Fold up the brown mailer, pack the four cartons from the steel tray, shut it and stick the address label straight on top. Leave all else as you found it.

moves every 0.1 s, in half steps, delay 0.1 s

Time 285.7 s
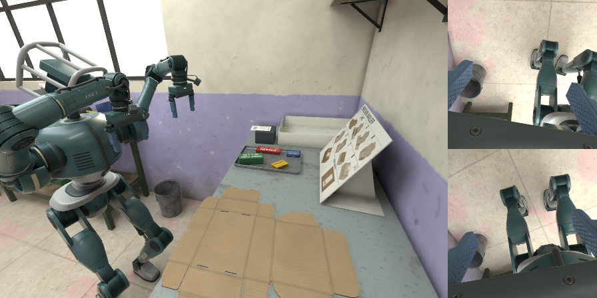C525 R414575430500600500449500414110e379534364 L452566492499600500448499414110e409526552

hold
R500496500 L500496500
R500486500e500486500 L500486500e500486500
R500472500e500472500 L500474500e500472500
R500460500e500460500 L500460500e500460500
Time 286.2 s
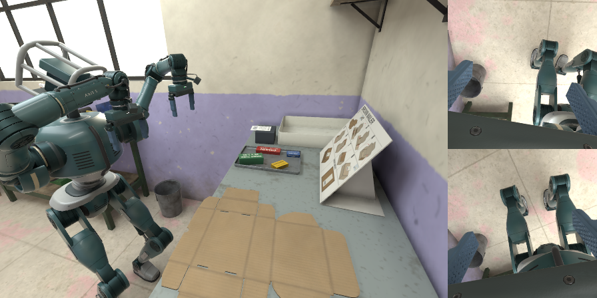C525 R414572430500600500449500414110e379533364 L452564492499600500448499414110e409525551

R500452500e499456502 L500450500e499456497
R500448500e499454502 L500446500e499454497
R500452500e499456502 L500454500e500456500
R500458500e500458500 L500460500e500458500
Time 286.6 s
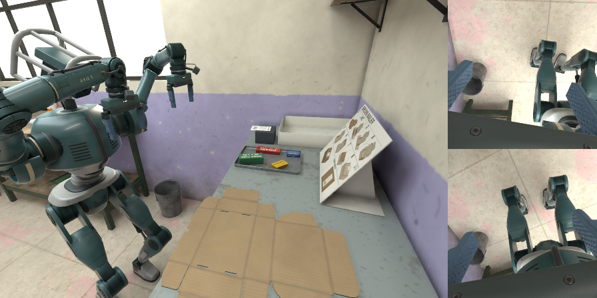C525 R414562430500600499448500414110e379524364 L452554492499600500448499414110e409516551

R500458500e500458500 L500460500e500458500
R500458500e500458500 L500458500e500458500
R500458500e500458500 L500458500e500458500
R500460500e500458500 L500458500e500458500
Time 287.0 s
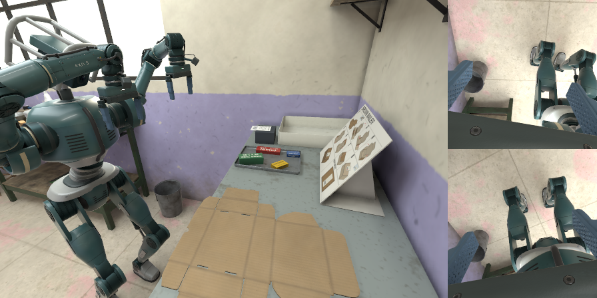C525 R414553430500600499449500414110e379515364 L452545492499600500448499414110e409507551

R500460500e500458500 L500460500e500458500
R500460500e500458500 L500460500e500458500
R500458500e500458500 L500458500e500458500
R500458500e500458500 L500458500e500458500
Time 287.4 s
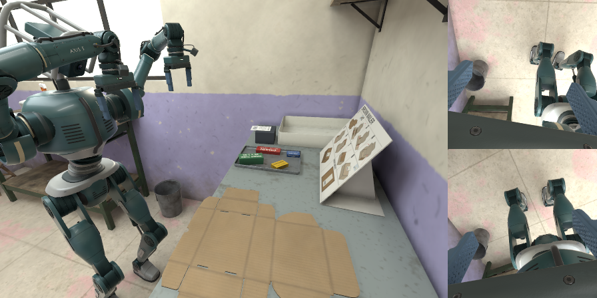C525 R414545430500600499449500414110e379506364 L452536492499600500448499414110e409498551

R500462500e501460498 L500462500e502460501
R500472500e502462496 L500472500e503462503
R500486500e502478496 L500486500e503478503
hold
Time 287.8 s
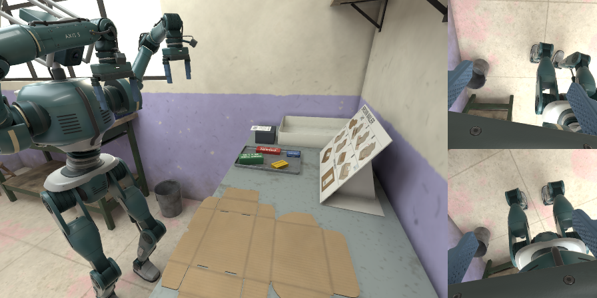C525 R414537430500600500449500414110e379498364 L452529492499600500448499414110e409490551

hold
hold
hold
hold
B505501500
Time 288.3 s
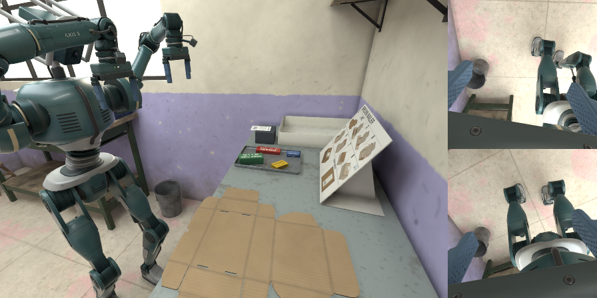C525 R414537430500600500449500414110e379497364 L452529492499600500448499414110e409489552

B517503502
B532506503
B546509505
B554511505
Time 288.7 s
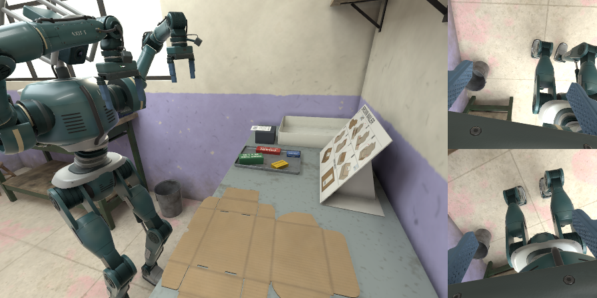C525 R422537428501600499449500414110e386497362 L459529490499600500449499414110e414489550

B556511505
B550510505
B540508504
B525505503
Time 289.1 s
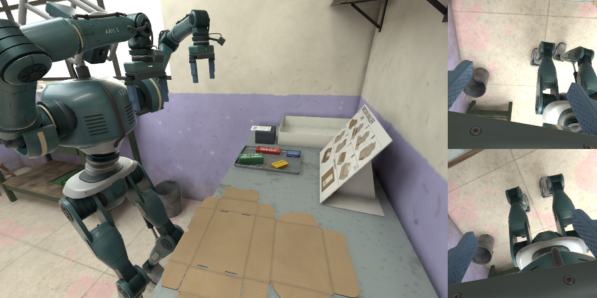C525 R445538421500600500450500413110e409497355 L481529484499600500450499413110e435489543

hold
hold
hold
hold
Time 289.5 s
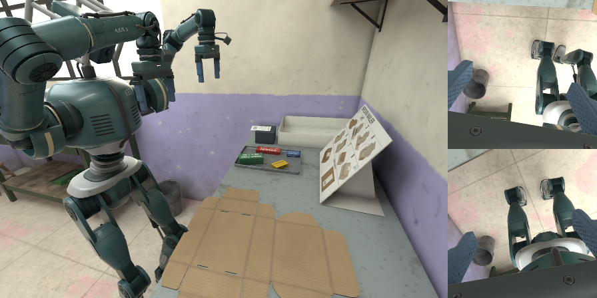C525 R448537420500600500451500413110e415497353 L484529483499600500450499413110e441489541

hold
hold
hold
hold
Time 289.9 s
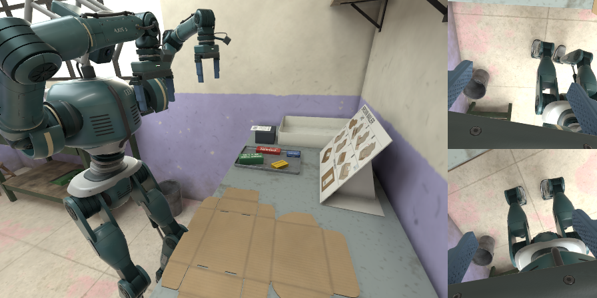C525 R448537420500600500451500413110e415497353 L484529483499600500450499413110e440489541

hold
hold
L503502503498498499500
L507504510496494498500
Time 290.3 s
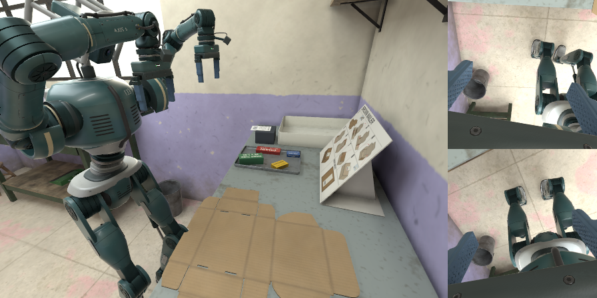C525 R448537420500600500451500413110e415497353 L484529483499600500450499413110e440489541

L514508517494490499500
L519512524492486498500
L525520531490482498500
L530528536487478499500
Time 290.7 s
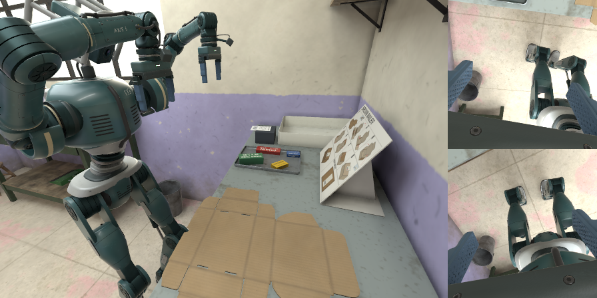C525 R448537420500600500451500413110e415497353 L488531487500600495458495409110e440492544

L535536538487476500500e509556537
L540544538486474502500e515566538
L542556533484474501500e518574537
L544566525483474503500e522580534
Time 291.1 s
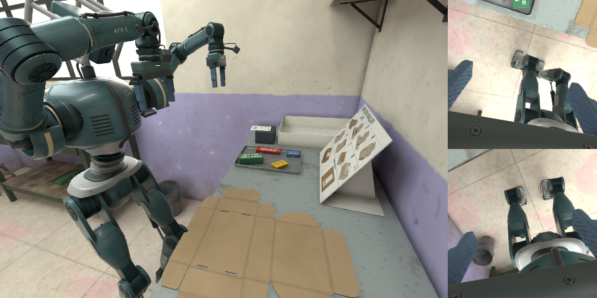C525 R448537420500600500451500413110e415497353 L495539495501599484475485404110e442504552

L542576513484476506500e532586526
L545582499486478507500e539586516
L544588481489480506500e545590508
L542590462490484507500e555590495
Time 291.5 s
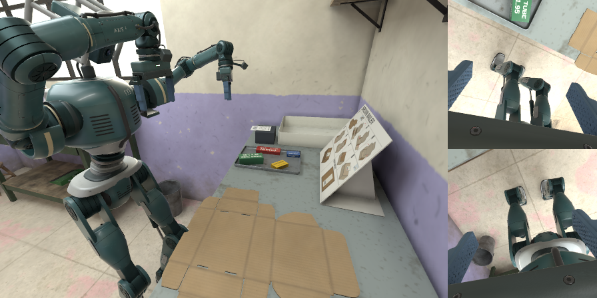C525 R448537420501600500451500413110e415497353 L504556496501596473492473404110e448521558

L538588443493490506500e566584482
L535584426496494505500
L529576410499498502500e573566457
Re500496500 L523568398503502497500e574554444
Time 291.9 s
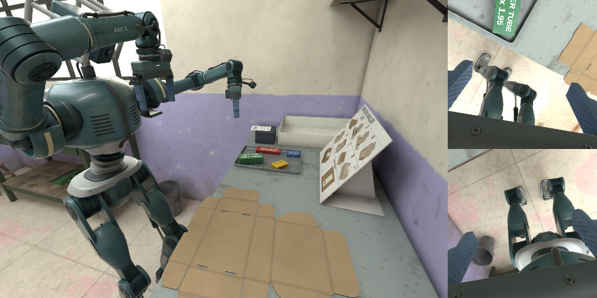C525 R448537420501600499451500413110e415497353 L512574483499595469499469405110e461539554

L520556390505504494500e577536434
L516544386508508488500e572522430
L509536390509508485500e569508422
L506526392511510481500e562498419
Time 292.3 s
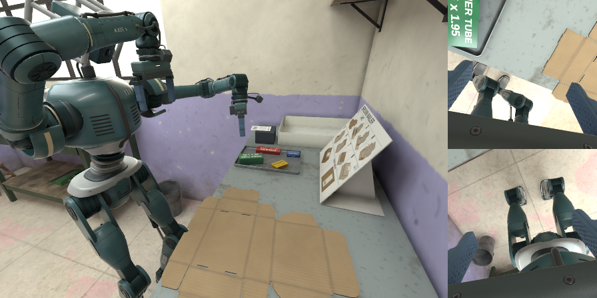C525 R448537420500600499451500413110e415497353 L516585460503596474494474404110e477548541

L504516401512510479500e555488420
L503510409511510476500e547474423
L503506422511510476500e538470432
L503498431510510474500e529466432
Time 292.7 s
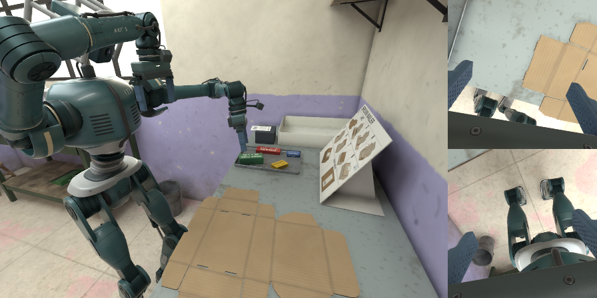C525 R448538420500600499451500413110e415496353 L517588440517597482484485403110e489545524

L504496440509508476500e523470440
L504494449508508477500e517470449
L503494460507508481500e511466457
L504494469506506483500e508474464
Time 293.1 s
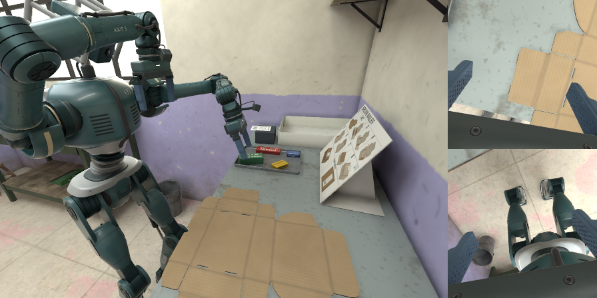C525 R448537420500600499451500413110e415496353 L518587428533594487476495403110e494539511

L504494478504504486500e505480476
L501496487502502490500e502488486
L501498494e501492494
hold
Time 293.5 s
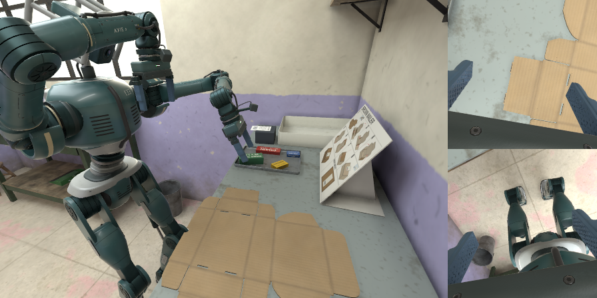C525 R448537420500600499451500413110e415497353 L519586424541591489473500404110e496534506

hold
hold
R521532455498496495460 L501510498500500500460
R541566407496494489460 L504518495500500500460
R551584380495492487460 L506524492500500500460
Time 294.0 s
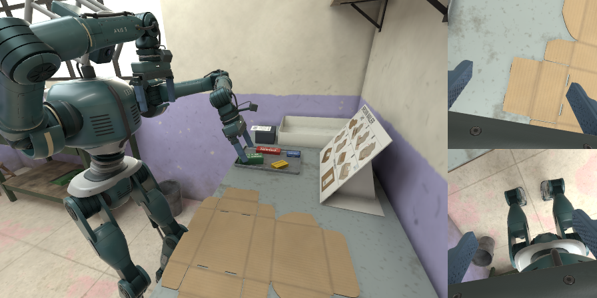C525 R450539417502600499452500412108e415498350 L519586424541591489473500404108e496534505

R552584379495492487460 L503524493500500500460
R552582383493492486460 L502524496500500500460
R552582383492492488460e463552441 L504524495500500500460
R553582381493492486460 L505524494500500500460
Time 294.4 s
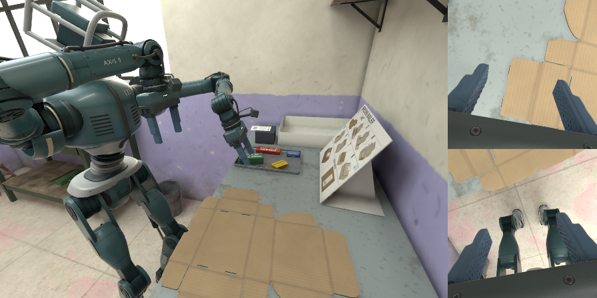C525 R461557392512599496456501410072e409512334 L520592422541591489473500404072e496536504

R552580383493492486460 L505522494500500500460
R552580383493492486460 L505522494500500500460
R554578384493492486460 L504524495500500500460
R554578384493492486464e472548474 L503524495500500500464
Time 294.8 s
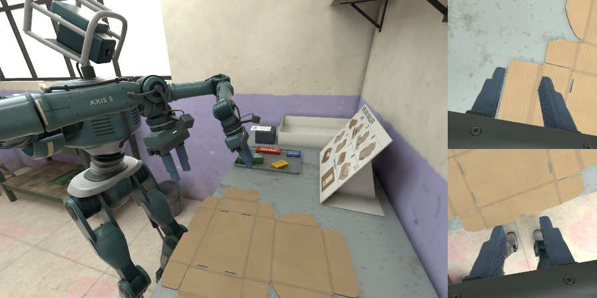C525 R473574367521597492462501407036e401523324 L521596421541591489473500404036e497538502

R553578386493492486500e476542480 L503522495
R551574389495492487500 L505522494
R549570395495494487500 L504522495
R546564402495494487500 L504520495
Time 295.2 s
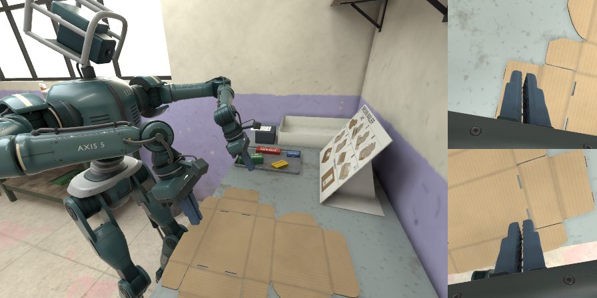C525 R484590343530595490468501405000e397533319 L522601420541591489473500404000e497541501

R543558412495494487500 L503516497
R538548423496496489500 L502514496
R532540436495496491500 L502512496
R522522462 L501508498
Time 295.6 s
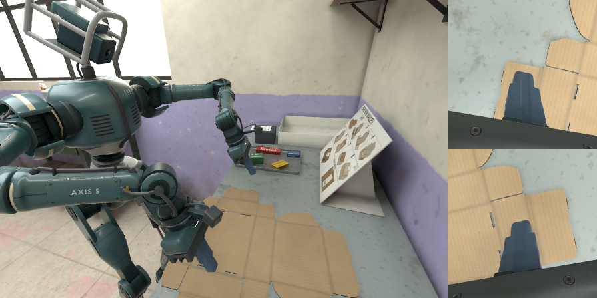C525 R492603325538592489472500404000e397542319 L522605419541591489473500404000e497543500

hold
hold
R501498503501500498500
R500500500
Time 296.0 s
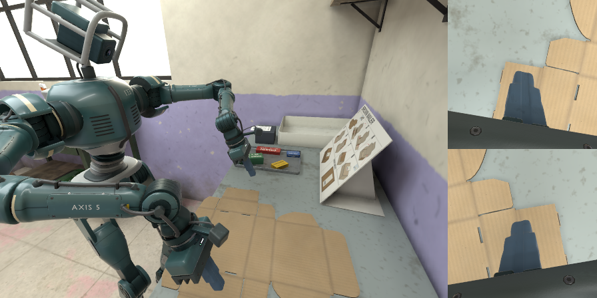C525 R495606320540591488473499404000e398544319 L523606419541591489473500404000e497543499

hold
R503504497 L503504497
R521524488e521506512 L518530484
R541548477 L534558469
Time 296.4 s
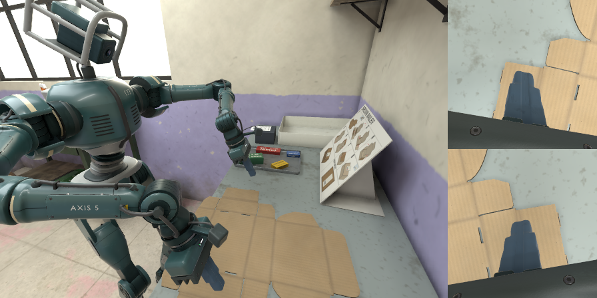C525 R495606319541591489473500404000e398545319 L523606418541591489473500404000e497543499

R548562472 L541572464
R544562476 L539572468e500532453
R531556486498500499500 L529564476
R520552494 L517556486
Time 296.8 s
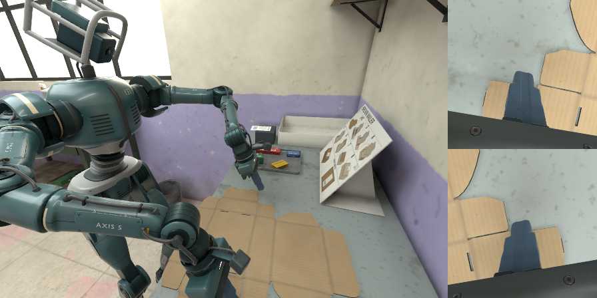C525 R504618315540591489473501404000e408551326 L530619412540591489474500404000e498550490

R510544498 L509548495
R504536502 L503538499
R500520500 L500524500
hold
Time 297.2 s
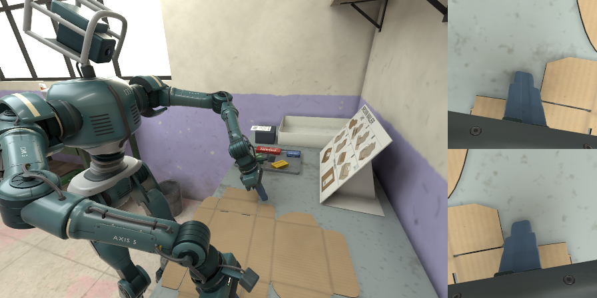C525 R506627315541591489473500404000e412557330 L533628410541590488474500404000e497554486

hold
R499506511 L490520498
R491506524 L480514495
R468506531502502501500e467484471 L462510496501502503500
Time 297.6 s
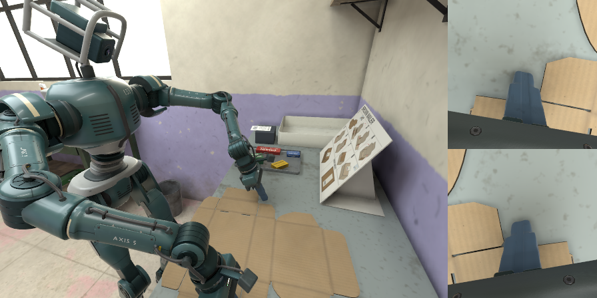C525 R506627315541590488473500404000e411557330 L533628410542590489474500403000e497554486

R445506534e450480461 L447508500500504504500
R429506529503504503500e443482460 L437506508500506504500
R426506527503506503500e444486465 L438504515500506504500e501494522
R427506530501506503500e445486470 L441504519500506504500e501494521
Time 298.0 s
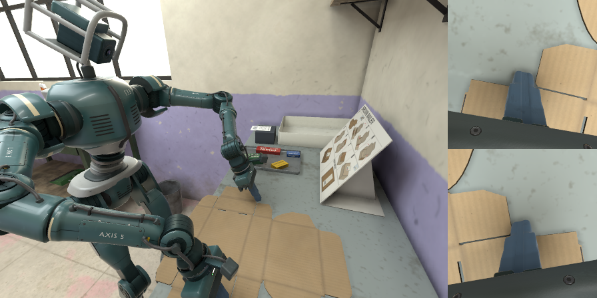C525 R497627320541590487471500404000e403554323 L525628410542590488472500404000e497554488

R430506532501506503500 L443504522501506503500e500496524
R445506528 L450504523e499502522
R462506520 L461504522501504503500e499500522
R479506512501502503500 L478504514
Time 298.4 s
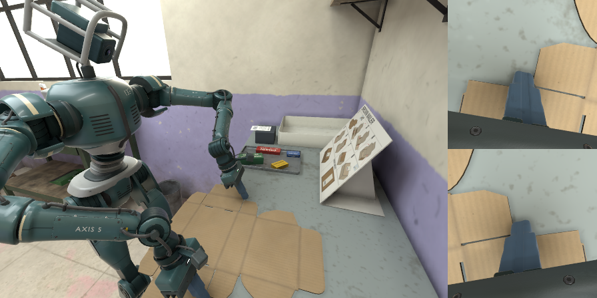C525 R485627326541590486468500405000e393551318 L514628414541590486468500405000e497553493

R491504505 L492500507
R502486496 L505482504
R508468488502500501500 L514464504
R508468488 L513468501
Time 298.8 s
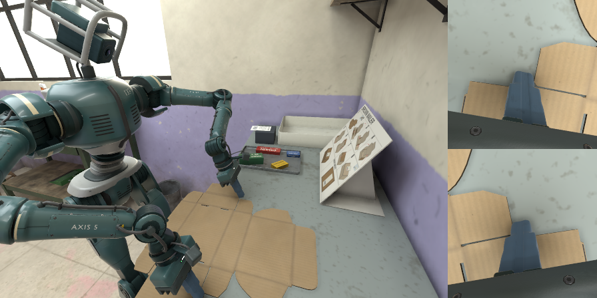C525 R482627327540591486467500406000e391551317 L512627416540591486467500406000e497553495

R503486495 L506486501
hold
hold
R495492529497476507540 L507498494488506512500
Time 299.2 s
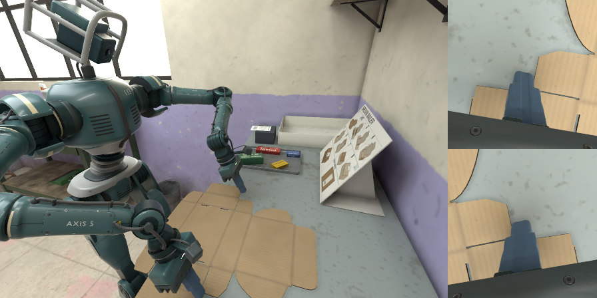C525 R483623325540591486467500406000e391549317 L514622416540591486467500406000e497551496

R489484557494452513540 L514494489474512523500
R487480571492440516540 L517490488467514529500
R485480570492440516540e515480505 L517488488466516531500
R486482568492440516540e521480507 L517486486466516531500
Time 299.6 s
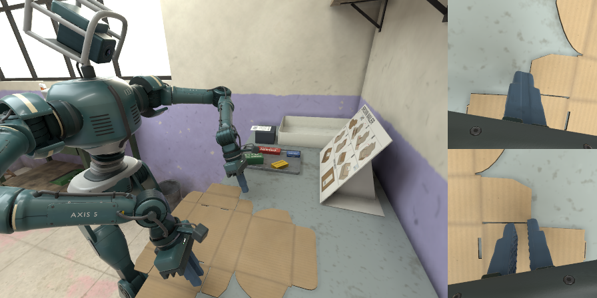C525 R482620335536593493494495400018e392547317 L516621414526592470462481409000e496551504

R486486568492442516540e528478511 L517488486465514528500
R484496568492442516539e527490513 L517494488465514528500
R485504566492442516500e533494515 L517500488467516529500
R485510566494440517500 L517504488467516529500
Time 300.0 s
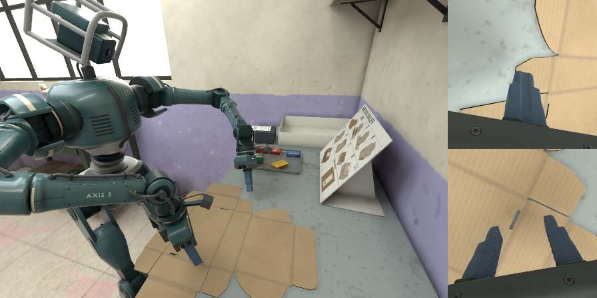C525 R478617349526597500537490408054e397543319 L519619411502584446460452422000e494555510

R485510566492440518500 L514506489467516529500
R483508565492442516500 L516502490467516529500
R483510565492440516500 L514502489469514528500
R484510563494440517500 L508500493478510519500
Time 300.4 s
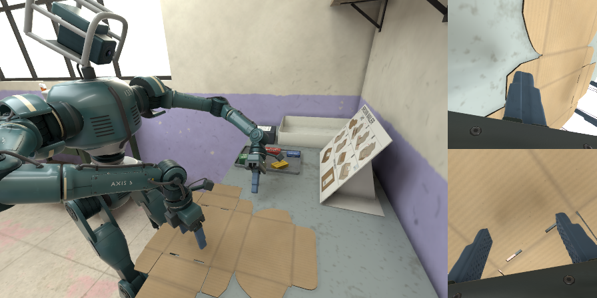C525 R475619363513599503573493432075e405543323 L523619409478567429465427441000e492565508

R486512559492444516500e546498534 L502500496
R489526543495462511500e534504527
R494538522497480505500 Le500496500
R497540505
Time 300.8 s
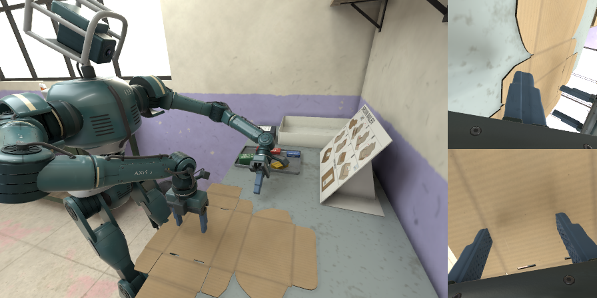C525 R472622375501600500593499464075e414544330 L524619408470557424469419451000e491570505

R500530500500498500500
R498520499
R499510502
hold
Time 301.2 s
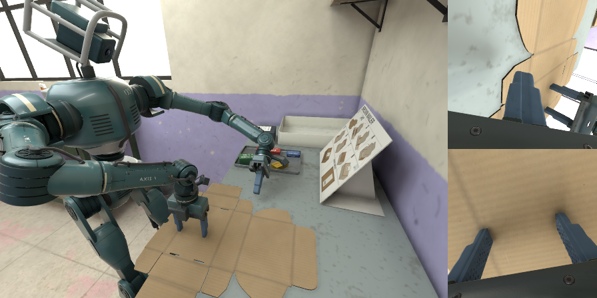C525 R471628375501600500595499468075e415546331 L523619408470558424469419451000e491569504

hold
R500508500496500489500
R500506500491500476500
R499506502490500469500
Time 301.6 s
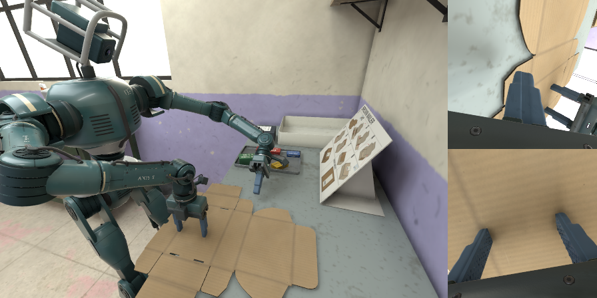C525 R471627375506600497594493468075e415546331 L523619408470558424469419451000e491569504

R497504501488500468500 L501500498
R497504501489500466500 L498502490497500501500
R497504501490500469500 L494502480494500504500
R499504502494500480500 L485504462486500507500
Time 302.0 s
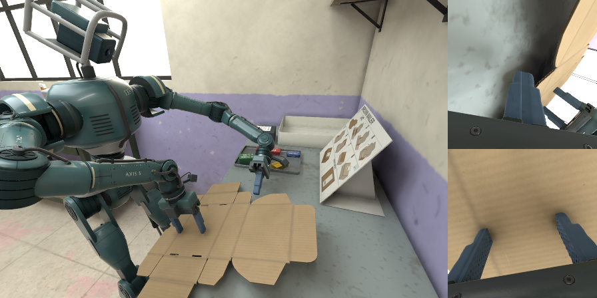C525 R471627375530595489590468469075e411545328 L523619407470556423469418452000e491569504

L479506446481502509500
L474506437478502510500
L478506439480502510500
R500508500503500503500 L482506454485502508500
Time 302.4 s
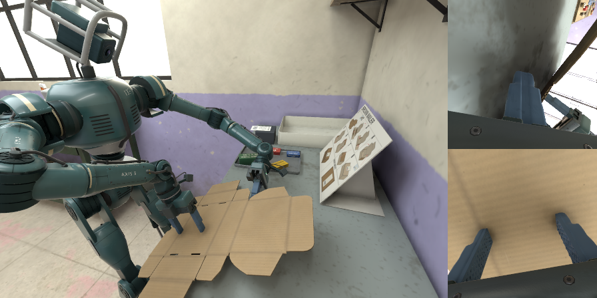C525 R471627376535593487588462470075e410545327 L519620396466544417474410464000e490576498

R502510501505500509500 L488502468489500506500
R503514499507500519500 L494502484e500502491
R503518499510500527500
R503522499512500532500
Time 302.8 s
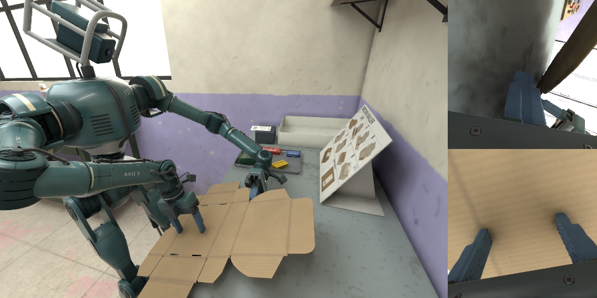C525 R471627376527596490591472469075e411545327 L516621390464536414478407470000e488579492

R503526499513500533500
R503532499513500535500
R501534498512500532500 L503494499499500497500
R500534500508500521500 L500490500490504489500
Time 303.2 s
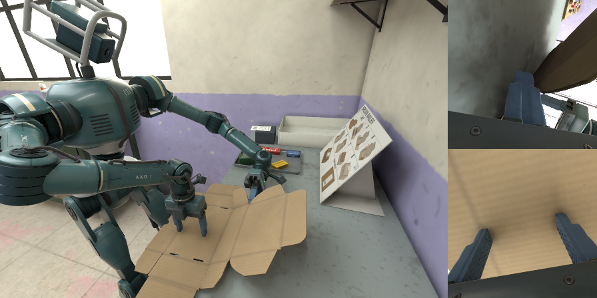C525 R471628375504600498595495468075e414545330 L516621390464537414477407470000e488579492

L493488501481506480500
L485486504478508485500
L480488506479512497500
L476490509484514515500
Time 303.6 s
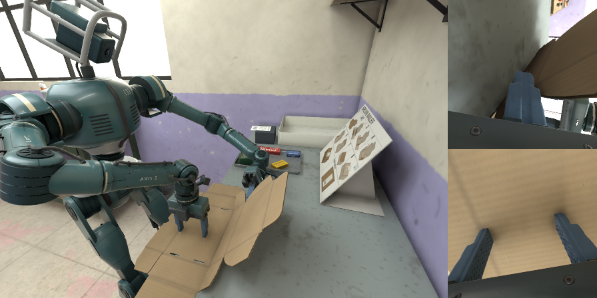C525 R472628375500600499595499467073e416546332 L514618391464529411466407483000e487581495

L473490510492514527500e488522488
L465490513505514533500e489518495
L460490515513512533500e492510507
L455492517514512522500
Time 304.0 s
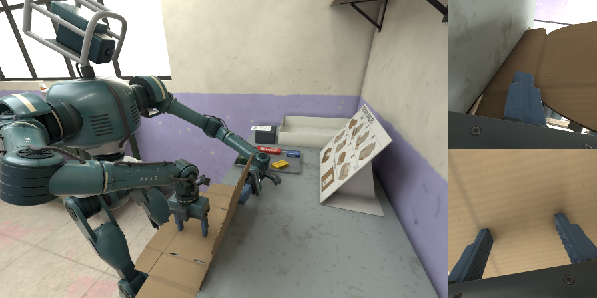C525 R472628375500600499595499467073e416546332 L508615393452520414481403488000e485585493

L455494517513512510500
L468502512
L488508503504504502500
L519516493495498497500
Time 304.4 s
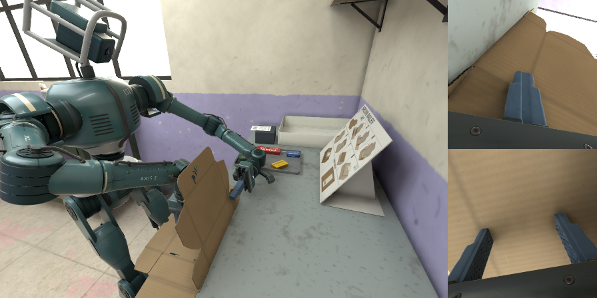C525 R472628375500600499595499467073e416546332 L501613395447522418487402482000e484585498

L543522483489492490500
L550524482490488484500
L547524484495488478500
L542528486509488480500
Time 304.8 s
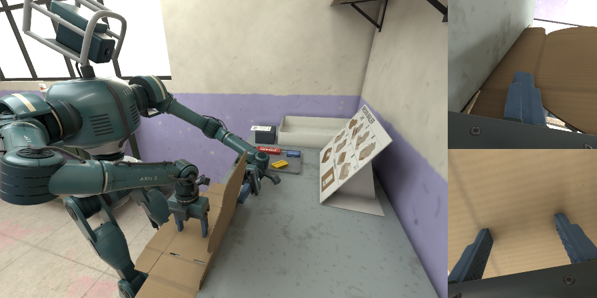C525 R472628375500600499595499467073e416546332 L509615392454520413480403488000e484586493

L539530492524486487500
R496532500504500506500 L543526511533488495500
L542524533535492501500
L526520539534492503500e520462527
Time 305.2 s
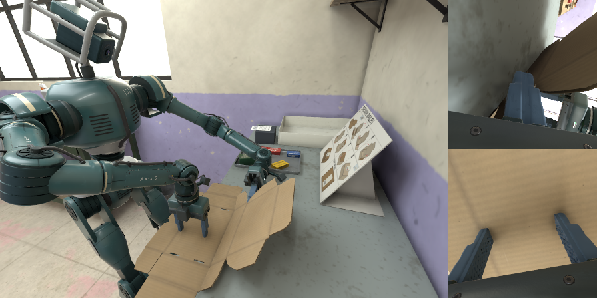C525 R472628375500600500595499467073e416546332 L517620393464538415473408471000e486583493

L503520532534490503500
L492518527536488503500
L490516526535488505500
L490516526533490504500
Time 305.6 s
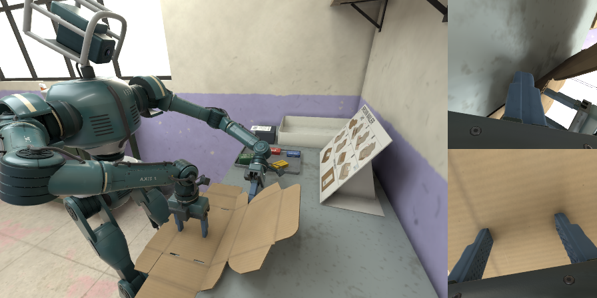C525 R472628375501600500595499467073e416547332 L517623400469558425478418446000e489576499

L490516526531490504500
L492514516522494501500
hold
L503504499502500501500
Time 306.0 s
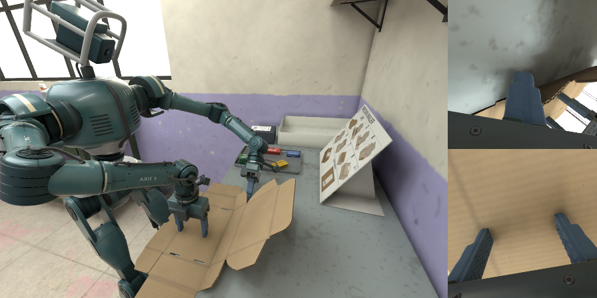C525 R472628375501600500595499467073e416547332 L515626405472570435483429431000e491570503

L503502497
hold
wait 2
L503504497
L504506495
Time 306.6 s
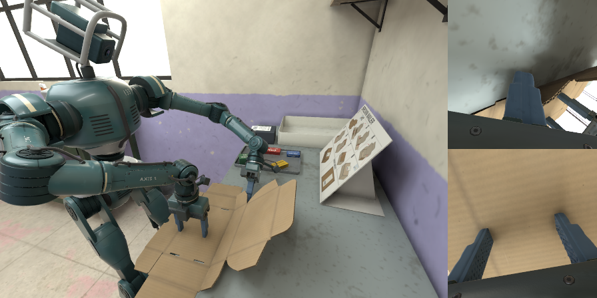C525 R472628375501600500595499467073e416547332 L515625405472571435483430431000e491570502

hold
hold
hold
L487494505
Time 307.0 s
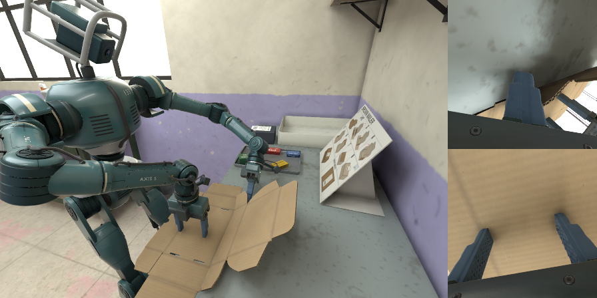C525 R472628375501600500595499467073e416547332 L515626404472570435483430431000e491570502

L470482508499502497500
L459476503498502495500
L459474494499500493500
L462476482503500493500
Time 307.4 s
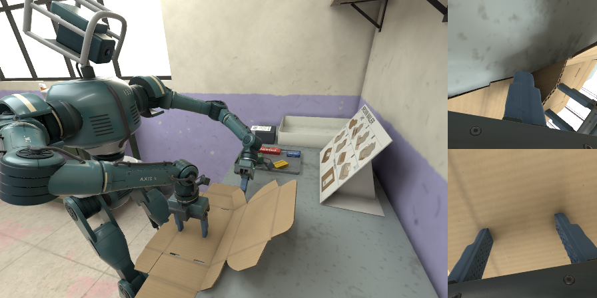C525 R472628375500600500595499467073e416547332 L509622405474571434480430432000e491569507

L466480473509500491500e512472488
L474486461513500486500e517468468
L483490455517500482500
L492498450520500476500
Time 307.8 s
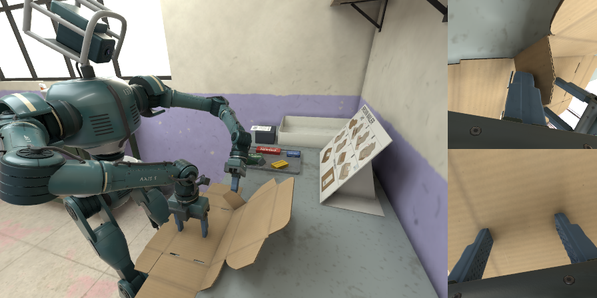C525 R472628375500600500595499467073e416546332 L502618400481578440474437427000e493563506

L499504449519500474500
L504514449514498475500
L509520453512498479500
L507518470508498488500
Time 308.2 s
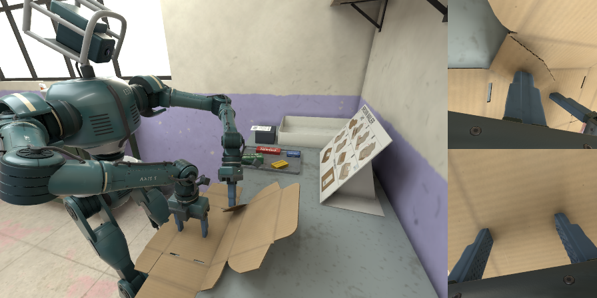C525 R472628375501600500595499467073e416546332 L501619390497586450465452420000e496559493

L504506491
L494494522496500509500
R496528500 L486476540490502517500
R497502501 L490442531e502476547
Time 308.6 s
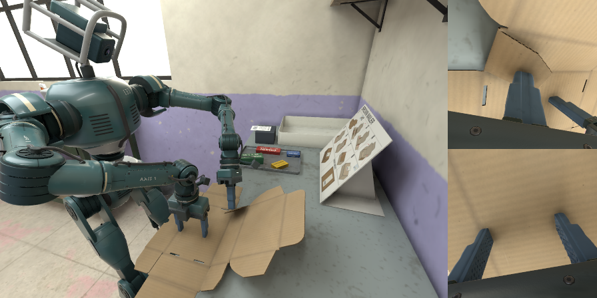C525 R472628375501600500595499467073e416546332 L500618390497587450465452419000e496559490

R497472501502500505500 L498414510497502505500e506458525
R499442502502500501500e494462493 L499420502502506496500e506458505
R500428500501504498500 L498448510505512489500
R509448500502526496500 L501470521506514487500
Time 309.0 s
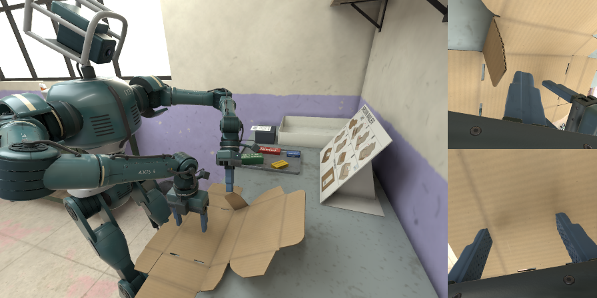C525 R471620376500600500595500467075e415543331 L499604393494586449463450421000e497553497

R518474495504550495500 L509482528507514485500
R523488493506564496500 L516492541508518484500
R525488494507566494500e500496500 L520500551509520480500
R527488495505566494500e498492499 L522502552507520479500
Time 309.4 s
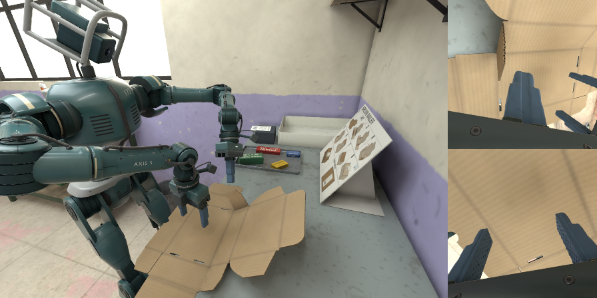C525 R475614375503600503577500436075e414539330 L502600401498589454449460424000e497549500

R526488492503564493500e498492499 L522500548507518481500
R526490492503564493500e500496500 L523498541506516483500
R524488491503564493500e505490504 L525500540504518482500
R523488493502566492500 L535520547503524475500
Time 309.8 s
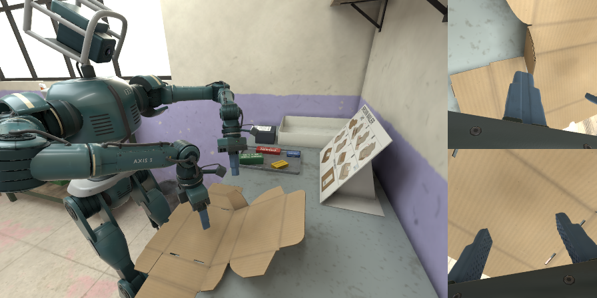C525 R480611373510599503539499408075e414538330 L506600410505590458435471430000e495547508

R524488491500566491500 L544540553505528469500
R524488491500566491500 L531532538504520478500
R525490489499564493500
R523488489497564492500
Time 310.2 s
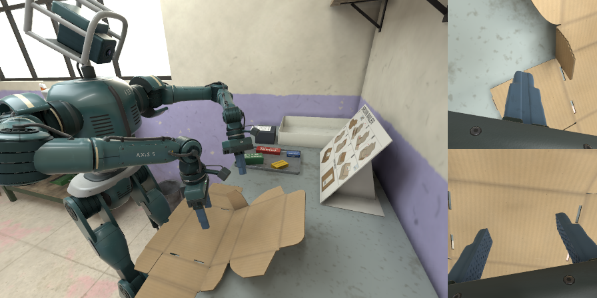C525 R485609372517599497493498400075e415536331 L513605419513590458421484441000e493548516

R523488489497564492500e519482520
R523488489494566493500e520484523
R520488490494562493500e522490524
R512492492497540497500
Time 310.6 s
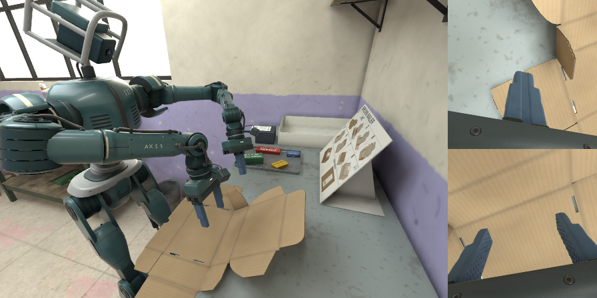C525 R490606369518597486449497414075e419533335 L513605419513590458421484441000e493548516

hold
L500502500
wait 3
L499500502
L499498502
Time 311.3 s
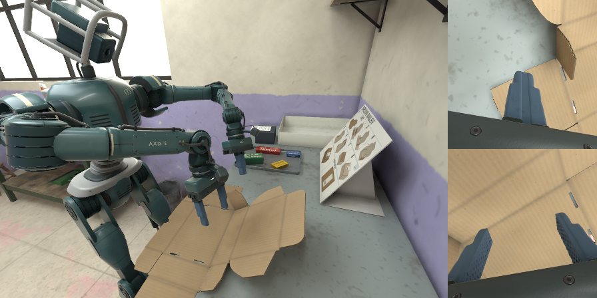C525 R491605369518597483439498421075e420533337 L513605419513590458421484441000e493548516

L499498502
hold
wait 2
B499498502
B498495505
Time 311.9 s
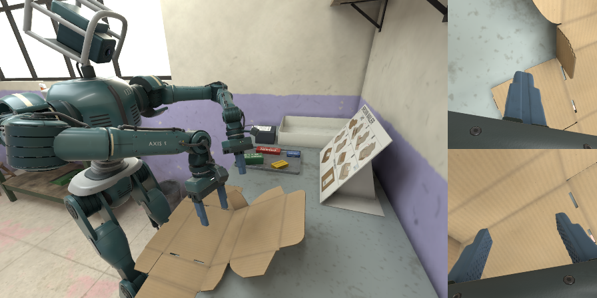C525 R491605369518597483439498421075e420533337 L513605419513590458421484441000e492548516

R500500500 B498491510
L498500499 B497486514
B496482518
B495479521
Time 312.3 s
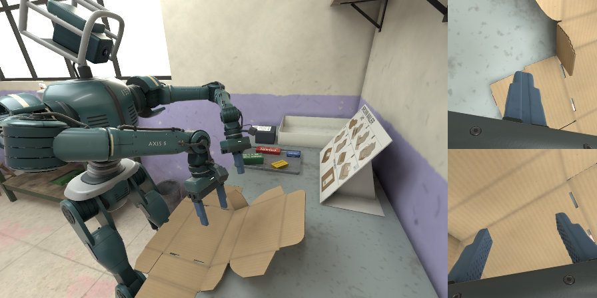C525 R491605369518597484441497419075e421533335 L511605420514590459422484439000e488548516

B494475525
B493472529
B493469532
B492467534
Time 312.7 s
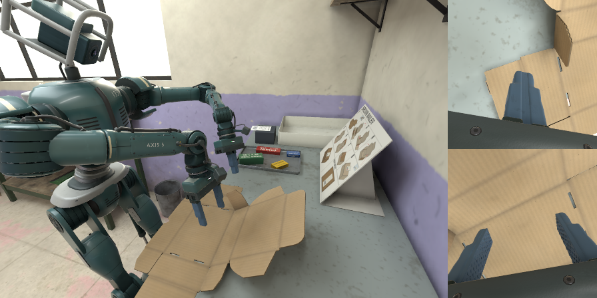C525 R489605369519597485447497415075e421533331 L505605422517590460427484434000e476548516

B492464536
B492462538
B492461540
B491461541
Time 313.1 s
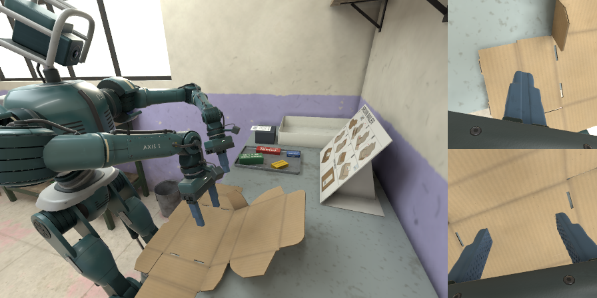C525 R486605370520597487456497410075e423533324 L497605423521590462434484426000e458548514

B491460541
B491460541
B491460540
B492461539
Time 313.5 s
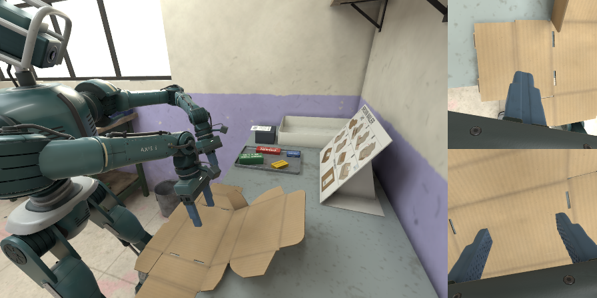C525 R483605370522597490467497406075e426533317 L487605424526590465444484419000e438548510

B492463538
B492465537
B492466535
B493469532
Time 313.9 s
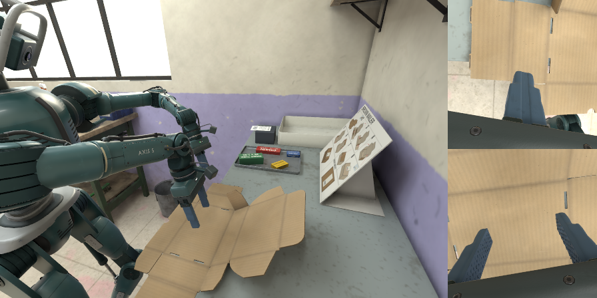C525 R480605370523597492478497403075e429533311 L479605424530590468453484413000e419548504

B494472529
B494475525
B495478522
B496482518
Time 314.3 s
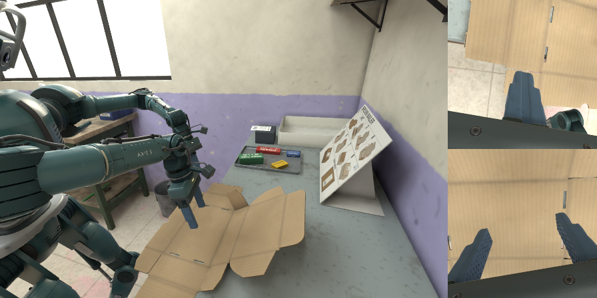C525 R478605369523597494486497401075e432533306 L472605424532590470461484409000e406548498

B497487514
B497491510
B498495506
hold
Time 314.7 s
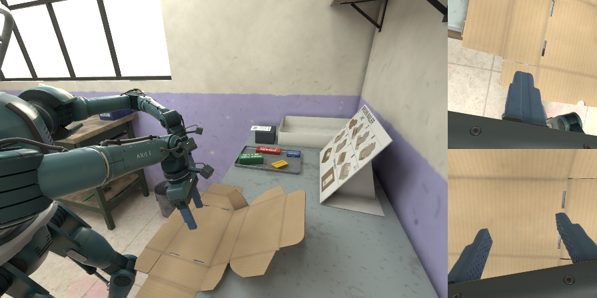C525 R477605369524597495491498400075e434533304 L468605423534590472465484408000e399548494

hold
hold
hold
hold
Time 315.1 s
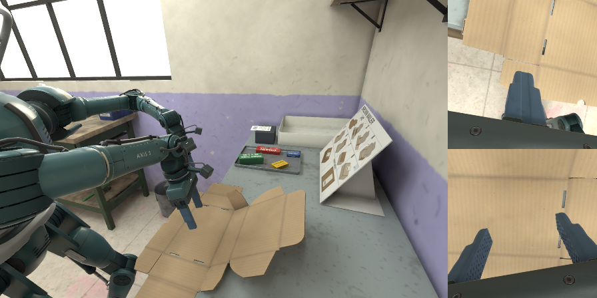C525 R477605369524597495491498400075e434533304 L468605423534590472465484408000e398548494

R509534495500498504525 L473522478500500496500
R518570491500498509500 L445544457498502490500
R520584490502498510500 L430554446499504488500
R519574493501498507500 L432552446500502487500
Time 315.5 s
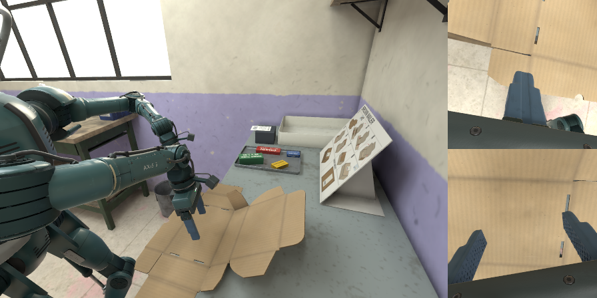C525 R479614368520598496492497400094e435538305 L461611417537588471464485408000e397550494

R513564495 L430552446500502487500
R509556495e499528511 L432554446497502488500
R503546497e501522512 L446560455
R501536498e499516506 L461566464
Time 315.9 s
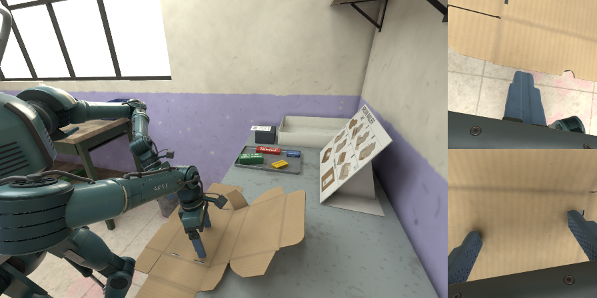C525 R482627367517598497493498400100e435547308 L447622406545584470461488409000e397559493

R501534498 L481566474
L505556480
L527536484e520514476
L540510485
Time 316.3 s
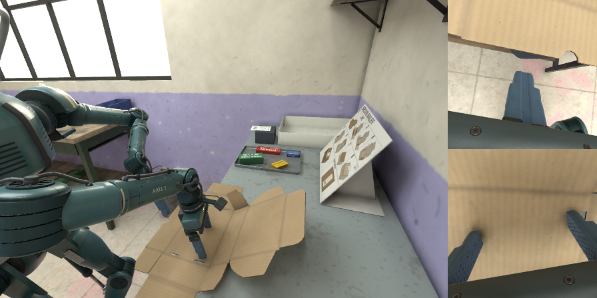C525 R482627367518598499493500400099e435547307 L444634401545584470461488408000e399568488

L531476490
L514454498
L513442501500502500500
L524444500
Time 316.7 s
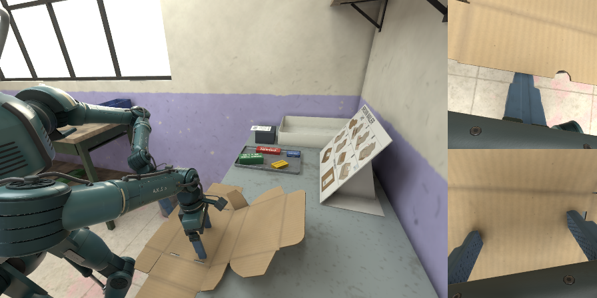C525 R482627367518598499493500400099e435547307 L448629399545584470461488409000e402566486

L538446498493504501500
L550452497488506501500
L561462497488506503500
L564476495488508503500e513476495
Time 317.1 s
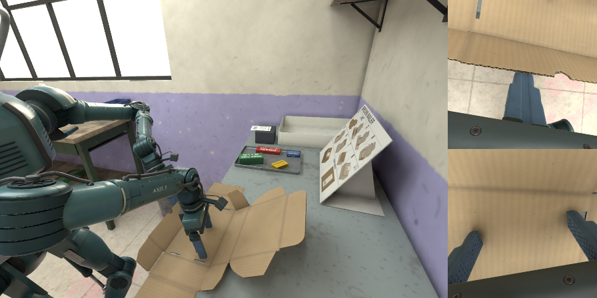C525 R482627367518598498492500400099e435547308 L454619399542583464458483411000e403560487

L568490492488508503500
L568502492488506501500
L564518490493504501500
L557528487496502500500
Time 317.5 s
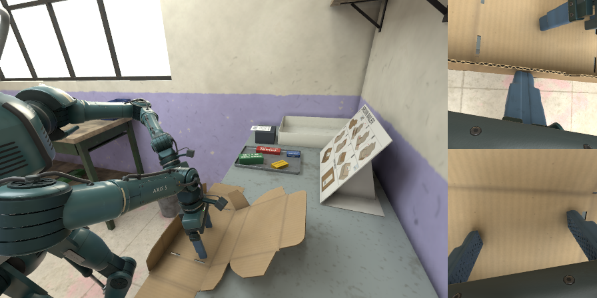C525 R482627367518598498492500400099e435547308 L466617397538581456454475415000e406557485

L538522489
L513510500
L481494518502498501500
L453484535504496500500
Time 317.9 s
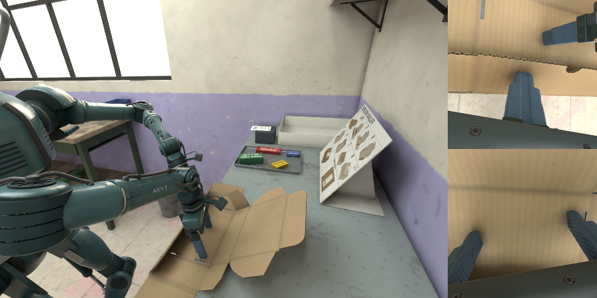C525 R482627367518598499492500400099e435547308 L471619396538581454453474415000e409559482

L441494556508494497500
L448510569510494498500e448486551
L480526568512494508500
L512534559512496517500
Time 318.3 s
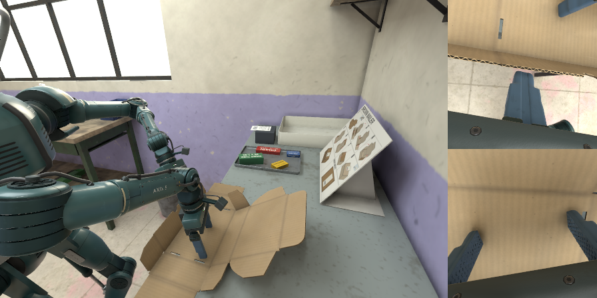C525 R482627367518598498492500400099e435547308 L459618408540583461457480412000e400557491

L532540555512498521500
L535538549511498523500
L543518531509498519500
L551496508507500514500
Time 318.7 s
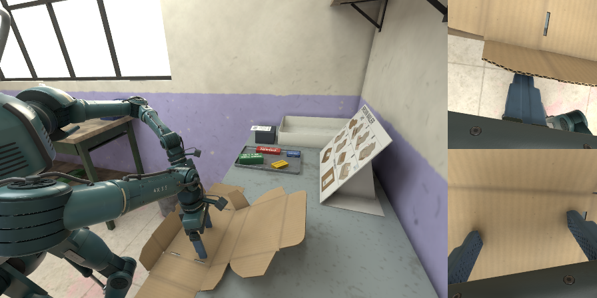C525 R482627367518598498492500400099e435547308 L465625418528591469461481410000e401555491

L551484486505500513500
L545484470502500514500
L536486455499502513500
L525488446494502508500
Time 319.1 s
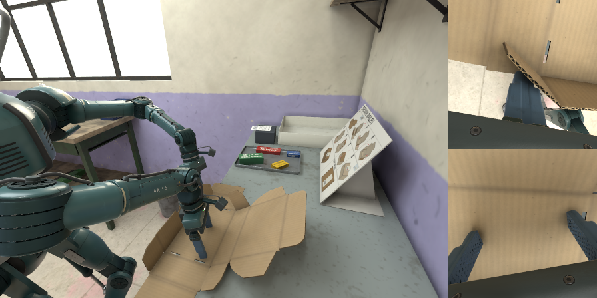C525 R482627367518598498492500400099e435547308 L474622415519594471463479410000e409554483

L509492442491502505500e522498471
L489500442489502504500
L472506445489504504500
L463514456489502504500
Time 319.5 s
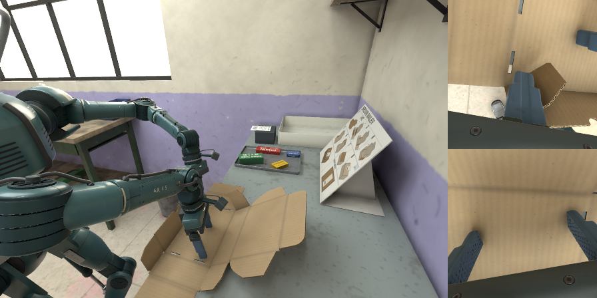C525 R482627367518598499492500400099e435547308 L474620403515592465462473412000e415554476

L476510476
L493506492
hold
L502504501499502502500
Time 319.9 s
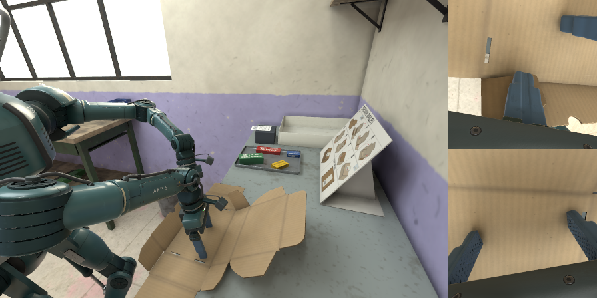C525 R482627367518598499492500400099e435547308 L469621398514591462462469413000e414556476

hold
hold
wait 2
L506506501
L508508502
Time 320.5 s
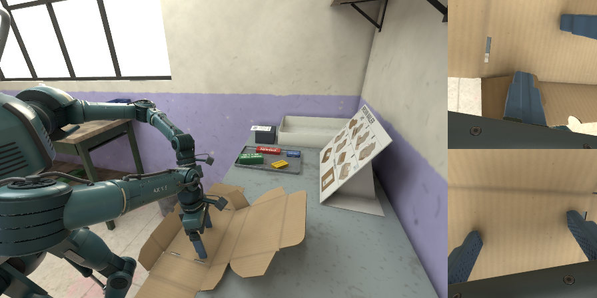C525 R482627367518598498492500400099e435547308 L469621399513591461461469413000e414556476

hold
hold
L507500503
L520488514504498500500
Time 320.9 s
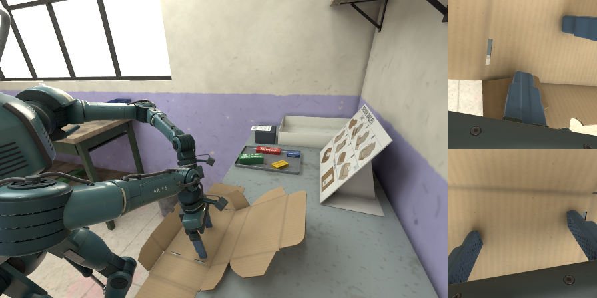C525 R482627367518598498492500400099e435547308 L470622399513591461461469413000e415557476

L534470522
L527438517504498500500
L514416513503498497500
L504436530504498486500e480462535
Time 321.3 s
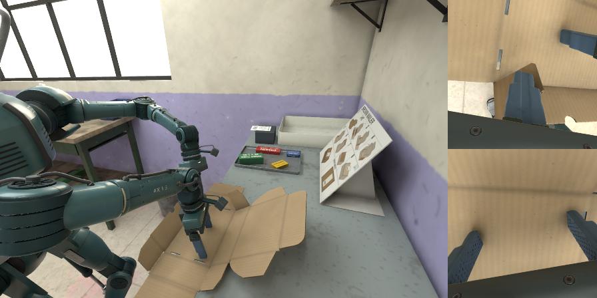C525 R482627367518598499492500400099e435547308 L474612402514592464462471412000e415553476

L502476558506496477500e459478554
L501506578508492468500e447490561
L500516580509492467500
L489540567504494467500
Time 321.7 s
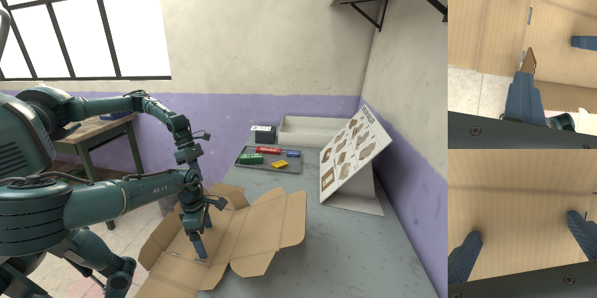C525 R482627367518598499492500400099e435547308 L474607414533589470462483409000e408548485

L476566551499496469500
L468584540495498469500
L467588533494498471500
L477588520494498475500
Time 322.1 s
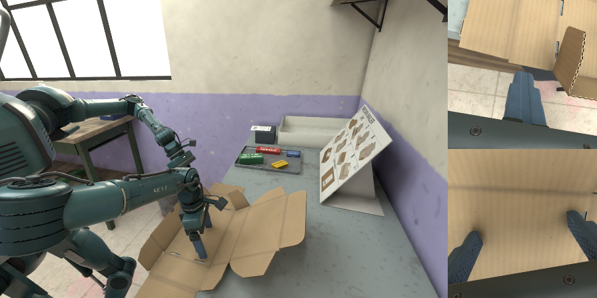C525 R482627367518598499492500400099e435547308 L469620425554579470462491408000e395554496

L497580505495500482500
L519564491496502489500
L535546486499500493500
L549526481e536518470
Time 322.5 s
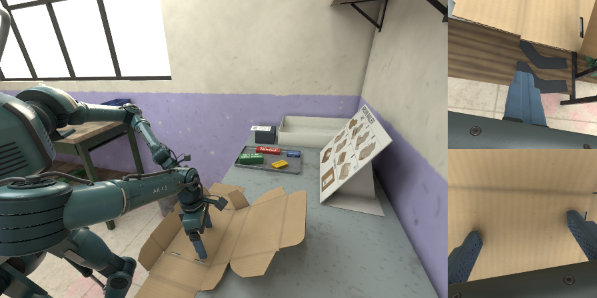C525 R482627367518598499492500400099e435547308 L469635425562571467461492408000e389565496

L554508479
L538484485
L514466489
L501458489
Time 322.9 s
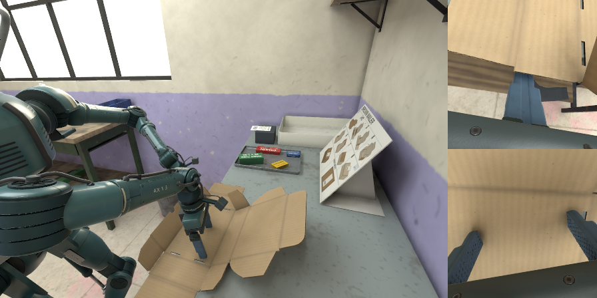C525 R482627367518598499492500400099e435547308 L477634421563570468461493408000e396566491

L498460481
L495464469
L493468457
L490476447
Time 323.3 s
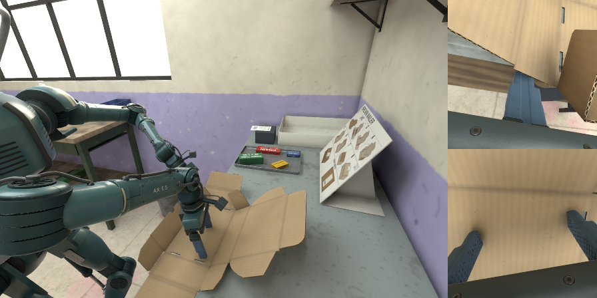C525 R482627367518598498492500400099e435547308 L475626419564571469462494408000e396563492

L491486447
L495496463
L501502487
L503504517e492486512
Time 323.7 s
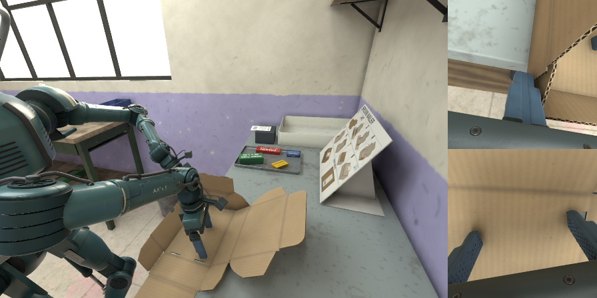C525 R482627367518598498492500400099e435547308 L473623412564571469462494408000e399564490

R497528497 L497504545498502504500
R497508497 L470494559501502507500
R497488497 L450480552502500510500
R497484497 L461480528
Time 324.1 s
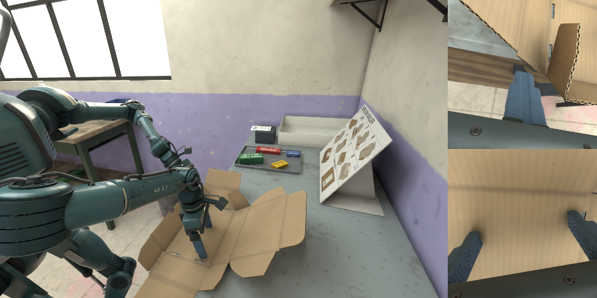C525 R482627367517598498492499400100e435547307 L469622420561573468461493408000e394560494

R498486499
hold
hold
hold
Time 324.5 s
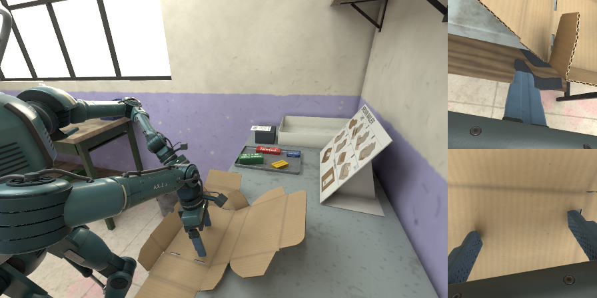C525 R482625367517598497493498400100e435546307 L466620423560574469462492408000e390557498

hold
L497500501
L496498500
hold
hold
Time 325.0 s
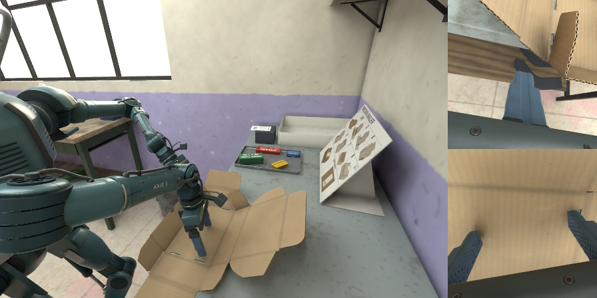C525 R482625367517598496493498400100e435546307 L465620423560574469462492408000e389557498

hold
R502462486502502501460 L504466491508504512540
R503428470506506501460 L506430477517510525540
R498430457517512501460 L513420458521514530540
R489458453527516504460 L523440447520512527540
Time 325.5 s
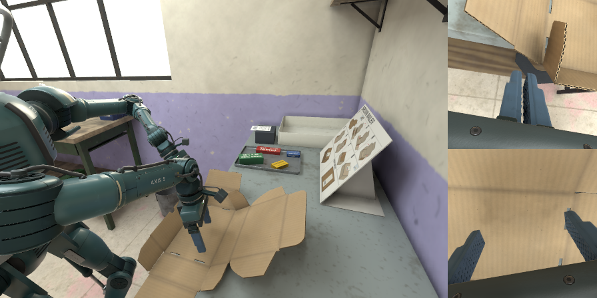C525 R482617364517598498491499400090e435542303 L466613421552580471459494409009e394552496

R487470452533516504460 L539464430519510524540
R486470454533516504460e461494409 L550478417519510522540e599470396
R485470451533518504460e456496414 L556486409519510520540e592478384
R486470449533518504460e451504415 L557492412520510518540e580484376
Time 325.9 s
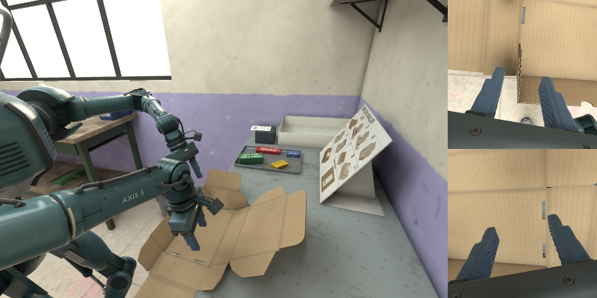C525 R480609354516597517480520404054e428540284 L473604407534592480452499412045e413545481

R494480446535512501460e448518418 L551520418517510517540
R503492442536508499464e445524428 L547550427513508515537
R510504436538504498500 L539576445509506513500
R518510433537502497500 L529586461507506510500
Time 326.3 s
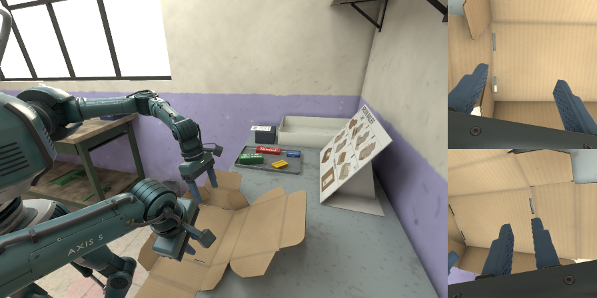C525 R479605343517590539471543414018e417543267 L483607390521597490446503416081e427545455

R527518433533500495500 L517588482505504504500
R538524438530500496500 L507584494
R558536447525500498500 L504572502
R572546459520502500500 L501554503
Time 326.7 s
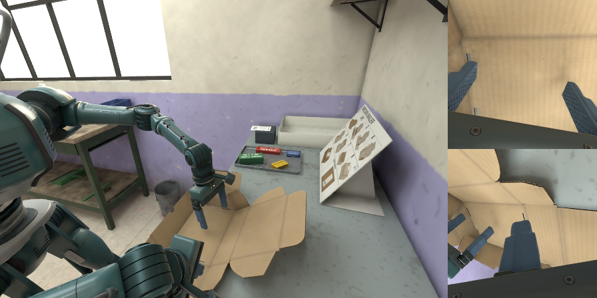C525 R484608329519577561471563428000e409551259 L487624384515599493443503418100e429555442

R560554486513500501500 L501534503
R540562508 L500534504
R523560526502500501500
R511552534
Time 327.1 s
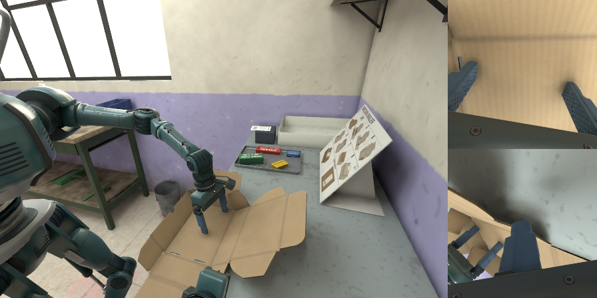C525 R495618325518570569471571435000e415561268 L488627384515598490443500418100e428557442

R495534540e506506511
R479512541
R470490532499500497500
R463480523497500497500
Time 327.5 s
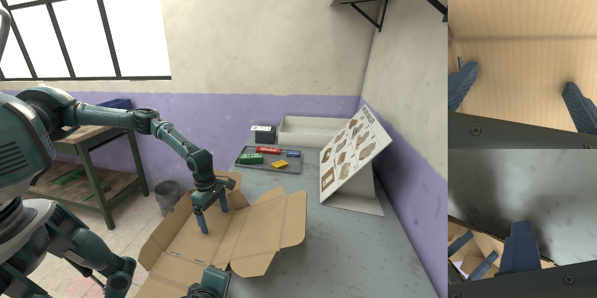C525 R494625333519570569470571436000e416563270 L488627384515598490443500418100e428557441

R465476523495500496500
R470478532495498496500
R481478540493498497500
R493482543486500498500
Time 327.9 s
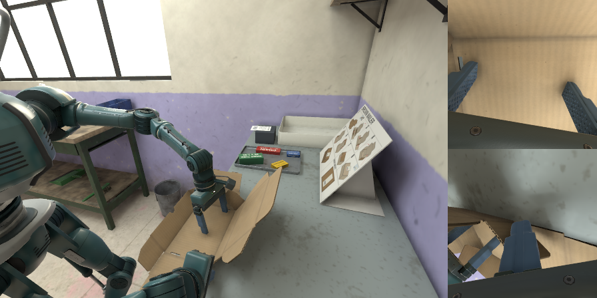C525 R487620338521571567473570434000e413559264 L488627384515598490443500418100e428557441

R506486545478500499500
R515490544475500497500
R523498541472500494500
R530506540471500491500e544462553
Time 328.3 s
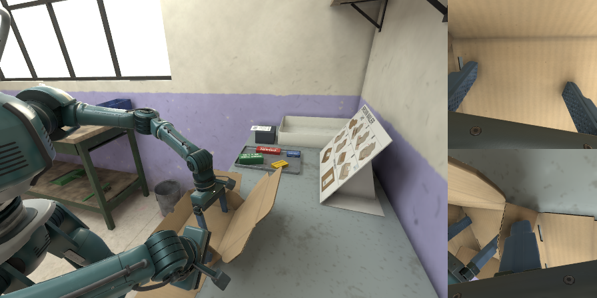C525 R487617346523580556475560425000e418553269 L488627384515598490443500418100e428557441

R534518536471502491500
R535524529477502492500
R523520517486502496500
hold
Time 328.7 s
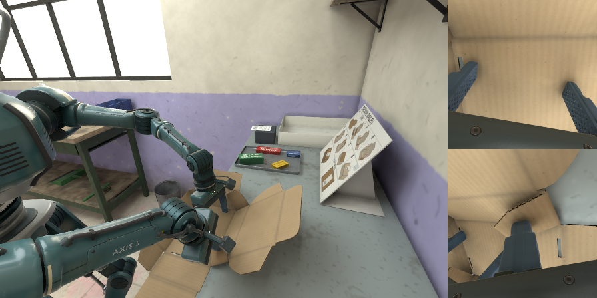C525 R492619354529587539477546414000e427547281 L488627384515598490443500418100e428557442

R505504498500500500500
hold
hold
hold
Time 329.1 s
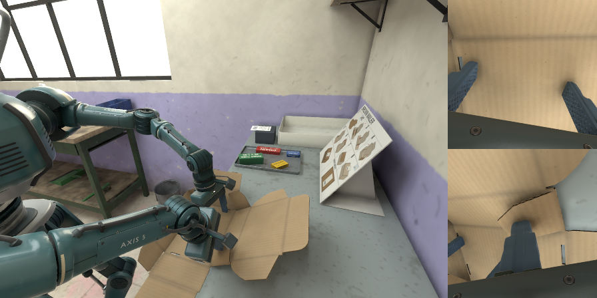C525 R493619355530588538478545414000e427547282 L488627384515598490443500418100e428557442

hold
R504506500
R506508501
hold
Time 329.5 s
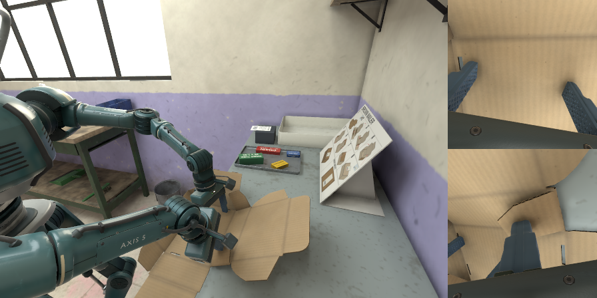C525 R493620355530588538478545414000e427547282 L488627384515598490443500418100e428557442

R504506500
hold
hold
R501502498502500501500
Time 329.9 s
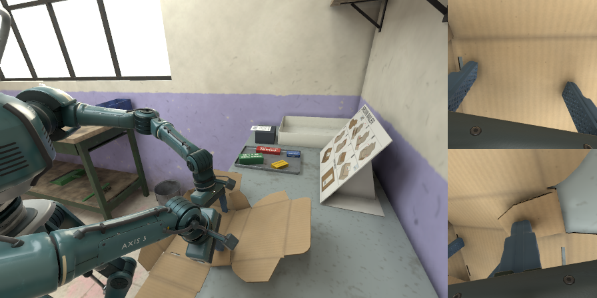C525 R494620355530588538478545414000e428548282 L488627384515598490443500418100e428557442

R484488488509500504500
R467470480516498508500
R474438484513498506500
R483420494501500503500
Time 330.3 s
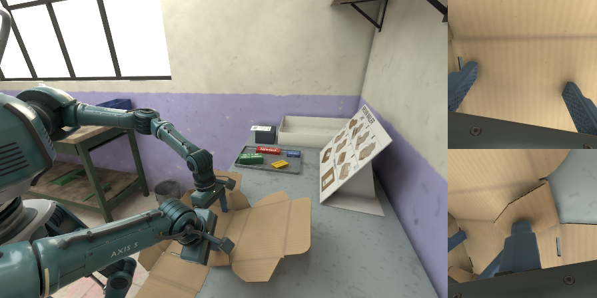C525 R490617353528586543477549416000e424547277 L488627384515598490443500418100e428557442

R456440499486502498500e487444481
R418476497473504496500e486442483
R396498496467506496500e489446490
R396500496467506496500
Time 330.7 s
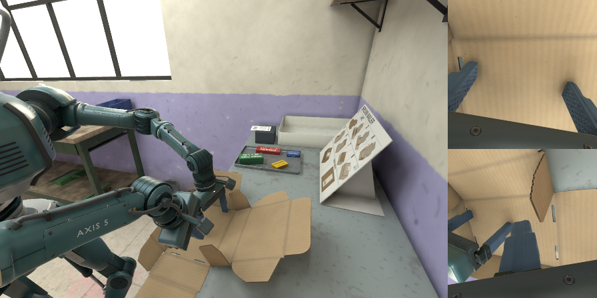C525 R479605351530589536476543413000e421537272 L488627384515598490443500418100e428557441

R396506500469504495500
R396510505475504493500
R396516509482504492500e515492525
R403520514486502491500e521500530
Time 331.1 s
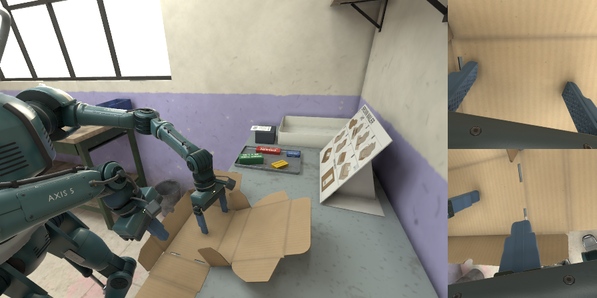C525 R457605351536592515475525407000e421531273 L488627384515598490443500418100e428557442

R422536512491502496500e524516533
R445556510495502497500e525534536
R475570506e520546529
R501576503e513548519
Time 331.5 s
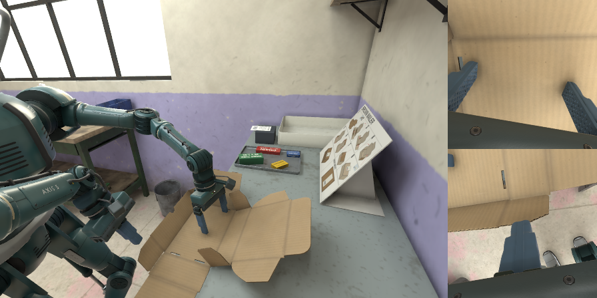C525 R440612353542591508474520405000e426534279 L488627384515598490443500418100e428557441

R523570498
R536556495
R542524486502500505500
R543494478504500511500
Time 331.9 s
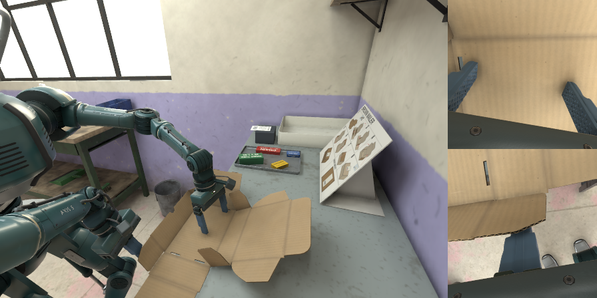C525 R443626354542591507474520405000e427543282 L488627384515598490443500418100e428557442

R547476484506500511500
R550474497508500512500e493470492
R552476516508498510500
R553480529509498504500
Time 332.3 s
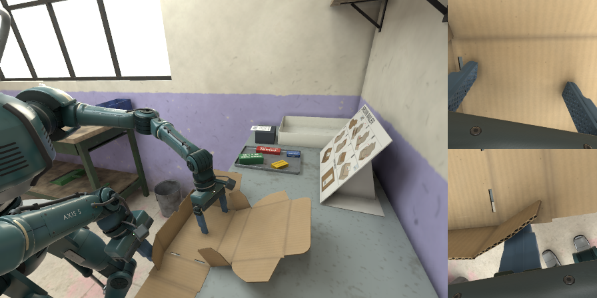C525 R451623351534593510473521406000e425538277 L488627384515598490443500418100e428557442

R540490543512498499500
R528498553512496497500
R515508558511496496500e518512533
R504514557511498496500e518516537
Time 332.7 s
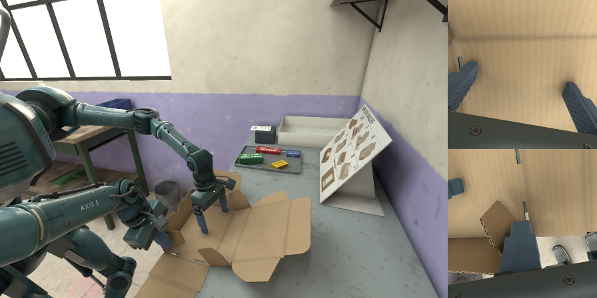C525 R459620359533593518474527407000e427538281 L488627384515598490443500418100e428557442

R499514535
R500506513
R502502501
hold
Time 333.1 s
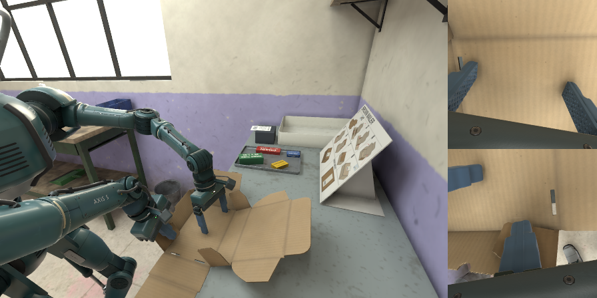C525 R459621367534591522476532408000e429540286 L488627384515598490443500418100e428558442

hold
hold
R514498475497500503500
R522484457495500502500
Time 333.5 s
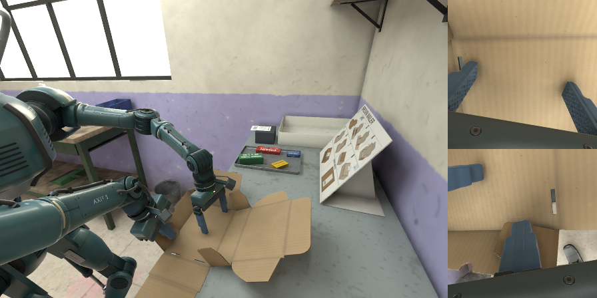C525 R459621367534591523476532408000e429540286 L488627384515598490443500418100e428558442

R520448465
R508418484497502501500e484444482
R487432481489504495500e488450488
R469468462479504488500e490466489
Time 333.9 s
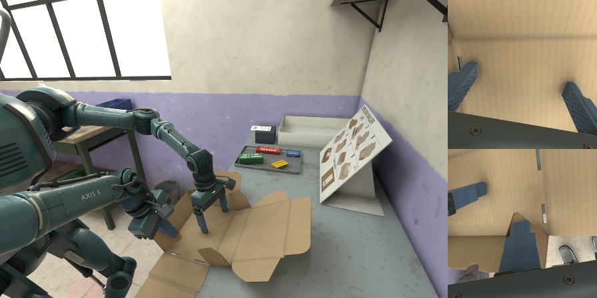C525 R461611360534592520475529408000e426533281 L488627384515598490443500418100e428558442

R455498444473506483500e494480495
R448512441472508480500e499490506
R449538454473508477500
R451562473477506474500
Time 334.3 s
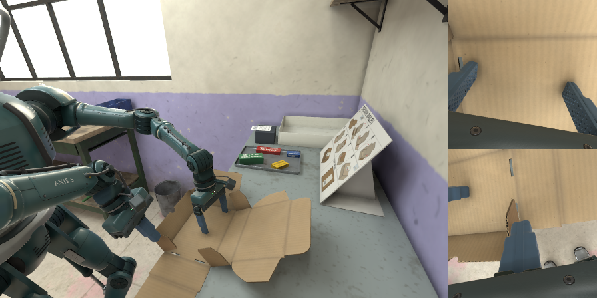C525 R452607350545589503474516405000e425528279 L488627384515598490443500418100e428557441

R451580486481502474500e535584558
R454588494484502473500e526622549 Le498512495
R472586498489502477500e506634529
R496580500493500481500e488620512
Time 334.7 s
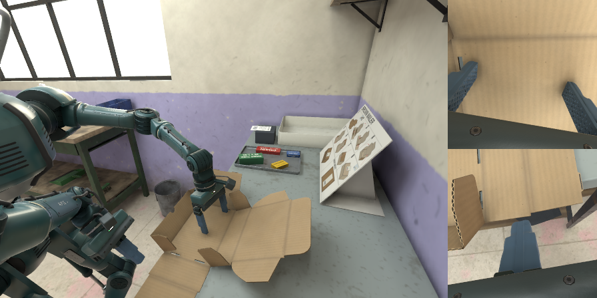C525 R442622347562578489473509404000e431544289 L488627384515598490443500418100e428557442

R520566496494500489500e482582496
R536548490496500494500e482548487
R551526486499500497500
R556510484
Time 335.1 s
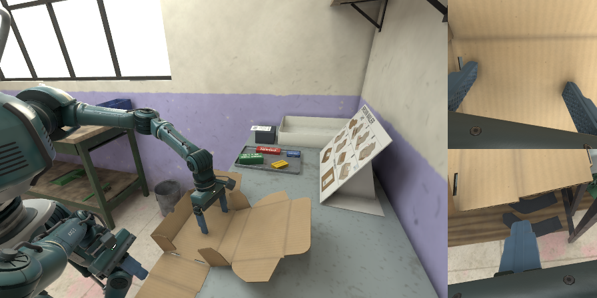C525 R444635346569570486473507404000e428563290 L488627384515598490443500418100e428557442

R541484493
R519464502
R509458513
R513458519e511474510
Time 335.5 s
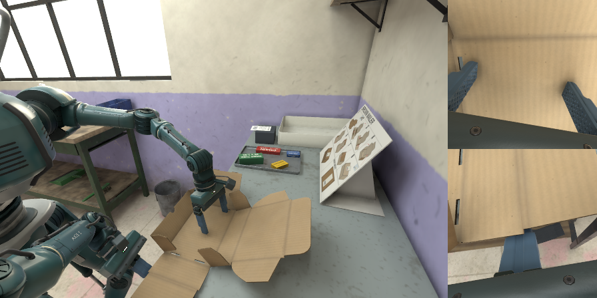C525 R451633344570570486473507404000e427560286 L488627384515598490443500418100e428557442

R518462528e515476520 Le498506495
R522466539e516480527
R524478544
R524488544
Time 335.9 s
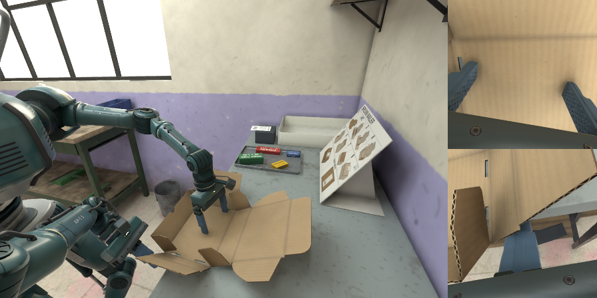C525 R453625349569571486473507404000e429555289 L488627384515598490443500418100e428557441

R516496527
R507500510
R486504483
R466504464501498503500
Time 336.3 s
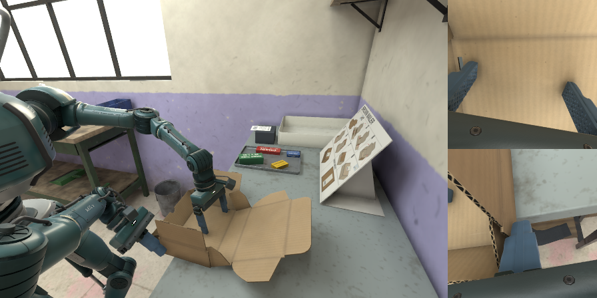C525 R455623355569571485473507404000e431555294 L488627384515598490443500418100e428557441

R440492472504498506500e490494473
R432478495505500509500
R454482505
R484496501
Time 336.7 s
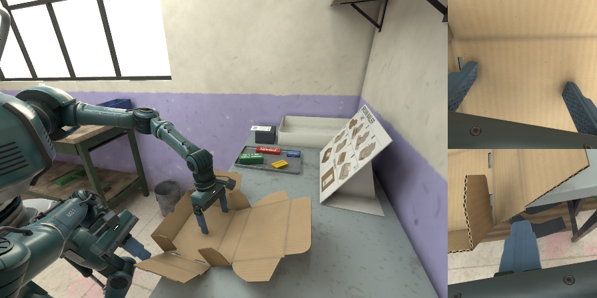C525 R444621350567573488473509404000e430555289 L488627384515598490443500418100e428557441

R500502500499500502500
hold
hold
hold
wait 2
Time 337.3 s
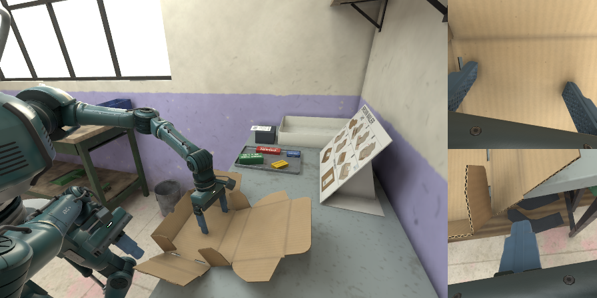C525 R441620350566574488473508404000e430555289 L488627384515598490443500418100e428557441

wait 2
R506484507497492512540
R508466512492484523540
R508454515491478529540
R507456514490478531540
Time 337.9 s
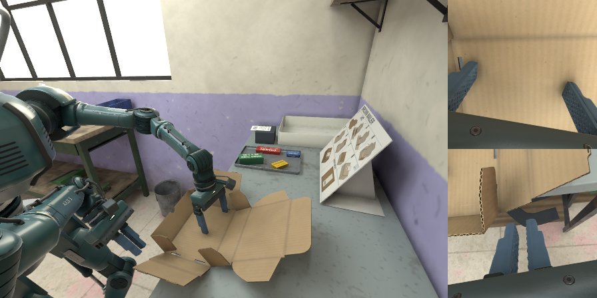C525 R442615352559580489480502402016e430551288 L488627384515598490443500418100e428557441

R508456512491478529540
R508458512491478529540e498452495 Le498514495
R513466510493476525540e496456494
R521476507493472521540e494472489
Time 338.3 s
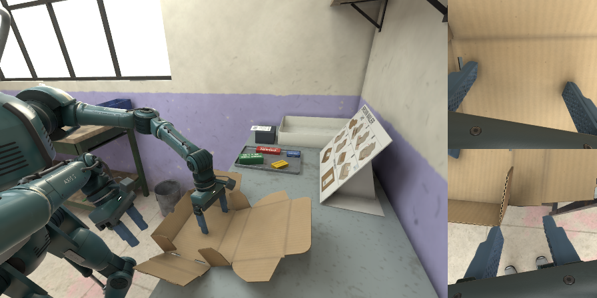C525 R443605355543590492497492400052e429541286 L488627384515598490443500418100e428557441

R526484501493468519540e492482485
R529490500494466517540
R531492499495466515536
R531492499493466515500
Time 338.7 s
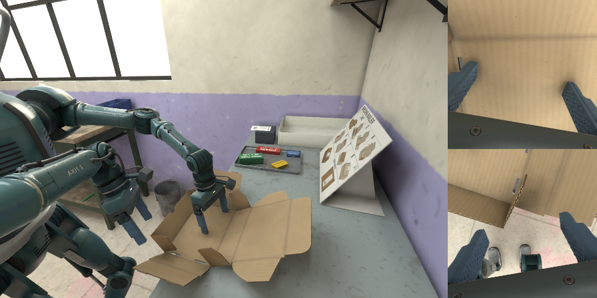C525 R447602355533594496521488403088e428536283 L488627384515598490443500418100e428557441

R531490499493468515500
R529492500495468515500
R529492498495466515500
R530492496493466515500
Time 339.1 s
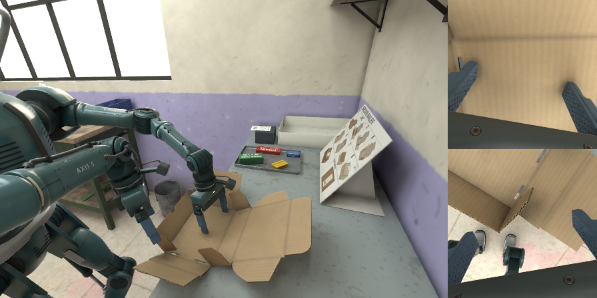C525 R453600355523597498545487411110e427534282 L488627384515598490443500418100e428557441

R531492499493466515500
R529492498493466515500
R533494495497466516500
R539498492499468517500e503496508
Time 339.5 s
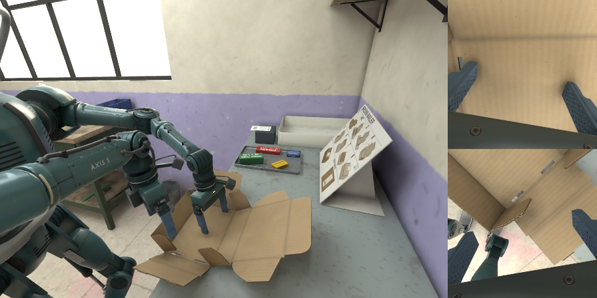C525 R458597355513599497566489426110e428534284 L488627384515598490443500418100e428557441

R548504487503470517500
R553506485507470519500
R555508481510470520500
R557508482510468520500
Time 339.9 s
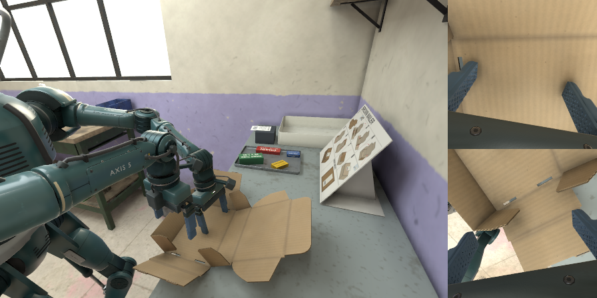C525 R468597352499600502582502442110e429535286 L488627384515598490443500418100e428557442

R555508481509470519500
R555510481508470517500
R553524481507476514500
R550534483504484511500
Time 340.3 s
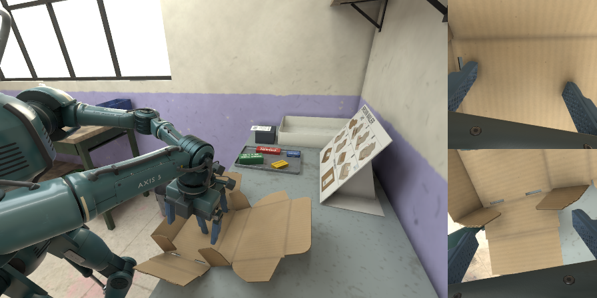C525 R478599349484599507591517462110e432540292 L488627384515598490443500418100e428557442

R532528488502492505500
R513514495
hold
hold
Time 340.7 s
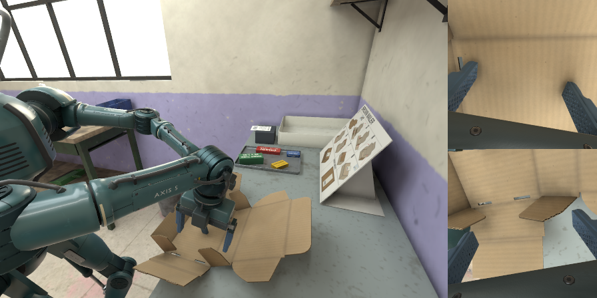C525 R483603347480598507592521467110e433544298 L488627384515598490443500418100e428557442

R504526500
R503546499
R492546503e496514494
R479526508
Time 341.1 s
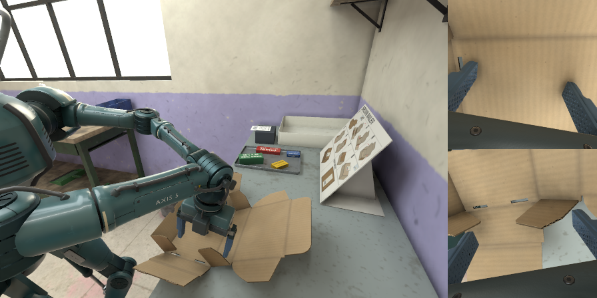C525 R483609347481598507592521467110e433546298 L488627384515598490443500418100e428557442

R470508512
R462502515
R457506517
R456512515
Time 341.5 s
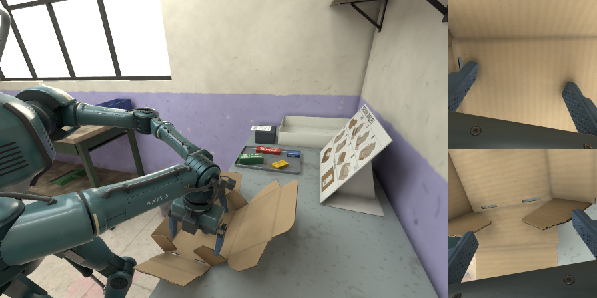C525 R477608349483598507592518466110e432545294 L488627384515598490443500418100e428557441

R458518514
R462522511
R472526507499500502500
R483530503496500494500
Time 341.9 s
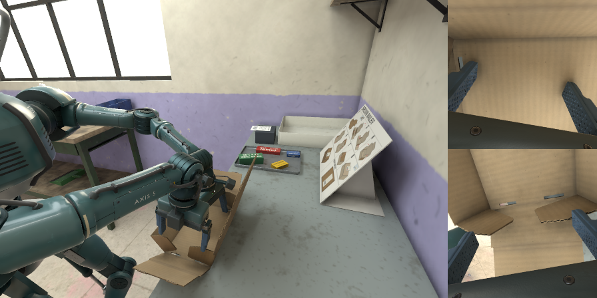C525 R469609352484598507593517467109e431545290 L488627384515598490443500418100e428557441

R498528499495500491500e499500497
R509526495494500493500e501496503
R511522494496500498500
hold
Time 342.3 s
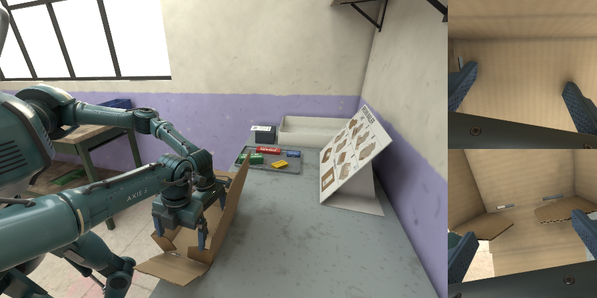C525 R468610352494600503594507466109e430543289 L488627384515598490443500418100e428557441

hold
hold
R505524498499500502480 L500534504507500499460
R510526498499500497500
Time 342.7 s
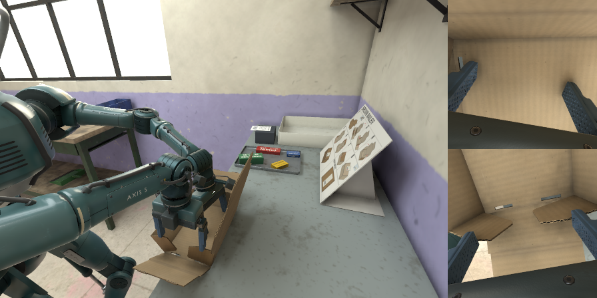C525 R469610352494600503594506466109e431543289 L488627384515598490443500418100e428557441

R511528505497498497500
R509526509496498494500 L502526510505498498500
R507526514496500494500 L504488515503492495500
R504528515 L502442519501488489500e504458539
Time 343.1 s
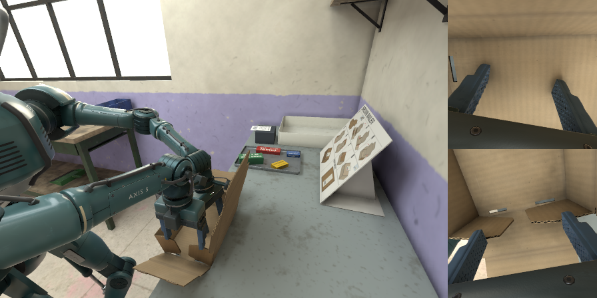C525 R471611353498600501594502467088e431543290 L486627382515598490443500418068e428557441

R499530511 L498402514497486488500
R495528502 L491398520494484489500
R494528499496500498500 L496418551486482487500
R496528500496500498500 L501440584481482484500
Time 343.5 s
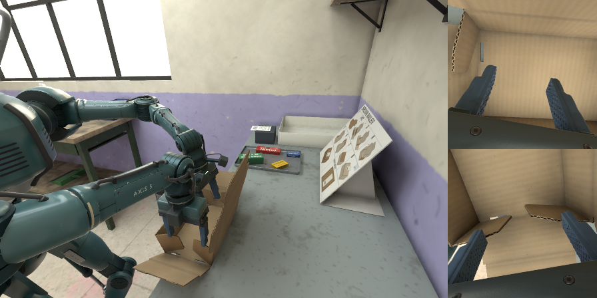C525 R472611355499600502594501466088e432544291 L485609387524596489453502412060e428548451

L506454602479484484500e451482614
R495528497e501506503 L511460600481486484500
L527474599482494487500
L541486601484500488500
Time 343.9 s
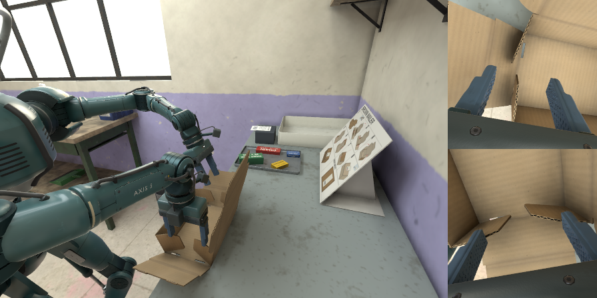C525 R472611355499600501594501466088e432544292 L487599407537590479463493407060e418543473

L547496603487504490500
L550494601488506488500
L549504593488506488500
L549520589487506490500
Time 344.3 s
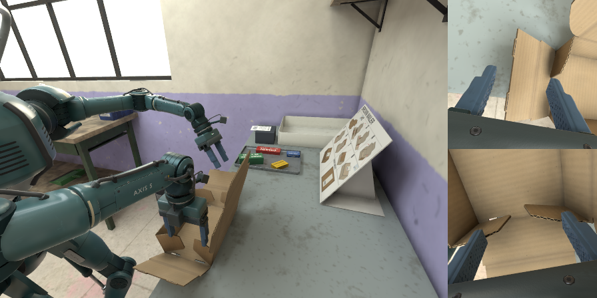C525 R472611355500600502594501466088e432543292 L496597428544584468459487410060e409546485

L544544571487506494500
L536566554489506495500
L522580524
L510580502501500498500
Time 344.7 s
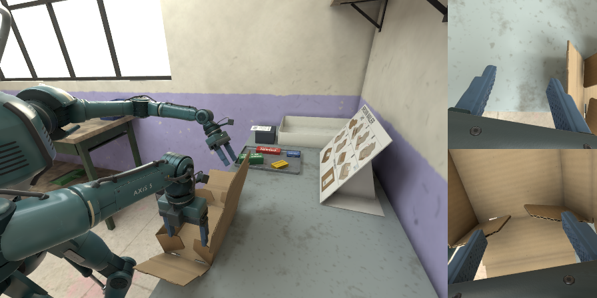C525 R472611355500600501594501466088e432543292 L505607442546579459454481413060e407554485

L498548477504498500500
L489510462
L486476454503498499500e498478508
L487458457503496497500e499466511
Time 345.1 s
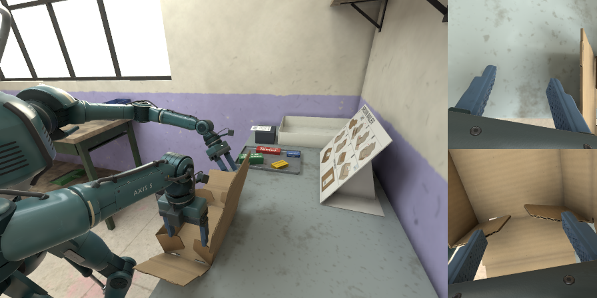C525 R472611355500600501594501466088e432543292 L503615437546579460455483412060e408559483

L485454456505496498500
L484464453505496498500
L483470450504496500500
L482472448504498500500
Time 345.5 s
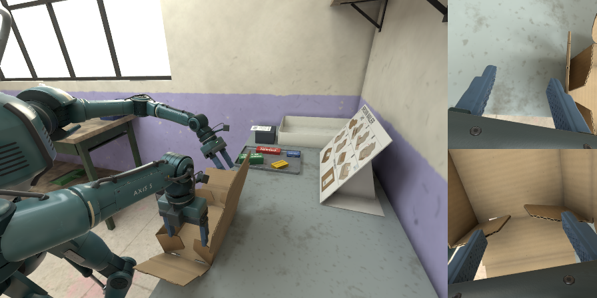C525 R472611355500600501594501466088e432543292 L500606428549579465458487410060e408552485

L482474448503498499500
L483478450
L490486469
L497496488
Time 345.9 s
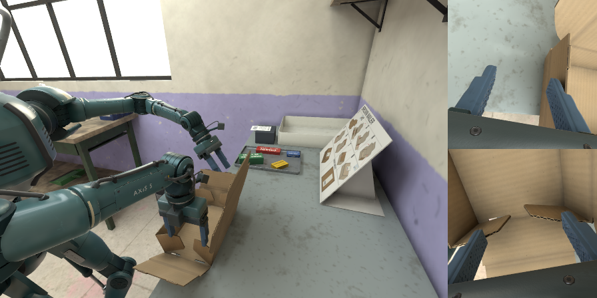C525 R472611355500600501594501466088e432543292 L496600417550580467459489410060e410549483

hold
hold
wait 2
L504504500
hold
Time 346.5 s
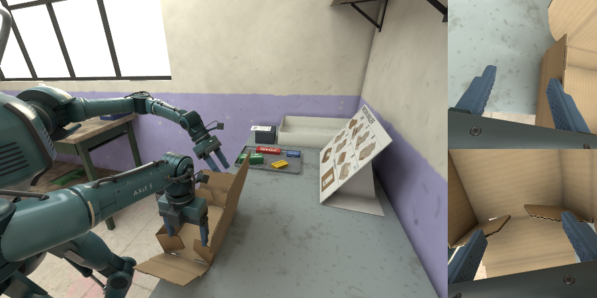C525 R472611355500600501594501466088e432543292 L496600417550580467459489410060e410549483

hold
hold
R492530498497500501471 L495500478
R494532499 L487498457499502502500e513490486
R495534497 L483502446497502501500e514494484
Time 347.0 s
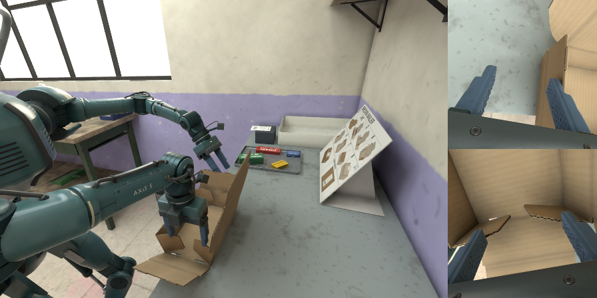C525 R472611355500600501594501466083e432543292 L496600416550580467459488410060e411549482

R496532498 L484510449497502501500
R496528498 L486522454497502501500
R495528497 L487530457
R494528499499498502500 L489538462
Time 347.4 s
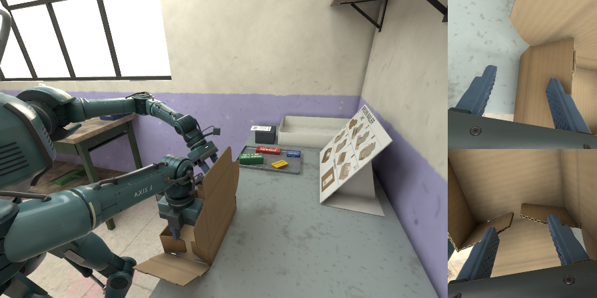C525 R472613355501600501594499466058e432544292 L492602406549580465458487410059e414549479

L491546467502500501500
R494528499 L498550475507496499500
L504554482511492496500
L508552493512490497500
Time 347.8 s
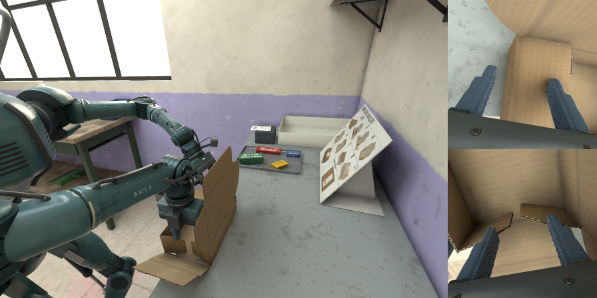C525 R472613355502600500594498466057e432544292 L490610399550580467459489410059e416553475

L509550504512490497500
L511544514512492497500e508510484
L510540522510492498500
L506526516
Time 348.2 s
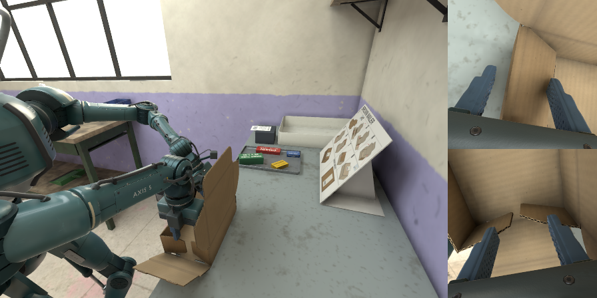C525 R472613355502600500594498466057e432544292 L492619399555581477464498407060e418557470

L503514508
hold
hold
L504502502502500501460
L504502502502500501460
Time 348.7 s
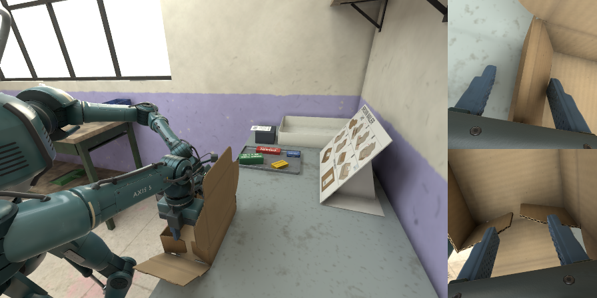C525 R472613355502600500594498466057e432544292 L492622401555581480466499406060e418558470

L502502501500500500460
hold
hold
L502502501502500501460
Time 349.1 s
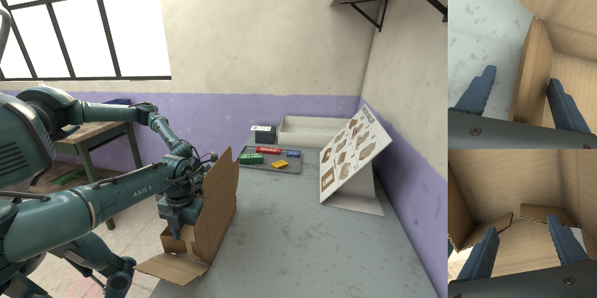C525 R472613355502600500594498466057e432544292 L492622401555581480466499406058e418558470

L504502502502500501460
L504502502500500500460
hold
hold
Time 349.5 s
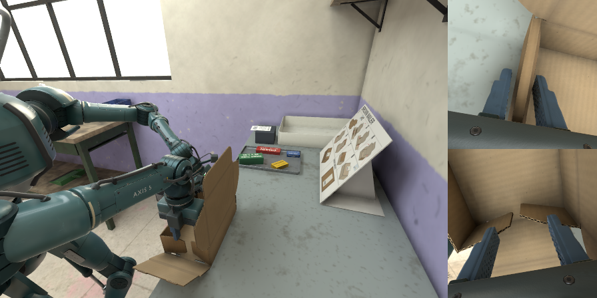C525 R472613355502600500594498466057e432544292 L492622401555581480466500406022e418558470

hold
hold
hold
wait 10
R494528499500500504510 L503508499500500496510
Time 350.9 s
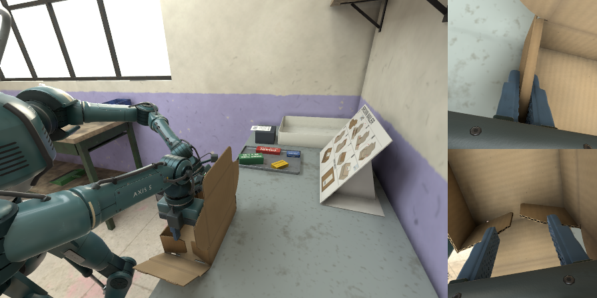C525 R472613355502600500594498466057e432544292 L492622401555581480466500406009e418558470

L503514497499500493505
R493528497 L505522498497498492500
R493526497 L506526501497498492500
R493522497 L505526503499500493500
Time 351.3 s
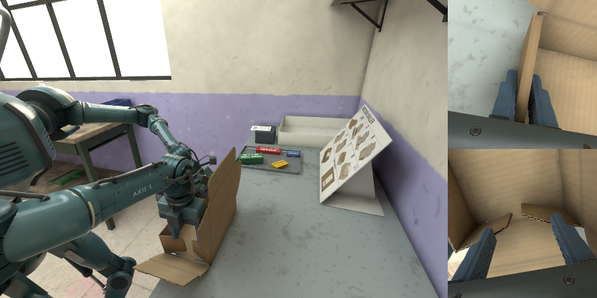C525 R472613355502600501594498466065e432544292 L493624400559578479466500406014e417560470

R493518497 L504528502500500496500
L503534503499500497500
L503538503
hold
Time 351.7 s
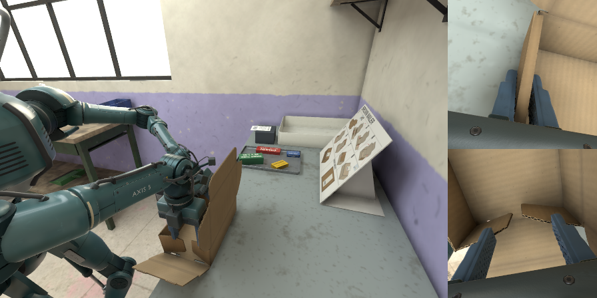C525 R472612355502600501594499465066e432544292 L493624400561576477466500406015e417562471

hold
hold
L503536503499498497493
L503536503500498496493
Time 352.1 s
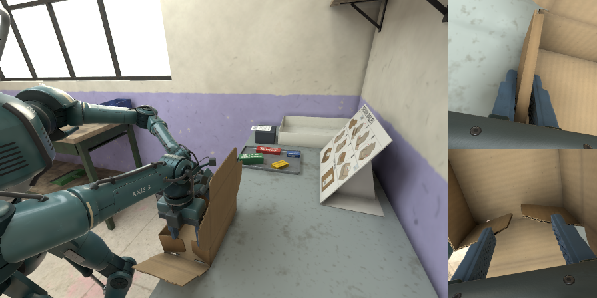C525 R472612355502600501594498466066e432544292 L493624400560576478466500406014e417562471

L503536503500498496493
hold
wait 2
L503528503
L503520503500500496500
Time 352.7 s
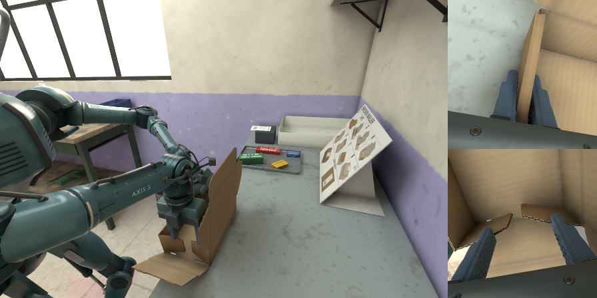C525 R472612355502600501594499466066e432544292 L493624400560577478466499406013e417562470

L503514503
L503510503
hold
hold
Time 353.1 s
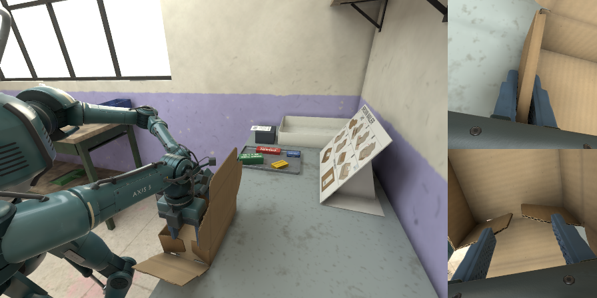C525 R472612355501600501594499465066e432544292 L493624400560577478467499406012e417562471

hold
L504504502500500496510
L504498502500500496504
L502494501e501492503
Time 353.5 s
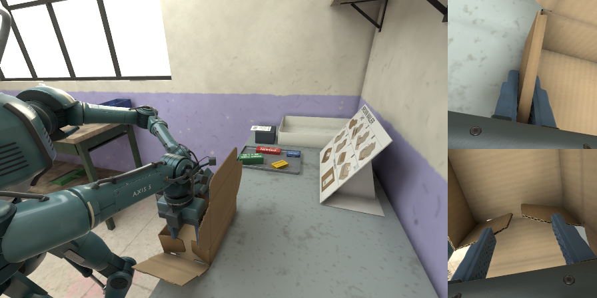C525 R472612355501600501594499465066e432544292 L493624400560577478467500406015e417562471

L502494501e501492503
hold
hold
hold
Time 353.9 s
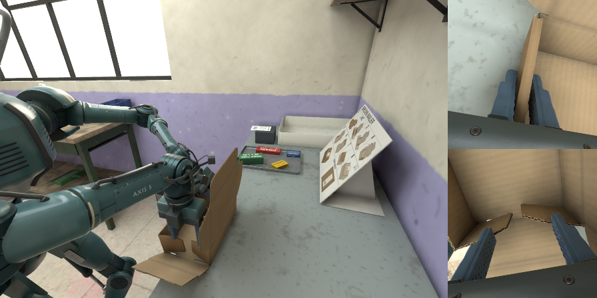C525 R472612355501600501594499466066e432544292 L493623400562576478467500406015e417560471

L502500501500500500497
hold
L502500501500500500497
hold
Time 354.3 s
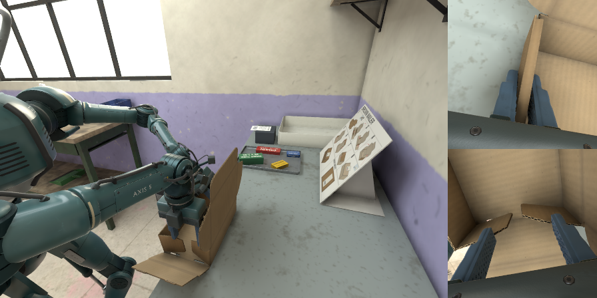C525 R472612355501600501594499466066e432544291 L493623401562576478467500406011e417560471

L502500501500500500497
hold
hold
L503502499
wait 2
L502512501
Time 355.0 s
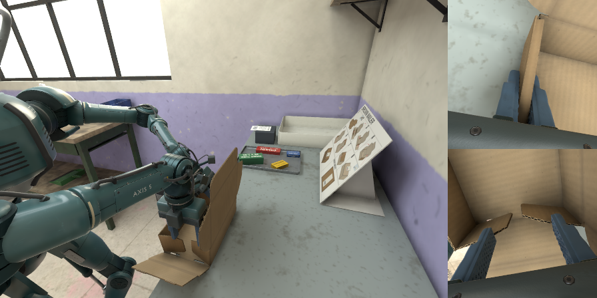C525 R472612355501600500594499466066e432544292 L493623401562575477466500406009e416560472

L502520501
L502530501
L500536500
L499542502
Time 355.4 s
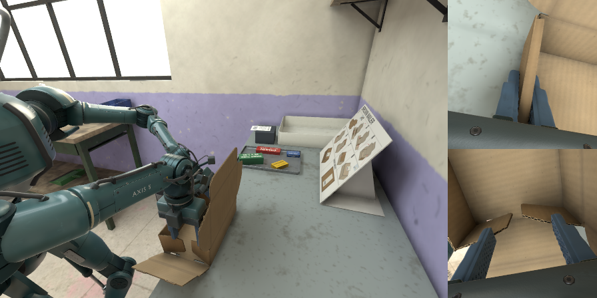C525 R472612355502600501594499466066e432544292 L493623400562575477466499406010e416561472

L499544502
hold
hold
L502540501
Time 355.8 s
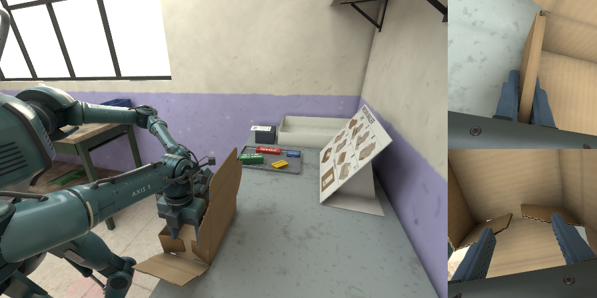C525 R472612355502600501594498466066e432544292 L493624400561576477466500406010e417561471

hold
hold
hold
hold
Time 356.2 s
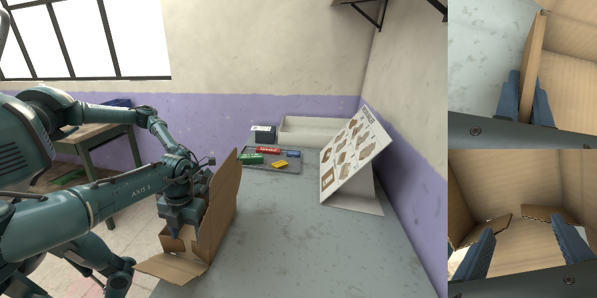C525 R472612355502600500594498466065e432544292 L493624401561576478466500406010e417561471

hold
L502540501501498498504
L502542501
hold
hold
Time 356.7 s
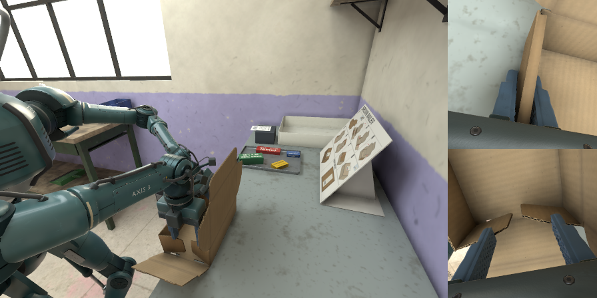C525 R472612355502600501594499466065e432544292 L493625401561576478466500406014e417561471

hold
hold
hold
hold
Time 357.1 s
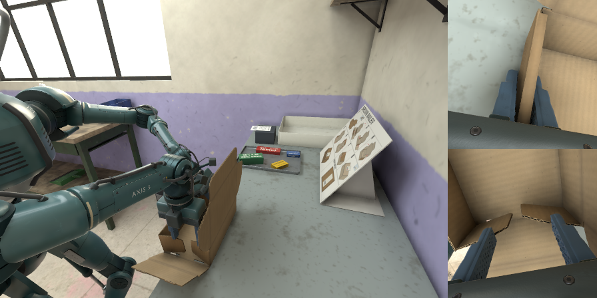C525 R472612355502600501594499465065e432544292 L493625401560577478466500406014e417561470

hold
hold
hold
hold
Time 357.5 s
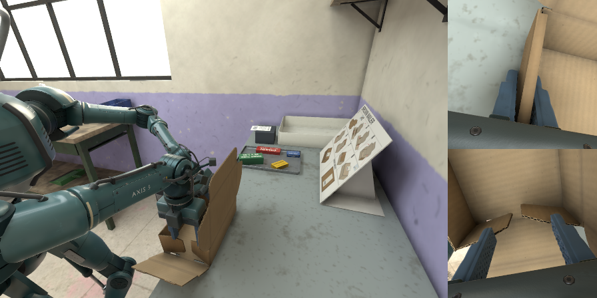C525 R472612355502600501594499465065e432544292 L493625401560577478466500406014e417561470

L503538499498498495507
hold
hold
hold
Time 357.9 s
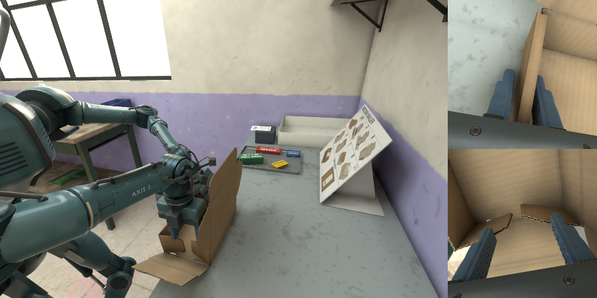C525 R472612355502600501594499465065e432544292 L493625401560577478466500406021e417561470

hold
L504540502503498495500
L505538504508498493500
L506538507511500490500
L506538507514500489500
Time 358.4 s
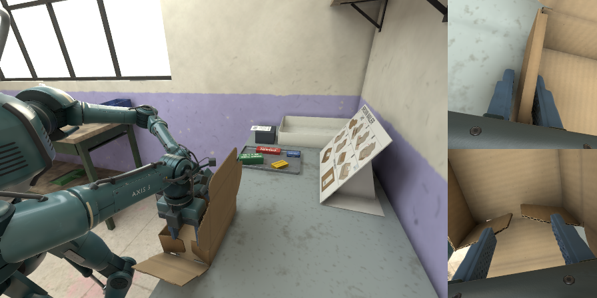C525 R472612355502600501594499465065e432544292 L493625401561577481466504406021e417561470

L505538504511498490500
hold
hold
R493500510498500504495 L501534498493498497495
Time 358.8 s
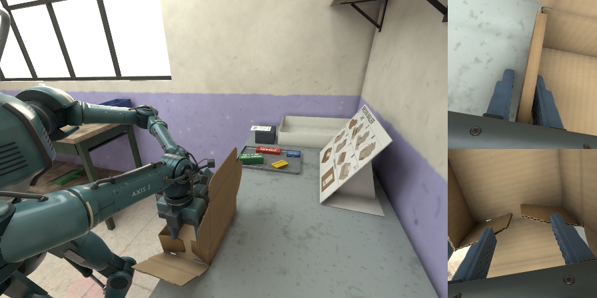C525 R472612355502600501594499465065e432544292 L493625402563577486466511407021e418561469

R487480518498504504500 L500530496487498500500
R478458510500508500500 L501522494485498500500
R470450488502512496500 L502518496487498499500
R473464478503522493500e480472453 L501516498
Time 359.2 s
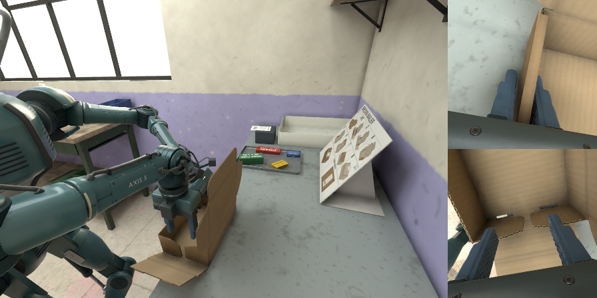C525 R468607356501600500592499462060e432542291 L493625401561577479465502406016e417561470

R482484481505532489500e484480464 L503518499495498496500
R489494482503536488500 L503518499497498497500
R491496482504536486500
R490498480504536486500 L502520501
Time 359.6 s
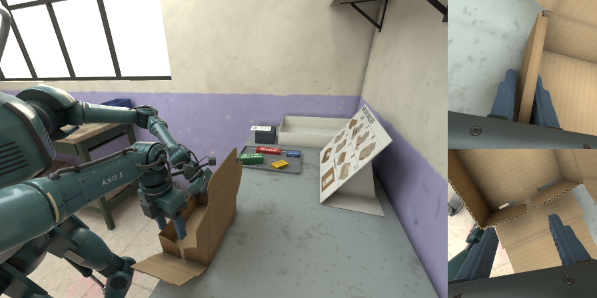C525 R464602352510599502581493442060e428537283 L493624400561576478466500406016e416561471

R490496480506534487500
R490494480504536486500
R491494481503536488500
R491496482503536488500
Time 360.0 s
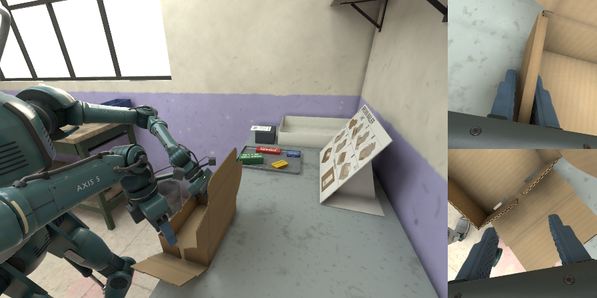C525 R461601348521598501562488423060e424537277 L493624400561576478466500406016e416562471

R490496480504536486500
R490496478504536486500e485492480
R491496476506534487500 Le498510499
R495496473510534487500
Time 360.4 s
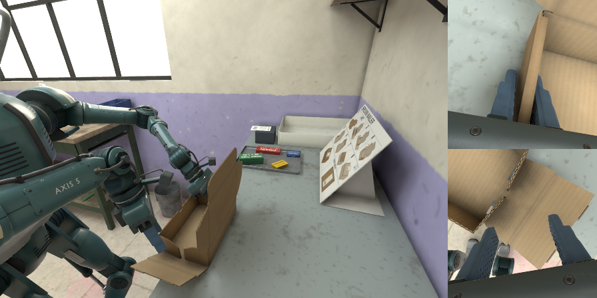C525 R459599343531595498539486409060e422536273 L493624400561576478466500406016e416562471

R498496466513532486500
R500500462516532485500
R500498462516532485500
R500498462516532485500
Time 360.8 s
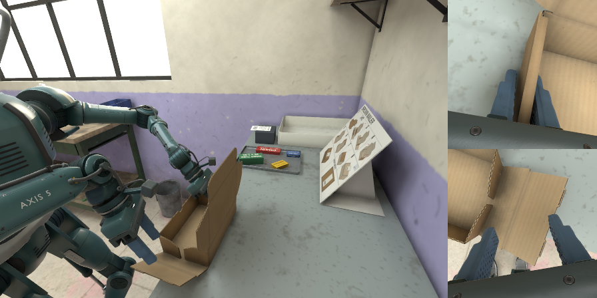C525 R458598336541591499515493401060e416537265 L493624400561576478466500406016e417561471

R500498462516532485500
R500498462516532485500
R500498462514532484500
R502498461514532484500
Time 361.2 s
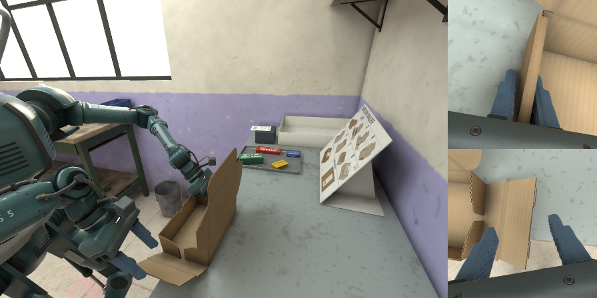C525 R458597328551586499491504400060e408539258 L493624400561576478466500406016e417561471

R502502459515528487500
R498522448515518487500
R495546440510506487500
R495566449506498492500
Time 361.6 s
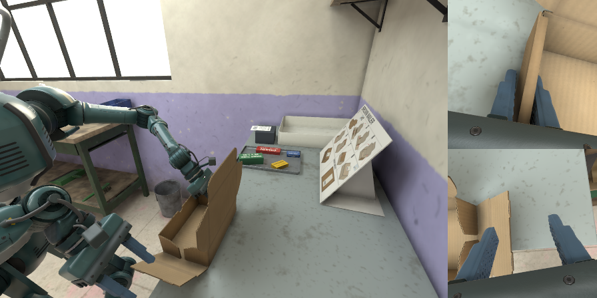C525 R458600318559581499476516404060e398543251 L493624401561576478466500406016e417561471

R501574470503498495500
R508570493
R511556510497500501500e532514517
R514522526
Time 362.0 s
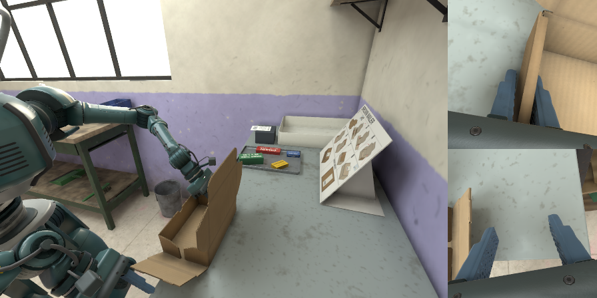C525 R458614313562578501477519404060e391548247 L493624400561576478466500406016e417561471

R520486538497502501500
R520466542497504503500
R519460544495504502500
R519462544495504502500
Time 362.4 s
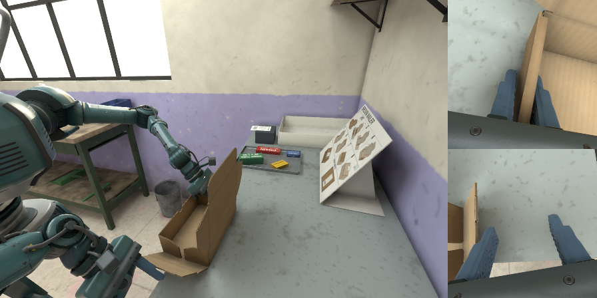C525 R461611320561579498476516404059e400548252 L493624401561576478466500406016e417561471

R519466544494504504500
R521472545
R522474548497502501500e548486544
R523478550497502501500e548488549
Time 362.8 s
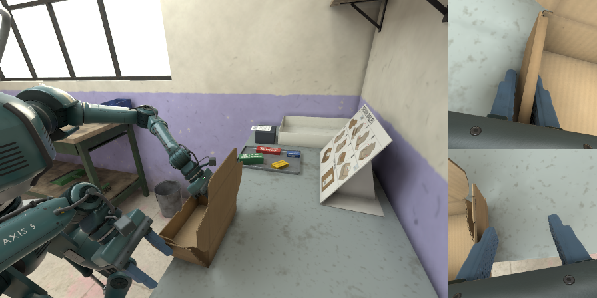C525 R465604330560580494473513405059e411546260 L493624401561576478466500406016e417561471

R522482552e545486550
R526488554500500500500e540492547
R526494554503498499500
R525508556
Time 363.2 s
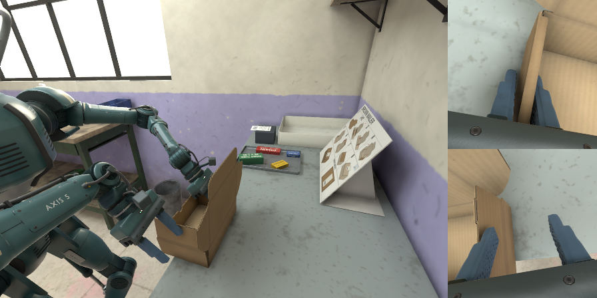C525 R469600341559580493472512405059e420543270 L493624401561576478466500406016e417562471

R524520553503496497500
R521534545
R517544539502498501500
R515552529497504503500
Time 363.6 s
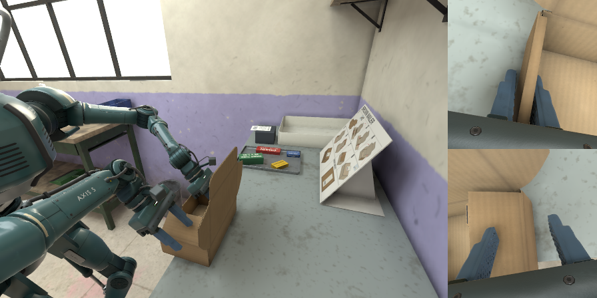C525 R473604351561579495474514404059e426547279 L493624401561576478466500406016e417561471

R514556517489508504500
R514556504487510505500e517516543
R510552493487510505500e512512532
R501546483489508506500
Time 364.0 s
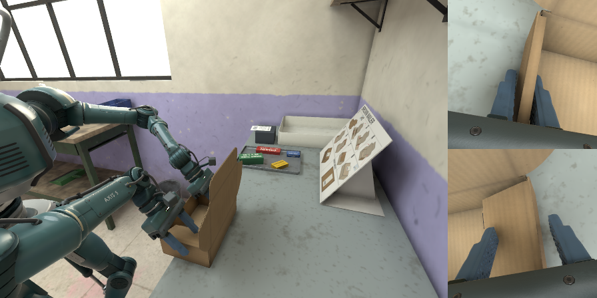C525 R475615354558580486468507405059e430552288 L493624401561576478466500406016e417562471

R494542480489506506500
R496528485
R499512493497502501500
hold
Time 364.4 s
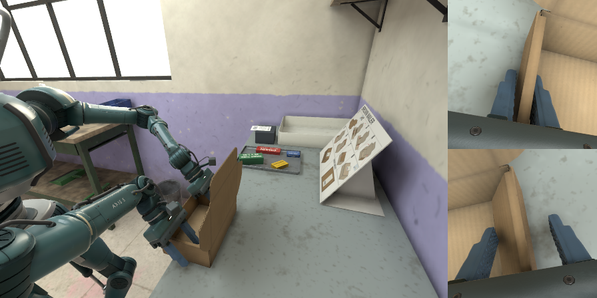C525 R475621352556581480465501406060e431554291 L493624400561576478466500406016e417561471

hold
R501502498499500502497
hold
R500502500499500502497
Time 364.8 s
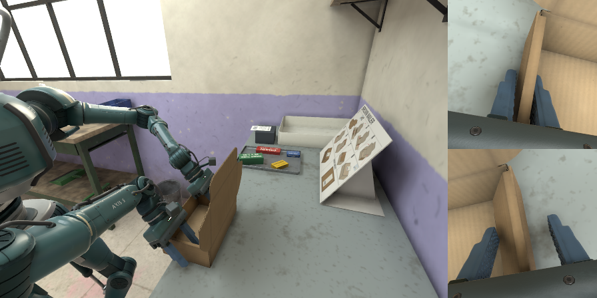C525 R475621351555581479465500406058e430555291 L493624400561576478466500406016e417561471

hold
R502502501500500500497
hold
R503502499500500500497
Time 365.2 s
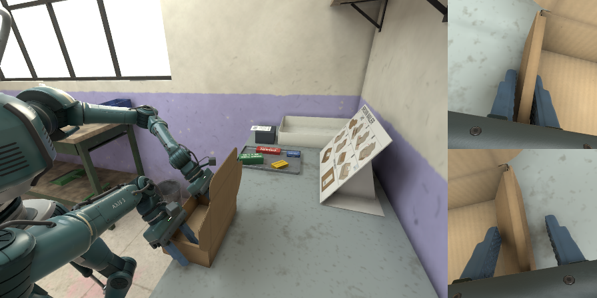C525 R474621352555581480465501406053e430555291 L493624400561576478466500406016e417561471

hold
R501502498499502502497
hold
R503502499500500500497
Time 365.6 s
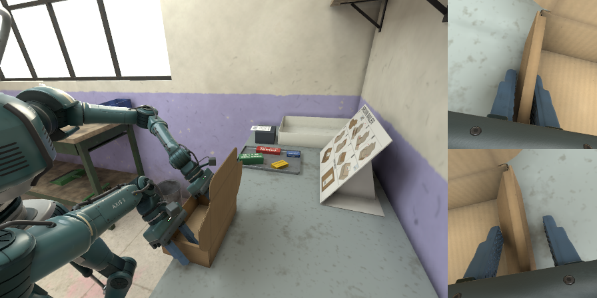C525 R474621352555581479464500407048e430555291 L493624400561576478466500406016e417561471

hold
R501502498500500500497
hold
R501502498497500501497
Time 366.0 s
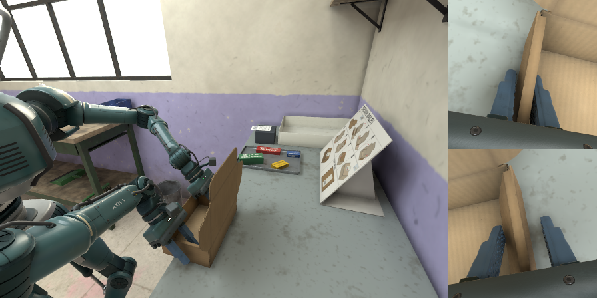C525 R474621352555581480464501407043e430555291 L493624400561576478466500406016e417561471

R503502499
R503502499500500500497
hold
R502502496500500500497
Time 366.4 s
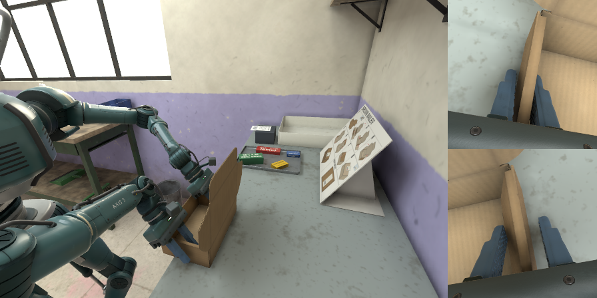C525 R474621352555581480465501406038e430555292 L493624400561576478466500406016e417561471

hold
R502502496497502501497
hold
R502502496499500502497
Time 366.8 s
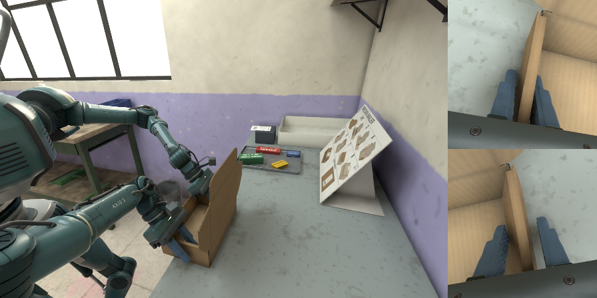C525 R474621352555581479464501407034e430555291 L493624400561576478466500406016e417561471

hold
R502502496500502500497
R502502496498502499500
R502502496497500501497
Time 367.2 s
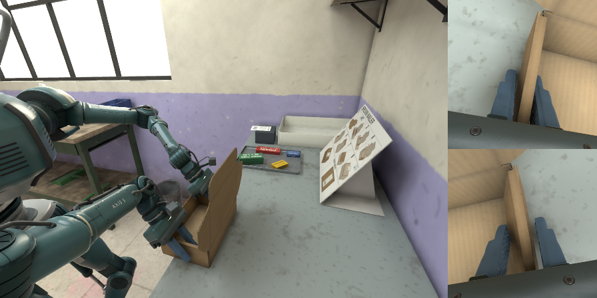C525 R474621352555581480464501407030e430555291 L493624400561576478466500406016e417561471

R502502496497500501500
R503502495497502501497
hold
R501502494498502499497
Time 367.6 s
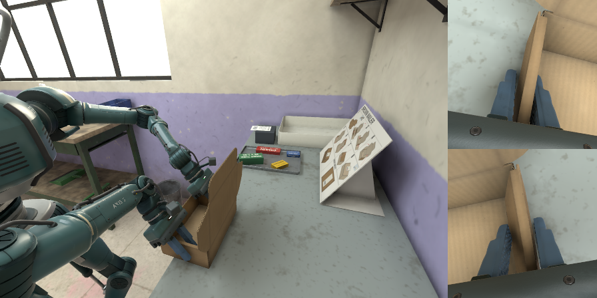C525 R474621352555581480465501406027e431555292 L493624400561576478466500406016e417561471

hold
R502502492497500501497
R503502493
R503502493497502501497
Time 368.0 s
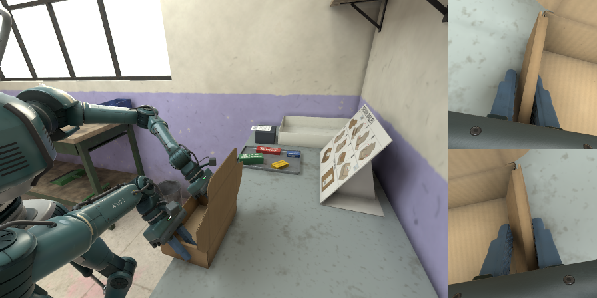C525 R474621352555581480465501406025e430555292 L493624400561576478466500406016e417561471

hold
hold
R502502492497502501497
R501502494
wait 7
R501504494497500501490
R501504494497500501490
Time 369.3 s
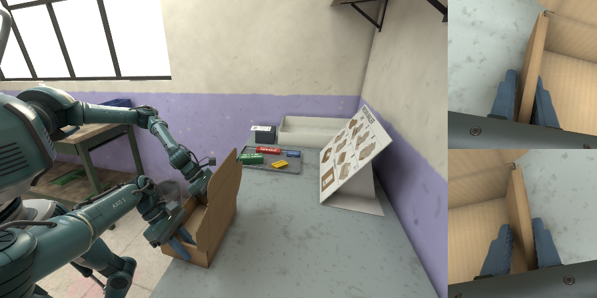C525 R474621352555581480464501407024e431555292 L493624400561576478466500406016e417561470

R501502494497500501490
R503504495496502500490
R503504495496502500490
R503504495495500502490
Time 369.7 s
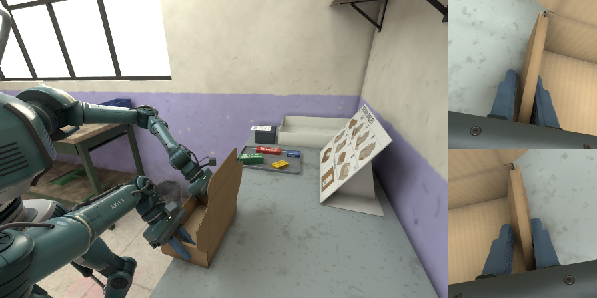C525 R474621352555581481464502407021e430555291 L493624400561576478466500406016e417561470

hold
hold
R502504496
hold
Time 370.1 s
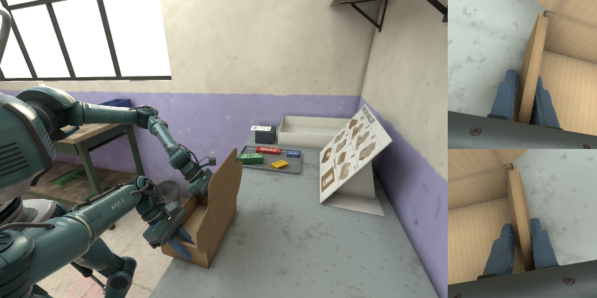C525 R474621352555581481464502407020e430555291 L493624400561576478467500406016e417562470

hold
R502506496489500504510
R502508496481500507500
R502510496476500509500
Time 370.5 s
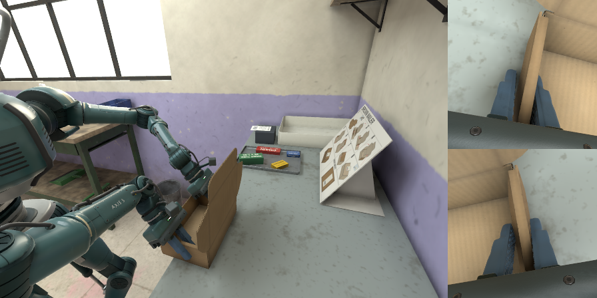C525 R474621352555581479464500407022e430555292 L493624400561576478467500406016e417562470

R503508499476500509500
hold
R500506496494500504500
R501506498497500501497
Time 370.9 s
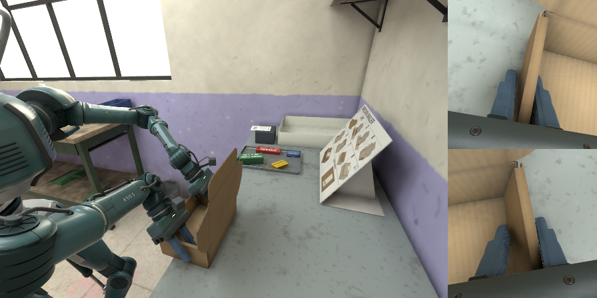C525 R474622352551580468464486408031e432555298 L493624400561576478466500406016e417561470

hold
R501506498499500502500
hold
hold
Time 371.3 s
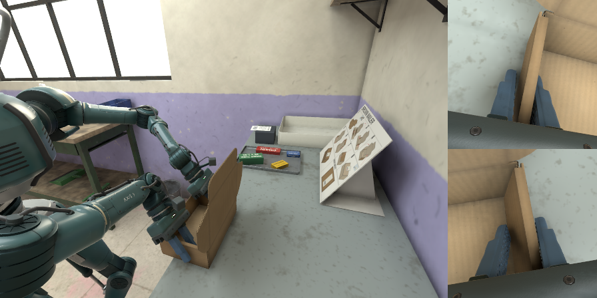C525 R474622352551580468465485408030e432555298 L493624400561576478466500406016e417561470

R499506497503500499490
R500506496507500499490
R500506496510500498490e495498482
R500506496511502496490
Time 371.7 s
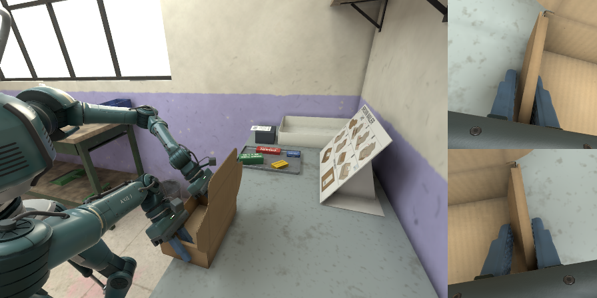C525 R474622351552580471465490407022e432555296 L493624400561576478466500406016e417561470

R499508497513502495490
R499508497512502497492
R501506498507500499494
R501506498502500501495
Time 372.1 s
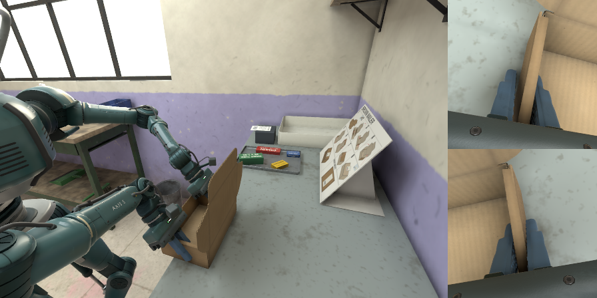C525 R474622351555581479464500407009e430555291 L493624400561576478466500406016e417561470

R500506500500500500495
R500506500500500500495
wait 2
R503512499499498497507
R503518499496498494500
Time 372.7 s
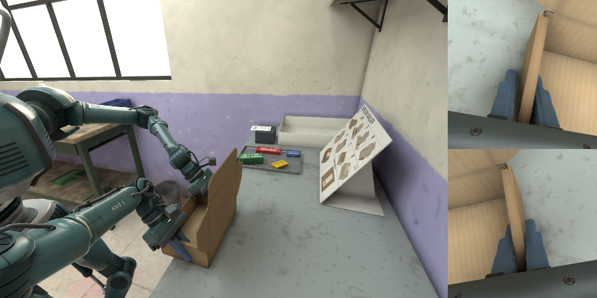C525 R474622351555581479464500407009e430555291 L493624400561576478466500406016e417561470

R505524498495498491500
R505528498497498492507
R503530497499498493500
R503532497498498495500
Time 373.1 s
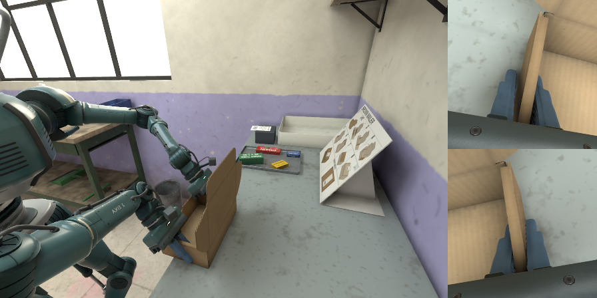C525 R475624351559577477464500407010e430557292 L493624400561576478466500406016e417561470

R503534497
R503536497
hold
hold
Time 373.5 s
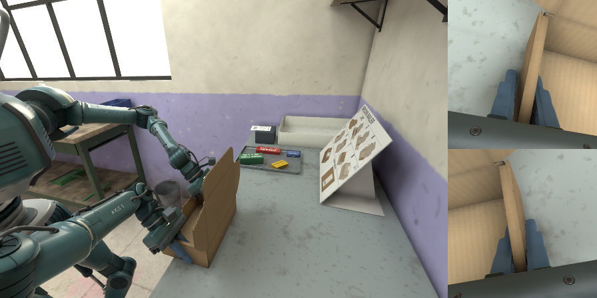C525 R475625351559577477463501407010e430558292 L493624400561576478466500406016e417561470

hold
R503526497497498497492e501506507 L501514503500500500493
R503516497499500497500e502500505 L502510501
R505508498499500497500 L504504502501500498495
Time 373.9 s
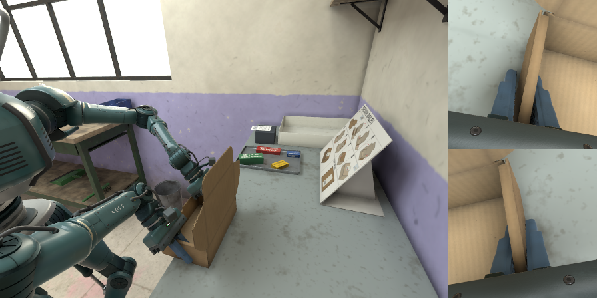C525 R474625351559578477463501407010e430557292 L493624400561576478466500406012e417561470

R506500501501500498500 L506498505
R516498512 L515498516499498497500
R526498525 L524498529499496497497
R535498538 L532500541501496498497
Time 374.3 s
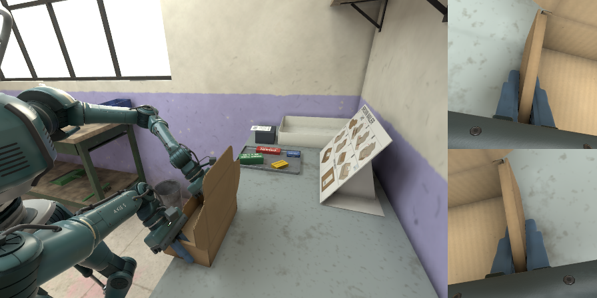C525 R476625352559578478464501407009e431557293 L494624401561576477465500406010e417561471

R542500544500500500500 L540502547502496501497
R547500546 L544502552502496501497
R550500550499500497500e511504562 L547500555500496500497
R552500555499500497500e510500569 L547500559501496498497
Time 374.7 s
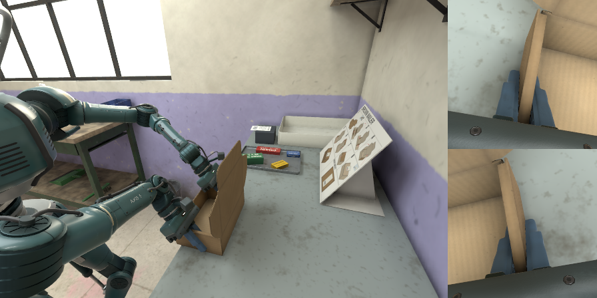C525 R484624360559578479465501406009e433558302 L502624410561576478466500406009e416560472

R553502556 L549502560503496499497
R554502554500500500500 L549504560502494501497
R553502551501500498500 L548502558502494501497
R551500548499500497500 L545502554503496499497
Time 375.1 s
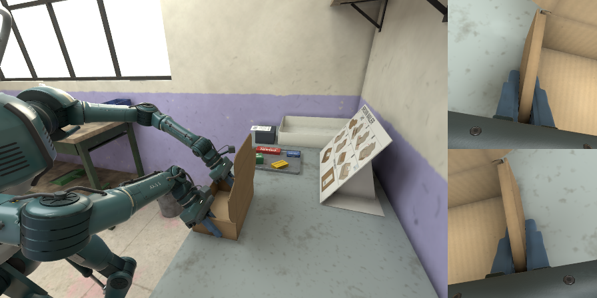C525 R494624372559578479466501406009e434559316 L512624422561576478467499405009e417559472

R546500543 L543502551503496499497
R541504539 L536506545
R534506531 L529508538502496501497
R521506516499502497500 L518510524503496499497
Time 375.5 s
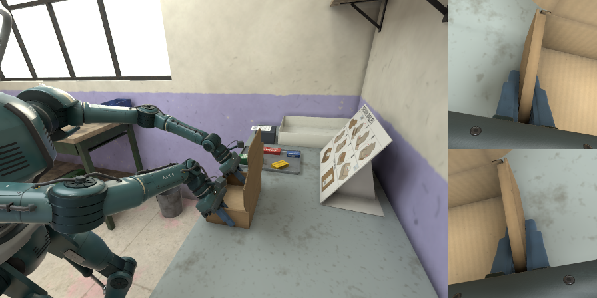C525 R503624382559578480468501405009e432561331 L520624432562576479468499405009e418561468

L508508510503498499497
L503508503
L503508503501498498497
L503508503501498498497
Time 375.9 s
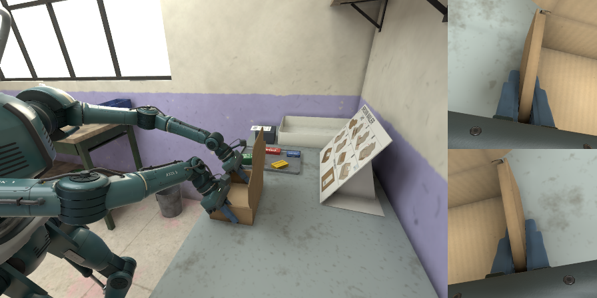C525 R505624384559578481468501405009e431561335 L522624434562576480469500405009e419561467

R503506497499504497521 L503508503501498498540
L503508503501498498540
L501508503501498498540
L502508501500500500540
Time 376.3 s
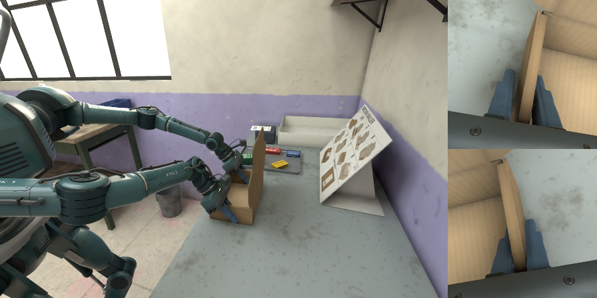C525 R505624384559579481468501405009e431561335 L522624434562576480470500405024e419561467

L500508500500500500540
L500508500501500498534
hold
hold
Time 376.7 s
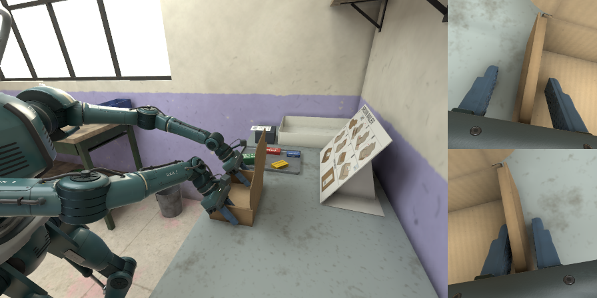C525 R506624384559578480467501406028e431561336 L523624435562576481470500405060e419561466

R502506501499500497500
hold
R500500500 L498502499
R497476501 L498476499e499478513
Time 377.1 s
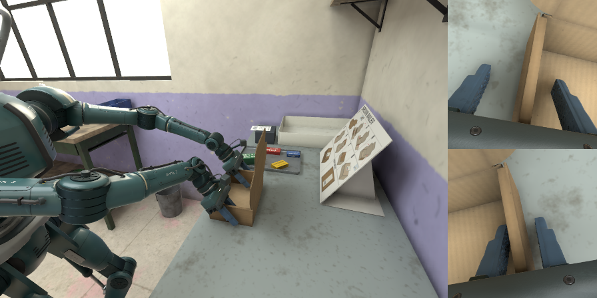C525 R506624384559578480467501406030e431561336 L522624435562576481470500405072e419561466

R497444503 L496446500
R494422504e514452480 L494422499
R488422503 L487422500
R473420510 L474418508
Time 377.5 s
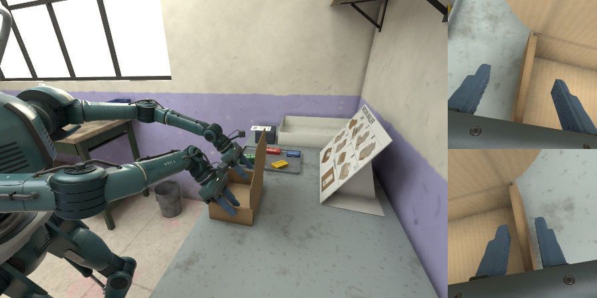C525 R505613385560577480467501406030e433556333 L521613435562576481470501405072e418555471

R458422505501500503500 L456422519499500502500
R447442467505492509500 L433454548501492516500e457458559
R443468418508486515500 L415492578508484530500e458464553
R443484390509482519500 L406512593509480537500e457472550
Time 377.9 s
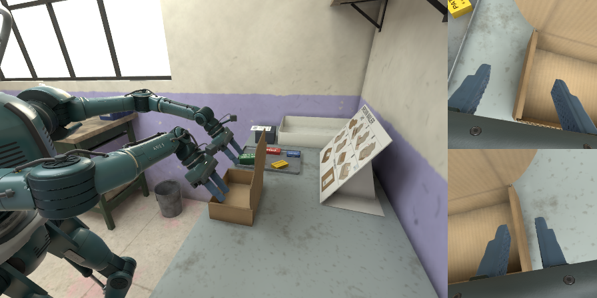C525 R496599381558580484470502404030e435547324 L510600443558580484474500403072e412547481

R440486388510480522500e479482351 L403516594508480539500
R439484390508480521500 L402516598506480540500
R441482391508482521500 L403514596506480540500
R440484388507480523500 L403512596505478542500
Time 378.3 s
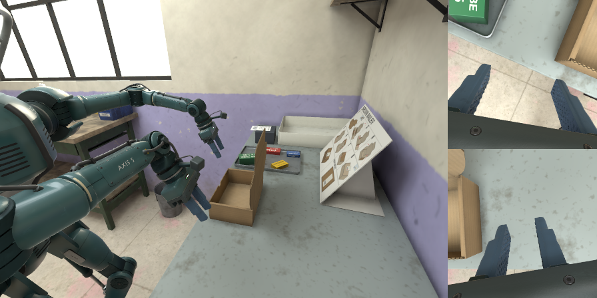C525 R484595358548588496484504401030e432543292 L490603462535593496488500401072e402542491

R441482391507480523500 L402512593503478541500
R440484388506480525500 L401512595500478542500
R439484390504482524500e420488406 L407510587498482537500e467494520
R440482388502480523500e413488416 L442506554500488524500
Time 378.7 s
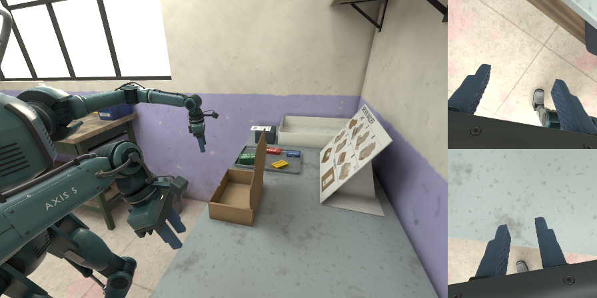C525 R472591334533594506497507400030e418542268 L470605482508600500503500400072e393541498

R444484397503482521500e417492431
R464492430502488514500 L497502501
L501502498499500502500
hold
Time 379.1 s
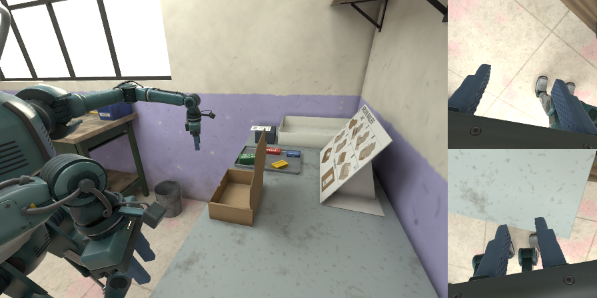C525 R463588317521597510507509401030e403540253 L465605486500600500507500400072e391540499

hold
hold
hold
R498498499 L500498500
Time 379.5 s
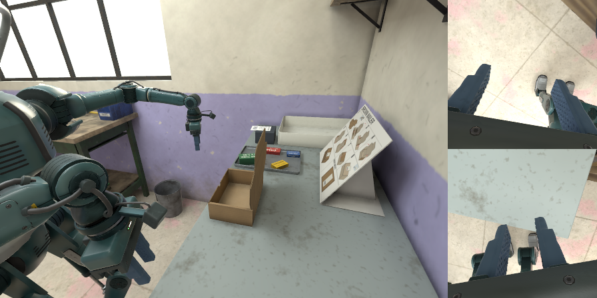C525 R463588317521597510507509401030e403541253 L465605486500600500507500400072e391540499

R496498498
hold
hold
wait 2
B501502499
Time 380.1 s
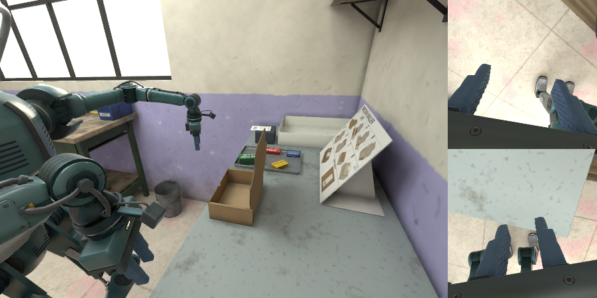C525 R462588317521597510507509401030e402540253 L465605486500600500507500400072e391540499

B502505497
B504509494
B505513491
B507517489
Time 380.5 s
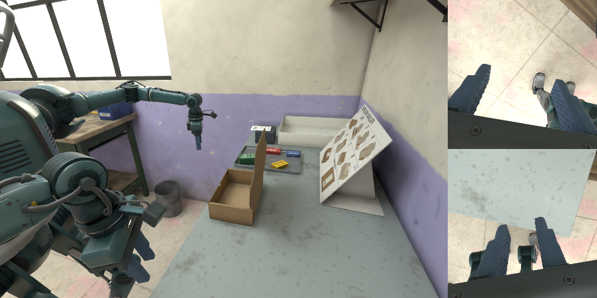C525 R463588318521597510506509401030e402540254 L467605487500600500506500400072e393540500

B508520487
B510524485
B511527483
B512529481
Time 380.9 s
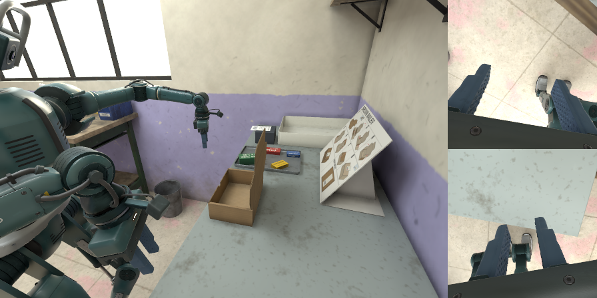C525 R463588322521597509502509400030e400540261 L475605491500600500502500400072e400540507

B513531480
B514533478
B515536477
B516537476
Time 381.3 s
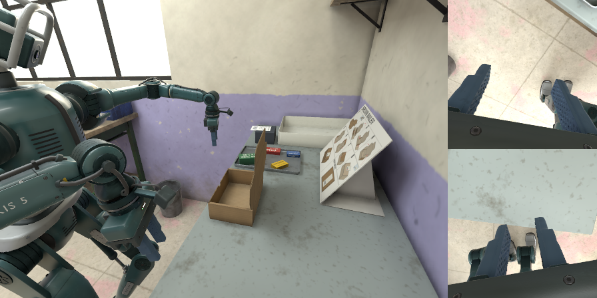C525 R465588329522597508495509400030e399540271 L487605497500600500496500400072e413540516

B516538475
B516539474
B517540474
B517540474
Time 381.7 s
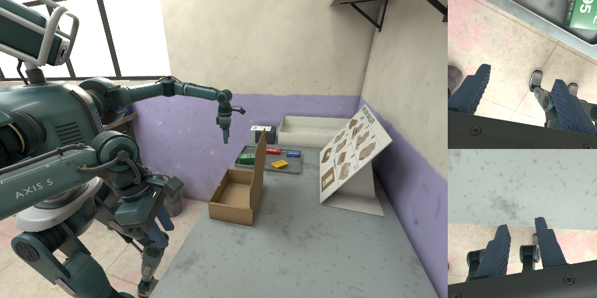C525 R468588336522597506488509401030e397540283 L502605502500600500488500401072e429540527

B517540474
B516539475
B516538475
B515536476
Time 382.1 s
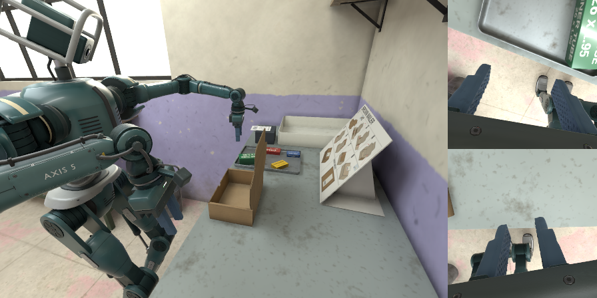C525 R471588344523597504481509402030e397540296 L517605507500600500481500402072e447540537

B515534478
B514533479
B513530480
B511528482
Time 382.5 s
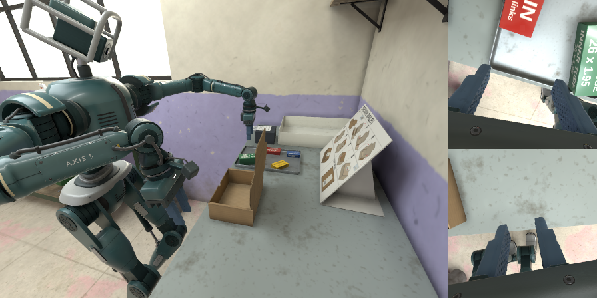C525 R475588350523597503474509404030e397540308 L531605510500600500474500403072e464540545

B510525484
B509522486
B508518488
B506515490
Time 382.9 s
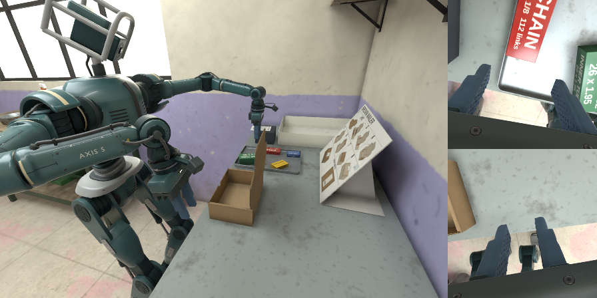C525 R477588355523597502470509405030e398540316 L541605511500600500470500405072e476540550

B504511492
B503508495
hold
hold
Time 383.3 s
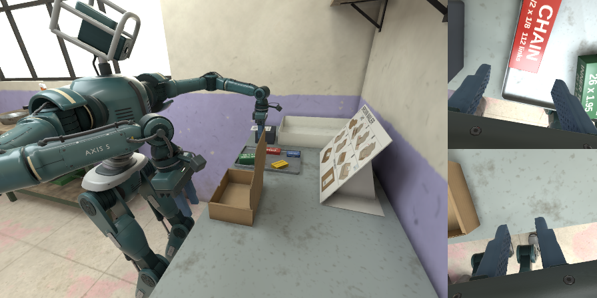C525 R478588356523597501468509406030e398540320 L545605512500600500468500405072e482540552

hold
hold
hold
L518524491500502500460
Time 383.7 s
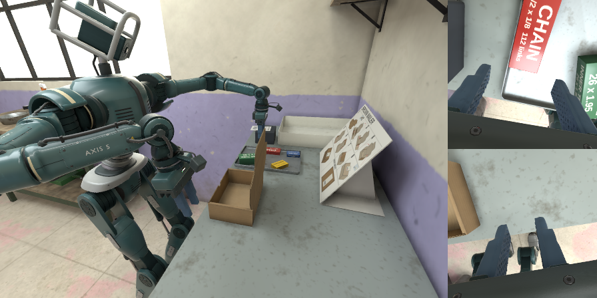C525 R478588356523597501468509406030e398540320 L545605512500600500468500405072e482540552

L535546481500504500460
L542560476500504500460
L538556480501502498460
L523552489501502498465
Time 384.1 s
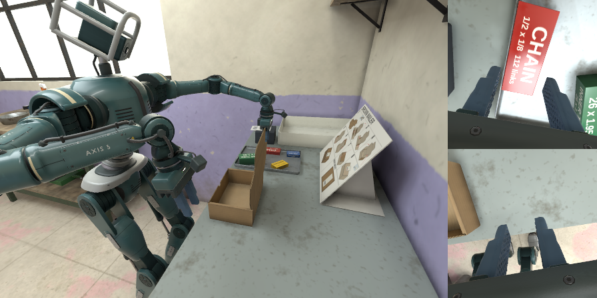C525 R478588356523597501468509406030e398540320 L552614508500600500466500406046e487543545

L509546495
L500536500
L499524502
L500510500
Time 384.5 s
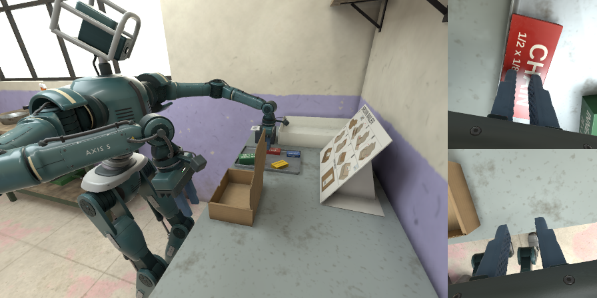C525 R478588356523597501468509406030e398540320 L554623507500600500466500406016e489548540

hold
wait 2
L499504497
L496504485
L489504471
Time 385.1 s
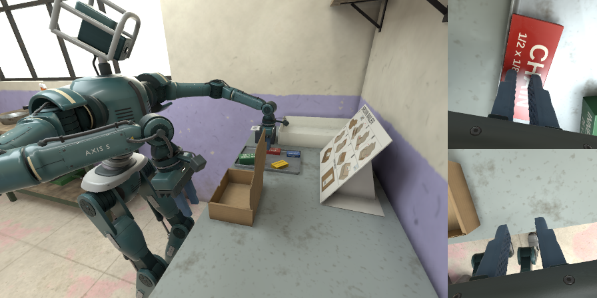C525 R478588356523597501468509406030e398540320 L554623507500600500466500406015e489548540

L486504463
L487504467e507494490
L490498478
L495490491
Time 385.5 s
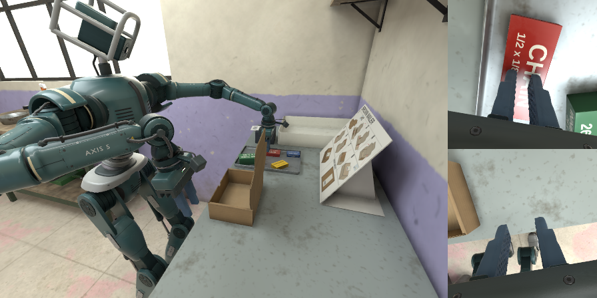C525 R478588356523597501468509406030e398540320 L552623500500600500466500406016e490548539

hold
hold
L499498502
hold
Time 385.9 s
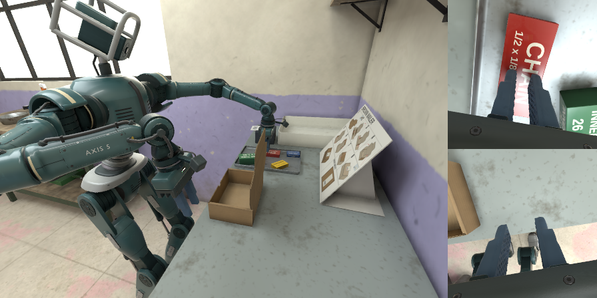C525 R478588356523597501468509406030e398540320 L551622499500600500466500406016e490547539

L499494502500500500540
L492466503500500500540
L481436507500500500540
L465422513500500500540
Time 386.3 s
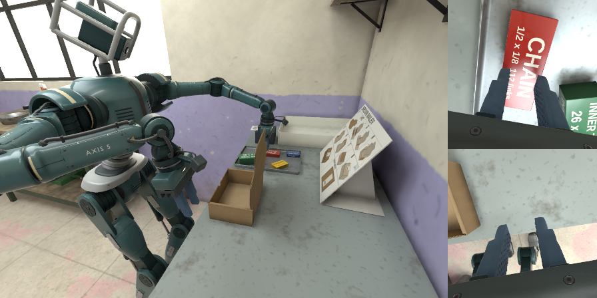C525 R478588356523597501468509406030e398540320 L550617500500600500466500406034e489546540

L457430517499500502533
L469460514
L487486505
L498500499500500500500
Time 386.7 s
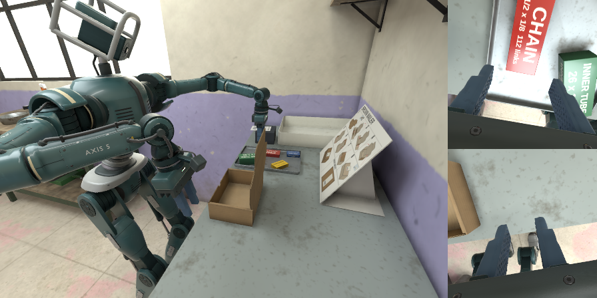C525 R478588356523597501468509406030e398540320 L543605503500600500465500406070e484540549

hold
hold
hold
L525528485500498500500
L548558474e534518445
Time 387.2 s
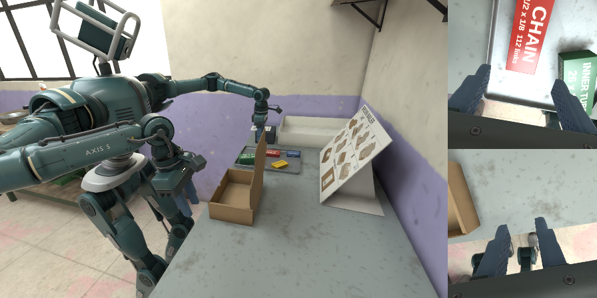C525 R478588356523597501468509406030e398540320 L543605503500600500465500406072e484540549

L543578474502498501500e531526444
L524580487e518532462
L508570497500498500500e508528477
L503554499
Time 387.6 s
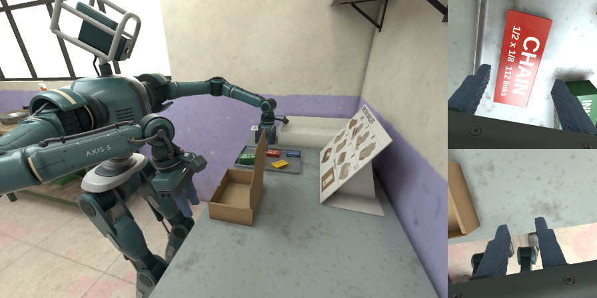C525 R478588356523597501468509406030e398541320 L551619498500600500467500406072e490546539

L500530500
hold
L500500500
hold
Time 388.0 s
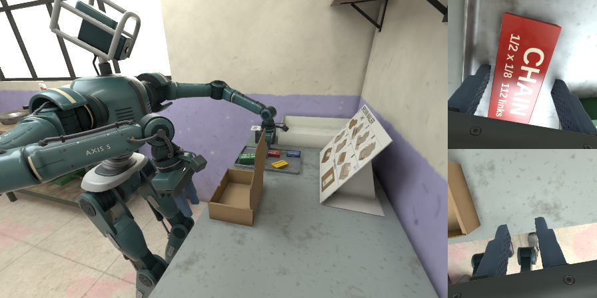C525 R478588356523597501468509406030e398540320 L551627498500600500468500405072e490549537

L500500500500500500476
hold
hold
hold
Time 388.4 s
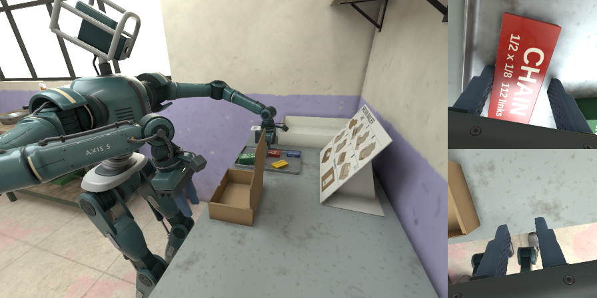C525 R478588356523597501468509406030e398540320 L551627498500600500468500405058e490549537

hold
L501500498500500500496
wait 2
L500496500
L500480500
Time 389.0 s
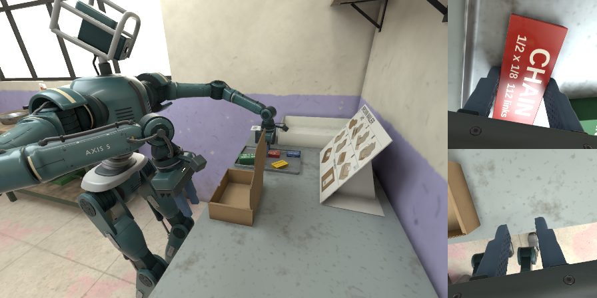C525 R478588356523597501468509406030e398540320 L551627498500600500468500405050e491549537

L500460500
L501440498
L498432495
L482442481
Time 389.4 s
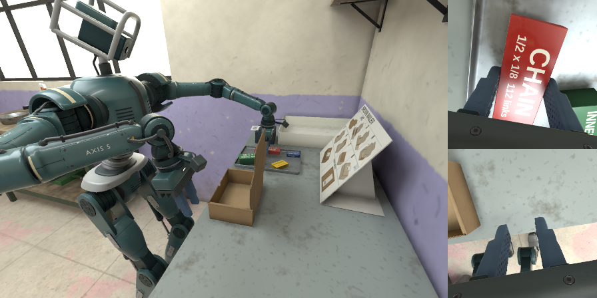C525 R478588356523597501468509406030e398540320 L551620498500600500468500405050e490546539

L464460459
L445474437
L434482423e503486499
L429486416e505486489
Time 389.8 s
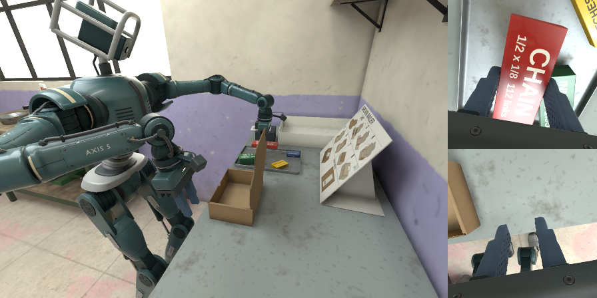C525 R478588356523597501468509406030e398540320 L544611491500600500468500405050e489542541

L429486412e509488480
L431486411497502501500e513492471
L432486409e518494462
L435486408e518494451
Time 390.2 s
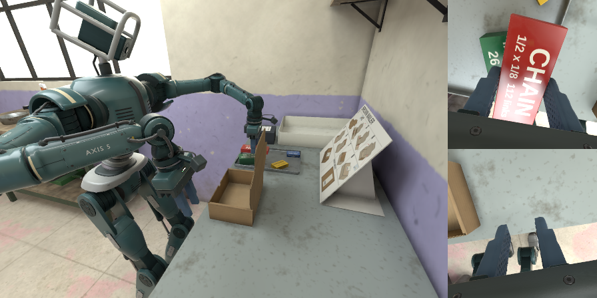C525 R478588356523597501468509406030e398540320 L529608473500600500467500405050e491540537

L436486404e522490439
L439484403
L444478401
L446480402
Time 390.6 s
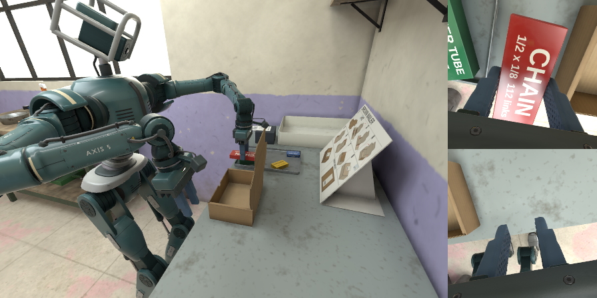C525 R478588356523597501468509406030e398541320 L516605453500600500467500406050e495538525

L449478401
L448478403e507486415
L449478410e501484421
L469486444
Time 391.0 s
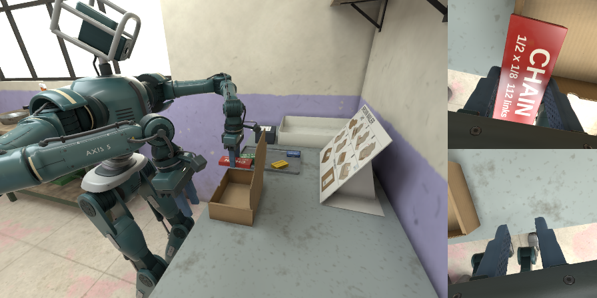C525 R478588356523597501468509406030e398541320 L505602433500600500467500406050e498537507

L488494479
hold
hold
hold
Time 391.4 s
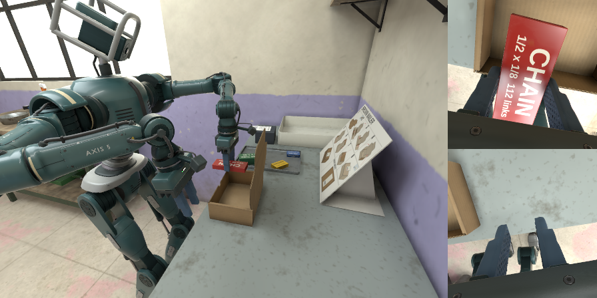C525 R478588356523597501468509406030e398541320 L501600426500600500467500406050e498536500

hold
L529508494500498500500
L556522489500496500500
L559540488500496500500
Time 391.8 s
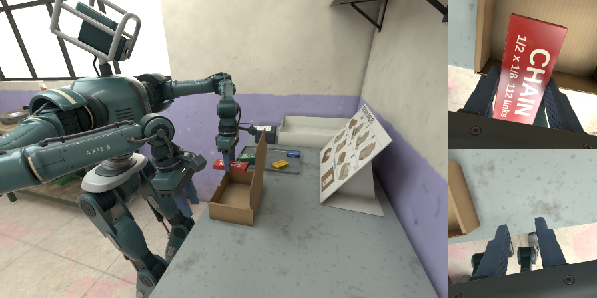C525 R478588356523597501468509406030e398541320 L503601425500600500467500405050e498537500

L543556489500496500500
L522566495
L507570499e498534490
L500568500e497530492
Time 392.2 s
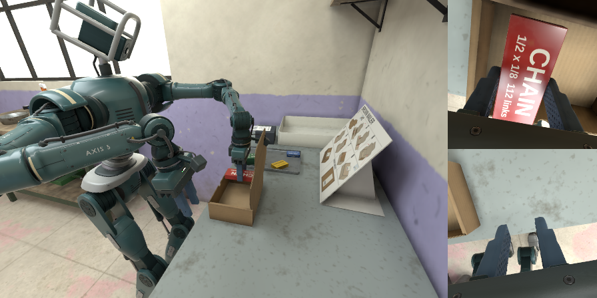C525 R478588356523597501468509406030e398541320 L512611423499600500470500405050e498544496

L500560500e496528494
L498548499e497524492
L500536500
L500518500
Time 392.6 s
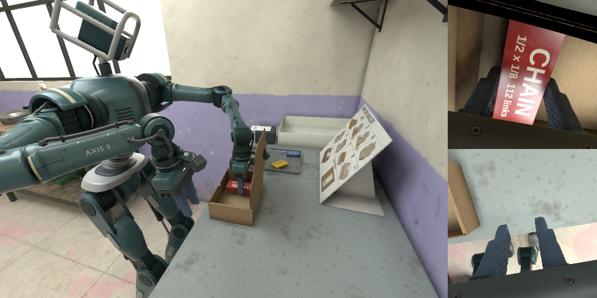C525 R478588356523597501468509406030e398540320 L512625423500600500470500405050e497550494

hold
hold
L499500502500500500512
hold
hold
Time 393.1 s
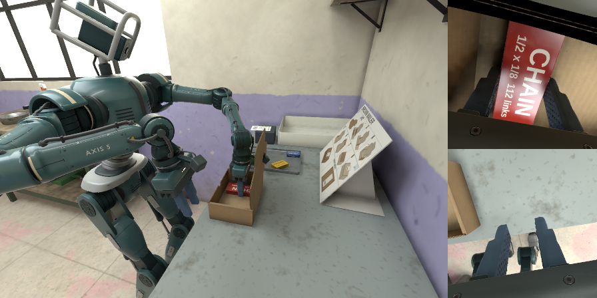C525 R478588356523597501468509406030e398541320 L512627423500600500470500405050e497551494

hold
L500496500
L498474499
L498448499
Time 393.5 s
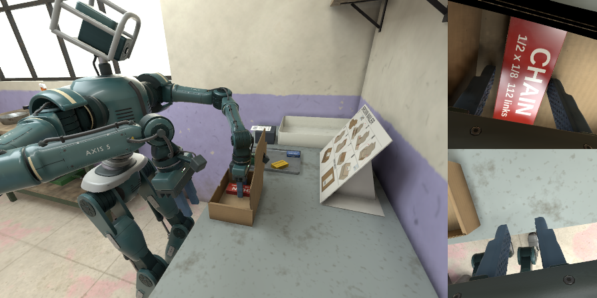C525 R478588356523597501468509406030e398541320 L512627423500600500470500405062e497551494

L498434499
L496434500
L497434501e503460508
L498436504
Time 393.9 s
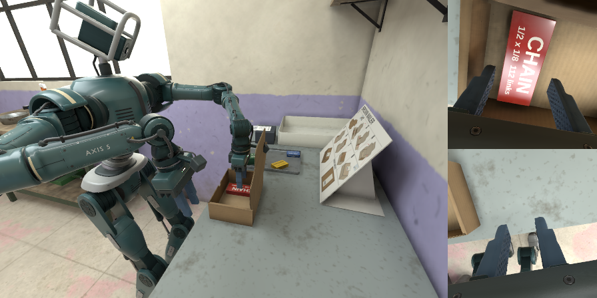C525 R478588356523597501468509406030e398541320 L512615423500600500470500405062e498545496

L499450511501498498500
L499466522499494497500
L501478540498492495500
L505482560498490495500
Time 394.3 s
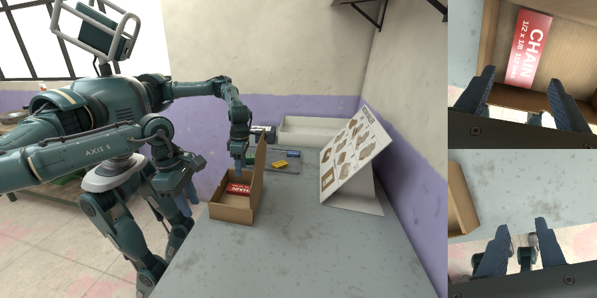C525 R478588356523597501468509406030e398541320 L511604425501600500472500404062e498539499

L504490586499488493500
L506496606498486490500e489488605
L505502617499484488500e479490616
L506504620499484488500e470494612
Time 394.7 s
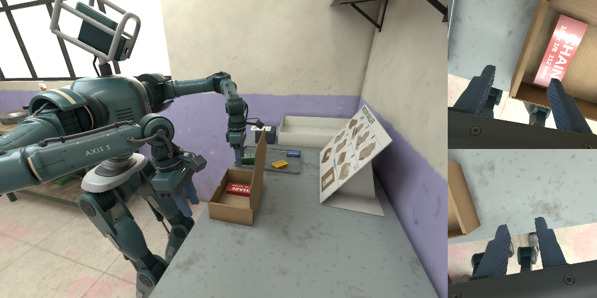C525 R478588356523597501468509406030e398541320 L512602442507600499480500402062e497536517

L505508617498484490500e461504612
L505508617499484488500e453504606
L505506617501484489500
L504504610501484489500
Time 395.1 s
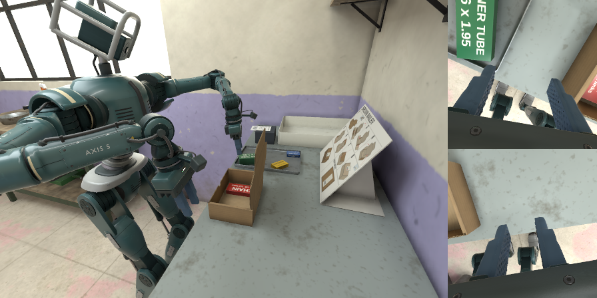C525 R478588356523597501468509406030e398540320 L514603467516599498492499400062e489536541

L504500572
L501502527501496498500
hold
hold
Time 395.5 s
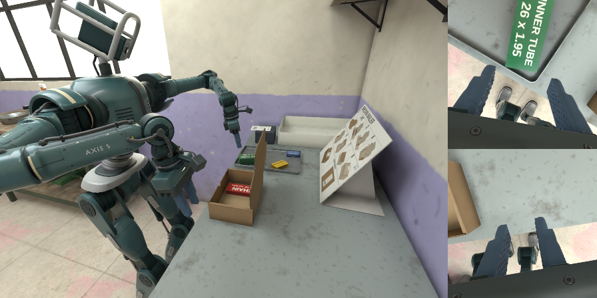C525 R478588356523597501468509406030e398541320 L514603482521598499499499400062e480538554

L531508499502500501512
L562520500
L566540500
L551554499e518514475
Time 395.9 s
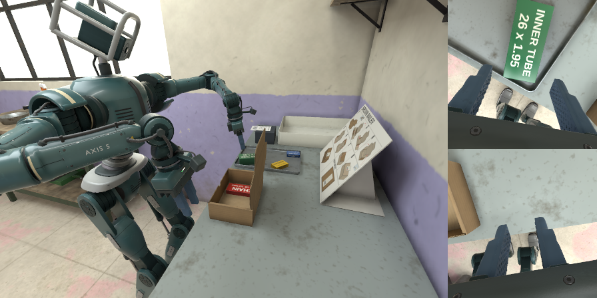C525 R478588356523597501468509406030e398541320 L520605482520598500499500400073e482538551

L530560501e515516483
L513558501e509518486
L502550501e507516490
L500540500
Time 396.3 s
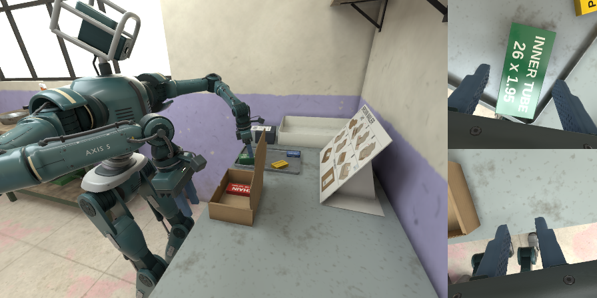C525 R478588356523597501468509406030e398540320 L528617482520598500499500400074e485542547

L500522500
hold
hold
hold
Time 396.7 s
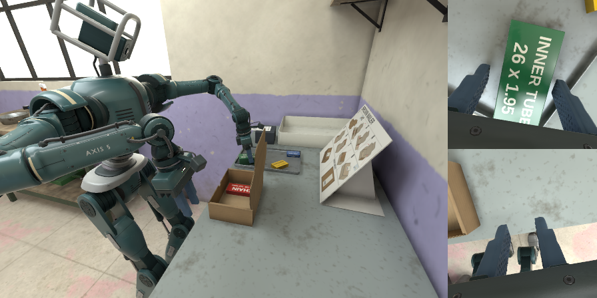C525 R478588356523597501468509406030e398541320 L528623482521598500499500400074e486543546

L500500500500498500476
hold
L500500500500500500500
hold
L500500500
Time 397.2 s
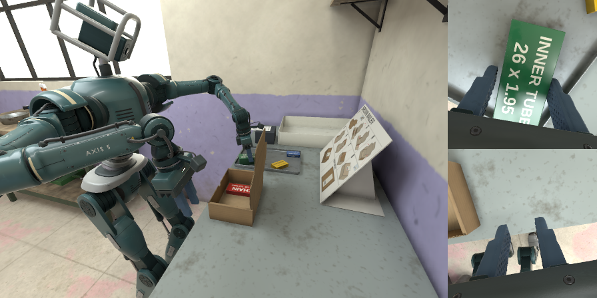C525 R478588356523597501468509406030e398541320 L528623482521598500500500400053e486543546

L500500500500500500496
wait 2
L500490500
L500472500
L501450498
L501434498
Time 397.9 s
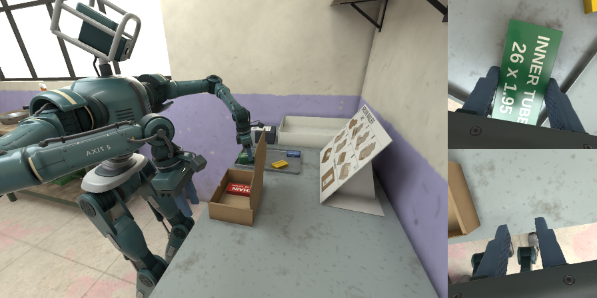C525 R478588356523597501468509406030e398541320 L528620482521598500500500400051e485543547

L492434483500502500500
L478446452500506500500
L464460421500510500500
L455468402500512500500e535478435
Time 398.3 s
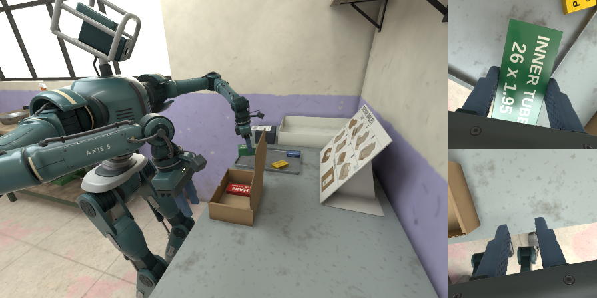C525 R478588356523597501468509406030e398541320 L526608478521598500498500400051e486539546

L450474393500512500500
L450476389498512499500
L450478389497512501500
L452480390499512502500
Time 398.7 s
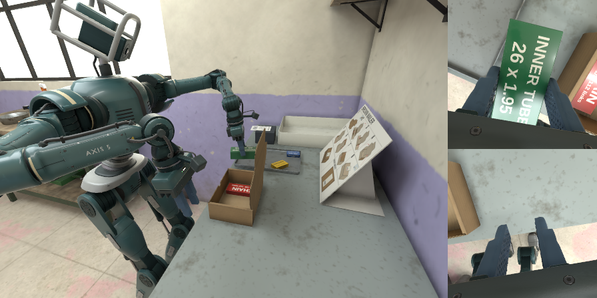C525 R478588356523597501468509406030e398541320 L516602457521598498489500401051e493535531

L453482388500512500500e520486399
L453484388500512500500e513486391
L454484386498512499500e506494392
L455490389498512499500e498500395
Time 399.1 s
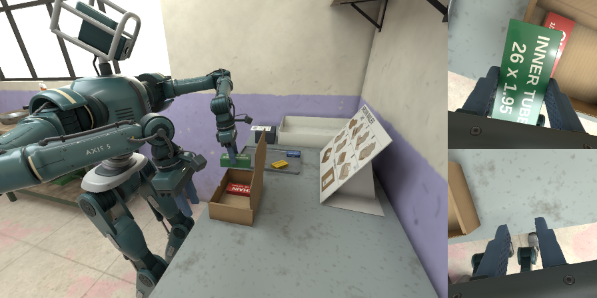C525 R478588356523597501468509406030e398540320 L506598433520598497481501402051e498533510

L452500390498512499500e490504389
L451514391500512500500e483508395
L462518416499510502500
L480510458
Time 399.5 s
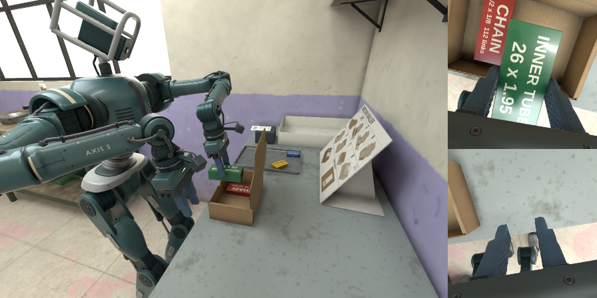C525 R478588356523597501468509406030e398540320 L496598410520598495473501404051e496534487

L497500492498502499500
L501498503
hold
L516500494
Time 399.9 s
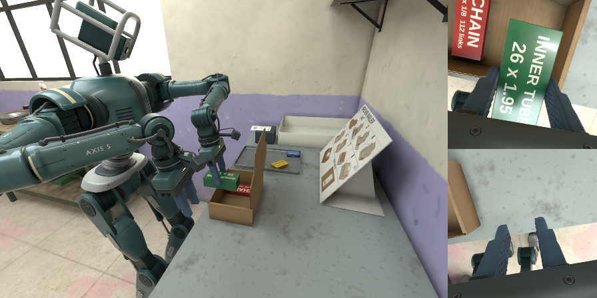C525 R478588356523597501468509406030e398540320 L493600405520598494470500405051e495535482

L544500485
L559510481
L554532483
L536554488
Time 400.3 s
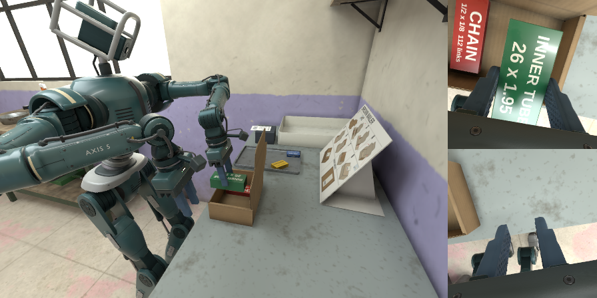C525 R478588356523597501468509406030e398540320 L501600402519598494470500405051e494537480

L518566495
L503568499e497534492
L497564501e496530494
L497552501e496524494
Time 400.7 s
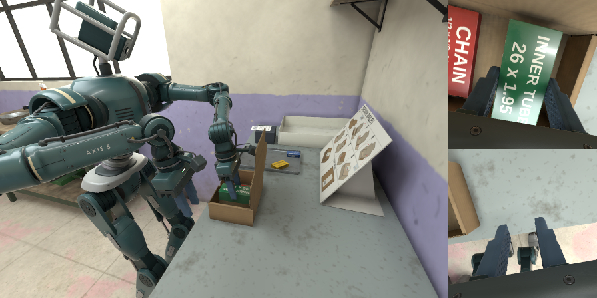C525 R478588356523597501468509406030e398541320 L506613400519598494470500405051e494544478

L500542500
L500528500
L500512500
hold
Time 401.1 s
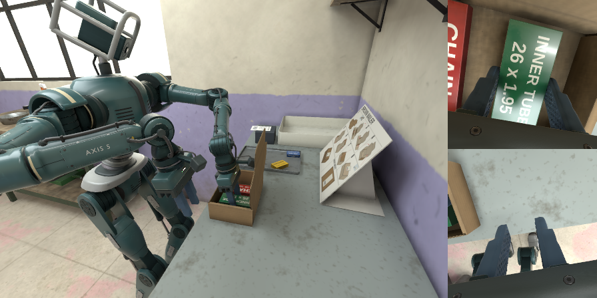C525 R478588356523597501468509406030e398540320 L506622400520598494470500405051e493549477

hold
L500500500500500500513
hold
hold
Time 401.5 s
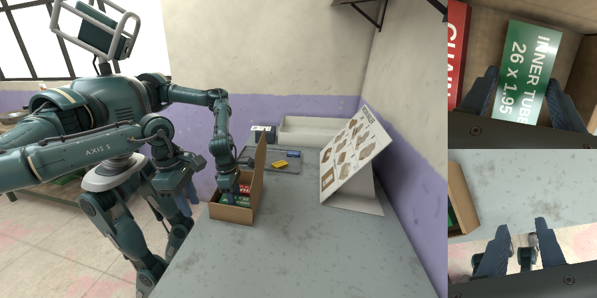C525 R478588356523597501468509406030e398540320 L506623400520598494470500405060e493549477

hold
L499486502
L497460501
L497440501
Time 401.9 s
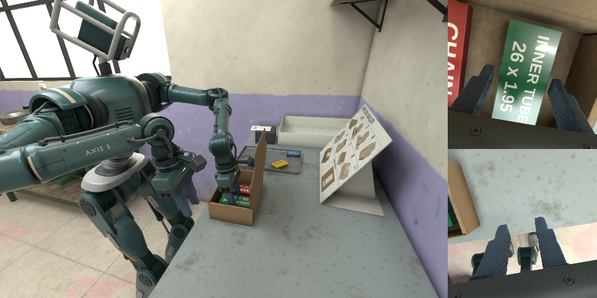C525 R478588356523597501468509406030e398540320 L505621400520598494470500405064e493549477

L497434501
L497434501e505462504
L498434499e501458503
L499442517500494500500
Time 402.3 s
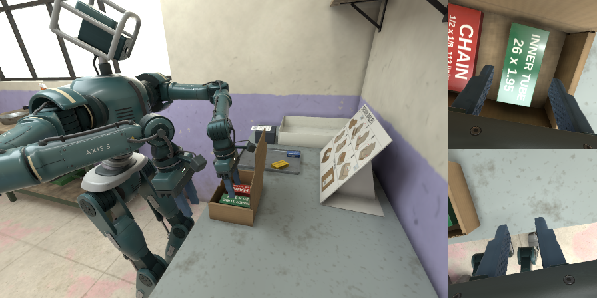C525 R478588356523597501468509406030e398540320 L505607401520598494470500405064e494542479

L503458550501486503500
L510476584502480505500
L515494606503474508500
L518506619502472510500e515498606
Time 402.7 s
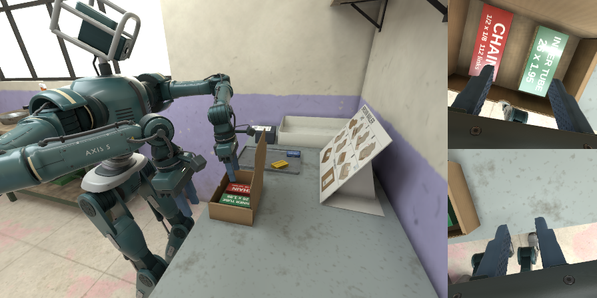C525 R478588356523597501468509406030e398541320 L506599413518598496480500402064e496536487

L520512622500470509500e508500607
L526516625501470507500e500504610
L531516623501470507500e491504604
L536516616500472509500
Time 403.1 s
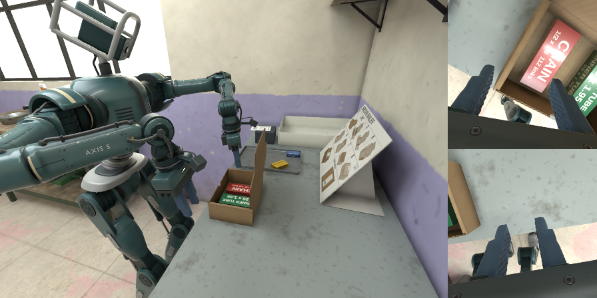C525 R478588356523597501468509406030e398540320 L511602438513599500502500400064e498536510

L544514609500472509500
L551512594501474507500
L555510576500476504500
L560506556500480504500
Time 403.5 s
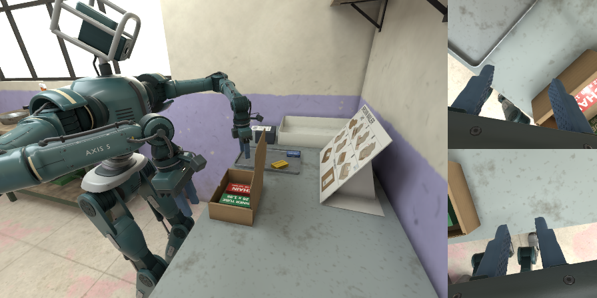C525 R478588356523597501468509406030e398541320 L520605460507600501522500402064e494538529

L567500536500482504500e499498502
L572496516500482504500
L572492498498482504500
L561494487498484504500
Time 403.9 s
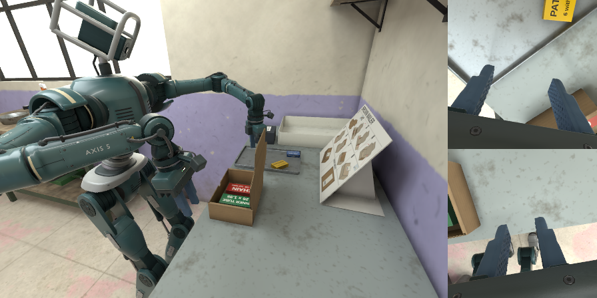C525 R478588356523597501468509406030e398540320 L534604466503600501535500406064e494539531

L548494483499488502500
L540496481499490502500
L537498482500490500500
L534504489500490500500
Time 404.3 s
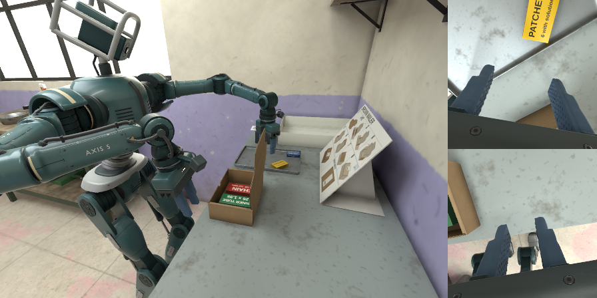C525 R478588356523597501468509406030e398540320 L544603463501600500543500410064e496540522

L531514504499488502500
L523516513
L511510510500496500500
L502502501
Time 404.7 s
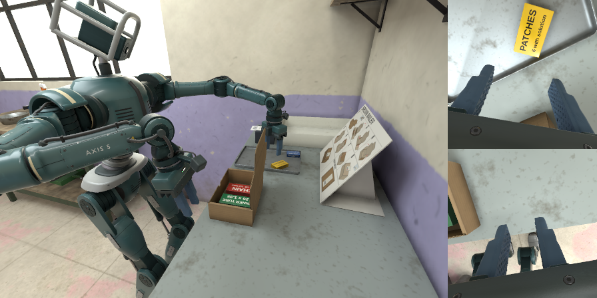C525 R478588356523597501468509406030e398540320 L550606463500600500549500413064e497542517

hold
hold
L529526513500502500500
L554554525500504500500
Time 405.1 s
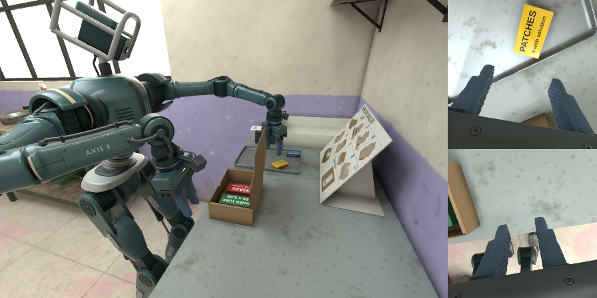C525 R478588356523597501468509406030e398540320 L550606463500600500549500413064e497542517

L549576523500506500500
L530580512e500540462
L511572505e501534470
L504556502
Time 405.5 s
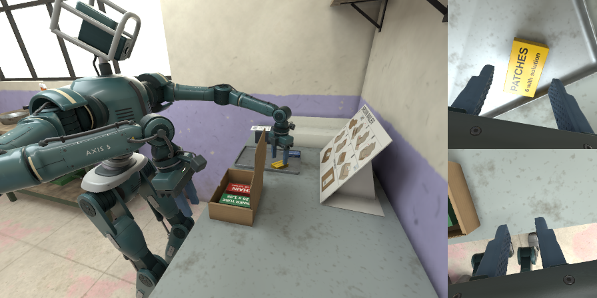C525 R478588356523597501468509406030e398541320 L559621467500600500547500411064e498550509

L501532503
L502512501
hold
L498500499500502500500
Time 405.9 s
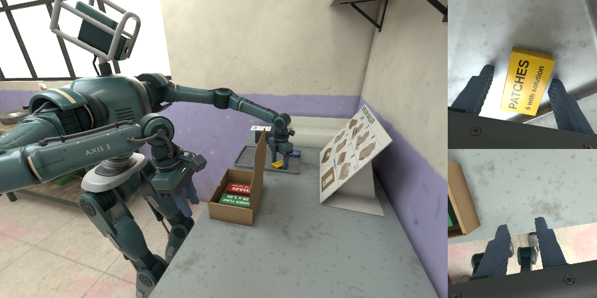C525 R478588356523597501468509406030e398540320 L559627467500600500547500411064e497554506

hold
L500498500
hold
hold
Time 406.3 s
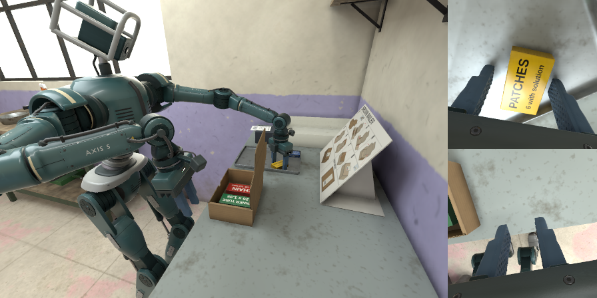C525 R478588356523597501468509406030e398540320 L559627467500600500546500411064e497554506

L500500500500500500475
hold
hold
hold
hold
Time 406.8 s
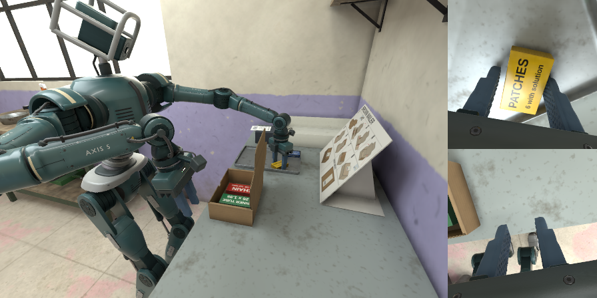C525 R478588356523597501468509406030e398540320 L559627467500600500546500411046e497554506

hold
L500490500
L500472500500500500497
L502450501
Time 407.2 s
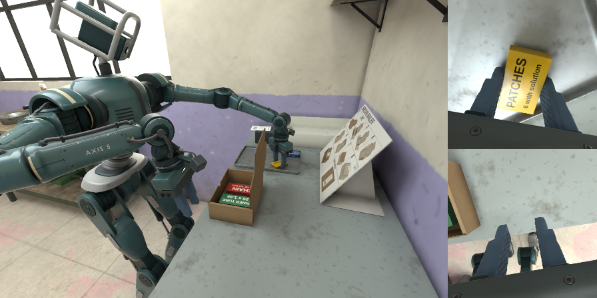C525 R478588356523597501468509406030e398540320 L559625467500600500546500411041e497553507

L500438500
L493438501500502500500
L480450504500508500500
L464464505499512502500
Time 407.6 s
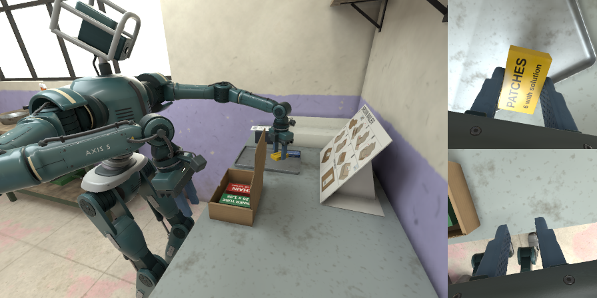C525 R478588356523597501468509406030e398540320 L558613467500600500544500410041e498547510

L450472508499514502500e494474555
L429478507500520500500e489472566
L402478503500528500500
L385480491499532502500
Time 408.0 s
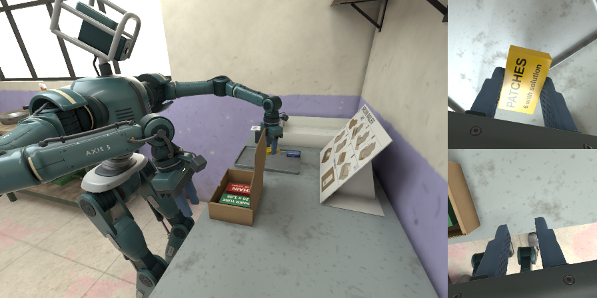C525 R478588356523597501468509406030e398541320 L546608469501600500533500406041e496542522

L381484476499532502500
L389486455499532502500
L402490435499532502500e506490483
L417492413499532502500e516488450
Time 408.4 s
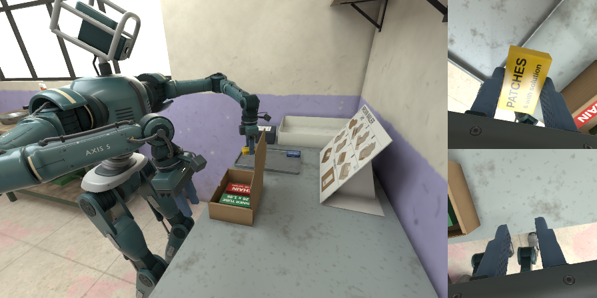C525 R478588356523597501468509406030e398540320 L522604463501600500510500401041e493540533

L431492397502532501500
L443490390502532501500
L454490390499532502500
L456486400497530501500
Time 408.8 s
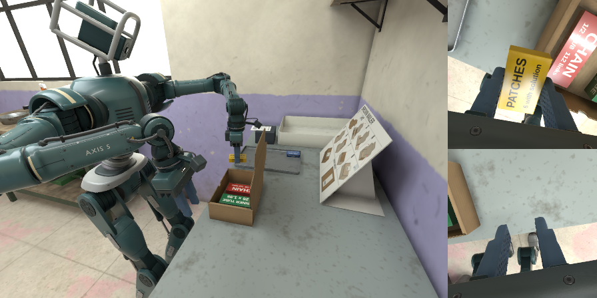C525 R478588356523597501468509406030e398540320 L508603442500600501487501401041e497538518

L451484415500526500500e503490422
L458486443500518500500e500490443
L478492472e499494473
L494500493497502501500
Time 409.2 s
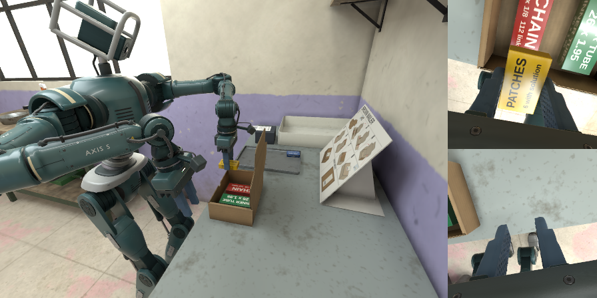C525 R478588356523597501468509406030e398540320 L500600426500600501471501404041e498537502

hold
L501500503
L517506497
L548518487
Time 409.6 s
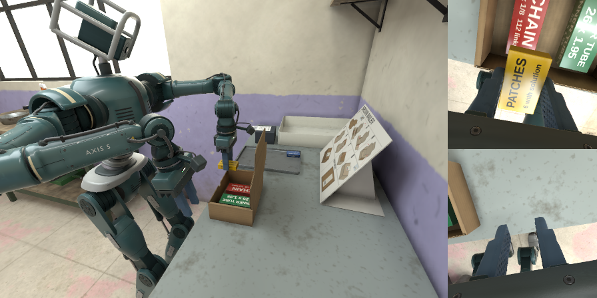C525 R478588356523597501468509406030e398540320 L500600426500600500470500404041e498537502

L562538485
L552558487501500498500
L530570492
L512572497
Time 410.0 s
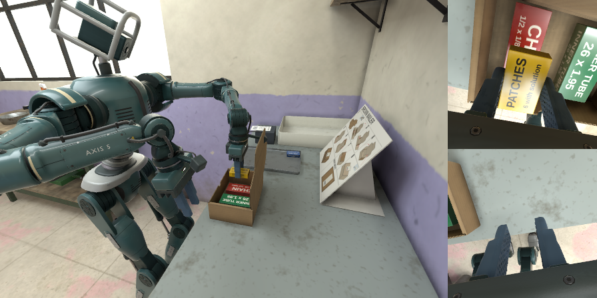C525 R478588356523597501468509406030e398540320 L511609423500600500471500404041e498542498

L502564501e498530490
L502552501e498522490
L500534500e499512493
hold
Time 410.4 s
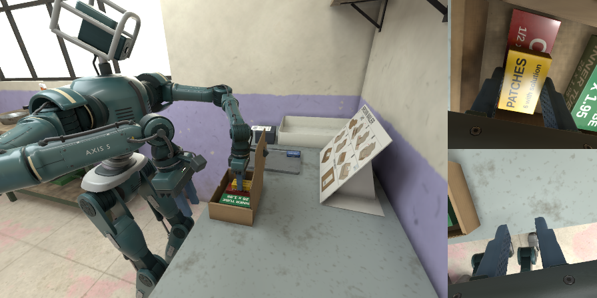C525 R478588356523597501468509406030e398540320 L512622423500600500471500404041e497548495

L500504500
hold
L500500500
L500500500500500500513
hold
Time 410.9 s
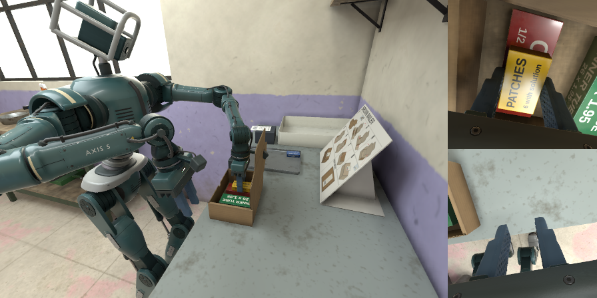C525 R478588356523597501468509406030e398540320 L512623423500600500471500404041e497549495

hold
hold
L497482501
L497452501
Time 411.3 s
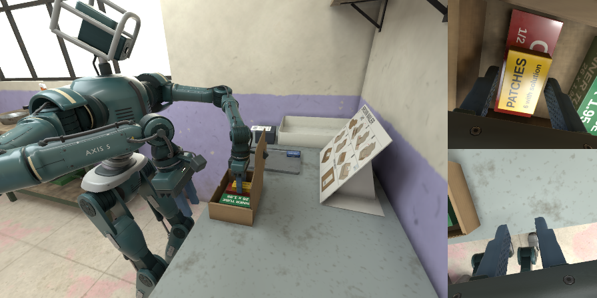C525 R478588356523597501468509406030e398540320 L512623423500600500471500404054e497549495

L497428501
L496422500
L500436513
L511460538500500496500
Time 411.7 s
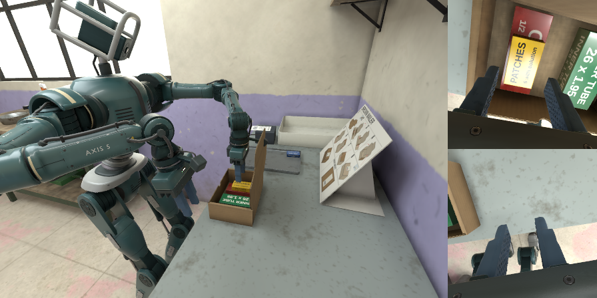C525 R478588356523597501468509406030e398540320 L511608423501600500470500404054e498543497

L522482567497500492500e501480573
L530494587496498489500e497486591
L540498600497498488500e490488601
L548504606496498485500e484494601
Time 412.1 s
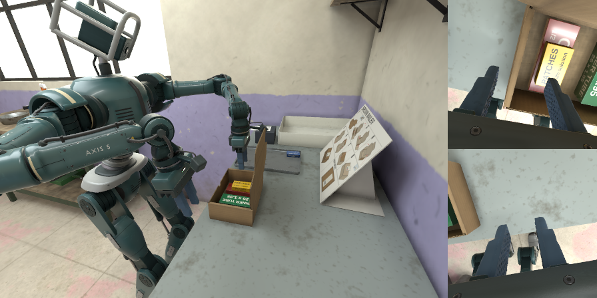C525 R478588356523597501468509406030e398540320 L516605438507600498471500404054e498539510

L556504608496498485500
L563504606496498485500
L570504601498498486500
L580504594498500486500
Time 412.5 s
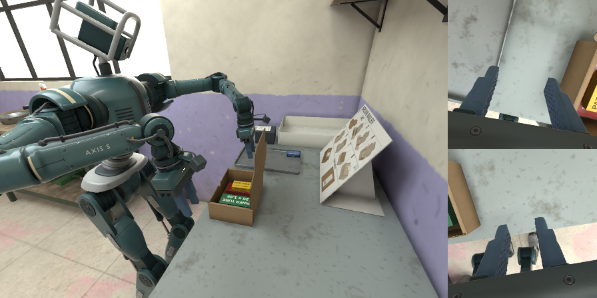C525 R478588356523597501468509406030e398540320 L528605460518598495473500404054e493539531

L586504586496500485500e477504549
L592506582496498485500e481504535
L594508579496498485500e486506526
L594512579496498485500e489510519
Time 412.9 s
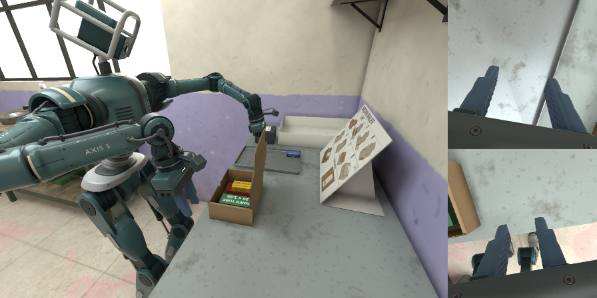C525 R478588356523597501468509406030e398540320 L546607478527596492473500404054e488540543

L590512582497498483500
L586516586499498484500
L565514570499498488500
L531508537499498493500
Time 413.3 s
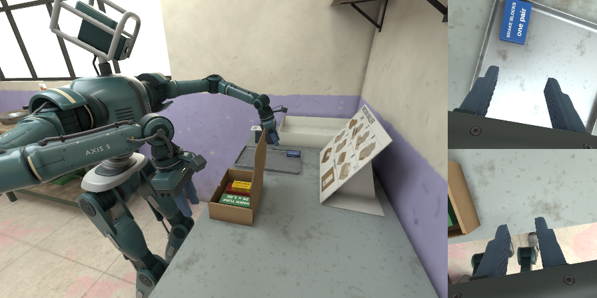C525 R478588356523597501468509406030e398540320 L564609495538592490474500403054e486543546

hold
hold
hold
hold
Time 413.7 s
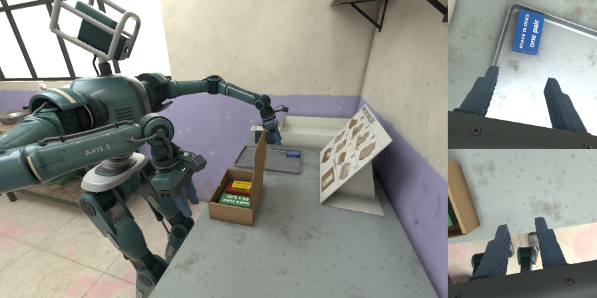C525 R478588356523597501468509406030e398540320 L566610498540591490475500403054e485544547

L540506485500500500508
L577516472
L579538468500498500500
L559556477
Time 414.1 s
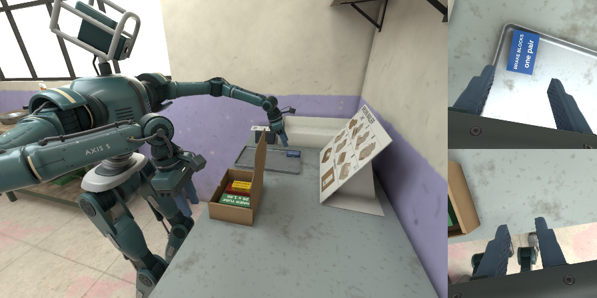C525 R478588356523597501468509406030e398540320 L576612494539591490475500403062e490546539

L532560488
L511552496
L502532501
L500512500
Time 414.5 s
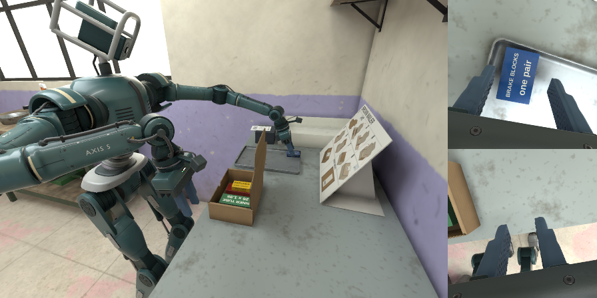C525 R478588356523597501468509406030e398540320 L582623492539591490476500403062e494553527

hold
hold
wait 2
L499500493
L497500488
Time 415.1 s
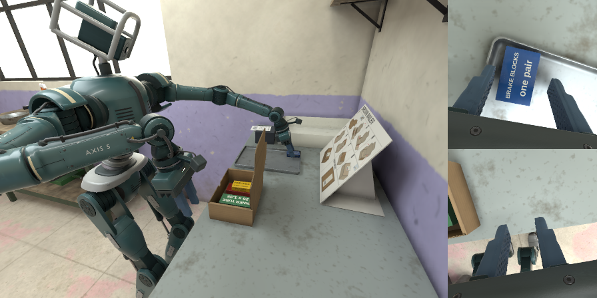C525 R478588356523597501468509406030e398540320 L582624492540591490476500403062e494554527

L498502490e505496494
L499506497e505494494
L500508500e502500496
L500510500
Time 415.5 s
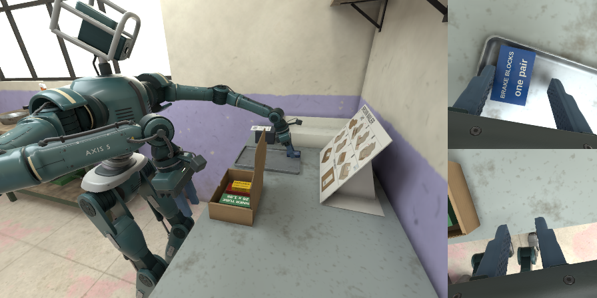C525 R478588356523597501468509406030e398540320 L582625490540591490476500403062e494553526

L500508500
L500504500
hold
hold
L500500500500500500475
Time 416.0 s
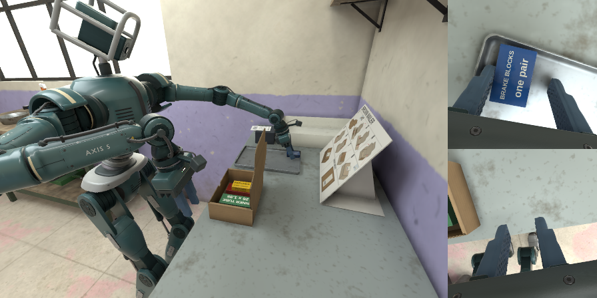C525 R478588356523597501468509406030e398540320 L582626490540591490476500403062e494554525

hold
hold
hold
hold
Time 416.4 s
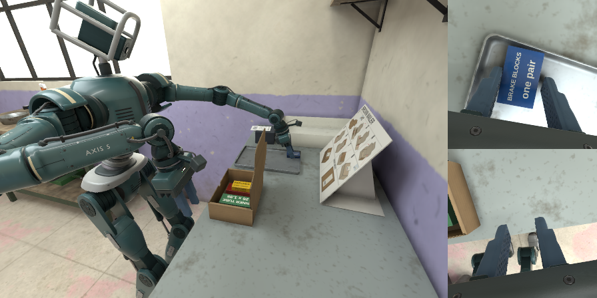C525 R478588356523597501468509406030e398540320 L582626490540591490476500403042e494554525

hold
L500496500
L500480500500500500496
L502460501
L500444500
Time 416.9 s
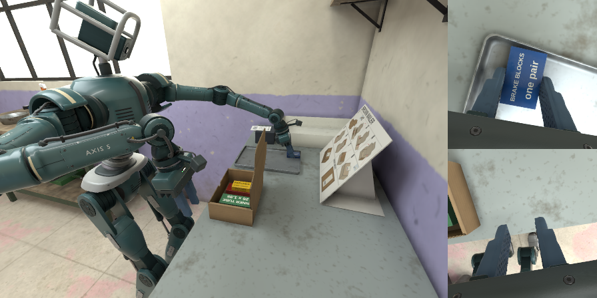C525 R478588356523597501468509406030e398540320 L582624490540591490476500403040e494553526

L493436497
L459444479
L419458460499502502500
L395474447e479464554
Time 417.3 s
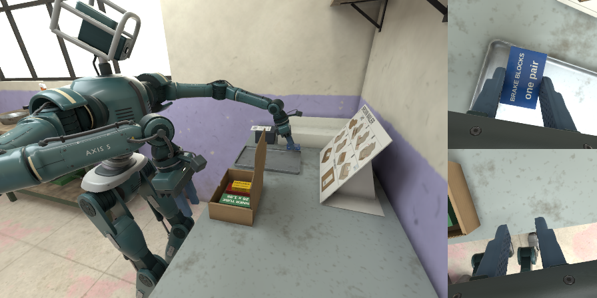C525 R478588356523597501468509406030e398540320 L579613489540591490476500403040e493547532

L388480441
L388486437499502502500
L389488435
L392490434499502502500
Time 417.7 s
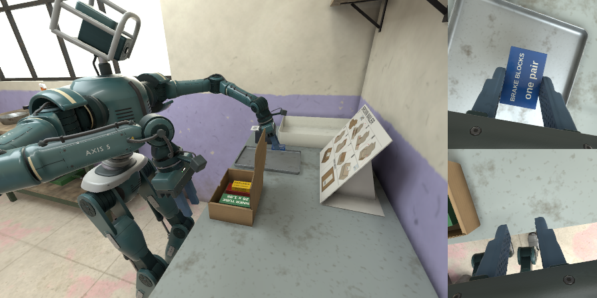C525 R478588356523597501468509406030e398541320 L556608477540591490475500403040e489541541

L393488431e506488487
L396490425499502502500
L398490422
L404490418500502500500
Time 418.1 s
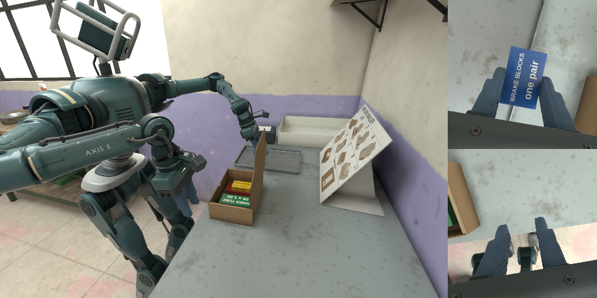C525 R478588356523597501468509406030e398541320 L534605463539591489474500404040e490539539

L406490412500502500500e528494431
L413490407499502502500e528492412
L423488400499502502500e525494399
L437490394e520498390
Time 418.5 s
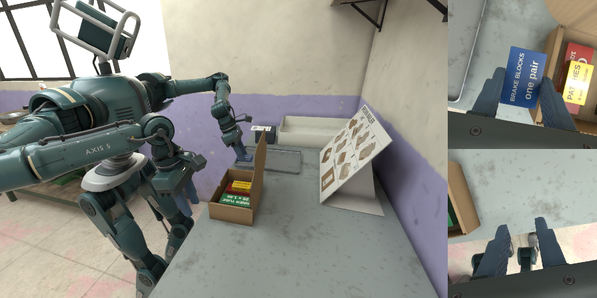C525 R478588356523597501468509406030e398540320 L515603445539591489473500404040e495538525

L450488389500502500500e513498387
L459490388e504500387
L462492392e494500389
L451492402500502500500
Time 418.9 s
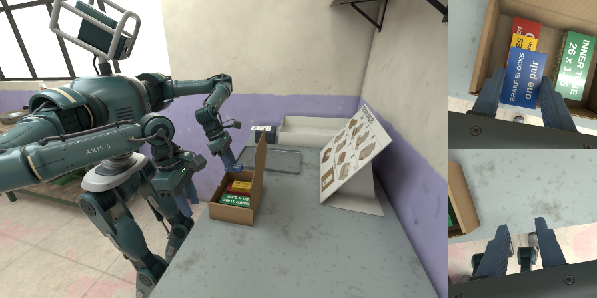C525 R478588356523597501468509406030e398540320 L503601422539591489471500404040e498538501

L437490413
L449494448
L478498481
hold
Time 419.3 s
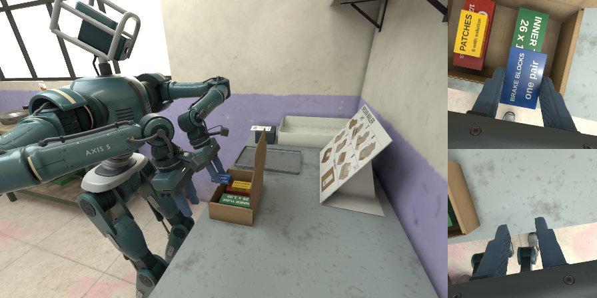C525 R478588356523597501468509406030e398541320 L492599405539591489471501404040e495538482

hold
hold
hold
L529508489
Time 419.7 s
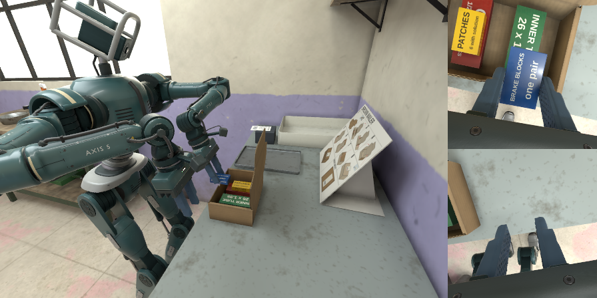C525 R478588356523597501468509406030e398541320 L492599405539591488471500404040e495539482

L557520482
L562538480500502500500
L547550484e498522495
L527556490
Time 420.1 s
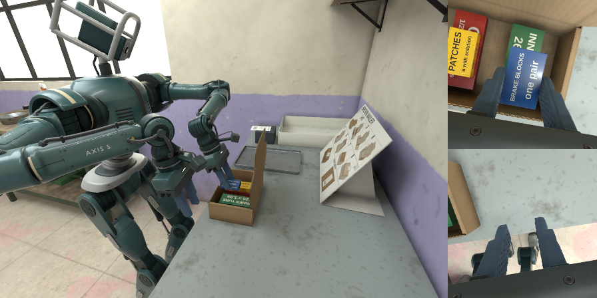C525 R478588356523597501468509406030e398541320 L502605402539592488470500405040e495542481

L509554495
L500546500
L499536502
L500520500
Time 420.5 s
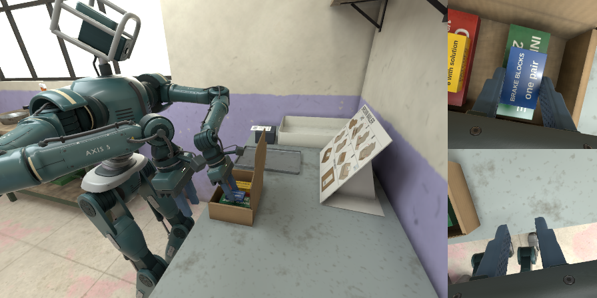C525 R478588356523597501468509406030e398541320 L504615401539591488470500405040e494547480

hold
L500500500
hold
R500500500500500500510 L500500500500500500513
hold
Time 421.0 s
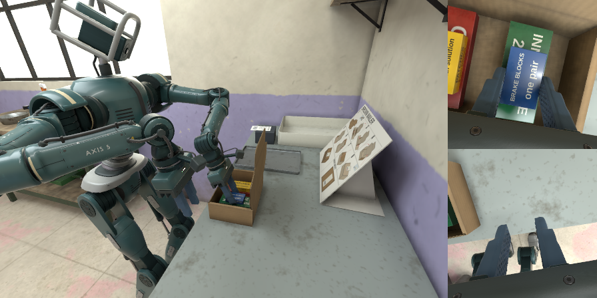C525 R478588356523597501468509406030e398541320 L504617401539591488470500405040e494549480

hold
hold
L499496502
L497478501
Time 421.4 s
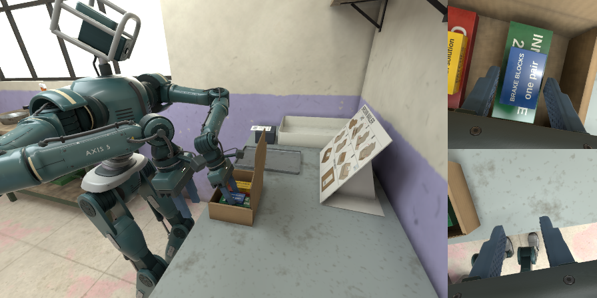C525 R478588356523597501468509406040e398541320 L504617401539591488470500405053e494549480

L497456501
L496444500e504466506
L497446505500502500500e505462509
L503456526500516500500
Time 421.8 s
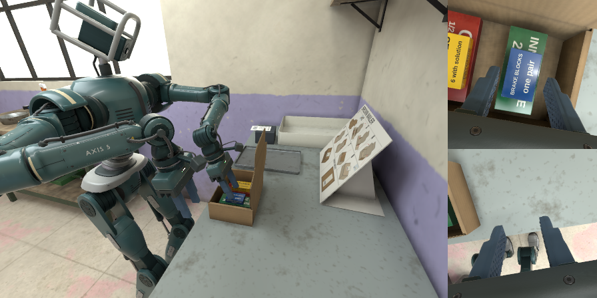C525 R478588356523597501468509406040e398541320 L504610401539591488470500405053e495545481

L511470552499534497500
L520478580497550497500
R504496502500496500500 L526480596497560497500
R518482504498474495500 L531482605497566497500
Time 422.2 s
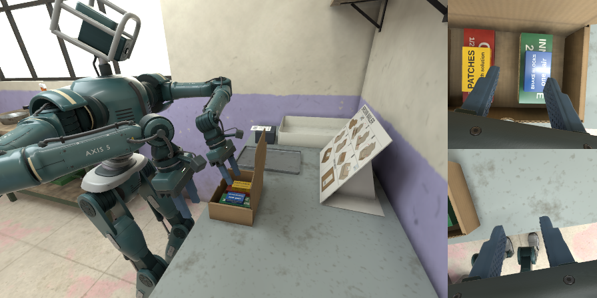C525 R478588356523597501468509406040e398541320 L506602411537591479450500413053e498539496

R536468508495452491500 L533482604497566497500e481484654
R548466511494440489500 L539478602497566497500e469490638
R553472514497438488500 L541476596497564497500e461498623
R558478514498438486500 L548476591497562497500e460502596
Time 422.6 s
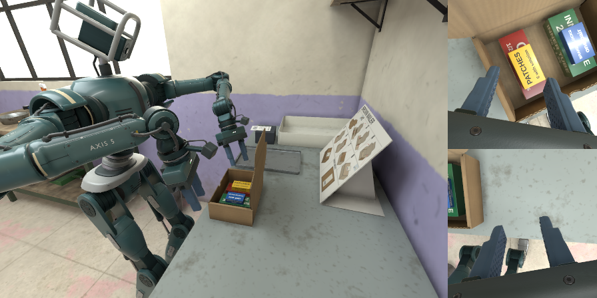C525 R484583358527596506497507400040e402540321 L512598432524589462416499446053e495537528

R559482514500438487500e540504514 L550476578499558497500e468504569
R559482516500438487500 L549472560499550497500
R558482518502438486500 L546472543498542499500
R555492519504438486500 L542480528500536500500
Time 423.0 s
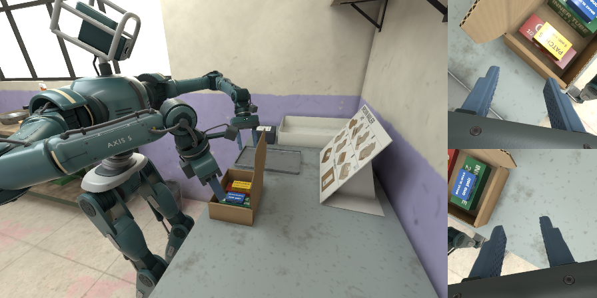C525 R496578361530594519541505409040e410539324 L522592448508588453401500484053e488538543

R556492517504440486500 L540478514500532500500
R549496518503446488500 L535480501498528499500
R540498519504452491500 L532480493498524499500
R535504519505458494500 L528484487498522499500
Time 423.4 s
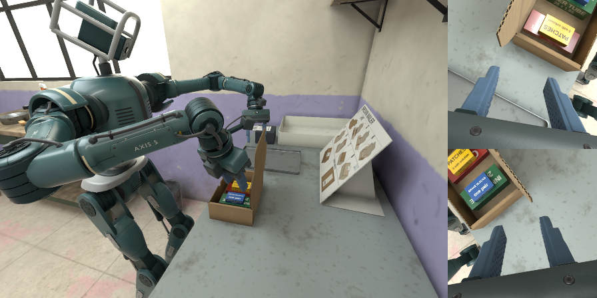C525 R507577365526590534575503434040e420542329 L530588452496587451400499508053e489539541

R531510519505460494500 L525488479498522499500
R524518520505460494500 L522498473500522500500
R516522518505464494500e531510523 L516504470500522500500
R508514512504478495500e518502513 L507506479
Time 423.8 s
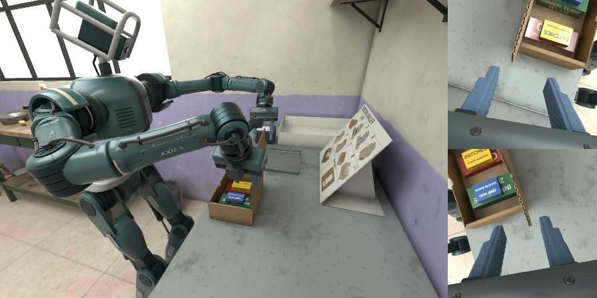C525 R514579370518588545592501460040e430544335 L536585448487587452403499524053e493540532

R503504503501492498500
hold
R500500500
R502504501500500500460 L501502498500502500460
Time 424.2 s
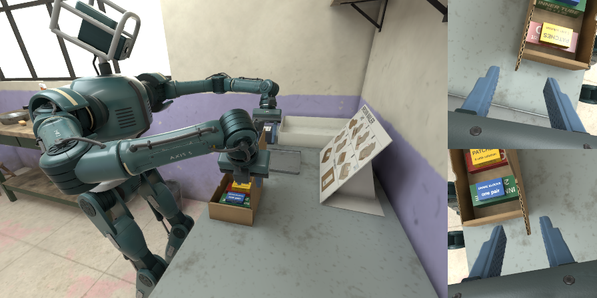C525 R515581371515587548595500470040e432545337 L537586445485587452405500530053e495540528

R506516507501498503500 L502516490501506503460
R510530516 L501530483501510503460
R511536518501498503500 L499536482501508503462
R508530517e509510509 L499530484e504506482
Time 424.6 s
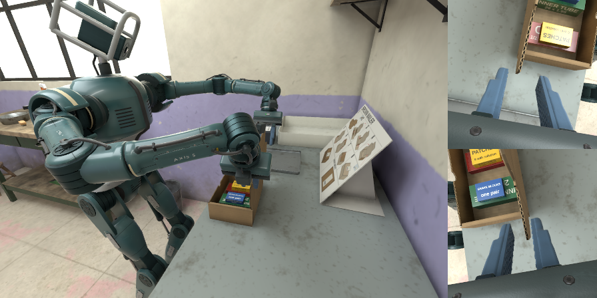C525 R516584373513587548596502471017e433546338 L537589444482587453406498533029e496542525

R502518510e503508503 L496518489
R499510506 L498508495
hold
hold
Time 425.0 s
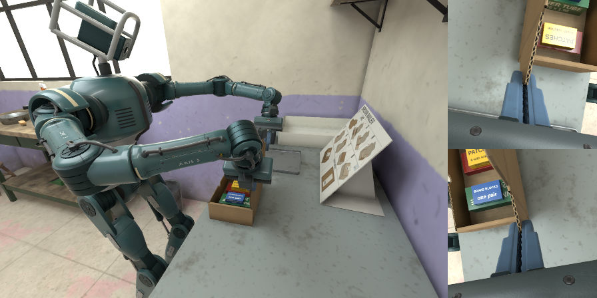C525 R517587375513586548596502471002e434547339 L537593441481587454406498535003e496543523

hold
R499512506499502502500 L498504499500498500500
R494512508498514499500 L491504500499486497500
R488512512497530497500 L483504503498470495500
R480514515497546492500 L473504505497452492500
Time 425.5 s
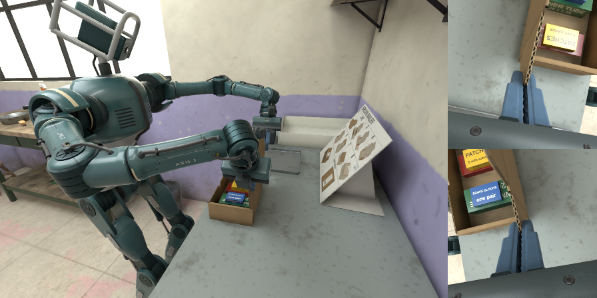C525 R516587375518587547593500465002e433548338 L536593442486587452404500528002e496542525

R476514519498558490500 L467504505495440491500
R475516521500562491500 L464504501493438490500
R476516524502562492500e453494474 L464506497493438492500e481476535
R477518525502562490500e468494483 L464506492490438493500e490494522
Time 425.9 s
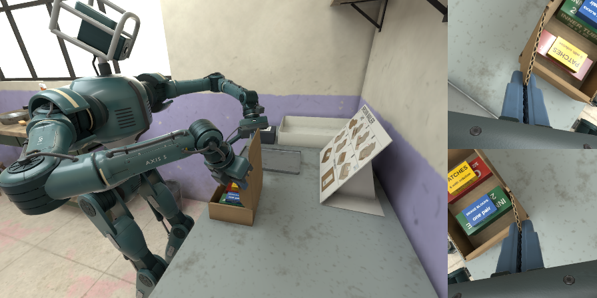C525 R511587377542584533571492430002e420548329 L529594443514585449401508486002e491540538

R478518527505562489500e480500491 L465508490488436492500e495528511
R480520528507562490500e495502497 L467510487487434494500e503560495
R481522531508566488500e514518509 L469510481485430493500e513562473
R485522533510568487500 L473510478483428494500
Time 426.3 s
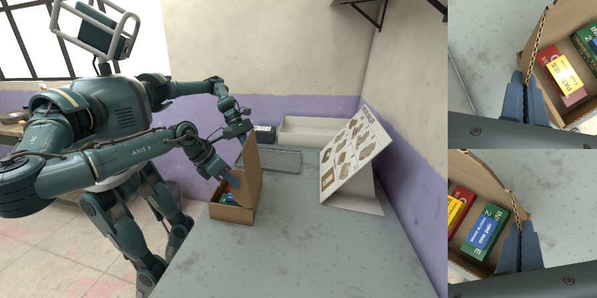C525 R507588381562578510530489405002e415547326 L522595441543579456420511441002e489544541

R487522532513566486500 L476510476479430493500
R493520530513562486500 L481508474479434493500
R496520527512554488500 L485506475480440495500
R496520522510544487500 L490506480483450494500e513530429
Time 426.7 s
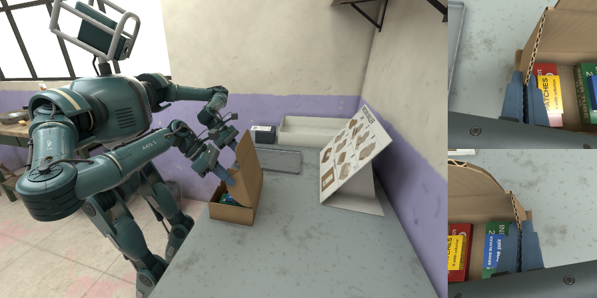C525 R505590386570569483480496402002e422554331 L516597437566570473459504409002e493555528

R493522519505530485500 L491510487485466489500
R488526516500516480500 L490514493487480481500
R483532514495506473500e497530507 L489518499488492473500
R479536512492498470500 L488522503488498468500
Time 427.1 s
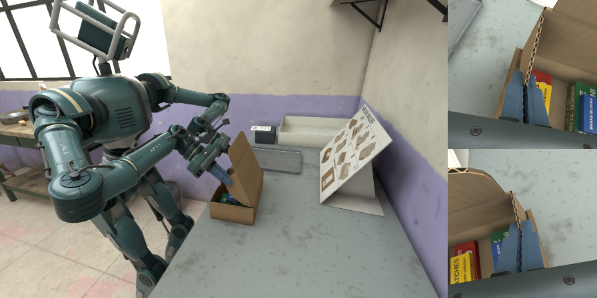C525 R503592389576558470461504408002e428561337 L514600435579559481480496402002e494561517

R480538510488496470500 L488524503490502464500
R481538509488494473500 L488524503494504466500e493526492
R484534506489492477500 L489520504496508470500
R488530503490492484500 L492514503500510476500
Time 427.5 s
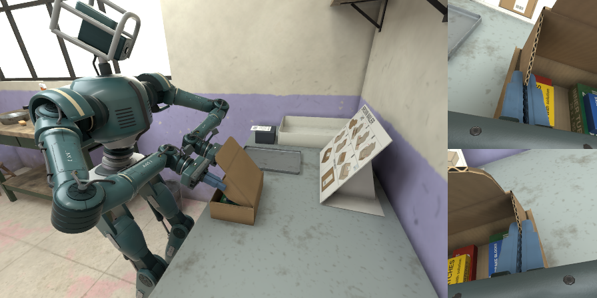C525 R499597390588534468464506407002e425568337 L512605436590536477477494403002e492569516

R492524503493496490500 L497508503504510482500
R496518505497498497500 L499504502505510489500
R498514504
L499498497503504499500
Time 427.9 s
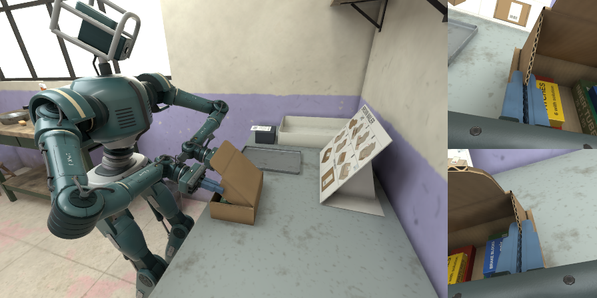C525 R497600390592524468466504406002e422571337 L511608437592526472471499404002e491570517

hold
hold
R454498509500496504540e489496490
R416484510498494510540e474490479
R423470491491488529540e463456456
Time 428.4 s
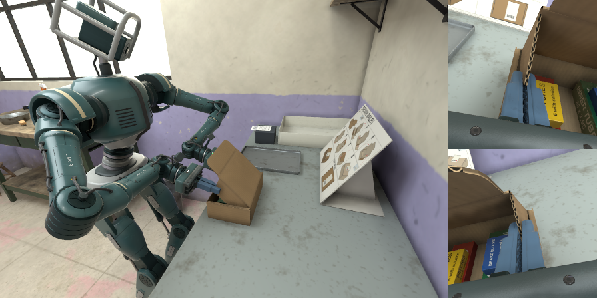C525 R492599391592526470468503405008e422571337 L511607437592526470469498405003e491570517

R456464462484482548540e455416444
R479460450479476559500
R489454457477474558500
R505446476477468555500
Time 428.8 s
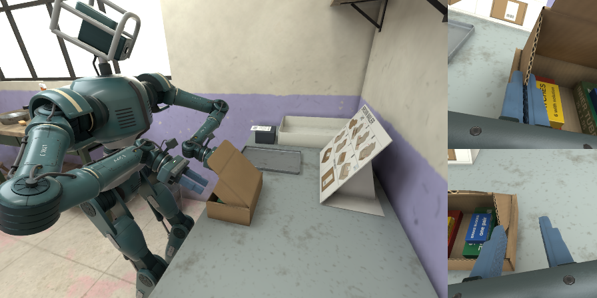C525 R483592384582552477484483403044e413557327 L511607437592527470469499405002e492570518

R519438491476464553500
R526434501476462553500
R528436506476460551500
R529452518478456547500
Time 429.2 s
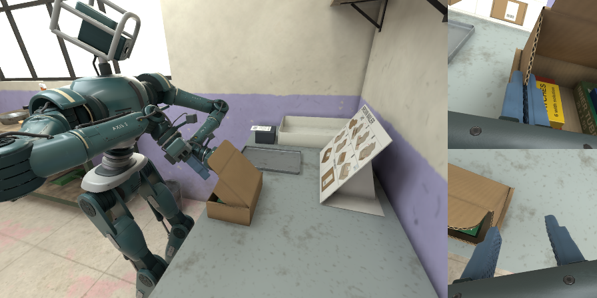C525 R487578382563576484518465408052e413539325 L511607437592527470469499405002e492570518

R530470531481450542500
R530486545482446538500
R532492550483444536500
R531494552483444536500e567474555
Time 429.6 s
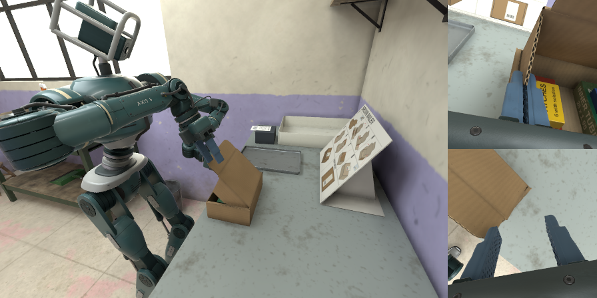C525 R493572390543590491560464428052e424529332 L511607437592527470469499405002e492570518

R533496553484444534500
R546510563487446527500
R553528575490452522500
R535534571494466513500
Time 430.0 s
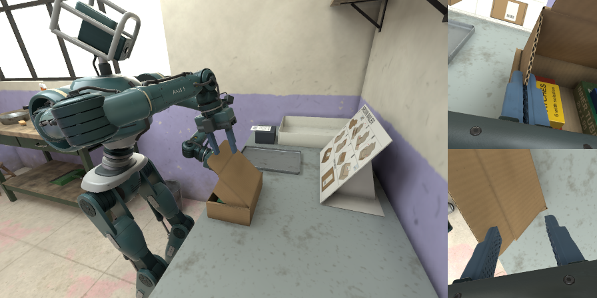C525 R501573402524597494589476461052e438526345 L511607437592527470469499405002e492570518

R509532557497482505500
R485530533
R474534519500498500500e498508495
R473542510
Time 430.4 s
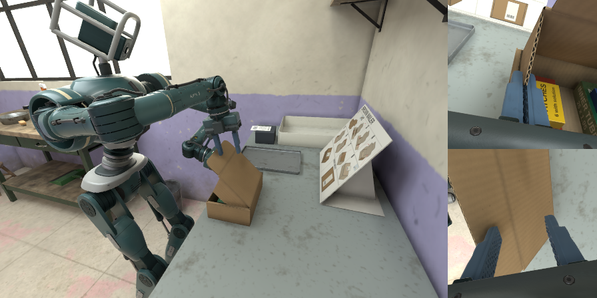C525 R502579413520598494594479473051e447529355 L511607437592526470469499405002e492570518

R479550508
R489556504 L503494499
R503556499
R515554496502500505500
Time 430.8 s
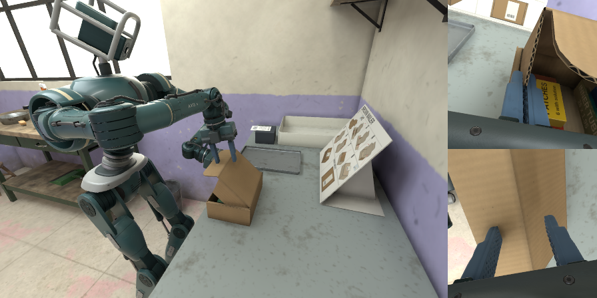C525 R500588414520598494594479473051e446532354 L511608437592526470469500405003e491570518

R526550492503500508500
R539538487503502508500
R543526484502502505500
R532514488501500503500
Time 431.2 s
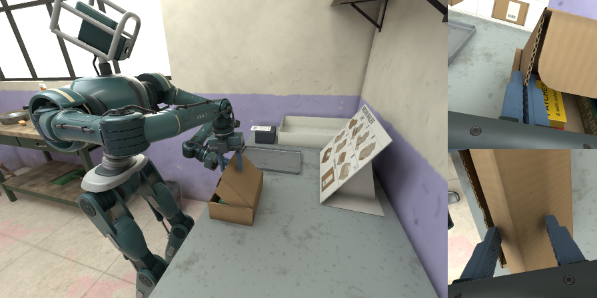C525 R505596412514599496595485472053e448537356 L511607437592527471470500405003e492570518

R514506493502500501500
R500500500502500505500
R490498502504500511500
R487496505505500513500
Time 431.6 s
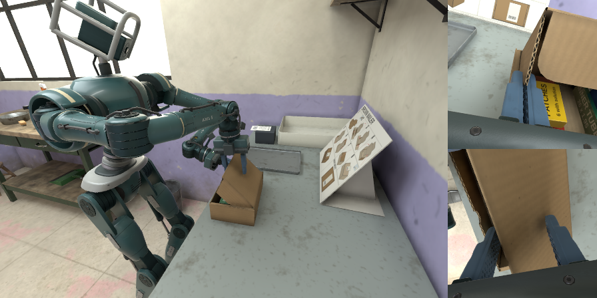C525 R507597412509600497596490473053e450539358 L511607437592527472471500404002e492570517

R486494507505502513500
R491496505504500511500
R494500504
hold
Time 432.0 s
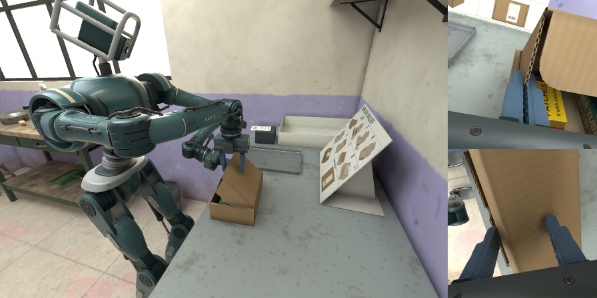C525 R505596413501600500596499472054e450539359 L511607437592526472471500404002e492570517

R497504501
hold
R497504501500500500503e500494500 L498500499500500500518
hold
L488496503
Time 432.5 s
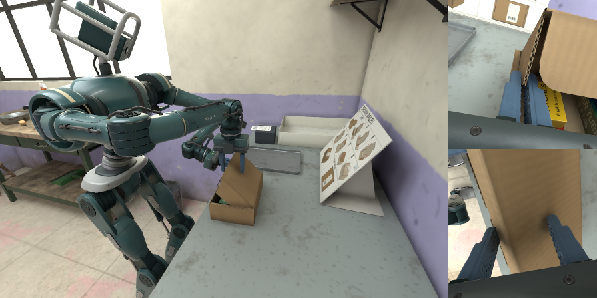C525 R505596413501600500596499473057e450539359 L511607437592526472471500404010e492570517

R498504499500500500497 L471492511
L461486522e500500509
R498502499500500500496 L469484538e500492524
R496508500497500497490 L485472555e497480549
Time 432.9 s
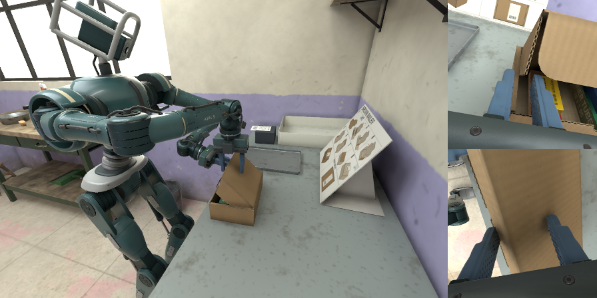C525 R505596413502600500596498473056e450538359 L505605440592526471470500405020e491571518

R488516501494500484500 L507456570e493460576
R483526503492500474507 L515454562e491454575
R483528503491500472500 L511472534
R488530503491500472500 L503492508
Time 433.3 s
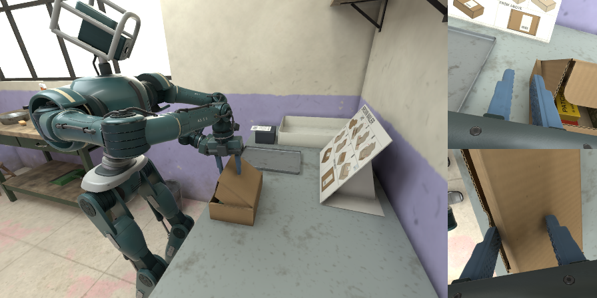C525 R502599414515599496595484473056e449538356 L506597453592526471470500404020e490564531

R488532501491500472500
R488530501495500478500
R488528501499500493500
R490522502502500510500
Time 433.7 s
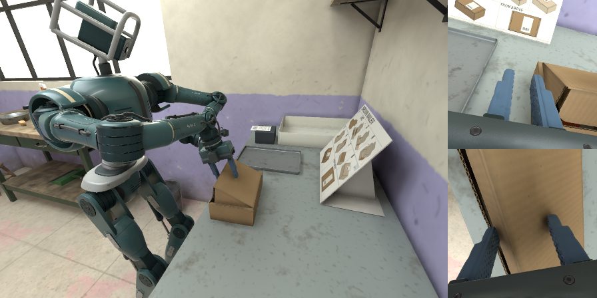C525 R500605414533594491590466474058e447540353 L506597453592526472470500404020e490563532

R491516500506500525500
R493512501509500533500
R493510501512500536500
R496510500511500538500
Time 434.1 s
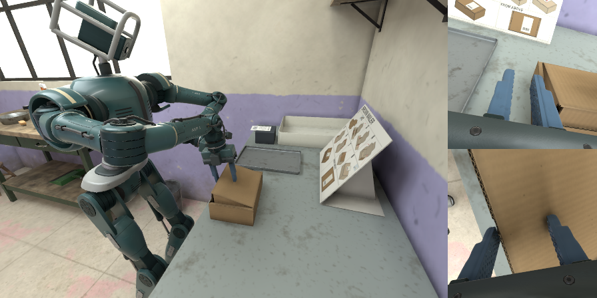C525 R499607415517598495595483473056e447542354 L506597453592526472471500404020e490563532

R497510501509500537500
R497516501509500533500
R498524499508500526500
R500524500506500516500
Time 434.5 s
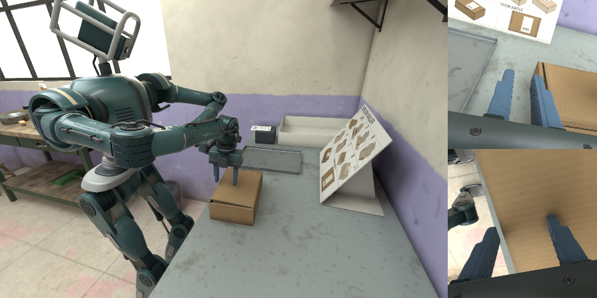C525 R498610415492600502596508472056e450546359 L506597453592526472471500404020e490563532

R500514500503500508500e505504509
hold
hold
hold
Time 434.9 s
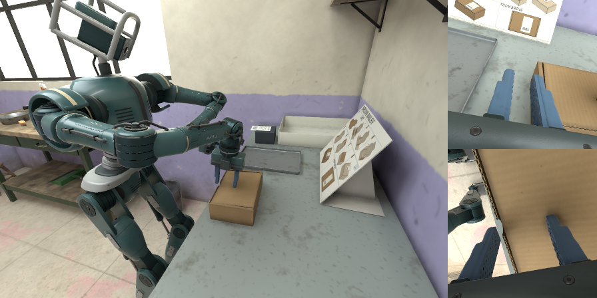C525 R498611415488599503595512473055e451547360 L506597453592526472471500404020e490563532

hold
hold
L502502501
L504502502
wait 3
R500492500501500503460 L540502527520516505504
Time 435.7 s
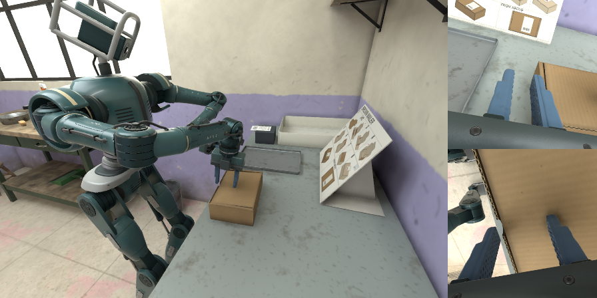C525 R498611415488599503595512473055e451547360 L506597453592526472471500404020e490563533

R500472500501500503460 L580504559539532507500e454404627
R499448502501500503460 L597504580548538507500e429398639
R499432493502502501460 L593504581548538505500e420422615
R494444451502510496467 L593506576547540502500e423454585
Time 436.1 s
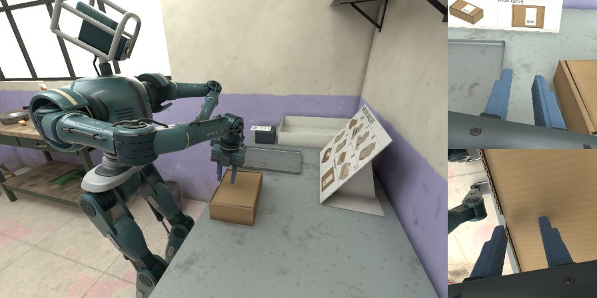C525 R498606415487599504595513473034e451544360 L519598463585536463454520413024e481548552

R488466408502520490500 L593508576549540499500e438474562
R482478386503524488500 L592506578549540494500e453484540
R482480386503522488500e457492449 L585504577546538491500e473480520
R484480391501522487500e426492426 L585502579543538487500e488486508
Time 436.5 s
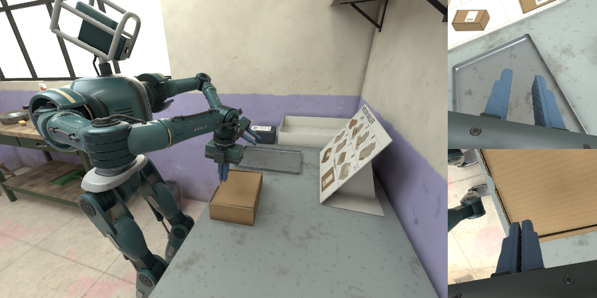C525 R496597399494600506592508462000e442539346 L539599479574551456434546441024e468541566

R484482393502522486500 L582500576542536486500
R486484412501518489500 L564496561533530487500e518444480
R491490443500512496500 L543492540523520489500e518448480
R495494463499508497500 L532496535518514491500e510476489
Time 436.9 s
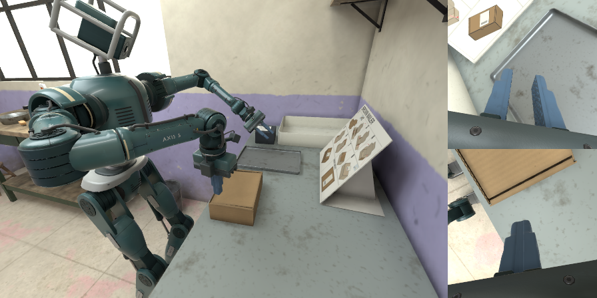C525 R493593377503600508586501448000e427539333 L555599494568557454428564474024e468535566

R495492467500506496500 L528498531515510492500e504494495
R495494467500506496500 L525500527512510492500e503502497
R496494465500508496500 L528496526512510492500e503502497
R496494465500508496500 L529498527515510492500e503508499
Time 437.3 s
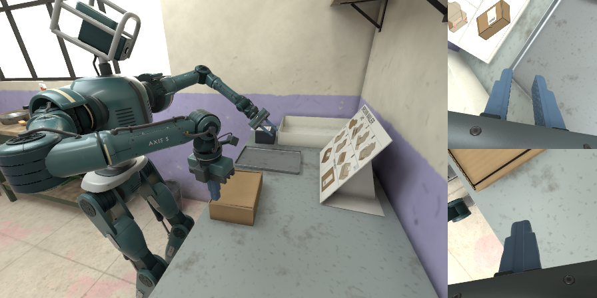C525 R492591370507599508583499444000e421539329 L561598501567558454430571488024e469531564

R493492457500510496500 L532500535518514491500e501524503
R493490448498510495500 L537500544518516489500
R493490444498510495500 L542498548520518485500
R493490444499512493500e463490485 L542498548520520485500
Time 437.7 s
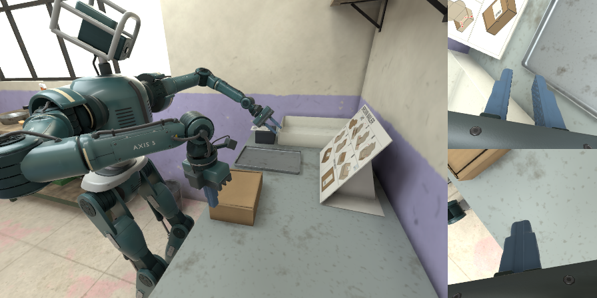C525 R491590361511599507579496438000e415538326 L568598507566559454434576502024e470536564

R489488433499514493500e461494484 L547500555522522481500
R487484419498516490500e453498483 L557502566526526477500
R490486418498516490500 L556502566526526477500
R493492448498510495500 L534502540516518485500
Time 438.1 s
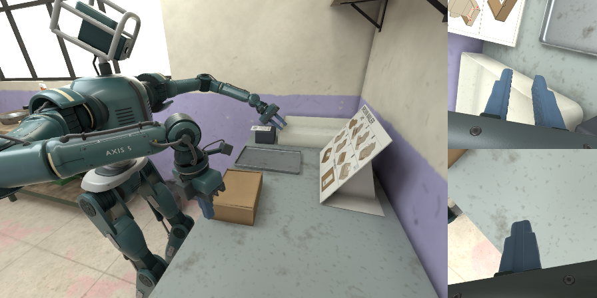C525 R489587346517598504572491431000e407537323 L578598519566557452447581524024e472543563

R498496481
hold
hold
hold
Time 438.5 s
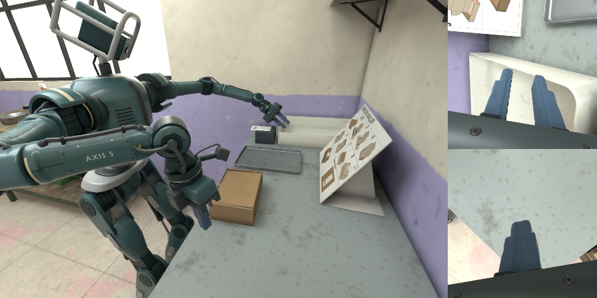C525 R488586340519598503569489428000e403537322 L582598524566556450455583533024e474546560

hold
hold
R501500503 L498500499
hold
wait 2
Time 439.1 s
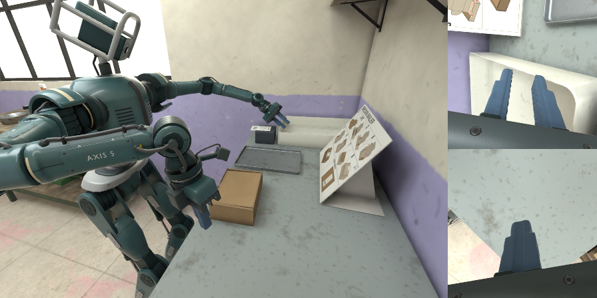C525 R488586340519598503569489428000e404537322 L582598524566556451455583533024e474546561

B498497505
B494491518
B488483536
B483476551
B479470562
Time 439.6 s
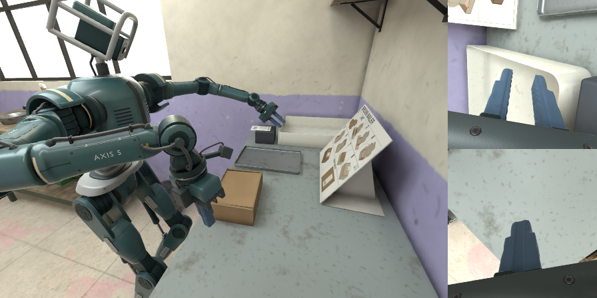C525 R491586343519598504572489432000e407537320 L575598531569556454453583531024e465546562

B478467568
B478468568
B480471562
R500500500 B483476551
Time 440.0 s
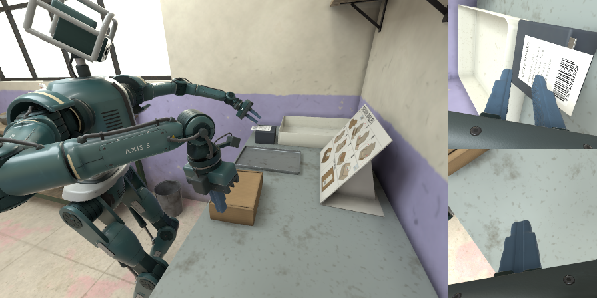C525 R497586354518598507584489447000e419537316 L545598555576556468448583522024e431546565

B488483537
B494492519
hold
L502504501500500500500
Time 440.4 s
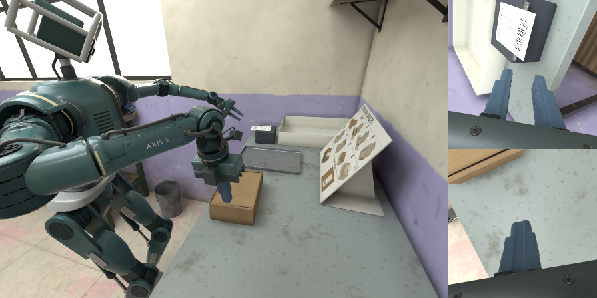C525 R500586361517598509589489457000e427537315 L524598566580556477446583515024e410546563

hold
hold
L499498502
hold
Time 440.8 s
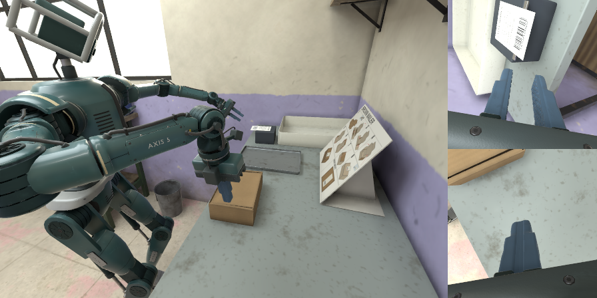C525 R501586361517598509589489456000e427537315 L525598566580556477446583516024e410546564

hold
hold
L511514481496502485500
L522530466491504472500
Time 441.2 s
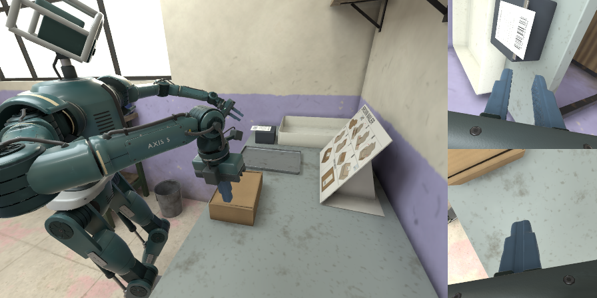C525 R501586361517598509589489456000e427537315 L525598566580555476447584515024e410546564

L522534466491502472500e501572489
L517522477495502478500e495570487
L513514482495502482500e497572483
L513510482495502482500e496578476
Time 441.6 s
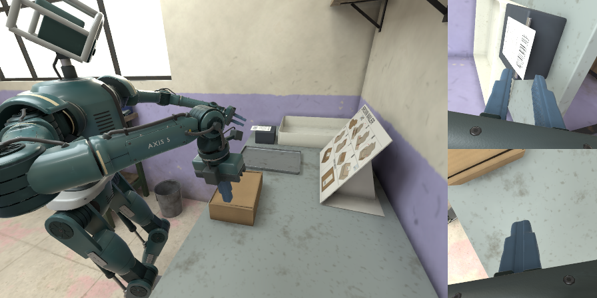C525 R501586361517598509589489456000e427537315 L529604560588538472464593512024e410559562

L511512485495500482500e495582469
L513510491496500485500e501582461
L514506493494500484500e509580451
L516502494495500482500e519580436
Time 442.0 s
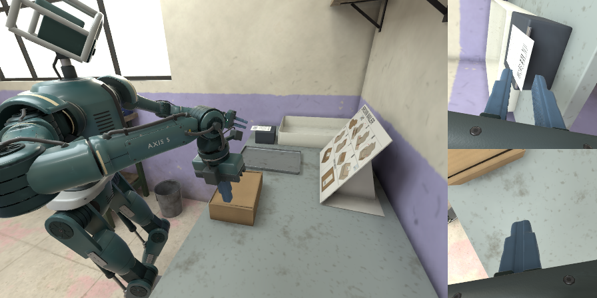C525 R500586361517598509589489456000e427537315 L532606557592526470475596509024e410575555

L512506499496498485500e526576426
L508510502495498491500e529562428
L503510503e525538446
L501502503e513516471
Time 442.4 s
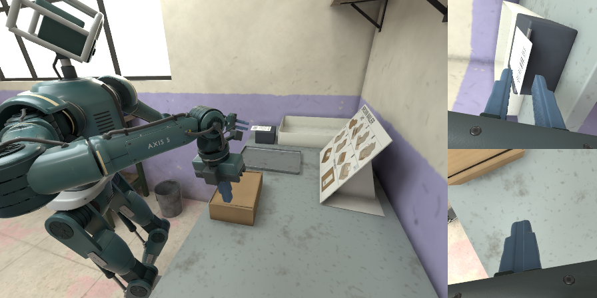C525 R501586361517598509589489456000e427537315 L534608556594517469484599505024e414591541

hold
hold
hold
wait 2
L502498501
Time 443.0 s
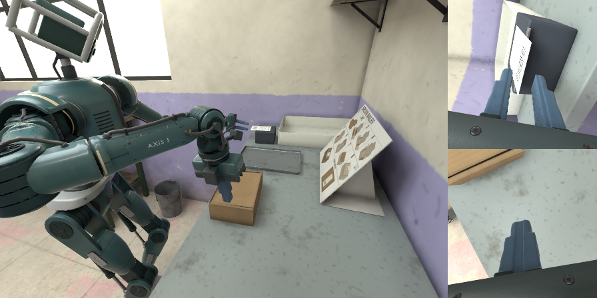C525 R501586361517598509589489456000e427537315 L534608557594517470484599505024e416593538

hold
hold
hold
L507494499504500515521
L516490494509500528500
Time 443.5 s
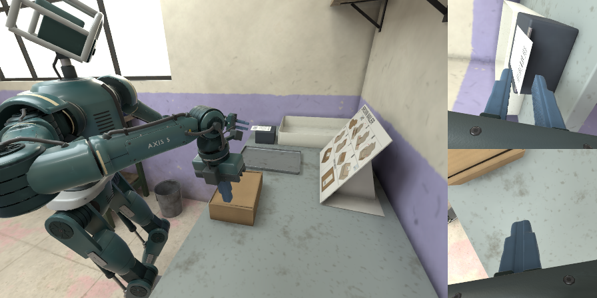C525 R501586361517598509589489456000e427537315 L534608557594517470484599505024e416592538

L523490493509498528500
L524502491506498520500
L528508493503500512500
L528510491
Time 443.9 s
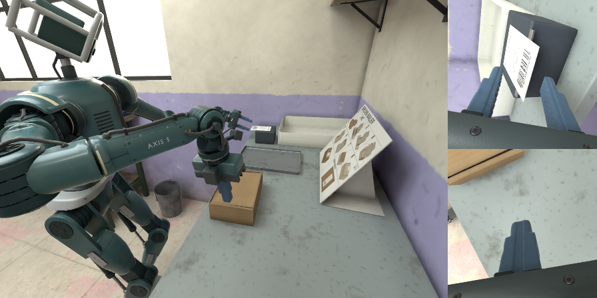C525 R501586361517598509589489456000e427537315 L538607555589535472466594510045e420586541

L519508493
hold
L500500500
hold
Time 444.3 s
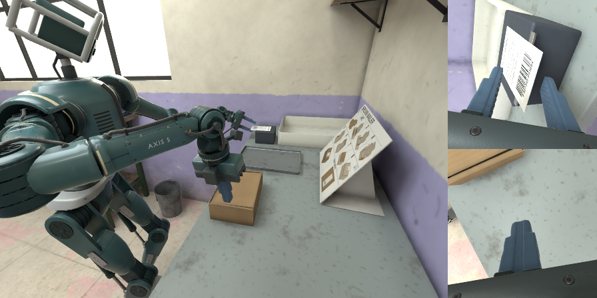C525 R501586361517598509589489456000e427537315 L542608554588537471464593511045e425584539

hold
hold
L500502500
hold
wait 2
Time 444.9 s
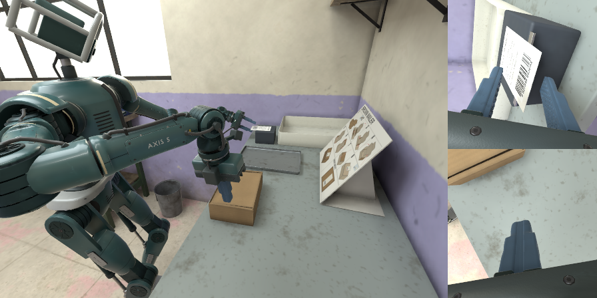C525 R501586361517598509589489456000e427537315 L542608554588537472464593511045e425584539

hold
Le501506494
hold
L499502502500500500460e504508486
L497500503500500500460
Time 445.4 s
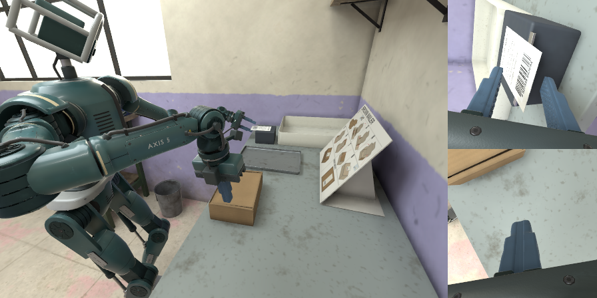C525 R501586361517598509589489456000e427537315 L542608554588537472464593511045e425585538

L494500504500500500460
hold
L499496502
L501494498500500500460
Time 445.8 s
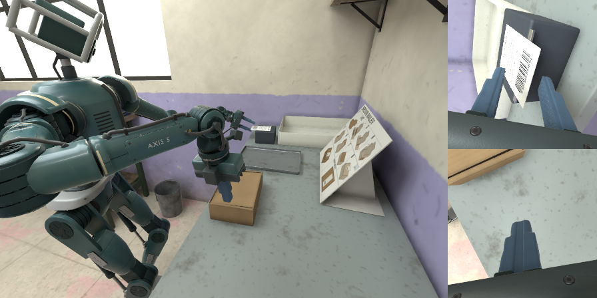C525 R501586361517598509589489456000e427537315 L541608555588537472465593511036e425586538

L500488500
L492470503499500497500
L485450504497500492500
L480440506493500481500
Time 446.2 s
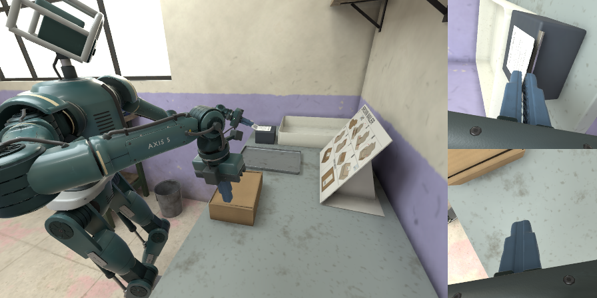C525 R501586361517598509589489456000e427537315 L540604555589536472466593511001e424586539

L474436508491500472500
L474442508491500467500
L475446497491500472500
L473456454496500489500
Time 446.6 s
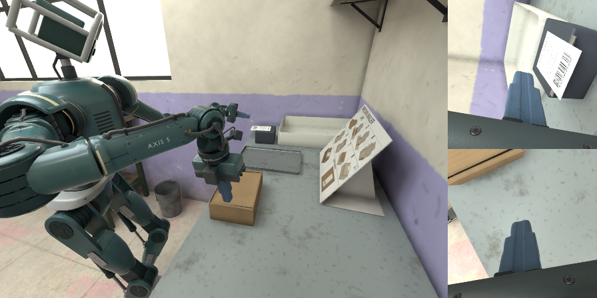C525 R501586362517598509589489456000e427537315 L535591557594516470485599505000e417590540

L469464406502500505500
L470470380505500513500
L470472376506500516500
L470476376504500515500
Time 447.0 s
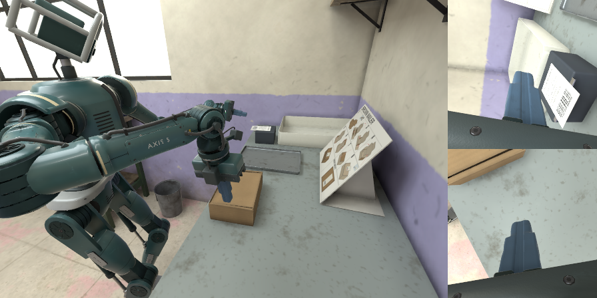C525 R500586361517598509589489456000e427537315 L529584538593521471480598506000e407595541

L469478377503500512500
L467482377503500512500
L469484377504500511500
L469488377503500508500
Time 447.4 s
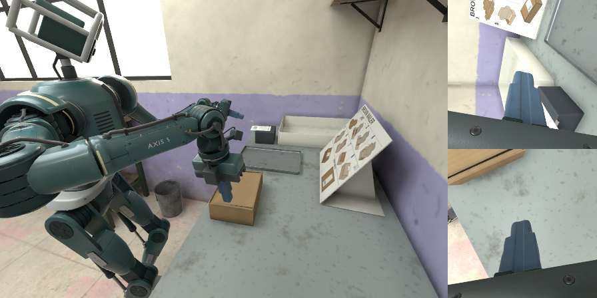C525 R501586361517598509589489456000e427537315 L522580512591531473471595510000e405598539

L469492377501500507500e523530440
L469496377e521532430
L470500376e518532424
L469506377e509530423
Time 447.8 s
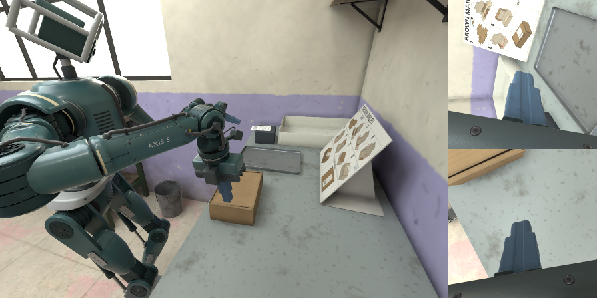C525 R501586361517598509589489456000e427537315 L515579486590535473467594510000e410604527

L469510377499500497500e503530418
L469516377498500495500e491530414
L469522377499500493500e481530412
L469526377498500490500
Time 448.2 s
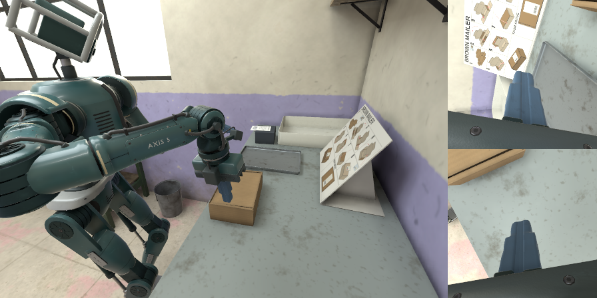C525 R501586361517598509589489456000e427537315 L509581461591532473469595510000e410610510

L471528378497500488500
L470530380495500487500
L468530384496500485500e461512431
L469532386496500485500e478504457
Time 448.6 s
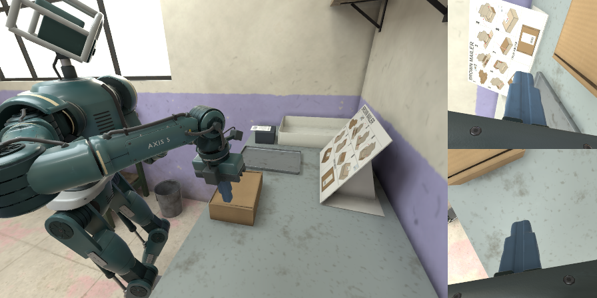C525 R501586361517598509589489456000e427537315 L503587435593524473477597507000e403615492

L473532393496500485500e501498478
L475532398493502486500e516494485
L477528412495502487500e524492487
L486516449497500492500e517494492
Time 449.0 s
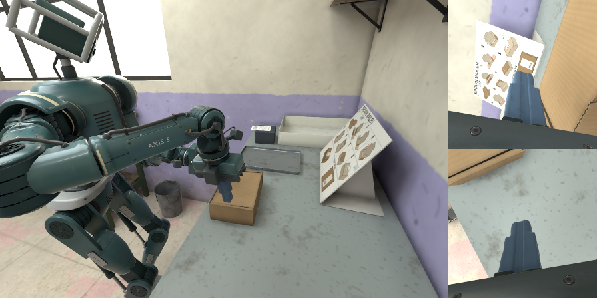C525 R501586361517598509589489456000e427537315 L497593413595513473488599503000e402615485

hold
hold
hold
hold
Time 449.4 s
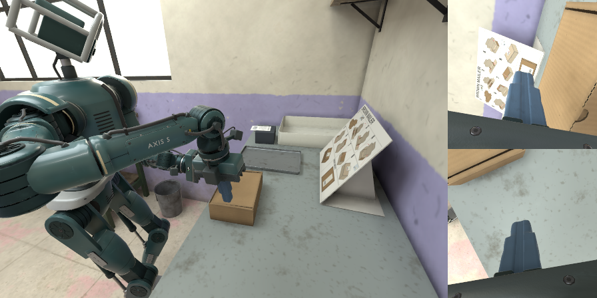C525 R501586362517598509589489456000e427537315 L496595409596510473490599502000e404614484

L503500508500500500540
L510496544501500503540
L520492584502500505540
L526490611502500505534
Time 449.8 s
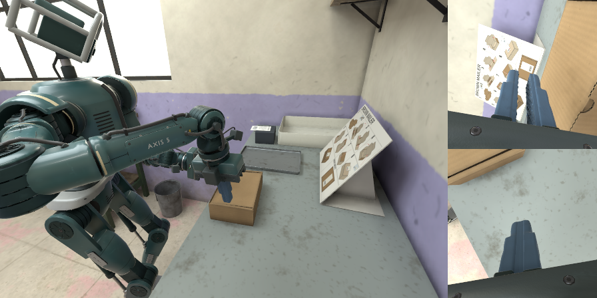C525 R501586361517598509589489456000e427537315 L497594415596511473489599503016e404615486

L527490618502500505500
L525490622502500505500
L524490624501500507500
L521492625501500507500
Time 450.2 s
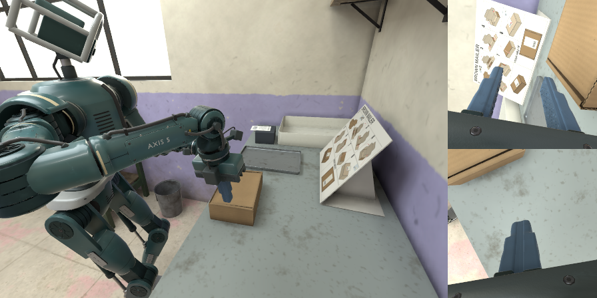C525 R501586361517598509589489456000e427537315 L502592440595516473485599504045e406613507

L521494626502500505500
L519496626502502505500
L519500626502502505500
L518502627501500507500
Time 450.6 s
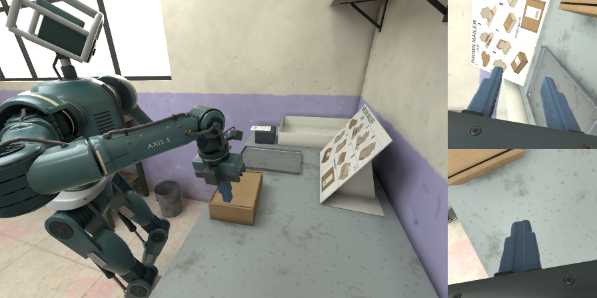C525 R501586361517598509589489456000e427537315 L506591466594520472481598506045e405604530

L518506627503500508500
L519506626504500506500
L519508626502500505500
L519512626501500507500
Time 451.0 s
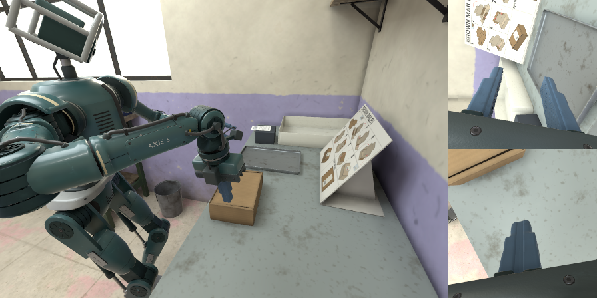C525 R501586361517598509589489456000e427537315 L510592493593525472476597507045e399588551

L521516625501500507500
L527518623504502506500
L529518617504502506500
L525512593502500505500
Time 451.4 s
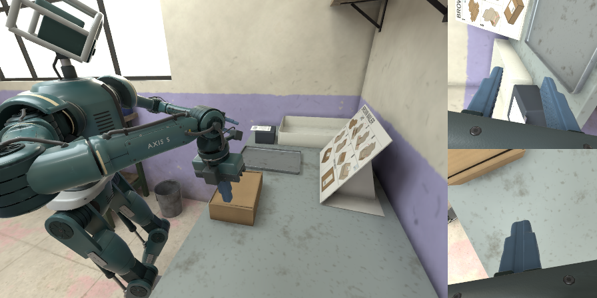C525 R501586361517598509589489456000e427537315 L515596519591530471472595509045e396570562

L518510561
L515510540
L514510535501500503500
L515510538
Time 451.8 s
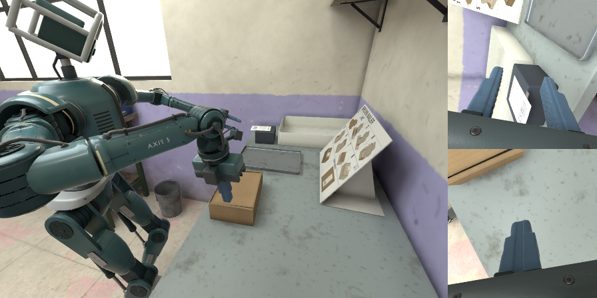C525 R501586361517598509589489456000e427537315 L519598531591532472470595509045e399559565

L516510541501498503500
L519512549500500504500
L525516556500500504500
L530516564502500505500
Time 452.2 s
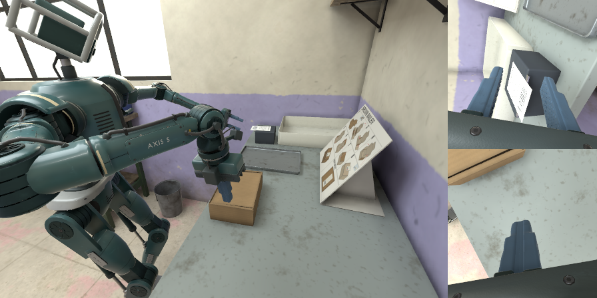C525 R500586361517598509589489456000e427537315 L523600541590533472468594510045e404551565

L534522564502500505500
L546522568502502505500
L554526554
L554524521501500503500
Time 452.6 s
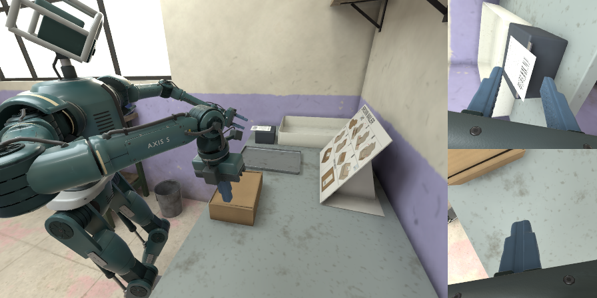C525 R500586362517598509589489456000e427537315 L532604555589536471465593511045e415547561

L548524496
L542518486
L531514490
L516506494
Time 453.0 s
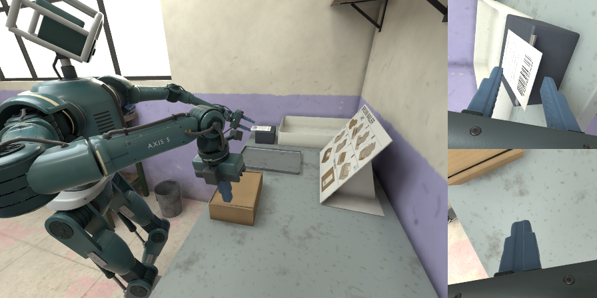C525 R501586361517598509589489456000e427537315 L542608554588537472465593511045e428552553

hold
hold
L499500502
L500500500500500500460
L500500500500500500460
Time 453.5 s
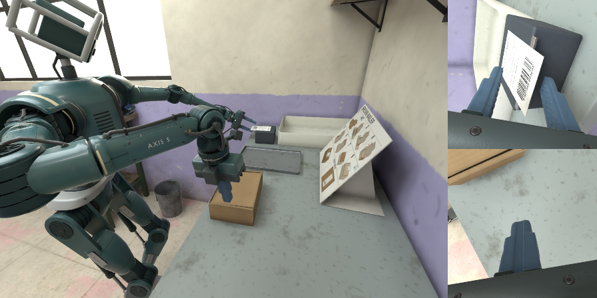C525 R501586361517598509589489456000e427537315 L543608554589537472465593511045e430553551

L500500500500500500460
L500500500500500500465
hold
hold
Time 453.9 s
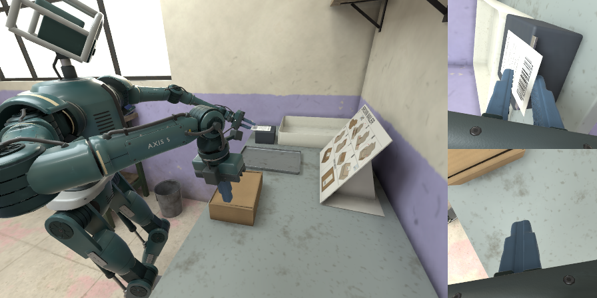C525 R501586361517598509589489456000e427537315 L543608554589537472465593511018e430553551

hold
hold
hold
hold
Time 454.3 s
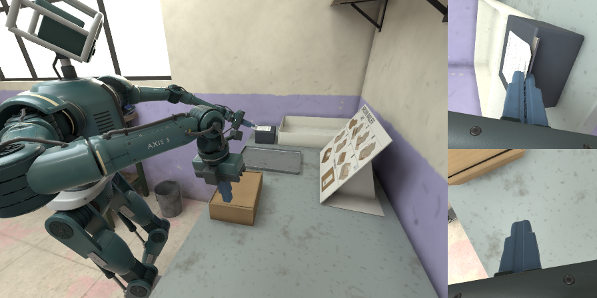C525 R501586361517598509589489456000e427537315 L543608554589536472465593511000e430553551

hold
hold
L497490503
L494474504
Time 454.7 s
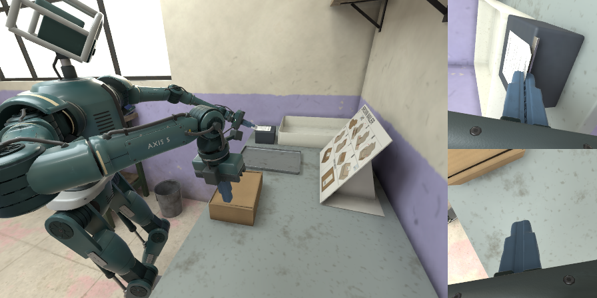C525 R501586361517598509589489456000e427537315 L543608554589536472465593510000e430553551

L489460504500500496500
L488456503496500489500
L482454505493500481500
L479448508492500474500
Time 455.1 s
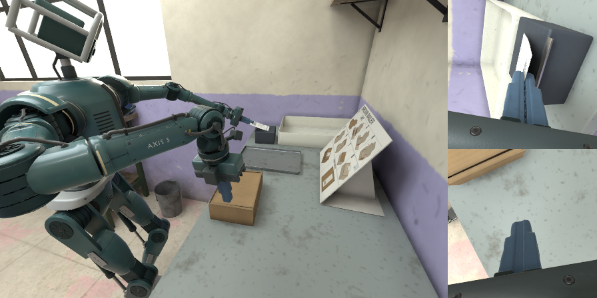C525 R500586361517598509589489456000e427537315 L541601554590533472468594510000e426550555

L473446510492500470500
L476446509492500470500
L484466506494500480500
L495486502
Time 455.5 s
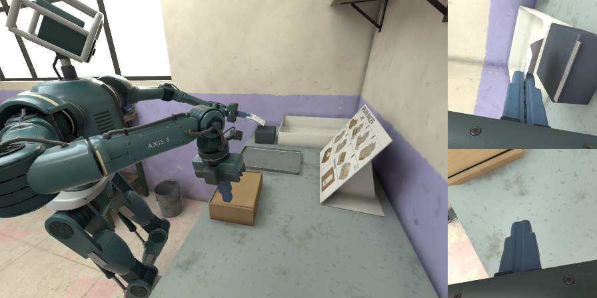C525 R500586361517598509589489456000e427537315 L536590556595514471487599504000e416552560

hold
hold
hold
hold
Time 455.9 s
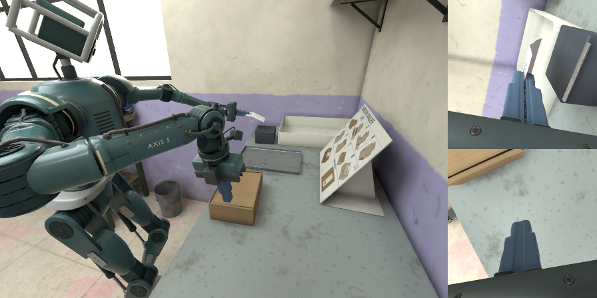C525 R501586361517598509589489456000e427537315 L535588556595510470491600503000e415553561

L489498457
L478494415
L472492394500498500500e462510515
L473492397
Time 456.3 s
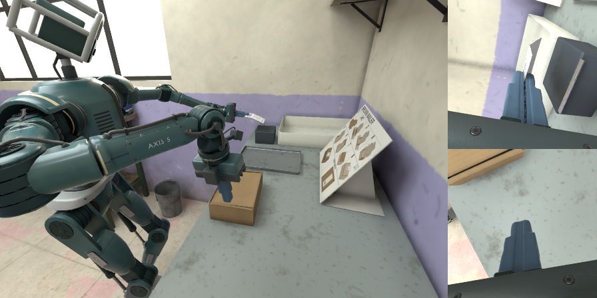C525 R501586362517598509589489456000e427537315 L533588548595510470490599503000e411553562

L478496410
L482496430
L484496440501500498500e490522498
L485496442e503500499
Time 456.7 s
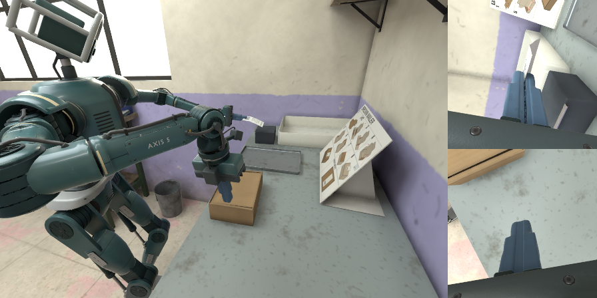C525 R501586361517598509589489456000e427537315 L528587529595511470490599502000e406559563

L483494428501498498500e518476499
L478496406
L470500389
L467502381501498503500
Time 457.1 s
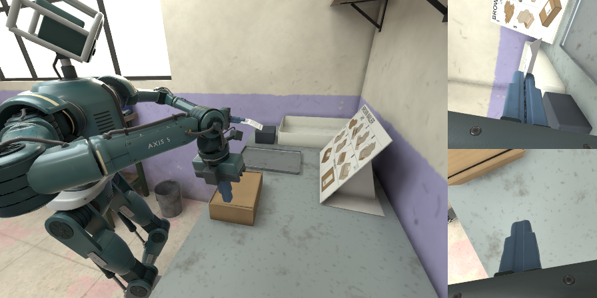C525 R501586361517598509589489456000e427537315 L524586513595509471491600502000e408557563

L468502379
L469504377e559502468
L469506377498500499500e570498460
L468504379e575502447
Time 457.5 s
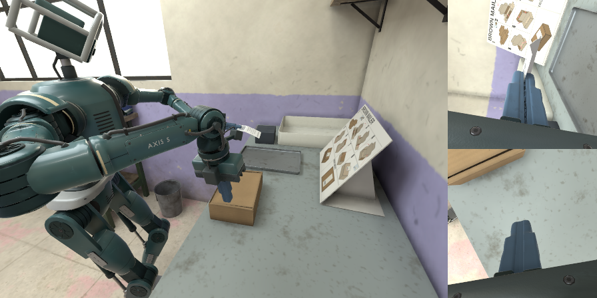C525 R501586361517598509589489456000e427537315 L517587488595511471490599503000e418557558

L468506379e579504435
L469508377500498500500e578512426
L469510377
L468512379
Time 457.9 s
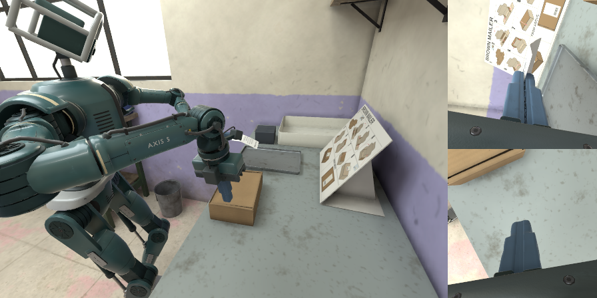C525 R501586362517598509589489456000e427537315 L510588462595510472490600502000e434558545

L468512379
L466516378
L469516382
L469516386
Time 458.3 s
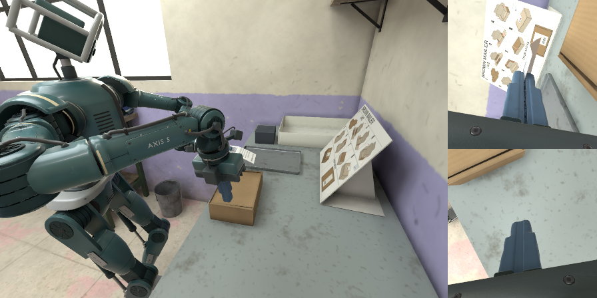C525 R501586362517598509589489456000e427537315 L503591437596510472490600503000e446567525

L472514394
L474514400500498500500e510524397
L480512425
L488506464
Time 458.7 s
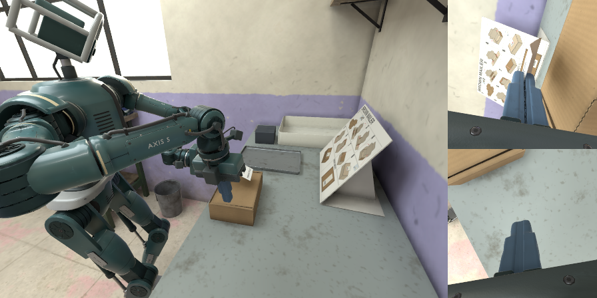C525 R501586362517598509589489456000e427537315 L498594414596510473491600503000e450574503

hold
hold
L500500500
R509504518499498502500 L503508497500502500500
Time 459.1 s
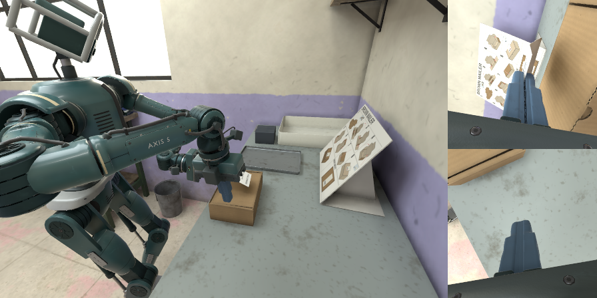C525 R501586362517598509589489456000e427537315 L496595409596510473491600503000e450575498

R528510553497494503500 L508522493500504500500
R542516581495492502500 L510536492500504500500
R546518590494490504500 L511538490500504500500
R544518586494490504500 L508534493500504500500
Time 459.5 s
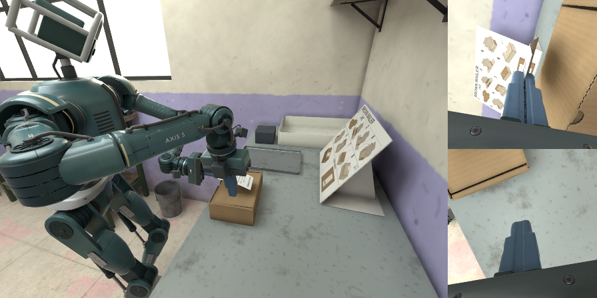C525 R505588371515598508591489460000e435537322 L497599408595510472491600503000e449576497

R543520588497490503500e562502580 L502526496
R538526588495490502500e553504580 L497522501
R532534588495490502500e546506581 L495518502
R524542582495490502500 L495518502
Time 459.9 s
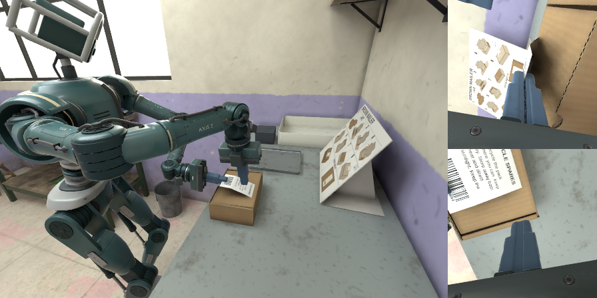C525 R514592390512599505594490467000e448538339 L498605407595510470491600503000e448578496

R519546568497492503500 L497518501
R511550547 L497514501
R505554522498498499500
R502550505 L500502500
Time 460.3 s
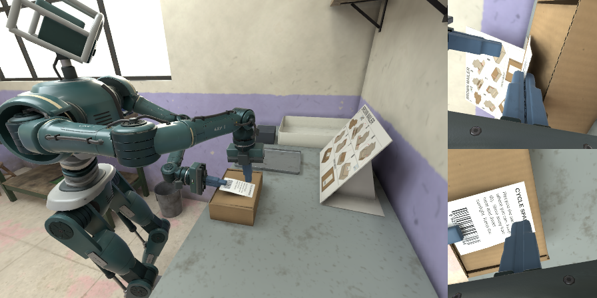C525 R518602404509600503596492472000e455542353 L497608407595510470491600503000e447581496

R501542498
R501530498 L500500500
R500522500
R500512500
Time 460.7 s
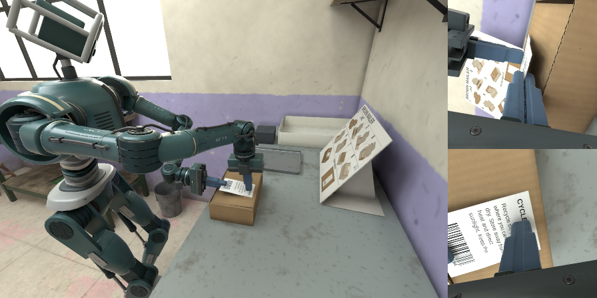C525 R518611405510599502596491473000e455547354 L497608407595510470491600503000e447581496

hold
hold
L500496500500500500514
L500492500
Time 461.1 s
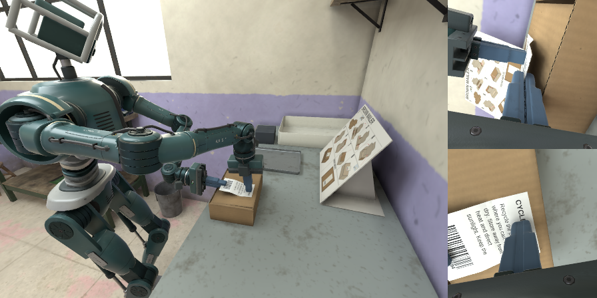C525 R518611405510599502596491473000e455547354 L497608407595510470491600503000e447581496

L500492500
L497498501
L479500508
R497506501 L458498514e498500514
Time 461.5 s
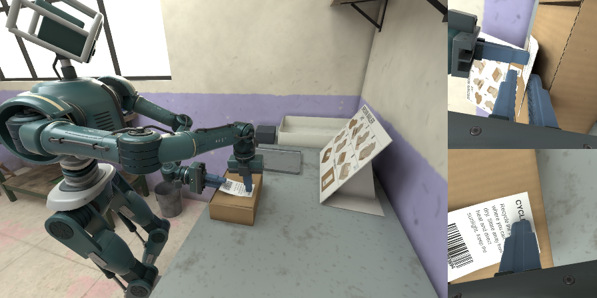C525 R518611405510599502596491473000e455547354 L497607407595510470491600503014e447580496

R495494502 L445488519
R488482503 L440476521
R464482512502500501500 L438468524
R444492516 L446462530
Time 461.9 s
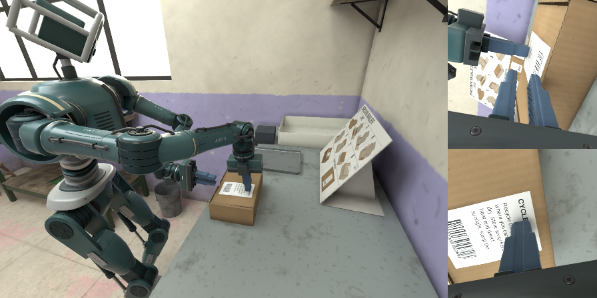C525 R517610405510599502596491473000e455547354 L486605411595510470490599503014e447581500

R454514514e492500479 L467456542
R477526507e498504495 L489454552500500500500
R492520503 L500470538
hold
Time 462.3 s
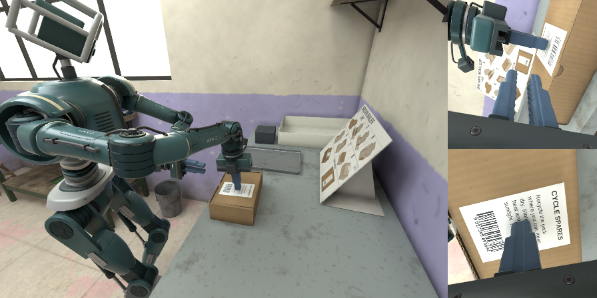C525 R508611408510599503596491473000e453546349 L479596420595510470490599503014e447578508

R495492502 L503500499
R488478503 L503500499
R464478510
R444494516
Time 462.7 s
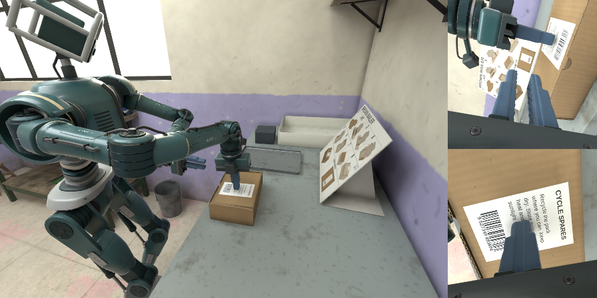C525 R507610408510599503596491473000e453545349 L479595421595510470490599503014e447577510

R454516514
R477528507
R493524501
hold
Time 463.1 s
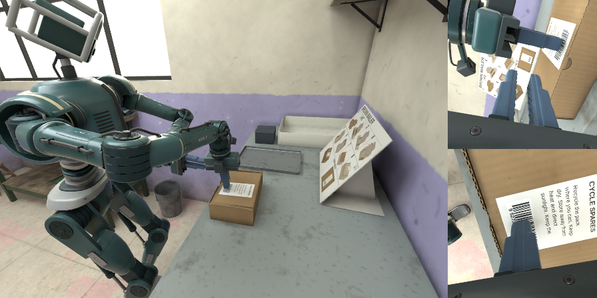C525 R499611410510599503596491473000e452546346 L479595421595510470491600503014e447577510

hold
R500472500499500502540
R499440497499500502540e500466496
R492420485500500500540e492458479
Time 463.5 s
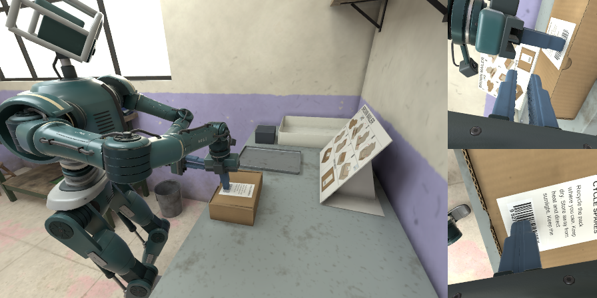C525 R499610410510599502596491473003e452546346 L479595421595510470490600503014e447577510

R480426467500500500538e480462462
R468436445e467466443
R460442430
R457444422
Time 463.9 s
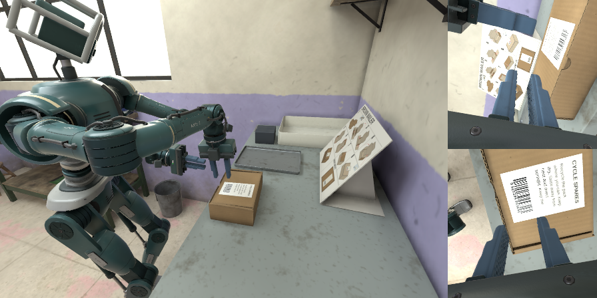C525 R495595404510599502596491473039e448538338 L479595421595510470490599503014e447577510

R455446422
R457448422501500503500
R460450429
R473470454
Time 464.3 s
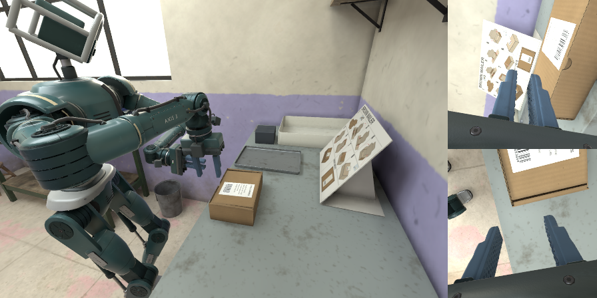C525 R486583387510599503596491473050e437534323 L479595421595510470491600503014e447577510

R489488482
hold
L500500500
hold
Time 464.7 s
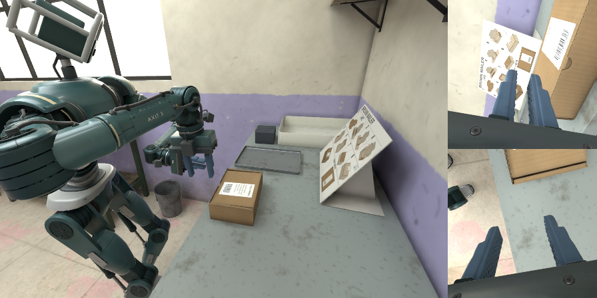C525 R482579381510599503596491473050e431533319 L479595421595510470491600503014e447577510

hold
hold
hold
hold
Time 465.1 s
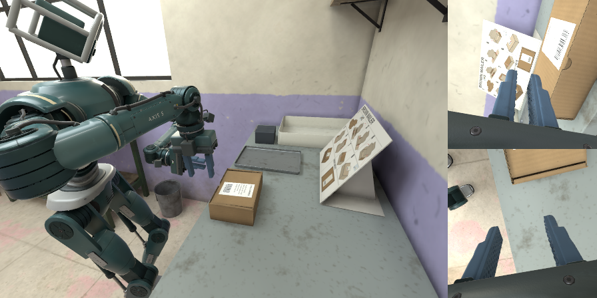C525 R482579381510600503596492473050e432533319 L479595421595510470491600503014e447577510

hold
hold
hold
hold
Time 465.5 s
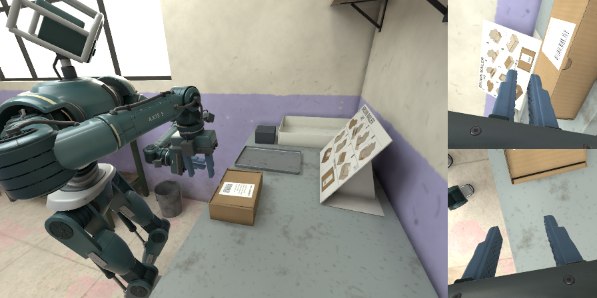C525 R482580381510600503596492473050e432533319 L479595421595510470491600503014e447577510

done
